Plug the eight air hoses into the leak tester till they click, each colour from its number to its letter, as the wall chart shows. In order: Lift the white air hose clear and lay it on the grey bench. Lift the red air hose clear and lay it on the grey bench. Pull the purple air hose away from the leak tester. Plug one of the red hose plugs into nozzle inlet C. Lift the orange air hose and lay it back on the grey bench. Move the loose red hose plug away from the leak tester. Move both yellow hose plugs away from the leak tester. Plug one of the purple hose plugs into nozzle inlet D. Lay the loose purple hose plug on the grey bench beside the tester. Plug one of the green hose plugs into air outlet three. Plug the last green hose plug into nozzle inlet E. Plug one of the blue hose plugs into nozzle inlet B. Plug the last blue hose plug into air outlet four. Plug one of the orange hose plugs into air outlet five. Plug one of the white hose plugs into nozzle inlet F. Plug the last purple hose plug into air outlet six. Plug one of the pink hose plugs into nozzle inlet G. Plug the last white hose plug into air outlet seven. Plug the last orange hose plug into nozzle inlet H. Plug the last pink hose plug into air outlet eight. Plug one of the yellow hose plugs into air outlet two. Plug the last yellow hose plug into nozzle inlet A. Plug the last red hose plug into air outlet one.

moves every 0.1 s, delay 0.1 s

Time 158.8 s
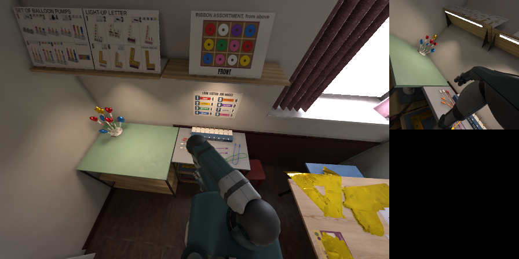C552 R506724311474588539458454578096t515488623i521606624m504606625e503628324 E505552

hold
B500500503
B500500510
B500500520
B500500531
B500500541
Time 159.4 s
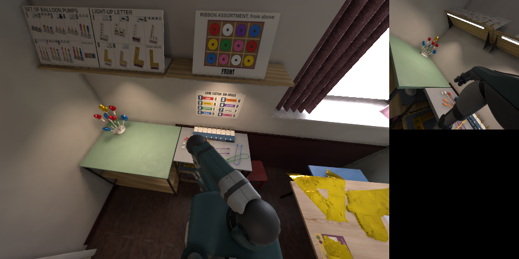C552 R506724311474588538458454578096t515488623i521606624m504606625e503628324 E505552

B500500550
B500500558
B500500565
R499500499 B500500571
B500500576
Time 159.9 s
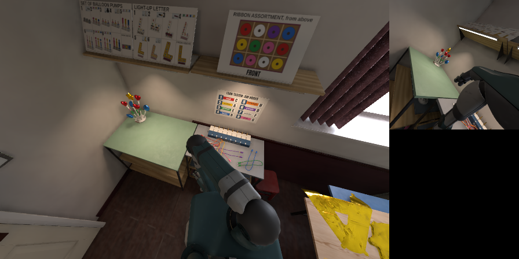C552 R506724310474588538457454578096t515488623i521606624m504606625e503628324 E505552

B500500580
R500500500500500500500 B500500582
B500500584
B500500584
B500500582
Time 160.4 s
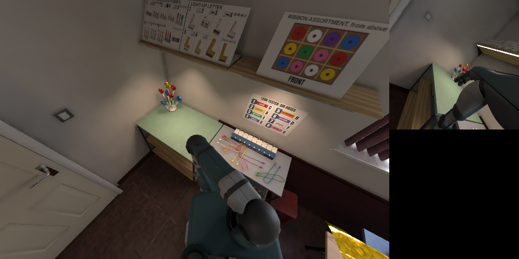C552 R506724310474588538457454578096t515488623i521606624m504606625e503628324 E505552

B500500579
B500500574
B500500569
B500500563
B500500555
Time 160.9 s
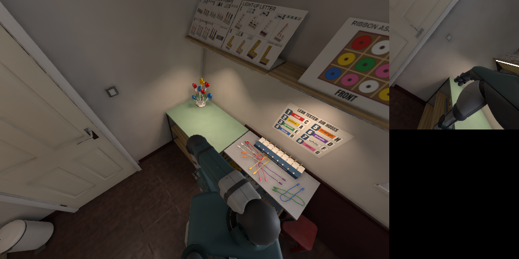C552 R506724311474588538457454578096t515488623i521606624m504606625e503628324 E505552

B500500547
B500500538
B500500528
R501500500 B500500517
hold
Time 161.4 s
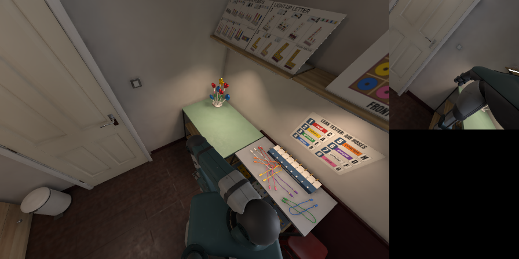C552 R506724311474588538457454578096t515488623i521606624m504606625e503628324 E505552

B502500496
B506500485
B511500473
R501500502 B516499462
B520499452
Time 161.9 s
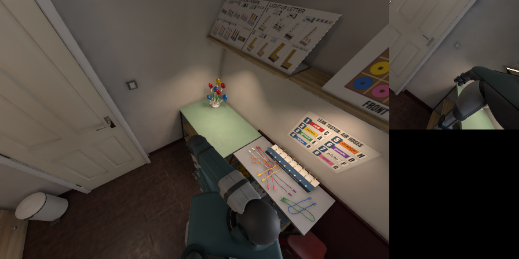C552 R506724311474588539457454578096t515488623i521606624m504606625e503628324 E505552

R501500501500500500500 B524499444
B527498436
R501500501 B530498429
B532498425
B534498421
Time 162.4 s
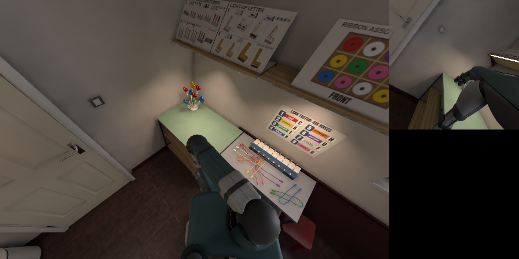C552 R507724311474588539458454578096t515488623i521606624m504606625e504628324 E505552

B535497418
B535497417
B534497419
B533497422
B532498427
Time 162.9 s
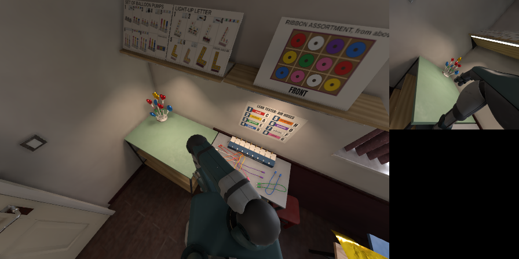C552 R507724311474588539458454578096t515488623i521606624m504606625e504628324 E505552

B529498432
B526498438
B523498445
B520499456
B515499466
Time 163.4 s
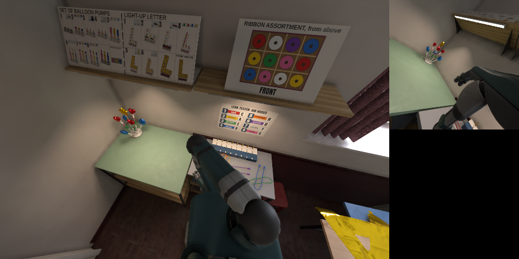C552 R506724310474588539458454578096t515488623i521606624m504606625e503628324 E505552

B510499476
B505499486
R500500498
hold
hold
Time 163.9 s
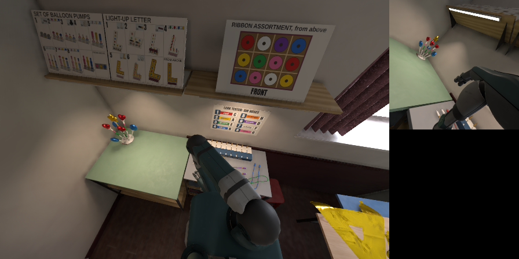C552 R506724311474588539457454578096t515488623i521606624m504606625e503628324 E505552

hold
B500500500 E498500
E481502
E453505
E423509
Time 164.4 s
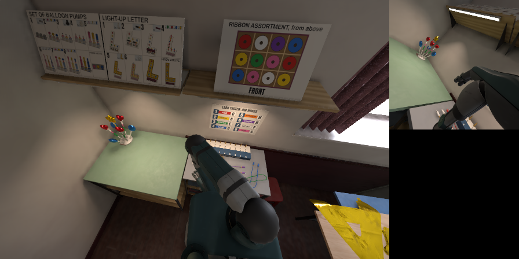C552 R501724311471588537453454575096t515488623i521606624m504606625e497628324 E502552

E406511
E411510
E437507
hold
hold
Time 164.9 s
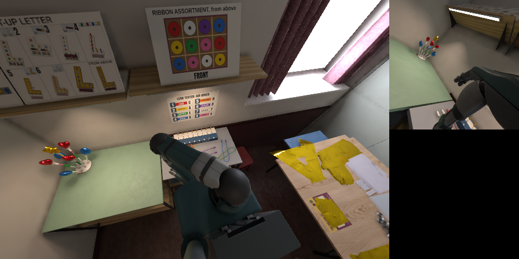C555 R468723305459588523428454551096t515488623i521606624m504606625e460627316 E479555

hold
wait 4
Ri499500500m500496500
Ri497500500m500476497
Ri496500500m501449480
Ri495500500m502444456
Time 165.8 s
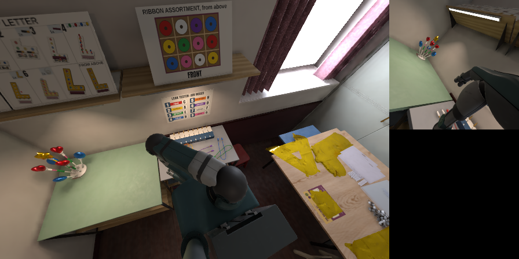C555 R467723305459588522427454550096t515488623i519606624m504592624e458627315 E478555

Rm502464456
Rm501486472
Rm501497491
Rm500499494
hold
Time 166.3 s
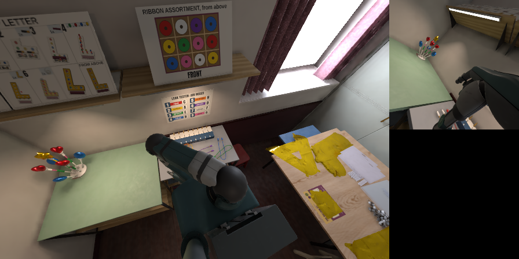C555 R467723305459588522427454550072t515488623i515605624m506544579e458627315 E478555

hold
R500502500
R500508500e500508500
R500516500e500516500
R500523500e500523500
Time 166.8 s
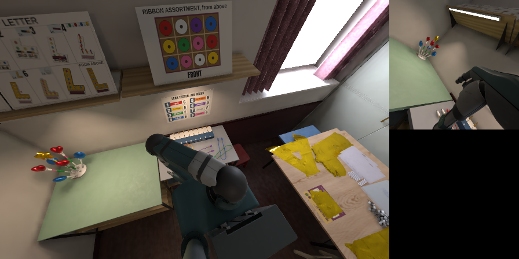C555 R467724305459588522427454550072t515488623i515605624m506544574e458629315 E478555

R500527500e501527500
R500526500e500526500
R500523500e500523500
R500522500e500522500
R500521500e500521500
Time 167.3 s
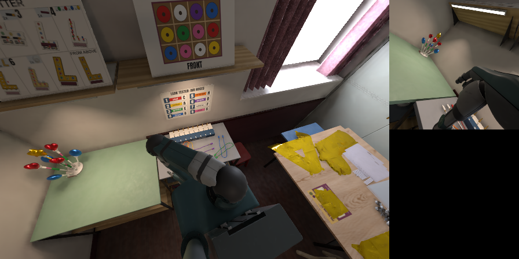C555 R467725305459588522427454550072t515488623i515605624m506544574e458630315 E478555

R500517500e500518500
R500510500e499511501
hold
hold
hold
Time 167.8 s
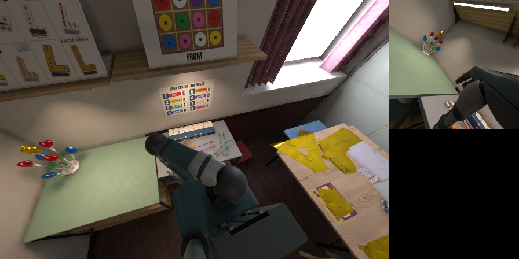C555 R467722305459588522427454550072t515488623i515605624m506544574e458626315 E478555

R501501500
hold
hold
R504493515499506499500t500505502i500490502
R507486531498512497500t500512501i500483498
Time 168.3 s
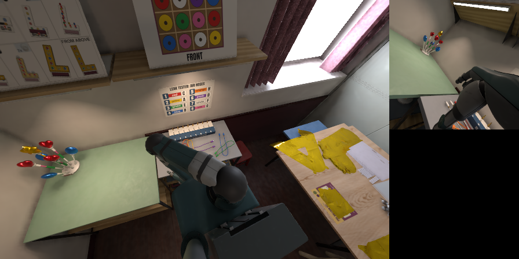C555 R467723305459589523427454550072t515488623i515605624m506544574e459625318 E478555

R510479545498516496500t500511501i500484497
R513476553497518496500t500511499i500487490
R513474558497518496500t500510494i501488484
R512474559497517496500t500512488i501489487
R514475559497516496500t500512484i501490492
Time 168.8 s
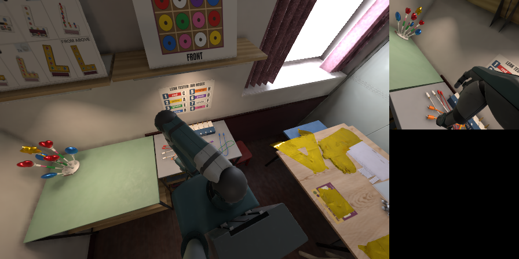C555 R473711331473592528443461572041t516506622i516579612m506544574e477596336 E478555

R520475557496515496500t501511487i501491498
R527474554496516496500t501512493i500495500
R534474550495516497500t501510497i500496500
R540475547495516497500t500501499i501496499
R545476544495516497500t500505498i502489496m500500498
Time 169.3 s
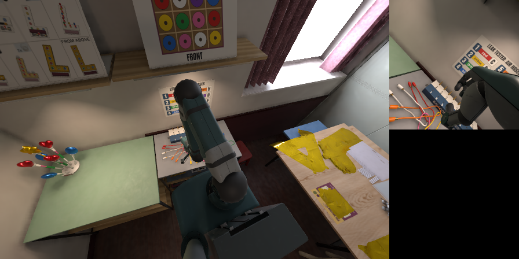C555 R486698358486596526463471588019t517523607i517569608m506544574e502568337 E478555

R548478540495516497500t500500499i500499500m500499500
R551480538495515498500t500502500m500500501
R555482533495515498500t501501501
R560485528495516498500
R563488521495516499500i500501500
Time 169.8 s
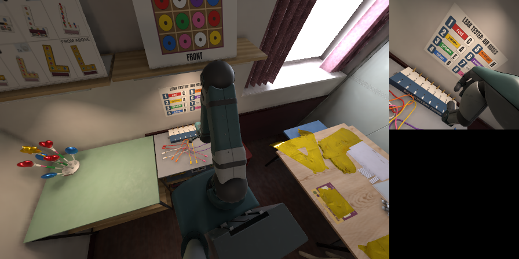C555 R511688378496598519489481597016t517525607i517567608m506544574e523553331 E478555

R565490515495516499500
R567493509495516499500
R568495505495516499500
R568497500494516500500
R568498497494516500500
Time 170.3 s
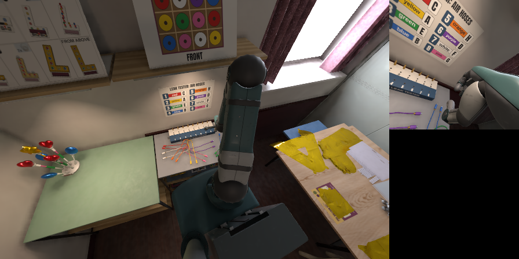C555 R544684383501600510517490598016t518525607i517568608m506544575e540549326 E478555

R567500494495515500500
R564501493495514500500
R553501493496512501500
R540501495497509501500
R523501496
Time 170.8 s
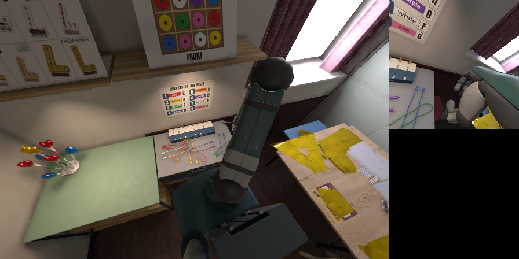C555 R573683380500600501541499591016t518525607i517568608m506544575e553549322 E478555

hold
hold
hold
R501500500500500500500
hold
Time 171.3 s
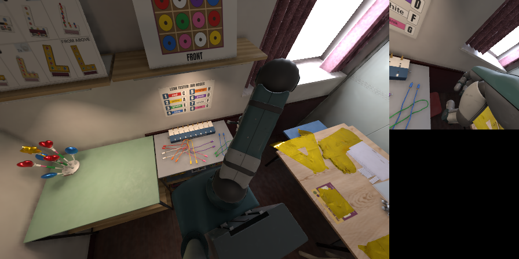C555 R577683380500600500543500590016t518525607i517568608m506544575e554549322 E478555

R500501500
R500505500e501505501
R500511500e501511501
R500517500e500517500
R500521500e500521500
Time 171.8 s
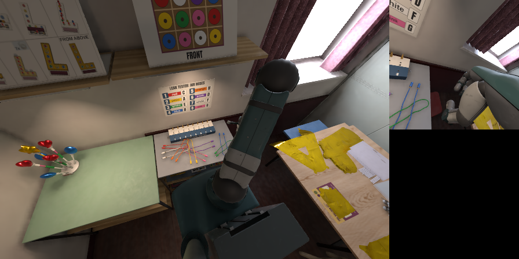C555 R577684380500600500543500590016t518525607i517568608m506544575e554550322 E478555

R500525500e501525502
R500528500e502526504
R500525500e501524503
R500520500e500521500
R500519500e500520499
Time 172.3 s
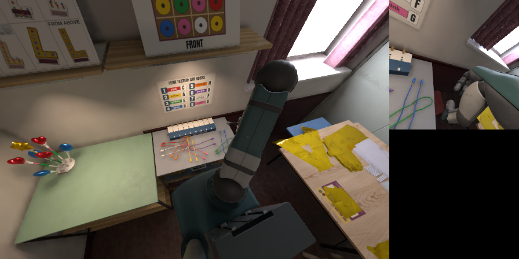C555 R577686380500600500543500590016t518525607i517568608m506544575e555551323 E478555

R500521500e500521500
R500521500e500521500
R500521500e500521500
R500520500e500521499
R500521500e500521499
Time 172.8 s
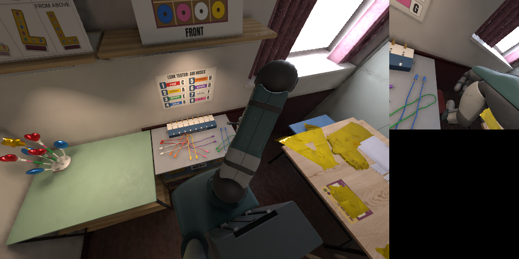C555 R578686380500600500543500590016t518525607i517568608m506544575e555551323 E478555

R500521500e500521499
R500522500e500522501
R500522500e500521501
R500520500e500520500
R500519500e500520499
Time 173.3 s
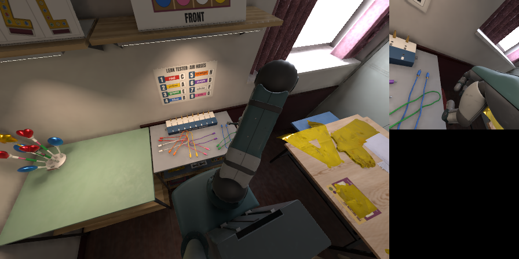C555 R578686380500600500543500590016t518525607i517568608m506544575e555551323 E478555

R500520499e500521500
R500521499e500521500
R500519500e499519498
R500514500e498516495
R500508500e498510496
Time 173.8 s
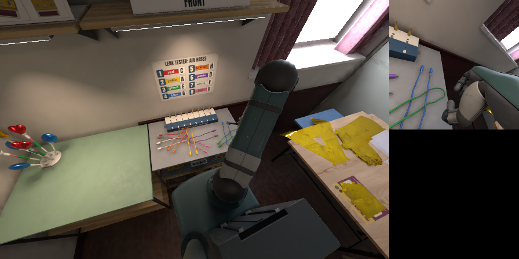C555 R577684380500600500543500590016t518525607i517568608m506544575e554550322 E478555

hold
hold
R487502499500498501500
R472505498501497502500
R457507497502495502500
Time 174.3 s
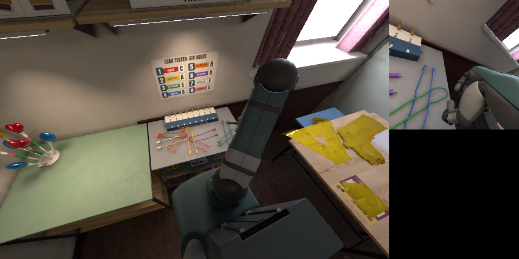C555 R572684379499600501541500591016t518525607i517568608m506544575e552549323 E478555

R447509495502493503500
R443509495501492504500
R441510495501492504500
R441511495502491504500
R441512495501491504500
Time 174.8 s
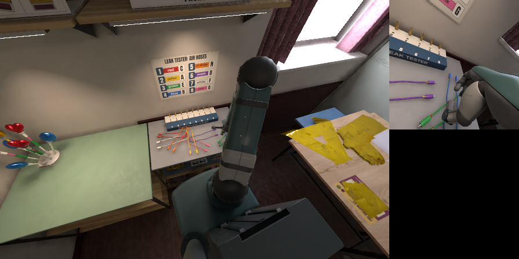C555 R544689376493600503528499596016t518525607i517568608m506544575e540551328 E478555

R440512495501491505500
R440513495501491505500
R443513494500490504500
R447512495500491504500
R456510495500493504500
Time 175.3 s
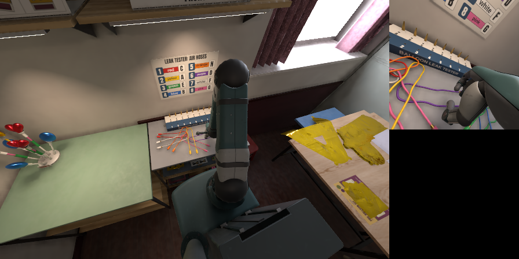C555 R516696373486599502511500599016t518525607i517568608m506544575e525556334 E478555

R467507496500495503500
R482504498500497502500
hold
R497500500
hold
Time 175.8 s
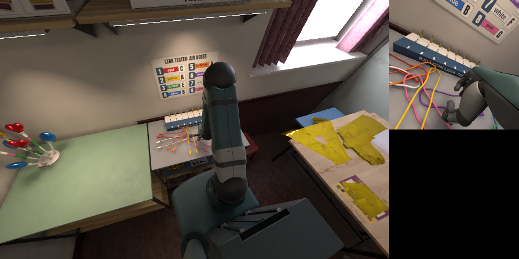C555 R507698372483598501507500600016t518525607i517568608m506544575e519558335 E478555

hold
hold
R487500500500495499500t500502499i500498499m500500499
R471500500500491499500t500507498i501494498m500500497
R456499500500487499500t500504499i500497499m500500499
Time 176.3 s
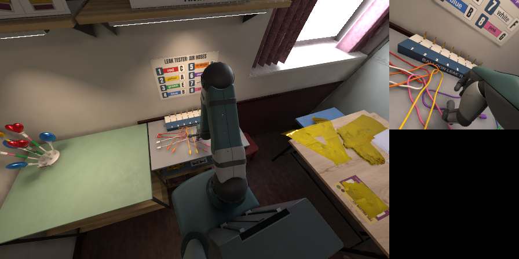C555 R501698372484599500500500600013t518527606i517566607m506544573e516559335 E478555

R446499500501484498500t500508498i501493498m500500498
R441499500501483498500t500498501i500502501m500500502
R439500500500483498500
R438502500500484498500i499504502m500500502
R438504499501484499500
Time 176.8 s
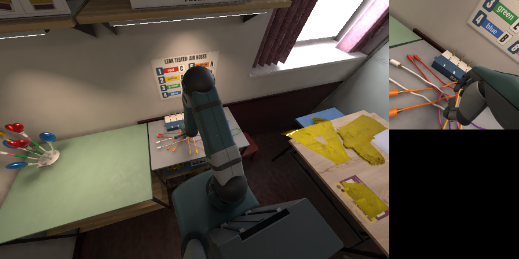C555 R473698373488599496471500596011t518529606i518566607m506544574e500560330 E478555

R439507499501485499500
R441511499501486499500
R443515499501487499500
R449519499501489499500
R461519499501492499500
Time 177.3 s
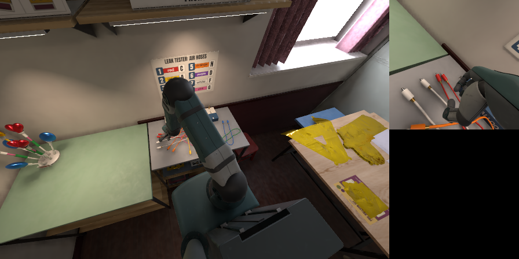C555 R444704373492600495449500586012t518528606i517566608m506544574e485569329 E478555

R473516499500495500500
R485508499500497500500
hold
hold
hold
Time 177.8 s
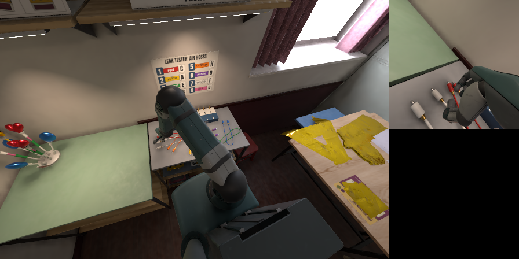C555 R437708372493600495444500583012t518528606i517566608m506544574e481574329 E478555

R499503498499504503500
R497505496498508507500
R496508494496512510500
R495510493494514512500
R496511494494515512500
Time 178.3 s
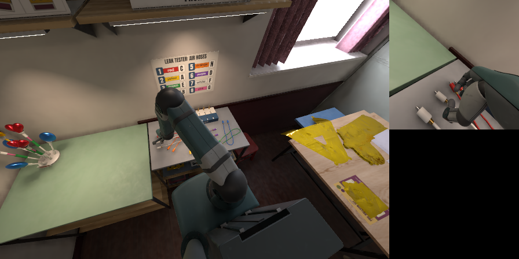C555 R435711370479597492458499591012t518528606i517566608m506544574e479577329 E478555

R497512496495513511500
R498514497497508507500
R499515498499504504500
R499510499
R500504500
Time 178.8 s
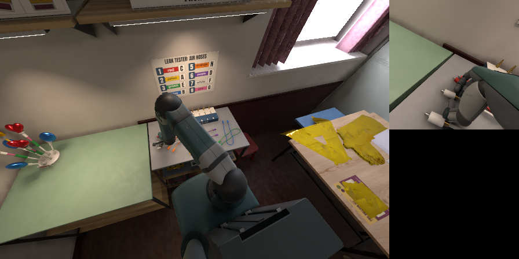C555 R433718368467594490471500596012t518528606i517566608m506544574e477584331 E478555

hold
hold
hold
hold
hold
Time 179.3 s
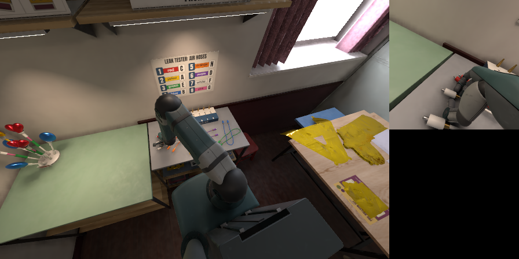C555 R433718369467594491471499596012t518528606i517566608m506544574e477584331 E478555

hold
hold
hold
hold
hold
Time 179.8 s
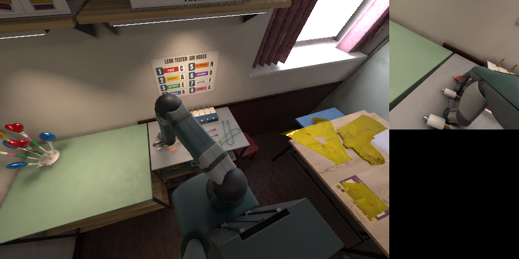C555 R433718369467594491471499596012t518528606i517566608m506544574e477584331 E478555

hold
hold
hold
R500501500
hold
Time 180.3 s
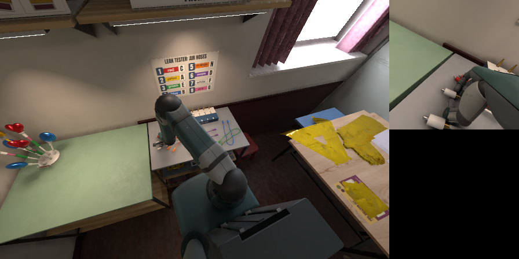C555 R433718369467594491471499596012t518528606i517566608m506544574e477585331 E478555

hold
hold
hold
Rt500505500i501495500
hold
Ri501495500
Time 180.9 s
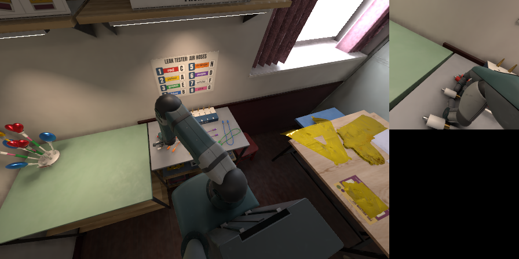C555 R433718368467594491471499596009t518530606i518564608m506544574e476585331 E478555

Ri500495500
Rt500501500i500495500
Rt500501500i500495500
Rt501502498i501496497
Rt501510494i502489493m500500497
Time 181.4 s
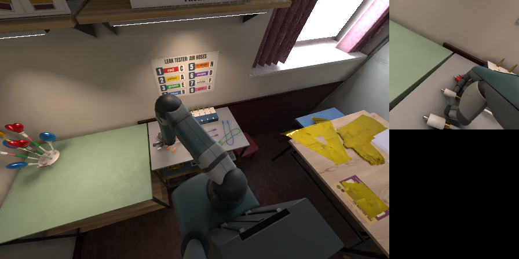C555 R433718369467594491471499596003t517533607i518558609m506544574e476585331 E478555

Rt502518489i504483487
Rt502521488i504480487m500500497
R500499500m500500497
R500494500m500500497
R500488500m500500497
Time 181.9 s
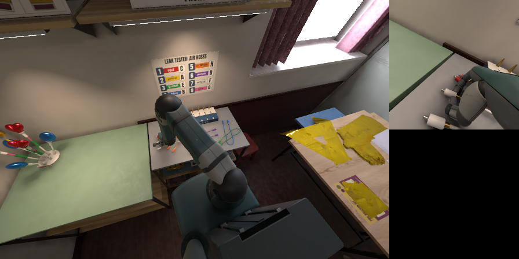C555 R433718368467594491471499596000t517535605i519556607m506544570e477584331 E478555

R501486500t503520488m500500497
R501488500
R500494500m500500497
hold
Rm500500497
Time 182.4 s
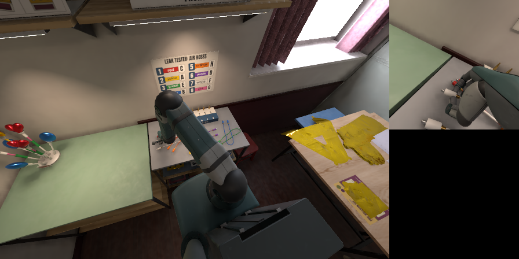C555 R433713369467594491471499596000t517535605i519556607m506544566e478580330 E478555

hold
R500497499
R500487499m500501499
R500475499
R501463499
R503457498
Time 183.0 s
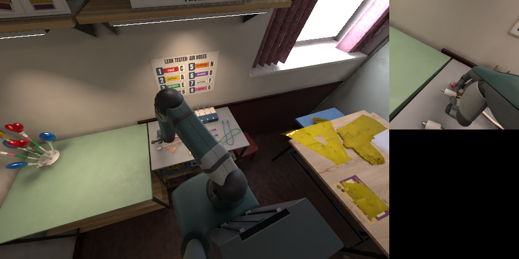C555 R433706368467594491471499596000t517535605i519556607m506545563e480572326 E478555

R506454498
R508454499499501499500
R510454499499502500500
R512454499499502500500
R513454499500502500500
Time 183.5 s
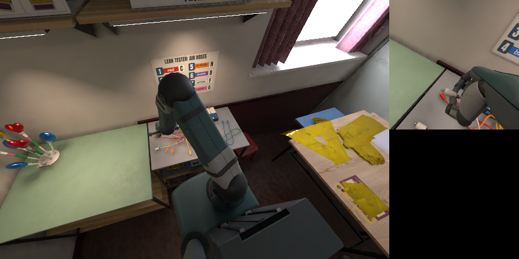C555 R437682367467594491473500596000t517535605i519556607m506545563e491552316 E478555

R513455500500502500500
R513457500500502499500
R513460500499502499500
R511467500
R508477500500501500500
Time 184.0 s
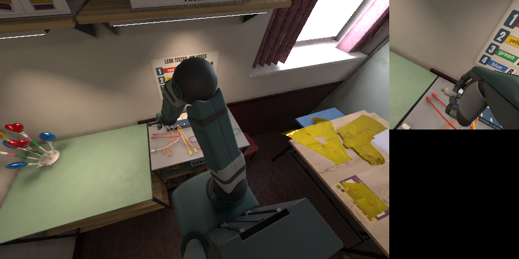C555 R444660367467594492476500597000t517535605i519556607m506545563e504539303 E478555

R504488501
hold
hold
hold
hold
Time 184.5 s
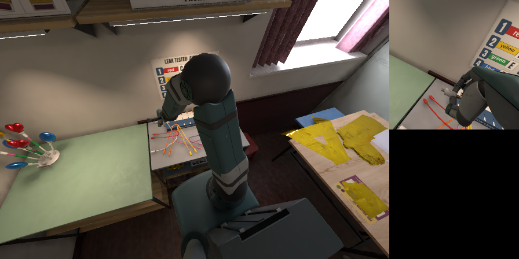C555 R445655367467594492477500597000t517535605i519556607m506545563e506537301 E478555

R504492500500501500500
R507483501500501499500
R511474501
R514469501500501498500
R516468501500501498500
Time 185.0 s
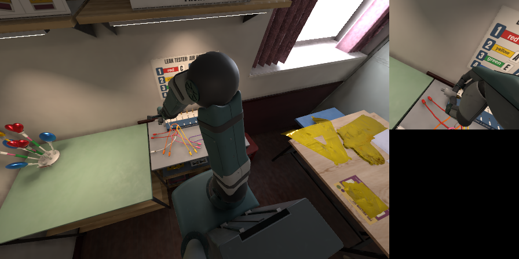C555 R448648368467594493478500598000t517535605i519556607m506545563e512533295 E478555

R517468502500501498500
R518469503500502498500
R519469503501502498500
R520470503501502498500
R521471504500503498500
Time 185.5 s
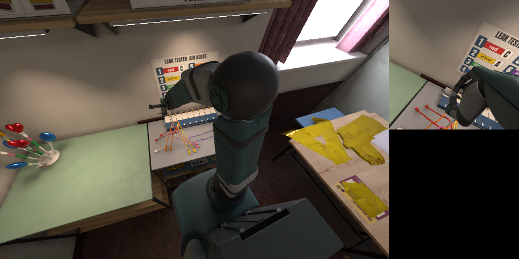C555 R458631368470595495481500598000t517535605i519556607m506545563e522529283 E478555

R521471504500503498500
R522472504500503498500
R523472505500503498500
R523472505500503498500
R523473505500503498500
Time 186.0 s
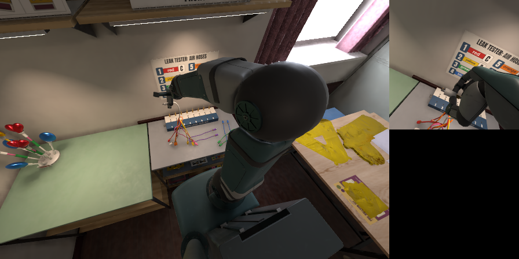C555 R468616371472596496487500599000t517535605i519556607m506545563e528528273 E478555

R524473505500503498500
R524474505500504498500
R523476505500504498500
R519480505500503498500
R514486503
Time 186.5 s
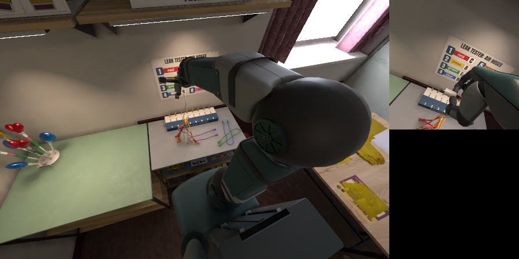C555 R480603373475597498493500600000t517535605i519556607m506545563e531528267 E478555

R508492502500501499500
R504498501
hold
hold
hold
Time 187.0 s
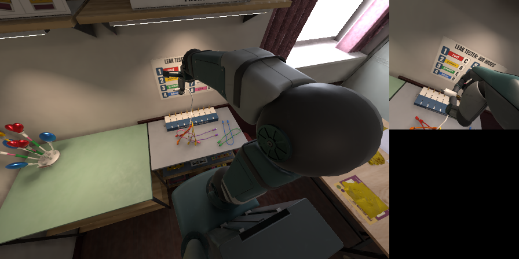C555 R483600373476597499494500600000t517535605i519556607m506545563e532528266 E478555

hold
hold
R507499502500502500500
R515497504500504500500
R522496506500505500500
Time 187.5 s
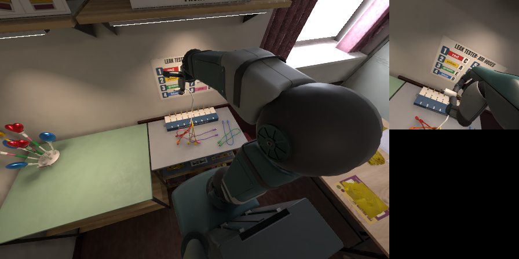C555 R484600374476597499496500600000t517535605i519556607m506545563e532528265 E478555

R526495507500506499500
R528494507500506499500
R529493507500507499500
R529493508500507499500
R529493508500506499500
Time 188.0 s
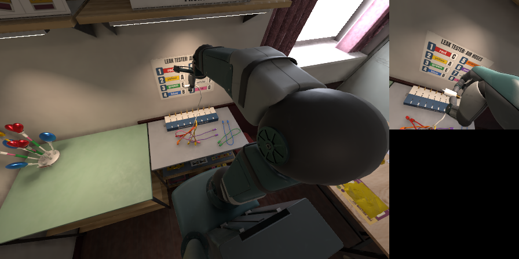C555 R497597377476597501507500600000t517535605i519556607m506545563e531528263 E478555

R529492508500506499500
R529491507500506499500
R529491507500506499500
R529490507500506499500
R529490507500506499500
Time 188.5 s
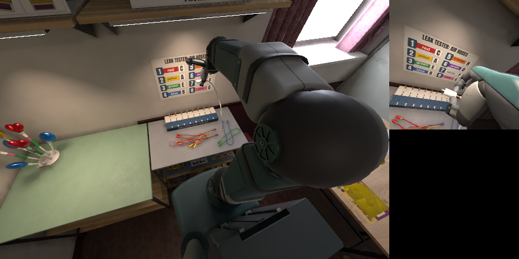C555 R511593381478597504518500598000t517535605i519556607m506545563e530528263 E478555

R528490507500506499500
R528489507500506499500
R528489506500506499500
R528489506500506499500
R526490506500506499500
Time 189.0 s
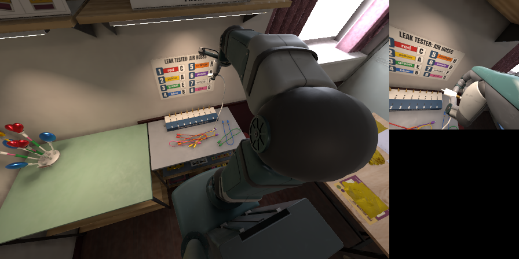C555 R525587385479598506529500596000t517535605i519556607m506545563e529528265 E478555

R521492505500504499500
R516494504500503499500
R510496501
hold
hold
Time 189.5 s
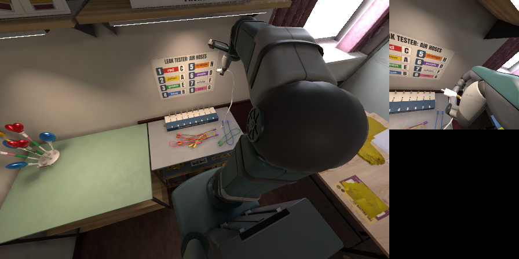C555 R533584387481598507534500594000t517535605i519556607m506545563e529528266 E478555

hold
hold
hold
R500500500
hold
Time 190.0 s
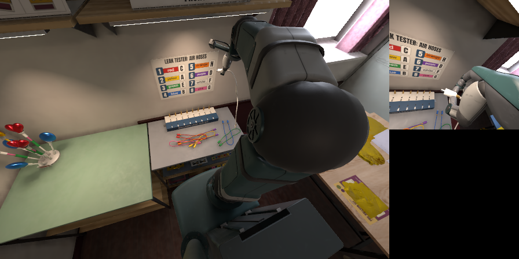C555 R533584387481598507534500594000t517535605i519556607m506545563e529528266 E478555

hold
hold
hold
hold
hold
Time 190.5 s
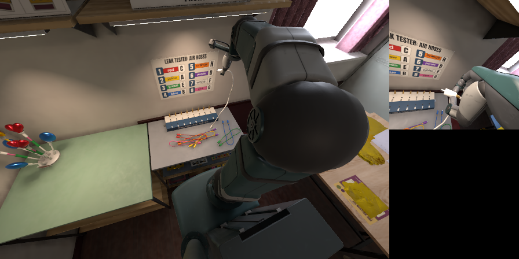C555 R533584387481598507534500594000t517535605i519556607m506545563e529528266 E478555

hold
hold
Rt503519489i504480486
hold
hold
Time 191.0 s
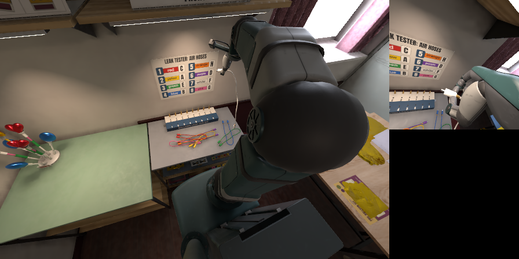C555 R533584387481598507534500594000t517535605i519556607m506545563e529528266 E478555

hold
hold
hold
hold
hold
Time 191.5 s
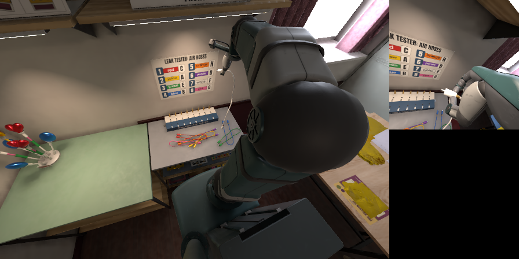C555 R533584387481598507534500594000t517535605i519556607m506545563e529528266 E478555

hold
hold
hold
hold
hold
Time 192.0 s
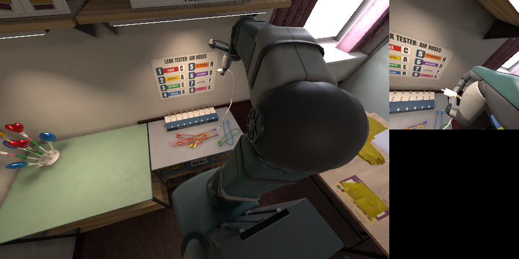C555 R533584387481598507534500594000t517535605i519556607m506545563e529528266 E478555

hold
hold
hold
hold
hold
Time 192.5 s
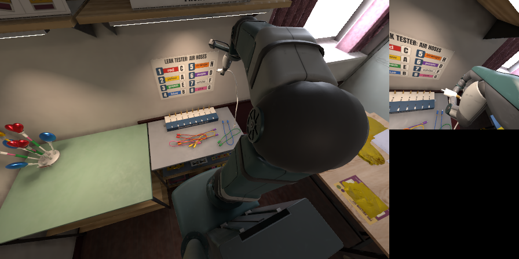C555 R533584387481598507534500594000t517535605i519556607m506545563e529528266 E478555

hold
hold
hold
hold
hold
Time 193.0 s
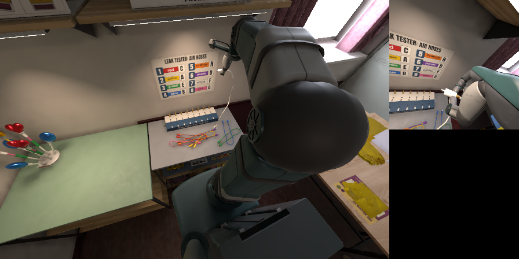C555 R533584387481598507534500594000t517535605i519556607m506545563e529528266 E478555

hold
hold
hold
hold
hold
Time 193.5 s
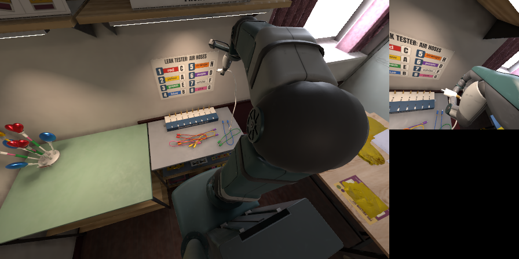C555 R533584387481598507534500594000t517535605i519556607m506545563e529528266 E478555

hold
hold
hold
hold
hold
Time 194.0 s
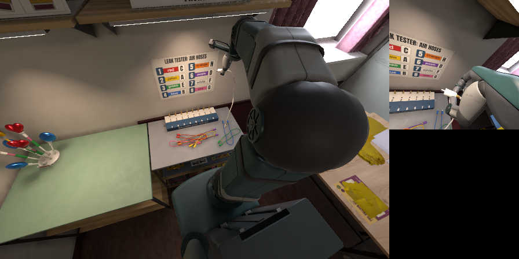C555 R533584387481598507534500594000t517535605i519556607m506545563e529528266 E478555

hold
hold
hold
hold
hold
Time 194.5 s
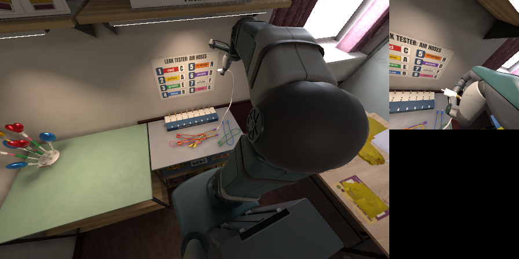C555 R533584387481598507534500594000t517535605i519556607m506545563e529528266 E478555

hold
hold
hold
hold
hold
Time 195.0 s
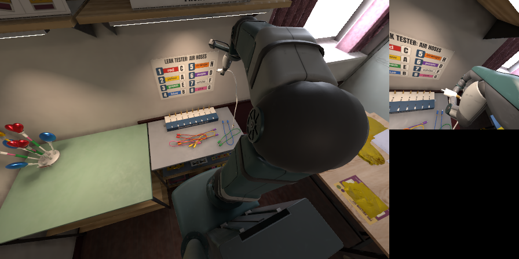C555 R533584387481598507534500594000t517535605i519556607m506545563e529528266 E478555

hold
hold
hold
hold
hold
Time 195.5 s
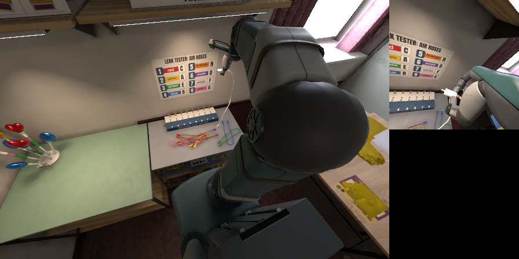C555 R533584387481598507534500594000t517535605i519556607m506545563e529528266 E478555

R497501496496494496500
R493503491491486492500
R490505488488480489500
R488506486487476488500
R487506485486474488500
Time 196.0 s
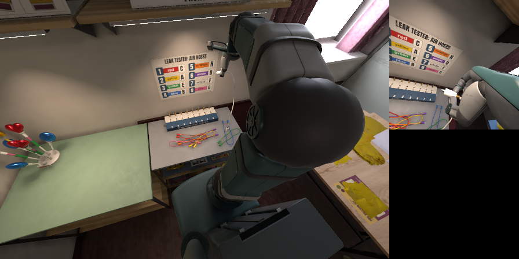C555 R530586382493599492514509599000t517535605i519556607m506545563e530528269 E478555

R487506484486473489500
R486507484486473490500
R486506485487472491500
R486506485487472492500
R486506485487472493500
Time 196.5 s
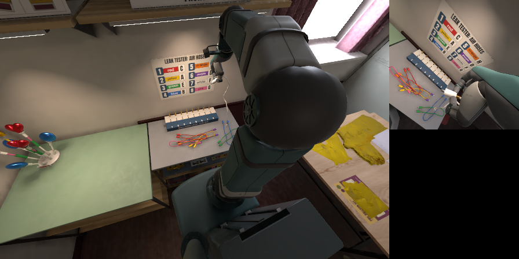C555 R525589373521594472470534589000t517535605i519556607m506545563e529528275 E478555

R486507484487471494500
R487507484487471494500
R487506484487471495500
R487506485488471496500
R487507485488471497500
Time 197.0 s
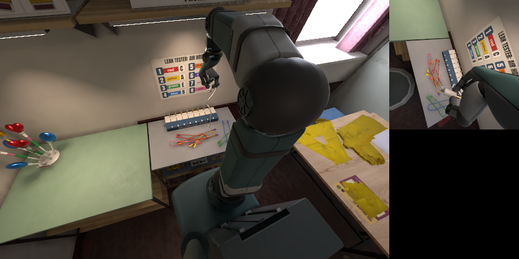C555 R520592365547583470436555553000t517535605i519556607m506545563e528528280 E478555

R488507484487471498500
R488507484487471498500
R488508485487471499500
R489508485487471500500
R490508485487471501500
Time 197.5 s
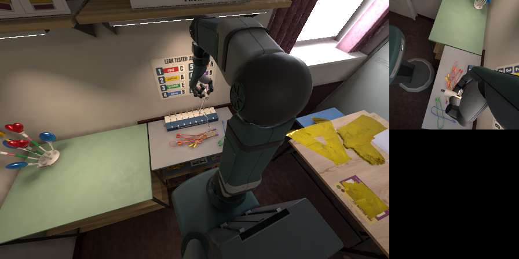C555 R513595357563576483423564500000t517535605i519556607m506545563e526529284 E478555

R490509485487471501500
R490509485486472502500
R491510486485472502500
R492511486485472503500
R492512487485472504500
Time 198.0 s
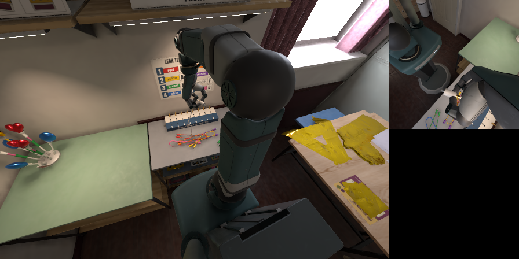C555 R508600349565576498435554446000t517535605i519556607m506545563e523530288 E478555

R492514488484473505500
R493516490483474505500
R494519493482475506500
R495520495481476507500
R496522497480477508500
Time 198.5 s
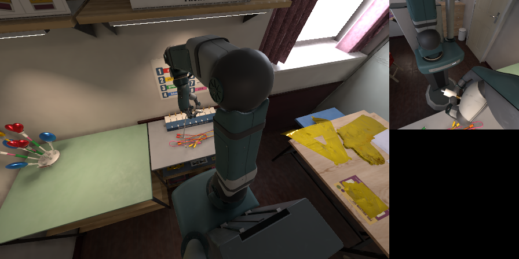C555 R503609344557582504467527409000t517535605i519556607m506545563e517532295 E478555

R495525498481479508500
R492529498484482507500
R487536496491487505500
R484543495497491502500
R482546494500493501500
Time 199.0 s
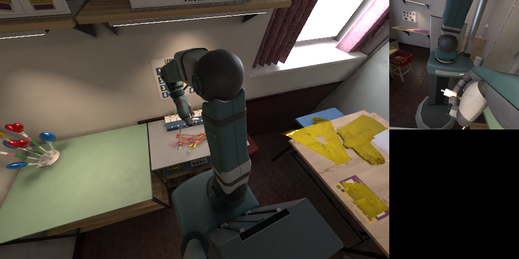C555 R498625342547588498497500400000t517535605i519556607m506545563e509538305 E478555

R482547494501493500500
R482547495501493501500
R482546495500494501500
R484547496500494501500
R486548496500495501500
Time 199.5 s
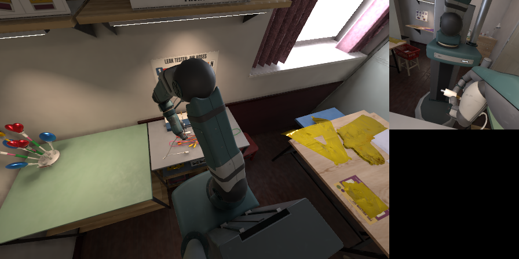C555 R488650339547588504509499400000t517535605i519556607m506545563e496547314 E478555

R488548496500496501500
R490548497501496501500
R492549498
R495550499500498501500
R497550500
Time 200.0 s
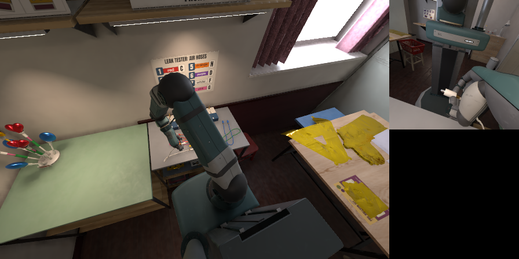C555 R482676337547588507516500401000t517535605i519556607m506545563e484563322 E478555

R499551500
R501550500
R503547500
R502529501
R501511501
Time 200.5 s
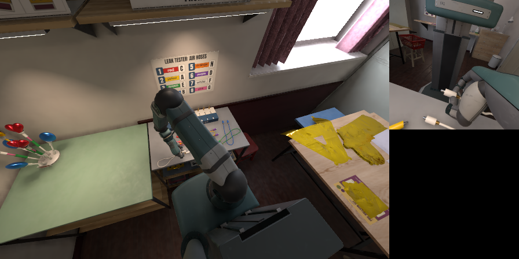C555 R482702337547588507517499401000t517535605i519556607m506545563e478580329 E478555

hold
hold
hold
hold
R502519500501501500500
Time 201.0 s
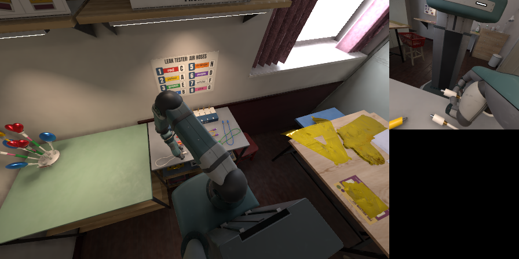C555 R482703337546588507517500401000t517535605i519556607m506545563e478580330 E478555

R503537501
R502539501
R501528501500500500500
R502514500
R501505500
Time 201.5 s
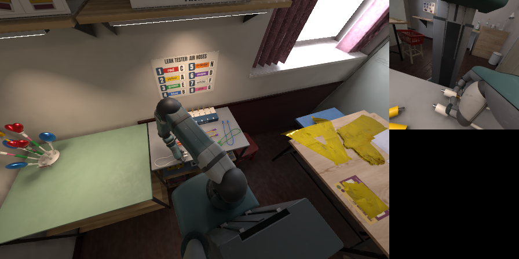C555 R483717338547588507515500401000t517535605i519556607m506545563e476592333 E478555

R501502500t503521487
hold
hold
hold
hold
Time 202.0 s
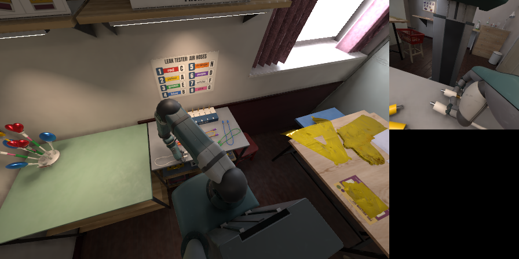C555 R483717338546588508515500401000t517535605i519556607m506545563e475592333 E478555

hold
R501500500t503518490i504483489m500500501
R500500500t502507496i501494496m500499505
Rt501495500i499507500m500500506
R501498500t500492501i498510500m500499506
R501490501t500491501i499511500
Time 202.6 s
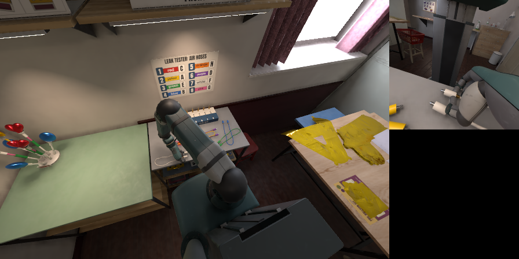C555 R483717337546588508516500401004t518534605i518560607m506544568e475592333 E478555

R500481502t500492502m500500502
R498473507500501500500t500497501i500502500m500500505
R497470512500502500500
R497474514t500501500
R497482512499502500500
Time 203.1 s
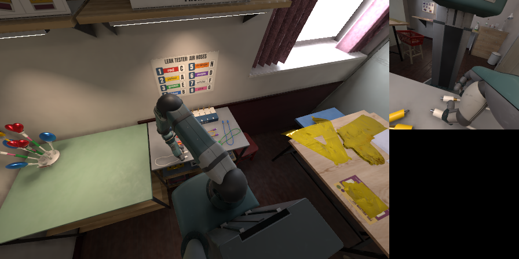C555 R482706341546588507514501401015t517526607i517568607m506544574e479583332 E478555

R498491507
hold
R499500500
hold
R500500500500500500500
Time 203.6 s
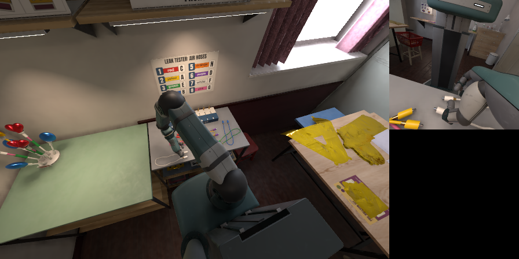C555 R481702344546588506513500401015t518526607i517568607m506544574e480582332 E478555

R500500500
R500500502503503499500t500501499i500499500
R500499505509509497500t500506498i501494498m500500497
R500498509515515496500t500503499i500497499m500500499
R500498512519520495500t500508497i501493497m500500497
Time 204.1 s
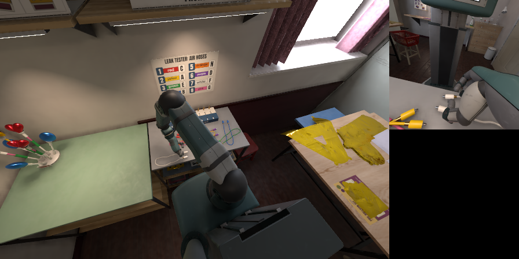C555 R481702346550586510501511401009t518530605i518564606m506544573e481580332 E478555

R499497514521524495500t500498501i499502502m500500502
R500497513521525496500
R500497514520526497500i499504502m500500502
R500497514519526498500
R500497514518527498500
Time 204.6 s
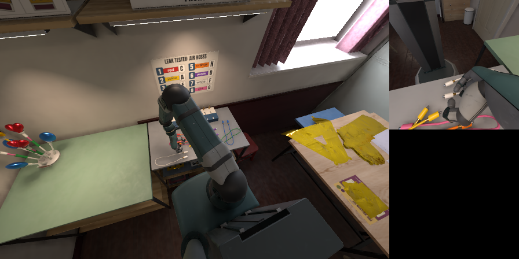C555 R481700353562577514461546420012t518528606i517566608m506544574e485574332 E478555

R500498513517527499500
R500498514516528500500
R501498513516528501500
R501498514515529502500
R501498513514529502500
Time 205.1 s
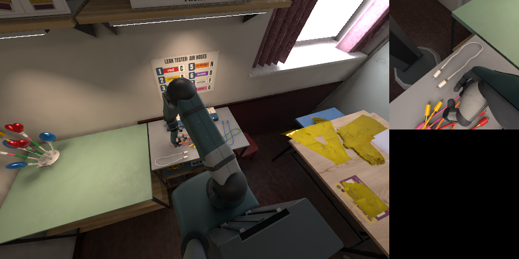C555 R481699359567574502431564466012t518528606i517566608m506544574e491568332 E478555

R500498513514529503500
R500498513513529504500
R501498513513529505500
R501499513512529506500
R501500513512529507500
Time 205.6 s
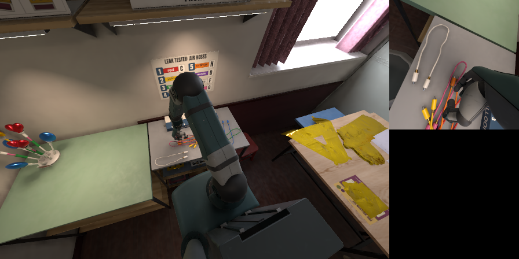C555 R481699366558580486422559521012t518528606i517566608m506544574e496563331 E478555

R500500513511529508500
R501501512510530509500
R501501512510529510500
R501502512510529511500
R501503512509528512500
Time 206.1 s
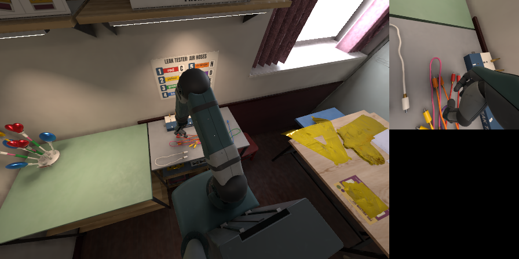C555 R480699372532592477439539569012t518528606i517566608m506544574e501561331 E478555

R501504511509528513500
R501504511509528514500
R501505511508527516500
R501507510508527517500
R501508510508526518500
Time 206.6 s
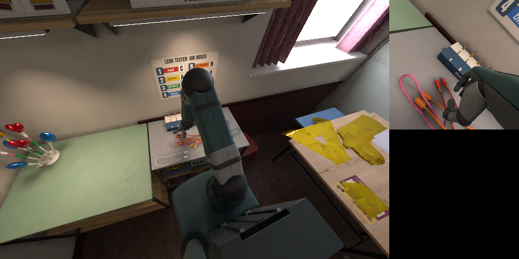C555 R479702378496599484474515596012t518528606i517566608m506544574e503563334 E478555

R502509509508525519500
R502510508507524520500
R501511508507523521500
R501510507506519519500
R501508505505515516500
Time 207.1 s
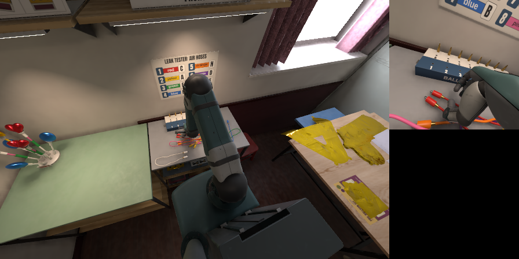C555 R478707383459591505514501599012t518528606i517566608m506544574e503573341 E478555

R501505503503510511500
hold
hold
hold
Rt504501505i503493502
Rt506514506i503491503
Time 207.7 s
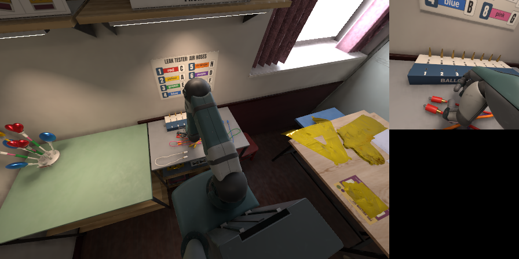C555 R478708384451587511523500597012t518528607i518565608m506544574e503576343 E478555

Rt506514505i503491503
Rt504513503i502491501
Rt502505504i501491501
Rt501501504i500491500
Rt500499504i499492500
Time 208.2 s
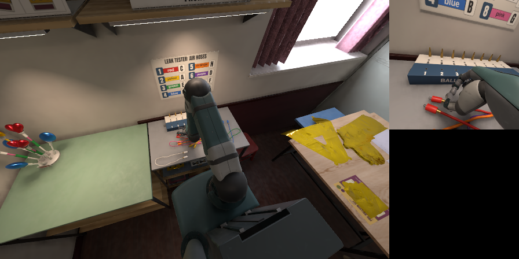C555 R478708384451587511522500597000t524541616i522552613m506544574e503576343 E478555

Rt499498504i499495502
Rt499498504i499498503
Ri500500503
Rt500499503i500502504
Rt500498502i500503504
R499501501t500497502i500504504
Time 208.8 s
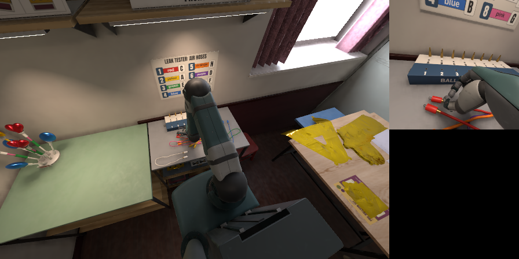C555 R478708384451587511522500597000t523537622i521551619m506544574e503576343 E478555

R493506502503497500500t499496502i500505504
R486511503506495499500t499496502i500506504
R488516503505495499500i501506503
R493517502503497499500i500504502
R497511500
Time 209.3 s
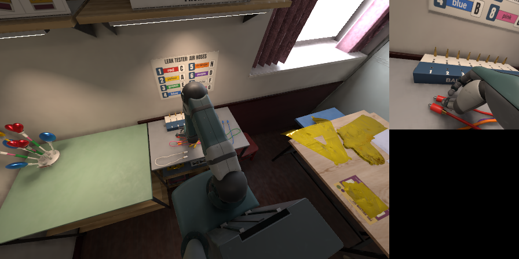C555 R474713386452587513517494598005t523532625i521559624m506544574e499584345 E478555

Ri500501501
R500502500
Rt498497501
Rt498495502
Rt504490501
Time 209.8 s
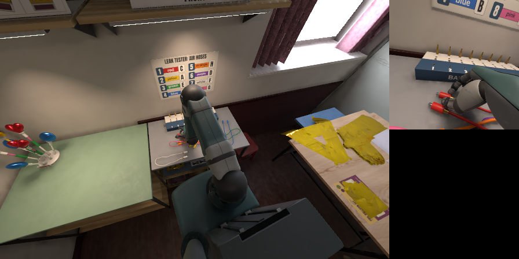C555 R473714386452586514516493599004t523533624i521561626m506544574e499585345 E478555

Rt511474499
Rt514467498
Rt513469496
Rt499483498
R500501500500500500500t492495500i500500499
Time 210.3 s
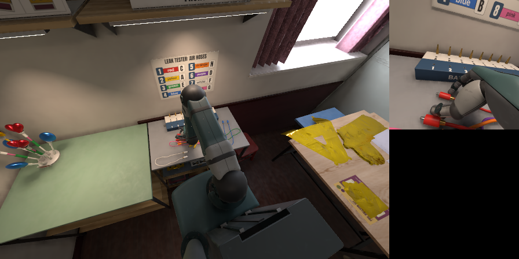C555 R473715386452586514516493598037t538500623i521561626m506544574e499585345 E478555

Rt489503502
hold
Rt496503501i499500500
Rt496505501
Rt493507501i499500501
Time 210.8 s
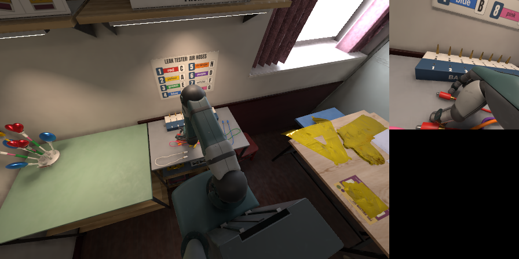C555 R473715385452586514516493599038t529500624i521561625m506544574e499585345 E478555

Rt492509500i500499501
Rt491509500i501499501
R502500501t490506499i499509500
R507495500501501500500t491508493i496516488
R513488500501502500500t491510483i495517481
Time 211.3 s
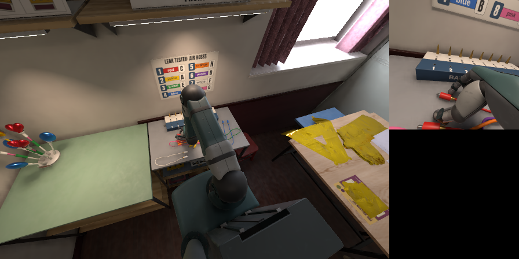C555 R473714385451586513516494598032t523507624i520564626m506544574e499584345 E478555

R514484499501502500500t496507484i497510484
R512485499500502500500t498506489i499500492
R507492499t500509495i500492498
Rt501510498i500494499
Rt501505499i501495500
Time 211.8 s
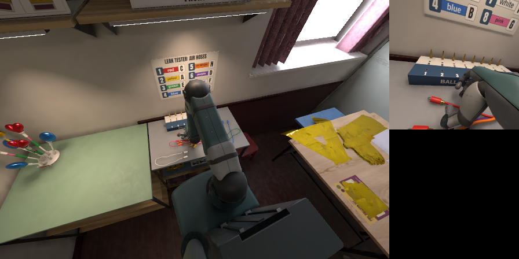C555 R478708385452586516520493598022t516521607i517571608m506544574e502578344 E478555

Ri500496500
R500500500500500500500t500499500
Rt500501500
Rt500503500i500499500
Rt500499500i500499500
Rt501508497i502491496m500500498
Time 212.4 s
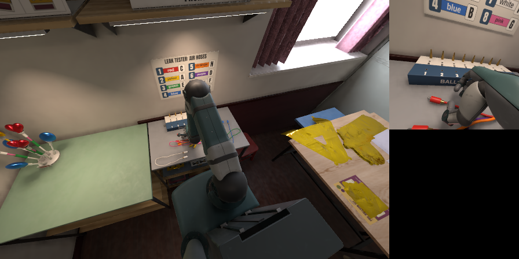C555 R478708385452586516519493598015t517526606i517566608m506543574e503579344 E478555

Rt500502500i500499500m499500500
Rt501507499i501495498m500500499
Rt500499502i499505502m500500501
hold
R496502501499500500500t500497501
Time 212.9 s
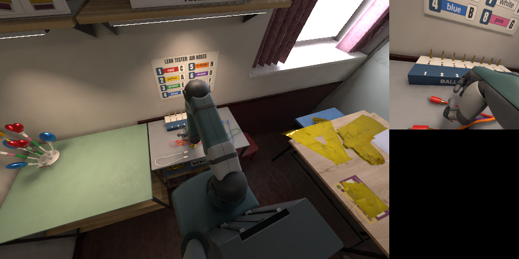C555 R478708385452586516519493598010t517529606i518565607m506543574e503579344 E478555

R489507502498499500500
R484514503496499501500
R482520503495499501500
R485520502496499501500
R492519501
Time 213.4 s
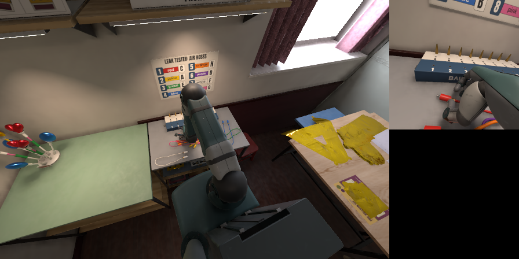C555 R471716386451587509518500598012t517528607i518566608m506543574e498584344 E478555

R498513500
hold
hold
hold
Rt499500501
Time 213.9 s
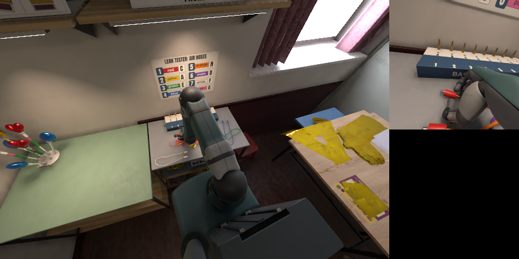C555 R470718386451586509518500598012t518528606i518566607m506543574e497587345 E478555

hold
R500502499
R500501500t498500501i499500501
R500501500t498499501
hold
hold
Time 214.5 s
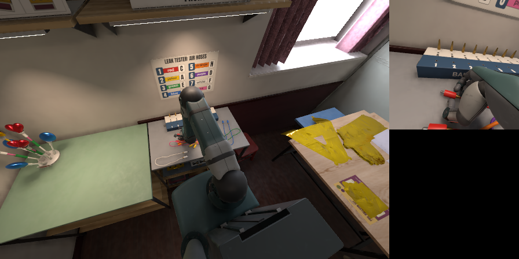C555 R470718386451586509518500598012t518528607i517566608m506543574e497587345 E478555

Rt499505500i500495500
Rt500505500i501495500
Ri501495500
Ri501495500
Ri501495500
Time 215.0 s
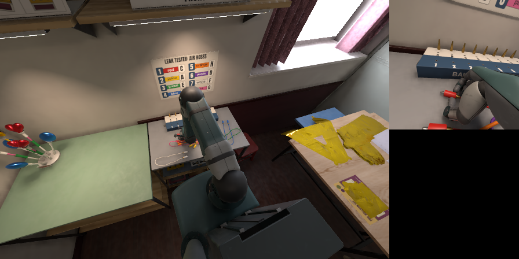C555 R470718386451586509518500598006t518532606i518561608m506543574e497587345 E478555

Rt499502500i500495500
Rt500503498i501495497
Rt501513493i502487492m500500497
Rt502521488i504480487
Rt502521488i503480487m500500497
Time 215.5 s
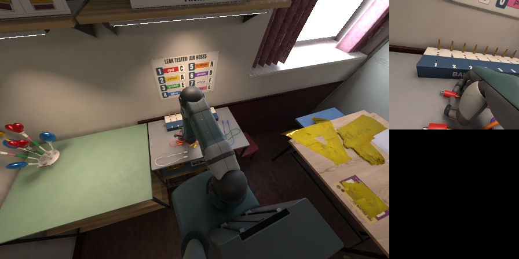C555 R470718386451587509518500598002t518534606i520557607m506543572e497587345 E478555

R500499500t502521487m500500497
R500494500m500500497
R500488500t502519488i503482488m500500497
R500486499t501515492i502485491m500500497
R500488500t501511494i502489493m500500497
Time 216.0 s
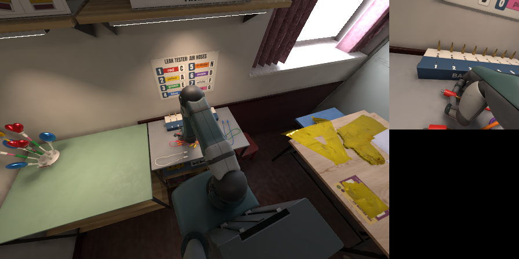C555 R470715386451587509518500598000t518535606i519556608m506544568e498583344 E478555

Rt500509495i501490494m500500497
R500498500m500500497
hold
hold
R500488498500499499500t501510495m500501499
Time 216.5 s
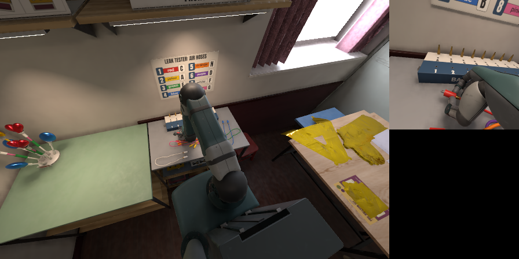C555 R470713386451586509518500598001t518534606i518556608m506544564e498582343 E478555

R499475497500498499500
R498462496500497498500
R498456495500496497500
R498453495500496497500t501511494i502489494
R499452496499496497500t501513492i503487492
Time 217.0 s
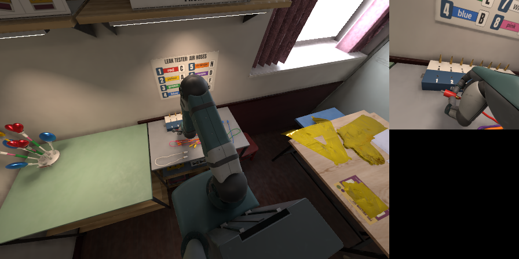C555 R470697384453588507513499599002t518534606i518556608m506545563e501563334 E478555

R500452496499497496500t501515491i503485491
R501452496500497496500t502517490i504484489
R502452497500497497500t502519488i504482487
R502452497500497497500t502521486i504480485
R503453497499497496500t502520488i504481487
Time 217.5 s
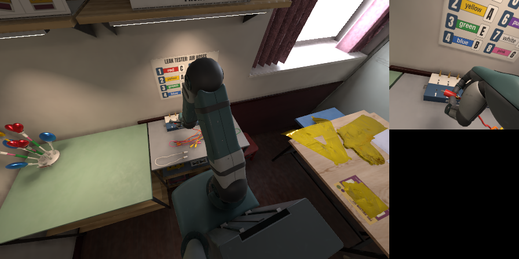C555 R471672382458591505508499600001t518534606i519556608m506545563e509544316 E478555

R503453497499497496500
R504453498500497497500t502518489i504483488
R504453498500497497500i503483488m500501499
R504453498499498497500t501515491i503485490
R505452498499498497500t500511494i502488493
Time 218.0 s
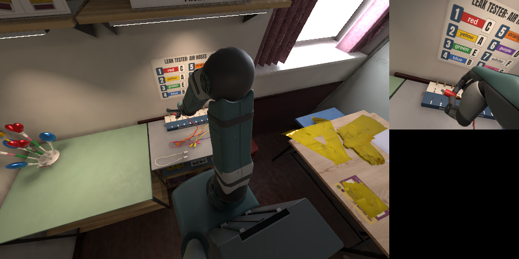C555 R473647380464593502503498600001t518535606i519556608m506545562e519532296 E478555

R505452499500497496500t501514492i503486491
R505453499500497496500i501487491
R505453498499498497500t501510495i498490494
R505453498499498497500t501512494i501488493
R505452499500497496500t501511494i502489493
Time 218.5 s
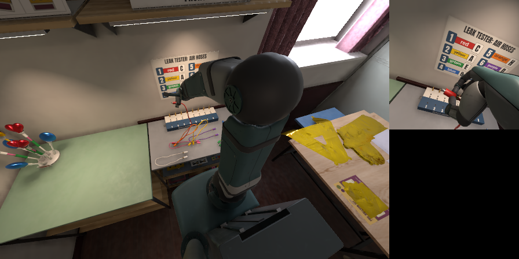C555 R476622379469595500499499600002t518534606i518556608m506546562e526528279 E478555

R505453499500497496500t501513493i503487491
R505454499499498497500t501515491i499485490
R505456498499498497500t503517489i500484488
R504464499500498497500t503519488i504482486
R503474499500498498500t503521487i504480485
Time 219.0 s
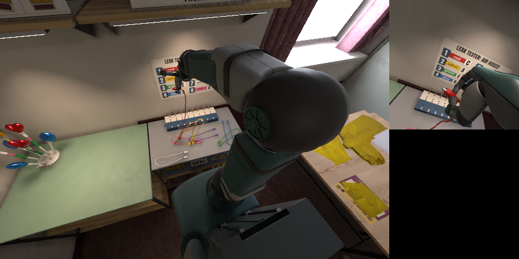C555 R479598378475597499494500600002t518534606i519556608m506546562e530528270 E478555

R502486500
hold
hold
hold
hold
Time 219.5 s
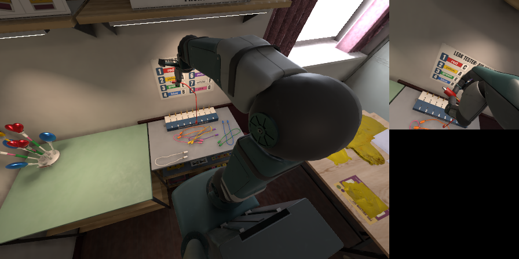C555 R479593378476597498493500600001t518535606i519556608m506546562e530528270 E478555

hold
hold
R500500500
hold
hold
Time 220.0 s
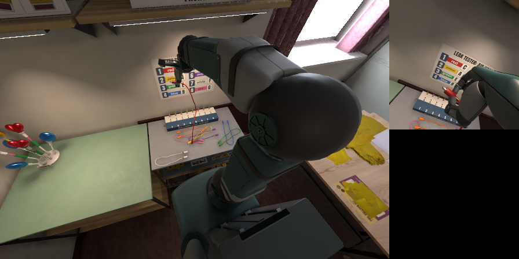C555 R479593378476597498493500600001t518535606i519556608m506546562e530528270 E478555

hold
hold
hold
hold
hold
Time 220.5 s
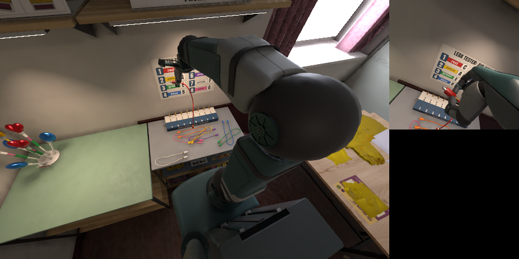C555 R479593378476597498493500600001t518535606i519556608m506546562e530528270 E478555

hold
hold
hold
hold
hold
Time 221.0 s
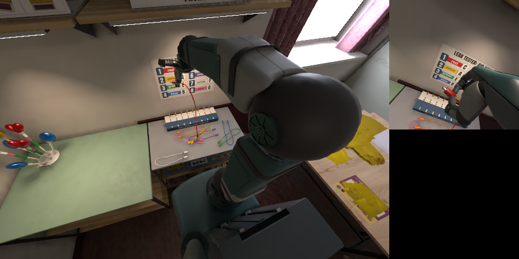C555 R479593378476597498493500600001t518535606i519556608m506546562e530528270 E478555

R499500500
R490501498500498501500
R479501496500497501500
R468502494500495502500
R460503492500494503500
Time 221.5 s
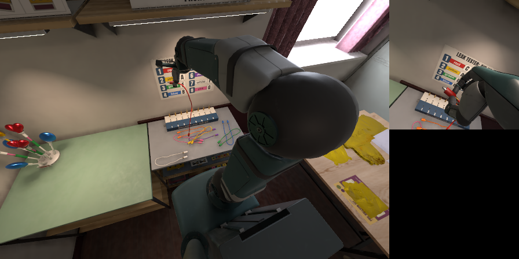C555 R473594377475597498490500599001t518535606i519556608m506546562e529528271 E478555

R456503491500493503500
R455503491499494503500
R455503490499494503500
R455503490500494503500
R455504490500494503500
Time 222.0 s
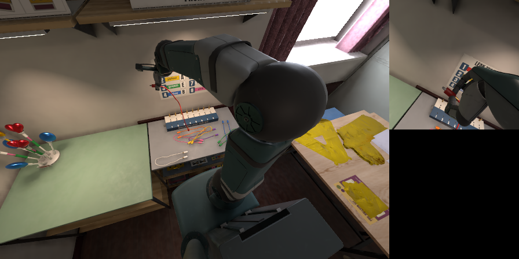C555 R451595373471595493478500598001t518535606i519556608m506546562e525528278 E478555

R455504490499495504500i505480484
R455506490499495504500
R456509490499495503500
R458514491499496503500
R462520491499497503500
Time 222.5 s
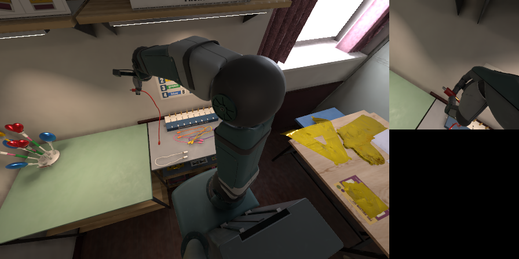C555 R429599368467594489469500595001t518535606i519556608m506546562e516530285 E478555

R473529493499499504500
R487537495
R501541498500502503500
R511542500500504503500t501517491i504482487
R517540501499504502500t500513493i503486490m500500499
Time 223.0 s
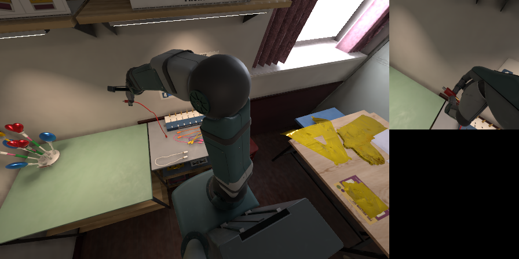C555 R421616366462592488469500595001t518535606i519556608m506546562e510533290 E478555

R519535502500504500500t499508496i502489493
R517528502500503500500
R513520502t500510495i502488492m500500501
R508511502t501509496i502489493
hold
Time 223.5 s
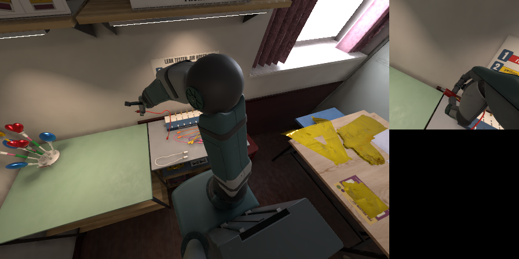C555 R428631367461591490474500597002t517534606i519556608m506546562e509534293 E478555

hold
R501499500500500500500
hold
hold
R500500500
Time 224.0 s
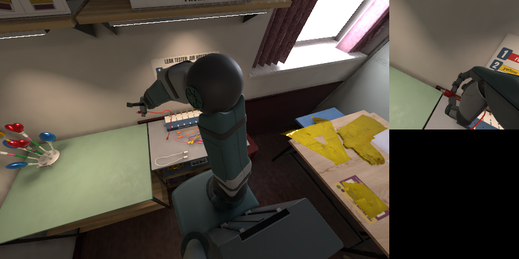C555 R429632367461591490474500597002t517534607i522556608m506546562e509534293 E478555

hold
hold
hold
hold
R509508498500502500500
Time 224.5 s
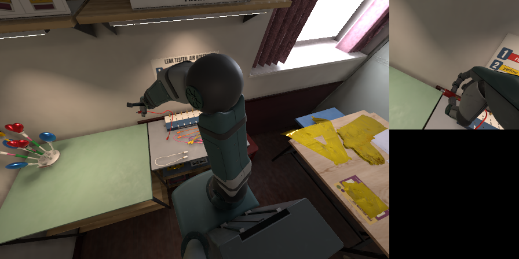C555 R429632367461591490474500597002t517534607i522556608m506546562e509534293 E478555

R519517495500503501500
R526526493500504501500
R528534492500504501500
R523542493499504501500t503511494i499489492
R515546494499503501500t503510495
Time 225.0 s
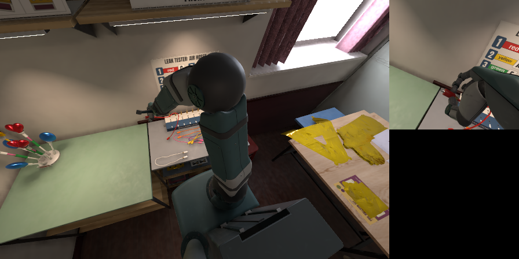C555 R439644364459591492480499598002t517534607i522556608m506546562e508534296 E478555

R506548495i500490493
R498548497500500501500
R491548499i501490493
R486547500500499501500
R485547501500499501500t503513493i495489492
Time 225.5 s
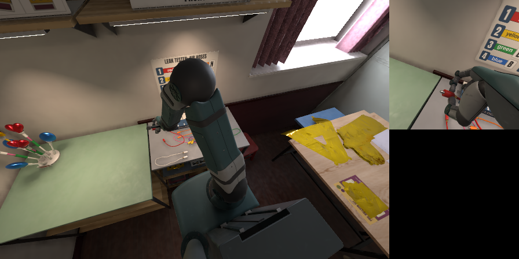C555 R439669362457590491481500598002t518534607i525555608m506546562e495546310 E478555

R486546502500499501500t503515492i497486490
R487546504t504517490i500484488
R488547505500499501500t503518489i502483487
R488547506t503520488i503481486
R489547507t503521487i505481485
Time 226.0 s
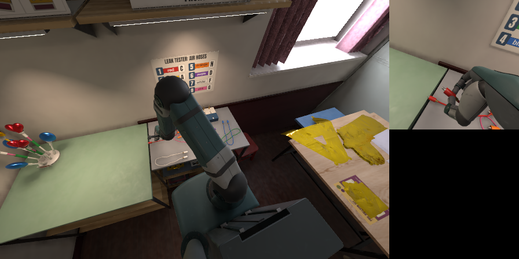C555 R432694363456589490479501598002t519534606i519556608m506546562e481567323 E478555

R490545508
R492543508
R494535507
R495524505501500500500
R498512503
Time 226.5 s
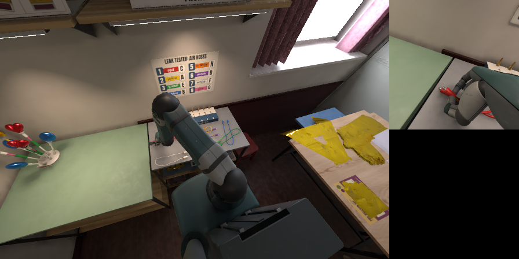C555 R427715367456589490479501598002t520534606i519556608m506546562e474585329 E478555

R500504501t501519489i504482487
Rt501520489i504482487
Rt501521488i504481486
hold
Ri504481486
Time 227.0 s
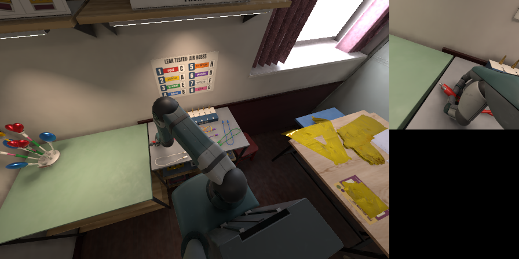C555 R426717368456589490478500598002t520534606i519556607m506546562e474586330 E478555

hold
hold
hold
R501497498500499498500
R502492494500497497500
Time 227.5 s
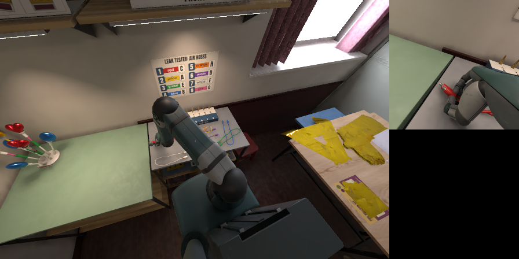C555 R426717368456589490478500598002t520534606i519556607m506546562e474586329 E478555

R506491486501495496500t501519489i504482486
R510494480502494495500t500515492i503485489m500500499
R511500478502493494500t499511494i502488492
R509506480501493495500t499509496i502490494
R506509486501495496500i501490493
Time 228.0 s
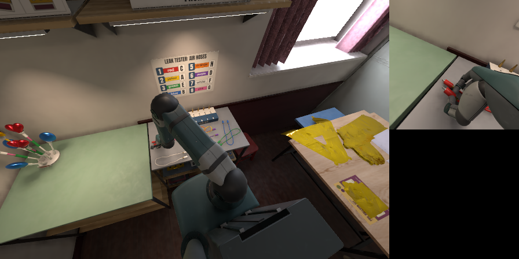C555 R431715359465593489468500595002t519534606i520556608m506546562e474581327 E478555

R503509492500497497500m500500501
R502506496
hold
hold
hold
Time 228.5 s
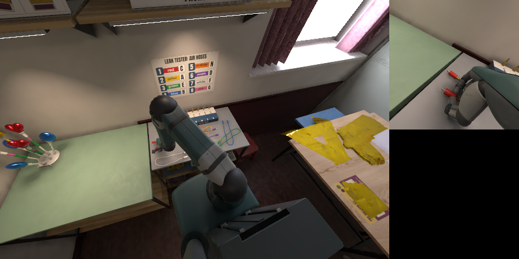C555 R433718356468594488465500594002t518534606i519556608m506546562e473583327 E478555

hold
Rt501508496i502491494
R501500500t500504498i501496497
Rt500499500i500501500
R501498500t500497500i500503500
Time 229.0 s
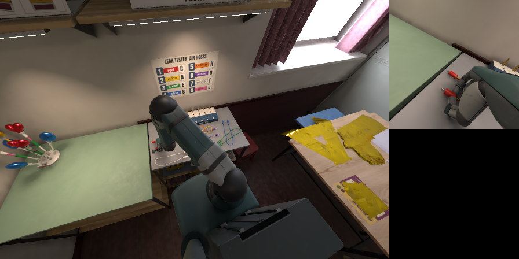C555 R433718356468594488465500594002t518534606i519557608m506546562e473583327 E478555

R501489500t500495502i499504500
R502478500t499491501i498511500m500499504
R507468499m500498507
R513464498500502500500t499497499i499507500m500498507
R515470498500502500500m500499507
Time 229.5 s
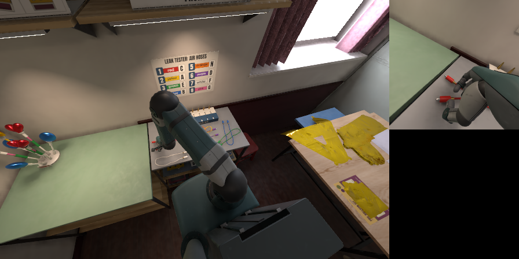C555 R435708356468594488465500594016t517525607i517568608m506544567e478571324 E478555

R514480498500502500500m500500505
R508490499m500500504
hold
hold
hold
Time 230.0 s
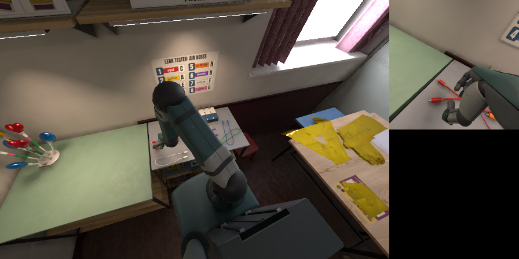C555 R439700355468594489468500595015t517526607i517569608m506543574e481566322 E478555

R511498508502500498500t500502499i500498499
R524495517504499495500t500507498i501493497m500500498
R536494526506499493500t500503499i500496499m500501500
R543494532507499491500t501508498i501493498m500500498
R548498535507499490500t500499500i500499500m500500501
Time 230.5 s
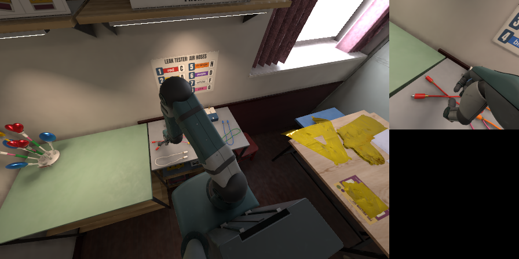C555 R453698365477597496466496594008t517531605i518563606m506544573e489563326 E478555

R549503534506499489500t500497501i499503501m500500501
R546511532505499489500i499504502
R541518530505498490500
R532521523504497491500
R522519515503497493500
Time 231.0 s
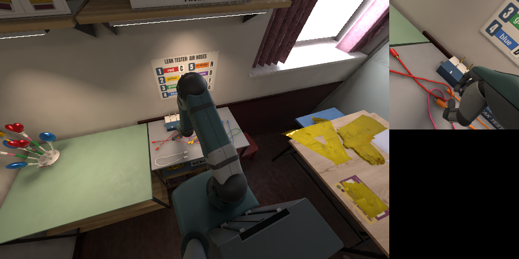C555 R474705381494600505462493592012t517528606i517566608m506544574e499568336 E478555

R512511507
R505504503
hold
hold
R514501505500501498500
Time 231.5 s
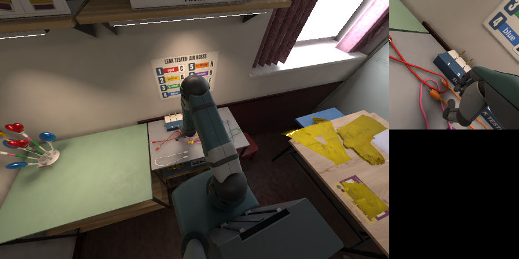C555 R477708383497600506461493592012t517528606i517566608m506544574e500571339 E478555

R528503510500501495500t500503500i500497499
R540508514499501493500t500501500i500499500
R542515515498501492500t501504499i501496499m500500499
R530522511498500494500t500500501i500500501m500500501
R515524505499499496500
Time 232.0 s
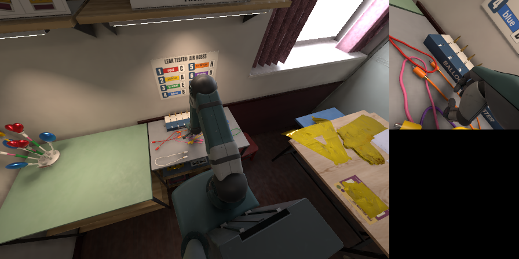C555 R494714388508600504462500592008t518531606i518563607m506544573e509575344 E478555

R506516502t500499500i500501500m500500501
Rt500499500
R501500500
hold
Rt500505500i500495500
hold
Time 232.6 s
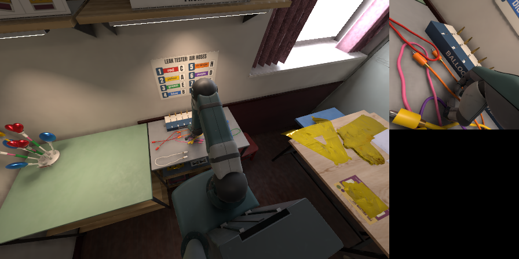C555 R496718389510599504461500592010t518529606i518564607m506543574e510578346 E478555

hold
Ri501495500
Rt500502500i501495500
hold
Rt500502500i500495500
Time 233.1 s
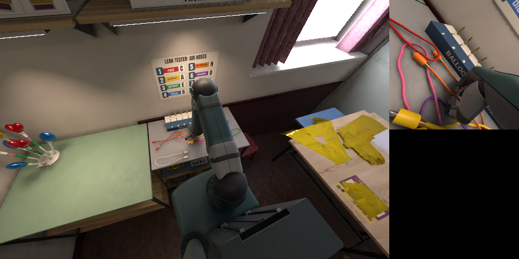C555 R495718389510599504461500592000t518535607i519556608m506543574e510578346 E478555

Rt500503500i500495500
hold
Rt500504500i501495499
Rt500505499i501495498
Rt500501499i501499499
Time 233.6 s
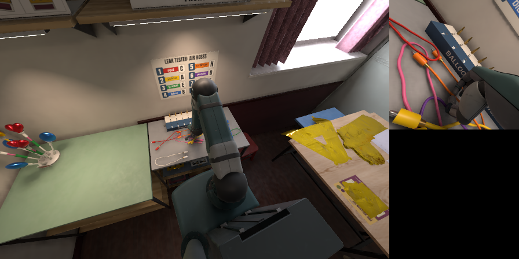C555 R495718389510599504461500592000t518536608i519553609m506543574e509578346 E478555

Rt501510494i502490494m500500498
Rt502518488i504483487m500500497
R500498500t503524483i505478482m500500497
R500487500i505479483m500500497
R501473500500501501500t503523484m500500497
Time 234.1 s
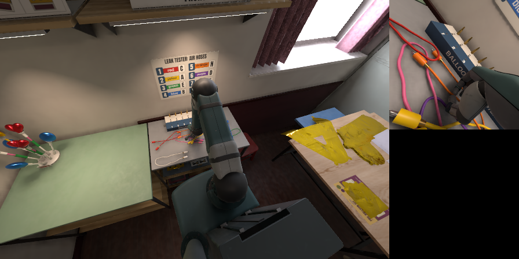C555 R496717389510599504461500592000t518539606i519551607m507544572e510577345 E478555

R501459499500502501500t502520487i504482486m500500497
R502451498499502501500m500500497
R503448498499503501500t502520486m500500497
R504447498499503502500m500500497
R505447497499504502500m500500497
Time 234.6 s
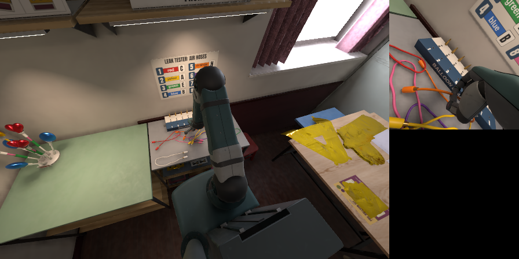C555 R496694388508600503464500593000t519541605i520549607m507544567e514556332 E478555

R507447496499504502500m500500497
R508447495499504501500m500501498
R509448495499504501500m500501498
R510448495499504501500
R511448495499504501500
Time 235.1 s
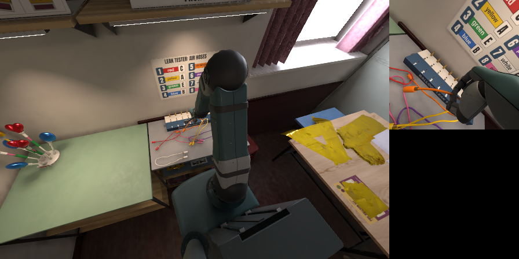C555 R500666386505600502471500596000t519541606i520549607m507545563e521538310 E478555

R512448494499505501500
R513448493499505502500
R513448493499505501500
R513449493499505501500
R513450494500505501500
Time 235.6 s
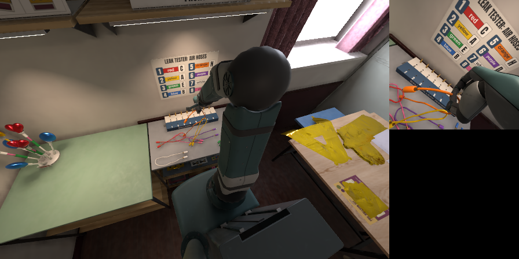C555 R506639382502600501479500598000t519541606i520549607m507545563e527529286 E478555

R512453494500505501500
R510462495499504501500
R507473496499503501500
R504485499
R502495500
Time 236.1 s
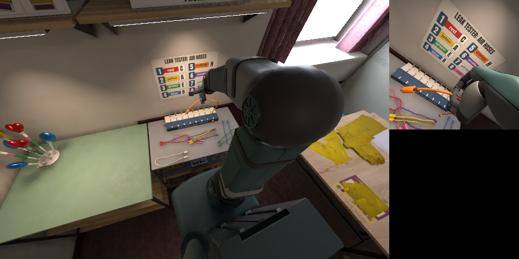C555 R510620379500600500486500599000t519541606i520549607m507545563e529528272 E478555

hold
hold
hold
hold
hold
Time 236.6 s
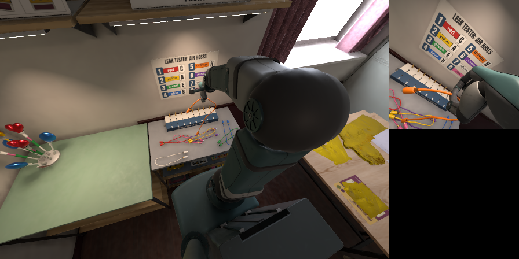C555 R511619379500600500487500599000t519541606i520549607m507545563e529528272 E478555

hold
hold
hold
hold
hold
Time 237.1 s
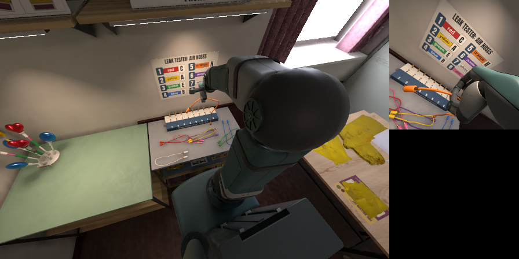C555 R511619379500600500486500599000t519541606i520549607m507545563e529528272 E478555

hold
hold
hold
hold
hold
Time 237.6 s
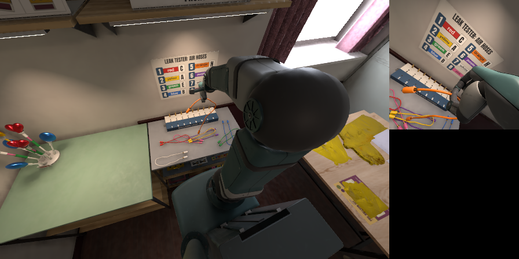C555 R511619379500600500486500599000t519541606i520549607m507545563e529528272 E478555

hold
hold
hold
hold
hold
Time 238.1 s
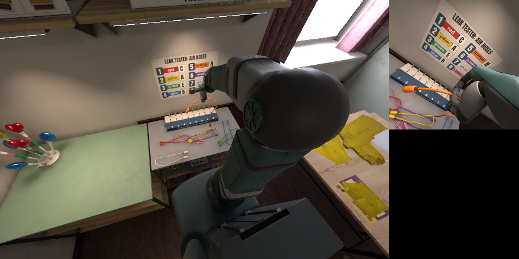C555 R511619379500600500486500599000t519541606i520549607m507545563e529528272 E478555

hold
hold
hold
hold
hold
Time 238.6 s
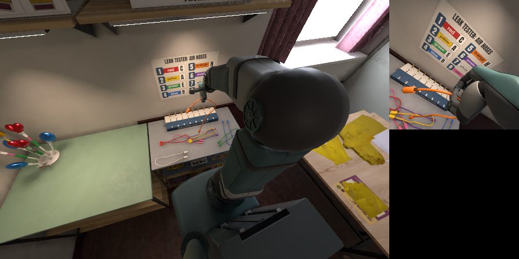C555 R511619379500600500486500599000t519541606i520549607m507545563e529528272 E478555

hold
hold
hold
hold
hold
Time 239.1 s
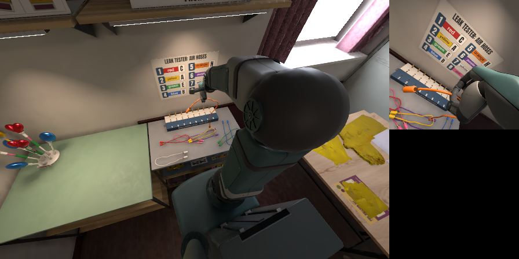C555 R511619379500600500486500599000t519541606i520549607m507545563e529528272 E478555

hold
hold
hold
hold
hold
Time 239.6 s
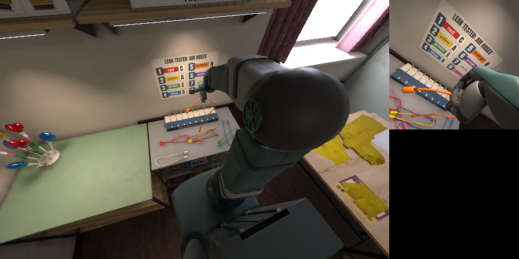C555 R511619379500600500486500599000t519541606i520549607m507545563e529528272 E478555

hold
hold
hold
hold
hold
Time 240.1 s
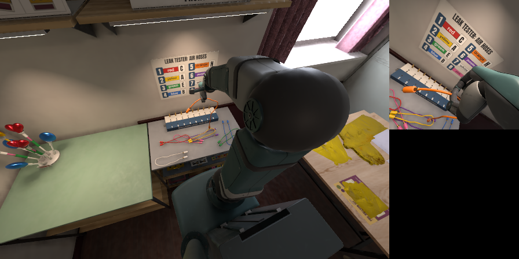C555 R511619379500600500486500599000t519541606i520549607m507545563e529528272 E478555

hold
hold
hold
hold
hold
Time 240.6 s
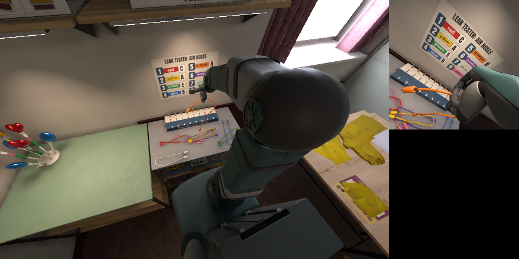C555 R511619379500600500486500599000t519541606i520549607m507545563e529528272 E478555

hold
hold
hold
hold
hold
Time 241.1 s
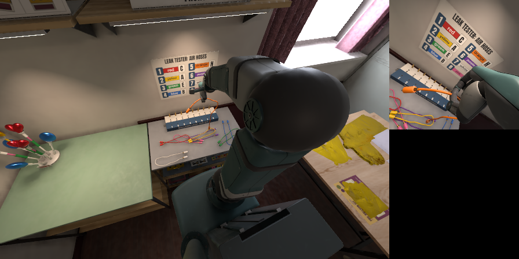C555 R511619379500600500486500599000t519541606i520549607m507545563e529528272 E478555

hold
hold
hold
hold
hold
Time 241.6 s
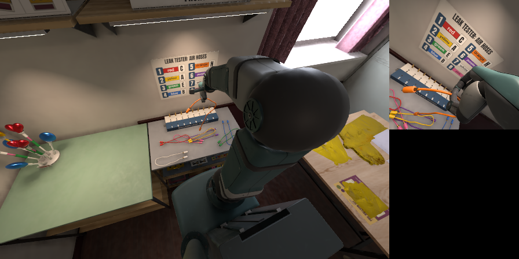C555 R511619379500600500486500599000t519541606i520549607m507545563e529528272 E478555

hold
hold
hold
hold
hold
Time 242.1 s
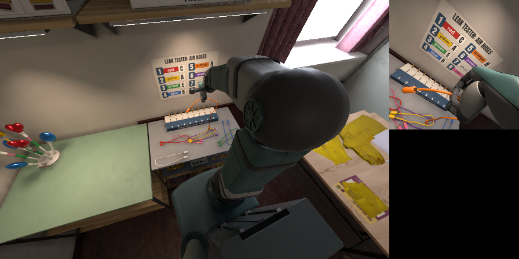C555 R511619379500600500486500599000t519541606i520549607m507545563e529528272 E478555

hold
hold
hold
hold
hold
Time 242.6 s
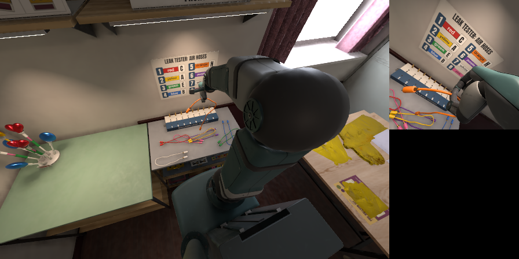C555 R511619379500600500486500599000t519541606i520549607m507545563e529528272 E478555

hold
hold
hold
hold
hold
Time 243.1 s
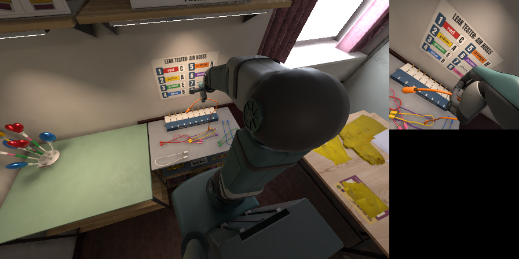C555 R511619379500600500486500599000t519541606i520549607m507545563e529528272 E478555

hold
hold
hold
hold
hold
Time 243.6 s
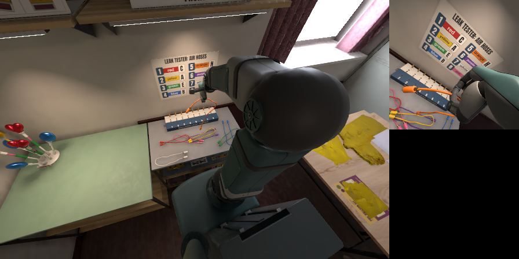C555 R511619379500600500486500599000t519541606i520549607m507545563e529528272 E478555

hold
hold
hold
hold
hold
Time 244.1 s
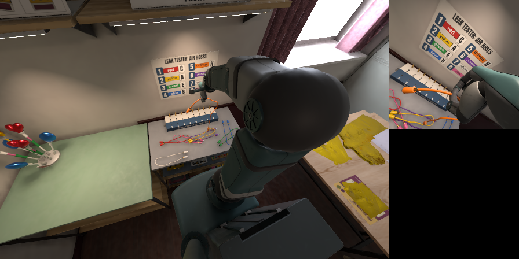C555 R511619379500600500486500599000t519541606i520549607m507545563e529528272 E478555

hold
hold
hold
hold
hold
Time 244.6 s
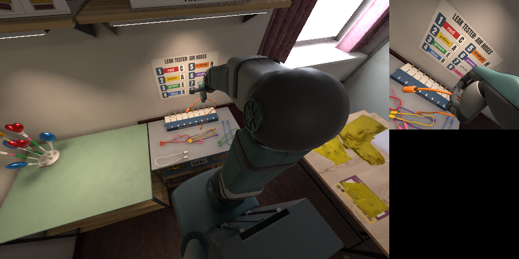C555 R511619379500600500486500599000t519541606i520549607m507545563e529528272 E478555

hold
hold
R503500499497494495500
R506500497493487490500
R508500496490481486500
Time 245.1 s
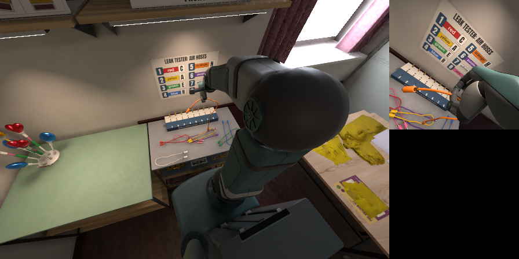C555 R512619379505600498481503598000t519541606i520549607m507545563e529528274 E478555

R509501496489478485500
R509501496488475485500
R510501495487474486500
R510501495487474487500
R510501495487473489500
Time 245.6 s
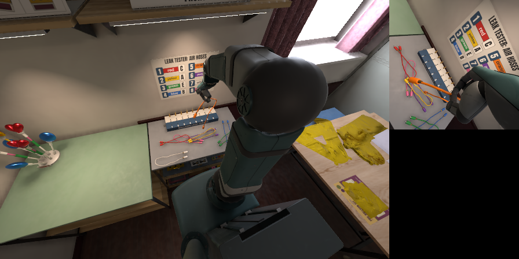C555 R518619376534593486447532579000t519541606i520549607m507545563e528529282 E478555

R510501495487473490500
R510501495487473492500
R510502495487472493500
R511502495486472495500
R511502495486472496500
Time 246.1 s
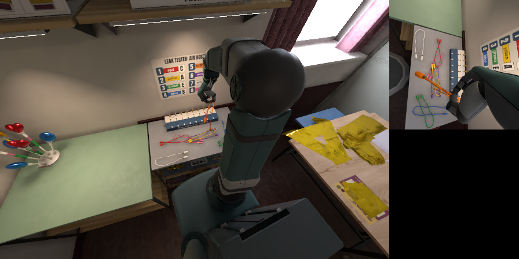C555 R523620373555583489424555535000t519541606i520549607m507545563e527530291 E478555

R511502494486472498500
R510502494485472499500
R510502494485472501500
R510503494485472502500
R510503493485473504500
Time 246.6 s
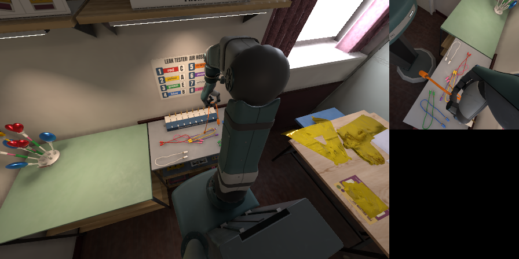C555 R529621370560580498422559479000t519541606i520549607m507545563e527533298 E478555

R510502494485473506500
R510503494485474507500
R509504494484474509500
R509504494484475511500
R509504494484476513500
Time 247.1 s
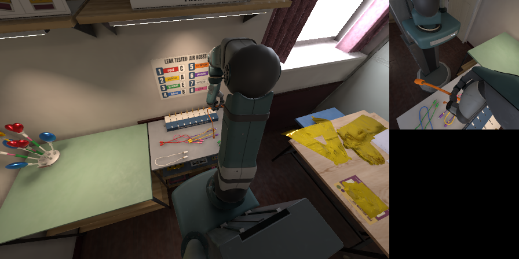C555 R535623367549587502438536430000t519541606i520549607m507545563e528536307 E478555

R509505494485477514500
R509505494485478516500
R510509494486481516500
R512522493491490511500
R512536491497499504500
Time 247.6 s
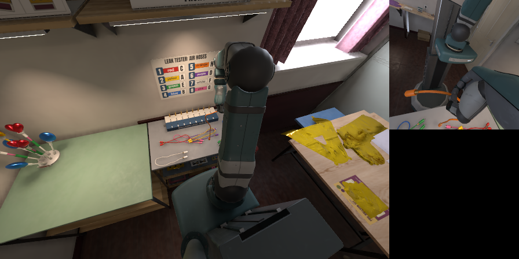C555 R540627364524597492465501406000t519541606i520549607m507545563e532541315 E478555

R503544491500501500500
R491546493500498500500
R482546494500495500500
R478545493501493500500
R476541492501492500500
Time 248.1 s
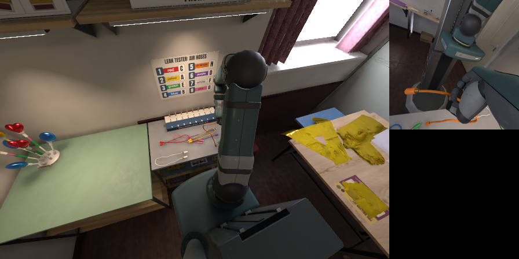C555 R537650360523597492469499405000t519541606i520549607m507545563e529546323 E478555

R477537492501492500500
R481530494500494500500
R487522496500495500500
R494512498
hold
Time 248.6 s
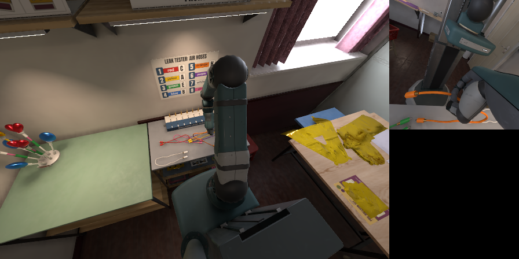C555 R527667357524597495480500402000t519541606i520549607m507545563e523551329 E478555

hold
hold
hold
hold
hold
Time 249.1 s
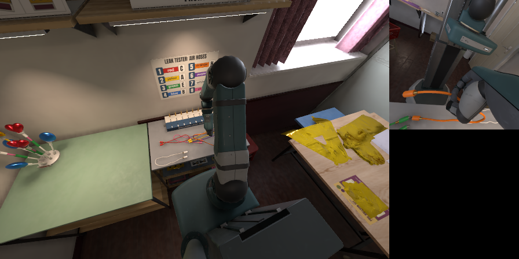C555 R527667357524597495480500402000t519541606i520549607m507545563e523551329 E478555

hold
hold
hold
hold
hold
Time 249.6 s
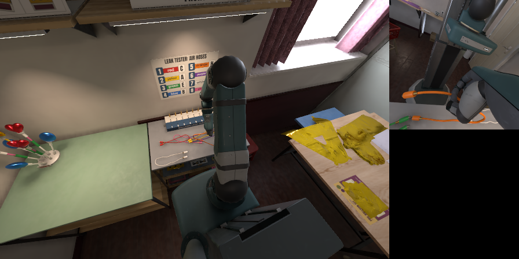C555 R527667357524597495480500402000t519541606i520549607m507545563e523551329 E478555

hold
hold
hold
hold
hold
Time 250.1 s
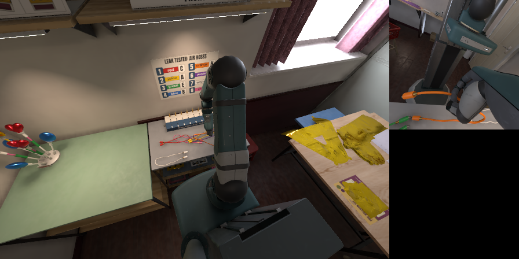C555 R527667357524597495480500402000t519541606i520549607m507545563e523551329 E478555

hold
hold
R498501499500499500500
R492507498500497500500
R484514496500494500500
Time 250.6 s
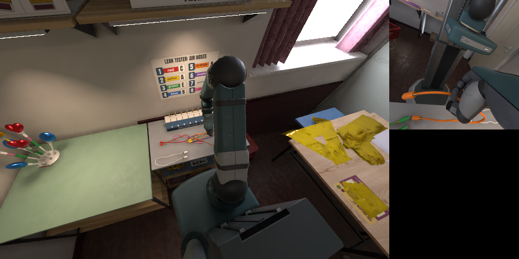C555 R526667356524597495481500402000t519541606i520549607m507545563e522552329 E478555

R475523493500491501500
R471529491500489501500
R473534490501489501500
R477538491501490501500
R482540491500492501500
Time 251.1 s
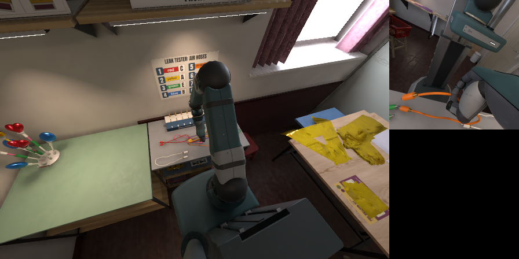C555 R513682352523597499498500400000t519541606i520549607m507545563e511559334 E478555

R486542491500493501500
R490543491500494502500
R493544491500495502500
R496543492501496501500
R498540492501497501500
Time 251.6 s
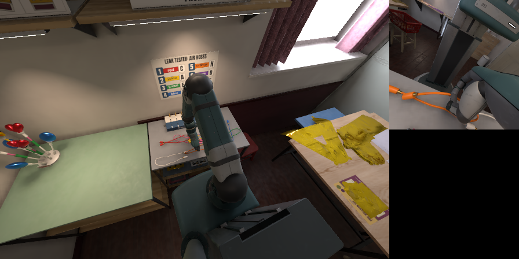C555 R506704348522598501509499400000t519541606i520549607m507545563e502575342 E478555

R499532494
R500523496500499501500
R501512498
hold
hold
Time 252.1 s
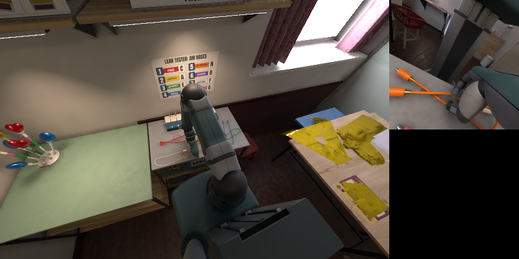C555 R506717345521598502512500401000t519541606i520549607m507545563e500583345 E478555

hold
hold
R500500500t501513491i502490491m500500502
Rt499499499i499506499m500498507
Rt499489499i498518501m499500508
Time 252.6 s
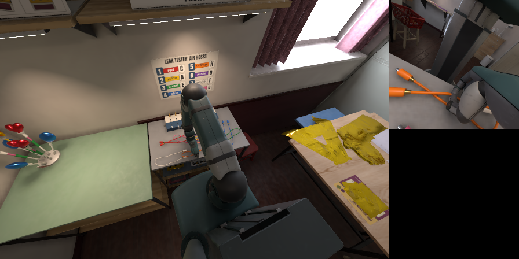C555 R506717345521598502512500401000t519541605i520551606m507544565e500583345 E478555

Rt498484502i497519501m499501507
R500498500t499484502i497516501m500500506
R500488500t500492502i499506501
R499476501i500501500
R495466506500499500500i500498500
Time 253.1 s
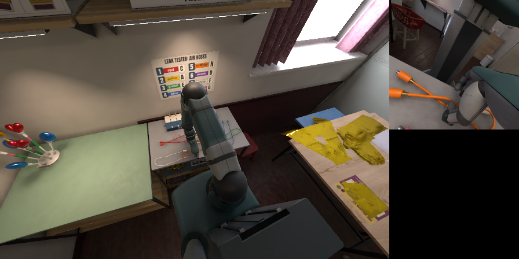C555 R506712345521598502512500401017t517525607i517570608m507543574e500579343 E478555

R492462510
R491469512500499500500
R492479511500499500500
R494489507
hold
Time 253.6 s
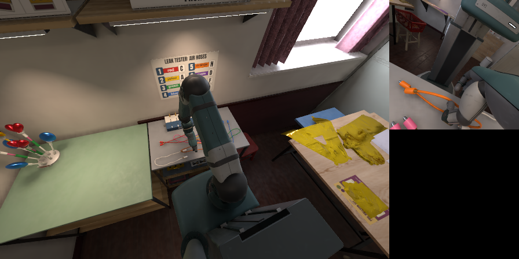C555 R502698351520598503514500401017t517525607i517569607m507543574e501570338 E478555

hold
hold
hold
R500500500
hold
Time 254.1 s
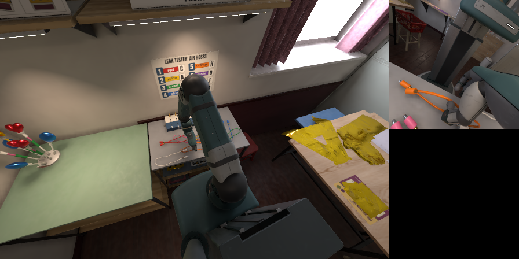C555 R502698351521598503514500401017t517525607i517569607m507543574e501570338 E478555

hold
hold
hold
hold
hold
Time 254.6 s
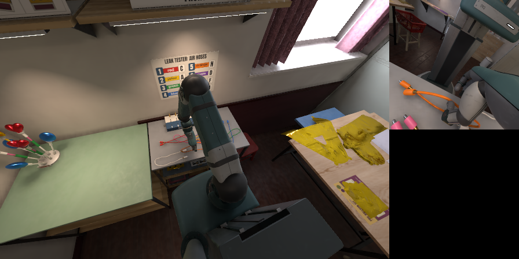C555 R502698351521598503514500401017t517525607i517569607m507543574e501570338 E478555

hold
hold
hold
hold
hold
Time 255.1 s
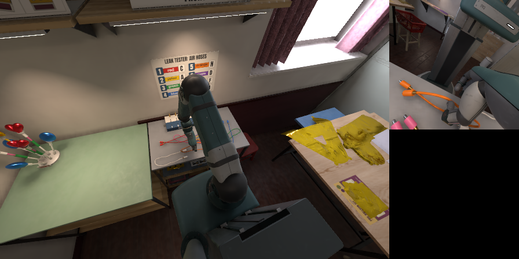C555 R502698351521598503514500401017t517525607i517569607m507543574e501570338 E478555

hold
hold
hold
R501508498
R503518496
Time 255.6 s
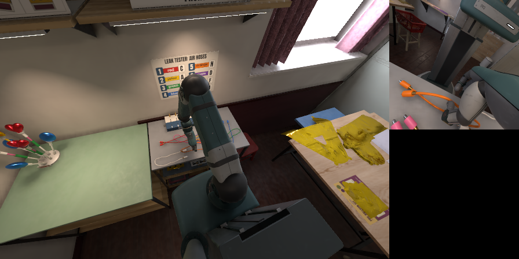C555 R502699350521598503514500401017t517525607i517569607m507543574e500571339 E478555

R504526495
R504529495500501500500
R504526495
R503519496
R502509498
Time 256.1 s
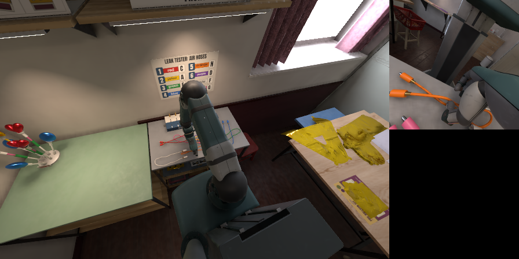C555 R504712348521598502513500401016t517525607i517569607m507543574e499580343 E478555

hold
R500500500
hold
Rt496499504i503493503m499495503
Rt492498506i504491503m499499507
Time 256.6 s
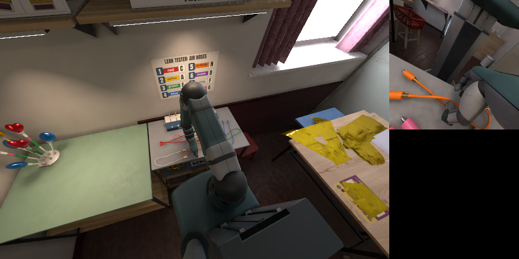C555 R504713348521598503513500401016t517524608i518568608m506542575e499581343 E478555

Rt492498506i503493503m499505512
Rt495498505i502499504m499506512
Rt497498504i500502504m499507512
Rt498497504i500503504m500508511
Rt499497503i500504504m500509511
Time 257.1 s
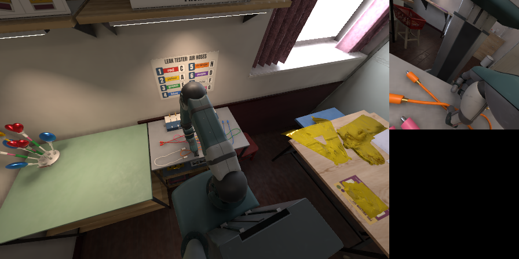C555 R504713348521598503513500401020t508521616i521563615m505548593e499580343 E478555

Rt499497503i500504504m500511511
Rt499497503i500504504m500512510
Rt499497503i500504504m499511509
Rt499497502i500505503m500508507
Rt499495502i500505503m500505506
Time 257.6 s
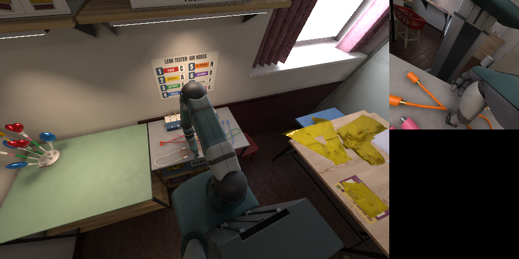C555 R504713348521598503513500401035t507517621i521570621m505565608e499580343 E478555

Rt499493503i500506503m500504506
Ri500505503m500503505
Ri500506502m500504505
Rm500504505
Rt500499500i500503501m500504505
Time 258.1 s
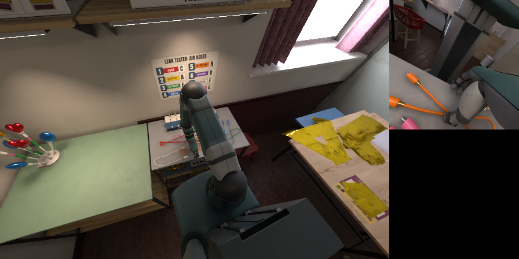C555 R504713348521598503513500401049t506511623i521579625m505571617e499580343 E478555

Rt501498500i499503500m500500502
R500496500503504498500t507500496i495500487m501472468
R499490501508510495500t509504488i495497482m502471455
R498483501514516492500t509505484i497497485
R497479502517521491500t505505486i500494493m501496482
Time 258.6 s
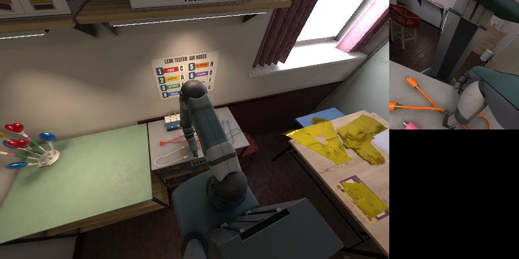C555 R504709348528595510500511401031t514515614i516577609m506544579e499575341 E478555

R496477502518524491500t503510493i501491499
R493477503518526492500t501510497i500495499
R489479505518526494500t501510499i500495500
R484481506518526495500t500500499i500498499m500500499
R481484507518527497500t500504498i501491497m500500497
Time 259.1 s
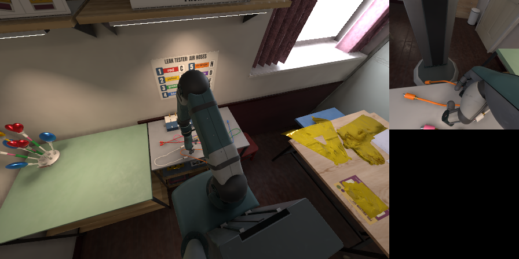C555 R500698351548584523461544419015t517526606i517569608m506544574e499561331 E478555

R479488507517528499500t500499500i500497500m500500499
R478492508516528501500t500502501i500499501m500500501
R477495508515528502500t500500501i500499501
R477497508514529504500t501509497i502491496m500500498
R477499507514529506500t501501500i500501500m500500501
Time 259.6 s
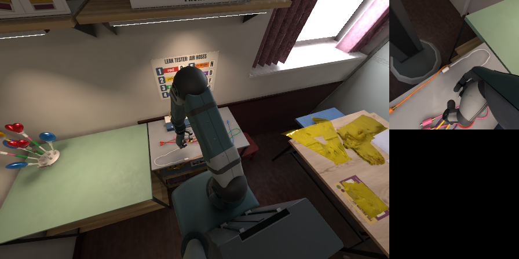C555 R488693354559579518429561464010t517528606i518563607m506543574e497556324 E478555

R477501507513529507500m500500501
R477501507511529509500
R477502506510529510500
R477503506509529512500
R477504506509529513500
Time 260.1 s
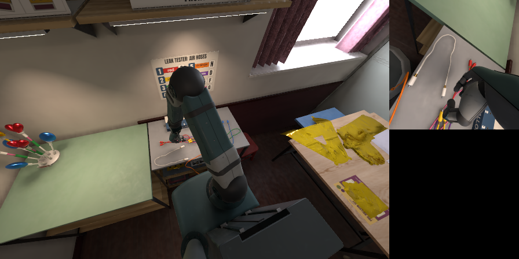C555 R475694357552586505415550518012t518528606i518566607m506543575e495555322 E478555

R477504505507528514500
R477505504506528515500
R477506505506527517500
R477507505505527518500
R478508505503526519500
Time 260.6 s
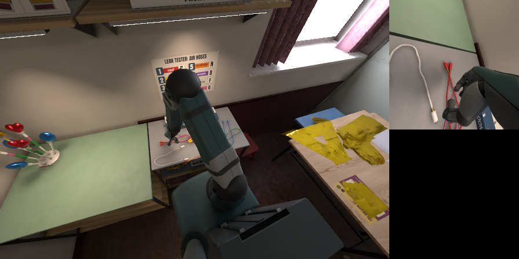C555 R462697360525597494426523564012t518528606i518566607m506543575e492557323 E478555

R479509504502526520500
R479510504502525521500
R480511504501524522500
R481512504500523523500
R481514504499522524500
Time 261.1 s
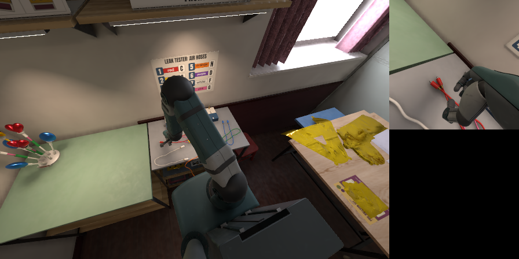C555 R450703362484598493458499591012t518528606i518566607m506543575e486566327 E478555

R482515504498521524500
R485514503498517522500
R489511502498513518500
R493506501499508512500
hold
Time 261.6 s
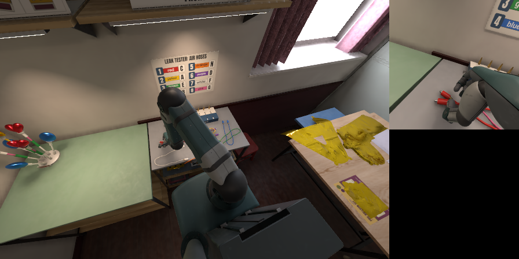C555 R442708364450587499486493599012t518528606i518566607m506543575e480578331 E478555

hold
hold
hold
hold
hold
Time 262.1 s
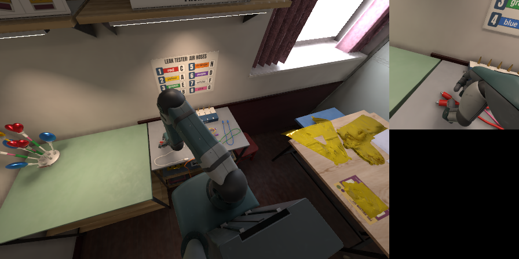C555 R442708364450586499486493599012t518528606i518566607m506543575e480579331 E478555

hold
hold
hold
hold
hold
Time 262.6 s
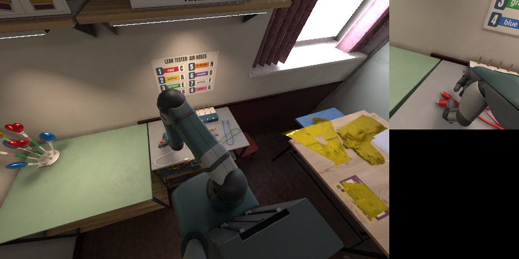C555 R442708364450586499486493599012t518528606i518566607m506543575e480579331 E478555

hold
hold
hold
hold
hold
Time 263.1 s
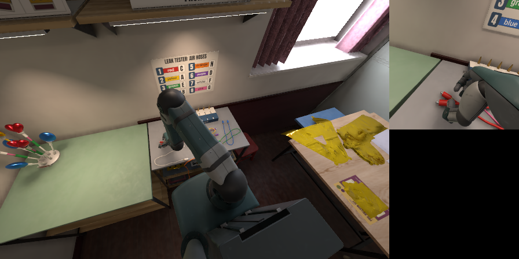C555 R442708364450586499486493599012t518528606i518566607m506543575e480579331 E478555

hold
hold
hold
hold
Rt501500503i502496501
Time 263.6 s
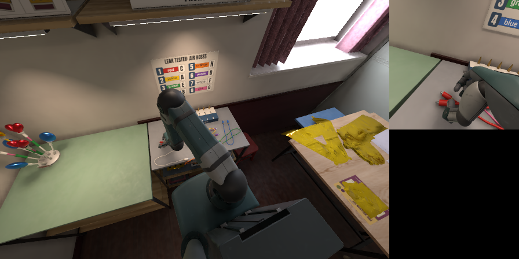C555 R442708364450586499486493599012t518528606i518566607m506543575e480579331 E478555

Rt506514505i503491503
hold
Rt505514504i502491502
Rt502506504i500491501
Rt501501504i500491501
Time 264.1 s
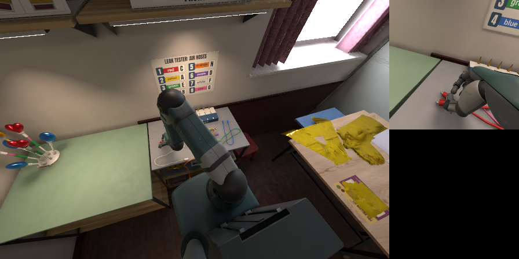C555 R442708364450586499486493599000t524542613i521555611m506543575e480579331 E478555

Rt500499504i499491500
Rt500498504i500494501
Rt500498504i500497502
Rt500499503i501499503
Rt500499503i500501504
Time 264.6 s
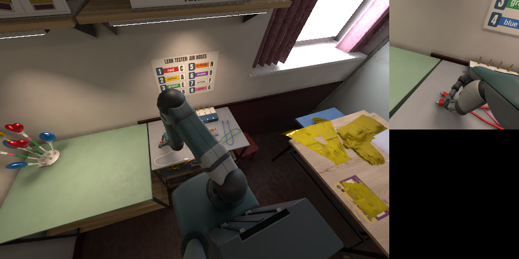C555 R442708364450586499486493599000t524537620i521550616m506543575e480579331 E478555

Rt499498503i500502504
Ri500504504
R500501501t499496503i500505504
R500504507498502500500t500496502i500506504
R499507516495505499500i500505503
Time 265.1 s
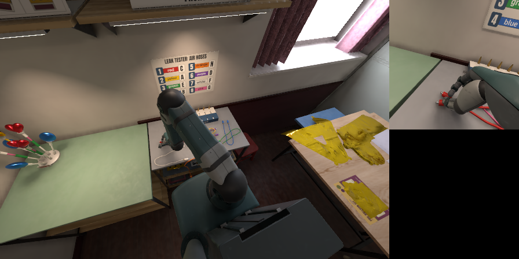C555 R442709365450586499487494599002t523533624i521555622m506543575e480579331 E478555

R499512517494505499500i500505503
R500516512496503500500
R500514506498502500500
Rt499499500
hold
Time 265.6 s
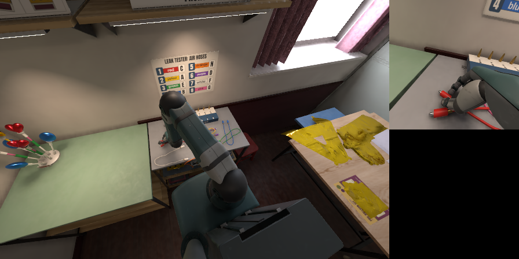C555 R441715370450586496493500600005t523532625i521559625m506543575e480584334 E478555

Ri501504501
Rt498500500i501506502
Ri502507502
Rt506486500i501508501
Rt514471499i500508500
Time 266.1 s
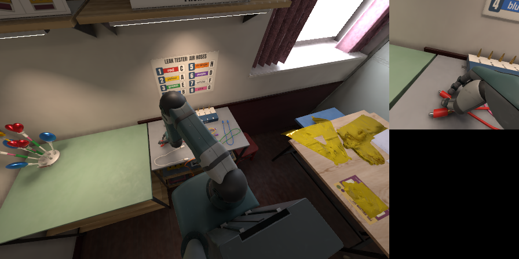C555 R441715370450586496493500600008t523530625i522563626m506543575e480584334 E478555

Rt514465497i498508499
Rt503476498i497504498
Rt493489499i496499498
Rt491499501i498495499
Rt488502501i499496499
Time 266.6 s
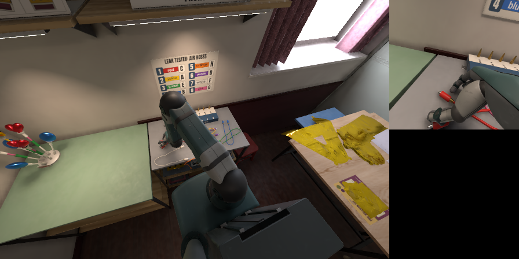C555 R441715370450586496493500600042t529498624i519566623m506543575e480584334 E478555

Rt493503500
Rt498502500i499498499
Rt502501500
Rt503500500i498498499
hold
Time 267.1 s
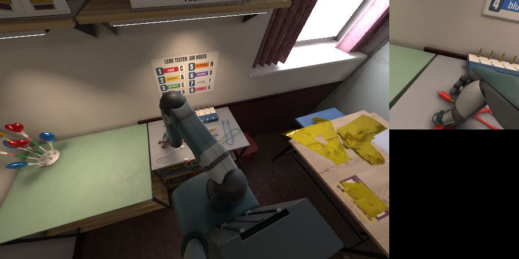C555 R441715370450586496493500600038t525501624i518563622m506543575e480584334 E478555

hold
hold
R506493498t497501500i499508500
R511487497500501500500t494508495i499515487
R513483498500502500500t491514486i499514486
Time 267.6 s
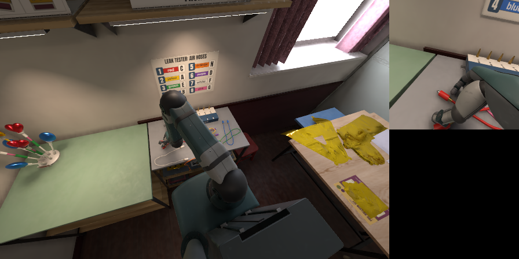C555 R443712369450587497493500600038t523503623i516568619m506543575e482581333 E478555

R511485498t493513483i500507488
R507491498500501500500t496510487i501497496
R502497499t499511493i501494499
Rt500510498
Rt501509499i501495500
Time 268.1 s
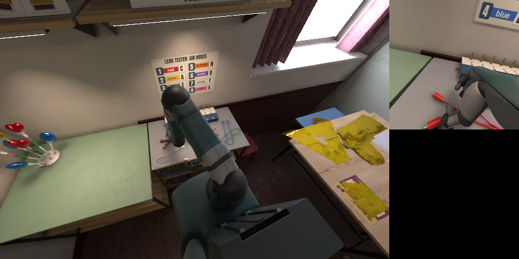C555 R446708369450587497495500600020t517522606i517570608m506543575e484577333 E478555

Rt499499500i500497499m500500499
Rt500494500i500499500
Rt500501500i500499500
Rt501503500
Rm500500501
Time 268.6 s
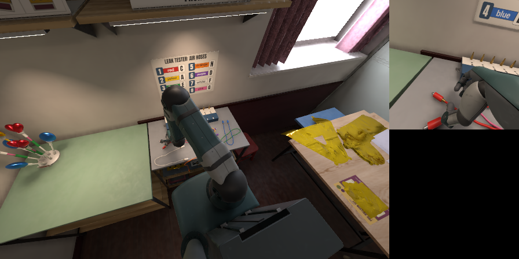C555 R446708369450587497495500600016t517524607i517567607m506543574e484577333 E478555

Rt500503500
Rt500507498i501491497m500500499
Rt500501500i500499500m499500500
Rt501506498i501493498m500500498
Rt500498501i499504502m500500501
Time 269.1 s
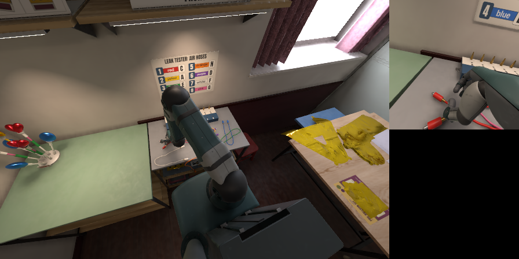C555 R446708369450587497495500600009t517529606i518563607m506543574e484577333 E478555

hold
hold
Ri500502500
hold
hold
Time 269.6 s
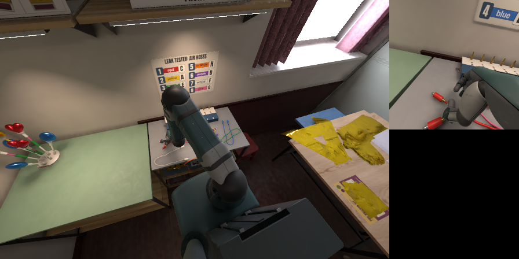C555 R446708369450587497495500600012t517528606i518566608m506543574e484577333 E478555

hold
hold
hold
hold
hold
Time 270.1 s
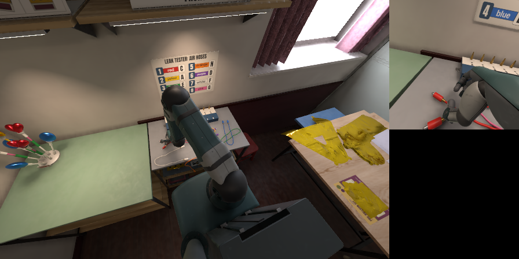C555 R446708369450587497495500600012t517528606i518566608m506543574e484577333 E478555

hold
hold
hold
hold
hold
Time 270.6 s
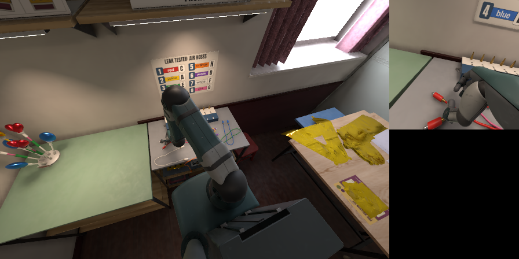C555 R446708369450587497495500600012t517528606i518566608m506543574e484577333 E478555

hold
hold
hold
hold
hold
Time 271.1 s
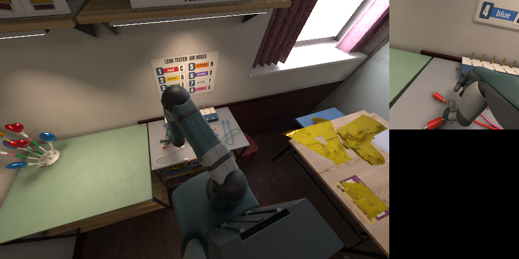C555 R446708369450587497495500600012t517528606i518566608m506543574e484577333 E478555

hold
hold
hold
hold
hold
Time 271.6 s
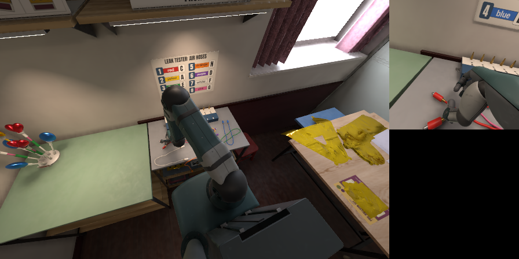C555 R446708369450587497495500600012t517528606i518566608m506543574e484577333 E478555

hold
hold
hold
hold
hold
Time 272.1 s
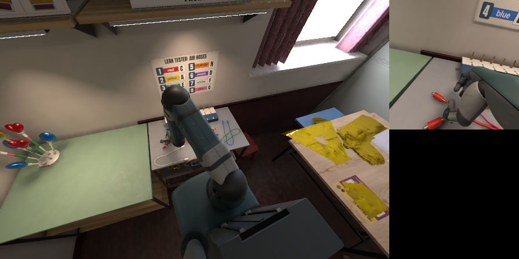C555 R446708369450587497495500600012t517528606i518566608m506543574e484577333 E478555

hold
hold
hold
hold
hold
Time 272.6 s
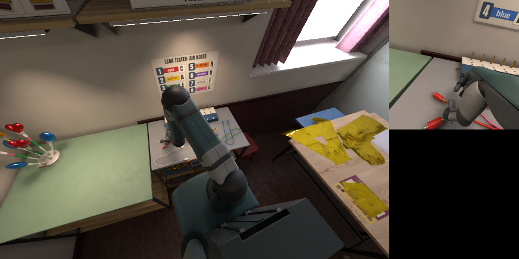C555 R446708369450587497495500600012t517528606i518566608m506543574e484577333 E478555

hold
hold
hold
R493504501499501502500
R486509501497503504500
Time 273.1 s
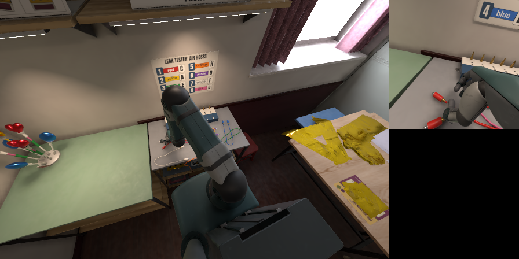C555 R445709369449586497496501600012t517528606i518566608m506543574e483578333 E478555

R483516501495504506500
R483519501495505506500
R489520500497503504500
R495517500
R499510500
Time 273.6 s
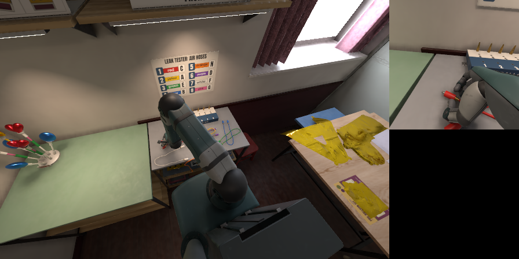C555 R438718369443582495501507600012t517528606i518566608m506543574e479587334 E478555

hold
hold
hold
Rt501505500i500497502
Ri500497501
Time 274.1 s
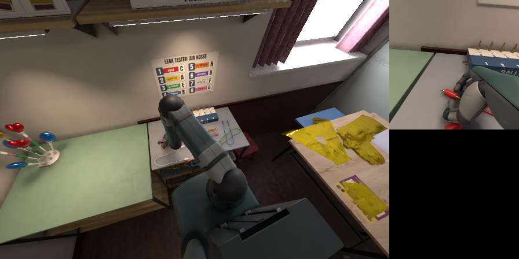C555 R438718370442582495501506600011t517529606i518565607m506543574e478588334 E478555

Ri500496501
Ri500496501
Rt500502500i500496501
Ri500496501
Rt500497500i500498501
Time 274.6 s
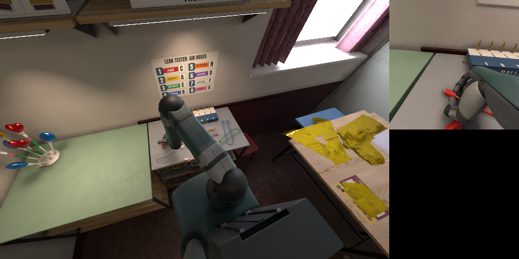C555 R438718370442582495501506600003t518533607i518560608m506543574e478588334 E478555

Rt500506496i501493496m500500498
Rt502516491i503486491m500500497
Rt502522487i504481487m500500497
R501500499m500500497
R501495499t502521488m500500497
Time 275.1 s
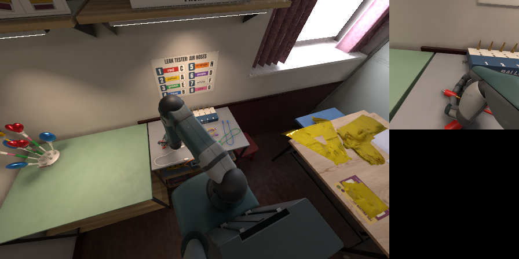C555 R438718369443582495501506600001t518535605i519558607m506543571e478588334 E478555

R500490500m500500497
R500487500t503518489i504482488m500500497
R500488500t502514492i503485491m500500497
R500492500t501510494i502489493m500500497
Rt501508496i502491495m500500497
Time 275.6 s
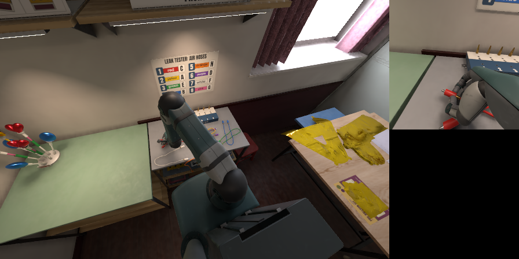C555 R438713369443582495501507600000t518536606i518558608m506544566e480583333 E478555

Rm500500497
hold
hold
R499498500m500501499
R492489504502496497500
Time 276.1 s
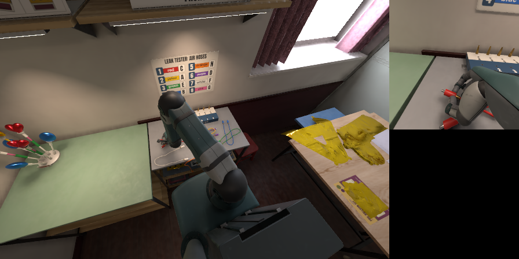C555 R438713369443582495501507600000t518535606i519558608m506544563e480583333 E478555

R485478509505490493500
R482471518510485488500t501509495i501490494
R482470528513481484500t501508496i501491495
R484471536515479482500
R486473540515478481500m500501500
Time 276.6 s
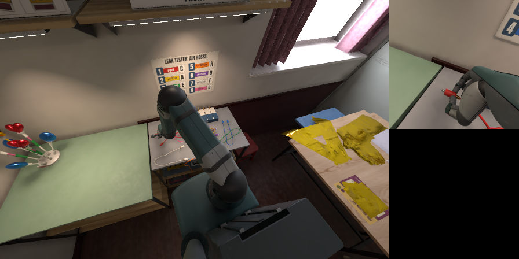C555 R431700381464593498473492596001t518535606i519558608m506544563e482573329 E478555

R490475542515479481500t502510494i502489493
R496476544516480481500t502513493i502487492
R507479544516480480500t502515491i502485490
R519483543515481479500t502517490i502483489
R532488538515482478500t502519488i503481487
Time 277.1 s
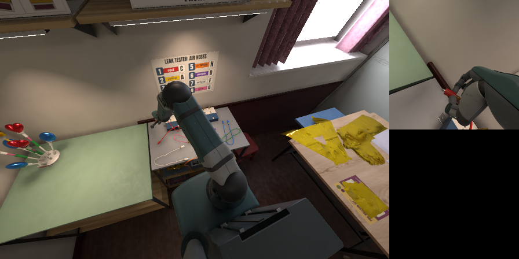C555 R433689404496598517436484575001t518536606i519558608m506545563e487571331 E478555

R541492532515482478500i504481486
R547496526515482477500t502521487i504479486
R549500522514482477500t502518490i503482489m500500499
R550506519513482476500t502514493i503486492m500500498
R550511518513482476500t501510495i502489494
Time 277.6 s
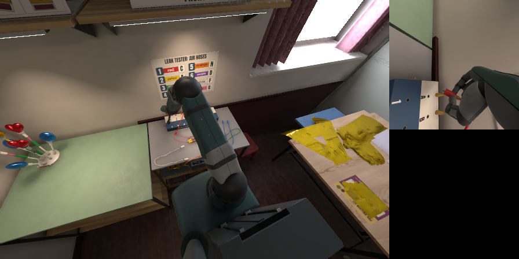C555 R457687418525586545412500547001t518536606i519558608m506545562e496570336 E478555

R546519517512482477500
R539525514510483478500m500500501
R528527510507487483500t501511494i502488493
R517524506504492490500t501510495i501489494
R509514503502497496500
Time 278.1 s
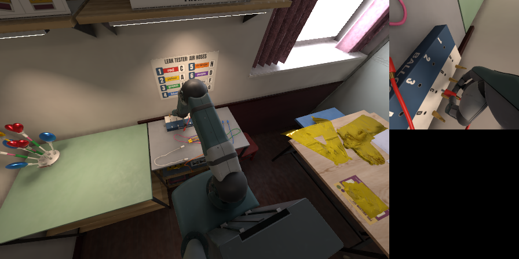C555 R474698425536567565407525526001t518535606i518557608m506545562e500579343 E478555

R504505501
hold
R500500500500500500500
hold
hold
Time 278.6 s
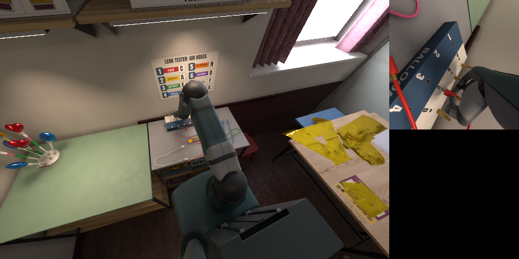C555 R475700425536566566407526525001t518535606i518557608m506545562e500580343 E478555

hold
R499500502
R498501504
R498502505
R498502505
R499502504
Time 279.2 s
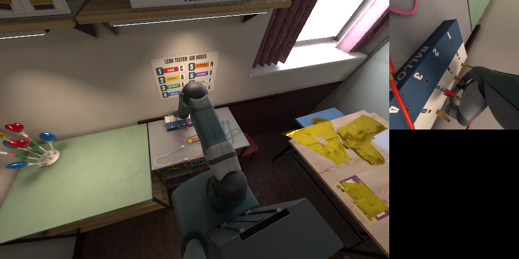C555 R474700427536566566407526525001t518535606i518557608m506545562e500581344 E478555

R499503504
R499503504
R499503503
R500502501503500501500
R501501498507500503500i502489493
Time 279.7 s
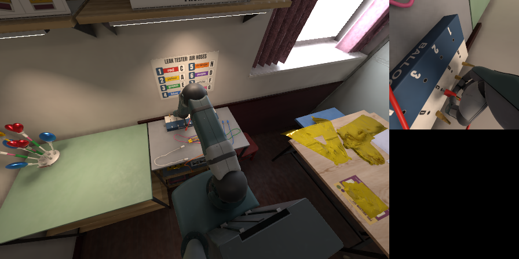C555 R474702429536566566407526525001t518535606i518557608m506545562e500583345 E478555

R502501496512501506500t501511494
R503502494516501508500t501513493i503486491
R503503492519501509500t502515492i504485490
R503503492520501509500t502517490i504483488
R502504493513500506500t503519488i505481486
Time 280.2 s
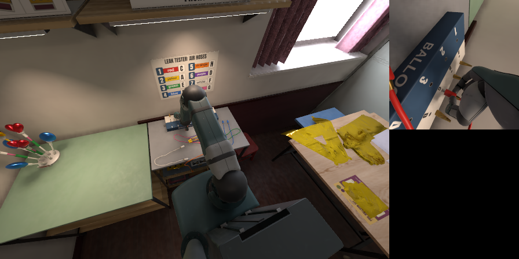C555 R474701427530551581405506531001t517535606i518557608m506545562e499589347 E478555

R501504496t503521486i505479484
Rt503521487
R501504499500500500500
hold
hold
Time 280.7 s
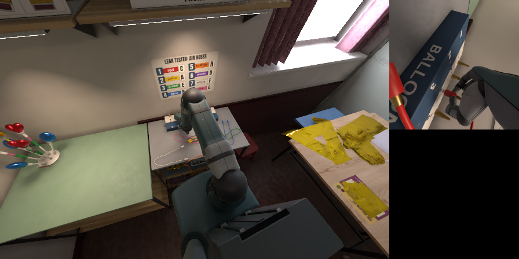C555 R474701426528545585405500531001t517536606i518558608m506545562e499591347 E478555

hold
R500503500
R500502502
R500502504
R499502505
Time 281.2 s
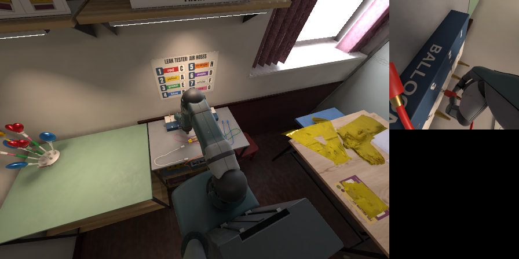C555 R474701427528545585405500532001t517536606i518557608m506545562e499591347 E478555

R500506500
R501510496
R501515494
R501516496
R502515497
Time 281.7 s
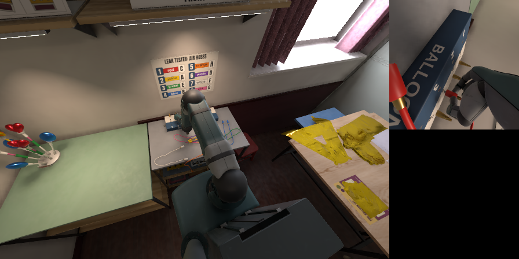C555 R474703427528545585405499531001t515536606i518558609m506545562e499594348 E478555

R502510497
R501505498
R501500499
hold
R501500499
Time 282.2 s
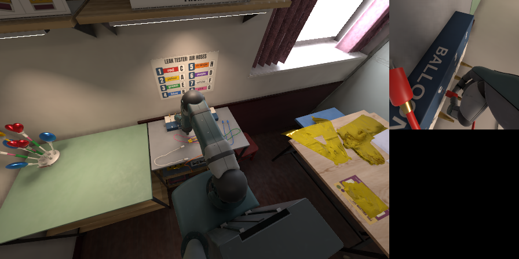C555 R474703426528546585405500532001t515536606i518558609m506545562e499593347 E478555

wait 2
R500500500t502511494i502488493
Rt499500500i500499500
Rt500498500i500502500
R500499498t500496501i500504500
R499493489500499500500t500492501i499510499m500499503
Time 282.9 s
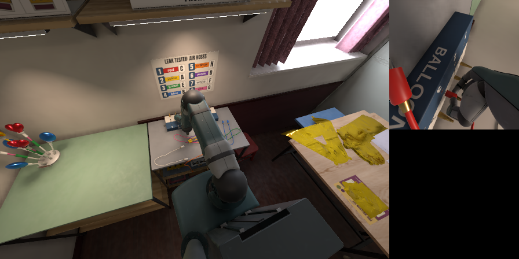C555 R475703426528545585405500531004t515534606i518560609m506545562e499592347 E478555

R498486477500498500500t501491502i499509499m500498507
R503477466t502495500i499505499m500498507
R510472462500499500500t502499499m500499507
R513475468m500500505
R511482477i500499500m500500504
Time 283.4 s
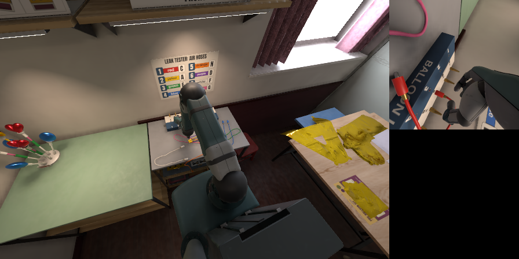C555 R477692410526546585404500529014t517527606i517567608m506543571e499578342 E478555

R506491488t501501500
hold
hold
hold
hold
R500500483500499500500
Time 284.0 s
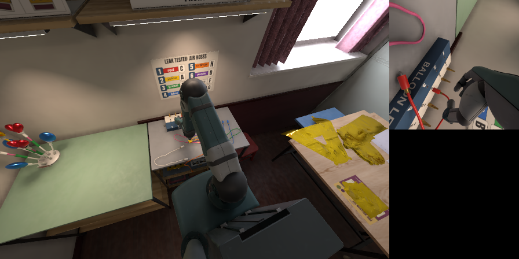C555 R478690407526546585404500529013t517527606i517567608m506543574e499575341 E478555

R501501465499498501500
R507501450493500504500
R517503444487504508500
R530503447483510511500
R542504455482515512500
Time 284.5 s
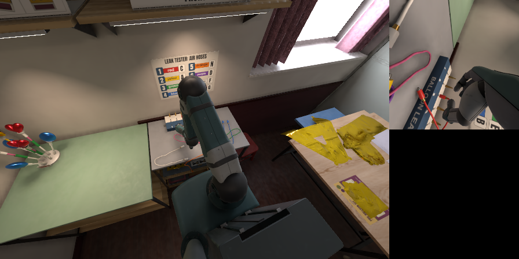C555 R485691383524561576406495534013t517527606i517567608m506543574e499569337 E478555

R552505465482520512500
R558505474483524512500
R559506484484526512500
R558508491485528511500
R557510493486529511500
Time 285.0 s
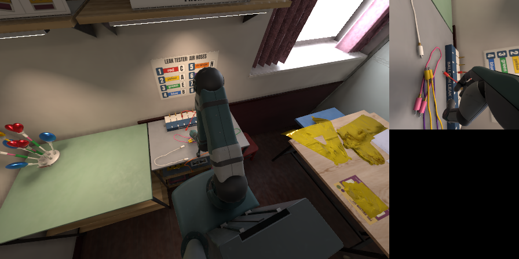C555 R512695369533585542430492571013t517527606i517567608m506543574e516563338 E478555

R557513490488529511500
R554517484489529511500
R550520479490528511500
R538518477492522508500
R526514478495515506500
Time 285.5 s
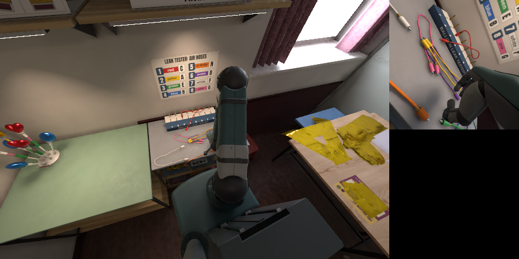C555 R536704359527596510472498596013t517527606i517567608m506543574e535566341 E478555

R513508485497508503500
R506503494
R503501499
hold
R501500500500500500500
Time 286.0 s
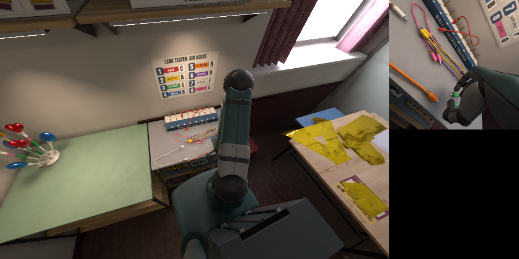C555 R539706355525597505479500598013t517527606i517567608m506543574e538568342 E478555

hold
R499501503501498499500
R498504506502496497500
R494508505505491494500
R490512499507486490500
R488515492509483488500
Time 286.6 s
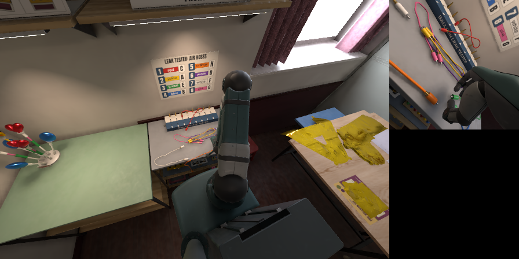C555 R538708357530594513470497595013t517527606i517567608m506543574e536574346 E478555

R489517486509484488500
R492518485507488491500
R495518489504494495500
R498514494
hold
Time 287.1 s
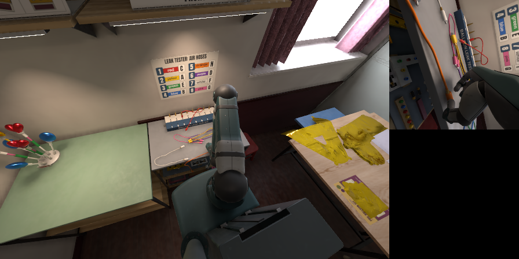C555 R534717351540587530450493586013t517527606i517567608m506543574e532594354 E478555

R500502499500500500500
hold
Rt501499501
Rt501503501i501495500
hold
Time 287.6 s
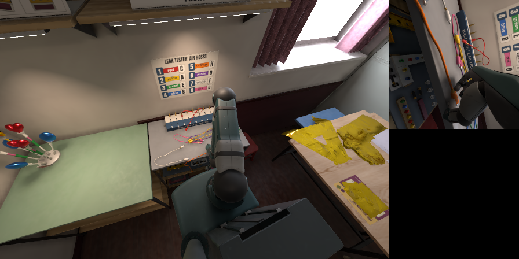C555 R534718351540586530450493586011t516529606i517566608m506543574e532594354 E478555

Rt501503501i500495500
Rt501503501i500495500
Rt501503500i500495500
Rt502499500i501495500
Rt501497500i500495500
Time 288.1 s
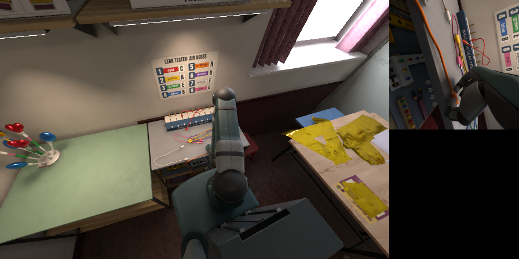C555 R534717351540586530450493586004t516532606i518559608m506543574e532594354 E478555

Rt502506497i502493496m500500499
R500501500t503516493i503487492m500500497
Rt503523488i504483487
R500496503m500500497
R500488506t504522487i505481487m500500497
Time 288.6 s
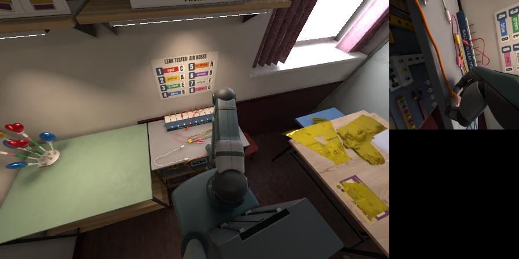C555 R534717351540586530450493586002t517533606i519557607m507543571e532593353 E478555

R500485504t503518490i504483489m500500497
R500488498t503514492i503486492m500500497
R500494495t502510494i502490494m500500497
Rm500500497
Rt501509495m500500497
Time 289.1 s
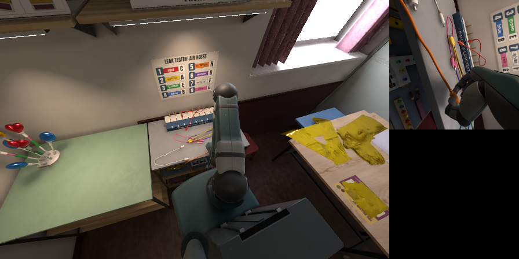C555 R534712351540586530450493586001t518534606i518557608m507543566e532588352 E478555

hold
hold
R501495511m500501499
R501489523499502501500
R501479529497504504500
R502470529496505505500
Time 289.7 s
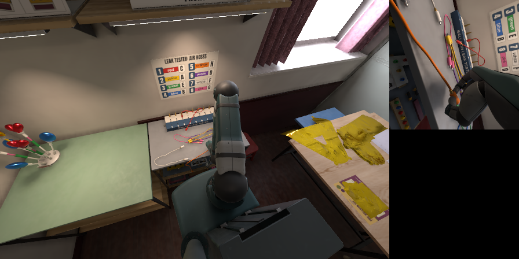C555 R535709357539587529452493587002t517534606i518557608m507544563e532578348 E478555

R503464526496505505500t501512494i503488493m500501499
R504462523496506505500t501509495i502490494
R504460519496507506500
R505458516497507505500
R506457512497507505500
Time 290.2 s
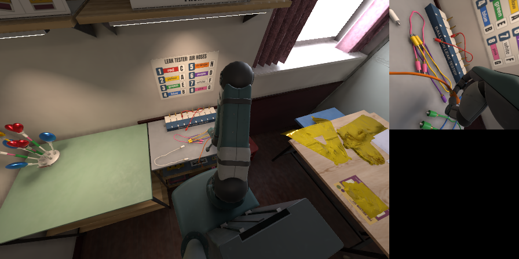C555 R536690369533593518462495592002t517534606i518557608m507545562e533551329 E478555

R506457508496507505500
R506457505496507505500
R507456502496508505500t501510494i502489493
R507456503496508505500t502513493i503487492
R506456504497507504500t502515492i503485491
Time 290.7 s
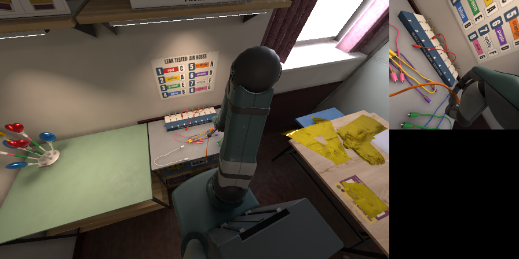C555 R539668372526596508475498597002t517534606i518557608m507545562e533534303 E478555

R506456504498505502500t502517491i504483489
R507456504499503501500t502516491i504484489
R507456503t502512494i503487492m500500499
R506456502500501500500t501509495i502490494
R506456500500502500500
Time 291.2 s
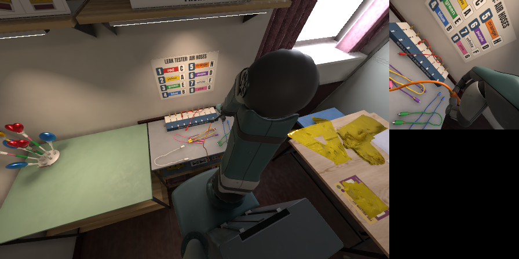C555 R542645374524597505481500598002t516534606i518557608m507545562e531529281 E478555

R506456500
R506456499500502500500
R506457499
R506457499499502500500
R506460499t502509496m500500501
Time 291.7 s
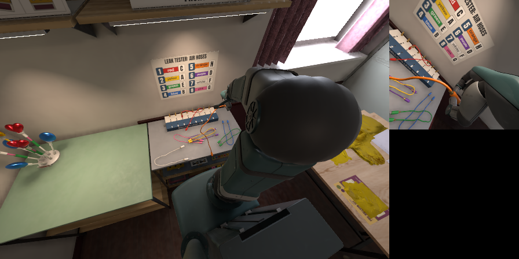C555 R545622373524597504484500599002t516534606i518557608m507545562e529528265 E478555

R505467499500501500500t502510495i502489493
R504476499500501500500t502509496i502490494
R502487500
hold
hold
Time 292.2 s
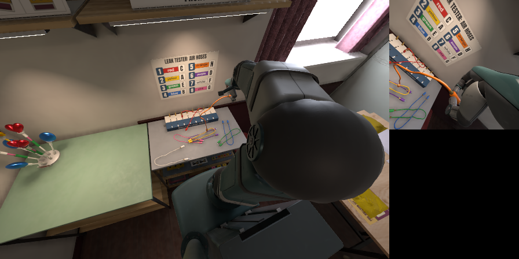C555 R546609373524597504486500599002t516534606i518557608m507545562e528529260 E478555

hold
hold
hold
R500500500
hold
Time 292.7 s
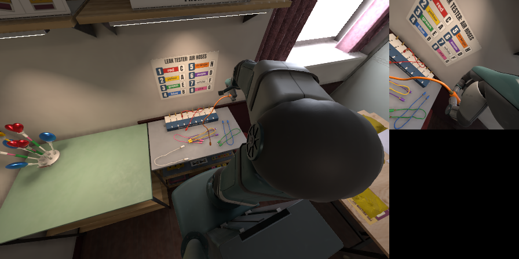C555 R546609373524597503486500599002t516534606i518557608m507545562e528529260 E478555

hold
hold
hold
hold
hold
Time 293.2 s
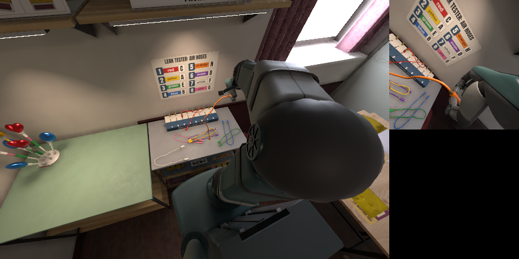C555 R546609373524597503486500599002t516534606i518557608m507545562e528529260 E478555

hold
hold
hold
hold
hold
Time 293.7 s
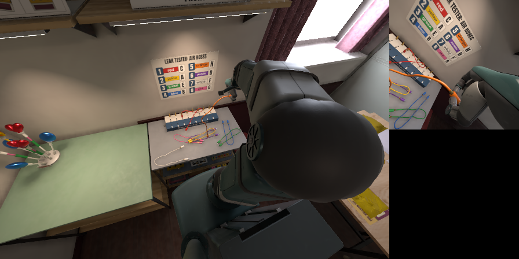C555 R546609373524597503486500599002t516534606i518557608m507545562e528529260 E478555

hold
hold
hold
R505506495500502500500
R510512490500504501500
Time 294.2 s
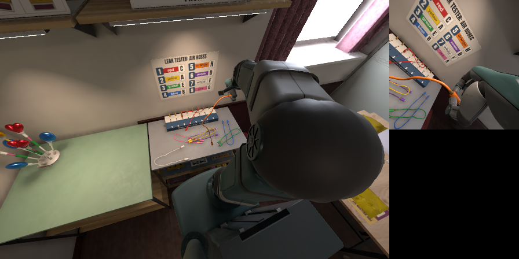C555 R547609373524597503486500599002t516534606i518557608m507545562e528529260 E478555

R513520486500506501500
R513527486500506501500
R509533488500505501500
R504536492
R499537496500501501500
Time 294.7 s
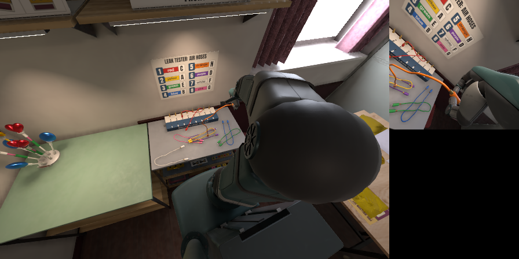C555 R552622366522598501495500600002t516534606i518557608m507545562e528528262 E478555

R494536500500500501500
R491536502500498501500
R489536503500497501500
R488534505500497500500t502511495i503488492
R488531505500497500500t502513493i503486490
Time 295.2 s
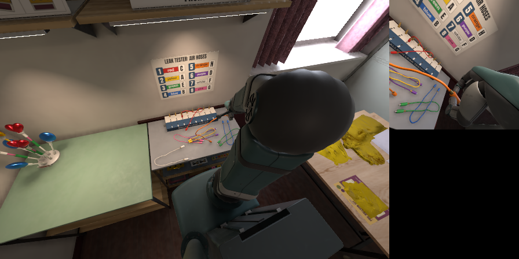C555 R548642367521598501493500600002t516534606i518557608m507545562e531528277 E478555

R490525505500497500500t503515492i504484489
R492518503500498500500
R495510502t502510495i503488492m500500499
Rt501508496i502490493
hold
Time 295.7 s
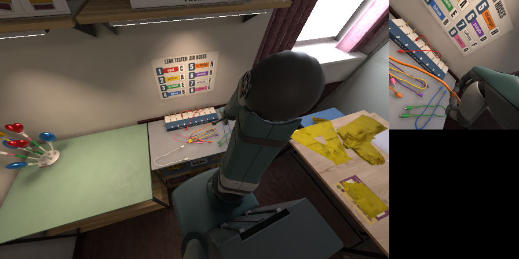C555 R545652368521598502489500599002t517534606i518557608m507545562e532529286 E478555

Rm500500501
hold
R500501500
R502510501
R506521502500500499500
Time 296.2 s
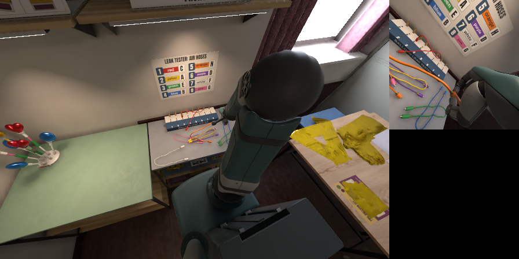C555 R544652369521598502489500599002t516534606i518557608m507545563e532530288 E478555

R509532502501500498500
R510539501501500498500
R509542499500499498500t502509496i503488493
R507543498500498497500t502512494i503486491
R503543495501498497500t502514493i503485490
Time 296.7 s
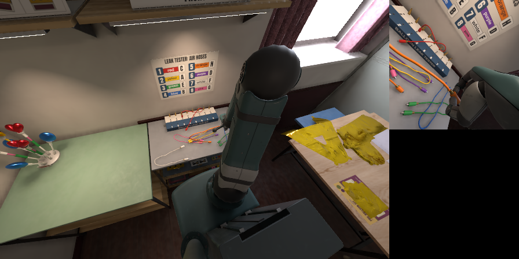C555 R549670369524597502488500599002t516534606i518557608m507545563e537538310 E478555

R499543492501497498500t503516491i504483488
R494541490501496498500t503518490i504481486
R490540488501495498500t503514493i503484489m500500499
R486539486501494498500t502510495i502488492
R483538485501493498500t502508497i502490494
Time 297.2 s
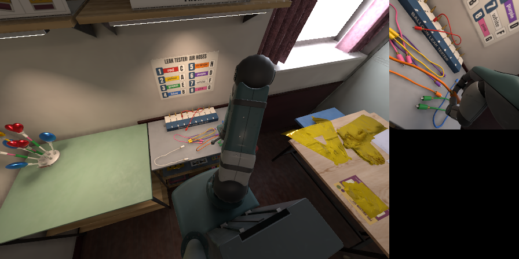C555 R547692364528596506482500598001t516535606i519557608m507545562e540555332 E478555

R480536483500491498500
R478534481500491498500
R477533482501490498500
R477531486501490498500
R480525491501491499500
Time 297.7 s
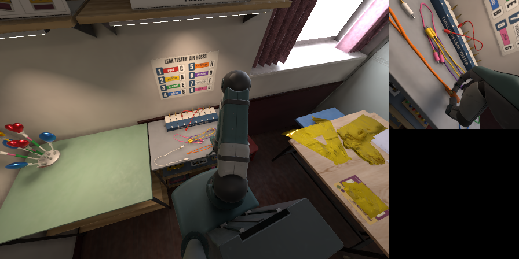C555 R536711356531594511466500594002t516535606i520557608m507545562e534576347 E478555

R485518495500494499500
R491510497500496500500
hold
Rt503511494i501488493m500500501
Rt503513493i501486492
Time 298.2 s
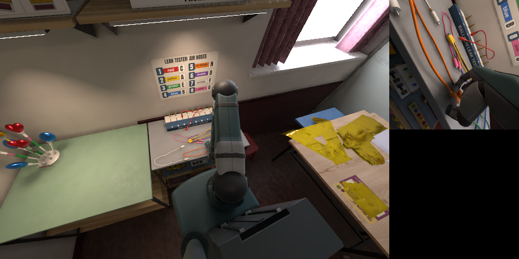C555 R531717354531594514459500591002t516534606i520557608m507545562e530583350 E478555

Rt503516491i502484490
Rt502512494i503488493
Rt502510495i502489494
hold
hold
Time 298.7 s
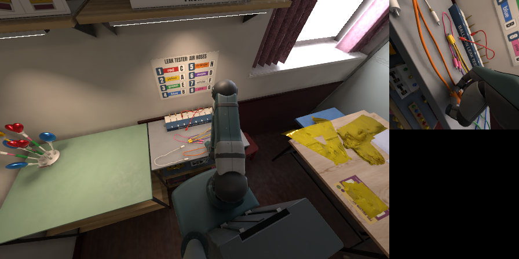C555 R531717354531594514459500591002t517534606i518557608m507545563e530583350 E478555

R497500499499503503500
R492501498497508508500
R489501496496510511500
R488501496496511511500
R492501497497508508500t502513494i503487492
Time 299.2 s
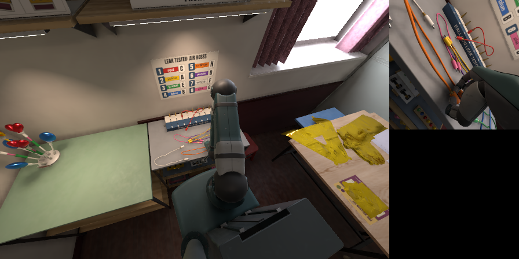C555 R527717352521597507469499595002t517534606i518557608m507545563e528581350 E478555

R496501499t502515492i503485490
Rt503517491i504483489
Rt503519489i504481487
Rt504521488i505480486
Rt503518490i504483488m500500501
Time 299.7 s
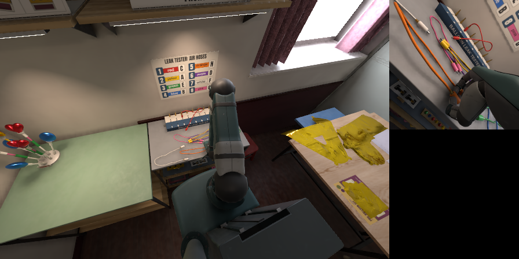C555 R525718352517599505474500597001t516535606i519556608m507545563e527581350 E478555

R500500500t502507496i501494495m500499505
Rt501496500i499507499m500499508
Rt501493501i499510500m500500508
Rt501491502i499511500m500500507
Rt500494501i499509500m500499504
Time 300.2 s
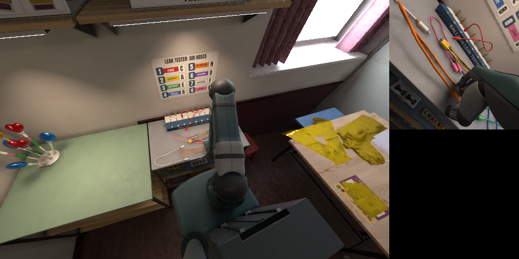C555 R525718352517598505474500597009t517530606i518563608m507544571e527581350 E478555

R500492501t500498500i499506500
R501481503
R502473510500501500500i500499500
R503470521i500497500
R504474526500502500500
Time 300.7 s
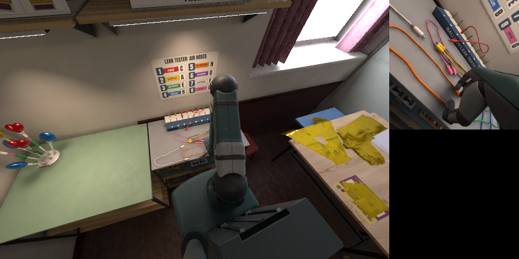C555 R526709355517598505475500597015t517526606i517570608m507543574e528569343 E478555

R504481524i500498500
R503489516
R502495508
hold
hold
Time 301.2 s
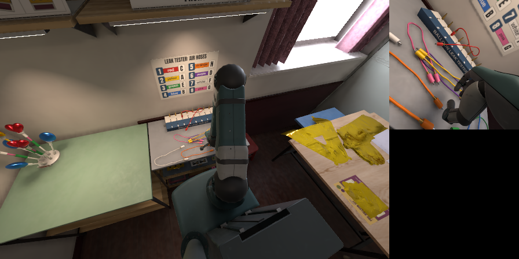C555 R527702363517598504476500597014t517527606i517567608m507543574e529562339 E478555

hold
Rt500499502i499501503
Rt501493510i498509512
Rt502479517i498524517
Rt499471516i499533513
Rt498469507i500527504
Rt498481501i501514499
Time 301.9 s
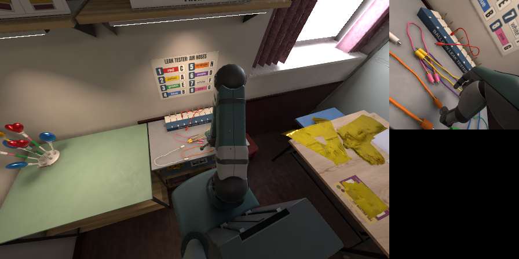C555 R527702363517598504476500597052t518503625i515597626m507543574e529562339 E478555

Rt498489498
Ri500503499
hold
Rt500501500i500499500
R494498504501496499500t500511501i500488501
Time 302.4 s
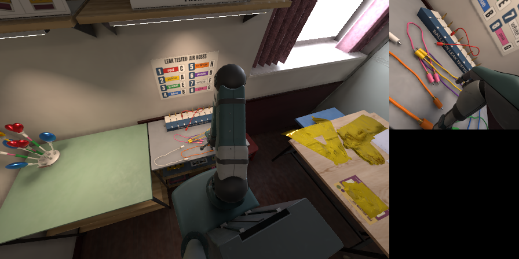C555 R527702363517598504476500597071t515488623i515605624m507543574e529562339 E478555

R484495511503491497500t500512501i500488501
R472491520506485494500t500514501i500489500
R462488527509479492500t500513500i500490500
R457487530511477491500t500513500i500488500
R454488532512477491500t500513500i500488500
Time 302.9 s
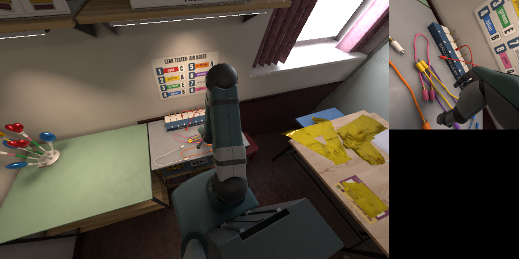C555 R513698375524595522449493586042t516508624i515585626m507543574e519560337 E478555

R453492532513479491500t500512500i500489500
R453498532513480492500t500510500i500488500
R455506531513482492500t500509500i500488500
R458513529513483492500t500508500i500492500
R466518522511487493500t500508500i500494500
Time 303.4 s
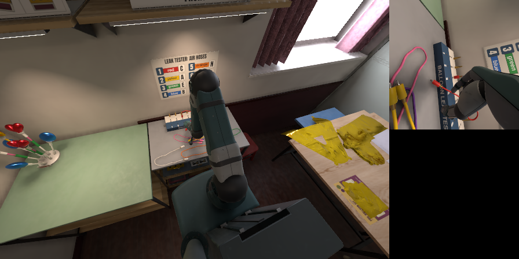C555 R490697393526582551421487560018t515523625i515568626m507543574e506568339 E478555

R475519515509491495500t500503499i500494499
R485514508506494497500t501516495i503481494m500500498
Rt500506498i501493498m500501500
Rt501516495i502486495m500501498
Rt500497501i499505502m499500501
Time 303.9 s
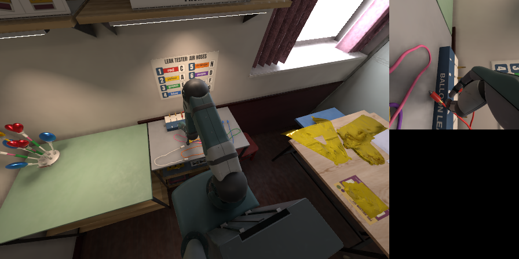C555 R484703397525576561415486551000t516536622i517555622m507544573e501577342 E478555

Rt499493503i498510503
R499507500498499497500
R499516501495496493500m500500501
R499522501495495491500
R499523501496496493500
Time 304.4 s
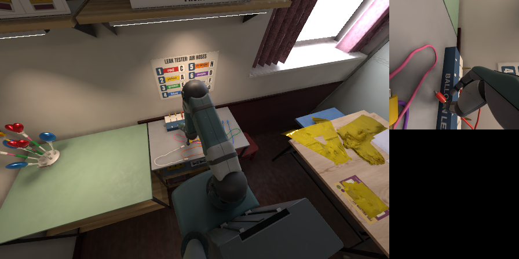C555 R483708397528576558412496548010t515529624i515564625m506543574e500580343 E478555

R500518500497498496500
hold
hold
hold
hold
Rt500506500i500496500
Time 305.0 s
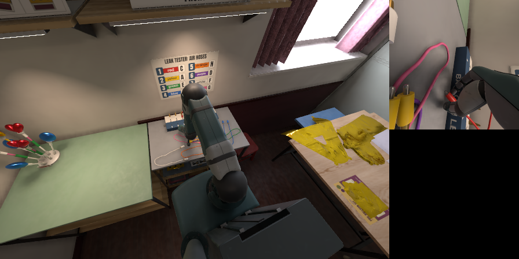C555 R483713397530577557411500547010t515529625i515564625m506544574e500583345 E478555

hold
Rt500506500i500496500
Rt500505500i501496500
Rt500501500i500499500
Rt500504498i500496498m500500499
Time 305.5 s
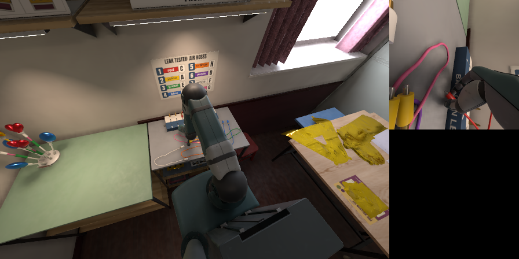C555 R483713397530577557411500547003t515534625i516560626m506543574e500583345 E478555

Rt501508497i501492497m500500497
Rt501509497
R500499500m500500497
R500493500m500500497
R500487500m500500497
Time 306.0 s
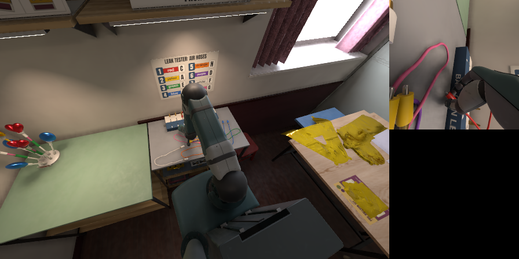C555 R483712397530577557411500547001t515535624i516559625m506544571e500582344 E478555

R500485500m500500497
R500487500
R500493500m500500497
R500497500
hold
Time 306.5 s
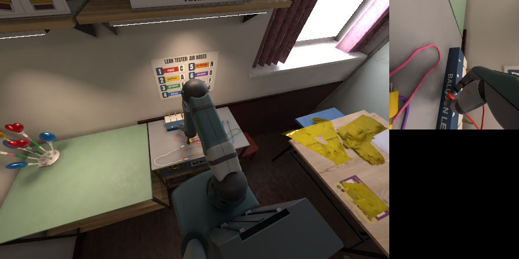C555 R483707397530577557411500546002t515535624i516559625m506544566e501577342 E478555

Rm500500497
R499500499
R494497495498501503500
R488495490496504507500m500501498
R483496485492509513500
R480498483489513518500
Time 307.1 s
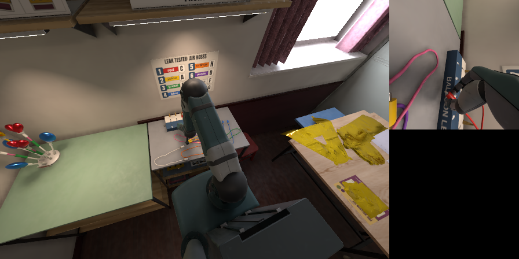C555 R480706394526581552413496550002t515535624i516559625m506545563e499575340 E478555

R478500482487515520500
R477502482486516520500
R476503483485517520500
R476503484486517520500
R475504484486517519500
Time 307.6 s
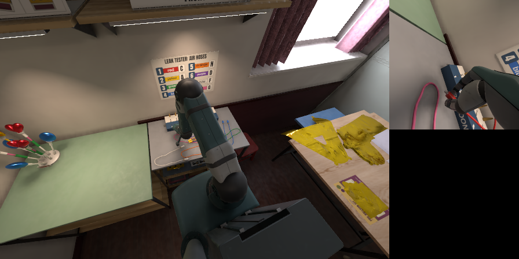C555 R468707384505597525436484575002t515535624i516559625m506545562e494573337 E478555

R475506485485517519500
R474508487485518518500
R474509488485518518500
R475510490485518517500
R476509491486516515500
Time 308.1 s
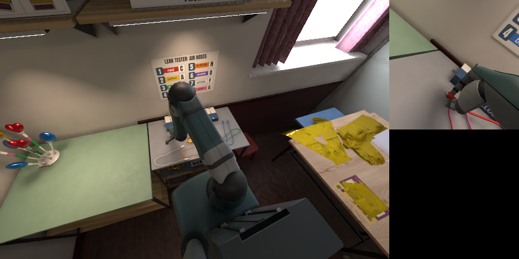C555 R454711376477597502468490594002t515535624i516559625m506545562e487577335 E478555

R480508493490511511500
R485506495494507507500
R492503497
R498501499499501501500
hold
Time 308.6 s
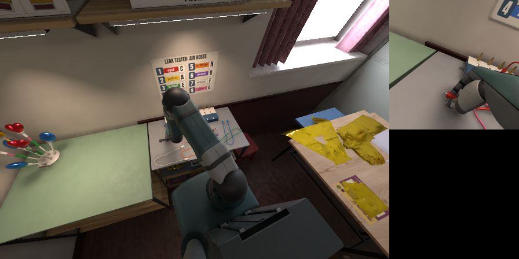C555 R445714373463593494483500599000t515537624i516559625m506545562e484580334 E478555

R500500500
hold
hold
Rt501503499i501497499
Rt499500500i500499500
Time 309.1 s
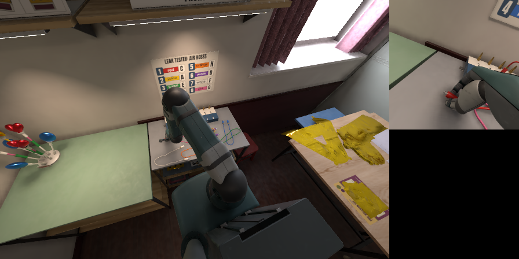C555 R445714373463593494484500599000t515537624i516559625m506545562e484580334 E478555

Rt500498500i500502500
Rt500496500i499504500
Rt500488500i499511500m500500502
Rt500488500m500497504
Rt500488500m500500506
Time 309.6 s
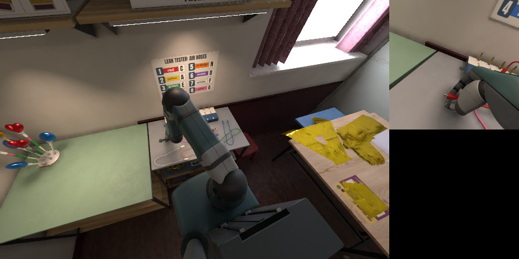C555 R445714373463593494484500599011t515530624i515566625m506545563e484580334 E478555

Rt500491500m500498508
Rt500496500m500500506
Rt500500501m500500505
Rt500502501m500500502
Rm500500502
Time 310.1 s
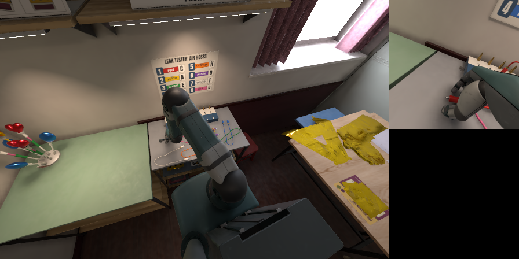C555 R445714373463593494484500599021t515521625i515571625m506543573e484580334 E478555

Rt500503500
Rm500501501
R500496500
R501487500
R503478497500499499500
R506472493500498498500t500499500
R508474490500497498500
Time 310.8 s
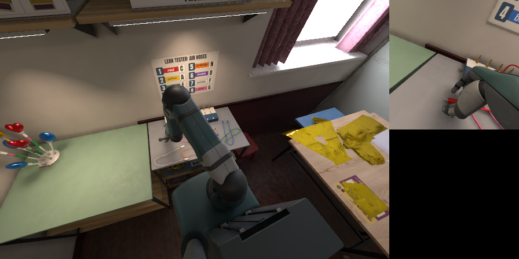C555 R446707372464593494483500598019t515523625i515571625m507544574e486572331 E478555

R508480489500498498500
R506489491
R503496496500499499500
hold
R500500500500500500500
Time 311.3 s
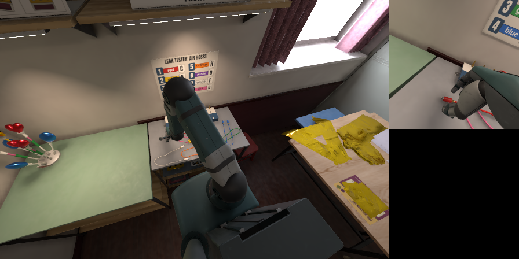C555 R449700369467594493480500598020t515522625i515571625m507544574e488566328 E478555

hold
Rt500499500i500502501
Rt500492501i500511502
Rt500480501i500523501
Rt500471500i500528499
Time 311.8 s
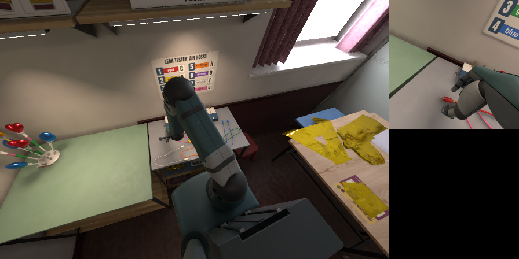C555 R449700369466594493480500598033t515515625i515581627m506544574e488566328 E478555

Rt500473498i500524497
Rt500483497
hold
hold
hold
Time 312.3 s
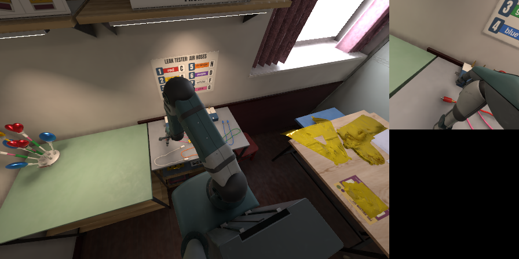C555 R449700369466594493480500598071t515489623i515605624m506544574e488566328 E478555

R514497501502498497500t500514501i500488501
R529495503504496493500t500516500
R545493504505495489500t500514498i500487500
R554494504505494486500t500509493i500488489
R559497504505493485500t501511486i501486483
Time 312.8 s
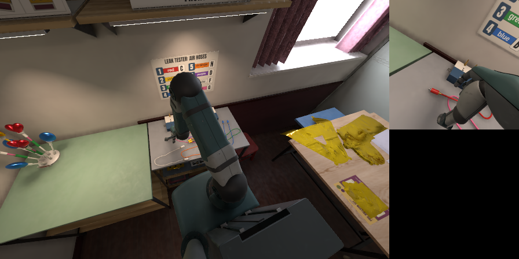C555 R466698370480598498473497596046t515505622i515588623m506544574e496561330 E478555

R559502505505493484500t501510485i501489484
R556510505504493485500t501512488i501491491
R551517505503494486500t499503498i500498499
R540521504502494488500t500510497i501491497m500500498
R527519503501495491500t500503499i500499500m499500500
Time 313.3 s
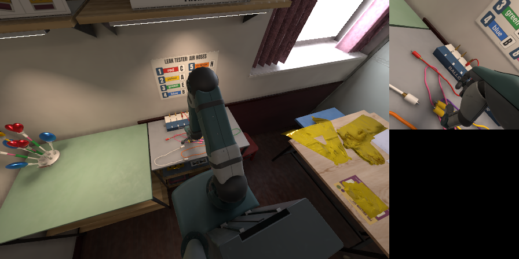C555 R493704372505600504461499592026t516519608i516574608m506544574e508564337 E478555

R514512501t501509496i501491497m500500499
R506504501500499498500t501500499i500501501m500500501
Rt501502499i501494499m500500499
Rt500497501i499503501m500500501
R499502500t500497501i500503501
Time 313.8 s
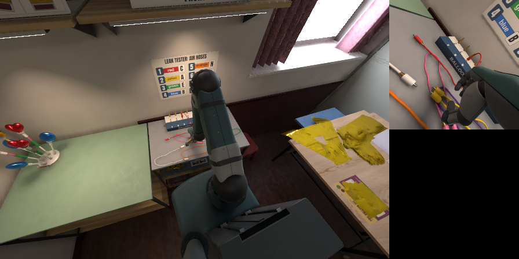C555 R497707373510599504459500591017t517524606i517568607m506544573e509566339 E478555

R493510497501497500500
R487518493501494499500
R488523493500495499500
R492523496500497499500
R496514499
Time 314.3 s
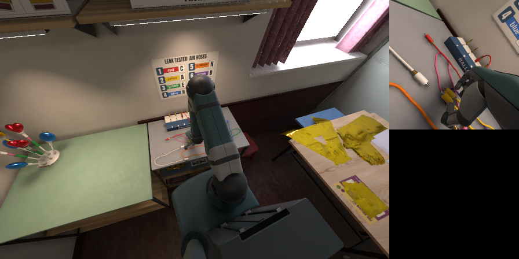C555 R493716371511599505453500588022t517521607i517572608m506544574e505575343 E478555

R499505499
hold
hold
R499500500500500500500
Rt500505500i500495500
R500500500
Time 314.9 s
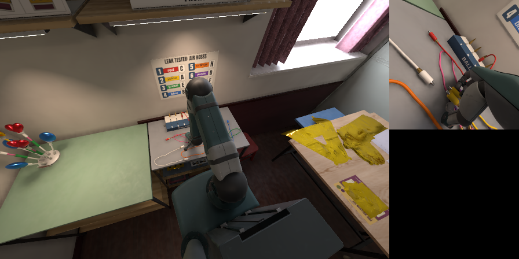C555 R492717370511599506452500588022t517521607i517572608m506544574e504576343 E478555

Ri500495500
Ri500495500
Rt501502500i501495500
Ri500497500
Rt500500499i500497499
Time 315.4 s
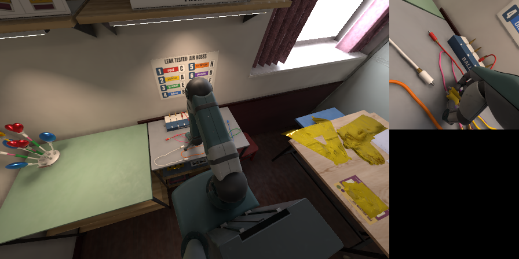C555 R492717370511599506452500588014t517526607i517565608m506544574e504576343 E478555

Rt500503498i501495498m500500498
Rt500506498i501493497m500500497
Rt500506498m500500497
Ri501493497m500500497
Rt500506498m500500497
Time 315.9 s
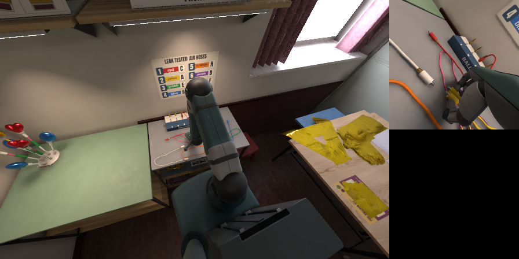C555 R492717370511599506452500588012t517527606i518564608m506544571e504576343 E478555

Rm500500497
Rm500500497
Rm500500497
Rm500500497
Rm500500497
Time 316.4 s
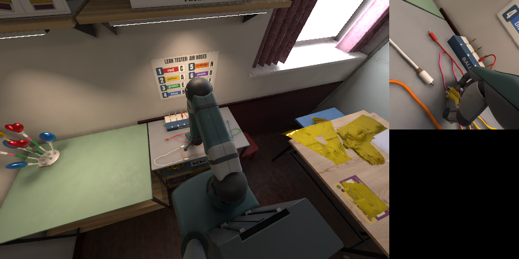C555 R492717370511599506452500588012t517528607i518564608m506544566e504576343 E478555

Rm500500497
Rm500501498
hold
Rm500501499
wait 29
R500499500
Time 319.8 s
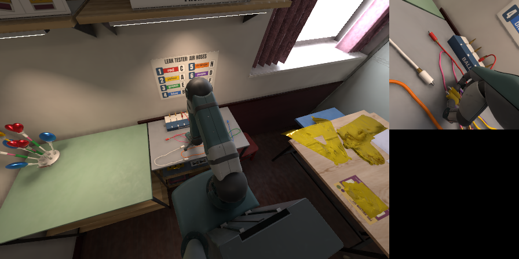C555 R492717370511599506452500588012t517528607i518564608m506545563e504576343 E478555

R500495500
R500491500
R500489500
R500491500
R500494500
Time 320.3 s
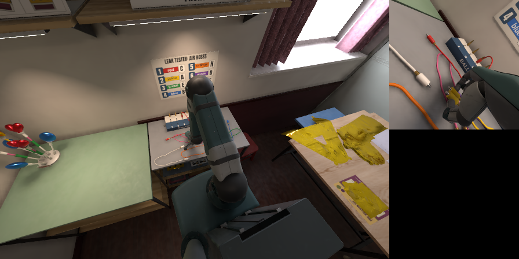C555 R492713371511599506452500588012t517528607i518564608m506545563e505572341 E478555

hold
hold
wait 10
R488499496500498501500
R475497492499497503500
R464496488498498505500
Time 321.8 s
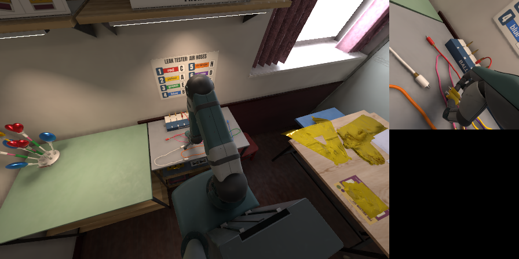C555 R489712369509599506451500587012t517528607i518564608m506545563e502571339 E478555

R457497486498499507500
R453498484497499508500
R452499484496499508500
R452500484496500508500
R453501484496500508500
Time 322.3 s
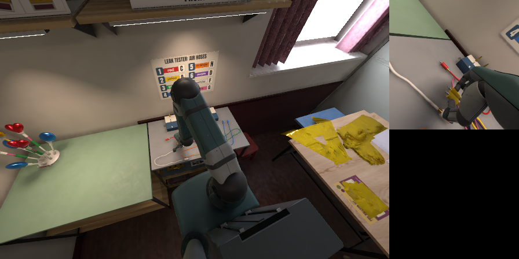C555 R467711362497600500449498586012t517528607i518564608m506545563e489571333 E478555

R452503484495501508500
R452505484495501508500
R454508484495501508500
R457510486495501507500
R466512489496501505500
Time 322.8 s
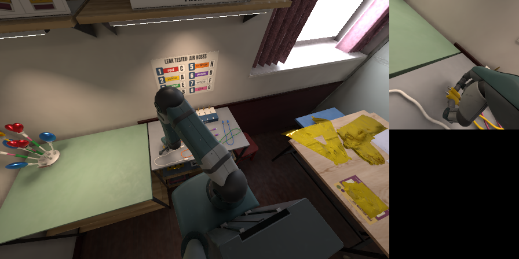C555 R442714354483598492451499587012t517528607i518564608m506545563e476577326 E478555

R476512492497501504500
R488508495
R496503498
hold
hold
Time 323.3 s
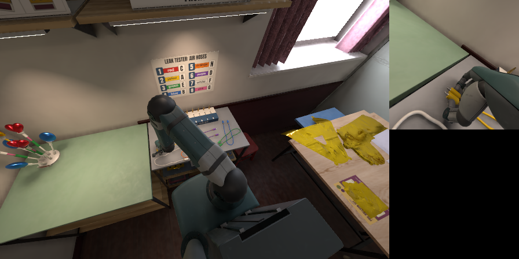C555 R434718351479597488452500588012t517528607i518564608m506545563e472581325 E478555

hold
hold
hold
hold
hold
hold
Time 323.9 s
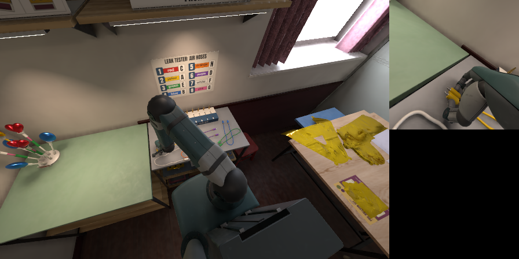C555 R434718351479597488452500588012t517528607i518564608m506545563e472581325 E478555

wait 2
R500500500t500503499i500496499
Rt500500501i500499500
Rt500498500i500502500
R500498500t500495500i500504499
R502485501t499493500i499507499m500499503
R504471501t499494499i499507499m500499506
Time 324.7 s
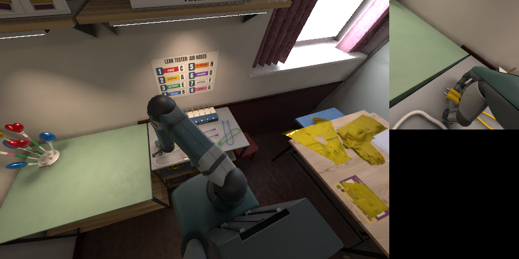C555 R434717351479597488452500588017t517525607i517567608m506545563e473578324 E478555

R508466502500501500500t499498499i499504500
R510471503500502500500i500501500m500500506
R508484503t500501500m500500506
R503495501
Rm500500503
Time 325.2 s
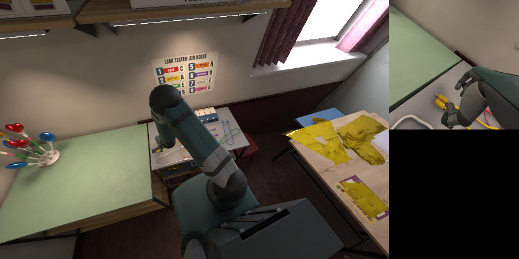C555 R437704353478597489454500589022t516521606i517573607m506544572e478568322 E478555

hold
R503500501t501505500i501495500m500500501
R514498506502500498500
R527497512504500497500
R541495518506500495500i500497500
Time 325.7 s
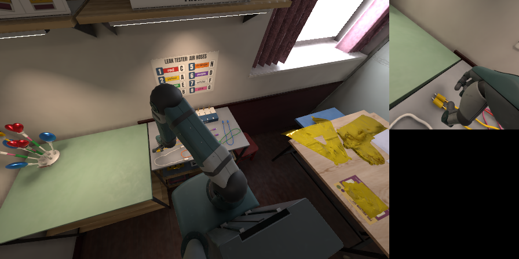C555 R441704354480598491453499589016t517525606i517568607m506544574e481567323 E478555

R550494522508500493500t500501500
R554494525509500492500t500502500
R556495525508500491500t500502499i501495499m500500499
R556495525507500490500t500501500i500499500m500499500
R556495525507501490500t500504498i500495498m500500499
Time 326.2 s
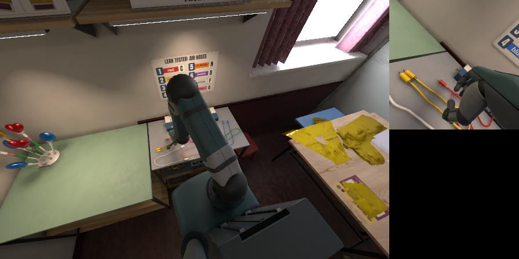C555 R467701366493600504453493588011t517528606i518564607m506544574e496563331 E478555

R557496525507501490500t500500501i499502501m500500501
R557496526507501489500
R557498526506501489500t500498501
R557499525505501489500
R557501525505501488500
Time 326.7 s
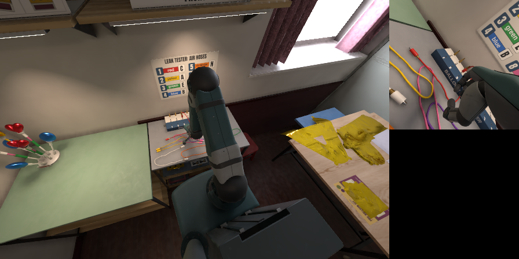C555 R496699379511598516453491588012t517528607i517566608m506544574e512562337 E478555

R557503525505501488500
R557507525504501488500
R556510524503500487500
R554513523503499487500
R550516521502499488500
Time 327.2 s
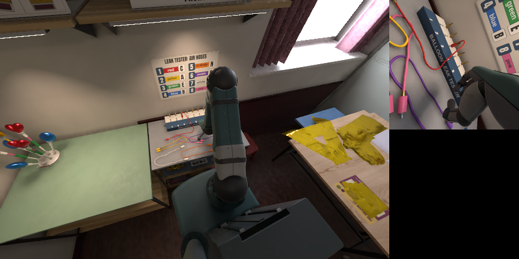C555 R525702392532592523452495587012t517528606i517566608m506544574e527568343 E478555

R540515517501499490500
R529512512501499493500
R516506506
R507502502
hold
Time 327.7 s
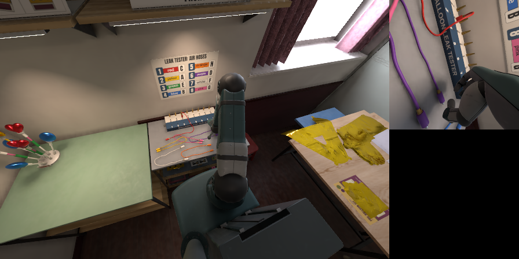C555 R540708399543587525450500587012t517528606i517566608m506544574e534574346 E478555

hold
R499511500
R499521500
R499525500
R499521500
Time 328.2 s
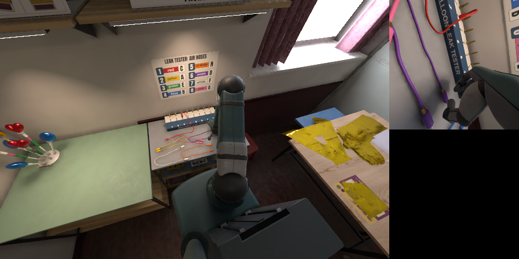C555 R541713399543587525450500587012t517528606i517566608m506544574e535580349 E478555

R499513500
hold
hold
Rt500505500i500495500
hold
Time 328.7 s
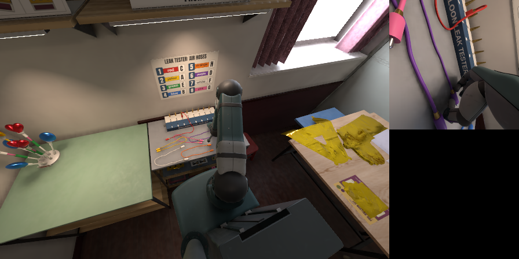C555 R540718399543587525450500587011t517529606i517565608m506544574e534583350 E478555

R500501499500499499500i501495500
Ri500495500
Ri500495500
R500501500t500502500
Rt501501499i501497499m500500499
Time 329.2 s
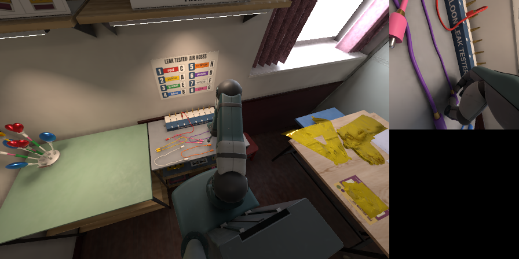C555 R540718399543586526449500586004t517533607i518559608m506544574e534583350 E478555

Rt502510494i502490494m500500497
Rt503518489i504484489
Rt503519488i504483488m500500497
R500500500t503521488i504481489m500500497
R500495500i504481488m500500497
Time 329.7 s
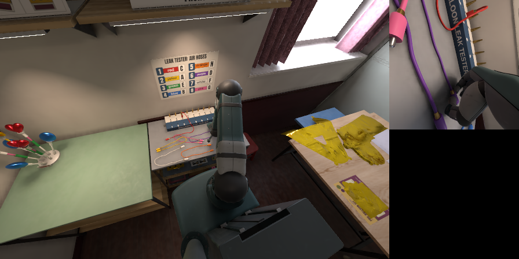C555 R540718399543586525449500586002t518534606i519558607m506544571e534583350 E478555

R500489500t503521487m500500497
R500487500t503519488i504483489m500500497
R500488499t502516491i503486492m500500497
R500492500t501512493i502489494m500500497
Rt501509495i502492496m500500497
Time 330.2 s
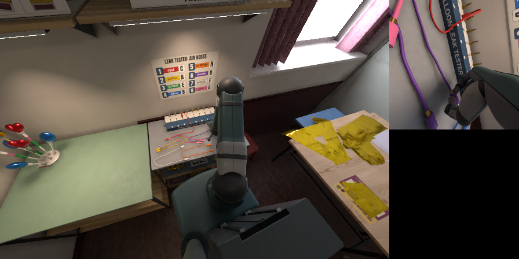C555 R540712399543586525449500586002t518534606i518557607m507544566e534578348 E478555

Rm500500497
Rm500501498
hold
hold
R497494498501502503500
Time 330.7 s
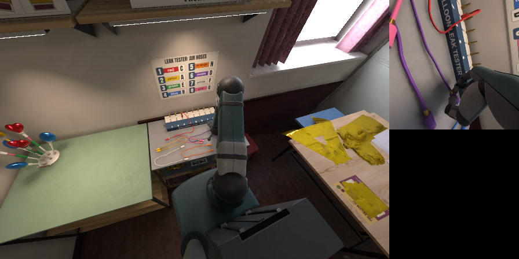C555 R540712399543586525449500586002t518534606i520557607m507545563e534578348 E478555

R492484494502505506500
R486475491504509512500
R481470492506514519500
R477470497507517524500t501510494i501490494
R473472503507517526500t501513493i501488493
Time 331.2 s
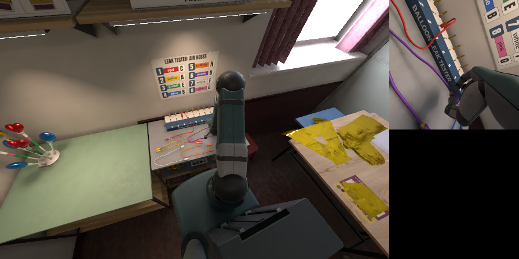C555 R532700396525593526470482594002t518534606i520557607m507545563e531568343 E478555

R470476509507515526500t502515492i502486492
R468480515506514527500t502517490i502485490
R468486519506514528500t502519488i503483488
R468489523506514529500t503521486i504481487
R468492525505513529500
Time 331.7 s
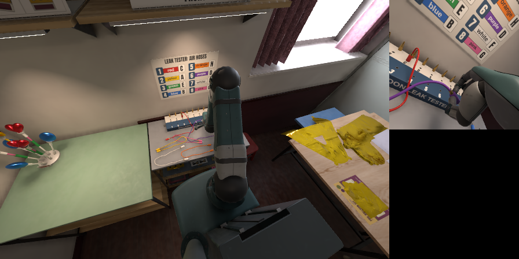C555 R514691405486593535509466594002t517535606i519557608m507545563e524566341 E478555

R469495526504512529500t504522486i504480486
R470498526504511529500t503522486
R470500526504511530500
R470503526503510530500
R471506525502509531500
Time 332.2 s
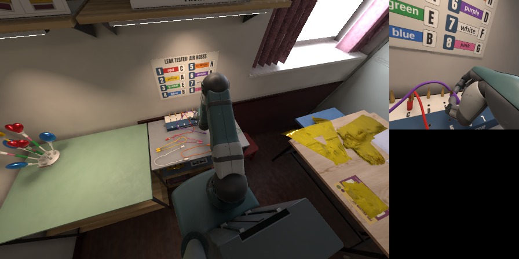C555 R497689419449572547544475586002t517535606i518557608m507545563e518575346 E478555

R473512524502509530500
R477519521501508529500
R482523516501506524500
R488523510501504517500
R494516506500502510500
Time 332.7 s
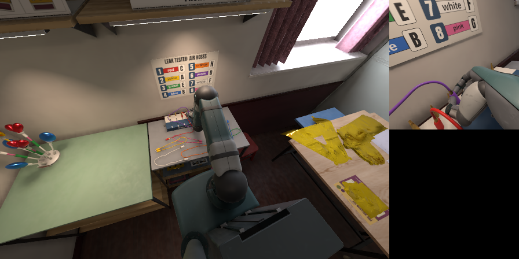C555 R485697429429543555560498580002t517535606i518557608m507545563e512594352 E478555

R499507502t503520487i504481487m500500499
Rt502517490i503484490m500501499
Rt502513493i503487493m500501498
R501500500t502511494i502489494
R500500500500500500500m500499500
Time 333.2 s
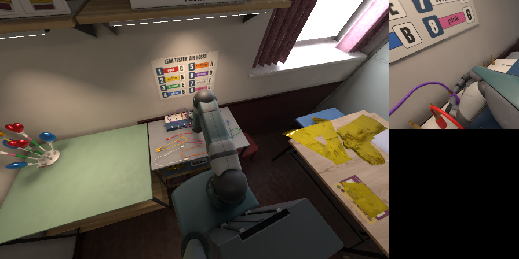C555 R484699429428541556561500579002t517535606i518557608m507546561e511596352 E478555

R500500500m500499501
hold
hold
hold
hold
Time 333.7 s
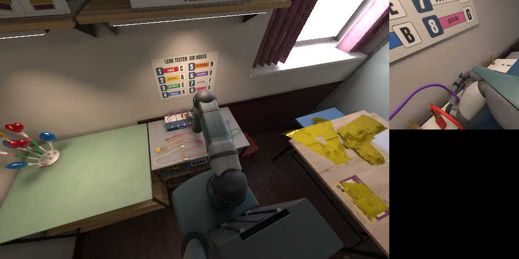C555 R484699430428541556561500579001t517535606i522557608m507545562e511596352 E478555

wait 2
R500502499498500500500
R500505499495500500500
R499506499494500500500
R499505499495500500500
R499505499497500500500
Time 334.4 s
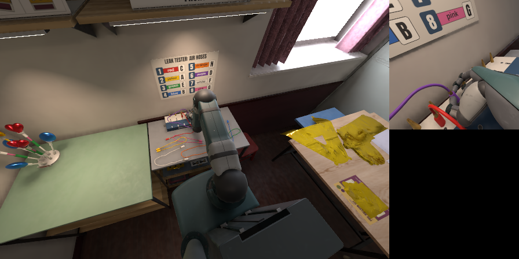C555 R484701429428544553561505579001t517535606i522557608m507545562e511595352 E478555

R500506500498500500500
R501506500
R502504499
R503503499t502513494i499487492
R504503499500501500500t502515492i500485491
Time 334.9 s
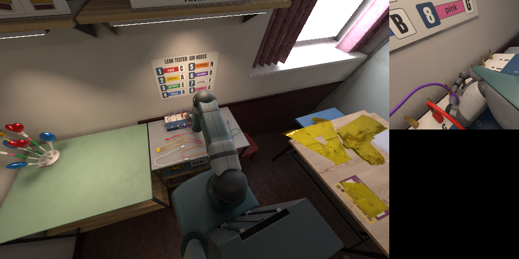C555 R484703429428545553562507578001t517535606i522557608m507545562e511596352 E478555

R504503498t502517490i500484489
Rt502520488i500482487
R502504498t503522487i503479485
R501504498t503523486i504478484
hold
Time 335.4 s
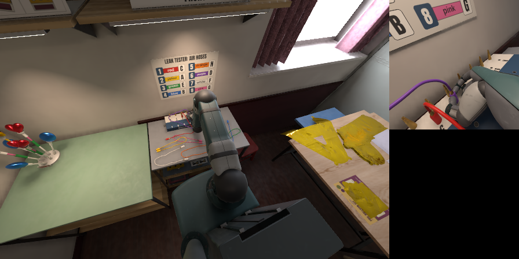C555 R485703429428545553562507578001t517535606i519557609m507545562e512596352 E478555

hold
hold
hold
hold
R500507498
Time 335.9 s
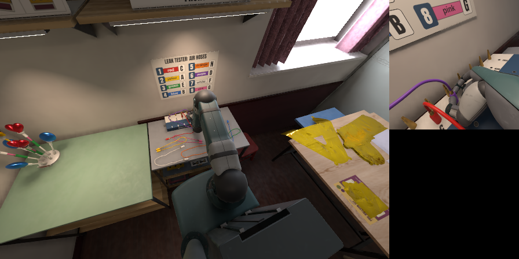C555 R485703429428545553562507578001t517535606i519557609m507545562e512596352 E478555

R500511497
R500515497
R500517496
R500515496
R501511496
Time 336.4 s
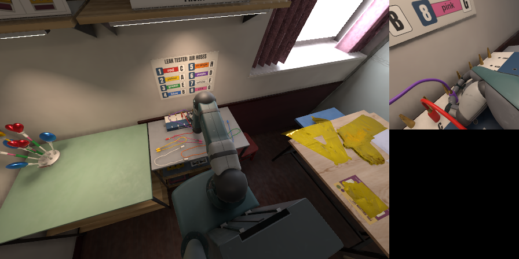C555 R485705429428544554562506578002t519535606i519558609m507545562e511599353 E478555

R501506497
R501502497
R501501498
R500501498499500500500
hold
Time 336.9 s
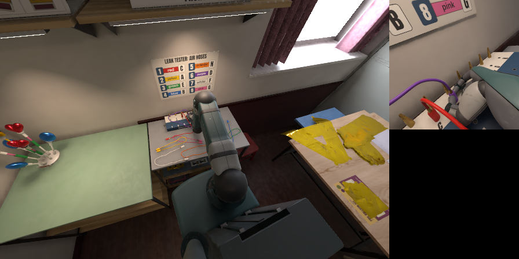C555 R485705429428545553562507578001t519535607i519558610m507545562e512598353 E478555

hold
R500501499t502520487i504479485m500500501
R500500500t500510494i502490492m500499505
Rt499498500i499504497m500501508
R502499498t499492500i499509498m500499510
R508493491500501500500t499491501i499510499
R513486481500502500500t499492501i499507500m500499505
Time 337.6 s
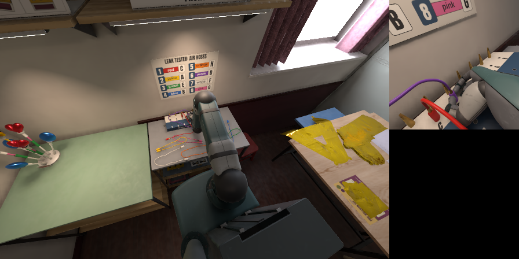C555 R486705428429546553562507578008t518531606i518563607m507544571e512596352 E478555

R511478469500501500500t499497500i499502500
R505474461t499500499
R501477465500499500500t500501499
R499483474i500499500
R498491486
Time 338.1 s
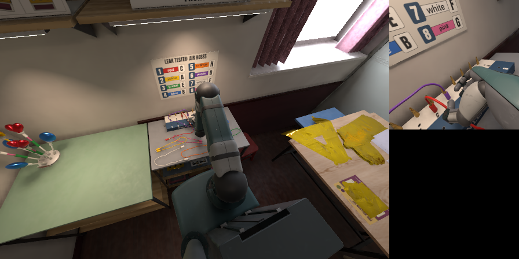C555 R490694412429546553563507578014t517527606i517567607m507544575e513582349 E478555

hold
hold
hold
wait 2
R500500500500500500500t500500502i499501503
Rt501494509i498509511
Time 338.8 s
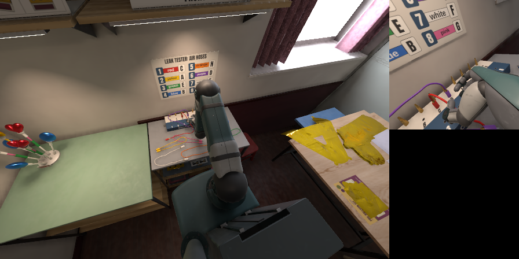C555 R490692410428546553562507578013t517527606i517567608m507544575e513582348 E478555

Rt500480517i497523517
Rt500469516i499531513
Rt498469509i500526506
Rt499479501
Rt498490498i500508499
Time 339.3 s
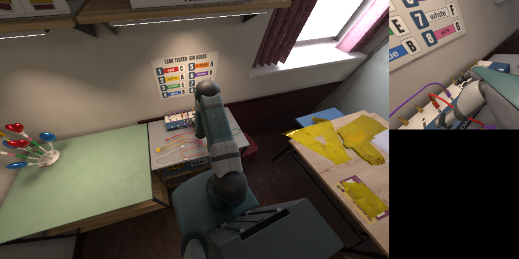C555 R490692410428546553562507578066t516492624i515602625m507544575e513582348 E478555

Rt499496499
hold
hold
R505499495498498493500t500510501i500493501
R512498490495495485500t500516501i500487501
R518497485492492478500t500515501i500488501
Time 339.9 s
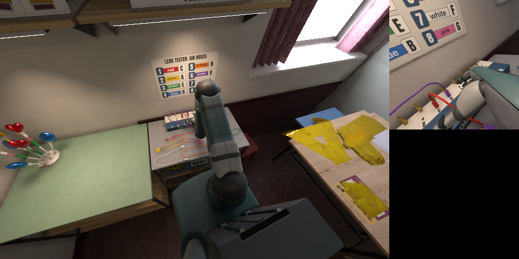C555 R491692408431551551561505579064t515493624i515600626m507544575e514578347 E478555

R521500483490489473500t499512500
R520505483489487472500t499513500i500492499
R519510485488485474500t500513500i500490500
R516515488488484475500t500512500i500490500
R512518491489483478500t500510500i500489500
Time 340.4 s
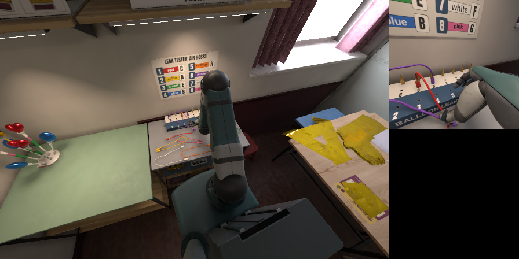C555 R502696399455585525542496591034t515514625i515583626m507544575e519568342 E478555

R508518494490485483500t500509500i500488500
R505514497492488488500t500508500i500488500
R503508499496493493500t500499500i500497500
Rt501510497i501488497m500500498
Rt500504500i500495500m499500500
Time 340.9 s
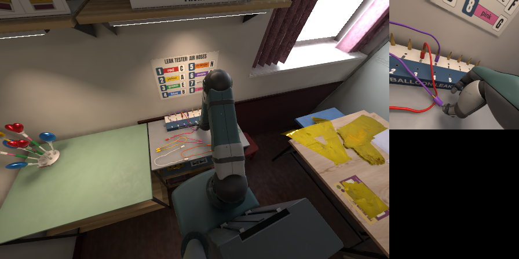C555 R506704396473596506522500598018t515524625i515570626m507544575e520569343 E478555

Rt500503500i500496500
Ri500502501m500500501
Rt501514496i502485495m500500498
Rt500501500i499500500m501500500
Ri499502501m500500501
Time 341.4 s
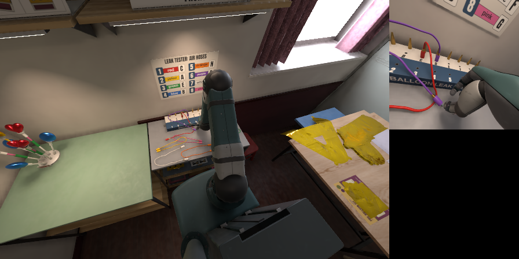C555 R506704396473596506522500598000t515535622i516557623m506543573e520569343 E478555

Rm500500501
hold
Ri500501500
hold
R499501500
R492509501500499500500
R486518502500497500500
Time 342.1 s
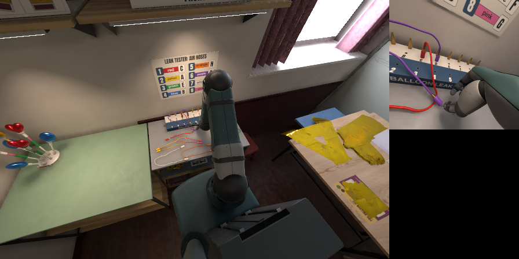C555 R505705397473596506521500598010t515529624i515564625m506544574e519570344 E478555

R488524502
R493523501500499500500
R497515500
hold
hold
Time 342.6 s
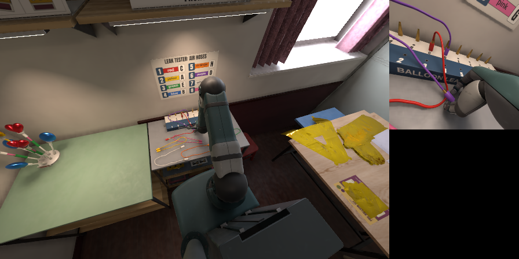C555 R501714397473596505519500598010t515529624i515564625m506544574e517578347 E478555

Rt500505500i500495500
hold
Ri500494500
Rt500504500i501494500
Rt500504500
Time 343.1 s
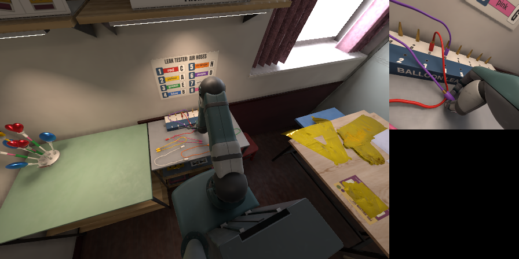C555 R501714397473596505519500598004t515533624i516559626m506543574e517578347 E478555

Rt500503499i500496499
Rt501507498i501493497m500500498
Rt501509497i502491496m500500497
R500500500m500500497
R500494500i501492498m500500497
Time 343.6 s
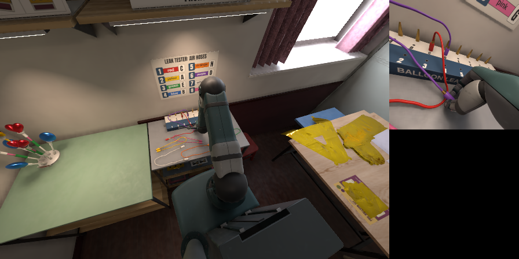C555 R501714397473596505519500598002t515534624i516557625m506544572e517578347 E478555

R500487501t500506499i500495499m500500497
R500485500t500504499i500495499m500500497
R500487499m500500497
R500492500
Rt501505499m500500499
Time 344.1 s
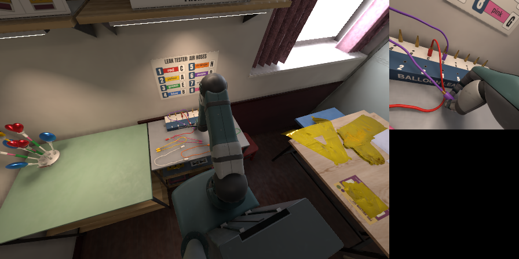C555 R501708397473596505519500598003t515533624i516558626m506544568e517572345 E478555

hold
hold
R509498497500500498500
R520496494500500496500
R530494491500498493500
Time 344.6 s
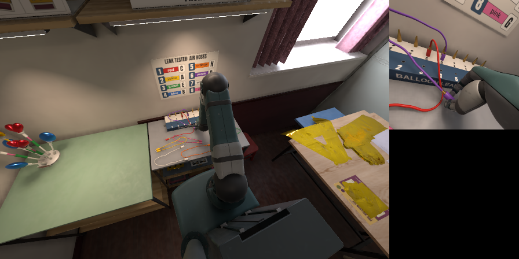C555 R505707396475597505518500598003t515533625i516558626m506544567e520571344 E478555

R536494490500496491500
R540497491499495489500
R542501493499495488500
R542505496499495488500t501506498i501494498
R541509498498495489500t501507498i501493498m500500499
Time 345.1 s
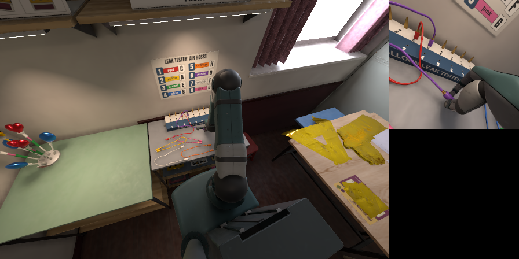C555 R526706392493600503510498599003t515533625i516558626m506544567e530568343 E478555

R539512500498495489500t501508498
R536514502498495490500t501509497i501492497m500501497
R528514502498496492500t501510497i502491497
R520511503499498495500i502490496m500500497
R511507501t501508498i501491497m500500498
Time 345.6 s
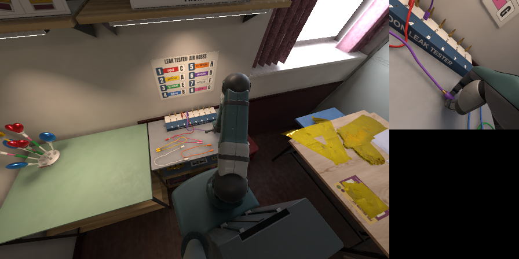C555 R542713392508600500502500600002t515534624i516558626m507545564e539574346 E478555

R504502500500500499500t501505499i501494498m500500499
R501500500t500504499i500495499m500500502
Rt501505499i501496499
Rm500499503
hold
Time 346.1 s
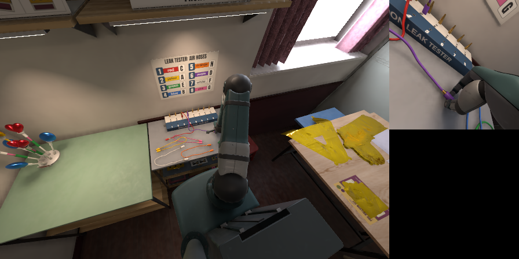C555 R543713393509600500502500600003t515533624i516558626m507544566e540574346 E478555

Rt500504499
Rt500502499i500498499
R499500499t500499500i500501500m500501499
Rt500497500i500503500
Rt500495500i499504500
R500489499t500492500i499509500m500500502
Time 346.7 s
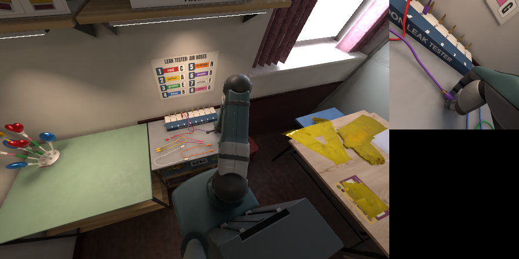C555 R543713393508600500502500600006t515532624i516560626m507545566e539574346 E478555

R501474497t500495500i499507500m500498504
R502467494t500498500m500500503
R503469490500501500500i500501500m500500502
R503480491m500500502
Rm500500502
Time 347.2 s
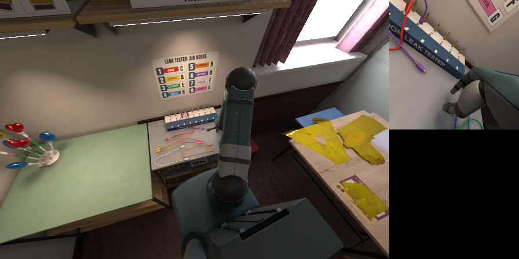C555 R544701390509600500503500600015t515526624i515567626m507544569e539562338 E478555

R500499499m500500502
Rm500500502
Rm499500502
Rm499500502
Rm500500502
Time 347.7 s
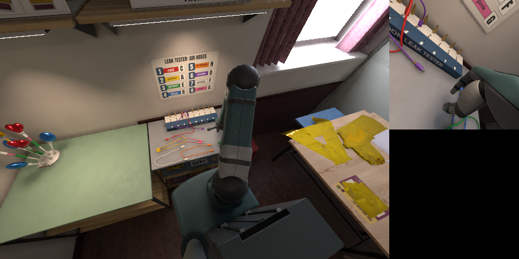C555 R544700389509600500503500600014t515526624i515567626m506544572e539562338 E478555

Rm500500502
hold
hold
hold
hold
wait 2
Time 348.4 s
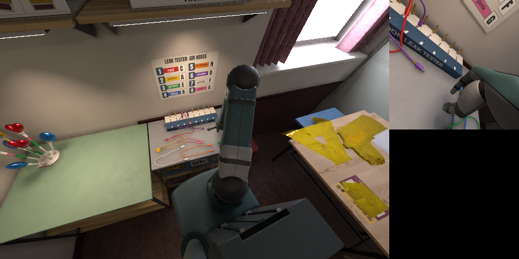C555 R544700389509600500503500600014t515526624i515567626m506543574e539562338 E478555

hold
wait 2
Rt500499500i500501500
Rt500491502i499511502
Rt500477502i499525501
Rt500468499i500532498
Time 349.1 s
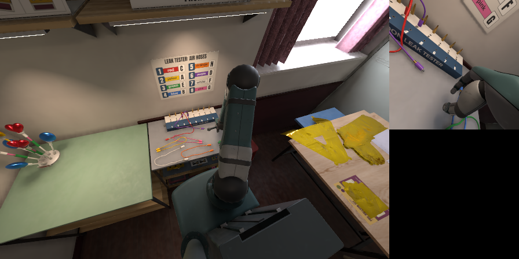C555 R544700389509600500503500600022t515522626i515573627m506544574e539562338 E478555

Rt500470497i501527496
hold
hold
Rt500497499
Ri500501500
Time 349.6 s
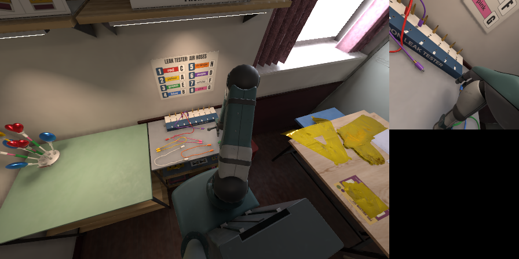C555 R544700389509600500503500600071t515488623i516605624m506544574e539562338 E478555

hold
R501500499500499499500t500510502i499490502
R502499493501494495500t500516501i499488502
R503499486503488489500t500515499i500488501
R505500480505482483500t500511495i500489494
R506503475506478479500t500510488i500490489
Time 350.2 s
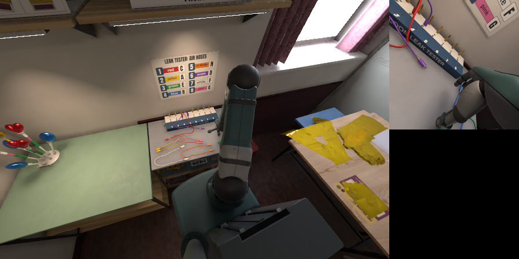C555 R545699385519598505490497600050t515504624i515593626m506544574e540562338 E478555

R506505474505477477500t501511484i501488483
R506508475505478476500t501510487i501490487
R505513477505479476500t501512492i501489492
R504516480505481477500t501510497i501490498
R503515486504485481500t501505499i501495500
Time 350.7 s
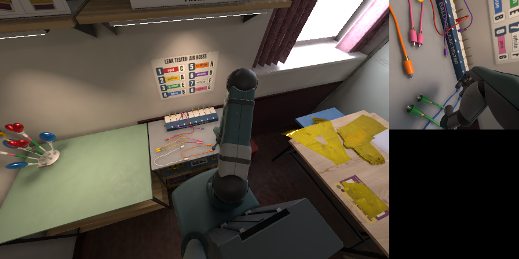C555 R549703374551582528451500587024t516520607i516574608m506544574e541571344 E478555

R502512491503489485500t500501500i500495500
R501507495501494492500i501496500
R501503498500498497500
Rt500503500i500498500
Rt501504500
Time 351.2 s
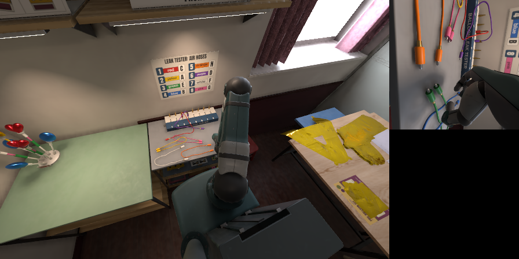C555 R550707370560570538440507580017t517523607i518567608m506544574e541578348 E478555

Rt504505503i503494502
Rt507518503i503491503
Rt506518502i503491502
Rt504514502i501491501
Rt502505503i501491501
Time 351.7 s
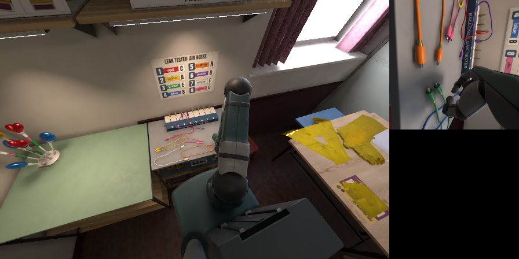C555 R550707370560571538440507580000t523540610i521558611m506544574e541578348 E478555

Rt501500505i500491501
Rt500499505i499491500
Rt499498505i499494501
Rt500498505i500497502
Rt500498504i501499503
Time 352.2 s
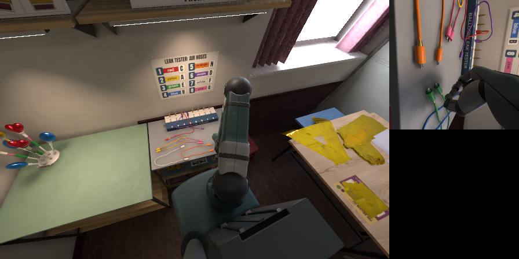C555 R550707370560571538440507580000t524539618i520550615m506544574e541578348 E478555

Rt500498503i501501503
Rt499498503i500503504
Rt500497503i500504504
R499500500t500495503i500504504
R495505498500499500500t500496502i500505504
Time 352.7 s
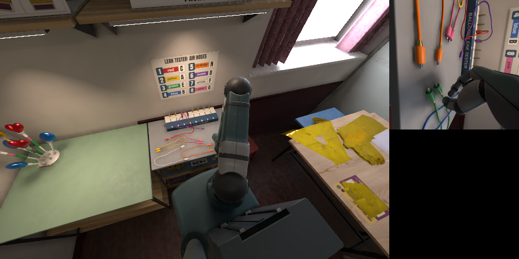C555 R550707370560571538440507580000t523534624i521554621m506544574e541578348 E478555

R492511497500498500500i500505503
R493515497i500505503
R496515499500499500500
R499510499
hold
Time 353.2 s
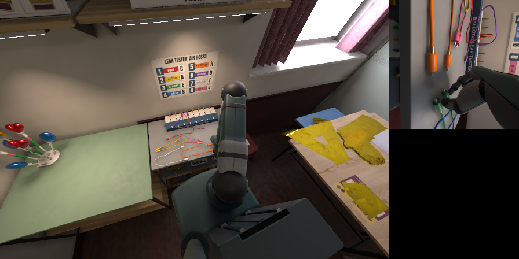C555 R548713370559571540439507579006t523531625i521560625m506544574e540585351 E478555

hold
R500501500
R500501500500500500500t500493500i501501500
Rt501476500
Rt501470500i501502500
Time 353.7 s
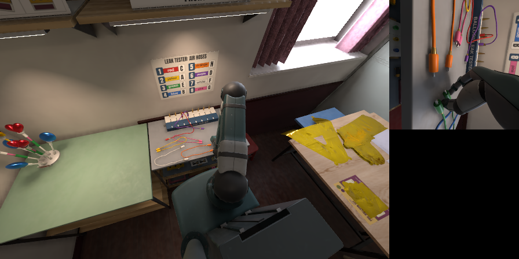C555 R548713370559570540439507579013t523525625i521560625m506544574e540586351 E478555

Ri501503500
hold
Ri501503501
Ri501503502
hold
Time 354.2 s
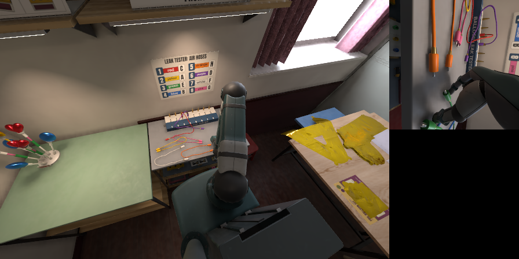C555 R548713370559570540439507579037t524501625i521561625m506544574e540586351 E478555

Ri500502502
Ri500503502
hold
Ri500504501
Ri500505499
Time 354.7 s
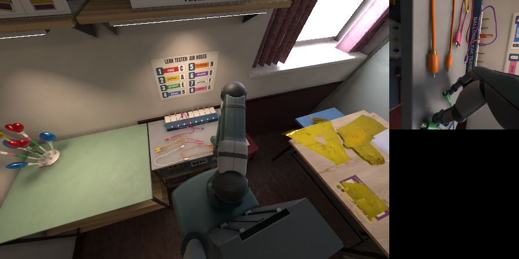C555 R548713370559570540438507579036t524500625i521560626m506544574e540585351 E478555

R501501501t491503499i495529499
R503495502500501500500t492508495i495523490
R505488502t493511487i496514482
R506485502500502500500t498512483i498499482
R506486502t500509486i500493490
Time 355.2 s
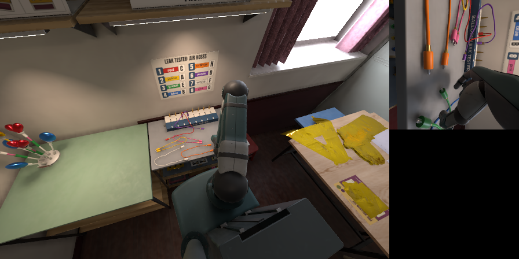C555 R549709370559571539440507579034t516512614i516578610m506544574e541581349 E478555

R504491501t501512492i501490497
R502497501t501510497i501489500
Rt501510499i501495500
Rt500502500i500501500
Rt500501499i501495498m500500498
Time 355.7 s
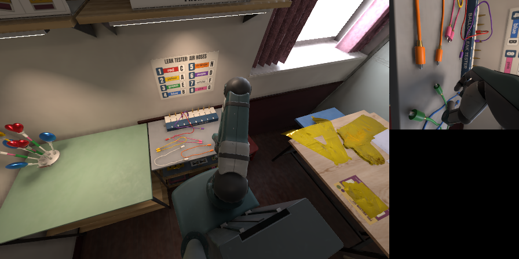C555 R550707371560571538440507580015t517526606i517568608m506544574e541579348 E478555

Rt500498500i500498500m500500499
Rt500502500m500500501
Rt500506499i500495499m501500500
Rt501514495i502488494m500500497
Rt500503499i500497499m500500499
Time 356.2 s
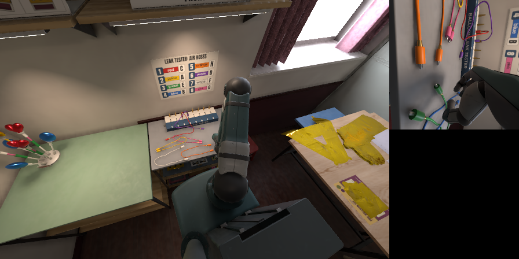C555 R550707371560570538440507580007t517531605i518561606m507543573e541579348 E478555

Rt500497501i499505502m499500501
Rt500493503m500500502
Rm500500502
R500506500m500500501
R500516500
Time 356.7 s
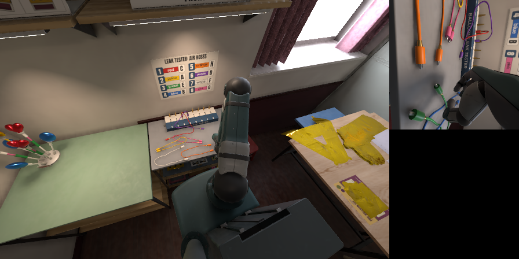C555 R550708371560570538440507580012t517528606i517566608m506543574e541579348 E478555

R500523500
R500523501
R500516500
R500508500
hold
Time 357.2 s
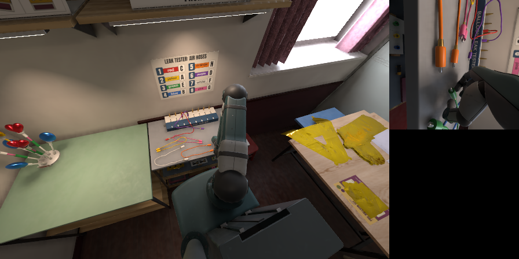C555 R550717371560570538440507580012t518528606i517566607m506543574e542589352 E478555

hold
Rt500505500i501495500
hold
hold
Ri500495500
Rt500501500
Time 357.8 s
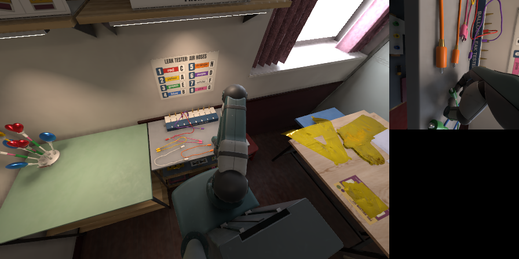C555 R550717371560571538440507580006t518532606i518562607m506543574e542589352 E478555

Rt500501500i500496500
Rt500498500i500499500
Rt501507496i502492496m500500498
Rt502516491i503485491m500500497
Rt503521488i504482488m500500497
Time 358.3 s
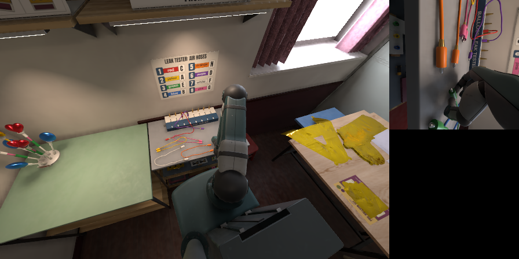C555 R550717371560571538440507580003t518533605i519558607m506543573e542589352 E478555

R500500500499501501500t502517491i503484489m500500497
R500501500498505506500t502518490i503482488m500500497
R500501501496509511500t501515491i503484489m500500497
R501501502494514516500t501511494i503487492m500500497
R500501503492518520500t500510495i502488493m500500497
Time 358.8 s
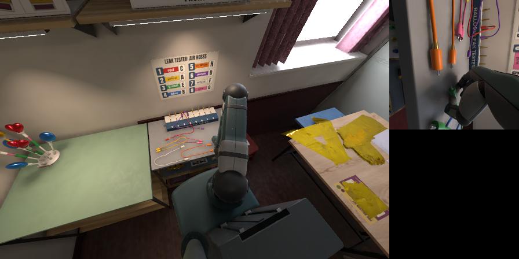C555 R550717371554578530447504585001t519535605i519558607m506543569e542585350 E478555

R500501504493521521500t501512494i503487492m500500497
R501501503494522521500t500510495i502489493m500500497
R501501503496523520500t500509496i502490494m500500497
R501501504497523519500t501510495i503489493m500501498
R501501503498524519500t501508497i502491495m500501498
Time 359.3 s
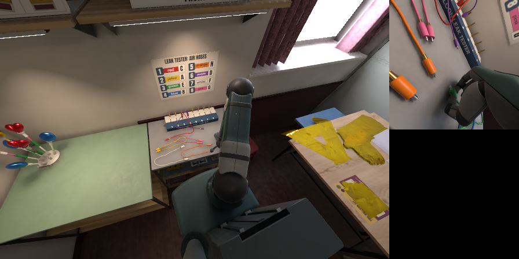C555 R549718371528596505483500598001t518535605i518558607m506543564e544578347 E478555

R501502503500524518500t501510495i502488493
R502502503502525518500t501512494i499487491m500501499
R502502503503525517500t502511495i501488492
R502501502504525517500t502511495i499487492
R502501502505524516500t503513494i500486491
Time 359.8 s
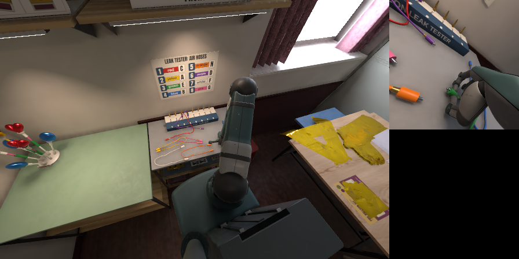C555 R548719373496600501527500596001t517536604i520558606m506545562e547578347 E478555

R502501502507523516500t503516492i504484489
R502501502508521514500t503515492i502485490
R502502500507517512500i504484490
R501501500506512508500t503516491i504483489
R500501500504506504500
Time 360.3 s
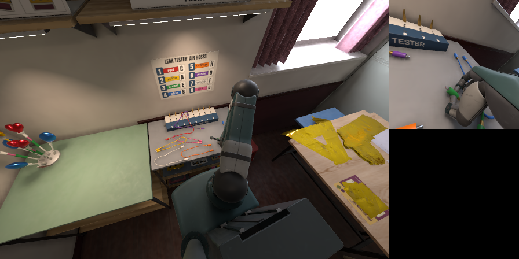C555 R548719374475595518560500580001t518536604i519557606m506545562e549582348 E478555

hold
hold
R500502499500500500500
hold
R499501500502503503500t502512494i503487492
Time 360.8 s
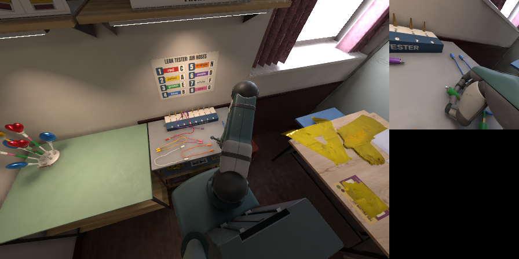C555 R549719374473594522563500578000t519536604i519557606m506545562e550583348 E478555

R499501500505508506500t501508497i502491495
R500502501510513510500t500505498i501493496
R501502501514516512500t500503499i501494497
R501501500516516513500t501502499i501495498
R501501500516514513500i501496498
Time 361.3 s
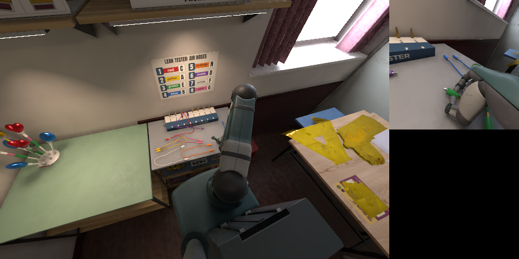C555 R548718375466584541577500564002t518535605i519558606m506545562e551590350 E478555

R501501500515511510500t501501499
R501500500513508508500t500501499i500497498
R501500500508505505500
Rt500499500i500498499
R500500499t500498501i500499500m500500501
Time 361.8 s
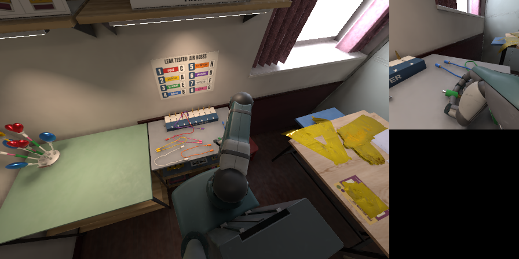C555 R549718376463568563586500551003t518534605i518558607m506545562e552600352 E478555

Rm500499503
Rt499501500i500498500m500499504
Rm500499504
hold
hold
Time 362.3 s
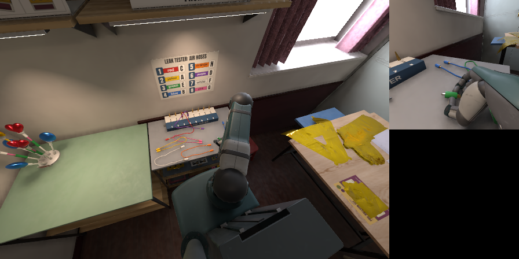C555 R549718376463568563586500551004t518533607i518559608m506544566e552600352 E478555

hold
hold
hold
hold
Rt500503499i500496499m500500501
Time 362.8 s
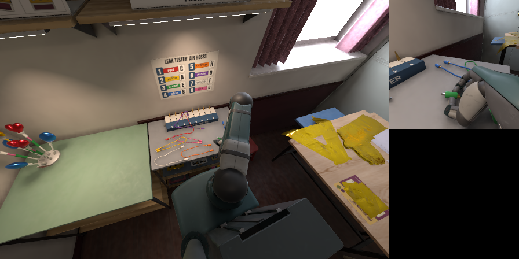C555 R549718376463568563586500551004t518533607i518559608m506544567e552600352 E478555

R499499502500499499500t500507497i501493497
R494492508499495496500t501510495i502490495m500500499
R489483515497490491500t501511494i502490494m500501498
R484477521495484485500i502490495m500500497
R481475523494480480500m500500497
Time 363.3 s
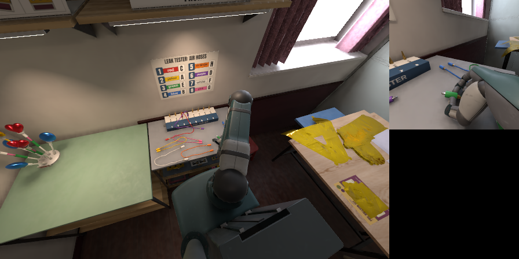C555 R546714380463574557580494560002t518533606i519557607m506544566e547591351 E478555

R478475522494478478500t501511495m500501498
R476476520494477478500m500501498
R474477519494477478500
R473478518495476478500
R472480517496476478500t501512494i502490495
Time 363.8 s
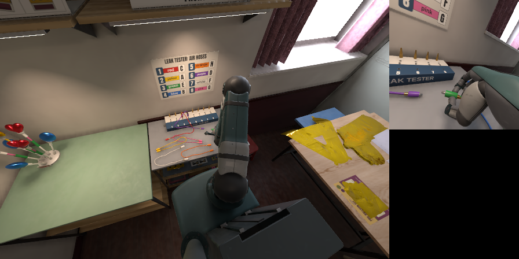C555 R535702390478591535543477587002t518534607i519556607m506545563e536572345 E478555

R470481516497476479500t501514492i502488493
R468482515498475479500t502516491i503486492
R468483514498475479500t502514492i501488493
R467485513498475479500t502516491i501486492
R466486512499475479500t502514492i503489493
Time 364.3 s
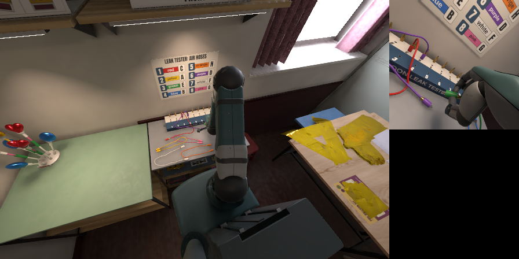C555 R520693398502597526491474596002t518534606i519556607m506545563e525562339 E478555

R466488512500475480500t502516491i503487492
R465490512501475480500t502518489i503485490
R464493512501475480500t502520488i504483489
R463495511502474480500t502519488
R463498510502474480500t502520488
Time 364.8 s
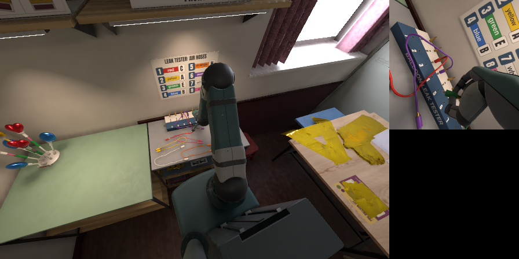C555 R504688404525591533442487580001t518534606i519556607m506545563e516559335 E478555

R464501510503474480500t502521486i504482487
R464507510503475480500
R465513508504475480500
R469520507505475481500
R474524506505477482500
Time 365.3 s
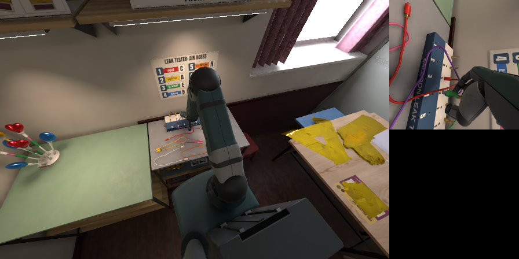C555 R486691410536577553411511545001t518535606i519556607m506545563e506566337 E478555

R480525504503483486500t503522486i504480487
R486522502502489491500
R492513500501494496500t503521487i504482488
R497505499501498499500t502517490i503485491m500501499
Rt501513493i502488494m500501498
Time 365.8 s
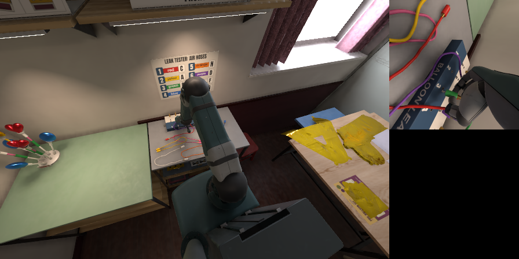C555 R479700412536567565407526525001t518535606i519556607m506545563e501574341 E478555

Rt501511495i502490496m500500499
R500500501
R499501503499503503500i500489494m500500501
R499503505498506506500
R499503506498507507500
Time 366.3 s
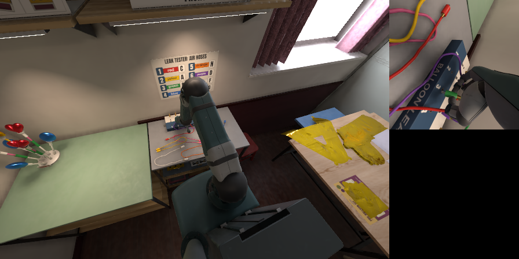C555 R478701413536569563407523527002t518534607i518556608m506545562e501575341 E478555

R499503506499506506500
R498503505
R498503505500501501500
R499503504
R500503503
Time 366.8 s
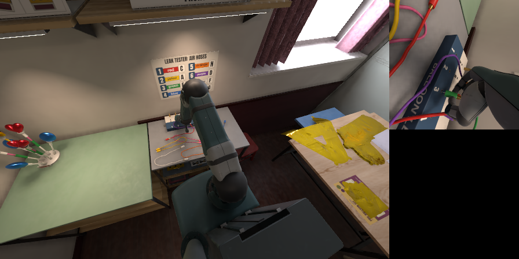C555 R478702416535572560407518534002t518534607i518556608m506546562e501577342 E478555

R500502501503500501500t501513493i502488493
R500501499508499502500t501512494i502489494
R501501496514498504500t501513493i501488493
R503502493520498505500t501515492i498487492
R503502491524498506500t502517490i503484490
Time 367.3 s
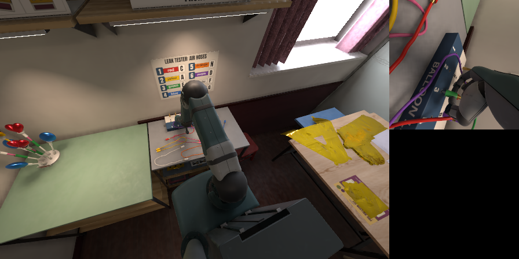C555 R478703416532564570406509534002t517535606i519556608m506546562e500581344 E478555

R503502491523498506500t503519489i503483489
R504503493515499504500t503520488i502481487
R503504496t504522486i504479485
R502504498502500500500
hold
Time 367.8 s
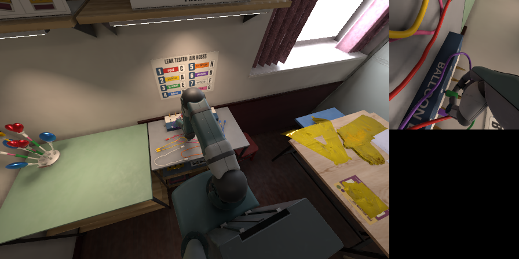C555 R478702414526546585406493533001t517536606i519557608m506546562e499590347 E478555

hold
hold
hold
hold
hold
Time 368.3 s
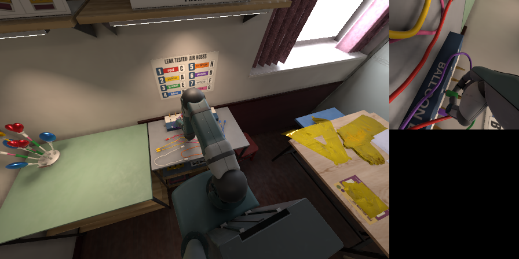C555 R479702414526545585406492533001t517536606i519557608m506546562e499590347 E478555

hold
hold
hold
hold
R501507499
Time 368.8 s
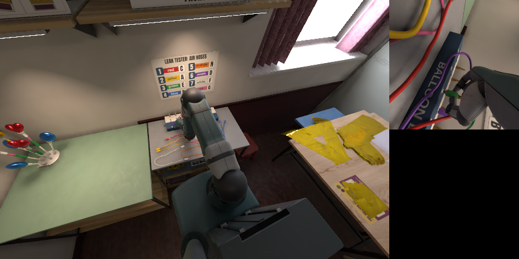C555 R479702414526545585406492533001t517536606i519557608m506546562e499590347 E478555

R501511498
R501514497
R501516497
hold
hold
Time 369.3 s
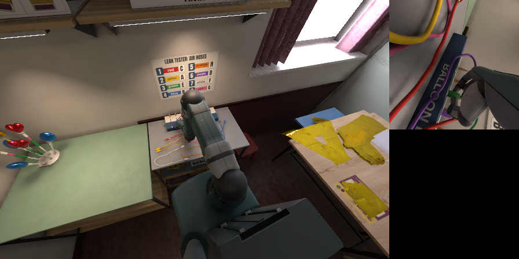C555 R478705414526545586406492533000t514536605i518557608m506546562e498593348 E478555

R501504499
R501500500
R501499500
hold
hold
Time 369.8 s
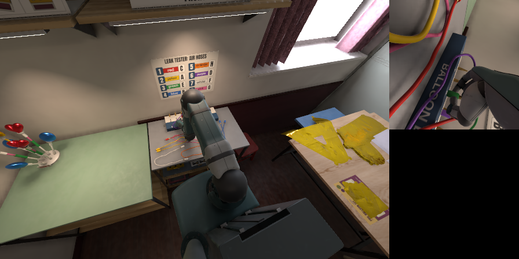C555 R478704413526545585406493533000t516536606i519557608m506546562e498591347 E478555

Rt505519488i504481487m500499501
R500500500t503509497i501492494m500499505
Rt502496500i499505499m500498510
R500499498t502492502i499510500m500500508
R498493489500499500500t502491502i499510500m500500506
R498485477500498500500t501493501m500499503
R505477466500498500500t500497499i500502500m500499503
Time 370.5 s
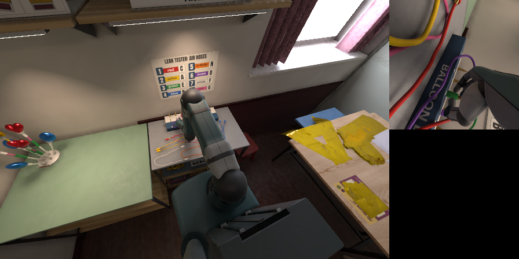C555 R478702410525545585405493532012t518528607i517566608m506544572e498588345 E478555

R511474461t500500499
R512477466i500499500
R510483476
R506491488
hold
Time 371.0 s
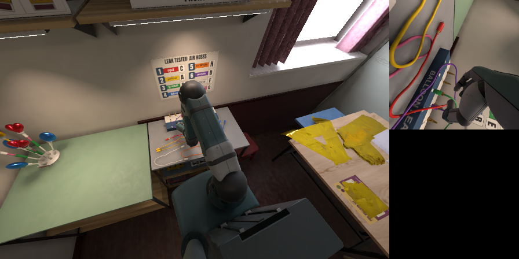C555 R482691394524546586405493530013t518527607i517567608m506543574e498577341 E478555

hold
hold
R504498495495503504500
R508496489490506509500
R513493484486509513500
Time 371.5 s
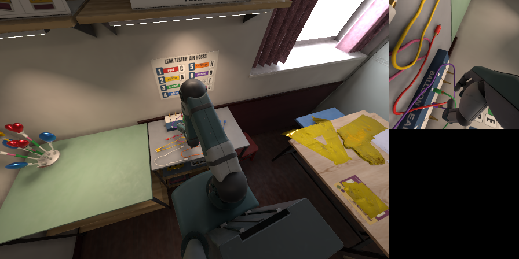C555 R484691391524553581407489534013t518527607i517567608m506543574e500574340 E478555

R516493481483512516500
R518493482481515517500
R520494484481516517500
R522495487483518516500
R524496489484519516500
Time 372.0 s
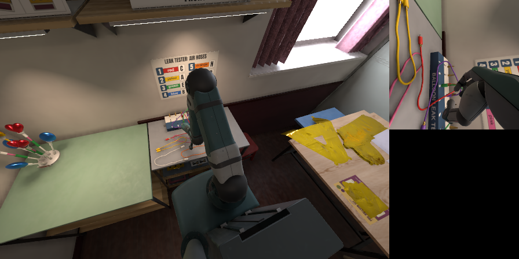C555 R493688381522582554425479562013t518527607i517567608m506543574e507561335 E478555

R525498491484520515500
R525499493485521515500
R526499495486521514500
R526499497486522514500
R526500498487523514500
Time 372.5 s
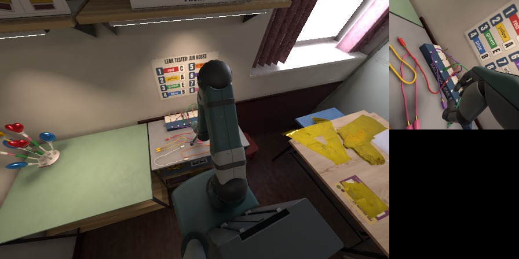C555 R506688376511597523460484590013t518527607i517567608m506543574e517554330 E478555

R525501499488523513500
R525501499489522512500
R523501499490521511500
R519500500492518509500
R514500500494513506500
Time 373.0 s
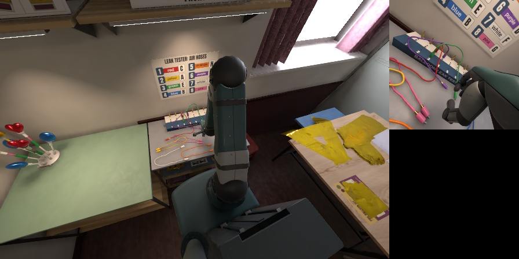C555 R516689375494600503499497600013t518527607i517567608m506543574e525551329 E478555

R509500500497507503500
hold
hold
hold
R507500512497505502500i500499500
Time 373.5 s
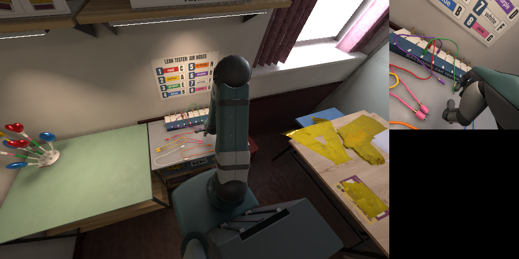C555 R518689375491600500505500600013t518527607i517567608m506543574e526550328 E478555

R515502526493511504500t500501500
R522507539490516506500
R526514545488519507500
R525525542488519508500
R521534533489517507500
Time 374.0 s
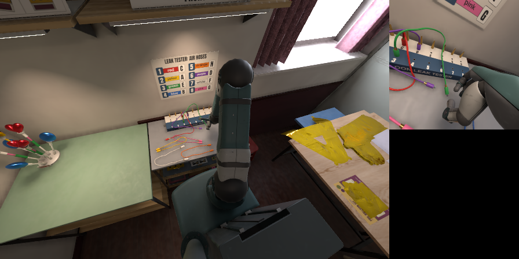C555 R528695393478597487531520593012t518528607i517566608m506543574e532559336 E478555

R514533522491513505500
R509526513494509503500
R505514505497505502500
R503505501
hold
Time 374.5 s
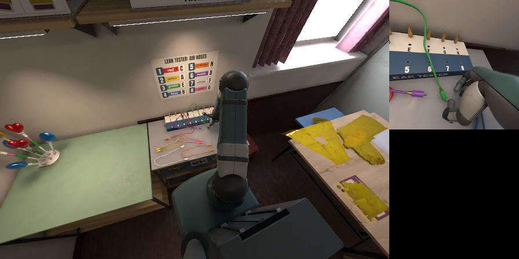C555 R531706399470593480543531585012t518528607i517566608m506543574e535570344 E478555

hold
R493509504500498500500
R486519508500496500500
R487525507
R493523504
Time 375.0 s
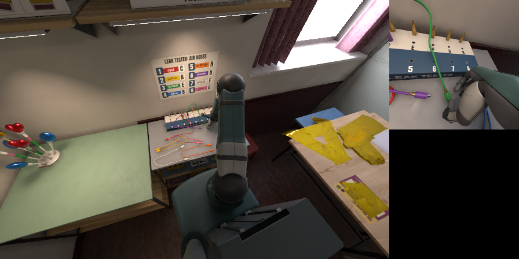C555 R528713401471594479540531586012t518528607i517566608m506543574e533576347 E478555

R497515501
R499505500501499500500
hold
R500500499500500500500
R500500500t500504500i501495500
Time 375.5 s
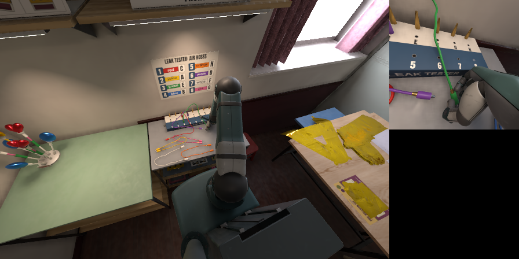C555 R527716402472594480540531586012t518528607i517566608m506543574e532579349 E478555

hold
Rt500504500i501495500
Ri500495500
Rt500502500i500495500
Rt500502500i500495500
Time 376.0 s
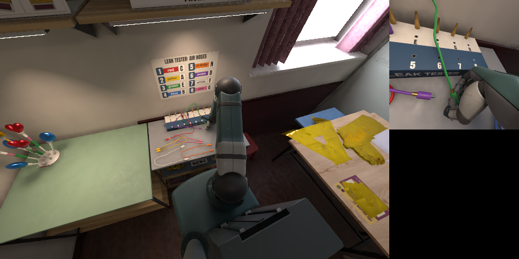C555 R527716402471594479540531586004t518532607i518559608m506543574e532579349 E478555

Rt500502498i501497498
Rt501511493i502490493m500500497
Rt502518489i504484488
Rt503520488i504482488m500500497
R500499500t502521488i504481488m500500497
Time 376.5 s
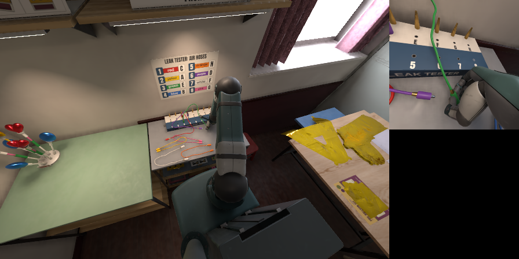C555 R527716402471594479540531586001t518534606i519557607m506543571e532579349 E478555

R500494500t502521488m500500497
R500489500i504481488m500500497
R500487500i504481487m500500497
R500488500
R500493500m500500497
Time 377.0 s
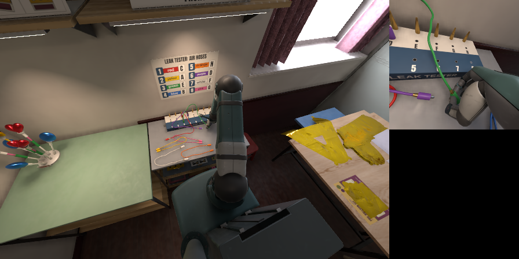C555 R527711402471594480540531586000t517535606i519557607m507543567e532575347 E478555

R500497500
Rm500500497
hold
hold
Rm500501499
hold
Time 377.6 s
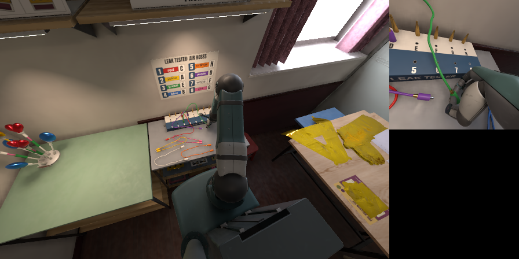C555 R527711402471594480540531586000t517535606i519557607m507544563e532574346 E478555

R497493502502501501500
R494482506505503502500
R489472510511508504500
R486467513518512507500
R482467517521514510500
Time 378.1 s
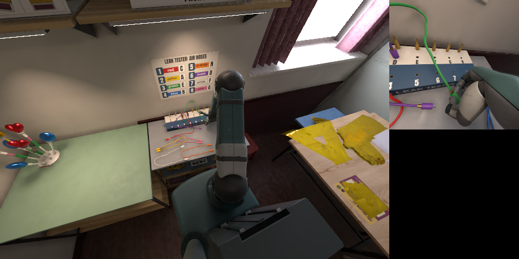C555 R523701406465594497547520586000t517535606i519557607m507544563e530567343 E478555

R478470520522513512500
R473478525522512514500
R471486527522510516500
R469496530522509518500
R469504530521507519500
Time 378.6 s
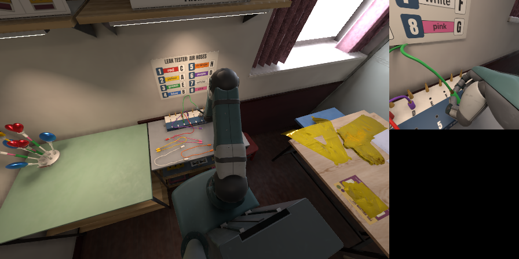C555 R509690421446574540561503579000t517535606i519557607m507544563e524570344 E478555

R471513527520506519500
R476520523519505519500
R483523517514503515500
R488522511509502510500
R494515505505501505500
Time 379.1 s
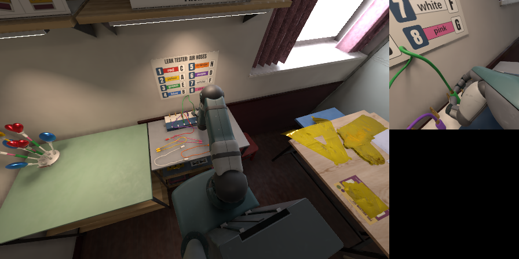C555 R496697433433543560567500575000t517535606i519557607m507544563e518594353 E478555

R498507502502500502500
hold
hold
hold
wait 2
R501504500
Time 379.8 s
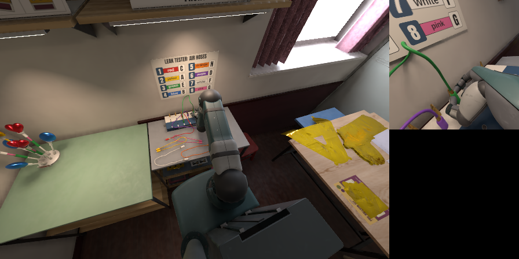C555 R496699433432541561567500574000t517535606i519557607m507544563e517596353 E478555

R502508500t505520488m500501500
R502509499
R501508499500500500500
R501506498
R502505497
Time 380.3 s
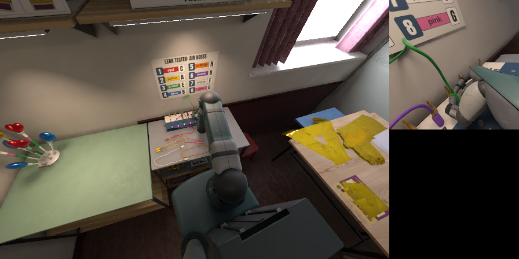C555 R496703433432540561567500574001t518535606i519557607m507545563e517600354 E478555

R502505497
R501504497499500500500
hold
hold
hold
R500503499
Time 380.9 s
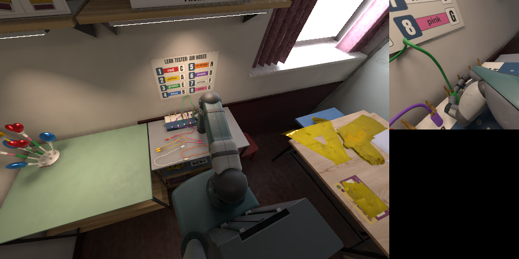C555 R497703433432540562567499574001t519535606i519557607m507545563e517600354 E478555

R500502499
R498502498
R497503496
R499507496
R501512497
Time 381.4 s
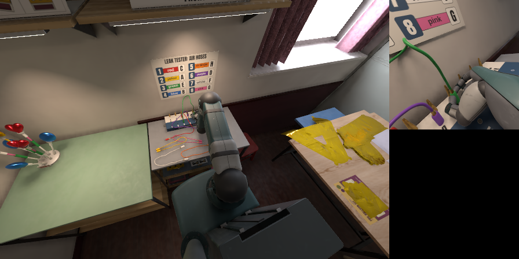C555 R496703433432540561567499574001t518535605i519557608m507545563e517600354 E478555

R501516496
R501517496t502518489i504480485
R501515495
R500510496
R501505496
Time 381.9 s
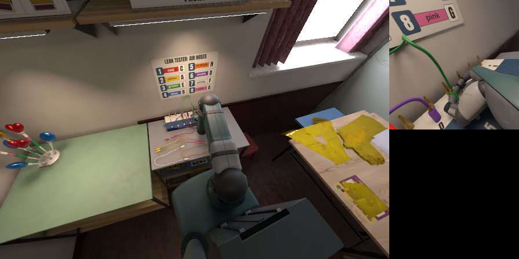C555 R496706433432540562567499574000t520536605i519557608m507545563e517603355 E478555

R500500497
R500499497
hold
hold
hold
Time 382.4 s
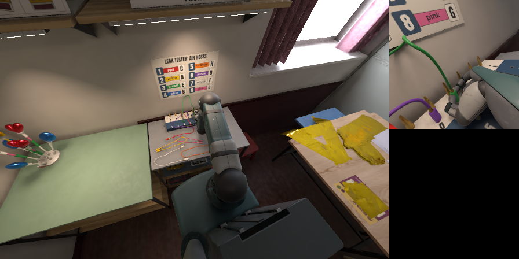C555 R496705432432541561567500574000t519536605i519558608m507545563e517602354 E478555

R501500498t501510495i502489494
R501500500t501500500i500499500
Rt500498500i499502500
R501499498t500496501i499504500
R507494490500501500500t499493500i499509499m500499503
R514487480500502500500t498491501i499509499m500499507
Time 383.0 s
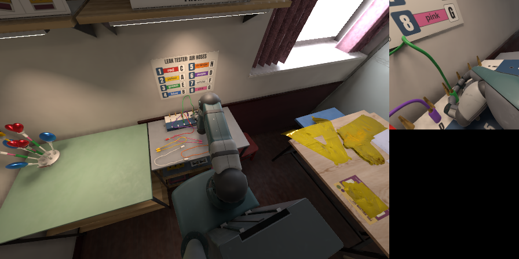C555 R497705432432541561567500574006t519533606i518561609m507545563e518601354 E478555

R514478468t499496500i499506499m500498507
R510474461500501500500i499501500m500499507
R505477465t500501500m500500505
R502483474
R500491487t499500500i500499500
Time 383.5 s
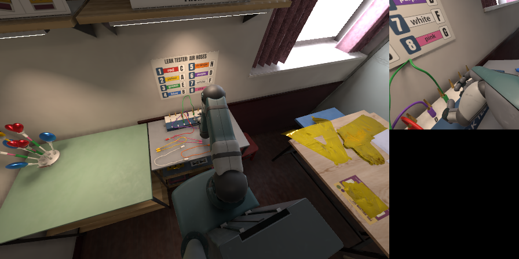C555 R503694416434541563569500572013t518527606i517567608m507543573e520587351 E478555

R499497496
Rm500500501
R499500500
R502500499t499495501i499505500
R516500499498503498500
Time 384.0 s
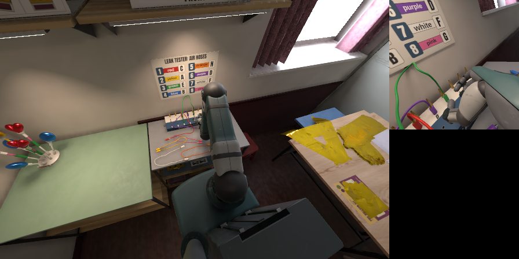C555 R503693413434541563569500572014t517526606i517567608m507544574e520586351 E478555

R533500499495505496500t500495500
R550499498492508494500
R560500497490509493500
R565502497489510493500
R566504497489510493500
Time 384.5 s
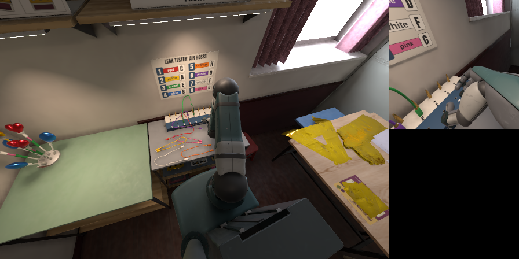C555 R529693413447556564578502562021t517522606i517572608m507544574e534579349 E478555

R566507497489509494500
R565510497489509494500
R563516497488508495500
R558521497489507496500
R546522498491505497500
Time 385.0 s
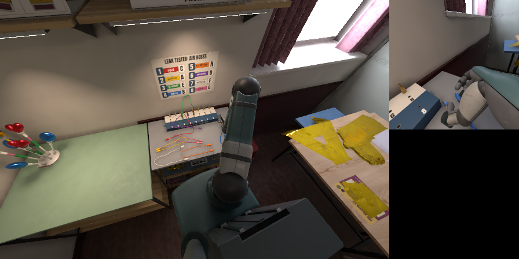C555 R561701411462572558587506550021t517522606i517572608m507544574e551578345 E478555

R533518498493503498500
R519511498496502499500
hold
hold
hold
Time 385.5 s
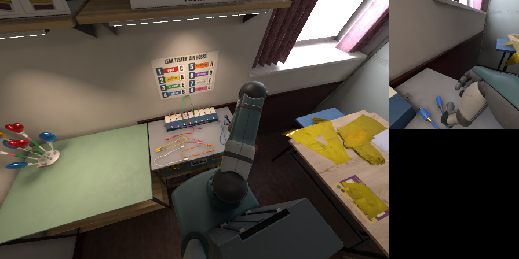C555 R569706411465576555588507546021t517522606i517572608m507544574e556581345 E478555

R497505507500499500500
R492510515500497500500
R488518520500496500500
R488522520500496500500
R492522514
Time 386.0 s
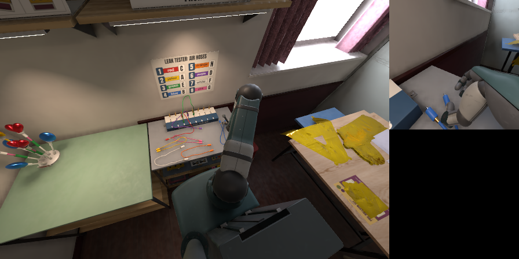C555 R565713418463576553586507550021t517522606i517572608m507544574e554589349 E478555

R497518507
R499511502
hold
hold
Rt500505500i500495500
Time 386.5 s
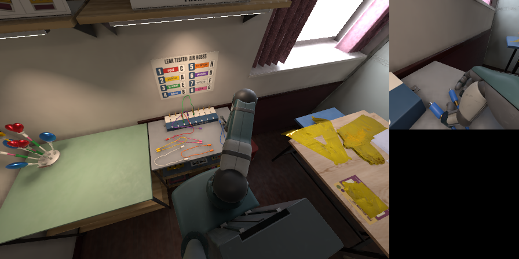C555 R564718420463576553586507551021t517522606i517571607m507544574e553594350 E478555

hold
hold
Rt500503500i501496501
Ri501496501
Rt500502500i501496501
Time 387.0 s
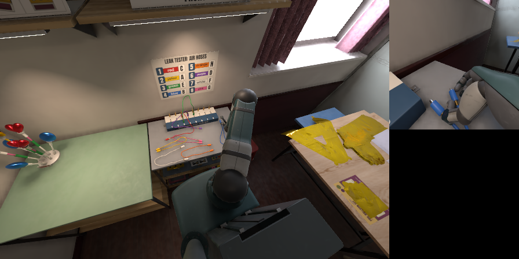C555 R564718420463576553586507551013t518526607i518565608m507544574e553594350 E478555

Rt500503500i500495500
Rt500501499i500498499
Rt500505498i500495498m500500497
Rt500509496i501492496
R500500499t500509497i501492497m500500497
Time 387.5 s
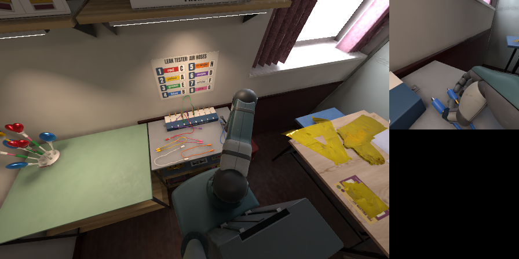C555 R564718420462576553586507551007t518530605i518560606m507544572e553594350 E478555

R499497497t500508498i501494498m500500497
R497493495i501495499m500500497
R496491494m500500497
R497492495t500502500i500497499m500500497
R498496497500499500500t500501500i500498499m500500497
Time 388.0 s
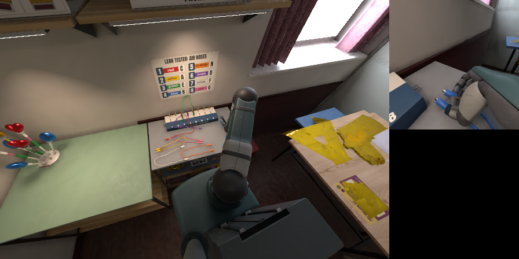C555 R563715417462576553586507551002t517534605i519558607m507544568e553590349 E478555

Rm500500497
Rm500500497
R500500500500500500500t501502500i501496499m500501498
Rt501503499i501495498
Rt501507497i502492496
R500498498t501509496i502490495
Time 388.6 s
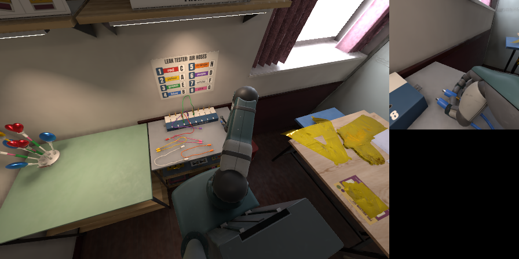C555 R563715417462576552586507551002t518534606i519558608m507545564e553590349 E478555

R503491486499499497500m500500499
R508484471499498494500t501510496i501490495
R511476457498496490500
R510471449496493486500t502512494i502488493
R505466447495491484500t503514492i503486491
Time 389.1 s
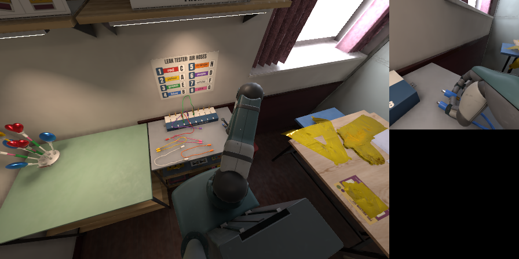C555 R567707403469581549584499555001t517535606i519557608m507545563e556578343 E478555

R498464448495489484500t503516490i504484489
R487462452495487484500t503518489i504482488
R475461459495484484500t503520488i505480486
R462462473495479484500t503521487i505480485
R452465487496475483500
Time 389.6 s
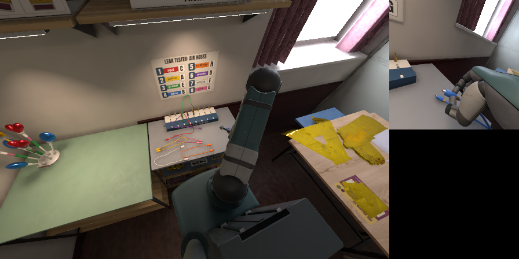C555 R562688378485592537565482573001t517535606i518557608m507545563e550556330 E478555

R447472501497473484500
R444479511497472484500
R440485513498471485500
R437488509499471485500
R435492503500471485500
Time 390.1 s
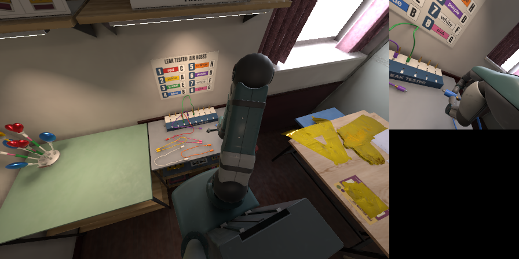C555 R536676379497596528516473595001t517535606i518557608m507545563e533546323 E478555

R433495499501470486500
R433498494502471486500
R433500490503471486500
R434501486504471487500
R435501483505471487500
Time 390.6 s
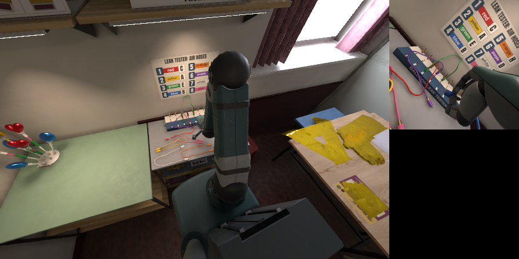C555 R504675377508594532460473588001t517535606i518557608m507545563e517545320 E478555

R438502479506471486500
R441503479507471486500
R444504489509473486500
R448506504509476486500
R455508526510480486500
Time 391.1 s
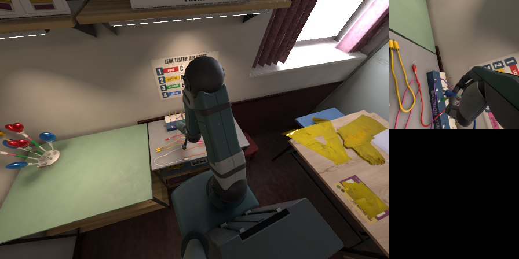C555 R476676371512586549418481554001t517535606i518557608m507545563e502548318 E478555

R463509545510485486500
R473510556510488486500
R480511560510490486500
R489515560510491485500
R496520559510492485500
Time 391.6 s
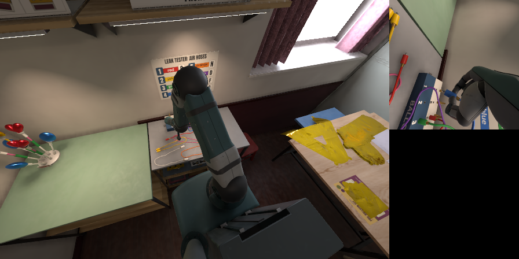C555 R462680397519572567405497531001t517535606i518557608m507545563e496560329 E478555

R501530552510493485500
R504539543510493486500
R504539531508494489500
R502532519505496493500
R501518509t503522486i505479484
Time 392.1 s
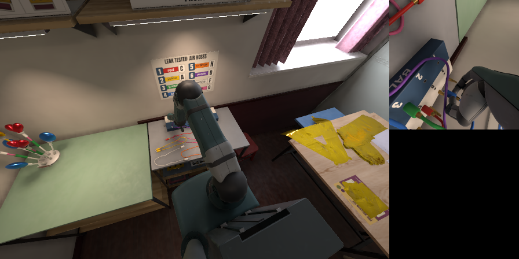C555 R463697419526555580403516520001t517535606i518557608m507545563e495581341 E478555

Rt503521487i505480486
R500501500t503517490i504483489m500501499
Rt502513493i503486492m500501498
Rt501511495i502488494
R498500503497501501500i502488493
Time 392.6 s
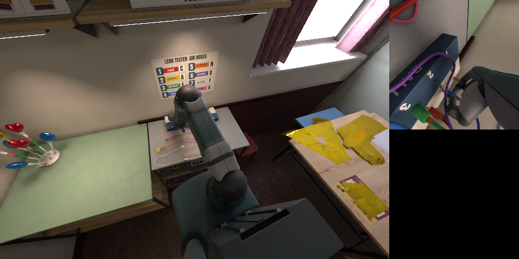C555 R464700421526554580403517520002t517535606i518557609m507546562e494583342 E478555

R497501505494502501500m500500501
R497501505493503501500
R497501504494503502500
R497501504496502501500
R497502505
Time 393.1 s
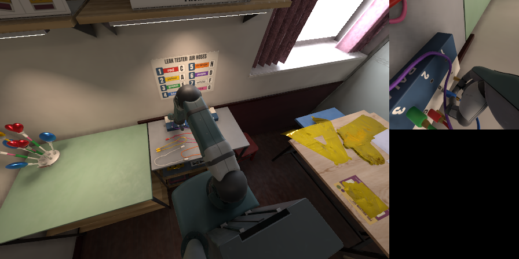C555 R462700423528561574404517522002t517535607i518557609m507546562e494583342 E478555

R498503504
R499503503
R499503501502500501500
R500502499504500502500
R501502497508500504500
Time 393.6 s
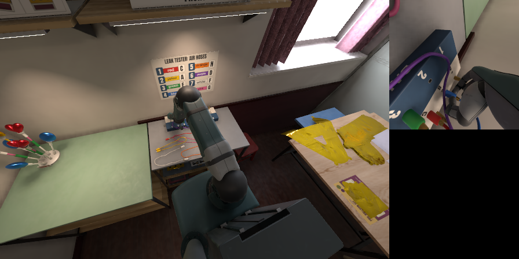C555 R462702425527561575404516522002t517535606i518557609m507546562e494585343 E478555

R502503495512500506500t502513493i503487492
R502504494514500507500t502515492i503485490
R502504494514500507500t503517491i504483489
R501505496509500504500t503519489i504481487
R500505497t504521487i505480485
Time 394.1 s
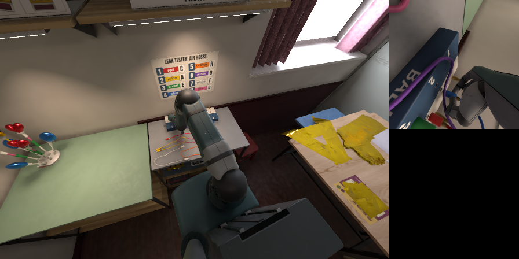C555 R462701423522546586403500524002t516535606i518557609m507546562e493591345 E478555

Rt504523485i505478483
R500504499
hold
hold
hold
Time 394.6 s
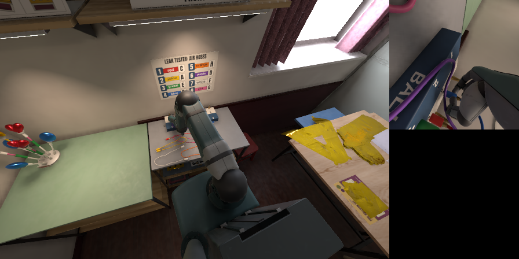C555 R462702423521545587403500524001t516535606i518557609m507546562e493592345 E478555

R500503500
R500502501
R500502503
R500503504
R500507501
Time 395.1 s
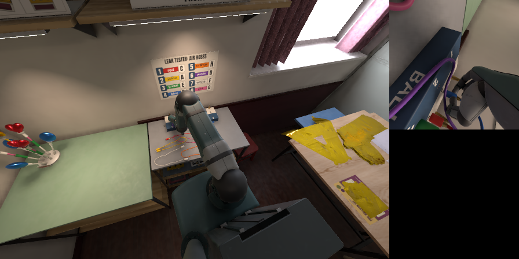C555 R462702424522546586403500524001t516535606i519557609m507546562e493592345 E478555

R501511497
R502515495
R502517496
R502516497
R501510497
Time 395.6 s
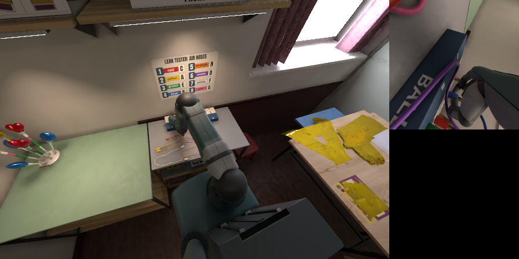C555 R462704423521545587403499524001t513536606i518557610m507546562e493594346 E478555

R501506498
R501501499
R501500499
hold
R501501499
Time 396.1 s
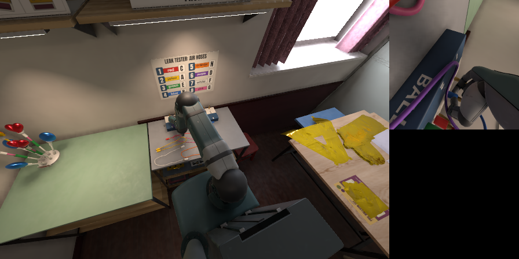C555 R462704423521545586403500524001t514536606i518557610m507546562e493593345 E478555

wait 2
R500501499t506516491i504484488m500499503
R500500500t504503498i501498495m500499506
Rt503493501i499508498m500498509
R500500498500500500500t503491502i499510498m500500507
R499494488500499500500t503490503i499510500m499501504
R500486476500498500500t502493500i499505500m499500504
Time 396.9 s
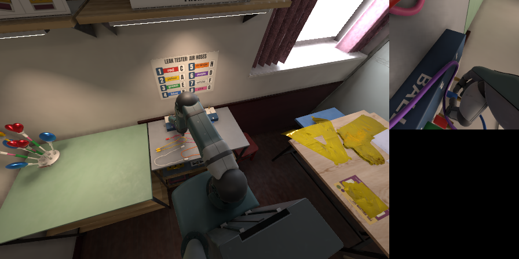C555 R462703422521546586403500524010t516529607i518565607m507544571e493592344 E478555

R506477466i500501500m500499503
R513473463500499500500i500499500m500500501
R514475469t500500499m500500501
R512481478t500502500
R507491489t499503500
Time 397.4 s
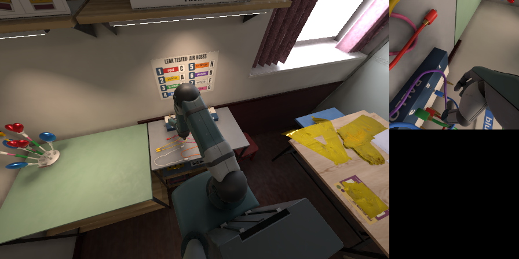C555 R466692406519546587402500522016t518525606i517567607m506544574e494577339 E478555

R503497497
hold
hold
R506495486499500501500
R512489471496501503500
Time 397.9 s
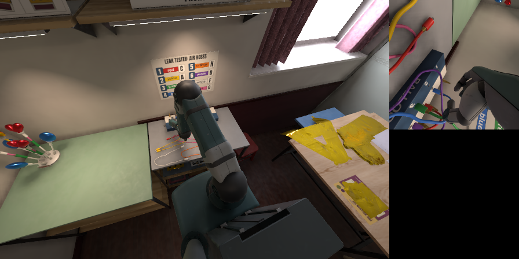C555 R468690402519546587402500522013t517527606i517567607m506544575e494575338 E478555

R523485459489505507500
R533484457483511511500
R544488464480517513500
R551493474480521513500
R554499486482523512500
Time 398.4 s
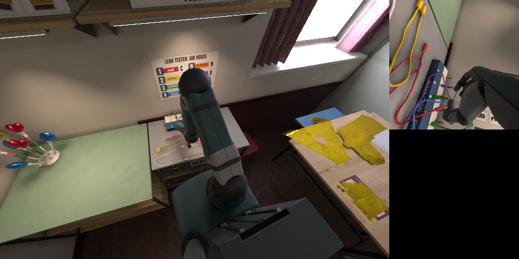C555 R486684382525572565410491544013t517527606i517567607m506544575e504558331 E478555

R555503496483525512500
R554506503485526512500
R554508506486527512500
R553510509487527512500
R551511511487527512500
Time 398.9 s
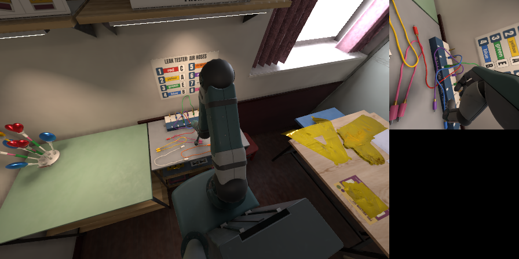C555 R513688381528591531442491581013t517527606i517567607m506544575e520554331 E478555

R549513513488527512500
R546514514489526511500
R538513513492521509500
R529509510495515506500
R517505505497508503500
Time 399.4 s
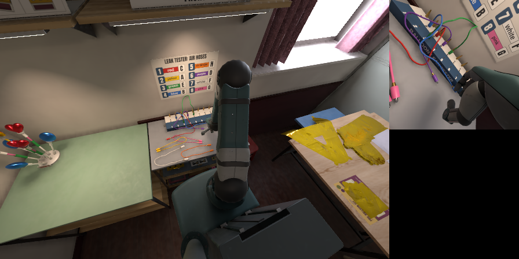C555 R532695387518598505479499598013t517527606i517567607m506544575e532557335 E478555

R507502502499503501500
R502500500
hold
hold
hold
Rt504502501i500503502m500500501
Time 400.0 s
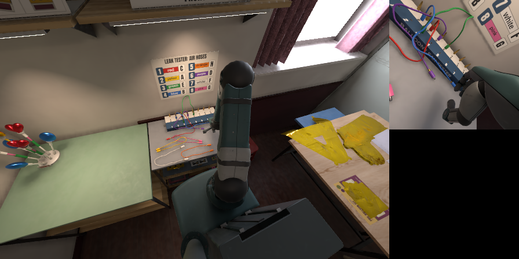C555 R534695387517598503482500598013t517527606i517567607m506544575e533557335 E478555

Rt525514503i498515509m500501514
Rt543532496i500547507m498530546
Rt545549482i503566492m497583544
Rt525557469i507557483m499602516
Rt498551467i509532482m501579487
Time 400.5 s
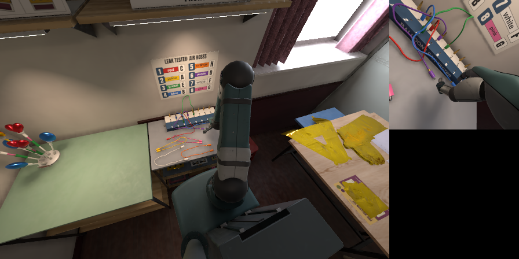C555 R534695387517598503482500598036t569572595i519632608m503614626e533557335 E478555

Rt488532478i508511490
Rt490513491i503500500m500508494
Rt497495504i495478518m499479513
Rt495478513i491445530m499431515
Rt484464513i492417523m501403482
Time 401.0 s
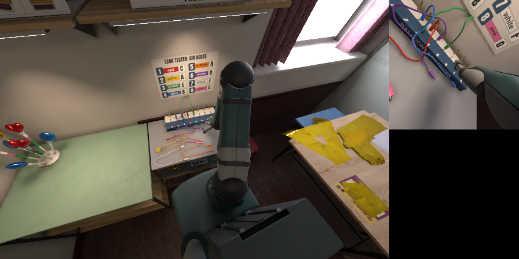C555 R534695387517598503482500598012t557596581i520621616m503622623e533557335 E478555

Rt471455503i497431510m503421455
Rt471464494i500459499m502462453
Rt480475496
Rt489488496m500499492
Rt495497497i500497499m500500497
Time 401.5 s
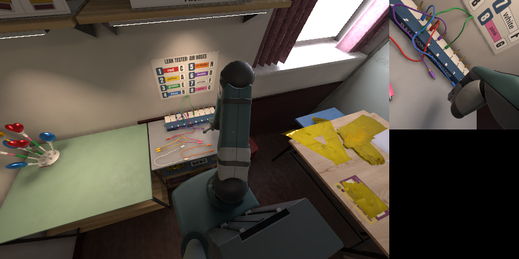C555 R534695387517598503482500598000t524547582i516554626m506544576e533557335 E478555

R493499504502501502500t498498498i500497499
R480496509507503506500t499498499i500496499
R465495516513504511500t499498500
R453496522517505515500i500499500
R448502526518505519500
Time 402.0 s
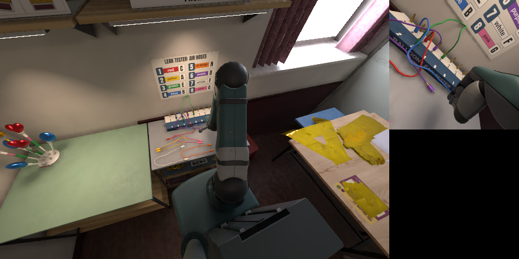C555 R521693394504598518489482598000t521544580i517549625m506544574e526561338 E478555

R448510526518505521500
R456516523516504520500
R468519518512503516500
R481516511508502511500
R491509504504501506500
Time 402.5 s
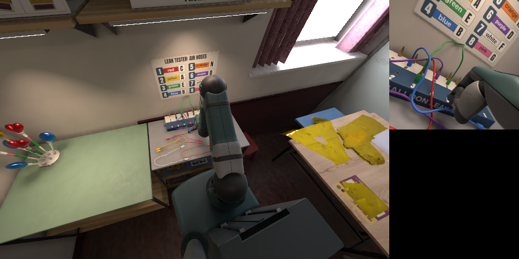C555 R501700405478589541504459591000t521544580i517547624m506544574e517578347 E478555

hold
R500500500
hold
hold
R500506500
R500512499
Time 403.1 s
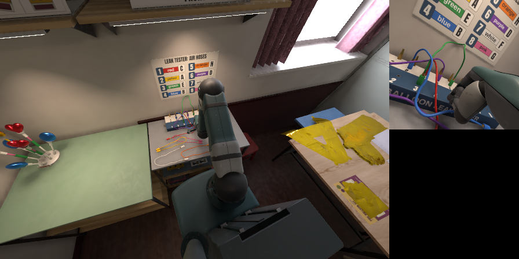C555 R500701405476588542505458591000t521544580i517547624m506544574e516581348 E478555

R500516499
R501516498
R501515497
R503513498
R510509500500502500500
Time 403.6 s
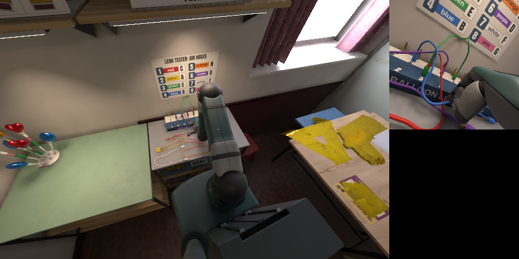C555 R500709404477588542505458591000t521544580i517547624m506544574e516588351 E478555

R519505502500504500500
R527503502500506500500
R531504502500507500500
R533505502500507500500
R534504501500507500500
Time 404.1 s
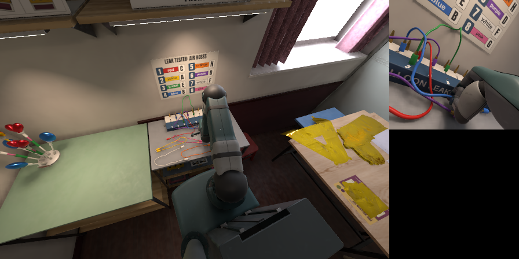C555 R512712405480588544513458590000t521544580i517547624m506544574e524591353 E478555

R534503498500507500500
R533503494500507500500
R530503487500506500500
R525503481500505499500
R517502474500504499500
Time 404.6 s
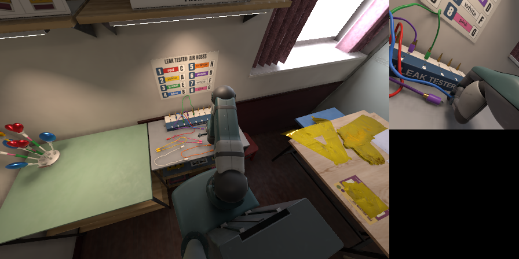C555 R528713402486588546524458587000t521544580i517547624m506544574e533592353 E478555

R509501469
R502501467500501500500
R498501468
R497500473
R497500481
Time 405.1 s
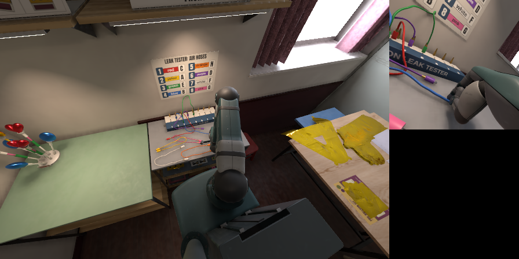C555 R531714386487588546526458587000t521544580i517547624m506544574e535594354 E478555

R498499498
R499495513
R500487516500500500500
R500479512
R499474505
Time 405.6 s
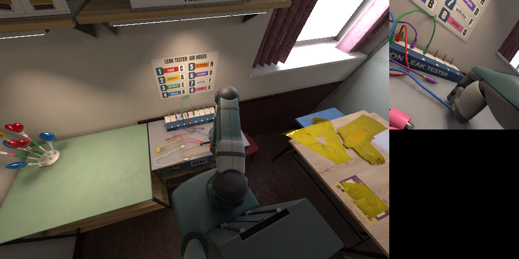C555 R531710387487588547526458587000t521544580i517547624m506544574e534588352 E478555

R499472500
R499475498500500500500
R499480498
R499488499
hold
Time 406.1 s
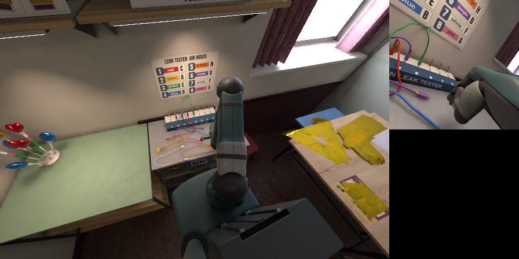C555 R530698388487587547526458587000t521544580i517547624m506544574e534576348 E478555

hold
hold
Rt500500502i500504501
Rt499498517i498518504
Rt497482538i497536504
Rt495454541i498546501
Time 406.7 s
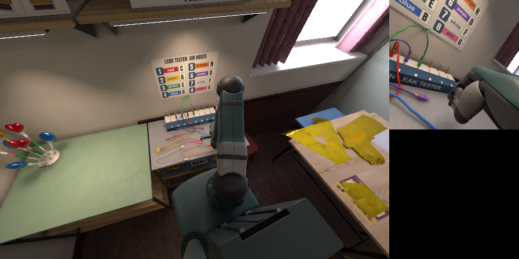C555 R530697388487587547526458587000t520542597i516562628m506544574e534576347 E478555

Rt496449527i500543496
Rt497460508i500529495
Rt499480499i500517496
Rt499492498
Ri500503499
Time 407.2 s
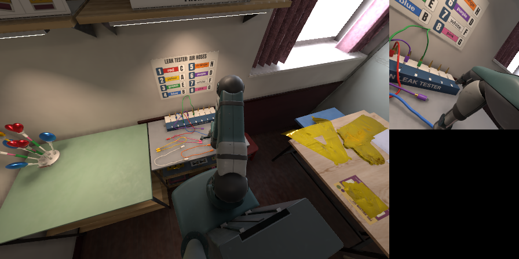C555 R530697388487587547526458587071t515489623i515605624m506544574e534576347 E478555

hold
R504502497496501500500t500512501i500488501
R512505492489503501500t500516500i500489502
R520510486482506502500t500515498i500487500
R524517483476507504500t500511492i500488490
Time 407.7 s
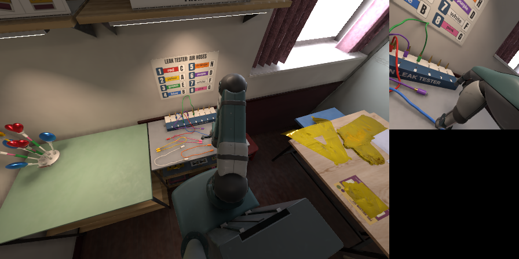C555 R534700384487593534530471591051t515503623i515594626m506544574e537572345 E478555

R521521485476507504500t501512485i500489488
R515520491480504503500t501510486i501489484
R509514495486502502500t501512490i501490490
R505506498t500511495i501490494
Rt501509498i501490498
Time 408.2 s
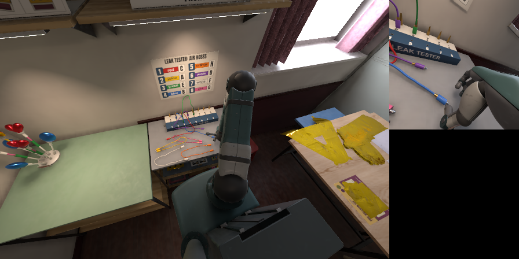C555 R541709379484598507538500593025t516520607i516574608m506544574e541569343 E478555

Rt501503499i501494500
R500500500500500500500t501505500i501495500
Rt499498499i500498499m500500499
Rt499497500i500498500m500499500
Rt500501500
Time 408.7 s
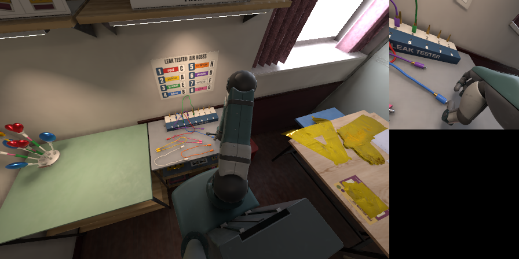C555 R541709379484598507538500593017t516523606i517567607m506544574e541569343 E478555

hold
Rt501504500
Rt500505498i501494498m500501499
Rt500500499i500499500m500501500
Rt500501500
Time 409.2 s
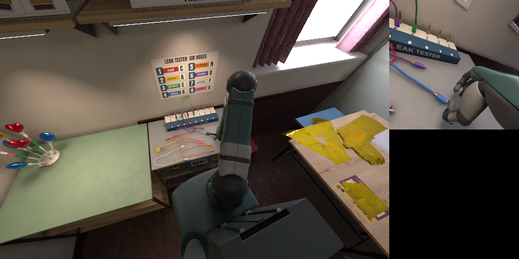C555 R541709379484598507538500593011t517528606i518564607m506543574e541569343 E478555

R498503501500499500500
R490511504500497500500i500501500
R485519505500496500500
R487523504500497500500
R493522502500498500500
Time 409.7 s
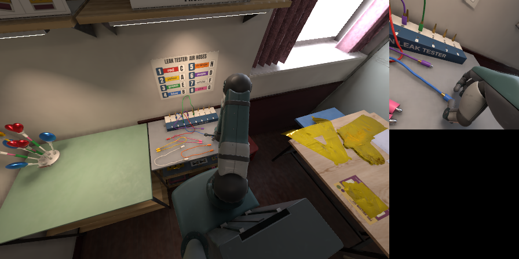C555 R537715380484599506534500594012t517528606i518566608m506544574e539576347 E478555

R497513501
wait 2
Rt501502500i500498500
Rt500505500i500495500
hold
Ri500495500
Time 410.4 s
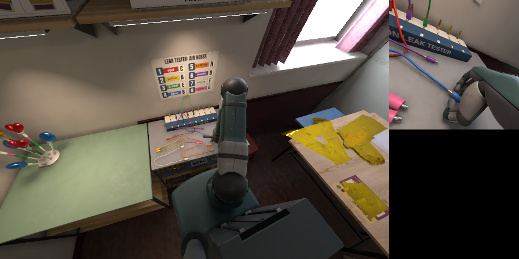C555 R536719380484598506533500594008t517531606i518563608m506544574e538579348 E478555

Ri500495500
Ri500495500
Rt500497500i500498500
Rt501503498i501495497m500500499
Rt502513494i502489493m500500497
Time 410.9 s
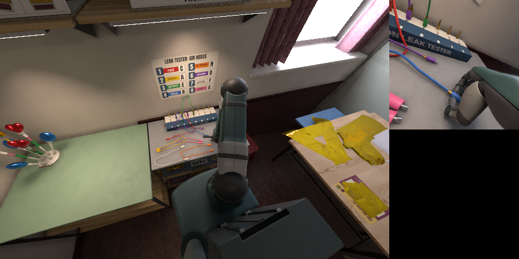C555 R536719380484598506533500594005t517531606i518559608m506544574e538579348 E478555

Rt503521489i504483488
Ri504483489m500500497
R500500501499496497500t503519490i504482489m500500497
R500500502498489492500t502515493i503485492m500500497
R500500503497482487500t501511495i502488494m500500497
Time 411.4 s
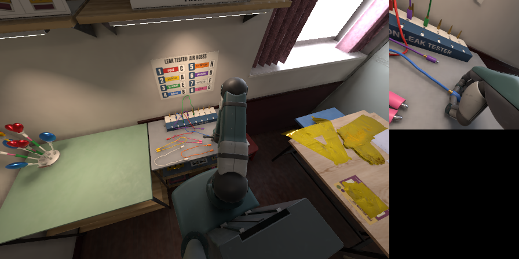C555 R536719380486599504529500596000t518536605i519557607m506544570e538579348 E478555

R500500504497478484500t501507496i502491496m500500497
R500500504498475482500t501509495i500490494m500500497
R499501504500474482500t502512494i498488493m500500497
R498501504502475482500t503515492i501486492m500500497
R498501504503476482500t503517491i503485491
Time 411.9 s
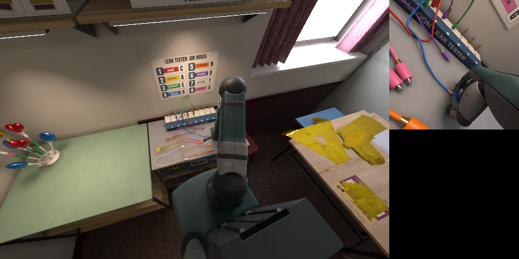C555 R537718382516599502487500599001t517535605i519557607m506544565e535578348 E478555

R498502503504480484500t503519489i503483489m500501498
R499502502504485488500t503520488i503482488
R499502501502491492500
Ri504482489
R500502500500499499500
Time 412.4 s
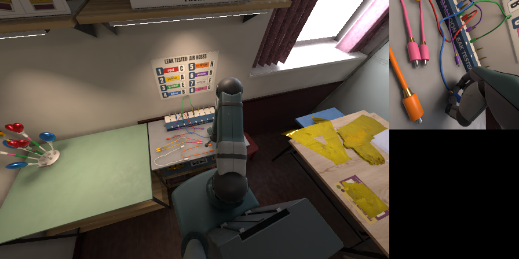C555 R537718384534593515460500592000t518535605i519556606m506545563e533580349 E478555

hold
R501502500
hold
R501502500501499499500t502517491i503484491
R501502500503494495500t502513494i502488494
R500502501505489490500t502509496i502491496
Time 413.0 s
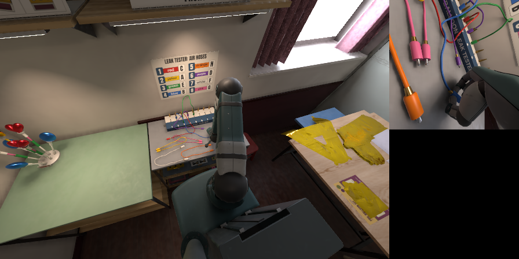C555 R537718384537591518457499590001t518535605i520557607m506545563e533580349 E478555

R499502500507485486500t501507497i500492497
R499503500509484484500t502506497i498494497
R499503501511485483500t501505497i499494497
R500501501512487485500t501505498i500495498
R500501500510490488500t500504498
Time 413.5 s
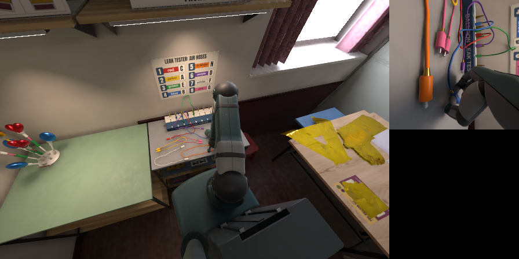C555 R536717386551574544435500576002t518535605i518558608m506545563e531587352 E478555

R500501500507494492500i501495498
R500501500504497496500t500503499
hold
hold
hold
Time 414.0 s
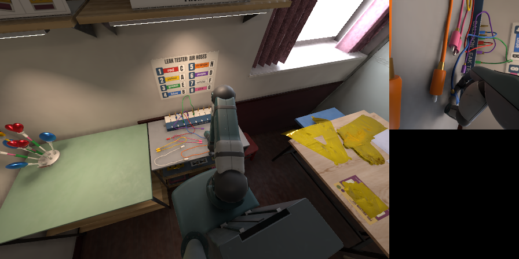C555 R536717386553567552430500572002t518534605i518558608m506545563e531591353 E478555

hold
Ri501496498
hold
Rt500503499
hold
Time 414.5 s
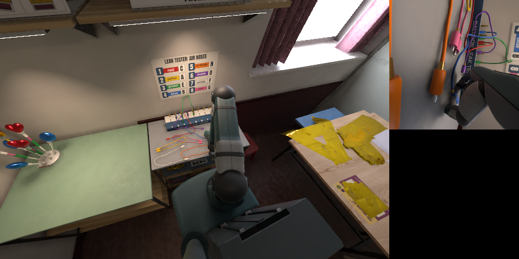C555 R536717386553567552430500572002t518534605i519558608m506545563e530591353 E478555

hold
hold
hold
hold
hold
hold
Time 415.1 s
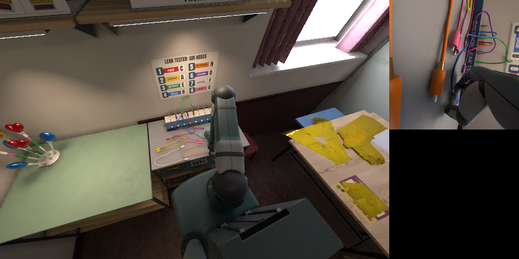C555 R536717386553567552430500572002t518534605i519558608m506545563e531591353 E478555

hold
hold
hold
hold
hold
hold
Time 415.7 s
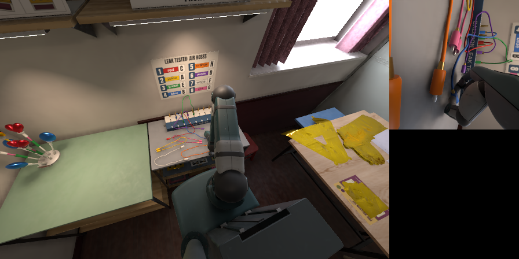C555 R536717386553567552430500572002t518534605i519558608m506545563e531591353 E478555

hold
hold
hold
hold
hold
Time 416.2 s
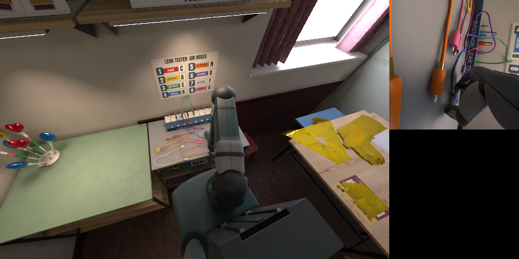C555 R536717386553567552430500572002t518534606i519558608m506545563e531591353 E478555

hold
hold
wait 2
Rt499502499i501495497
hold
hold
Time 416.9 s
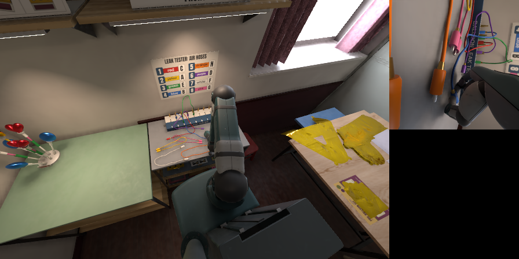C555 R536717386553567552430500572002t518534606i519558608m506545563e531591353 E478555

hold
hold
hold
hold
hold
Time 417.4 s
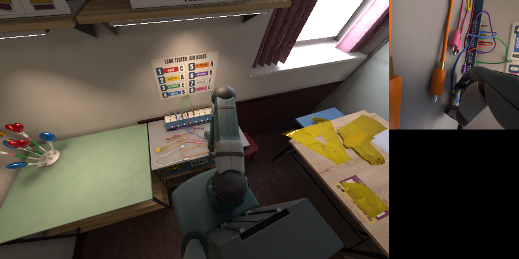C555 R536717386553567552430500572002t518534606i519558608m506545563e531591353 E478555

Rt500504498i501493496m500500501
R500499500t500511495i502487492m500500502
R497488502501503505500t502519490i504481487
R494474505501506511500m501500500
R492463506502510518500t502517492i501483489m500500499
R491459507503514524500t502515493i502484490
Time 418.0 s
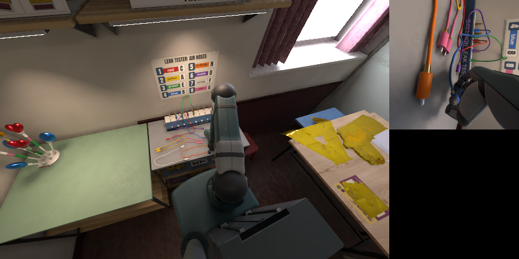C555 R535710387549572549435492576001t517535605i519557607m507545564e530581350 E478555

R490458508503516527500m500500499
R489458508502516528500t503517491i504482488
R487459509502515528500t504519489i504480486
R484460511503514529500t504520488i504480485
R481462513503513529500
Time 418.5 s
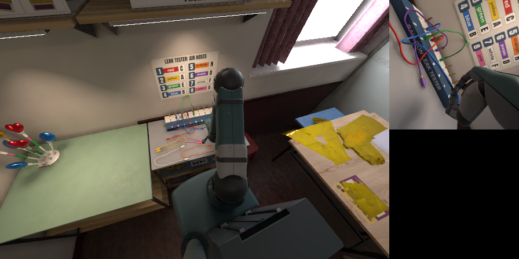C555 R528689391522588543470465588001t517535605i519557608m507545563e529562339 E478555

R477465515502512530500
R472471519501511531500
R468478522501510531500
R464489525501509531500
R462499526500508531500
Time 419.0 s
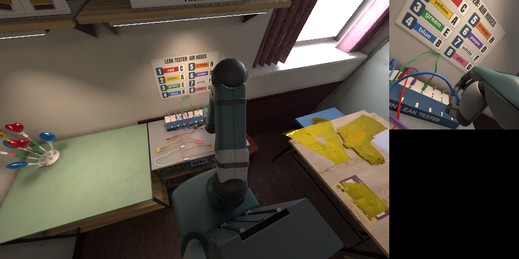C555 R512674401482588544511457590000t517535605i519557608m507545563e523555333 E478555

R463512524499508531500
R466521522499509531500
R472530518498509531500
R477536515498510531500
R484540510498510530500
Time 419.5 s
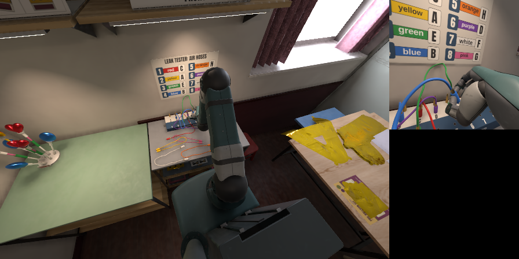C555 R494682412445568548545476586000t517535605i519557608m507545563e515572344 E478555

R488541507497509528500
R493536504498507521500
R496527503499504513500
R499515501499502506500
hold
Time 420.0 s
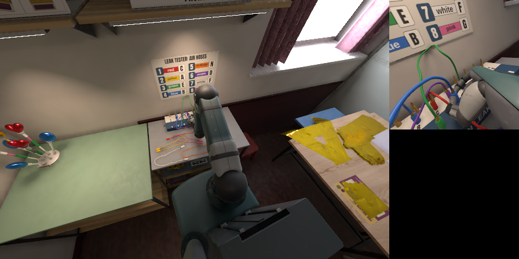C555 R488699416429546554560499580000t517535605i519557608m507545563e512591351 E478555

R501500500t503521487i505479485
hold
hold
hold
R500504500
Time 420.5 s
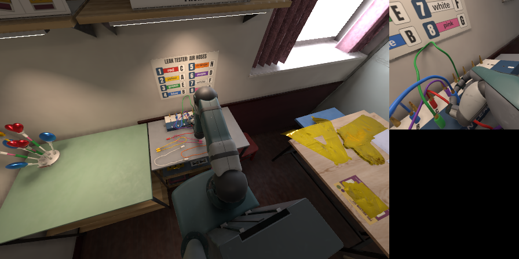C555 R488700416429546554560500580000t517536605i518557608m507545563e512591351 E478555

R500508499
R500510499
R500508500
R501506499
R501506498
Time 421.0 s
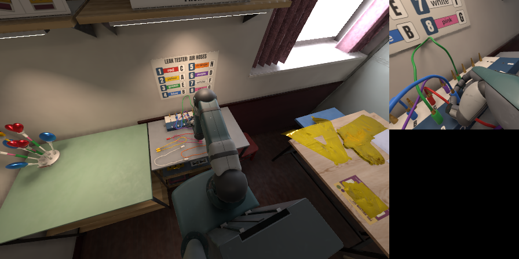C555 R488703416429545554560500580000t517536605i518557608m507545563e512595352 E478555

hold
R500505499
hold
hold
hold
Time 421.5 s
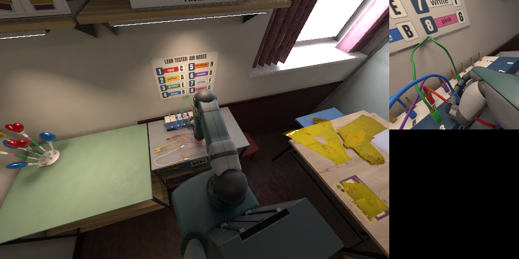C555 R488704416429545554560500580000t518536605i518557608m507545563e511595352 E478555

hold
R500507498
R501511498
R501515497
R501517496
hold
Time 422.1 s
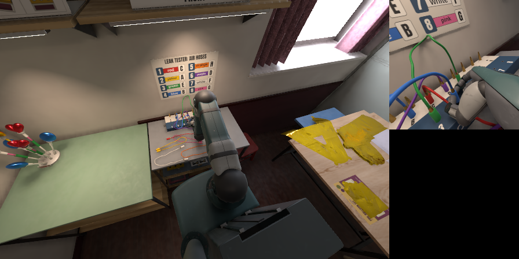C555 R488706416429545554560499580000t519536605i519557608m507545563e511598353 E478555

hold
R500506497
R500502498
R500501498
hold
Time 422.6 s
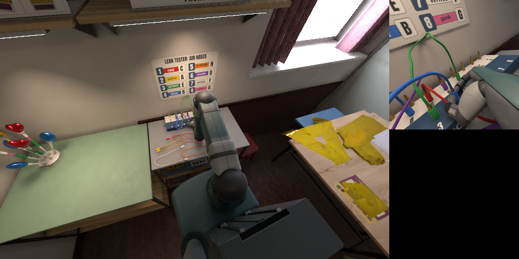C555 R488705415429546554560499580000t519536605i518557608m507545563e512597352 E478555

hold
R500501499t502520488i505479485
R500500500t500514493i503485490m500500502
Rt499502499i501498497m500499506
R502499499t499493502i499508499m500497509
R508494491500501500500t498492501i498510499m500499508
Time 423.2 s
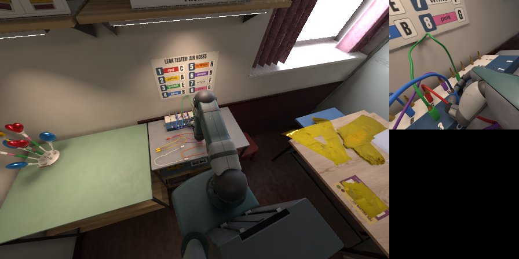C555 R488705415429546554560500580001t519535605i519558608m507544567e512596352 E478555

R515486481500502500500t498491501i498510499m499500506
R516477470t498493501i499505501
R512472463500501501500t500498500i500501500
R508475467t500501500i500499501
R505482475
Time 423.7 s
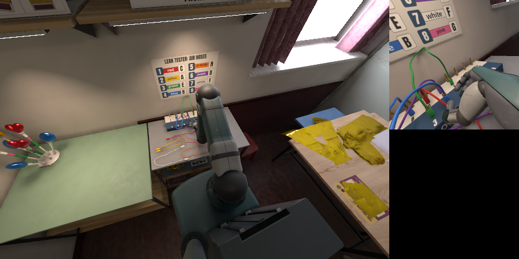C555 R495695402431546556563500578015t517525607i517568608m506543574e515585350 E478555

R501491487501500500500i500499500
R499497496
hold
hold
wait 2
R505500490498498493500t500501499i500498499
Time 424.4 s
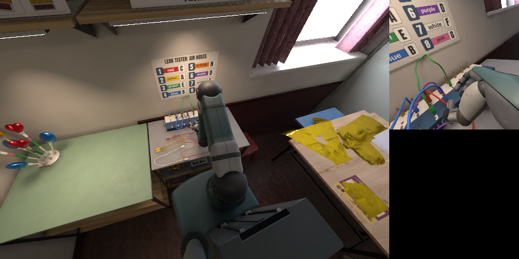C555 R496692397431545556563500578014t517527607i517567608m506543574e515583349 E478555

R510499480496496484500t501504498i501495498m501500498
R517498472495493477500t500501499i500498499m501500500
R522499469493491473500t500500501i500500501m500500501
R527499469492490471500
R530499470491490471500t500499501
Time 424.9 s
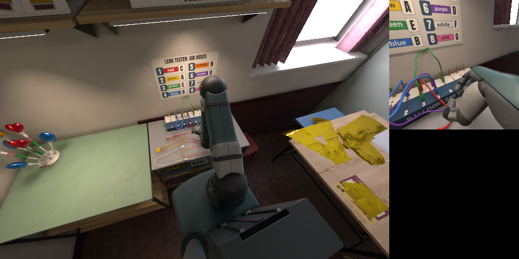C555 R504692385446572544551486585011t517528606i518565607m506543574e520572344 E478555

R533501472490489472500
R534504474488488473500
R534510476487487474500
R532517477487485475500
R528524481487484477500
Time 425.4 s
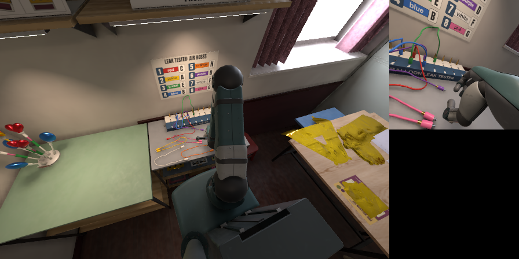C555 R523696370481596520524485596012t517528606i518566608m506543574e530563340 E478555

R523528485487483479500
R516525490490485484500
R511519493492488489500
R506510496
R503503499498498498500
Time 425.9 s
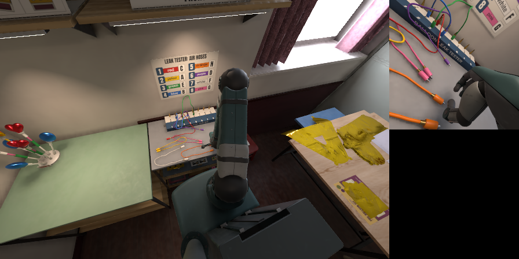C555 R533708363508600501496500600012t517528606i518566608m506543574e534568343 E478555

R501500500
hold
R498502500
R491509500498497500500
R484517499495494500500
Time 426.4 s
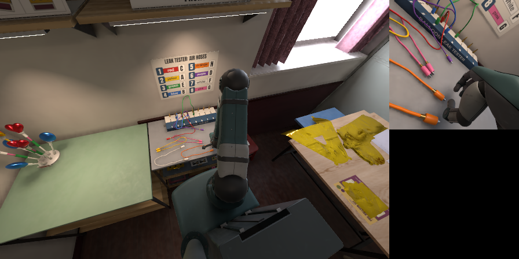C555 R532709363509600500494501600012t517528606i518566608m506543574e533569344 E478555

R486523499495495499500
R492523499497497500500
R496515499498499500500
hold
hold
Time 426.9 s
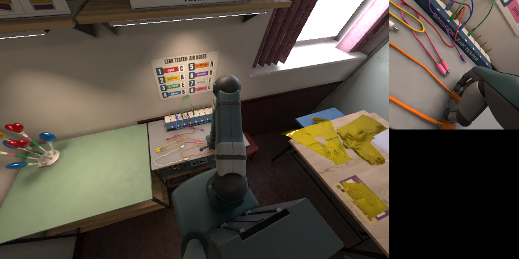C555 R528718362509599494488507599011t517528606i518565607m506543574e530576347 E478555

Ri500501501
Rt500505500i500496501
hold
Ri500496501
Ri500495500
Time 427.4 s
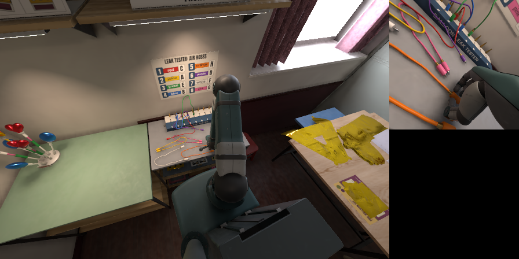C555 R527718362509599494488507599006t517532607i518563608m506543574e530576347 E478555

Rt500502500i500495500
hold
Ri500500501
Rt501506497i501494497m500500498
Rt502514492i503486492m500500497
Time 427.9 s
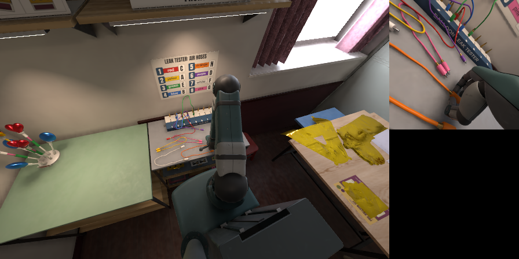C555 R527718362509599494488507599002t517534606i518560607m506543574e530576347 E478555

Rt503519487i504481487m500500497
R501501500500499499500i504482488m500500497
R500501500502494496500t502519489i504480488m500500497
R500501501505489493500m500500497
R499502502507483489500m500500497
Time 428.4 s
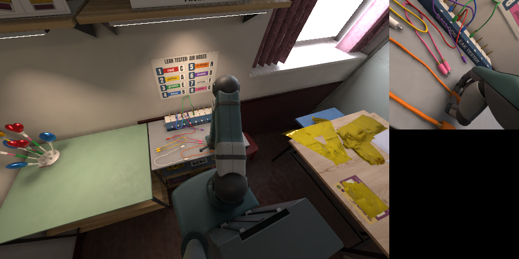C555 R528718363514599499480504598000t518536605i519558607m506543569e529577348 E478555

R499502502508479486500t502519488i504481487m500500497
R499502502509477484500
R498502503510477483500m500500497
R498503503511479483500
R499503502511481484500
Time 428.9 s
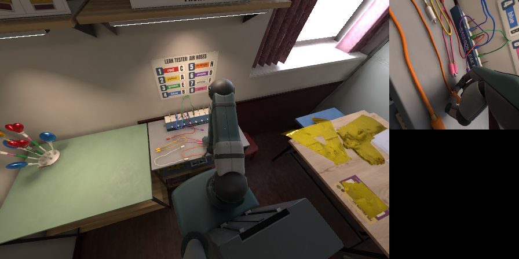C555 R527718365537590525446499584000t518536605i518558607m506543565e526583351 E478555

R499502501509485486500t502518489m500501498
R500502501507489490500
R500502501505494494500
R501502500
hold
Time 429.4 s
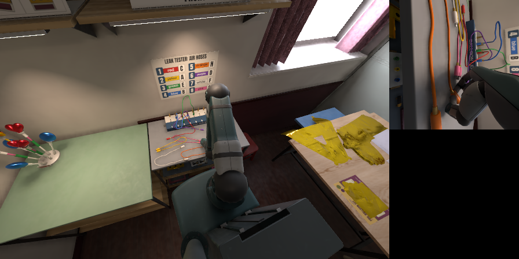C555 R527717366544580541432500574000t518536605i519558607m506544563e524589352 E478555

hold
hold
R501502500504496496500t501516491i504482488m500501499
R500501501508492491500t501513494i503485491
R500501501510491490500t500509497i502489494
R500501500509493491500t500507497i502491495
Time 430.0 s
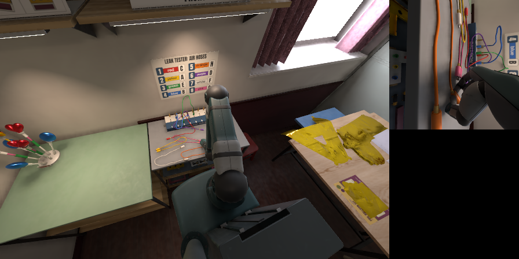C555 R527717366546574549427500569001t518536605i519558607m506545562e523593353 E478555

R501501500506496494500t500505498i501492496
Rt500505498i501493496
Rt500504499i501494497
hold
Rt500503499i501495497
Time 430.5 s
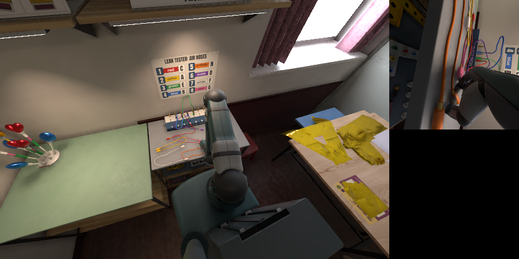C555 R527717367548567556424500565002t517535606i518558607m506545562e523597354 E478555

hold
hold
Rt500503499
Ri501495498
R500500500500500500500
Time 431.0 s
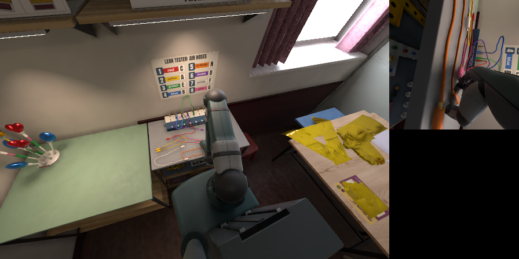C555 R527717367548567556424500565002t517534606i518558607m506545562e523597354 E478555

hold
Rt500503499
hold
hold
hold
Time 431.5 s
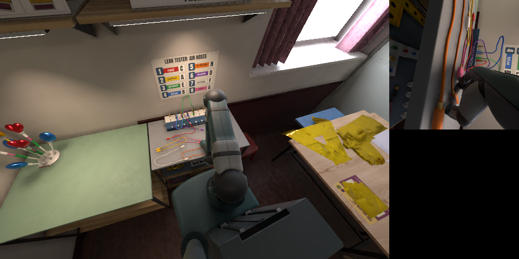C555 R527717367548567556424500565003t517534606i519558607m506545562e523597354 E478555

hold
hold
hold
R502500501500501500500t501508497i502491495m500499502
R509494502501505503500t502516492i503485490
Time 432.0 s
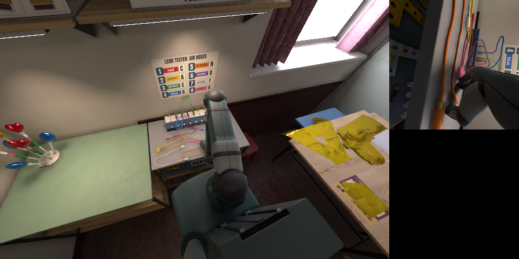C555 R527717367548567556424500565003t517534606i519558607m506545562e523596354 E478555

R518486505501511508500t503520488i504481486
R524481507501517514500t503520488
R527479508502521518500t502518491i503483489m500501499
R528477509503522521500t501514494i503486492m500501498
R527475511504522522500t500509496i502490495
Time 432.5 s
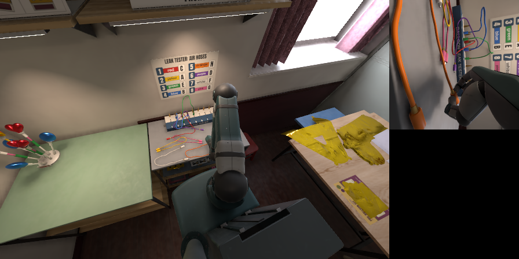C555 R539708370544578544450481584002t518535606i518558607m506545563e535585351 E478555

R524473514505521522500i502490494
R520471519506520523500
R512470524507518524500
R504470527507516526500
R494472531508514527500
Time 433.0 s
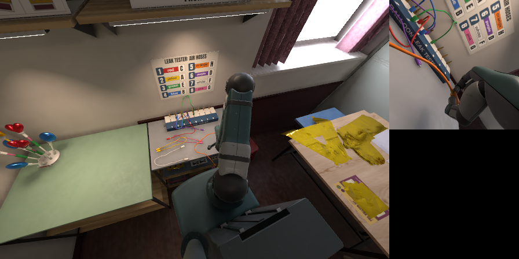C555 R545693380521589540495460591002t518534606i518558608m506545562e541569343 E478555

R485476534508511528500
R476483534507509529500t502512494i503488492
R470489534507508529500t502512494
R465494532506507530500t502514493i503486491
R463498530505506531500t502515492i503485490
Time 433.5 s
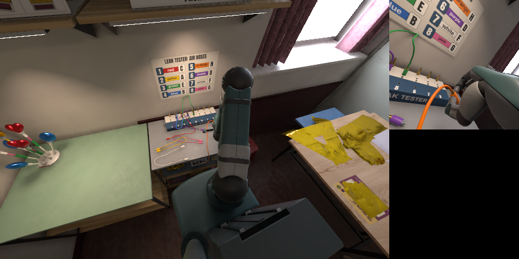C555 R531685398483585550533457584002t517534606i518557608m506545562e534566341 E478555

R462502528505506531500t502517490i504483488
R461505527504505531500t503519489i504481487
R461510526503505531500t503521487i504480485
R463514525502505531500
R467521522501505530500
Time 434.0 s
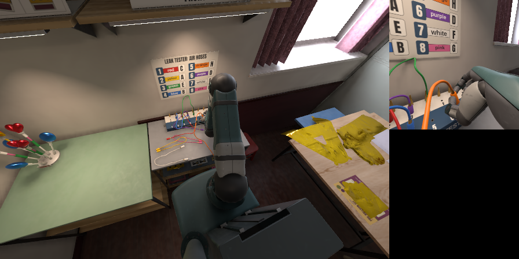C555 R510688413446561558560479577002t518535606i518557608m506545562e524577348 E478555

R472526519501505528500
R480527513500504521500
R488523508500502513500
R495514503500501506500
Rt502518490i504483488
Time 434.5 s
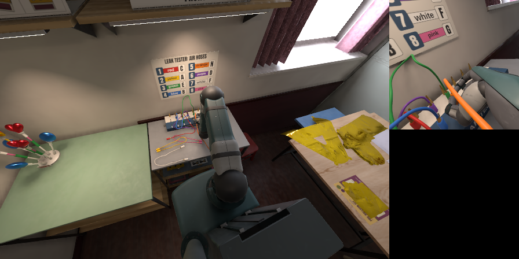C555 R500699419433541562568499574002t518535606i518557608m506545562e518593353 E478555

Rt501514493i503486491m500501499
R501499500t500509496i502490494
Rt501509496
Rm500499501
hold
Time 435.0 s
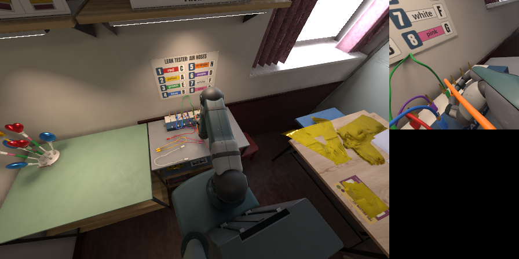C555 R500699419433541562568499574002t518534606i518557608m506546561e518593353 E478555

hold
R499504501
R498508502
R498509501
R499507500
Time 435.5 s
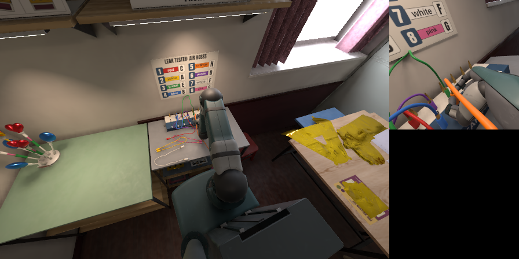C555 R499701419433541562567500574002t518534606i518557608m506545562e518596353 E478555

R501505499
R502503499
R503503498t501511495i503489493
R504503497499501500500t501513494i503487491
R504502497t500515492i502485490
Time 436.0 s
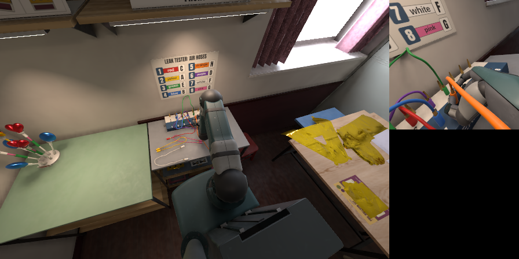C555 R500703419433541562568500573001t518535606i524557607m506545562e519597354 E478555

R503501498t501516492i498485490
R502503498t502518490i502482487
R500504499t503521488i504480486
Rt503522487i504480485
hold
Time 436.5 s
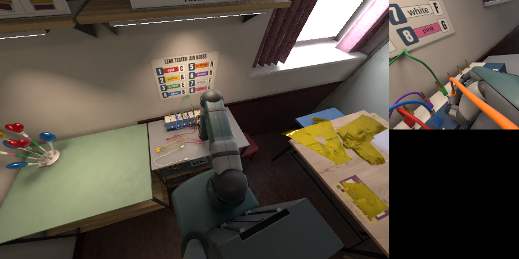C555 R501703419433541562568500573002t518534607i519558608m506545562e519597354 E478555

hold
R500502499
R500499500
R500494500
R500490500499500499500t500520488i504481486
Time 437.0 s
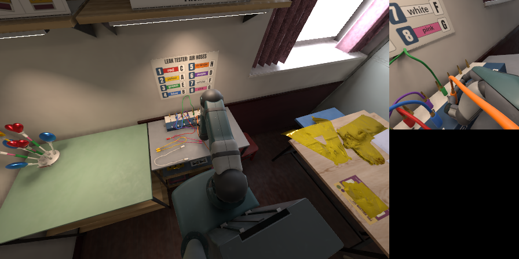C555 R501702418433541562568500573002t519535607i518557608m506545562e519596353 E478555

R498489501498499498500t500516491i504484489m500501499
R497491502497498497500t499511494i502487492
R497494502t499509495i502489493
hold
Rt501509496m500499501
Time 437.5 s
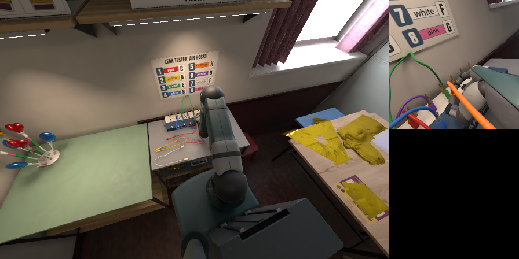C555 R500698419434545560567500574003t517534606i518557608m506546561e519590352 E478555

hold
hold
hold
hold
hold
hold
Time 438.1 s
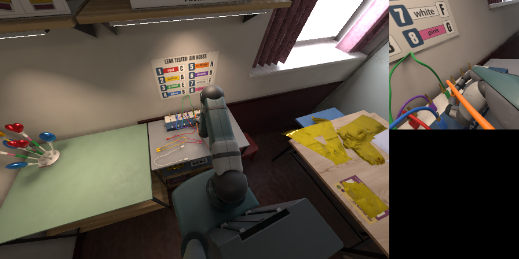C555 R500698419434545560567500574002t517534606i518557608m506545562e519590352 E478555

hold
hold
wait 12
R502505500498500498500
R503511500496499496500
R503511499497499496500
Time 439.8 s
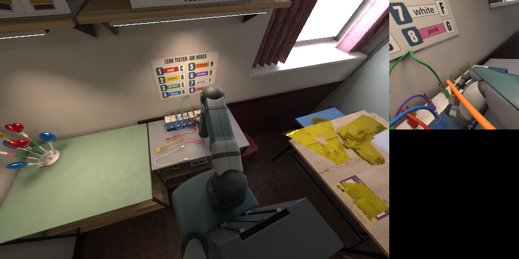C555 R501701419435548558567500575002t517534606i519557608m506545562e519591352 E478555

R501508499
R499507499
R498506498
R498505498499500500500t502512494i503488492
Rt502514493i503486490
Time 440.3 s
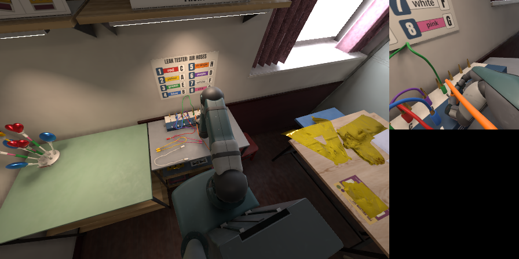C555 R501703419435550557566500575002t518534606i518558607m506545562e519593353 E478555

Rt502516492i504484489
Rt502518491i504482487
Rt502520490i504480486
Rt502521489i505479485
hold
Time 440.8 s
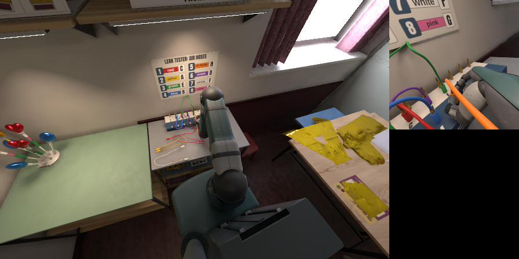C555 R501703419435550557566500575001t518535606i519558608m506545562e519593353 E478555

Ri504479484
R500505499
R500509498
R500513498
R500516497
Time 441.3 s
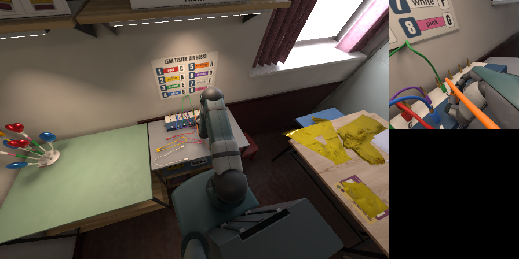C555 R501704419435550558566499575001t519535606i519558608m506545562e519594354 E478555

R500515497t501521487i504479486
hold
R500506497
R500501498
R499499498
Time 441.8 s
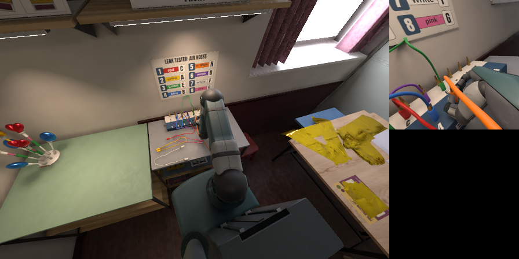C555 R501706418435550557566499575001t521536606i519558608m506545562e519595353 E478555

hold
R499500499
hold
Rt501518488i505480486
Rt500509495i502490494
R500500500t500499500i500501500
Rt500497501i500502500
Rt500495501i499505500
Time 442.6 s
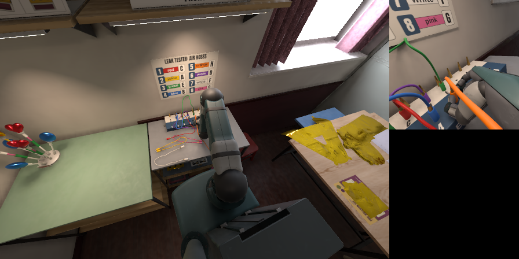C555 R501705418435550557566500575002t520535606i518559609m506545562e519594353 E478555

R505495494500501500500t499492501i499509499m500499504
R512487484500502500500t498491501m500499506
R514477473t498496499i500504499
R510471464500501500500m500500506
R506473465i500499500m500500506
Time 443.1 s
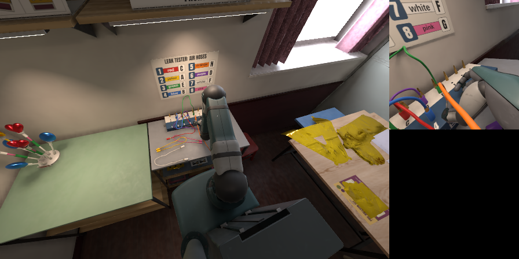C555 R505699410437551559568500573015t518526607i517568608m506544568e521585351 E478555

R503479473t499501500i500499500m500500505
R501487484m500500503
R500495494501500501500
Rm500500501
R499500500500500500500
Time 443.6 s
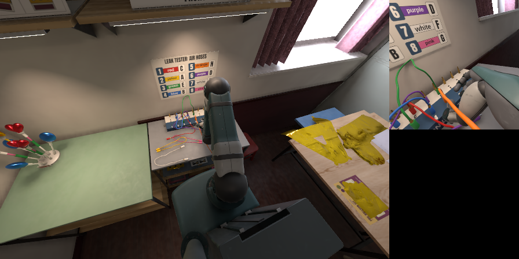C555 R507691400437550559568500573013t517527607i517567608m506544574e522579349 E478555

hold
hold
R501493500
R503486501
R506478502500501500500
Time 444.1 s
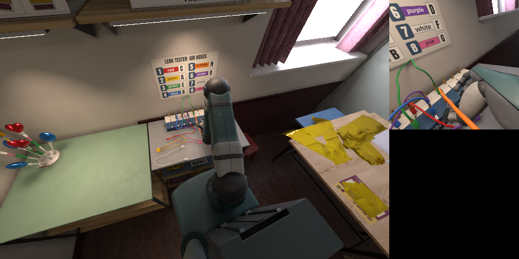C555 R507689400437550559568500573013t517528607i517567608m506544574e522576347 E478555

R508474503500502500500
R512474504500503500500
R515478505500503500500
R514485505500503500500
R511491504500503500500
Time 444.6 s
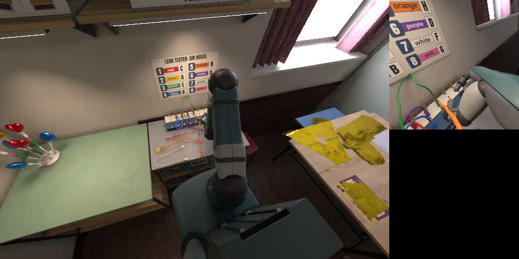C555 R513677402440550562571500570013t517528607i517567608m506544574e526565341 E478555

R507496503
hold
R501500500
hold
hold
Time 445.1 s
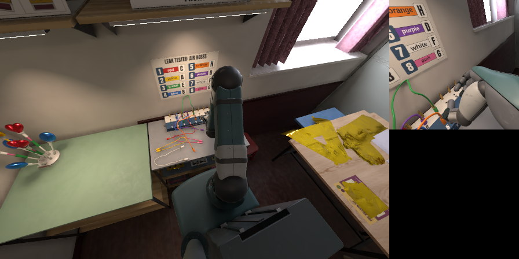C555 R515676403441550563573500569013t517528607i517567608m506544574e527564340 E478555

hold
hold
hold
hold
hold
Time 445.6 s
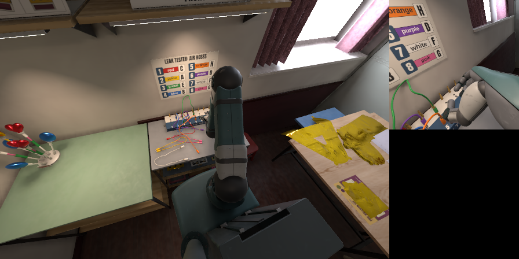C555 R515676403441550563573500569013t517528607i517567608m506544574e527564340 E478555

hold
hold
hold
R495501487497496494500
R489503472495492487500i500499500
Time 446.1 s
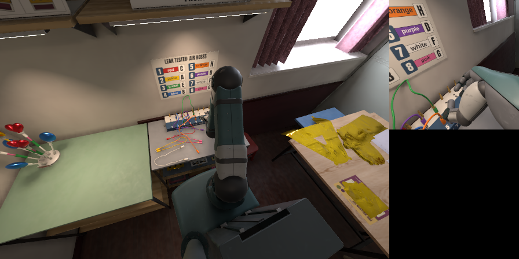C555 R515676403441551563573500569013t517528607i517567608m506544574e527563340 E478555

R483504460493487482500
R478504455492483479500
R473503458492480477500
R469502464492478478500
R463499473493476480500
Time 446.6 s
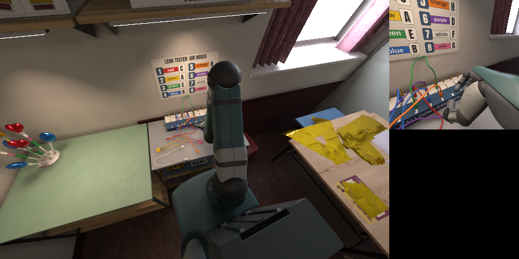C555 R506679382450577539548487587013t517527607i517566608m506544574e520554332 E478555

R460498479494475481500
R460506477495474481500
R464517473495474481500
R471530474496475481500
R478541478496475481500
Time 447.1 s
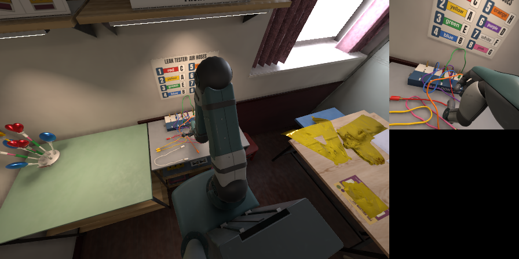C555 R489684368470594512500487599013t517527607i517566608m506544574e509552327 E478555

R482547484496476481500
R485547490497478483500
R489539494498482486500
R492529496498486490500
R495515498499492495500
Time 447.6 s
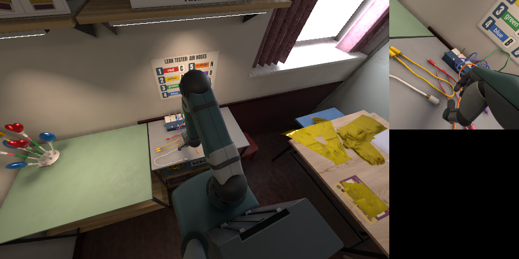C555 R483706361497600501460498592013t517527607i517566608m506544574e499567335 E478555

R498505499
R500500500500500500500
hold
R498501500
R492509496500498500500
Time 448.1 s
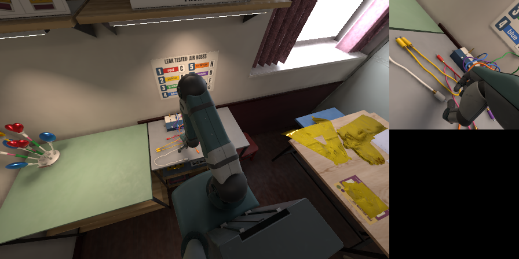C555 R482709361500600500456500590013t517527607i517566608m506544574e498568336 E478555

R486517493500495500500
R487523493
R492523496500498500500
R497515498
hold
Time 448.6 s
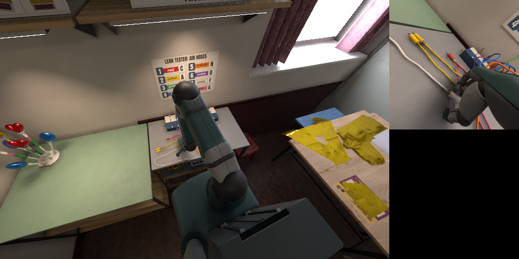C555 R477718358500600500452500588013t517527607i517566608m506544574e492578338 E478555

hold
hold
Rt501505500i501495500
hold
Ri501495500
Rt500502500i501495500
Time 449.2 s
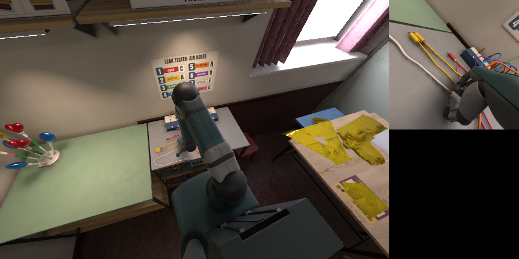C555 R477718358500600500452499588008t518531607i518564608m506544574e492578339 E478555

Rt500501500i501494500
Rt500501500
Rt500502499i500494499
Rt500503500i500499499
Rt500503498i501495497
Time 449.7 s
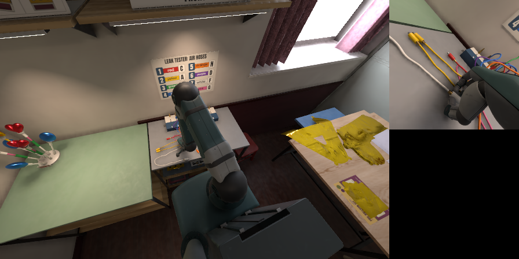C555 R477718358500600500452499588003t518533607i518559609m506544574e492578339 E478555

Rt501512493i502487492m500500497
Rt502519488i504480487
Rt503520488i505480487m500500497
R500501499500499499500m500500497
R500501500502494496500i504480487m500500497
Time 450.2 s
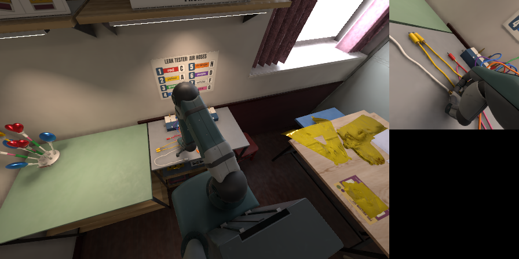C555 R477718358500600500452499588000t518536605i518557607m506544571e492578339 E478555

R499501501504488492500m500500497
R498501501507482489500t502520488m500500497
R497501502510477487500
R497502502513475487500i504479486m500500497
R496502502514476487500
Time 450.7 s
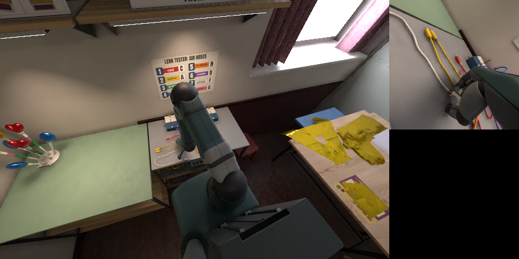C555 R477718360514598515429499570000t518536605i519557607m506544567e490578338 E478555

R497502501515477488500m500500497
R497503501516479489500
R498503500514483491500
R499503500510488494500t503520487m500501499
R500503500506494497500
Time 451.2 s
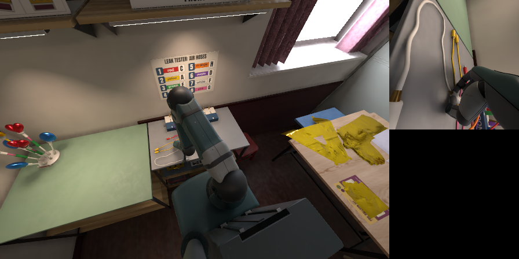C555 R475717361520587545409499541000t517536605i519557608m506544563e486582338 E478555

hold
hold
hold
R501503501504496497500
R501502501509492496500t503517491i504482489
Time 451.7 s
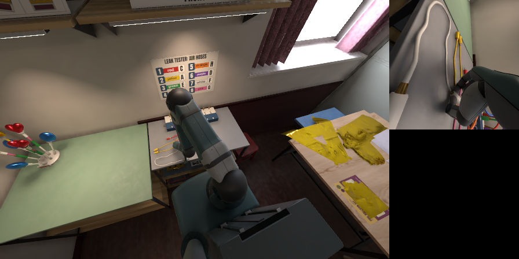C555 R475717361519585549407499538000t517536605i519557608m506545563e486584338 E478555

R500502500513490495500t502513494i503485492m500501499
R500502500515489495500t501510495i502488494
R500502500515490495500t501509496i502490495
R501502501512493496500t501508497i502491496
R501501501507496498500t501507497i502492496
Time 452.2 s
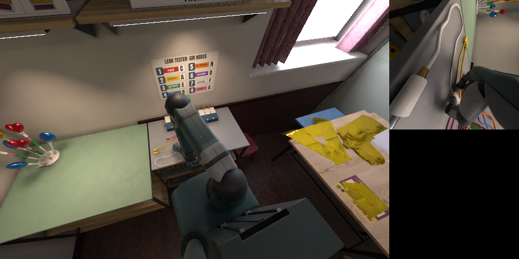C555 R474717362515570570402500522002t518535606i518557608m506546562e483592339 E478555

Rt501506497m500499501
Rt501506497i501493496
Rt500506498
Ri500493497
Rt500505498
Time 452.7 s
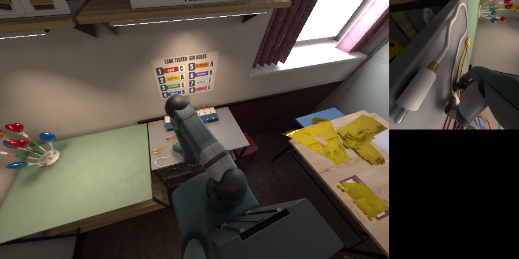C555 R474716362514567573402500520002t518534606i519557608m506545563e483593339 E478555

R501501500i501494497
hold
hold
hold
hold
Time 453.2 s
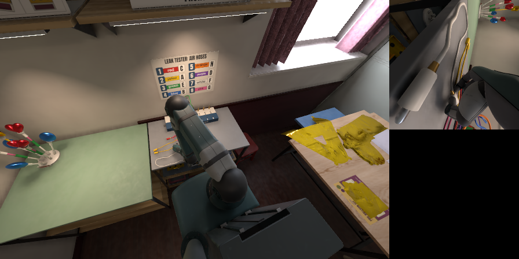C555 R474717362514567573402500520002t518534606i518557608m506545563e483593339 E478555

hold
hold
hold
hold
hold
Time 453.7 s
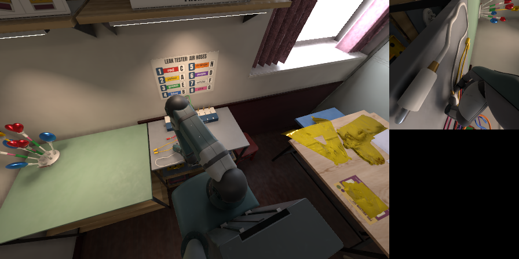C555 R474717362514567573402500520002t518534606i518557608m506545563e483593339 E478555

hold
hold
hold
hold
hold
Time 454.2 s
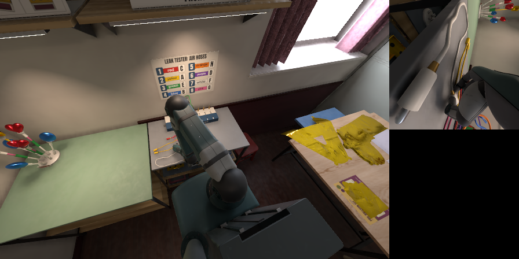C555 R474717362514567573402500520002t518534606i518557608m506545563e483593339 E478555

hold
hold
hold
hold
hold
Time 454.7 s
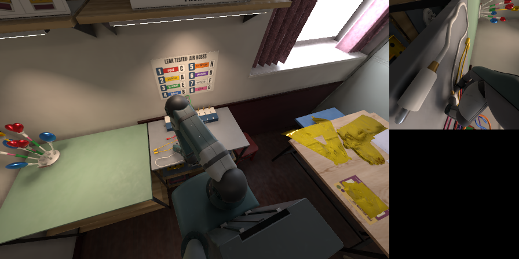C555 R474717362514567573402500520002t518534606i518557608m506545563e483593339 E478555

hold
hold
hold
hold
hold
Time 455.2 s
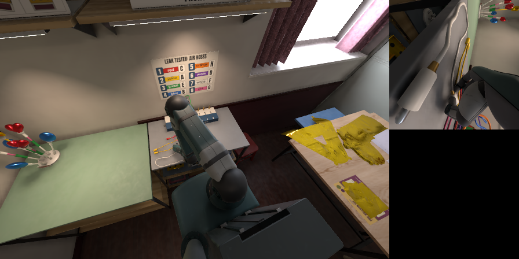C555 R474717362514567573402500520002t518534606i518557608m506545563e483593339 E478555

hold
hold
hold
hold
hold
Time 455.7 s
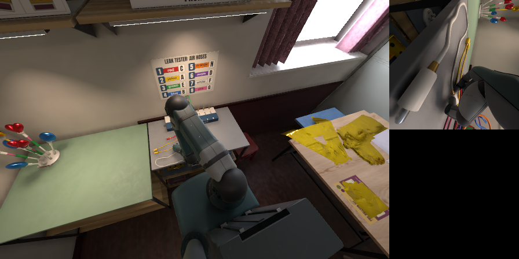C555 R474717362514567573402500520002t518534606i518557608m506545563e483593339 E478555

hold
Rt501507497i502492496
R500499501499501500500t501514493i503486492m500500502
R500488502498503503500t503521487i505480486
R499474504496506507500t503523486i505479485m500500501
R496462508493511514500m500500499
R495456513490516520500
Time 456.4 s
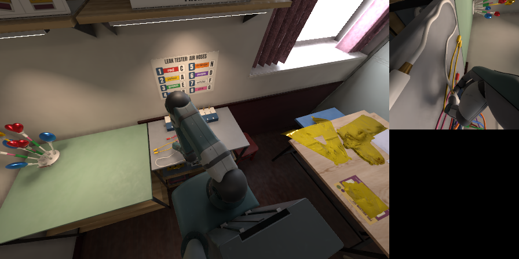C555 R473707364513573567405491528001t518535606i518557608m506545564e486582337 E478555

R498457518489518522500
R503460521489519522500
R510465523490520522500
R516469524491521521500
R520473526492521521500
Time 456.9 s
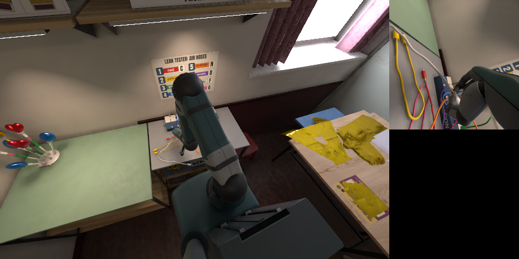C555 R475688373502587549430466563000t518535606i518557608m506545563e498562331 E478555

R523476527493521521500
R524482529494521521500
R525487532494521522500
R525492535494521522500
R525496537495521522500
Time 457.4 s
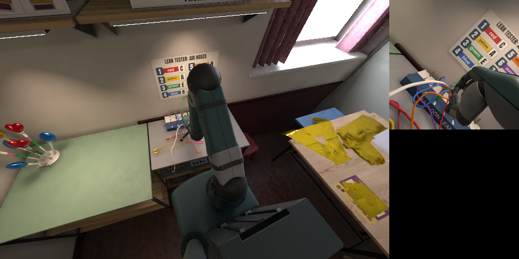C555 R486680389483590540476456587000t518536606i518557608m506545563e509557332 E478555

R524501538496520523500
R523504538497520524500
R523506539497519524500
R523508539498519525500
R523510539498518525500
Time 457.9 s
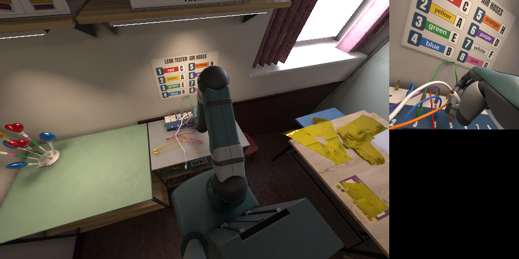C555 R496681409460580544526463589000t518536606i518557608m506545563e517565340 E478555

R522513539499517525500
R522516539499517526500
R522519538499516527500
R520524534500515526500
R517528530501513524500
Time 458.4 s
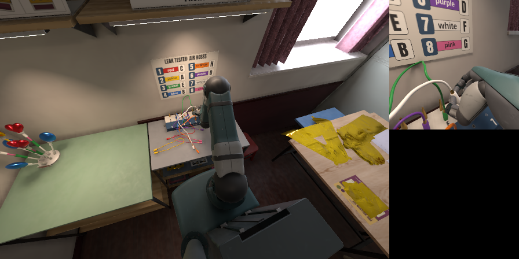C555 R505689429442558557563487577000t518536606i518557608m506545563e522581349 E478555

R513529521501510519500
R509525513500506512500
R506515506500503505500
hold
hold
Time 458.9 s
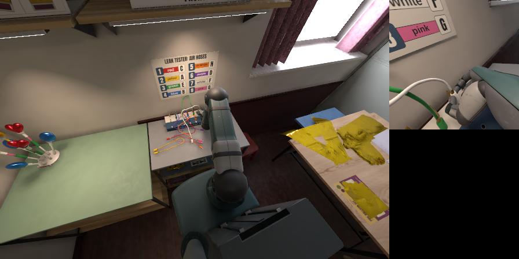C555 R509699436438545564572500570000t518536606i518557608m506545563e524594354 E478555

R501500499500500500500
hold
R500500500
hold
R499503501501500501500
R498508502503501503500
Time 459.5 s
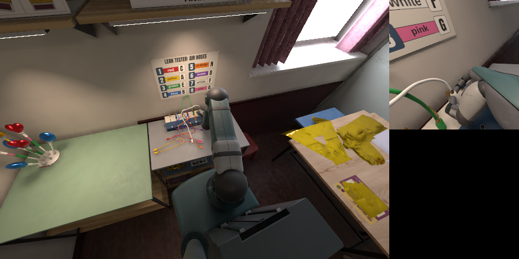C555 R509699436438545564572500570000t518536606i518557608m506545563e524595354 E478555

R498511501503501504500
R499510500
R500507499
R501506498
R501506497
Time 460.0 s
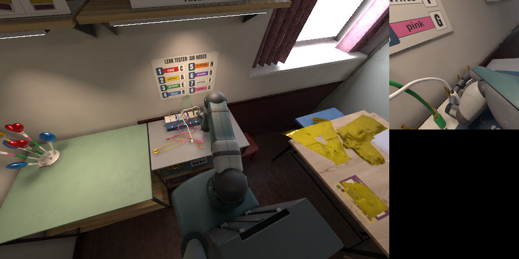C555 R508703437437540566572500569000t518536605i518557608m506545563e523600355 E478555

R501505497500500500500
hold
hold
hold
R500508498
R500512498
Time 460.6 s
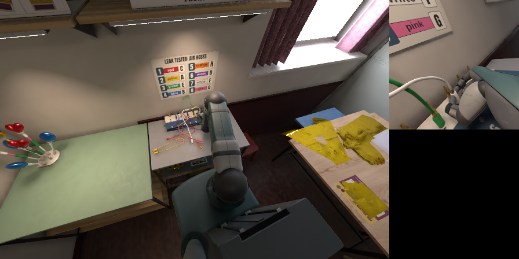C555 R508703437437540566572500569000t518536605i518557608m506545563e524601355 E478555

R500515497
R500517496
R500515496
R500511497
R500506497
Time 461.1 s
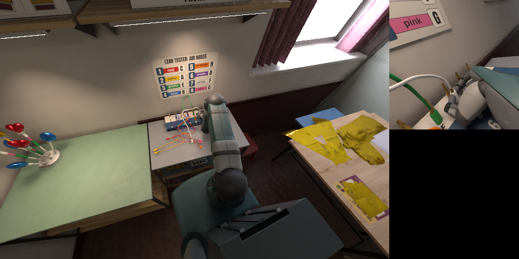C555 R508705437437540567572499569000t520536605i518557608m506545563e524604356 E478555

R500502498
R500501498
hold
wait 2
R500501499t500511494i502488493
R500500500t501500500i500499500
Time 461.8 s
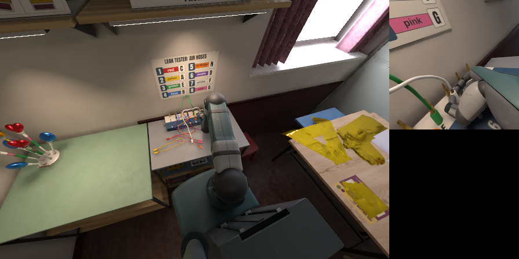C555 R508705436437540566572500569000t519536605i518557608m506545563e524602355 E478555

Rt500498500i500502500
R501500498t500496500i499504500
R507494490500501500500t499492501i499509499m500499503
R515486480500502500500t498491502i499509499m500500506
R518476470500503500500t498496501i499506499m500498507
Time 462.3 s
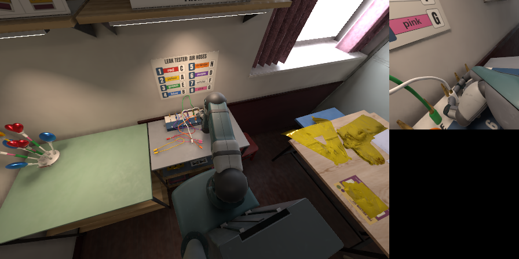C555 R511703433438541567573500568010t519529606i518564608m506544565e525598354 E478555

R516471465500503500500i500501500m500500506
R512474469i500499500m500500505
R508480477500502500500
R504489488m500500503
hold
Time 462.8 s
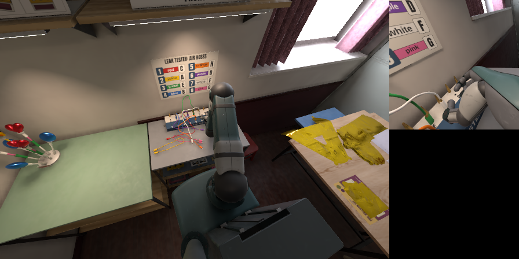C555 R518691419441541569576500565013t517527607i517567608m506544573e528585351 E478555

Rm500500501
hold
R500501499500500499500i500499500
R501502493496498493500
R501503487492495487500
R502504482489492481500
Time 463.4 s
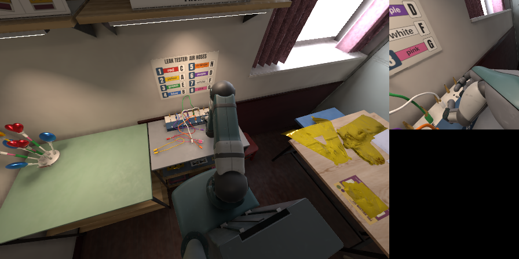C555 R518692417442547566575498567013t517527607i517566608m506543574e529582350 E478555

R503506478486489477500
R503508477484487475500
R502511478484485476500t500501500
R501514481484484477500
R501516483484483478500
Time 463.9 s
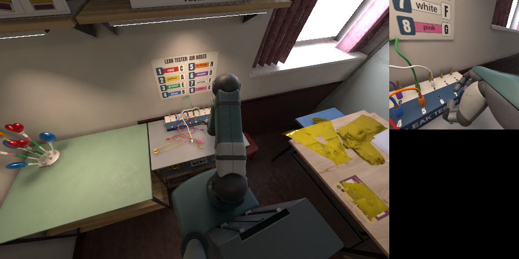C555 R520698405458582539555489583012t517528607i517566608m506543574e529572345 E478555

R501518486484482480500
R501518489485481482500
R501516493488484486500
R501512495492488490500
R500506497496493495500
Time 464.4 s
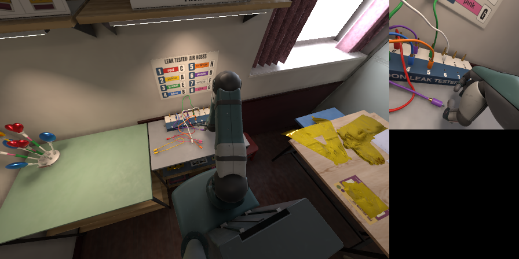C555 R522707397480598507525498597012t517528607i517566608m506543574e529571345 E478555

hold
R500500500499500500500
hold
R500500500500500500500
R499500501
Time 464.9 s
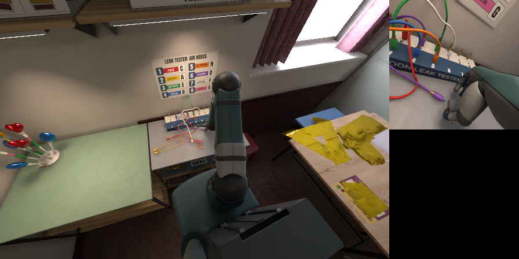C555 R522708397483598503521500598012t517528607i517566608m506543574e529571345 E478555

R493504502500498500500
R487509503500497500500
R483516503500496500500
R482520503500496500500
R488520501
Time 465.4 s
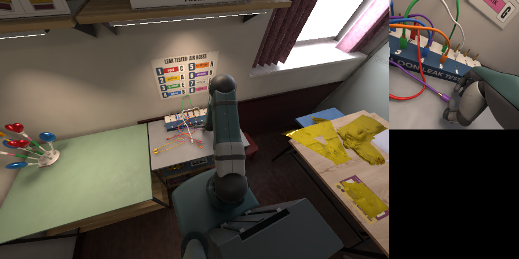C555 R516714398483599502516500599012t517528607i517566608m506543574e525577348 E478555

R494516501
R498510500
hold
hold
Rt501504500i501495500
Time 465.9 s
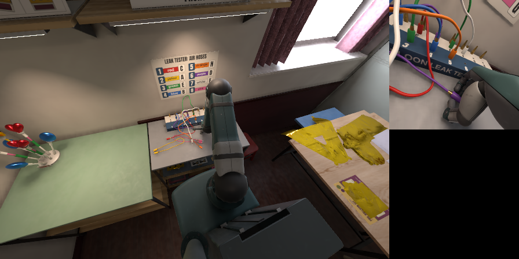C555 R514719398483598502515500599012t517528606i517566608m506543574e524581350 E478555

hold
Ri501495500
Rt500503500i500495500
Ri500495500
Rt500502500i501495500
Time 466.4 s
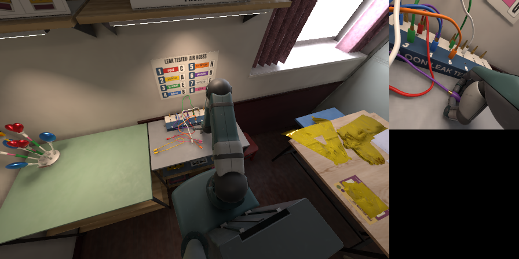C555 R514719398483598502515500599004t518533606i518559608m506543574e524581349 E478555

Rt500501499i501497499
Rt501510495i502490494m500500497
Rt502518489i503484488
Rt503520488i504482487m500500497
R500500500500499499500t502518490i503482489m500500497
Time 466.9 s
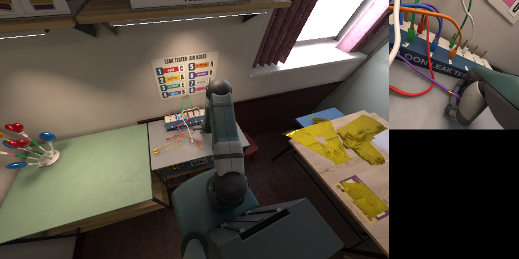C555 R514719398483598502515500599000t518535604i519557607m506543571e524581349 E478555

R501500499500494495500t502514494i503485492m500500497
R501500498500488491500t501510497i502489495m500500497
R501500498500481486500t501508497i501491495m500500497
R500500499500476483500t501509495i502489494m500500497
R500501499502475482500t502512494i503487493m500500497
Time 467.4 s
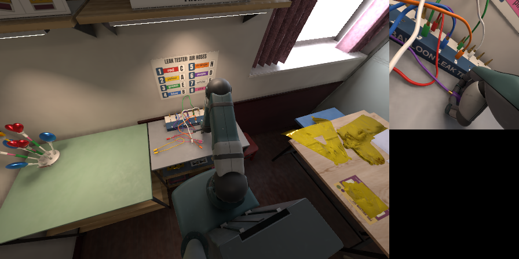C555 R515718398501600501490499599001t518535606i518557608m507544567e523580349 E478555

R499501499503475482500t502514492i503485491m500500497
R499502498505475482500t502516491i504484489m500500497
R498502498506477483500t502518490i504482488m500501498
R498502499506482486500t502520489i504481487
R499502500505487490500m500501499
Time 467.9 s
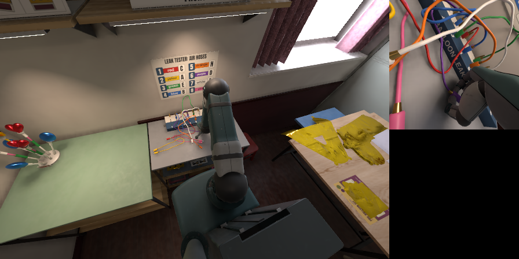C555 R516718398528595516451500587000t518535605i519556607m507544563e521581349 E478555

R500502500503493494500
hold
hold
hold
R500502500502495496500
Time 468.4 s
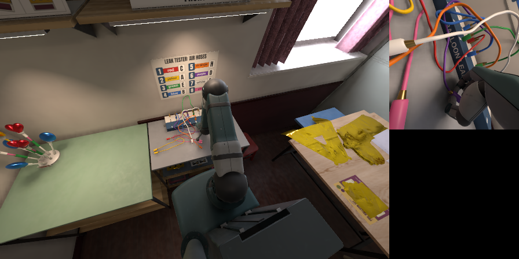C555 R516718398531593521445500584000t518535605i519556607m507545563e520581349 E478555

R499502500505490492500t502516491i503484490
R499502501509486488500t501512494i502487493
R499502501512484486500t501509496i502490495
R499501500514485486500t501507497i501491496
R499502500514486486500t501506498i500492496
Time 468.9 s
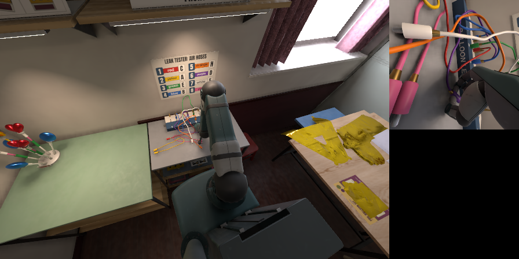C555 R515717400541580544427499568001t518535605i521557608m507545563e518585350 E478555

R499503500512489489500t500505498i499493496
R500502500510493492500t500505498i500494496
R500501500506496496500t500504498i501494497
Ri501494497
hold
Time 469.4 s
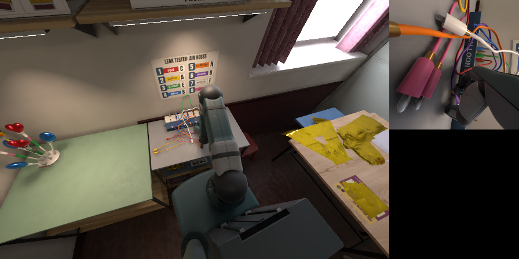C555 R515717400544567560420500559002t518534606i518557608m507545563e517590352 E478555

Rt500503499i501495498
R500501501500500500500t500502499
hold
Rt500503499i501495497
hold
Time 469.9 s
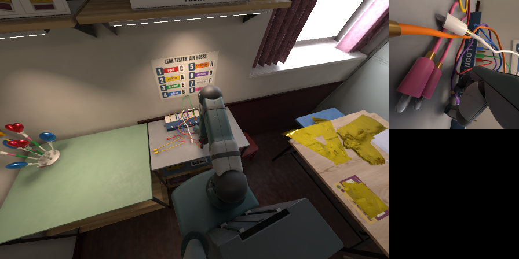C555 R515717400544567560420500559002t518534606i519557608m507545563e517590352 E478555

hold
hold
hold
hold
hold
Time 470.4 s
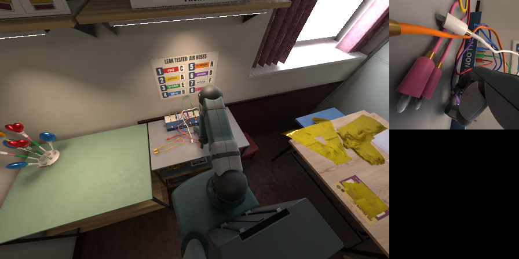C555 R515717400544567560419500559002t518534606i518557608m507545563e517590352 E478555

hold
hold
hold
hold
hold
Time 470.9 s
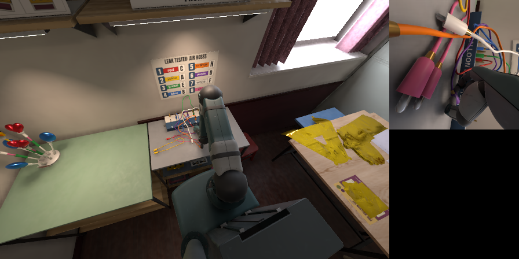C555 R515717400544567560420500559002t518534606i518557608m507545563e517590352 E478555

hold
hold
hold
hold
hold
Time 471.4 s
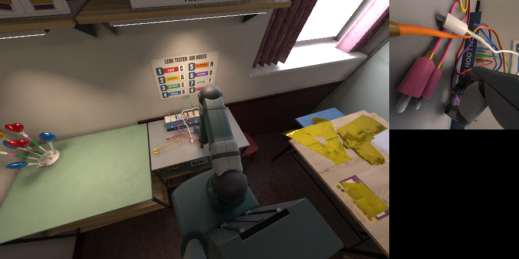C555 R515717400544567560420500559002t518534606i518557608m507545563e517590352 E478555

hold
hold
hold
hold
Rt501505498i501493496m500500501
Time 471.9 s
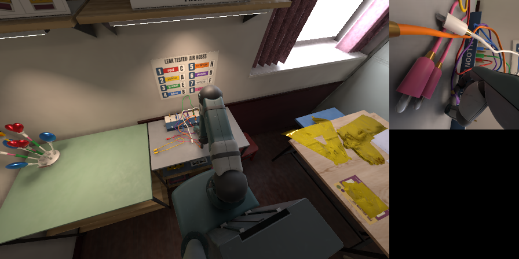C555 R515717400544567560420500559002t518534606i518557608m507545563e517590352 E478555

R501499500500501501500t502512494i503487492m500500502
R504492501500504504500t503519489i505481487
R507485502500507509500m500500501
R508481502500512516500t501515493i503485491m500501498
R508481503499516522500t501511496i503488494
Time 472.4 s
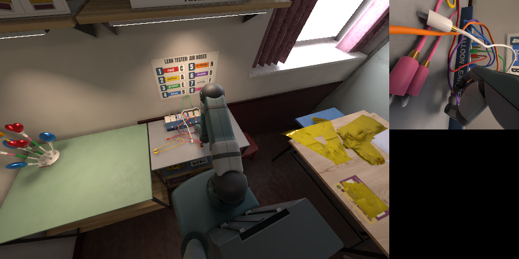C555 R517712400541573555427490567001t519535605i519556607m507545564e519585351 E478555

R507482505499518525500t500509497i502490495
R507483505500518525500
R506483507501518525500
R505483508501517525500t501512494i502488492
R504484509500517526500t501511495i502488493
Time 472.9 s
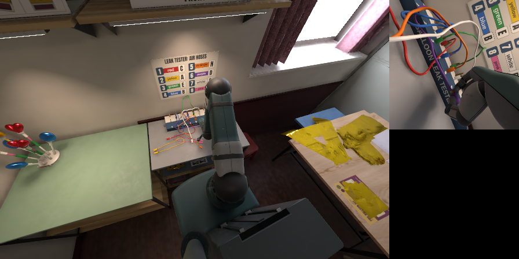C555 R519703403520587545462465586002t518534606i520557608m507546562e524578348 E478555

R504484510501517526500t502513493i501486491
R503485511501516526500t503511495i497489493
R501485512502516527500t504513494i497488492
R499485513502515527500t504515492i501485490
R498486513502514527500t503518490i504484489
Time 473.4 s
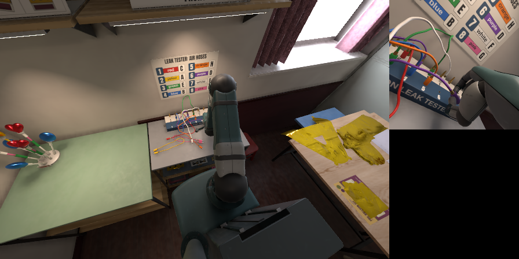C555 R519695409489589545508456589002t518534606i519556608m507546562e526574346 E478555

R497487513501514527500t503520488i504482487
R497487514502514528500t504521487i505481486
R495489515502513528500
R494494515502512529500
R494502515502512529500t503519489i504482487
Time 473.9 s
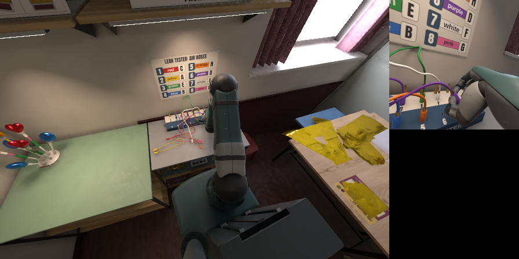C555 R515689417458574553549469581001t518535606i519556608m507546562e526575347 E478555

R495510513501512529500t502516492i503485490
R497515510501511528500t502512495i503488493
R498518507501510526500t502509496i502490494
R499518505501507519500
R499516504501504512500
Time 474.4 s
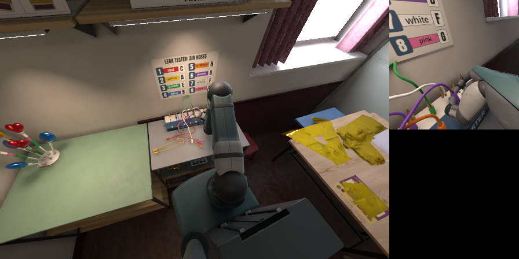C555 R512696422440549564571497570002t518534606i519556608m507546562e525587352 E478555

R500510502
R501504501500501502500
R501500500
hold
hold
hold
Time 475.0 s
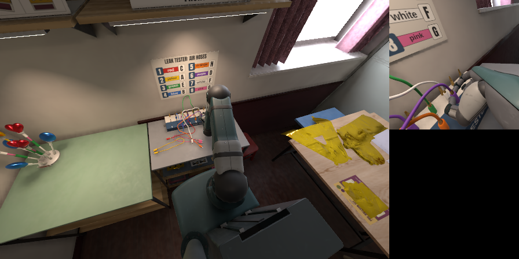C555 R512698423439545565573500569002t518534606i520556608m507546562e525590353 E478555

hold
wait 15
R500507499
R500513498
R500513498
R500510499
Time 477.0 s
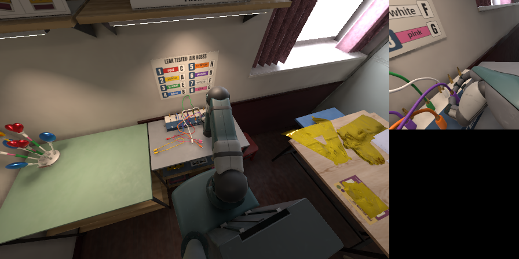C555 R512702422439545565573500569002t518534606i520556608m507546562e525594353 E478555

R502507499t503510495
R503506499
R503505499t503513494i501488493
Rt502515492i501486491
Rt501517491i502485490
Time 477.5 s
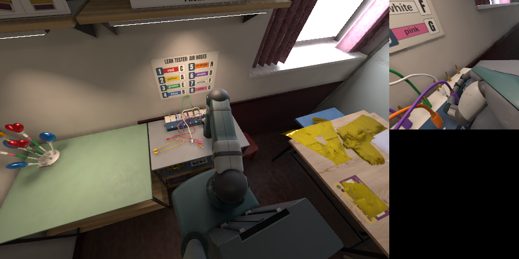C555 R513704423439545565573500568002t520534606i519556608m507546562e525596354 E478555

R500503498499500500500t502519490i504483489
R500503498t502521487i504480486
R499506498
R499510497
R499514496t501520489
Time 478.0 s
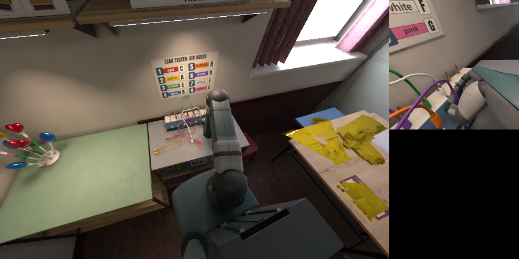C555 R513704423439545565573499568001t521536605i519557608m507546562e525597354 E478555

R499516495
R499515495t499519489
R500511496
R500505497
R500500498
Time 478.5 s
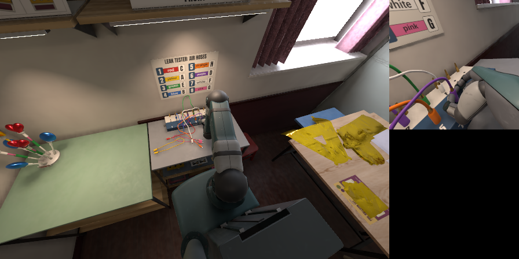C555 R513706423439545565573499568000t523536605i519557608m507546562e526598355 E478555

R499500498
hold
R499501498
hold
Rt500515491i504483489
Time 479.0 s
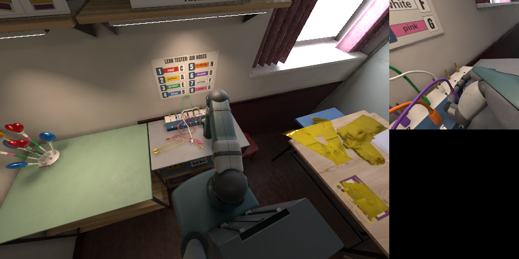C555 R513705422439545565573500568000t521536605i518557609m507546562e525597354 E478555

R500501499t500505498i501494497
R500500500t500499500i500501500
Rt500497500i500503500
R501499499t500496500i499505500
R507493490500501500500t498492500i499510499m500499505
R514485480500503500500t496490501i499508499m500499506
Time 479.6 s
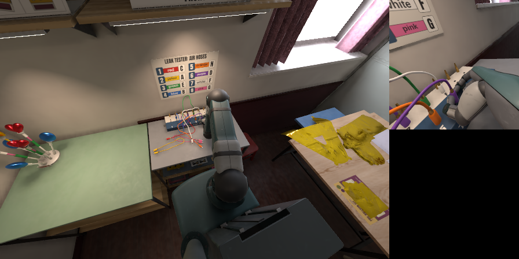C555 R514704420440546565573500568009t521531606i518563609m507545563e526596354 E478555

R516475471500503500500t497496501i500504499m500498508
R515470466500503500500m500499507
R511472469t499502500i500499500
R507479477501502500500m500500504
R503489489
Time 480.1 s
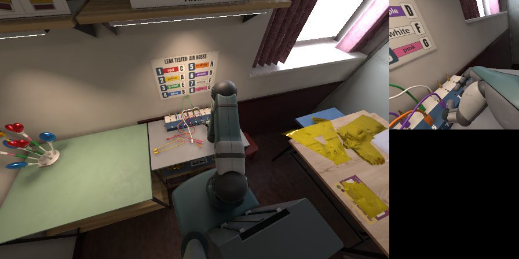C555 R521691406443546568577500564014t517527606i517567608m507544573e530582350 E478555

Rt500501500
R500500500
hold
R499500498499500499500i500499500
R498500491496497494500
R497499481492494488500
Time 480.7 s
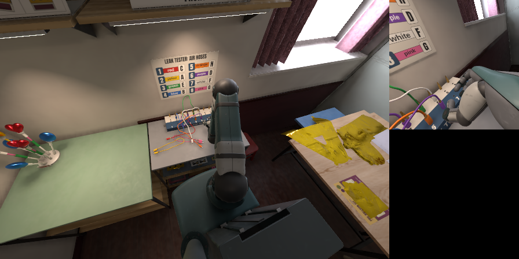C555 R521691404443547568576499565013t517527606i517567608m507543574e530580349 E478555

R496499472489491482500
R494501466486487478500
R493505465485485477500
R493509465485483477500
R494514468486482478500
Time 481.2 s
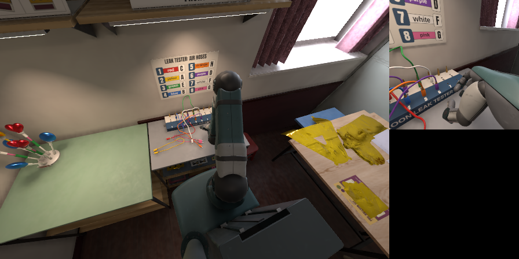C555 R520693388454578543559491580012t517528606i517566608m507543574e529568343 E478555

R494518471486481479500
R495523476486480480500
R496525481487481482500
R497522487489484486500
R497517491492488490500
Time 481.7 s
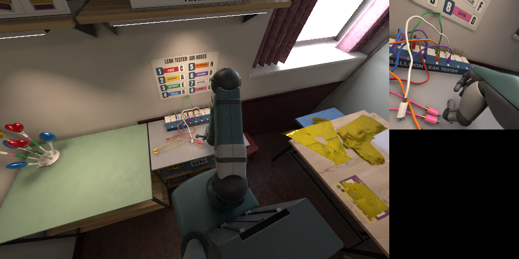C555 R518705373477597510526496597012t517528606i517566608m507543574e526568343 E478555

R498509495495493495500
hold
hold
Rt504501505i503493502
Rt507515505i504491503
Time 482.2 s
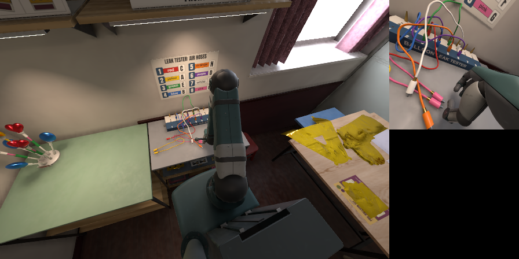C555 R518708371483598503517500599012t517528606i517566608m507543574e526569343 E478555

Ri503491502
Rt503513503i501491501
Rt501505504i500491501
Rt500500504i500491500
Rt500499505i499492501
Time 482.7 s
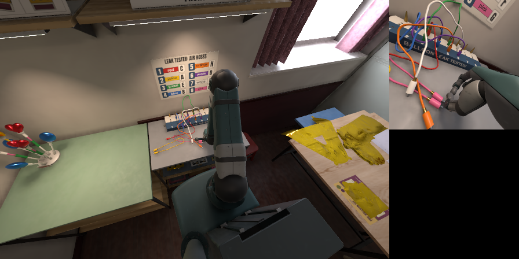C555 R518708371483598503517500599000t524541614i521553612m507544574e526568343 E478555

Rt500498504i500495502
Rt500499504i500498503
Rt500499503i500501503
Rt500498503i500503504
Ri500503504
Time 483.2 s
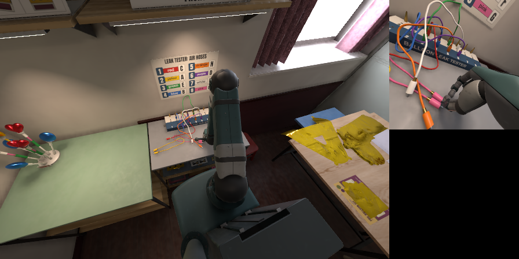C555 R518708371483598503517500598000t524537621i521551617m507544574e526568343 E478555

R499501501t499496503i500503504
R492504503500498500500t499495503i500504504
R485508506500496500500i500505504
R486513506500496500500t500498501i500506504
R492516503i500504502
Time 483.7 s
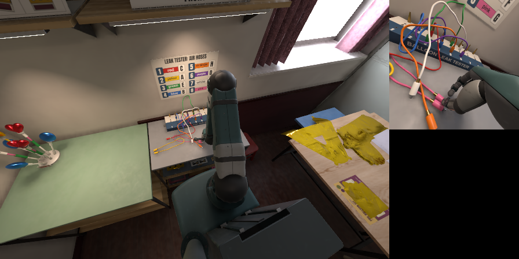C555 R514710373483598502514500599004t523532625i521558624m507544574e523572345 E478555

R496511501501499500500
hold
R500501503500500500500
R501501508t501499500
R501501513t501500499
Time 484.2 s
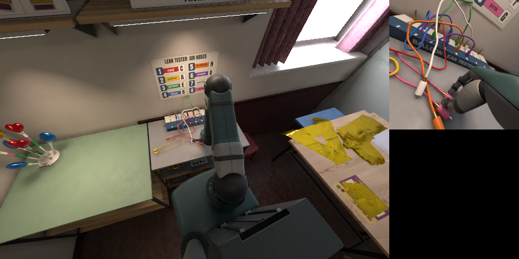C555 R513714374483598502512500599006t523531625i521560626m507544574e522574346 E478555

R502501516500501500500
R502501516t500503498
R502500515t501504498
R502500512t499502500i501503500
R502500509t499500501i501504500
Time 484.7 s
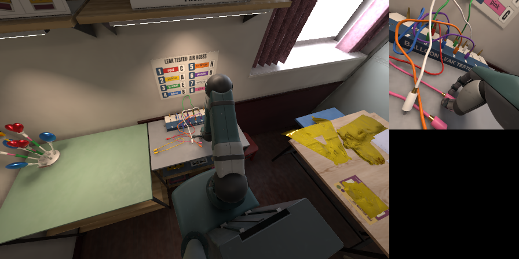C555 R513714382483598502513500599004t524533623i521560625m507544574e523575346 E478555

Rt498498503i502505501
Rt499498502i500502501
Ri500499500
Rt500497500i499497500
R501500499500501500500t498490499i497509498
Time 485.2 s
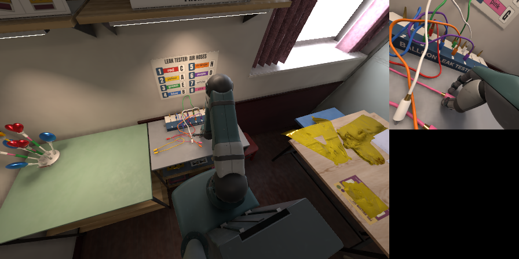C555 R514714383483599502514500599006t523533625i522563626m507544574e523575346 E478555

R506495498500502500500t497487494i494515485
R512489498500503500500t495486486i495515482
R514486497500503500500t494490483i497508485
R512487497500503500500i500497494
R507492499t499507493i501491499
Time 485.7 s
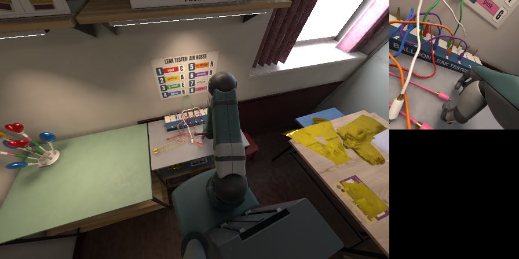C555 R518710382483598503518500598027t517518611i516576608m507544574e526570344 E478555

R503497500t500508497i500495500
Rt501505499i501495500
Ri500497500
Rt500499500
Rt500502500
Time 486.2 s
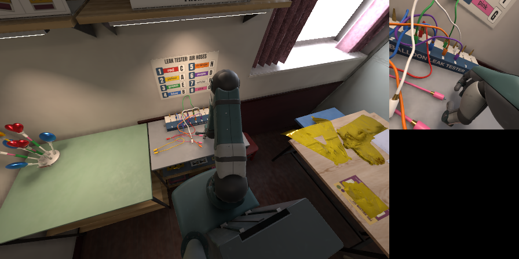C555 R519708382483598503519500598017t517523607i517567608m507544574e527569344 E478555

Rt500504500
Rt500501499i500498499
Rt500506498i501493497m500500498
Rt500502499i500497499m499500500
Rt501507498i501495498m500500497
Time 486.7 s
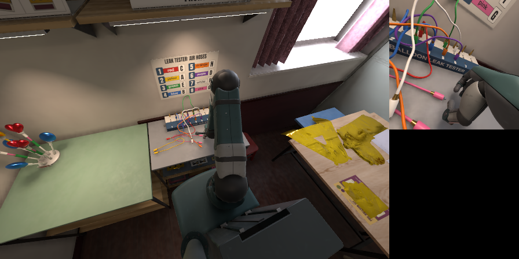C555 R519708382483598503519500598009t517529605i518562606m506543573e527569344 E478555

Rt500499501i499504502m500500501
hold
R496502501500498499500
R490506502500494497500
R485512504500490495500
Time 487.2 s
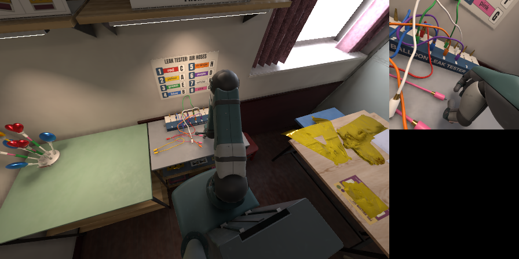C555 R517709382485599502515500599012t517528606i517566608m506543574e525570344 E478555

R482518505500487494500
R485520503499489495500
R491519501
R496513501500498499500
R499506500
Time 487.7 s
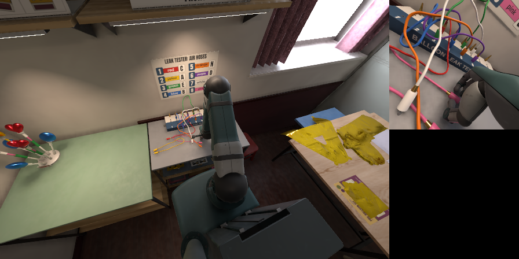C555 R512718384491600500500500600012t517528606i517566608m506543574e521578348 E478555

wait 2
Rt500501500i500499500
Rt501505500i501495500
hold
Ri501495500
Rt500502500i500495500
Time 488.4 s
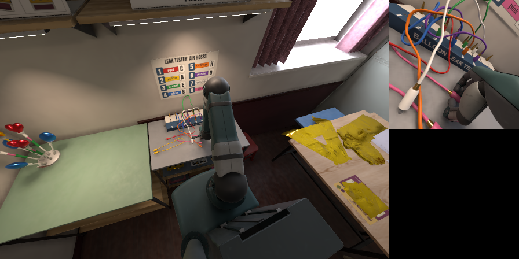C555 R512718384491600500500500600006t518532606i518562608m506543574e521578348 E478555

Ri500495500
Rt500497500i500497500
Rt501506496i502493496m500500499
R500501500t502515492i503487491m500500497
Rt503521488i504483487
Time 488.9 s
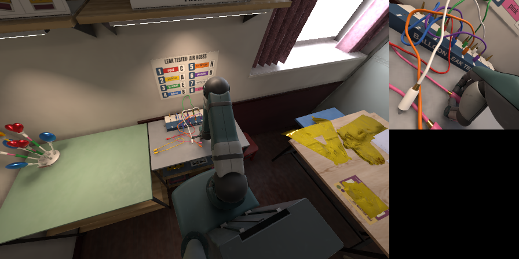C555 R512719384491600500500500600003t518533606i519557607m506543574e521579348 E478555

Rt502519489i503484489m500500497
R500500501500496497500t502520489i504482489m500500497
R500500502501490493500m500500497
R499500503502484489500m500500497
R498500503502479485500m500500497
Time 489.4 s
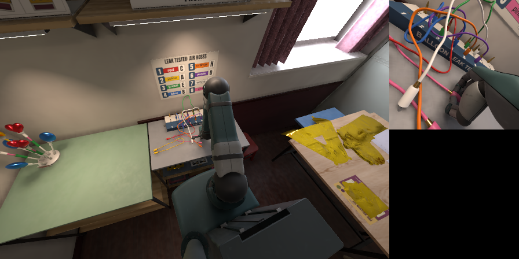C555 R512719384498600500491499600000t518535605i519557607m507544569e520578348 E478555

R498500503504475483500
R498501503506474482500i504481488m500500497
R498501503507476483500
R498501502508477483500
R498502501509481486500m500501498
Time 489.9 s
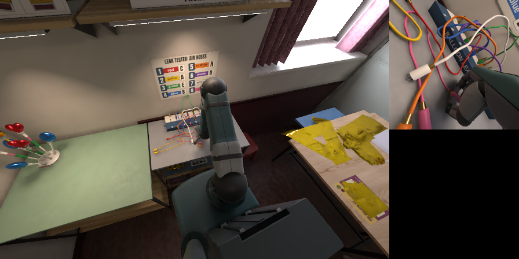C555 R512718387525595515450500587000t518536605i519557607m507544565e518579348 E478555

R498502501508486489500
R499502500505491493500
hold
hold
hold
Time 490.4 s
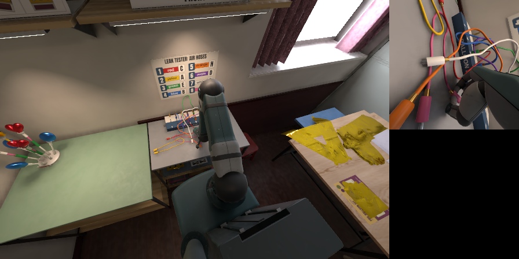C555 R512718388534589530435500576000t517536605i519557607m507545563e516581349 E478555

hold
R500502500504495496500t503517490i504482489
R500502500508489491500t503513493i503486492m500501499
R500501500513486487500t502510495i502489494
R499501500516485486500t501508497i502491496
R499502500515488488500t500506498i501493497
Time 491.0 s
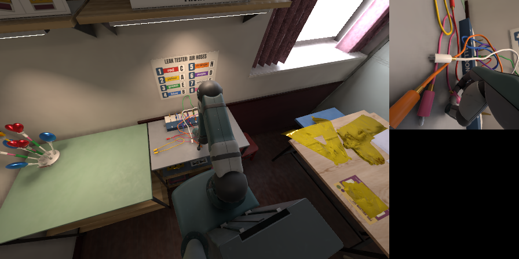C555 R512717388539579547424500565002t519535605i519557607m507546562e514586350 E478555

R500501500512491491500t500505498
R500501500507495495500i501494497
Rt500504498i501494497
Ri501495497
Rt500503498
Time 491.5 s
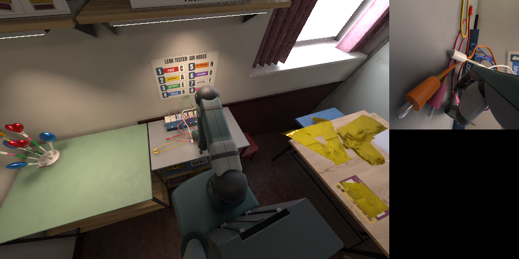C555 R511717389541567562417500556002t518534606i518557608m507546562e513591351 E478555

hold
Rt500503499i501495498
hold
hold
hold
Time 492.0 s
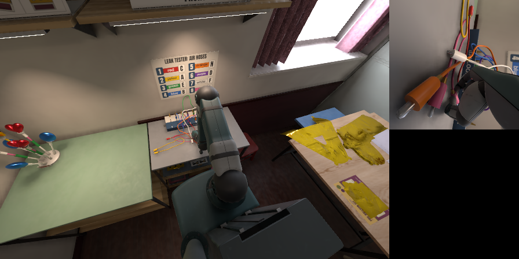C555 R511717389541567562417500556003t518534606i518558608m507546562e513591351 E478555

hold
hold
hold
hold
hold
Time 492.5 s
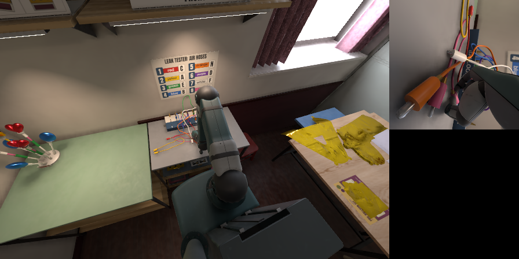C555 R511717389541567562417500556003t518534606i519558608m507546562e513591351 E478555

hold
hold
hold
hold
hold
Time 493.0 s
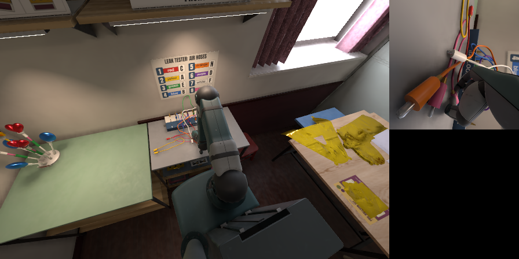C555 R511717389541567562417500556003t518534606i519558608m507546562e513591351 E478555

hold
hold
Rt500505498i501493497m500499501
R503500500500501500500t501512494i502487492m500499503
R514498500500505502500t502519489i504481487m500499502
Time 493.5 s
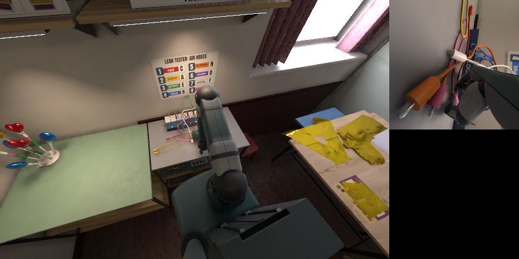C555 R512717389542567561417500556002t518534606i520557608m507545563e514590351 E478555

R526495500500510506500t503520488i503480486
R536494500500516511500t504521488m500500499
R541492501500521516500i503480486
R543491501500523519500
R543491502502524520500
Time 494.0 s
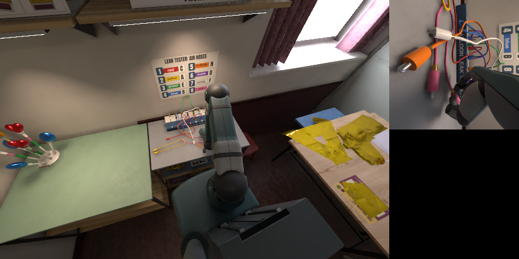C555 R529714389542577548439484578000t517535606i519557607m507545563e527587352 E478555

R543491503503524520500
R544492504503523520500
R544491506504523519500
R544491507505523519500
R543491510506522520500
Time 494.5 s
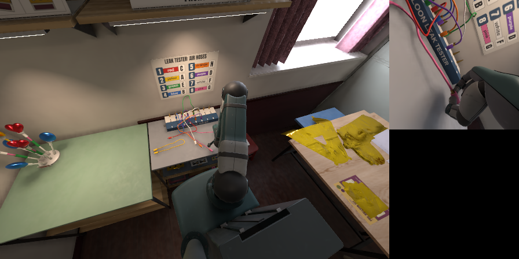C555 R550709391529588538486464592000t517535606i519557607m507545563e544584350 E478555

R541489514507521520500
R533482522508520521500
R522474530509517523500
R501469535509513525500
R483467538510510527500
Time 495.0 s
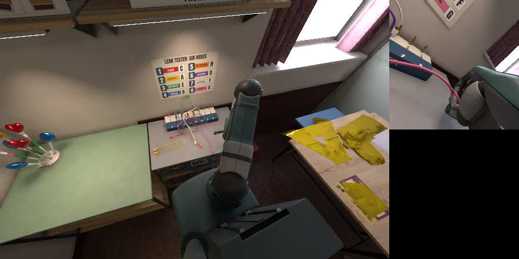C555 R562699404505589545533456584000t517535606i519557607m507545563e550577345 E478555

R470470538510508528500
R463475537509506528500
R459480537508505528500
R456485537508505529500
R455493536507505530500
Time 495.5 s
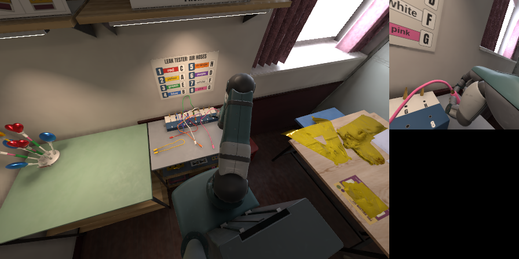C555 R542686425468574559562469572000t517535606i519557608m507545563e540574346 E478555

R455503535506504530500
R460518530505505529500
R467531524504505527500
R478534516503504519500
R488529508502502510500
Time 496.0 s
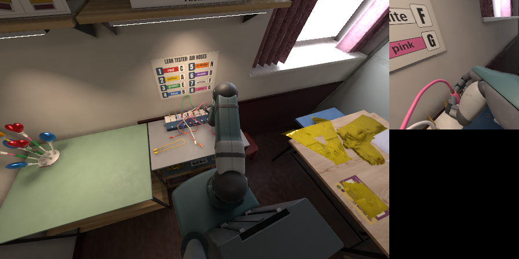C555 R522695439444548567576498565000t517535606i519557607m507545563e530591353 E478555

R496517502501501504500
R499507500
hold
hold
R501504500
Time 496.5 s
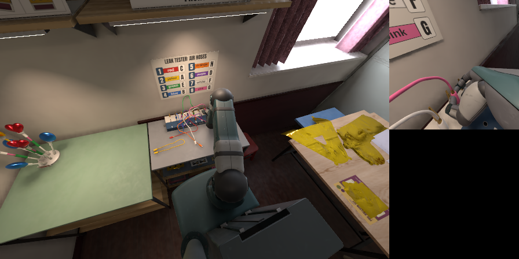C555 R521699440442545568576500565000t517535606i519557607m507545563e530596354 E478555

R501508500
R501510500
R501508500
R500506498
R500506497
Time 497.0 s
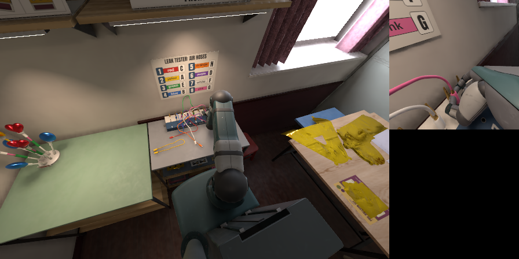C555 R521703440443545568576500564000t518535606i519557608m507545563e530599355 E478555

hold
hold
R499504498
hold
hold
R500508497
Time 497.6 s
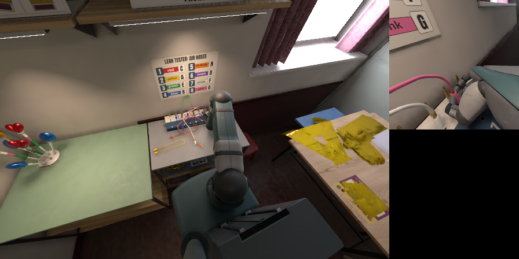C555 R521703440443545569576499564000t518535605i519557608m507545563e530600355 E478555

R500512497
R500515497
R500517496
R500515496
R500511496
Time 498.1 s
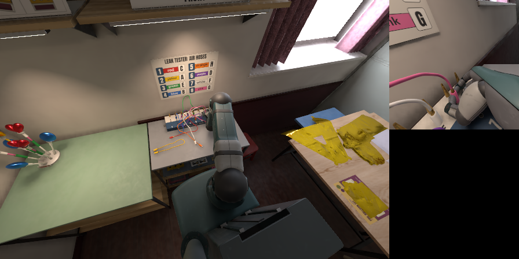C555 R521706440443544569576498564000t520536605i519557608m507545563e530603356 E478555

R500506497
R499502497
R499501498
hold
hold
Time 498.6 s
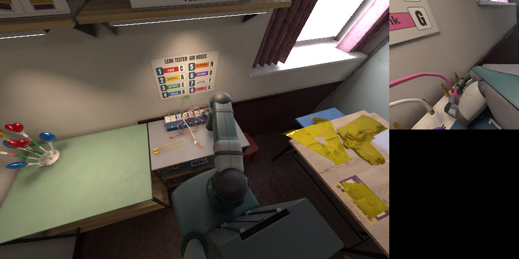C555 R521705440443545568576499565000t519536605i518557608m507545563e530601355 E478555

R500501499t500511495i502488494
R500500500t501500500i500499500
Rt501498500i500502500
R501500499t501496501i500504500
R506494490500501500500t499493499i499509499m500499503
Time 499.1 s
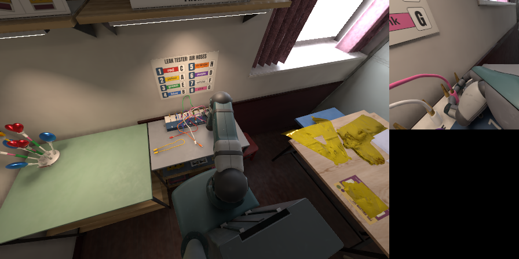C555 R521705439443545568577500564004t520533606i518560609m507545563e530601355 E478555

R511485479500502500500t498491500i499509499m500500506
R509477467t498496500i499506499m500499507
R504473461500501500500i500501500m500500506
R500476465m500500505
R498482474
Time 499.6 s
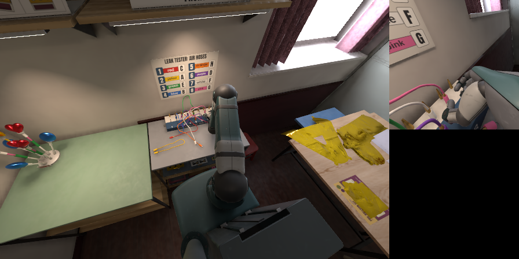C555 R525694424445546570578500562014t518527606i517567608m507544572e532587352 E478555

R498490487m500500502
R498496496
hold
Rm500500501
hold
hold
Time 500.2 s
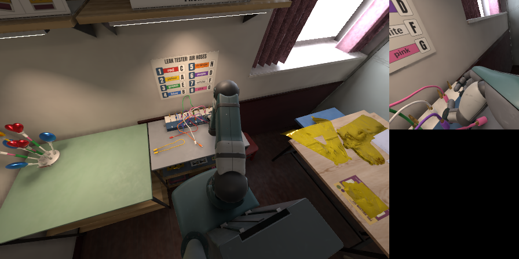C555 R524692420444545570578500563013t518527606i518566608m507544574e532584351 E478555

R500497484496499497500t500501500
R501494467492497493500
R500492451489496490500
R498492442487494488500
R495495437486492487500
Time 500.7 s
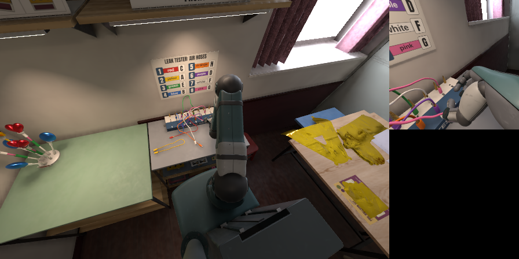C555 R525689402448562559574499567012t518528606i518566608m507544574e532572345 E478555

R492499436486490487500
R487506438486488488500
R483514442486487488500
R482527450486485489500
R484536458486485489500
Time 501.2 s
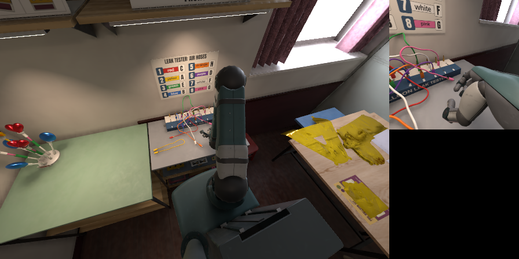C555 R519695370455584531558502581012t518528606i518566608m507544574e529565341 E478555

R489535469489488491500
R493527479493492494500
R496515489496496497500
R498505496498498499500
hold
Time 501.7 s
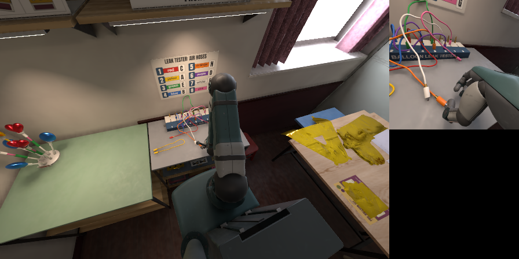C555 R516707359460590515547507588012t518528606i518566608m507544574e526574346 E478555

hold
R494505503500498500500
R488511507500497500500
R485518508500496500500
R486521508500496500500
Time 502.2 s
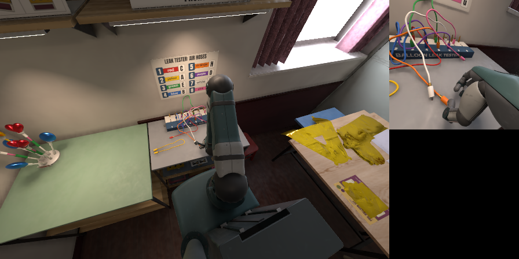C555 R512711362459590513544507590012t518528606i518566608m507544574e522577348 E478555

R490521505500497500500
R495517502
R499510500
hold
hold
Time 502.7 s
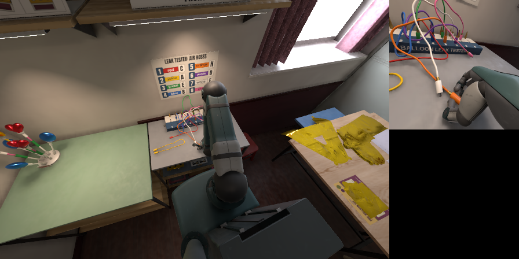C555 R510718363459590512541507591012t518528606i518566607m507544574e520585351 E478555

hold
R507501506499503500500i499501501
R515501513499505500500
R521501518500507500500
R523500521500507500500
R524500522500507500500i499503502
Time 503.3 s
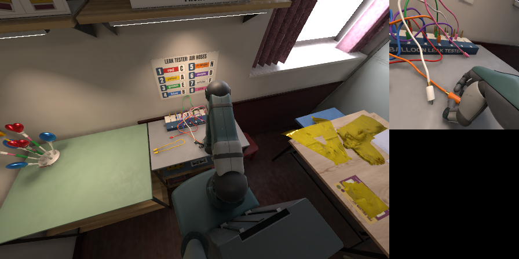C555 R516718369460590515548507588011t518528606i518564606m507544574e526583351 E478555

R524500521500507500500
R522500518500506500500i499503502
R518500515500505500500i499504502
hold
R501500501500500500500
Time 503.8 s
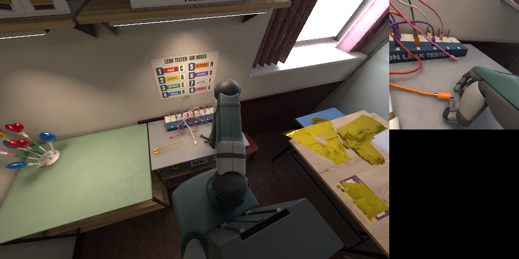C555 R526718378461590519556507582012t518528606i517566608m507544574e533582350 E478555

R498497498
R499492498
R500484499i500499500
R500478499i501498499
R496475496499499500500
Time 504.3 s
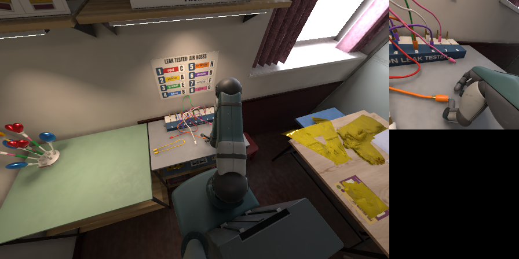C555 R526713378461590519556507583013t518528606i517568609m507544574e533576347 E478555

R493477495500498500500
R494486496
hold
hold
R500500500
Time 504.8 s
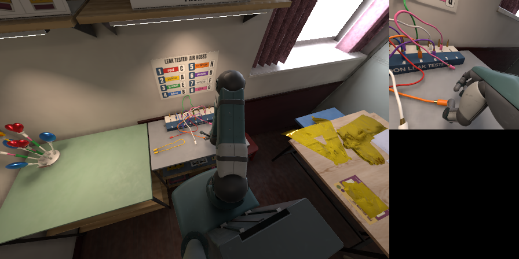C555 R524706376461590518554507584012t518528606i518567608m507544574e532570344 E478555

R498499499499500500500
R489495494495499501500
R478492488491497503500
R468492482488496503500
R462496479486495503500
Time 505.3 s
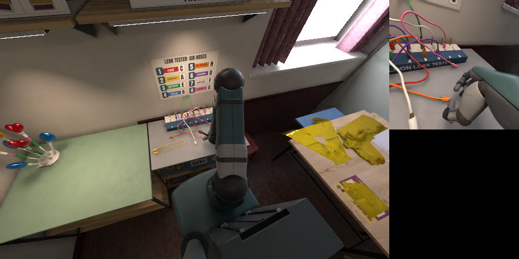C555 R518704372459591509552515584012t518528606i518567608m507544574e526564340 E478555

R467504483487496502500
R477510488490498501500
R487509494494499501500
hold
hold
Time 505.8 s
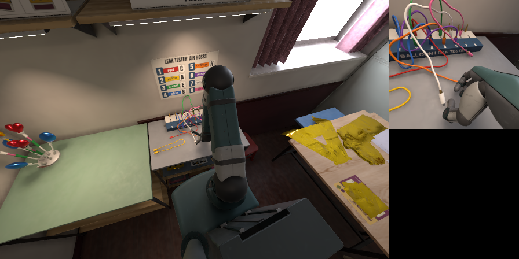C555 R506706365456589492547531582012t518528606i518567608m507544574e519563339 E478555

hold
R492509505500498500500
R485518508500496500500
R486524507500496500500
R492523504
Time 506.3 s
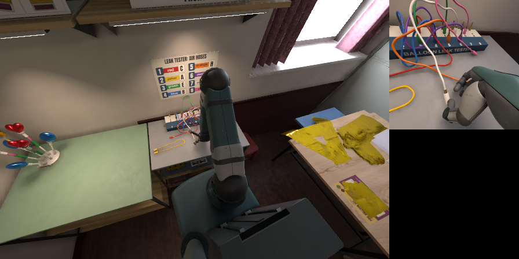C555 R502711367456589490544531584012t518528606i518567608m507544574e516569342 E478555

R497515502
hold
hold
hold
hold
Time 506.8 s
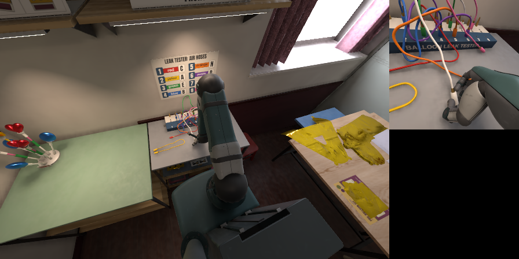C555 R501716368456589490544531584012t518528606i518567608m507544574e514573344 E478555

Rt500504500i500495500
hold
Ri500495500
Rt500502500i501495500
Rt500502500i501495500
Rt500499500i501495500
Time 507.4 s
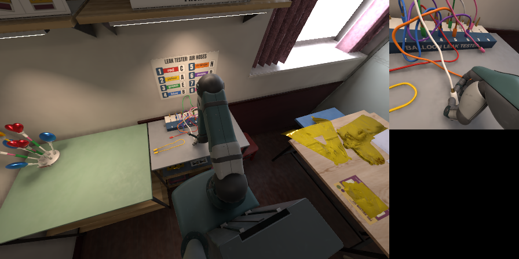C555 R501716368456589490544531584005t518532607i518560608m507544574e515573344 E478555

Rt501505497i501493496m500500498
Rt501514492i502487491m500500497
Rt503521488i504483487
R500495500i502484489m500500497
R500489500t504521489i501482490m500500497
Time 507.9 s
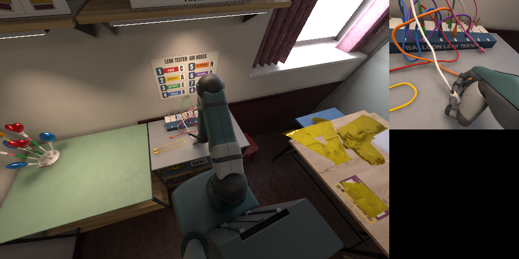C555 R501715368456589490544531584000t517534605i520556606m507544571e515572344 E478555

R500486499m500500497
R500488499i503482489m500500497
R500493500t504520487i504482487m500500497
hold
Rm500500497
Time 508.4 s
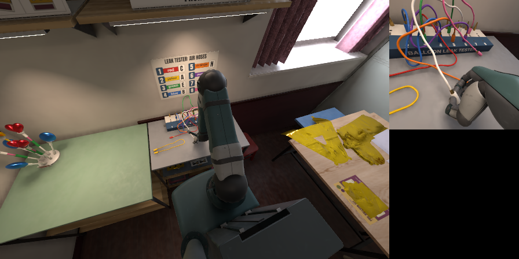C555 R501711368456589490544531584000t517535606i519556607m507544567e515568341 E478555

hold
R501498501
R507486507503504501500m500501498
R514473514507508503500
R520461523512513506500
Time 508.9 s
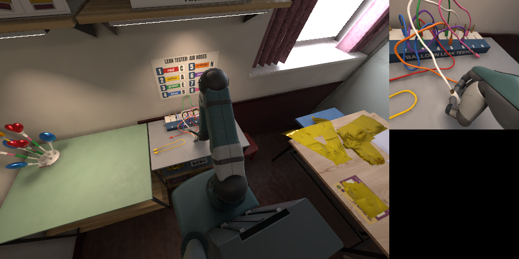C555 R503705371454589496548528583000t517535606i519556607m507545563e518564339 E478555

R524456531516516508500
R526458538518516508500
R526463544518516508500
R525470549518515509500
R524478553519514509500
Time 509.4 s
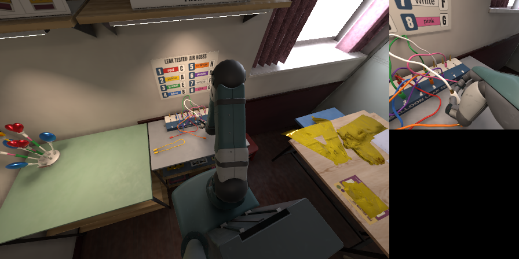C555 R515684393446576536567513573001t517535605i519556607m507545563e527556334 E478555

R521493556519512509500
R518509557519510509500
R514529552520508509500
R511542543519507509500
R508542529514505507500
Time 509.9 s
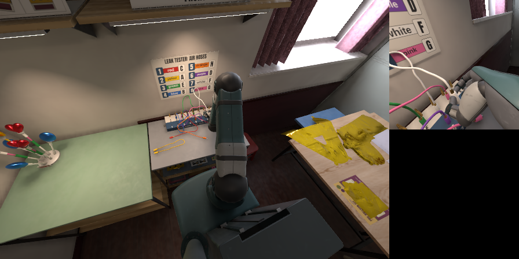C555 R523690421444549566577502564001t517535605i519556607m507545563e531580349 E478555

R506534517509503505500
R504520507505501502500
hold
hold
R501500499500500500500
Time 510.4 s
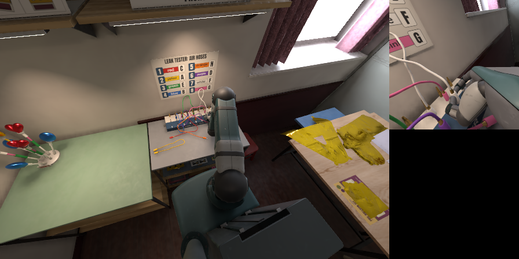C555 R524699426444541572579500562001t517535605i519556607m507545563e532594354 E478555

hold
hold
hold
R499501500
R499503500502500499500
R500505501503499497500
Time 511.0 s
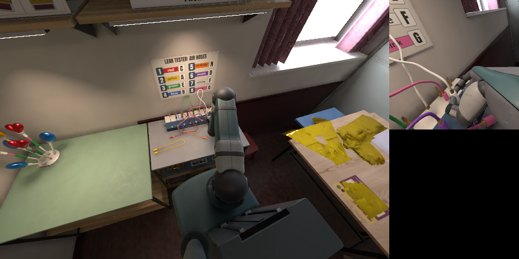C555 R524699426444540572578499562001t517535605i519556607m507545563e532595354 E478555

R500506501503499496500
R500506501503499497500
R500507500
R500507500500500499500
R500504499
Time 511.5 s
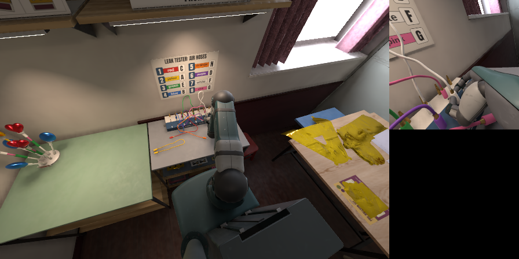C555 R524703427445540573577493563000t518535605i519556607m507545563e532599355 E478555

R500504498
R501504498
R501504497
R501503496
R501504496
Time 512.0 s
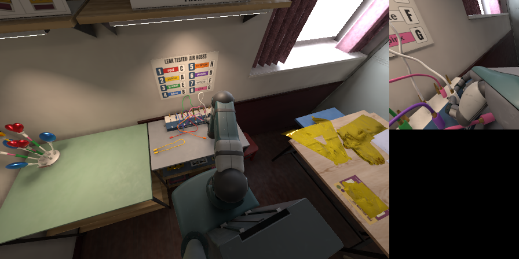C555 R525703426445540573578493563000t518535605i519557607m507545563e532600355 E478555

hold
hold
hold
hold
R500508498
R499512498
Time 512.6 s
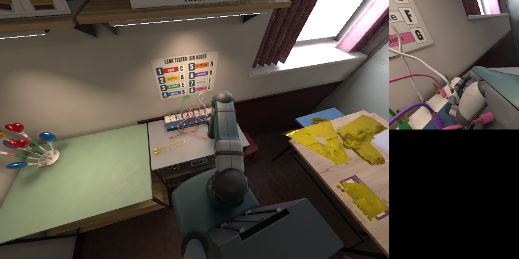C555 R525703426445540573578492563000t518535605i519557607m507545563e532600355 E478555

R499516496
R500515497
R500513497t500518490
R500508497
R500504497
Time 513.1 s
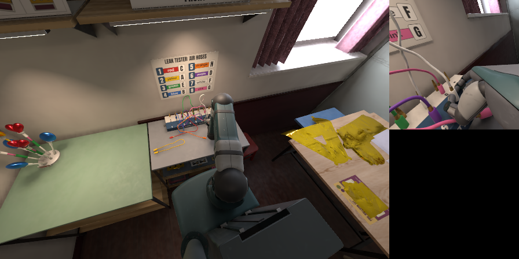C555 R525706426445540573577492563000t522536604i519557607m507545563e532603356 E478555

R500499498
R500499498
hold
R500500498
hold
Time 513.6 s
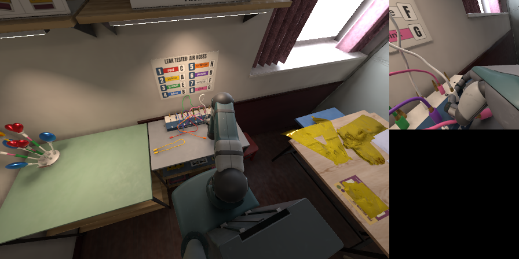C555 R525706426445541573578493563000t520536604i518557608m507545563e532602355 E478555

Rt500514493i503484490
R500500499t500505498i501494497
Rt500499500i500501500
R500501500t500497500i499503500
R501500499t500495500i499504499
R507494490500501500500t498491501i499508499m500499505
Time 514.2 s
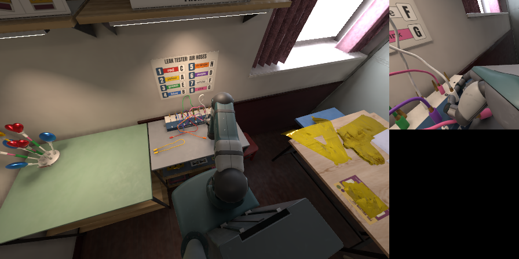C555 R525706425445541573578493563005t520533605i518561608m507545563e532602355 E478555

R512486478500503500500t497493501i499508499m500498507
R514476468501503500500t498497501i500505500m500499509
R513472462500503500500t499500501i500501500
R509475467500502500500m500501504
R506481476500502500500
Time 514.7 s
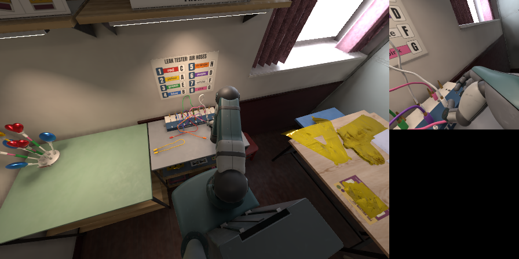C555 R531695410449541575581493559014t518527606i517567607m507543573e536590353 E478555

R503490488t499500500
R500496496
hold
R499500500
R499501499500500499500t500501500
R498500492496498494500t500503499i500497499
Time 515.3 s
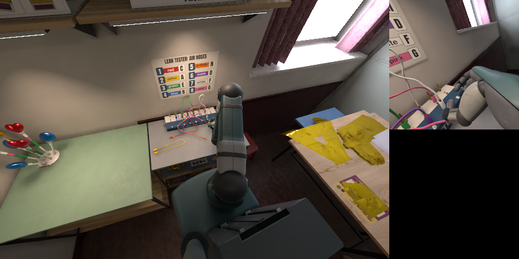C555 R532692407449541576581493558014t517527606i517567607m507544574e537587352 E478555

R496499483490495488500t500501500i500499500
R494499475486492483500m499500501
R492501471483489479500
R492504470481487478500
R492507470481485478500
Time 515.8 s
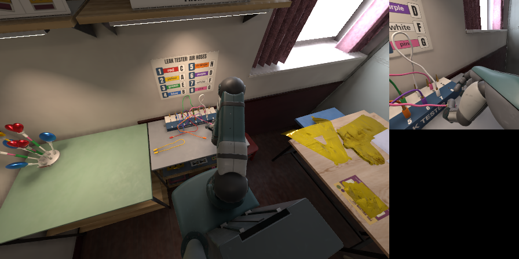C555 R530693395456569558570486570012t517528606i518566607m506544574e535574346 E478555

R492512471481483479500
R492517474481482480500
R493521479482481482500
R494522484484482484500
R496519489487484487500
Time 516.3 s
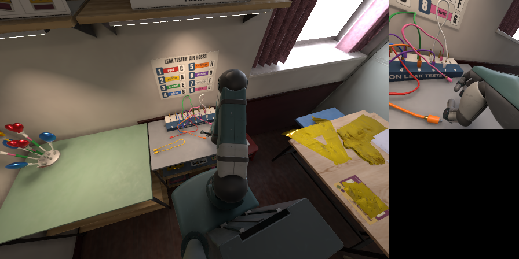C555 R527703380474595519539492592012t517528606i518566607m506544574e532568343 E478555

R497515493490488491500
R499508496494494495500
hold
R500500500
R499500500500500500500
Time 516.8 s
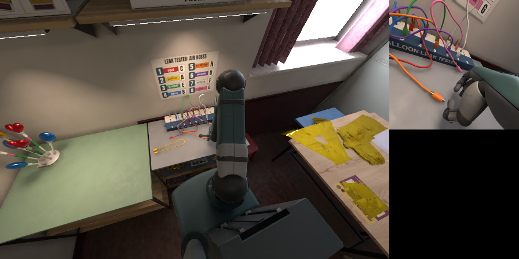C555 R527708377483598504525500597012t517528606i518566607m506544574e532569343 E478555

R498501500
R493504501500498500500
R487509503500496500500
R483515504500495500500
R482519504500496500500
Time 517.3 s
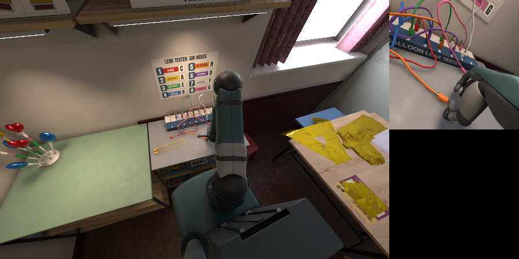C555 R522712378483599504521500598012t517528606i518566607m506544574e529572346 E478555

R488520502500497500500
R494517501
R498510500
hold
hold
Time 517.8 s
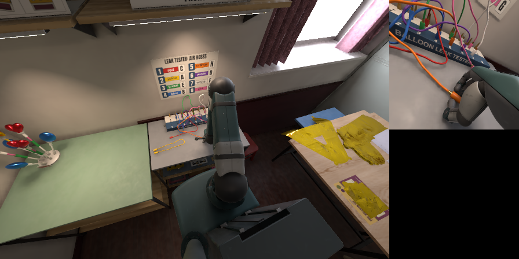C555 R519719378483598503518500598012t517528606i518566607m506544574e526579349 E478555

Rt500504500i500496500
hold
Ri500495500
Rt500503500i500495500
hold
Ri500495500
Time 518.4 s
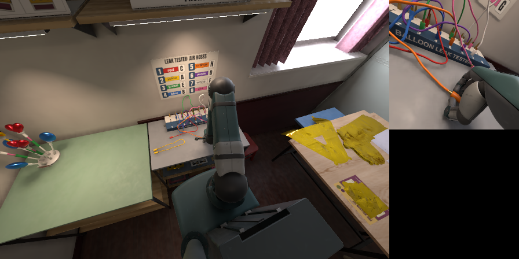C555 R519719378483598503518500598005t517532606i518561608m506544574e526579349 E478555

Rt500502500i500495500
Rt501501499i501496498
Rt501510494i502490493m500500497
Rt503518489i504484488
R500500501500499499500t503519488i504483488m501500497
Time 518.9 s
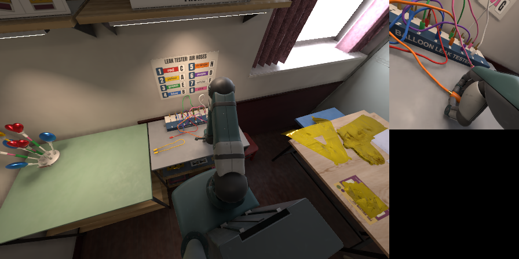C555 R519719378483598503518500598001t518534605i519557606m506544573e526579349 E478555

R500500501500494496500t503518490i504483490m500500497
R500500502499488491500t502514494i503486493m500500497
R499500503499481486500t501509497i502489496m500500497
R499500504500476483500t501507497i502491496m500500497
R499500505502474482500t501510495i502489494m500500497
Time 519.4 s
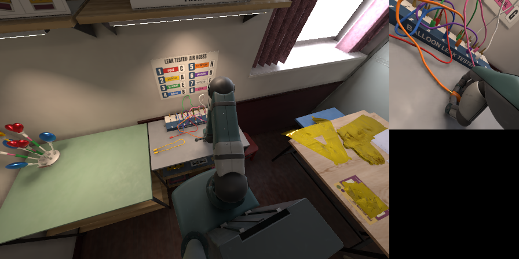C555 R519719379498600500497500600000t518535605i519557607m506544568e525578348 E478555

R498501504503474482500t501513494i502487493m500500497
R498501504505475482500t502515492i503485491m500500497
R498502502506476483500t502517491i504484490m500500497
R498502502506481486500t502519489i503482488m500501498
R498502501505486490500
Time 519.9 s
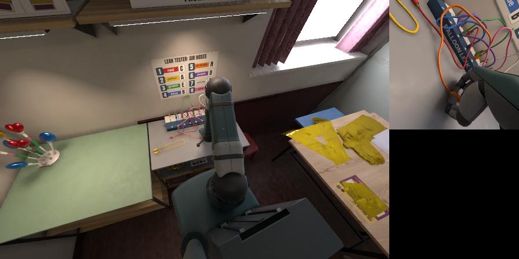C555 R519718382527595514454499589000t518535605i519557607m506544564e522579349 E478555

R499502500503493494500t503519489m500501499
hold
hold
hold
R500502500502495496500
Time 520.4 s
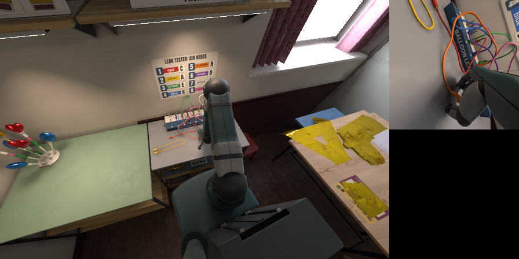C555 R519718382531593521447499584000t518536604i519557607m506545562e521580349 E478555

R500502501505490492500t502515492i503484490
R499502501509486488500t501511495i502488493
R499501501512484486500t501508497i502490495
R499502500514484485500t501507498i500492496
R499503499514486486500t501505498i498493497
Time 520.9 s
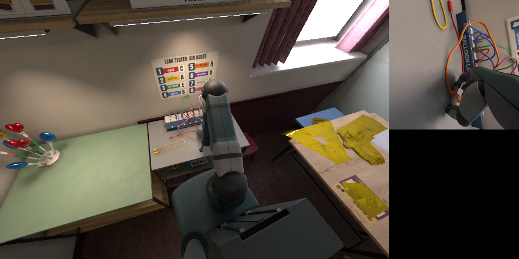C555 R519717384540582541430499571001t517535605i521557607m506545562e519585351 E478555

R500502500512489488500t501505498i499494497
R500501500509492491500t501505498i501495498
R500501500506496495500t501504498
hold
hold
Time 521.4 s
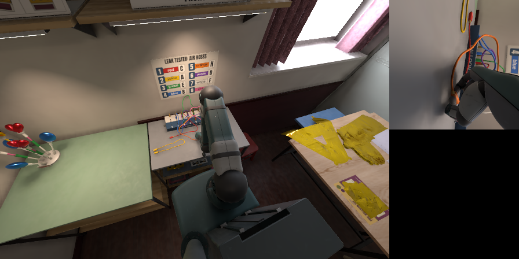C555 R518717384545567559420500560002t518534606i518557608m506545562e518591352 E478555

Rt501503499i501496498
Rt500503499
hold
Rt500504499i501495498
hold
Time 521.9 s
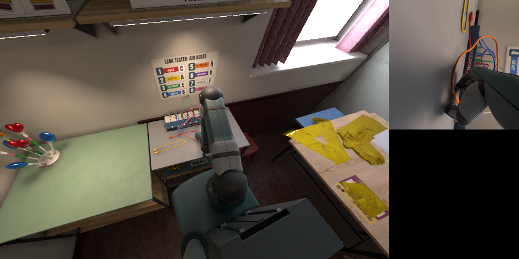C555 R518717384545567560420500560002t518534606i519557608m506545562e518591352 E478555

hold
hold
Rt501510496i502490495m500500502
R501499500500501501500t502517491i503484490
R504489501500504504500t503522487i504480486
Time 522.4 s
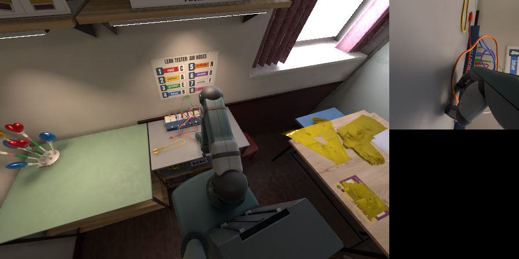C555 R518717384545567560420500560002t518535606i520557608m506545563e518591352 E478555

R508478502500508509500m500500499
R512470504500514516500t502518490i503482488
R515468505499519522500i504482488
R519469507500521524500
R523472508501521523500
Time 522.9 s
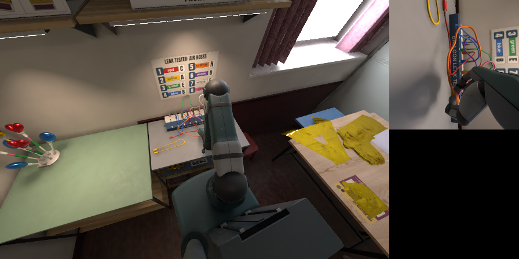C555 R523704386538578549438482577001t518536606i519557608m506545563e525577347 E478555

R526476509502521523500
R528479511503522523500
R528482514503521523500
R527484518504521524500
R523486524504520525500
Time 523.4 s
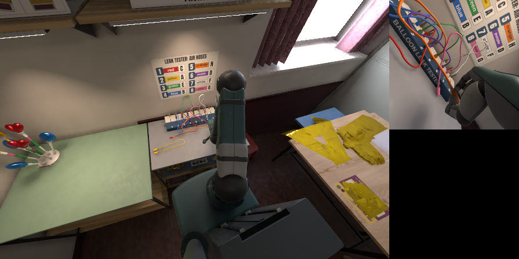C555 R536693391519589541484461591001t518536606i518557608m506545563e535568343 E478555

R517488530505518525500
R510491535506516526500
R505493538506515527500t503520488i504480486
R499495540506514528500t503521487i505479485
R496497541506513529500
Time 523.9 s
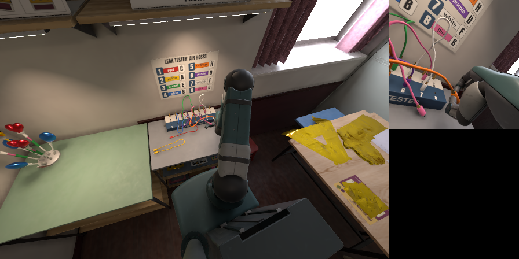C555 R541688409489587548532458585000t517536606i519557608m506545563e538569343 E478555

R494499541506512529500
R493502541507512529500
R493506540507511529500
R493510538506511529500
R493517535505510529500
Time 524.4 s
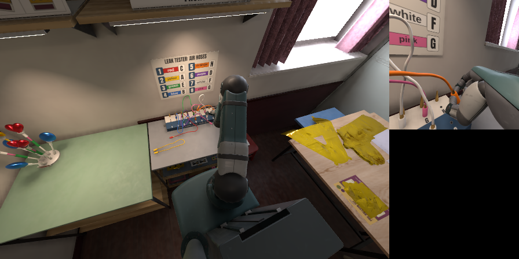C555 R536689431460567562568476570000t517536606i518557608m506545563e537581349 E478555

R494523529505510527500
R497525521504507520500
R499522513502504512500
R500513505501502506500
R501505501
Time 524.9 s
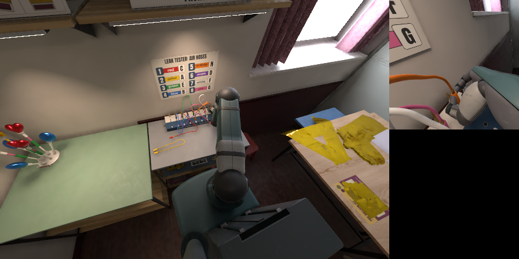C555 R532699443447546571580500559000t517536606i518557608m506545563e535596354 E478555

hold
hold
hold
hold
hold
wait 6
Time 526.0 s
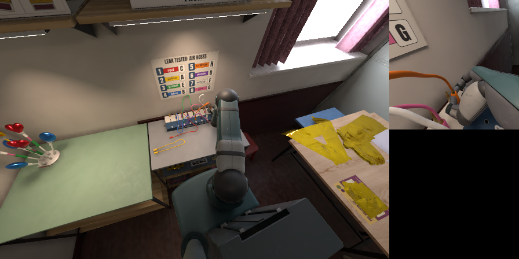C555 R533699444447546572581500559000t517536606i518557608m506545563e536597354 E478555

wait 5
R500505499
R501509499
R501510499
R500508499
R500506499
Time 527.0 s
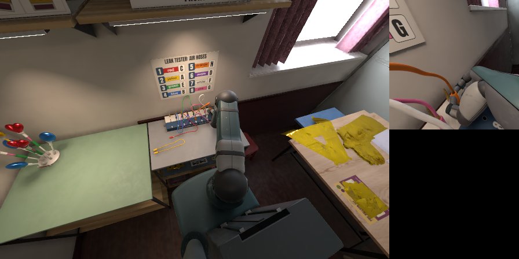C555 R533702443447545572581500559000t517536606i518557608m506545563e536600355 E478555

R500507499
R500506499t504520488
hold
hold
R500508498
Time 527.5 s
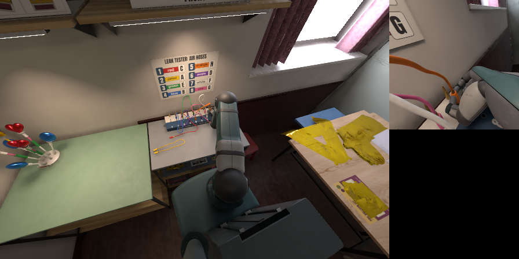C555 R533703443447545572581500559000t518536605i519557608m506545563e536601355 E478555

R500512497
R500515497
R499517497
R499514497
hold
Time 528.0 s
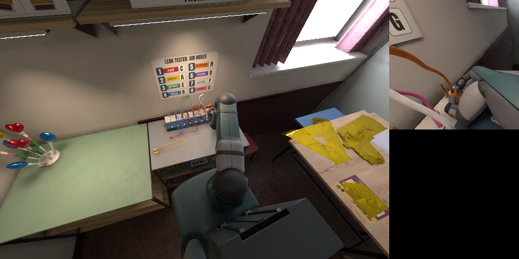C555 R533705444448545573581499559000t520536605i519557608m506545563e536603356 E478555

R499507497
R499502498
R499501498
hold
hold
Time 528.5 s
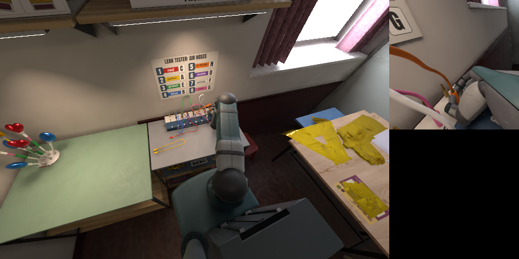C555 R533705443448546572581500559000t519536605i518557608m506545563e536602355 E478555

R500502499t501511495i503488494
R500501500t501500500i500499500
Rt500498500i498502500
R501498500t499496501i493504499
R505493490500501500500t498493500i497509499m500499503
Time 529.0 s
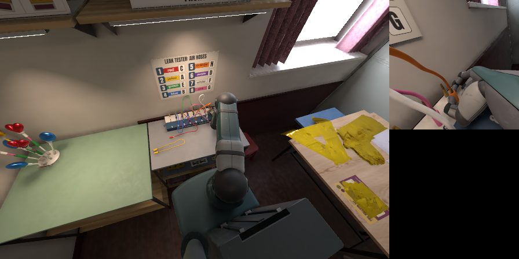C555 R533705443448546572581500559003t520534606i520559609m506545563e536602355 E478555

R509485478500502500500t498491500i498509498m500499507
R507476466t499495500i499506499m500498507
R501472461t499499501m500499507
R497476466i500499501m500500505
R497482475
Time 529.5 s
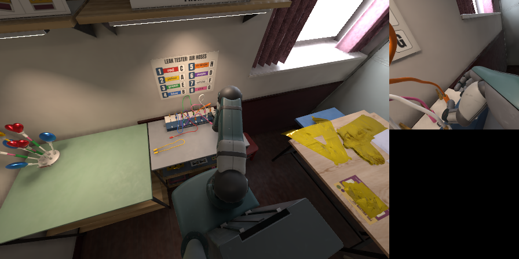C555 R536695428449546573582500557014t518526606i517567607m506543571e538587351 E478555

R497491487t500501500
R498497496m500500501
R498500499
R499500500
hold
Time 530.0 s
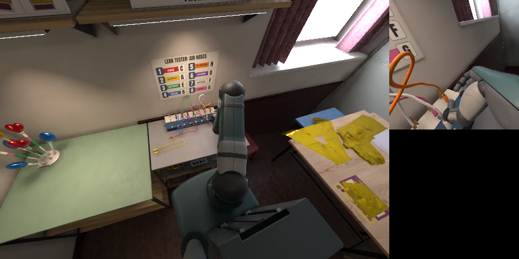C555 R535692423449546573582500557013t517528607i517567608m506543574e537584350 E478555

hold
Rt504501501i500503501m500500501
Rt525514502i498519508m499500514
Rt543532495i500551505m498529546
Rt545549482i504563495m497581545
Rt524557470i507553485m499603517
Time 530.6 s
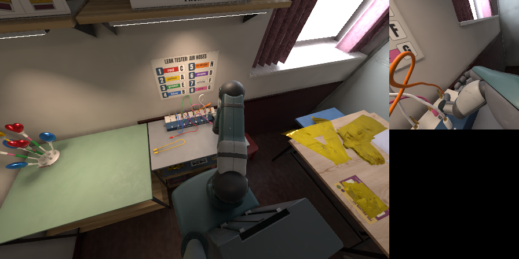C555 R535692424449546573582500557016t550545608i516600617m505552606e537584350 E478555

Rt498551468i509529483m500581488
Rt488532479i507513489
Rt490513491i503502499m500508493
Rt496495504i495479517m500480511
Rt494479513i491445530m500433515
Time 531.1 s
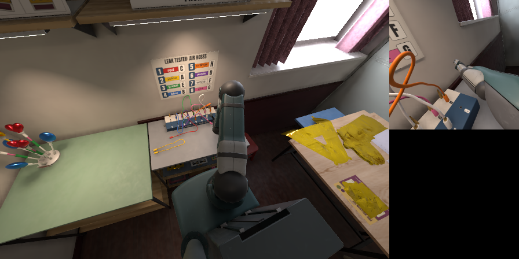C555 R535692423449546573582500557027t558603574i526641600m504647608e537584350 E478555

Rt485464513i493419523m501404484
Rt472455504i497426508m502420458
Rt470461497i500455498m502460456
Rt480475495i501481496
Rt488487497i500496499m500498493
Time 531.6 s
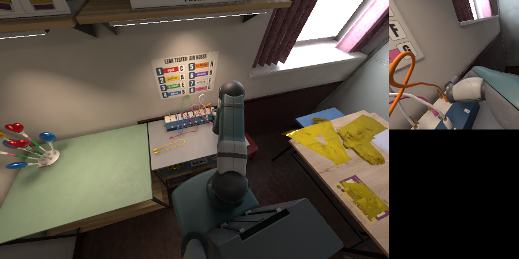C555 R535692423449546573582500557000t530553585i517551626m506544581e537584350 E478555

Rt495497495m500499494
R501499498500499497500t497498497i500498499
R504499494498497490500t499499498m500500497
R506499490496494483500t499499499
R507499487495492477500i500499500
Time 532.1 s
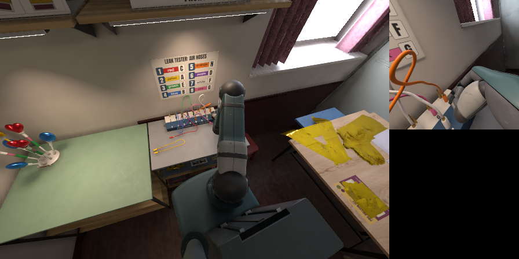C555 R536692422452552571580493560000t522545581i517548624m506543574e538582349 E478555

R507502487495490473500i500500501
R506506488494489472500
R503510491494488473500
R501513493494488473500
R499515496494487474500
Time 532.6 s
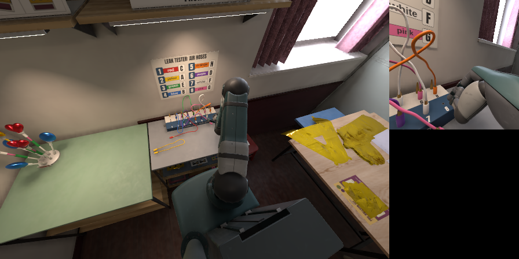C555 R540696415471577557557466575000t521544580i517547624m506543574e539580349 E478555

R497516499494487475500
R496518501495489481500
R496520502497494490500
R497523502499497497500
R498523501
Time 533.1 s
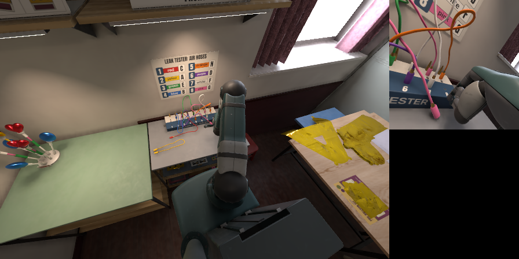C555 R539705415489588547530458586000t521544580i517547624m506543574e538586351 E478555

R499519500500500500500
R500512500
R496507499500499500500
R488503496500498500500
R483501494500497500500
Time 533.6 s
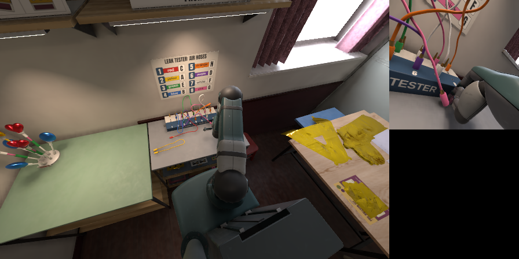C555 R537713415489588547529458586000t521544580i517547624m506543574e537592353 E478555

R483501493500497500500
R488501488500498500500
R492500481
R493500475500499500500
R493500472500499500500
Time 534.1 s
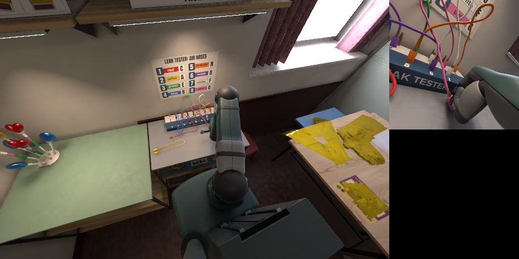C555 R531713408487588546526458587000t521544580i517547624m506543574e534592353 E478555

R493500472500499500500
R493500474500499500500
R494501483500499500500
R498501499
R501497507
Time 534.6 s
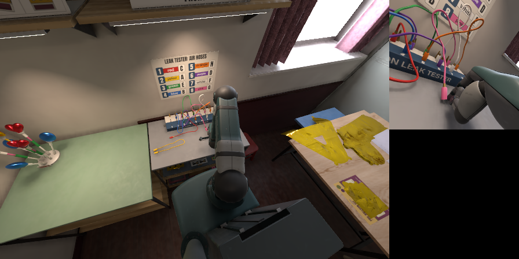C555 R528713396486588546524458587000t521544580i517547624m506543574e533592353 E478555

R502489506
R501478502
R500467500
R500469500
R500484500
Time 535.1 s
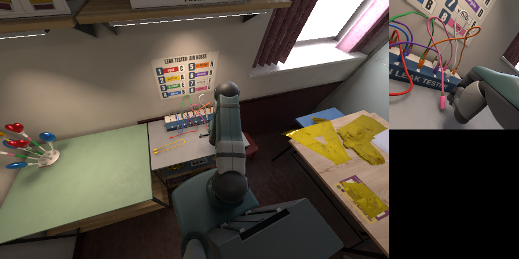C555 R529703398486588546524458587000t521544580i517547624m506543574e533580349 E478555

R500496500
hold
R500500500
Rt500500502i499504501
Rt499498517i498518504
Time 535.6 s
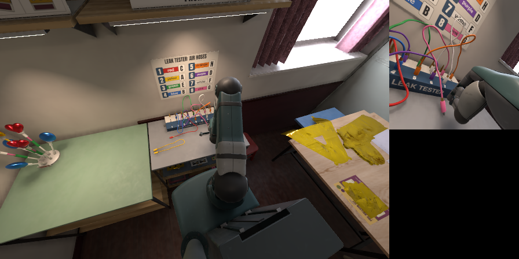C555 R529701398486588546524458587000t521544580i517547624m506543574e533579349 E478555

Rt497482538i497539504
Rt495454541i498551500
Rt496449527i500543496
Rt497460508i501526495
Rt499480498
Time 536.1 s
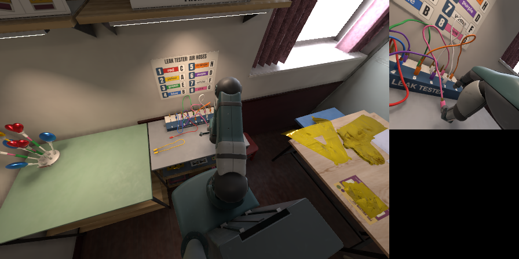C555 R529701398486588546524458587055t516500625i515597626m506543574e533579349 E478555

Ri500506498
hold
hold
R502502504494502502500t500515501i500489501
R504505509488503504500t500517499i500483499
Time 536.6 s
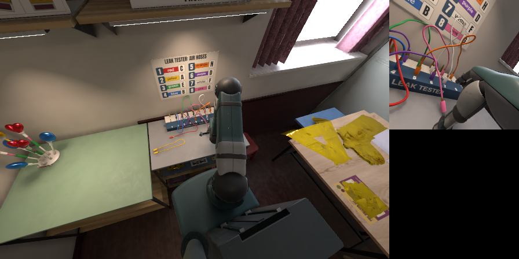C555 R529701398486588545524459588071t515488623i515605624m506543574e533578348 E478555

R506506513483505506500t500515497i500484497
R507507513480506507500t500511490i500486486
R506505511482505506500t500512484i500488484
R505503508487504504500t501510486i501490487
R503501504493502502500t500511491i501490495
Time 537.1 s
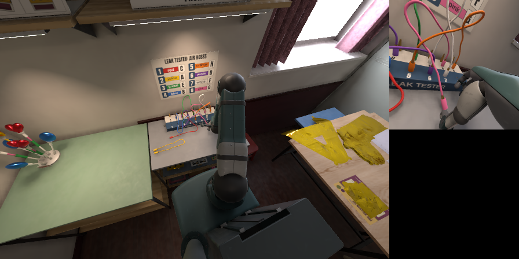C555 R531705403479596520535489593033t516513612i516578610m506543574e534572345 E478555

R502500501t501510497i502490499
Rt501511499i501495500
Ri501495500
Rt500501499i501495498m500500499
Rt500497500i500497500m501500500
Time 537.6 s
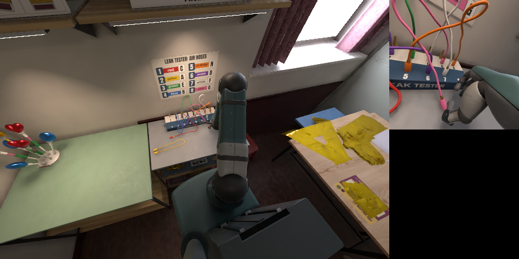C555 R532705404478596516536493593014t517527606i517568608m506543574e535572345 E478555

Rt500499500
Ri500499500
Rt501510497i502490496m500500498
Rt500501500i500499500m499500500
Rt500501500i499503501
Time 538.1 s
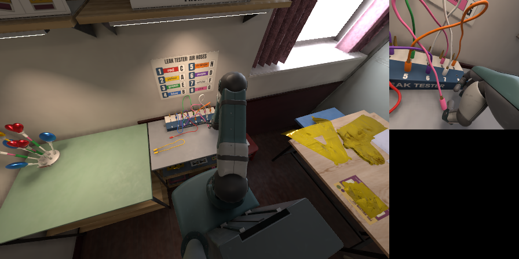C555 R532705404478596516536493593008t518529605i519561606m507543573e535572345 E478555

hold
Rt500499501i499503501
R499502501497502502500
R497505502493504504500
R496508502488507507500
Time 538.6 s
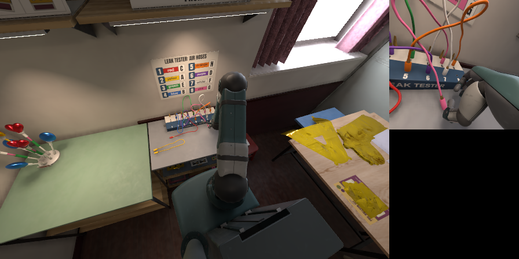C555 R531705404477596514538496592012t517528607i517566608m506543574e534572345 E478555

R495511502483510509500
R495512502482512510500
R497512502483512508500
R499512501488509505500
R500515500494505503500
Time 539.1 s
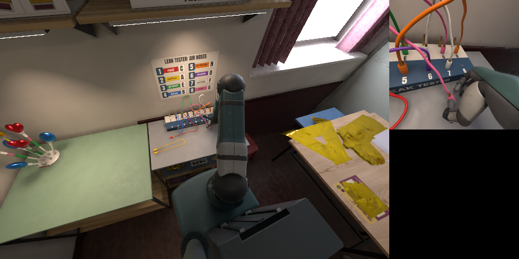C555 R528711404463593493553527581012t517528607i517566608m506543574e534576347 E478555

R500512500498502501500
R500505500499500500500
hold
hold
Rt500502500i500497500
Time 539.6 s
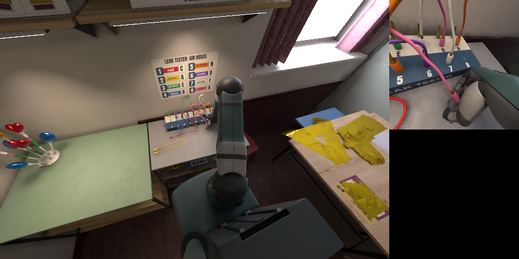C555 R528715404462592490554531578012t517528607i517566608m506543574e534578348 E478555

Rt500505500i501495500
Ri501495500
Ri501495500
Ri500495500
Rt500501500i500495500
Rt500499499i500499499
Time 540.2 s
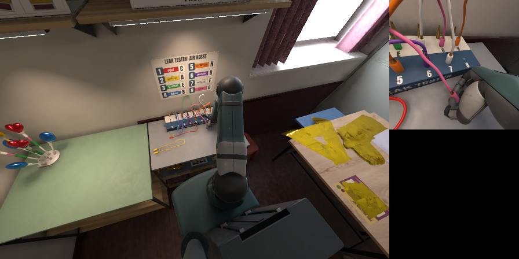C555 R528715404462592490554531578004t517533607i518560608m506543574e534578348 E478555

Rt501507495i502492494m500500498
Rt502516490i503485489m500500497
Rt503520488i504481487
Rt502518490m500500497
R500496500t502519490i503480488m500500497
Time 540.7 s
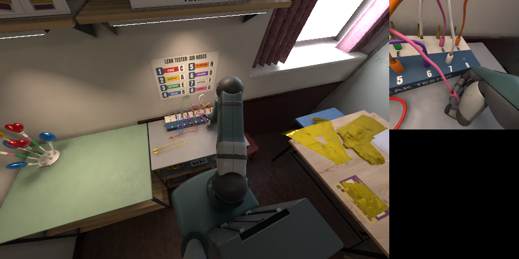C555 R528715404462592490554531578001t518535605i520558607m506543571e534578348 E478555

R500490500t502515492i503483490m500500497
R500487500t501511495i502487493m500500497
R500488500t501508496i502490494m500500497
R500491501m500500497
Rm501500497
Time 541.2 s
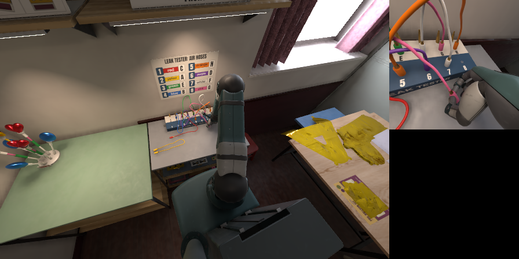C555 R528710404462592490554531578001t518535606i520557608m506543567e534574346 E478555

hold
Rt501510495i502490494m500501498
Ri503489493
R506495501503503501500t501511495m500501499
R515489503507508502500t501512494i502487492m500501499
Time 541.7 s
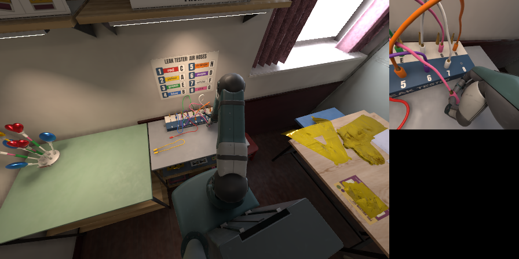C555 R528709404462592491554531578001t518535606i522557608m506544563e534573346 E478555

R521482506513513503500t502513494i497487492
R522479510519516505500
R517476516524518507500t503515492i504484490
R511475521526517509500t503517490i504483488
R505476526527514510500t503519489i505481487
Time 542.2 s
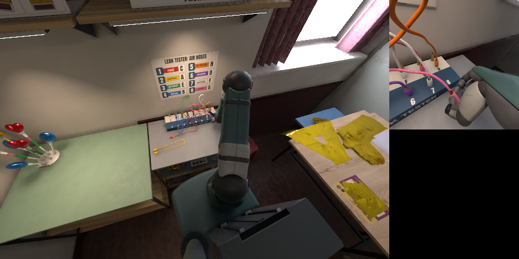C555 R537699411456585529572514568002t518534606i518557608m506545563e538569343 E478555

R500479529528512512500t503521487i505479485
R498494529527510513500i505479484
R497511528527508513500
R498522520522506511500
R499524511515504508500
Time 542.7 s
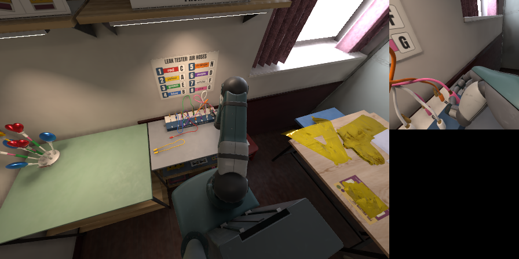C555 R537694427450551570582501557002t518534606i518557608m506545563e538587351 E478555

R500516504508502504500
R500508501
hold
hold
hold
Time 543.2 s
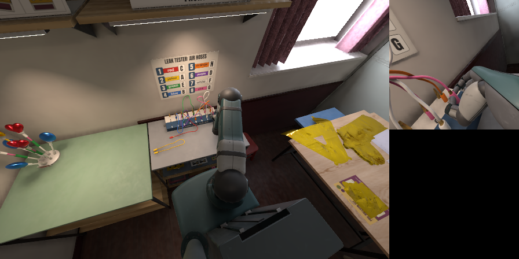C555 R537699429449541576583500555002t518534606i518557608m506545563e538595353 E478555

hold
R500504501
R500509502
R500510502
R500507501
R500505499
R501504498
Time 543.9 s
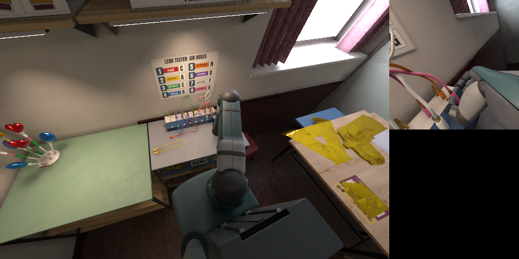C555 R537703430449541576583500555002t518534606i519557608m506545563e538598354 E478555

R502504497
R502503496
R503503496
R502503496
hold
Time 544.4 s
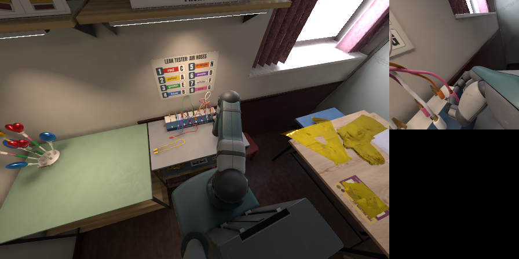C555 R538703429450540577584499555002t520534606i519557608m506545563e539599354 E478555

hold
R500503498
hold
hold
R500507498
R499511498
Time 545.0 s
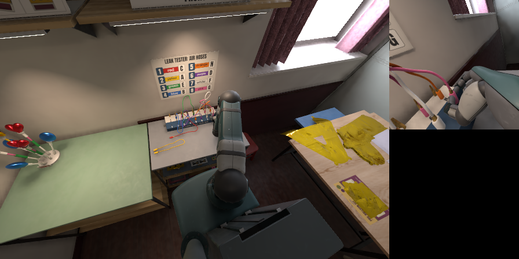C555 R538703429450540577584499555002t520534606i519557608m506545563e539599354 E478555

R499515497
R499516496
R499515496
hold
R499505497
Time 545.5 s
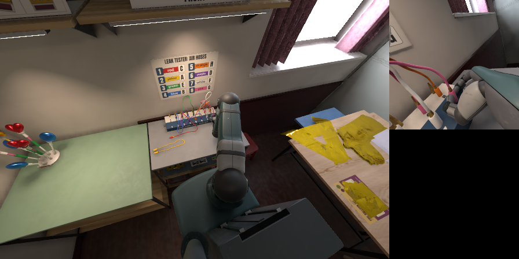C555 R538706429450540577583499555001t523535606i519557608m506545563e539602355 E478555

R499500498
R499499499499500501500
hold
hold
hold
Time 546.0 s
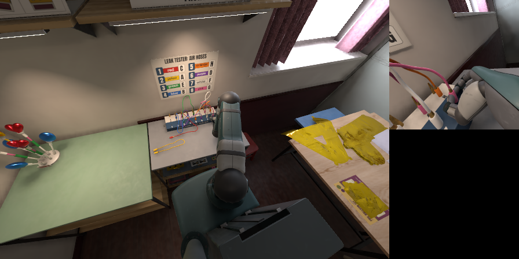C555 R538705429450541576584500555001t522535606i518557609m506545563e539601354 E478555

R500500499t499511494i502488493
R500500500t501500500i500499500
Rt500498500i500502500
R501499499t500496501i499504500
R506494490500501500500t498493499i499510499m500499503
R511486478500503500500t496491500i499510499m500499506
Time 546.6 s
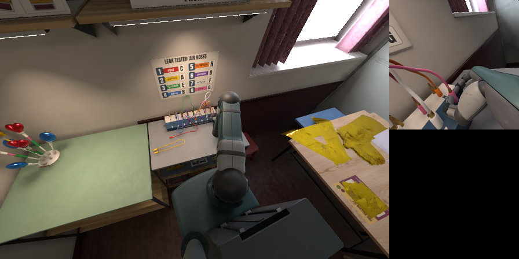C555 R538705428450541577584500555006t522532607i518560609m506545563e539599354 E478555

R512476467500503500500t496496500i499506499
R509471462500503500500i500501499m500500506
R506474467t499502500i500499500m500500506
R504481476500502500500i500499500
R502490488m500500503
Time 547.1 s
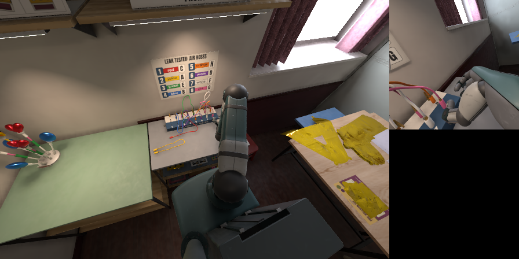C555 R543693412454541579586500551014t518527607i517567608m506544572e543585350 E478555

R500496496
Rm500500501
hold
R498500498i500499500
R493500487499498499500
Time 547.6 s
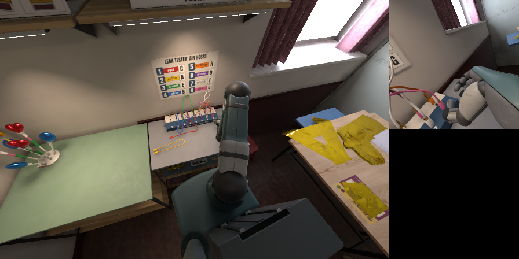C555 R543691410454541579587500550013t518527607i517567608m506544574e543584350 E478555

R485500474497496497500
R474500463496493495500
R464499459495491494500
R457500460494488493500
R452501464494486493500
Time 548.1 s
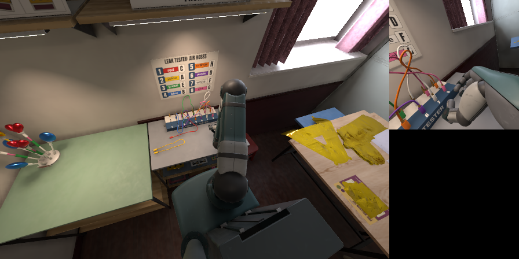C555 R530692391449551569579497561013t518527606i517566608m506544574e536581349 E478555

R448501468495484493500
R445501472495482493500
R443501475496481492500
R442501477496480492500
R441501478496480493500
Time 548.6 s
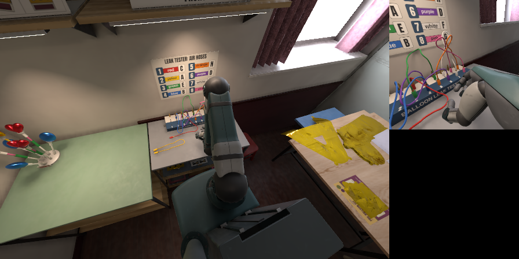C555 R502693376439564547556493583013t518527606i517566608m506544574e517577347 E478555

R440500478496479493500
R439500479497479492500
R439500481498478492500
R438501484498479492500
R437502487498479492500
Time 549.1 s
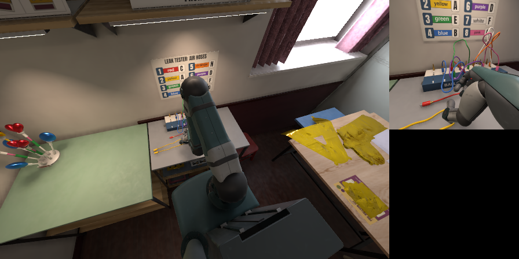C555 R473693365437575520521492597013t518527606i517566608m506544574e497571337 E478555

R438509488498480491500
R441518487499481491500
R445525486499482492500
R450526486500484493500
R460523487500487494500
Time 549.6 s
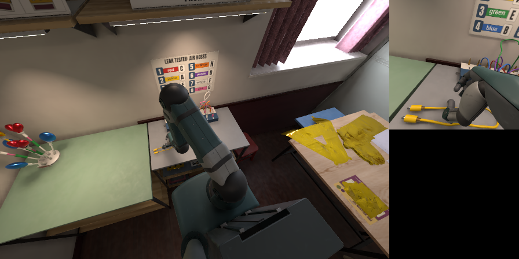C555 R445703358446584500488492599013t518527606i517566608m506544574e481575329 E478555

R471517490500490496500
R484509494500495498500
R494503498
hold
hold
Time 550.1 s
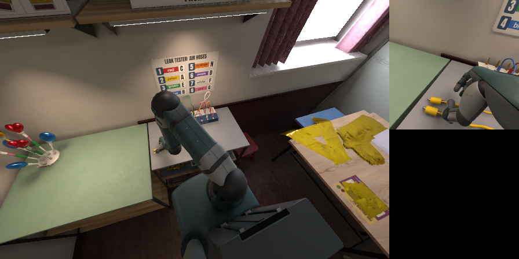C555 R437708355450586495479493598013t518527606i517566608m506544574e476578327 E478555

Rt503502505i503493502
Rt506515505i503491503
Rt506515504i503491502
Rt504513503i501491502
Rt502505504i501491501
Rt500501504i500491500
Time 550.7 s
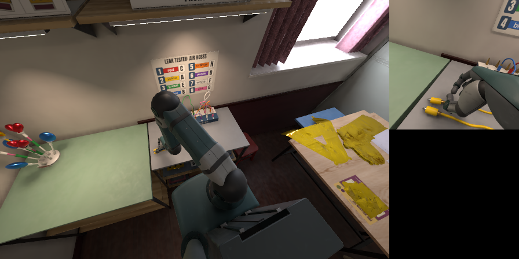C555 R437708355450586495479493598000t524542613i521555611m506544574e476578327 E478555

Rt500499504i500492501
Rt499498504i499495502
Rt500498504i500498503
Rt500499503i500501503
Rt500499503i500503504
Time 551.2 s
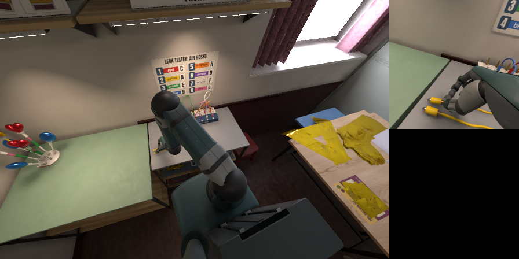C555 R437708355450586495479493598000t524537620i521550617m506544574e476578327 E478555

Rt500498503i500503504
R498501499t499497503i500504504
R492505498500498500500t499495503i500504504
R486510497500497500500i500505504
R487515497i500505503
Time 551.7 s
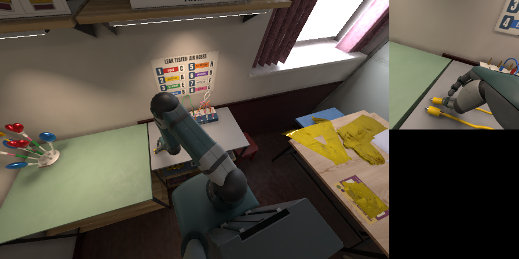C555 R434710354450586494477493597003t523533625i521557624m506544574e474580326 E478555

R492516498500498500500t500499500
R497511499
hold
hold
Rt499498500
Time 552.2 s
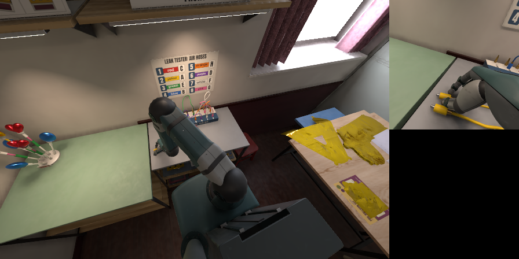C555 R432714354450586494475493597005t523533625i521560625m506544574e472585327 E478555

Rt503491500
Rt510474499
Rt514465498
Rt511471497
Rt498483498
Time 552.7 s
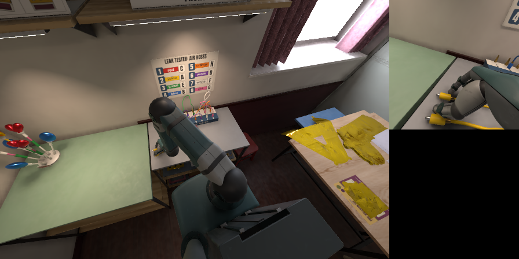C555 R432715354450586494475493597035t536502623i521560625m506544574e472585327 E478555

Rt492496500
Rt490502502
Rt494504502
hold
Rt496503500
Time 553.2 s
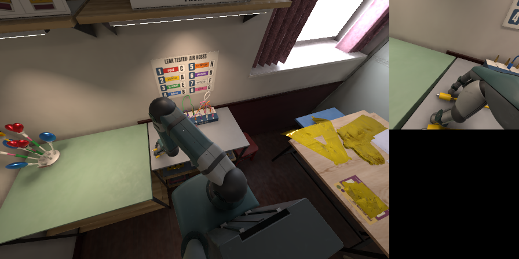C555 R432714354450586494475493597038t527499624i521560625m506544574e472585327 E478555

Rt495505500
Rt493506500
Rt493506500
R501500501500500500500t493505499i499512499
R506495502500501500500t493510493i495517486
R511488504500502500500t493512483i495516482
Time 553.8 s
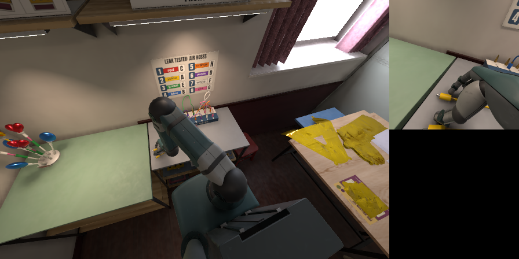C555 R433714354450586493476494597034t520507623i520568623m506544574e473584327 E478555

R513484504501502500500i496508485
R511486503501502500500t498508489i499498494
R507492502t500509496i501494499
Rt501510499
Rt501509499i501495500
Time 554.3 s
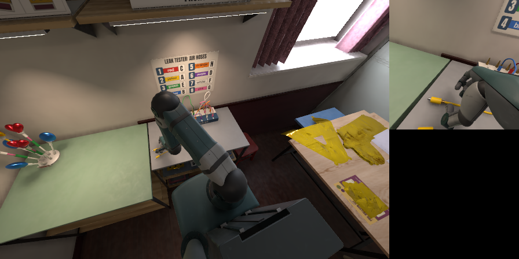C555 R437708355450586496479493597020t517522607i517571608m506544574e476578327 E478555

Rt500502499i500498499
Rt500503498i501491497m500500498
Rt500499500i500497500m500499500
Rt501501501m500500501
Rt501504499i501496499m499500500
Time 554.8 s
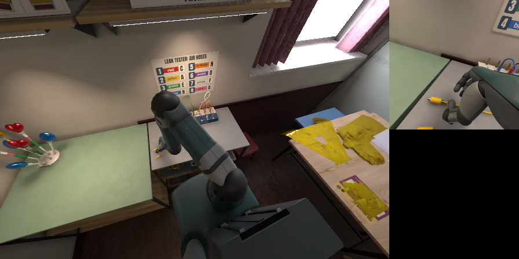C555 R437708355450586496479493597013t517527606i518565607m506543574e476578327 E478555

Rt500500501i500501500m500501500
Rt500501500
Rm500500501
hold
Rt500499500
R495503499500499500500t500499500
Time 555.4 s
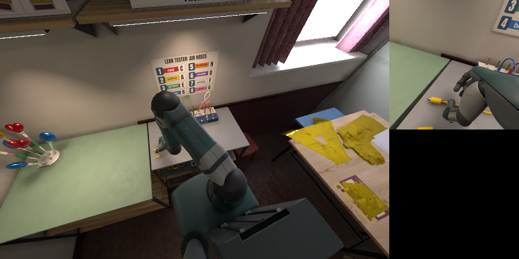C555 R437708355450586496479493597012t517528606i518566607m506544574e476578327 E478555

R488507497500498500500
R483513496500497500500
R482518496500497500500
R486520496500497500500
R493518498
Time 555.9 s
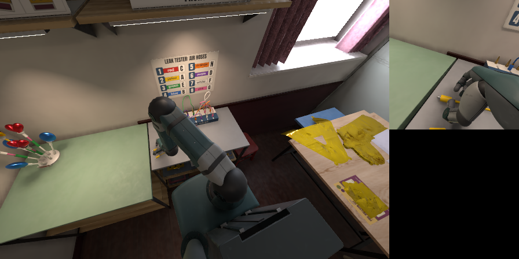C555 R430715353450586493474493596012t517528606i518566607m506544574e471586326 E478555

R498512499
hold
hold
hold
Rt499504501i500496500
hold
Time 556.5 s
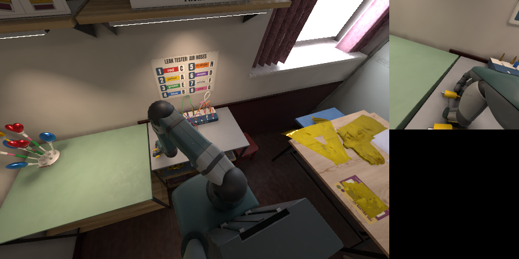C555 R429718353450586492474493596011t518529605i518565607m506544574e470588326 E478555

Rt500504501i501496501
Ri501495500
Ri500495500
Rt499502501i500495500
Rt499499500i500499499
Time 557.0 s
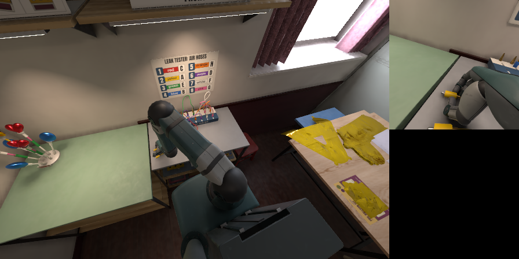C555 R429718353450586493474493596004t519533606i518559608m506543574e470588326 E478555

Rt500508496i502491495m500500498
Rt501517491i504483489m500500497
Rt502521488i505480487m500500497
R500499501i504481488m500500497
R500494500t501521487m500500497
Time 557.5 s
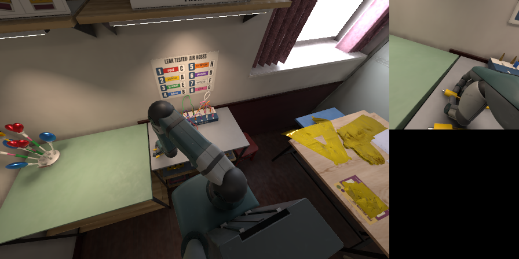C555 R429718353450586493474493596001t519534606i519557607m506544571e470588326 E478555

R500488500t501518489i504483489m500500497
R500486500t500514492i503486491m500500497
R500489500t499510495i502489494m500500497
R500494500t499509495i502490494m500500497
Rm500500497
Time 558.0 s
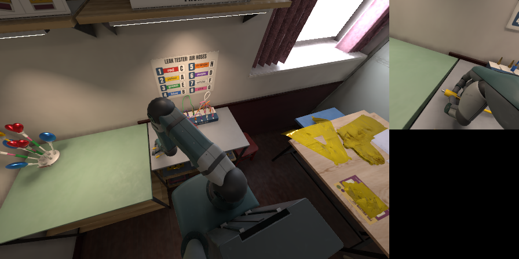C555 R429713353450586493474493596001t519535606i518557608m506544566e471584325 E478555

Rt500509495m500500497
hold
R504498500501500499500
R516494501504498496500m500502499
R529489503508495491500
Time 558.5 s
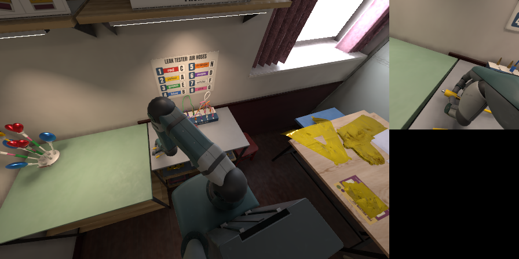C555 R432712353452588494472491596001t519535606i518557608m506544563e473582326 E478555

R540484507513490485500
R544482512517486480500
R544481518518484478500t500511494i502489494
R541480524517484477500t501513493i503487492
R538480530516484476500t501515491i503485490
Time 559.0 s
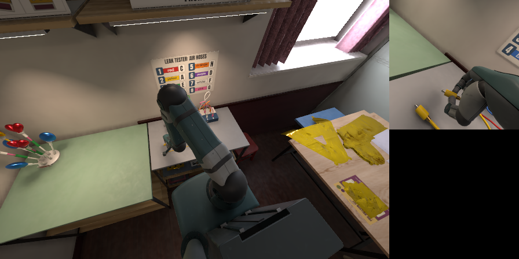C555 R454703361484598513446480581002t519535606i518557608m506546563e485570329 E478555

R533480534516484476500t501513492i503487491
R525480539515483476500t500515491i503485490
R516481543514482476500t500513493i502487492
R507482544513481476500t500515491i503485490
R500485544512480477500t501517490i503483489
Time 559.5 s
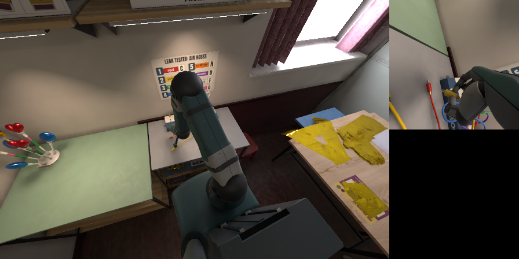C555 R466693382516591539417491554002t519535606i520557608m506546563e495561329 E478555

R495490545512479477500t501519488i502481487
R493498543512479478500t502521487i504481486
R493510538511479479500
R494520532510480481500
R496524522508485486500t502520487
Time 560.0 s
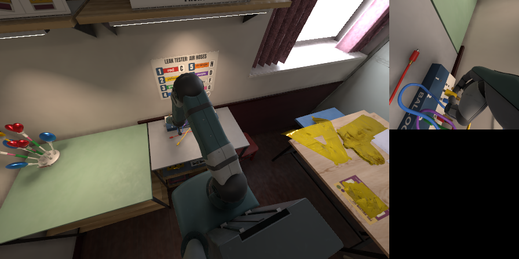C555 R463694404528571564404519521001t519535606i519557608m506546563e495569334 E478555

R498522513505491491500
R503515506
R507508503501500499500t501520488i504481487
R511503503500502500500t500516491i503484490m500500499
R511500503500503501500t500512494i503488494m500500498
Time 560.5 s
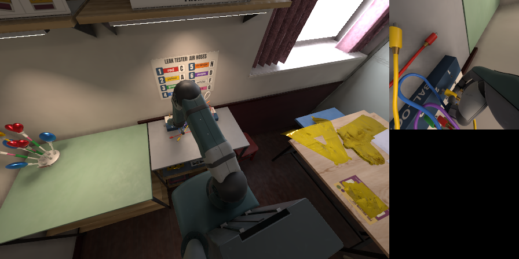C555 R465701409529566569405526515001t519535606i519557608m506546562e494576338 E478555

R505497501t500510495i502489494m500500499
R499495500500500500500
Rm500500501
hold
hold
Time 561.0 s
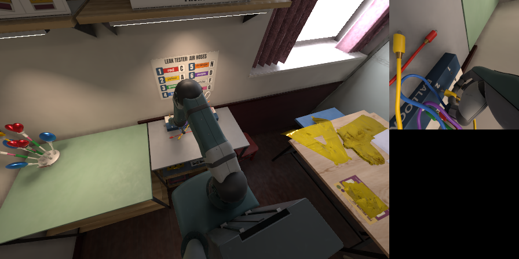C555 R466700409530566569405526517002t519534607i520557608m506546562e495574338 E478555

R499501501
R498502502
R497503503
R497503503
R498503503
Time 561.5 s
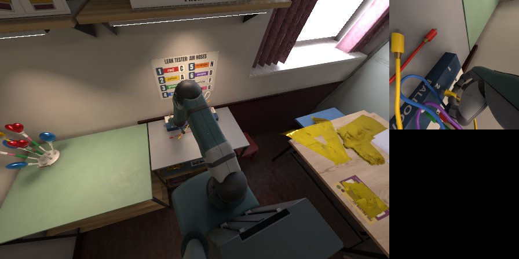C555 R465701410530566569405526516002t519534607i520557608m506546562e494576339 E478555

R498503504
R499503504
R499503503501500500500
R499502501503500501500
R500501498507500503500
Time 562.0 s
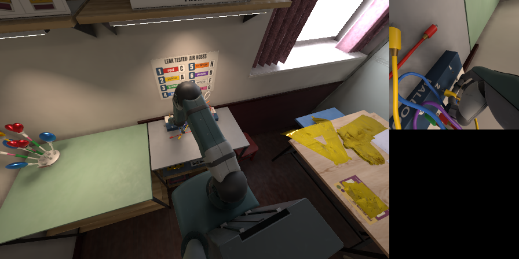C555 R465702412529565570405525517002t519534607i520557608m506546562e494578340 E478555

R502501495513500506500
R503501493518500509500t500512493i501488493
R504502491521500511500t500515492i501486491
R505503490521500511500t501517490i502484489
R504503492514500507500t502519489i503482488
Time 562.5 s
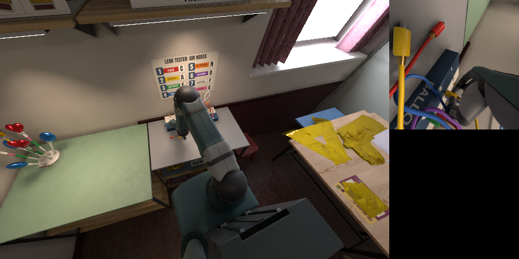C555 R466701409520545587402503521001t517535606i519557609m506546562e492587343 E478555

R503504495t503520487i504480486
Rt503522486i504478484
Rt504522485
hold
hold
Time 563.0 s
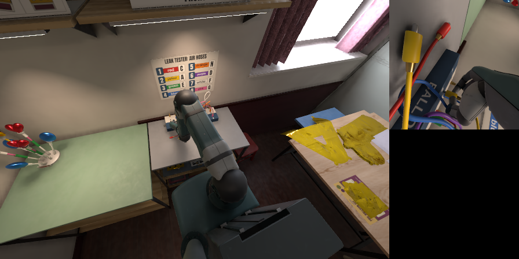C555 R466701409519541589402499521001t517536606i518557609m506546562e492589343 E478555

hold
R501503500
R500502501
R500502503
R501502504
R501506501
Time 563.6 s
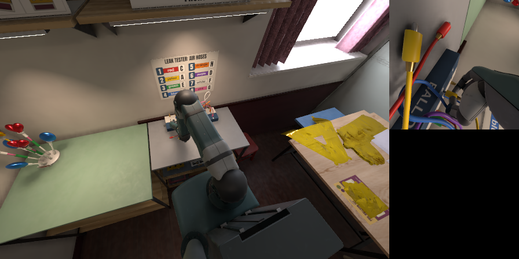C555 R466701409519541589402500521001t517536606i518557609m506546562e492589344 E478555

R501510497
R502514496
R502516496
R502515497
R502510497
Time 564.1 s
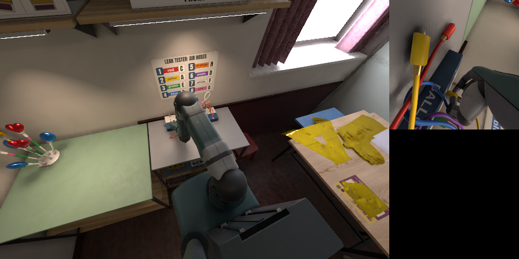C555 R466704409519540590402499521000t515536606i518558609m506546562e492592345 E478555

R501505498
R501500499
R501499499
hold
hold
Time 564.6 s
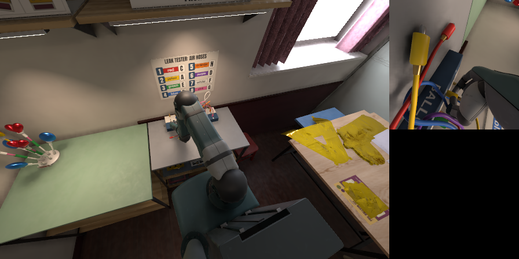C555 R466703409519541589402500521001t516536606i518557609m506546562e492591344 E478555

Rt504520487i505479485m500499501
R500500500t502509494i502490492m500499505
Rt501497499i500504497m500497508
R500499498t501491502i499509499m500499507
R500494487500499500500t501490502i499510499
R501487475501498500500t501491502m500500502
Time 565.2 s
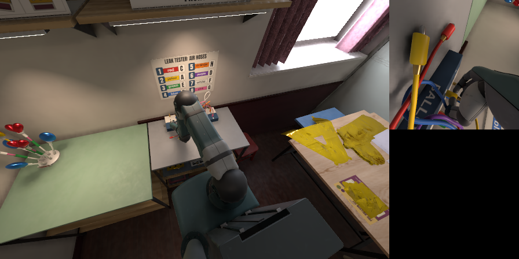C555 R466703407519541589402500521010t517529607i518565608m506543570e492590343 E478555

R507479466501498500500t501494499i500502500m500500504
R514474463t500497499m500500504
R515476468
R512483477500500500500t499502499
R507491488t500503500
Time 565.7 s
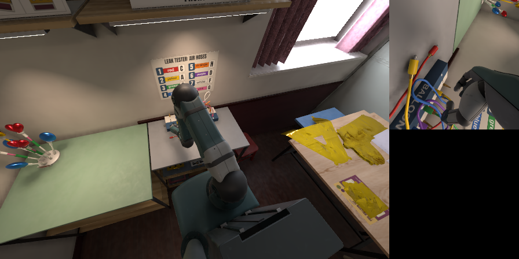C555 R471692391517541590402500518016t518524607i518567608m506543574e492578339 E478555

Rt500503500
hold
R501501501
hold
hold
R501503499494502503500i500499500
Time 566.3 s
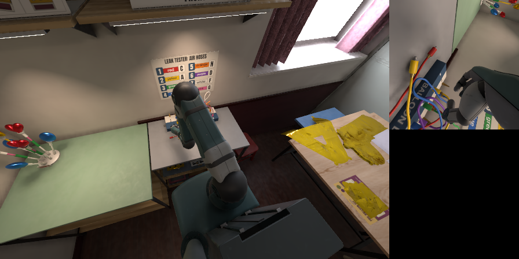C555 R472691390517541590402500519013t518527607i518567608m506543574e492577338 E478555

R502506498488505506500t500504498i501496498m500500498
R503510497482508509500t500501499i500498499m500501500
R503512496478511512500t499500500i500500501m500500501
R503513496476513512500t500499501m500500501
R503513496476514512500t500499501
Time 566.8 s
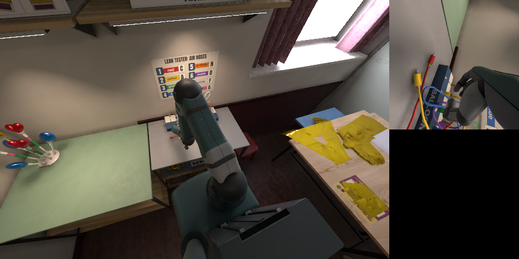C555 R474697387520570569407492535011t517528606i518565608m506543574e495572337 E478555

R503513496477516511500
R503513496477517511500
R503512496479517509500
R503512496481516508500
R502510496484514506500
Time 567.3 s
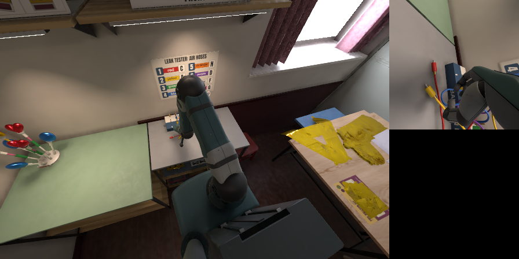C555 R475705384520593530423496563012t518528606i518566608m506544574e497569336 E478555

R501507498489511504500
R501503499494506502500
hold
hold
hold
R497510495500499500500
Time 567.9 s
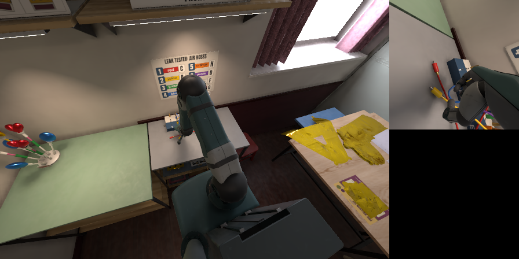C555 R476707382518597518430500571012t518528606i518566608m506544574e498569337 E478555

R495520491500498500500
R496525493
R498523496
R499514498
hold
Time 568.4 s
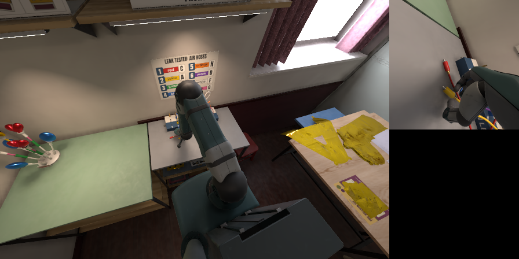C555 R474717380518597518428500570012t518528606i518566608m506544574e494578340 E478555

hold
hold
Rt500505500i500495500
hold
Ri500495500
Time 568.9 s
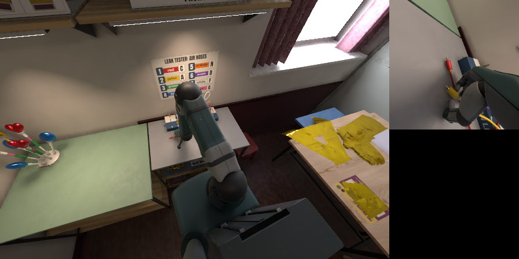C555 R474717380518597518428500570009t518530607i518564608m506543574e494578340 E478555

Ri501494500
Rt500501500i501494500
R500501500t500502500i501494500
Rt501503498i501495497
Rt501513493i502487492m500500497
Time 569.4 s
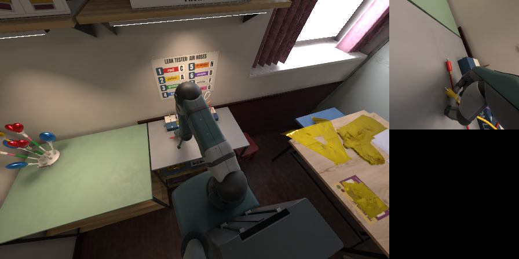C555 R474717380518597519428500570003t517533607i518558609m506543574e494578340 E478555

Rt502520488i504480486
Rt503522487i504479485m500500497
R500501497500499500500m500500497
R498501484500497500500m500500497
R495501471499497501500m500500497
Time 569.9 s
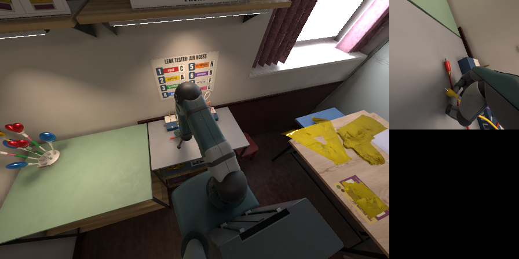C555 R474717379518597519428500569000t517535606i518557608m506544570e494578339 E478555

R495501472495504505500m500500497
R496502483491513509500
R498503494489521513500t503521487m500500497
R499502500489525515500
R499502502490527516500m500500497
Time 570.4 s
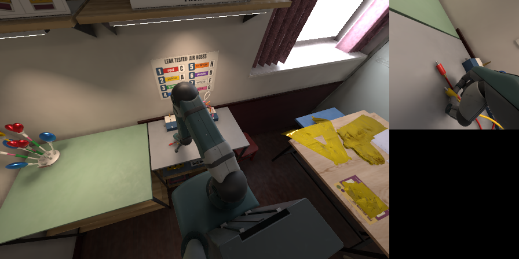C555 R471718369505600504443499582000t517535606i518557608m506544566e492577338 E478555

R499503504492527517500
R500503504494526518500
R501502504495525518500i505478485m500501499
R501502503497520516500
R501502502498514512500
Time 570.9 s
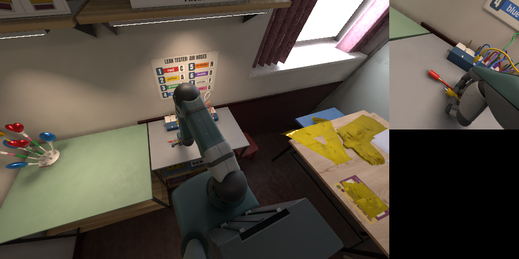C555 R470718370474596496485500599000t517535606i518556609m506544563e493580341 E478555

R501502501499508507500
hold
hold
hold
R500502501500505504500
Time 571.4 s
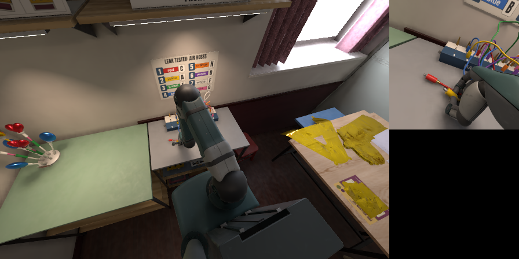C555 R470718370466594499495500600000t517535606i519556609m506545563e493582341 E478555

R500502501500510510500t503519489i504481487
R501502501501514515500t502515492i503484490m500501499
R501502501502516519500t502512494i503487492
R500503501503516521500t502510495i502489493
R500503501503514520500t502509496i502490494
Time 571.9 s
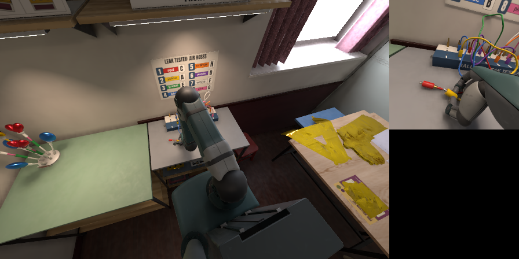C555 R469717371446583509516499599001t517535606i518556609m506545562e493589344 E478555

R500502501504511517500t501508496i502491495m500500501
R500502501504508513500t501507497i502492496
R500501501502504508500
Rt501507497
Ri500493496
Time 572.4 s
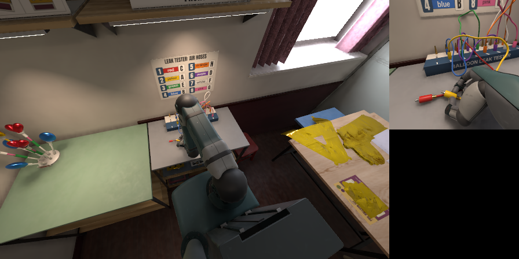C555 R469717372431569522530500595002t517534607i520556609m506546563e492596345 E478555

Rt501507497
hold
Rt501506497
hold
hold
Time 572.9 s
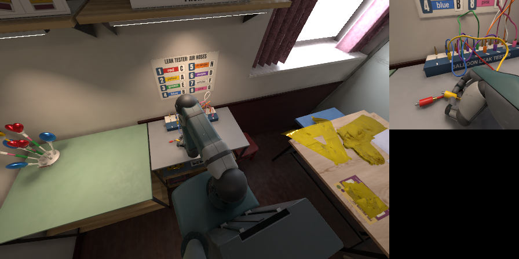C555 R468717372430568522530500595002t517534607i518556609m506546563e492596346 E478555

hold
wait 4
Rt501508496i502492495m500499501
R501499500500500500500t502515492i503486491m500499502
R500490501502497496500t503522486i505479485
R499478503504494492500t503523485i505478484m500501500
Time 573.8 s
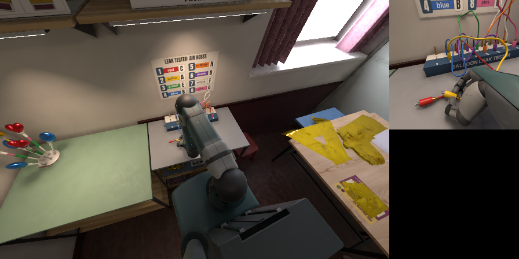C555 R469716372432570522529499596001t518534607i519556609m506545564e493595345 E478555

R497469504506489485500t503523485m500500499
R497466505508485479500
R495466508509483477500m500500499
R494467510509482477500
R492468513509481477500
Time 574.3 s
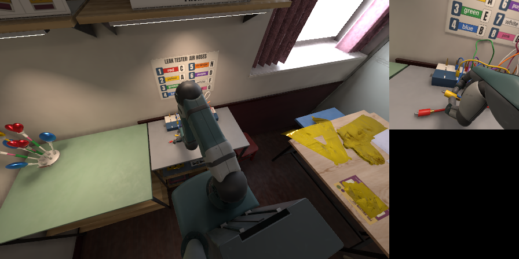C555 R468700376454587518499480598001t518534607i518556609m506545563e496573338 E478555

R491469515509481477500
R490472518509481477500
R489475522509481477500
R487479525509480477500
R486482526509480478500
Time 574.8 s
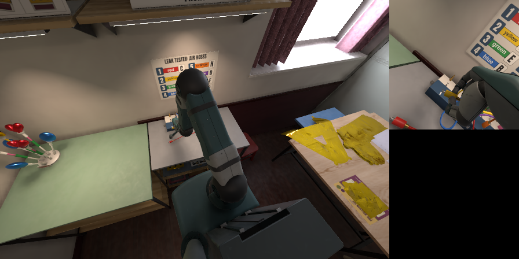C555 R464686386486596523456473586001t518534607i518556609m506545563e499559329 E478555

R486485528509480478500
R486489529510480478500
R485494530510480478500
R485499529509480479500
R486507528509480479500
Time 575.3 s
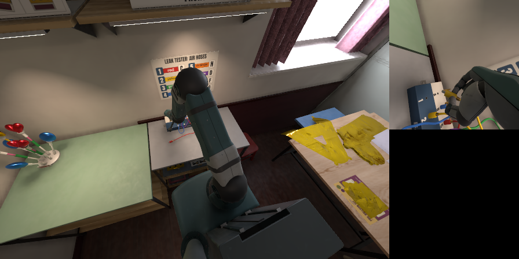C555 R457682402513591539420486559001t518534607i518556609m506545563e497560329 E478555

R488514526510479479500
R489520524510479479500
R490523521510479479500
R491525517509479480500
R492526514509481482500
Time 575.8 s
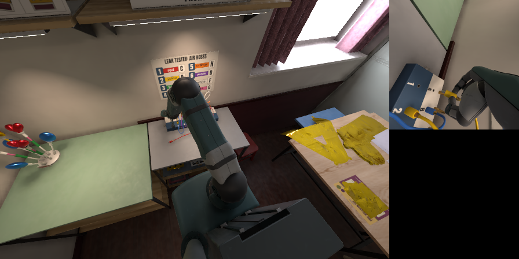C555 R452691415526574562404513524001t518534607i518556609m506545563e492573336 E478555

R494524512507486487500
R496521509504491491500
R497512504502495496500
hold
hold
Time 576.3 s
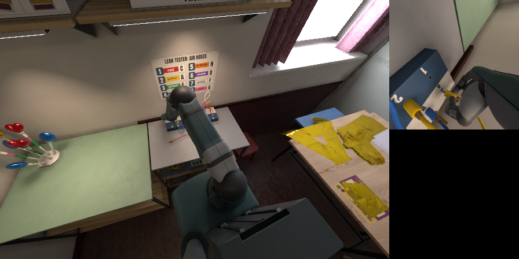C555 R450700419526566571404526511001t518534607i518556609m506545563e489582339 E478555

R500500500
R500500500500500500500
hold
hold
R499502502
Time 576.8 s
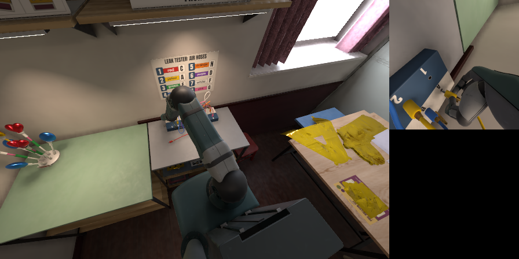C555 R450699419526566571404526511001t518534607i518556609m506545563e489582339 E478555

R498503504
R498504504
R498503503
R498503503
R498503504
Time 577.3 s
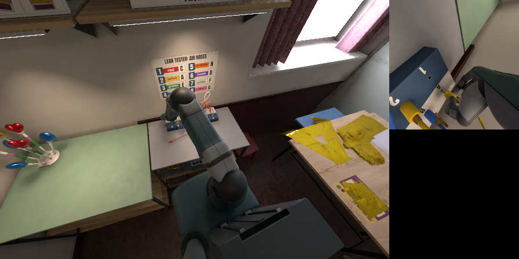C555 R449701421526566571404526511001t518534607i518556609m506545563e489584340 E478555

R498503504
R498503503
R499502501503500502500
R501502499506500504500
R502502497511501508500
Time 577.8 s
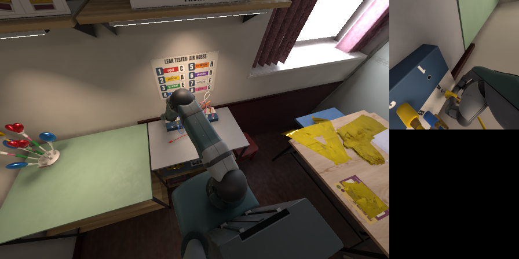C555 R448702422524564573403523512001t518534607i518556609m506545563e488586341 E478555

R503502495515501511500
R504502493518501512500
R504503493518501512500
R503504494512501508500
R502504496
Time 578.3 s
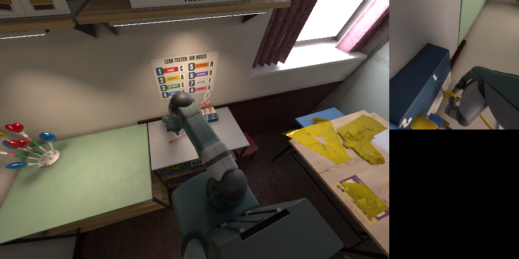C555 R449702420515546588401500517001t517535607i518556609m506545563e488592342 E478555

R501504498
hold
hold
hold
hold
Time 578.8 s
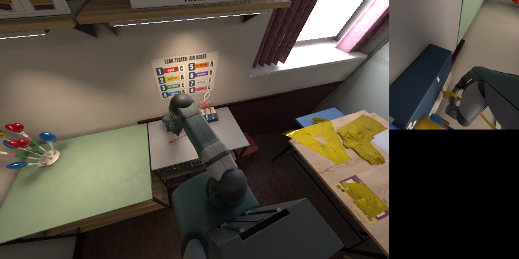C555 R450702420515545588401500517001t517535607i518556609m506545563e488593342 E478555

hold
R501503499
R501502499
R502502498
R503503496
R503507496
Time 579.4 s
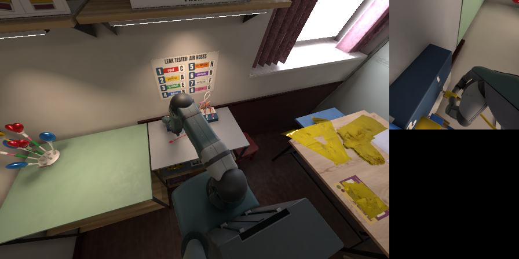C555 R450701420515545588401500517001t517535607i518556609m506545563e488592342 E478555

R502512497
R502516497
R502517497
R502515497499500499500
R502511497
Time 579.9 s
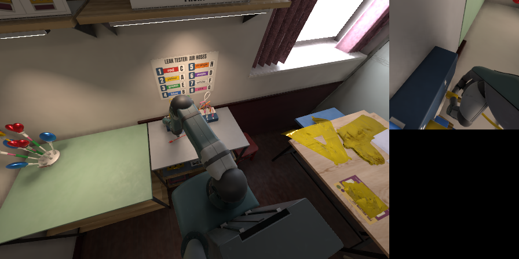C555 R450704420515544588401499517001t515535606i518557610m506545563e487595343 E478555

R502506498
R502501498
R502500498
hold
hold
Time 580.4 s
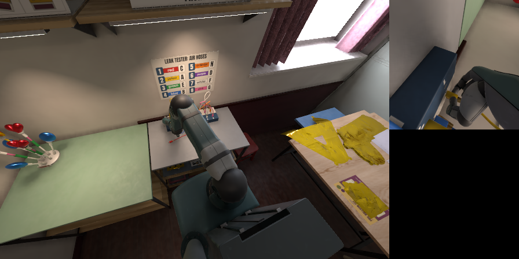C555 R450704419515545588401500517001t516535607i518557610m506545563e488594342 E478555

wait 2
R501501499t503515491i504484489
R500500500t501504498i501496498
Rt500498500i500501500
R500499498t500496500i500504500
R500494488500499500500t500494500i499508499m500500501
R502486476500498500500t500490501i499512498m500499505
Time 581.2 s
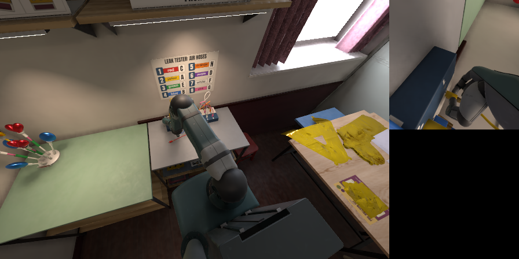C555 R450703419515545588401500517005t516532607i518559610m506545563e487593342 E478555

R509476467t501495500i499508498m500500506
R516472465500499500500t501499500i500503499m500500506
R517475470m500500506
R514482478i500498500m500499505
R508491489m500499504
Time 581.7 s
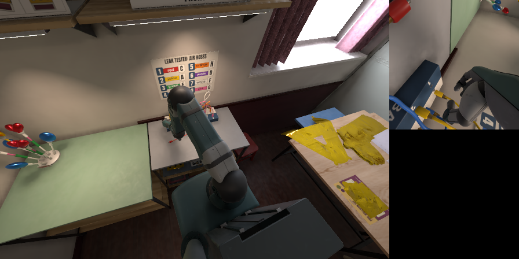C555 R455692403513545588401500514014t517527607i517568608m506544571e488578336 E478555

hold
R502500501
hold
hold
R500500500
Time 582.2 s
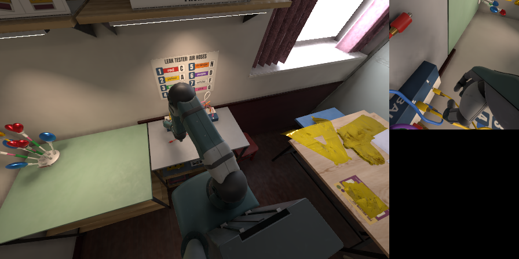C555 R457690401513545588401500515013t517528607i517567608m506543574e489577336 E478555

R501500497497501503500
R502500492491504507500
R503499486485508512500
R504499481480511515500
R505501479477513517500
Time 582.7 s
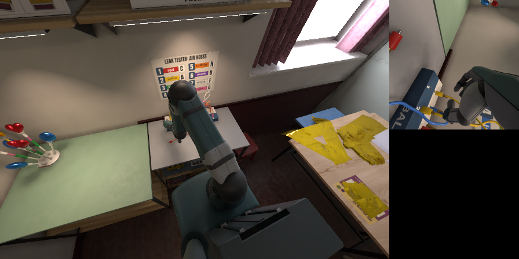C555 R458691395513564576404489526013t517528607i517567608m506544574e490571334 E478555

R505503478477515517500
R505505479477516517500
R504507479478517516500
R504510480478518515500
R504512482478519515500
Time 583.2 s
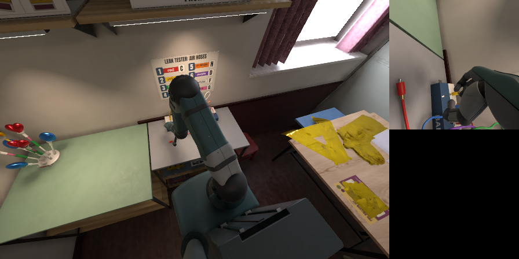C555 R460695383506591541422479558013t517528607i517567608m506544574e492566331 E478555

R504515484479520514500
R504517485479521514500
R503519487480521513500
R503519490481521512500
R502518492484519510500
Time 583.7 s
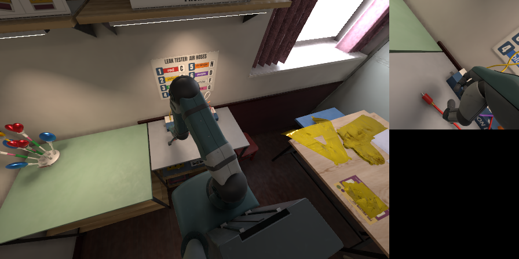C555 R461705374491599505454491588013t517528607i517567608m506544574e492568333 E478555

R502514494488515508500
R501509497492510505500
hold
hold
R501499500500500500500
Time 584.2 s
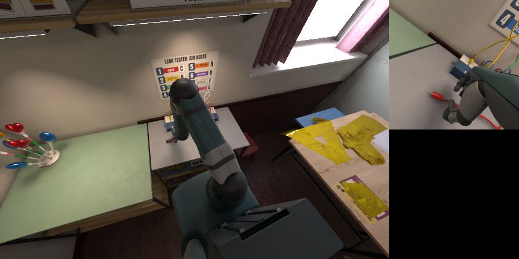C555 R462709372483598495469500595013t517528607i517567608m506544574e491571334 E478555

hold
R497502499500498499500
R492506497501494497500
R489511495502491496500
R488516495503489494500
R490519496502490495500
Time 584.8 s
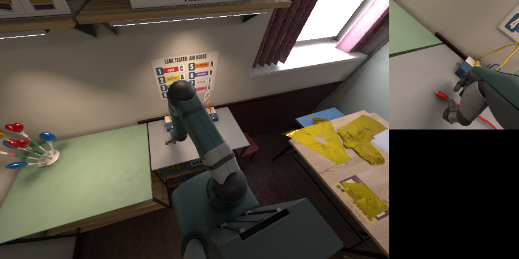C555 R458713370490599495458500591013t517528607i517567608m506544574e488574334 E478555

R494518497
R498513498
R499506500
R500502500
hold
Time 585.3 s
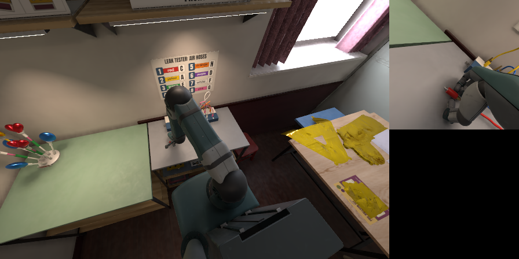C555 R457718370492600496454500589013t517528607i517567608m506544574e486580336 E478555

hold
Rt501504500i501495500
hold
Ri501495500
Rt500502500i500495500
Rt500502500i500495500
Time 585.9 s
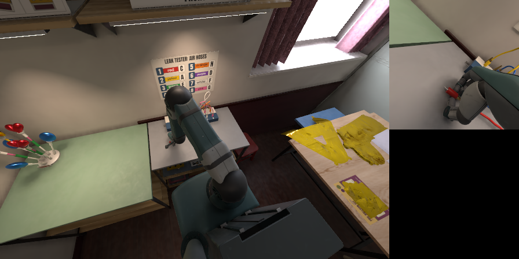C555 R457718370492600496454500589006t518532607i518561608m506544574e486579336 E478555

Rt500498500i500495500
Rt500497500i500497500
Rt501507496i502493496m500500499
Rt502517491i503487491m500500497
Rt502522488i504482487
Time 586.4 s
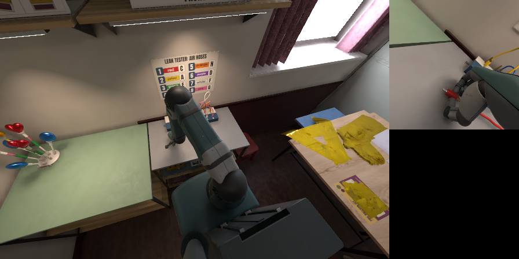C555 R457719370492600496454500589002t518533605i519556607m506544573e486580336 E478555

R500500501499502502500m500500497
R500500501498507505500t502520490i504481488m500500497
R500500502496513509500i504481487m500500497
R500501502495519514500m500500497
R500501502496521517500t503519489i504480486m500500497
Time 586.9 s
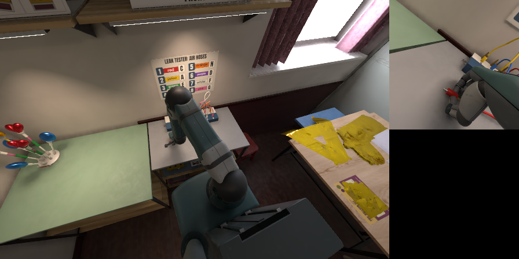C555 R456719370479597493471500596000t517535605i519556607m507544568e486581337 E478555

R501501502497521518500
R501502502497520519500m500500497
R501502502499519520500
R501502501500515518500
R500502501501511514500m500501498
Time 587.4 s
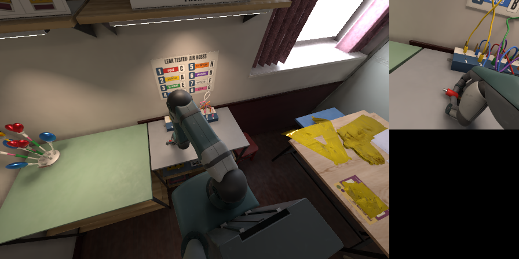C555 R455718372447585503505500600000t517535605i519556607m507544565e486588339 E478555

R500502501501507509500
R500502500500503504500
hold
hold
hold
R500501500501503505500t503517491i504482488
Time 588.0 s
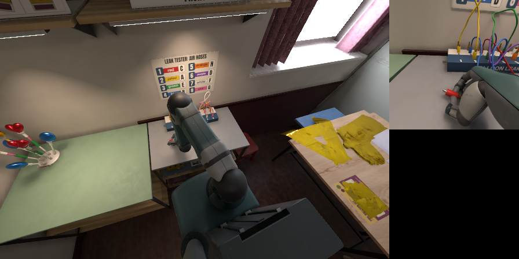C555 R455718372440580506511500599000t517535605i519556607m507545563e486590340 E478555

R500501500502506511500t503513494i503485491m500501499
R500501500502507512500t502509496i502489494
R500501500502506511500t502507497i502490495
Rt502506498i502492496
R499501500501501503500t501505498i501493496
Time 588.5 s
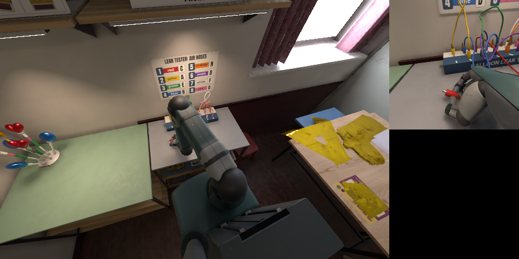C555 R455718372429569515520500598002t518534606i519557608m507546562e485596341 E478555

R499501500t501504498
Ri500494496
hold
Rt501503499i501494497
hold
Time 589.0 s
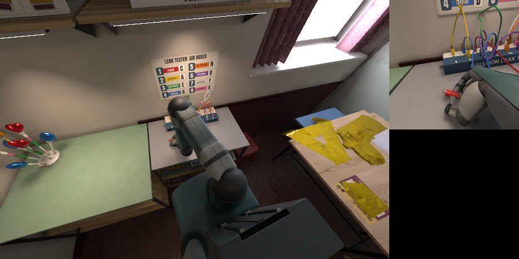C555 R454718372428568515520500598003t518534606i518557608m507546562e485597341 E478555

Rt500503499
Ri501495497
hold
hold
hold
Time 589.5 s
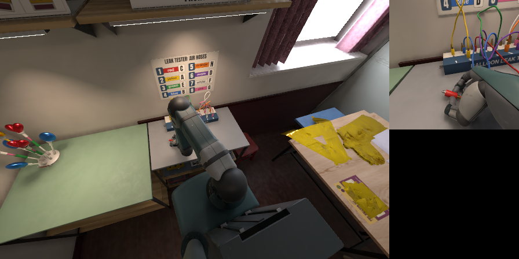C555 R454718372428568515520500598003t518534606i519557608m507546562e485597341 E478555

Rt501503499
hold
hold
hold
hold
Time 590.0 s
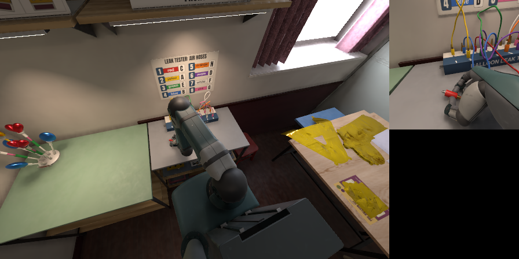C555 R454718372428568515520500598003t518534606i519557608m507546562e485597341 E478555

hold
hold
hold
hold
hold
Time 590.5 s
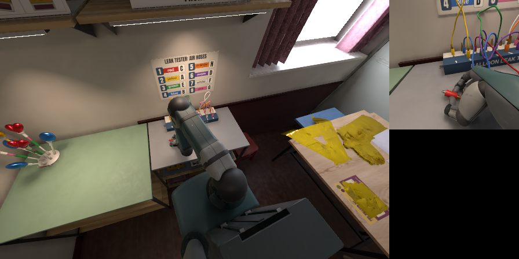C555 R454718372428568515520500598003t518533607i519557608m507546562e485597341 E478555

hold
hold
hold
hold
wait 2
R500499501500500499500t501509496i502490495m500499502
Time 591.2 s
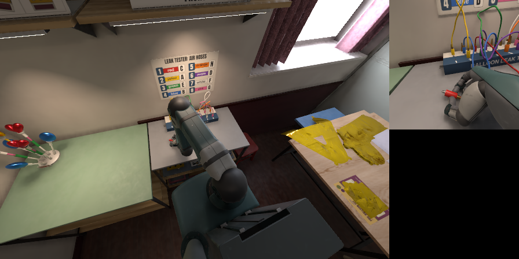C555 R454718372428568515520500598003t518533607i519557608m507546562e485597341 E478555

R500491503501498496500t501516491i503484489
R500482505504495492500t502521487i504480485
R499478506507490486500
R499478507510486481500t504521487i504480486m500500499
R499478507511483478500t504521488i504480487
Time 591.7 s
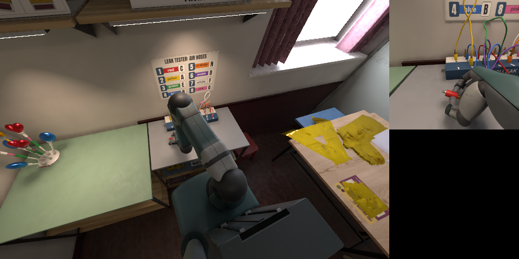C555 R455711374438577513509490599001t517534606i519556607m507545564e487586339 E478555

R499479507511483477500
R499479508511482477500
R498479509511482478500
R498479509510482478500
R498480510510482478500
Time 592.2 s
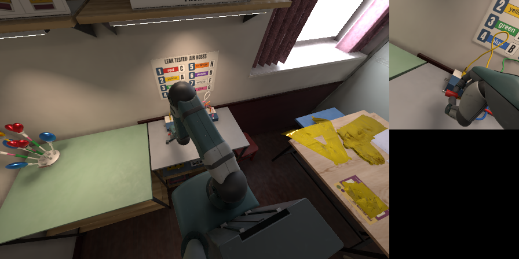C555 R455701379469594516471474592001t518534606i519556607m507545563e490571334 E478555

R498482511510481478500
R498483513511481479500
R498485516511481479500
R498487518510481479500
R498492519510481479500
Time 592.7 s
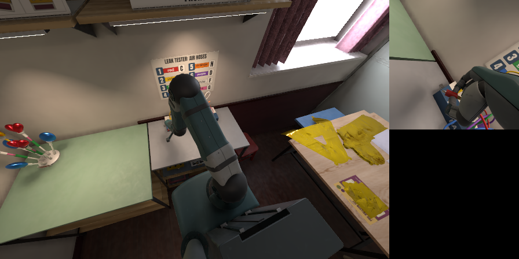C555 R455692386499595530433477570001t518534606i519556607m507545563e493564330 E478555

R498497520510481479500
R498501521510480479500
R497504521510480479500
R498507519510480479500
R498511517510480480500
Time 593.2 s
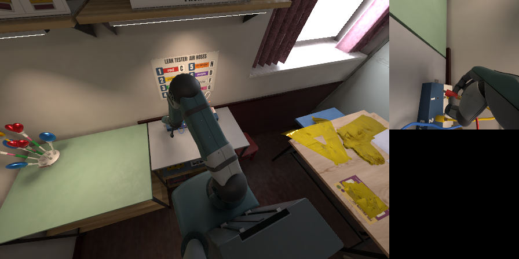C555 R455692398520584550408499539001t518534606i519556607m507545563e492567331 E478555

R498513514510480480500
R499515511508481482500
R499516509506486487500
R499515508504492492500
R500510505502496496500
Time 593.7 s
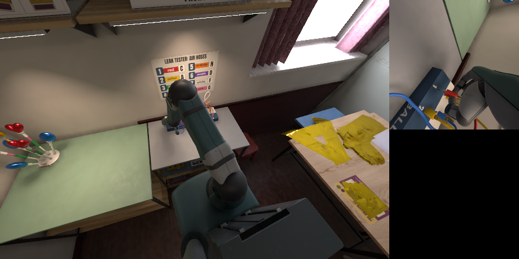C555 R454699405525569568404524511001t518534606i519556607m507545563e490575335 E478555

hold
hold
hold
hold
hold
hold
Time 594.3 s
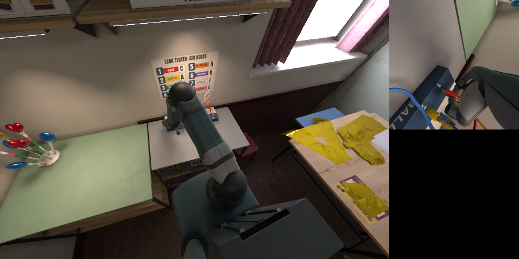C555 R454700406525567570404526509001t518534606i519556607m507545563e489576336 E478555

hold
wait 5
R499501502499503503500
R499503505498506506500
R499504506497507506500
R499504505498506506500
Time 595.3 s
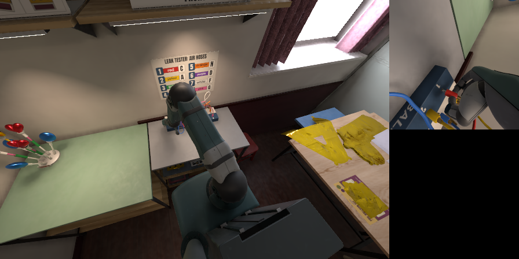C555 R454701407525571566403520515001t518534606i519556607m507545563e489577337 E478555

R498503504499504504500
R498503504
R498503504
R499503503
R500502500503499501500
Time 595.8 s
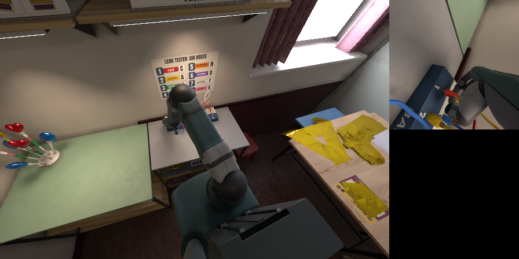C555 R453703409525572565403517519000t518534606i519555607m507545563e489579338 E478555

R500501498507498502500
R501501496513497503500
R502502494518496505500
R503502492521496506500
R504502491521496506500
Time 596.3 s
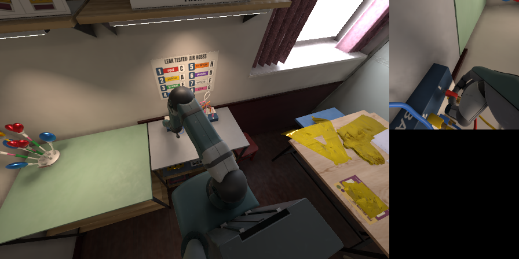C555 R453702408517556581402506516001t518534606i519555608m507545563e488584339 E478555

R503503493514498504500
R503504496506499502500
R502504498
hold
hold
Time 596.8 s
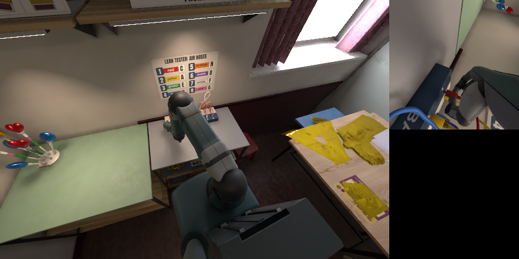C555 R454702407513545588401499515001t518534606i519555608m507545563e487589340 E478555

hold
R501503500
R500502501
R500501502
R501502503
R502507501
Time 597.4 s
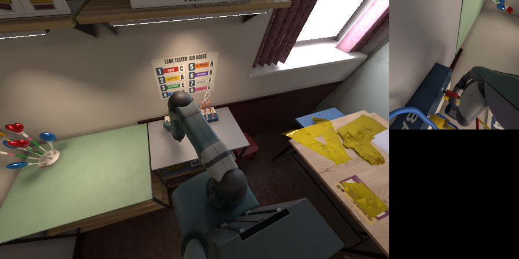C555 R453702407513546588401500515001t518534606i519555608m507545563e487589340 E478555

R502511497
R503515496
R503517497
Rt504521487
hold
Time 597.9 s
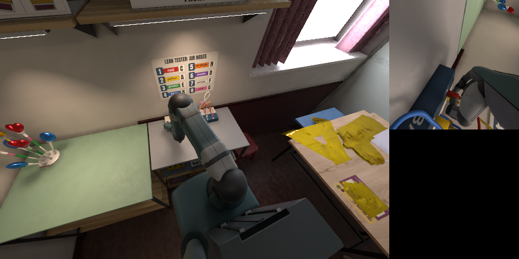C555 R453704407513545588401499515000t515535605i519556608m507545563e486592341 E478555

R502505499
R501500500
R501500500
hold
hold
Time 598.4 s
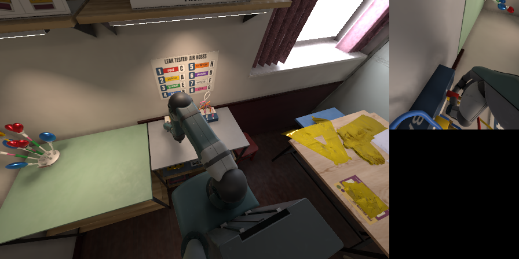C555 R454704407513546588401499515000t516535606i519556608m507545563e486590341 E478555

R501500500t502511494i502489493
R500500500t499500500i500499500
Rt500498500i500502500
R500500497t499496500i497503499
R501493488500499499500t500492499i499509499m500499503
R503485477500498500500t500490500i498510499m500500506
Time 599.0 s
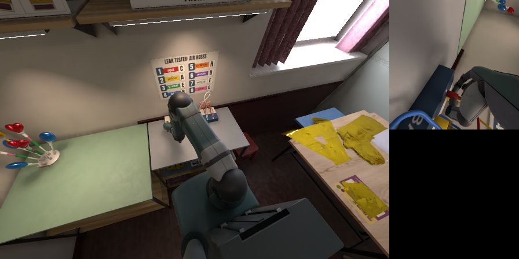C555 R454704405513546588401500515006t516532606i519559608m507545563e486589340 E478555

R510477468501498500500t501495500i498507499m500500506
R516473465t501500501m500500506
R517476470i499499500m500499505
R514482479500500500500t501502500m500499504
R508490489m500500503
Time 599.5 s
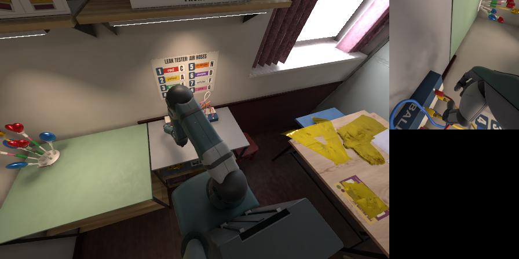C555 R459692390511545589401500512014t517526607i517567607m507543572e487576335 E478555

hold
hold
hold
hold
hold
R506498485500499500500
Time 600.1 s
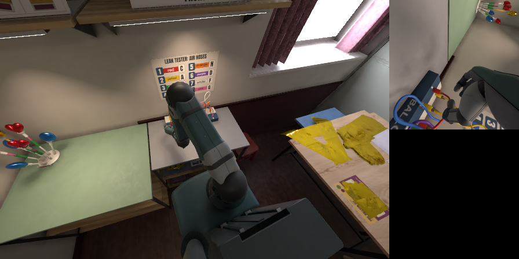C555 R461690388511545589401500512013t517527606i517566608m507544574e488575334 E478555

R513496471499500501500
R521495470493505507500
R526496479486511514500
R529498488482516518500
R529498492482518520500
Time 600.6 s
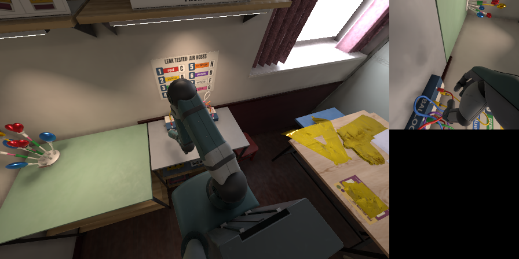C555 R471689376512561578404486526013t517527606i517566608m507544574e492569333 E478555

R529499495483520520500
R530499498484520520500
R530500500485521519500
R530500500485521519500
R529500501486522519500
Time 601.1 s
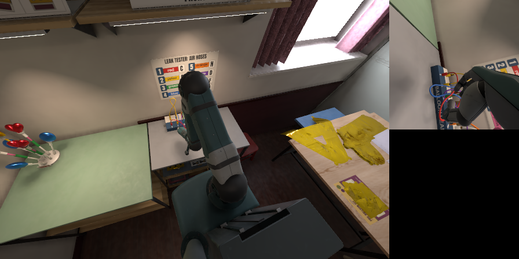C555 R486690373510585552430469564013t517527606i517566608m507544574e502564335 E478555

R529499502487522519500
R529500502488523519500
R529500502489523519500
R529500503489524519500
R529501503490524520500
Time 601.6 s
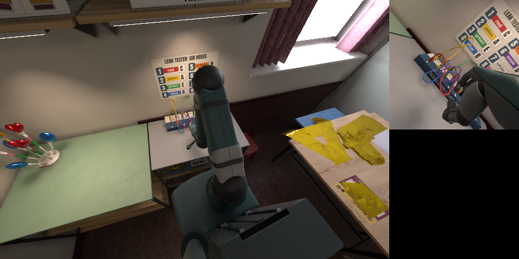C555 R500690373494595530475469592013t517527606i517566608m507544574e513560336 E478555

R529501503491524520500
R528500503492524519500
R529500503492525519500
R529500503493525519500
R528501503494524518500
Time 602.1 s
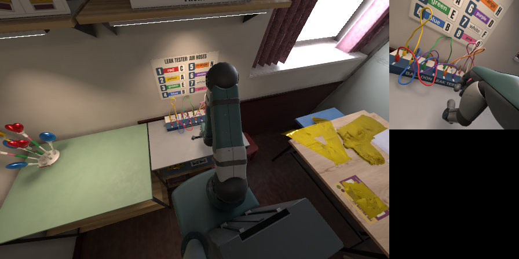C555 R513690374471593524527484595013t517527606i517566608m507544574e524559336 E478555

R526501502494523517500
R522501501495520514500
R517500501497515511500
R510500501499508506500
hold
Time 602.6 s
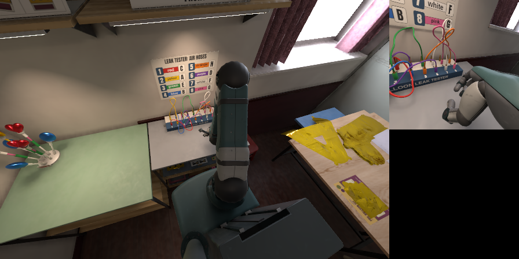C555 R522690375458586528556500583013t517527606i517566608m507544574e530558336 E478555

R502500500
hold
hold
hold
R500500500500500500500
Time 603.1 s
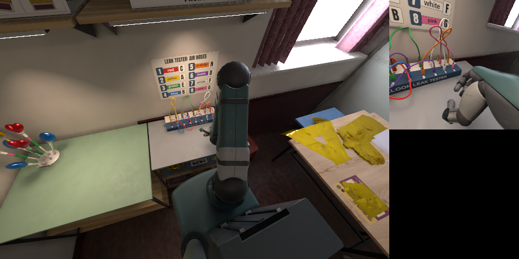C555 R522690375459586528556500583013t517527606i517566608m507544574e530558336 E478555

hold
hold
hold
hold
hold
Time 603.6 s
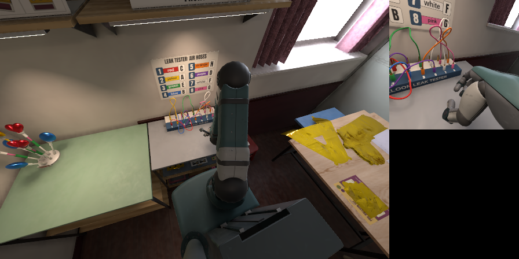C555 R522690375459586528556500583013t517527606i517566608m507544574e530558336 E478555

done
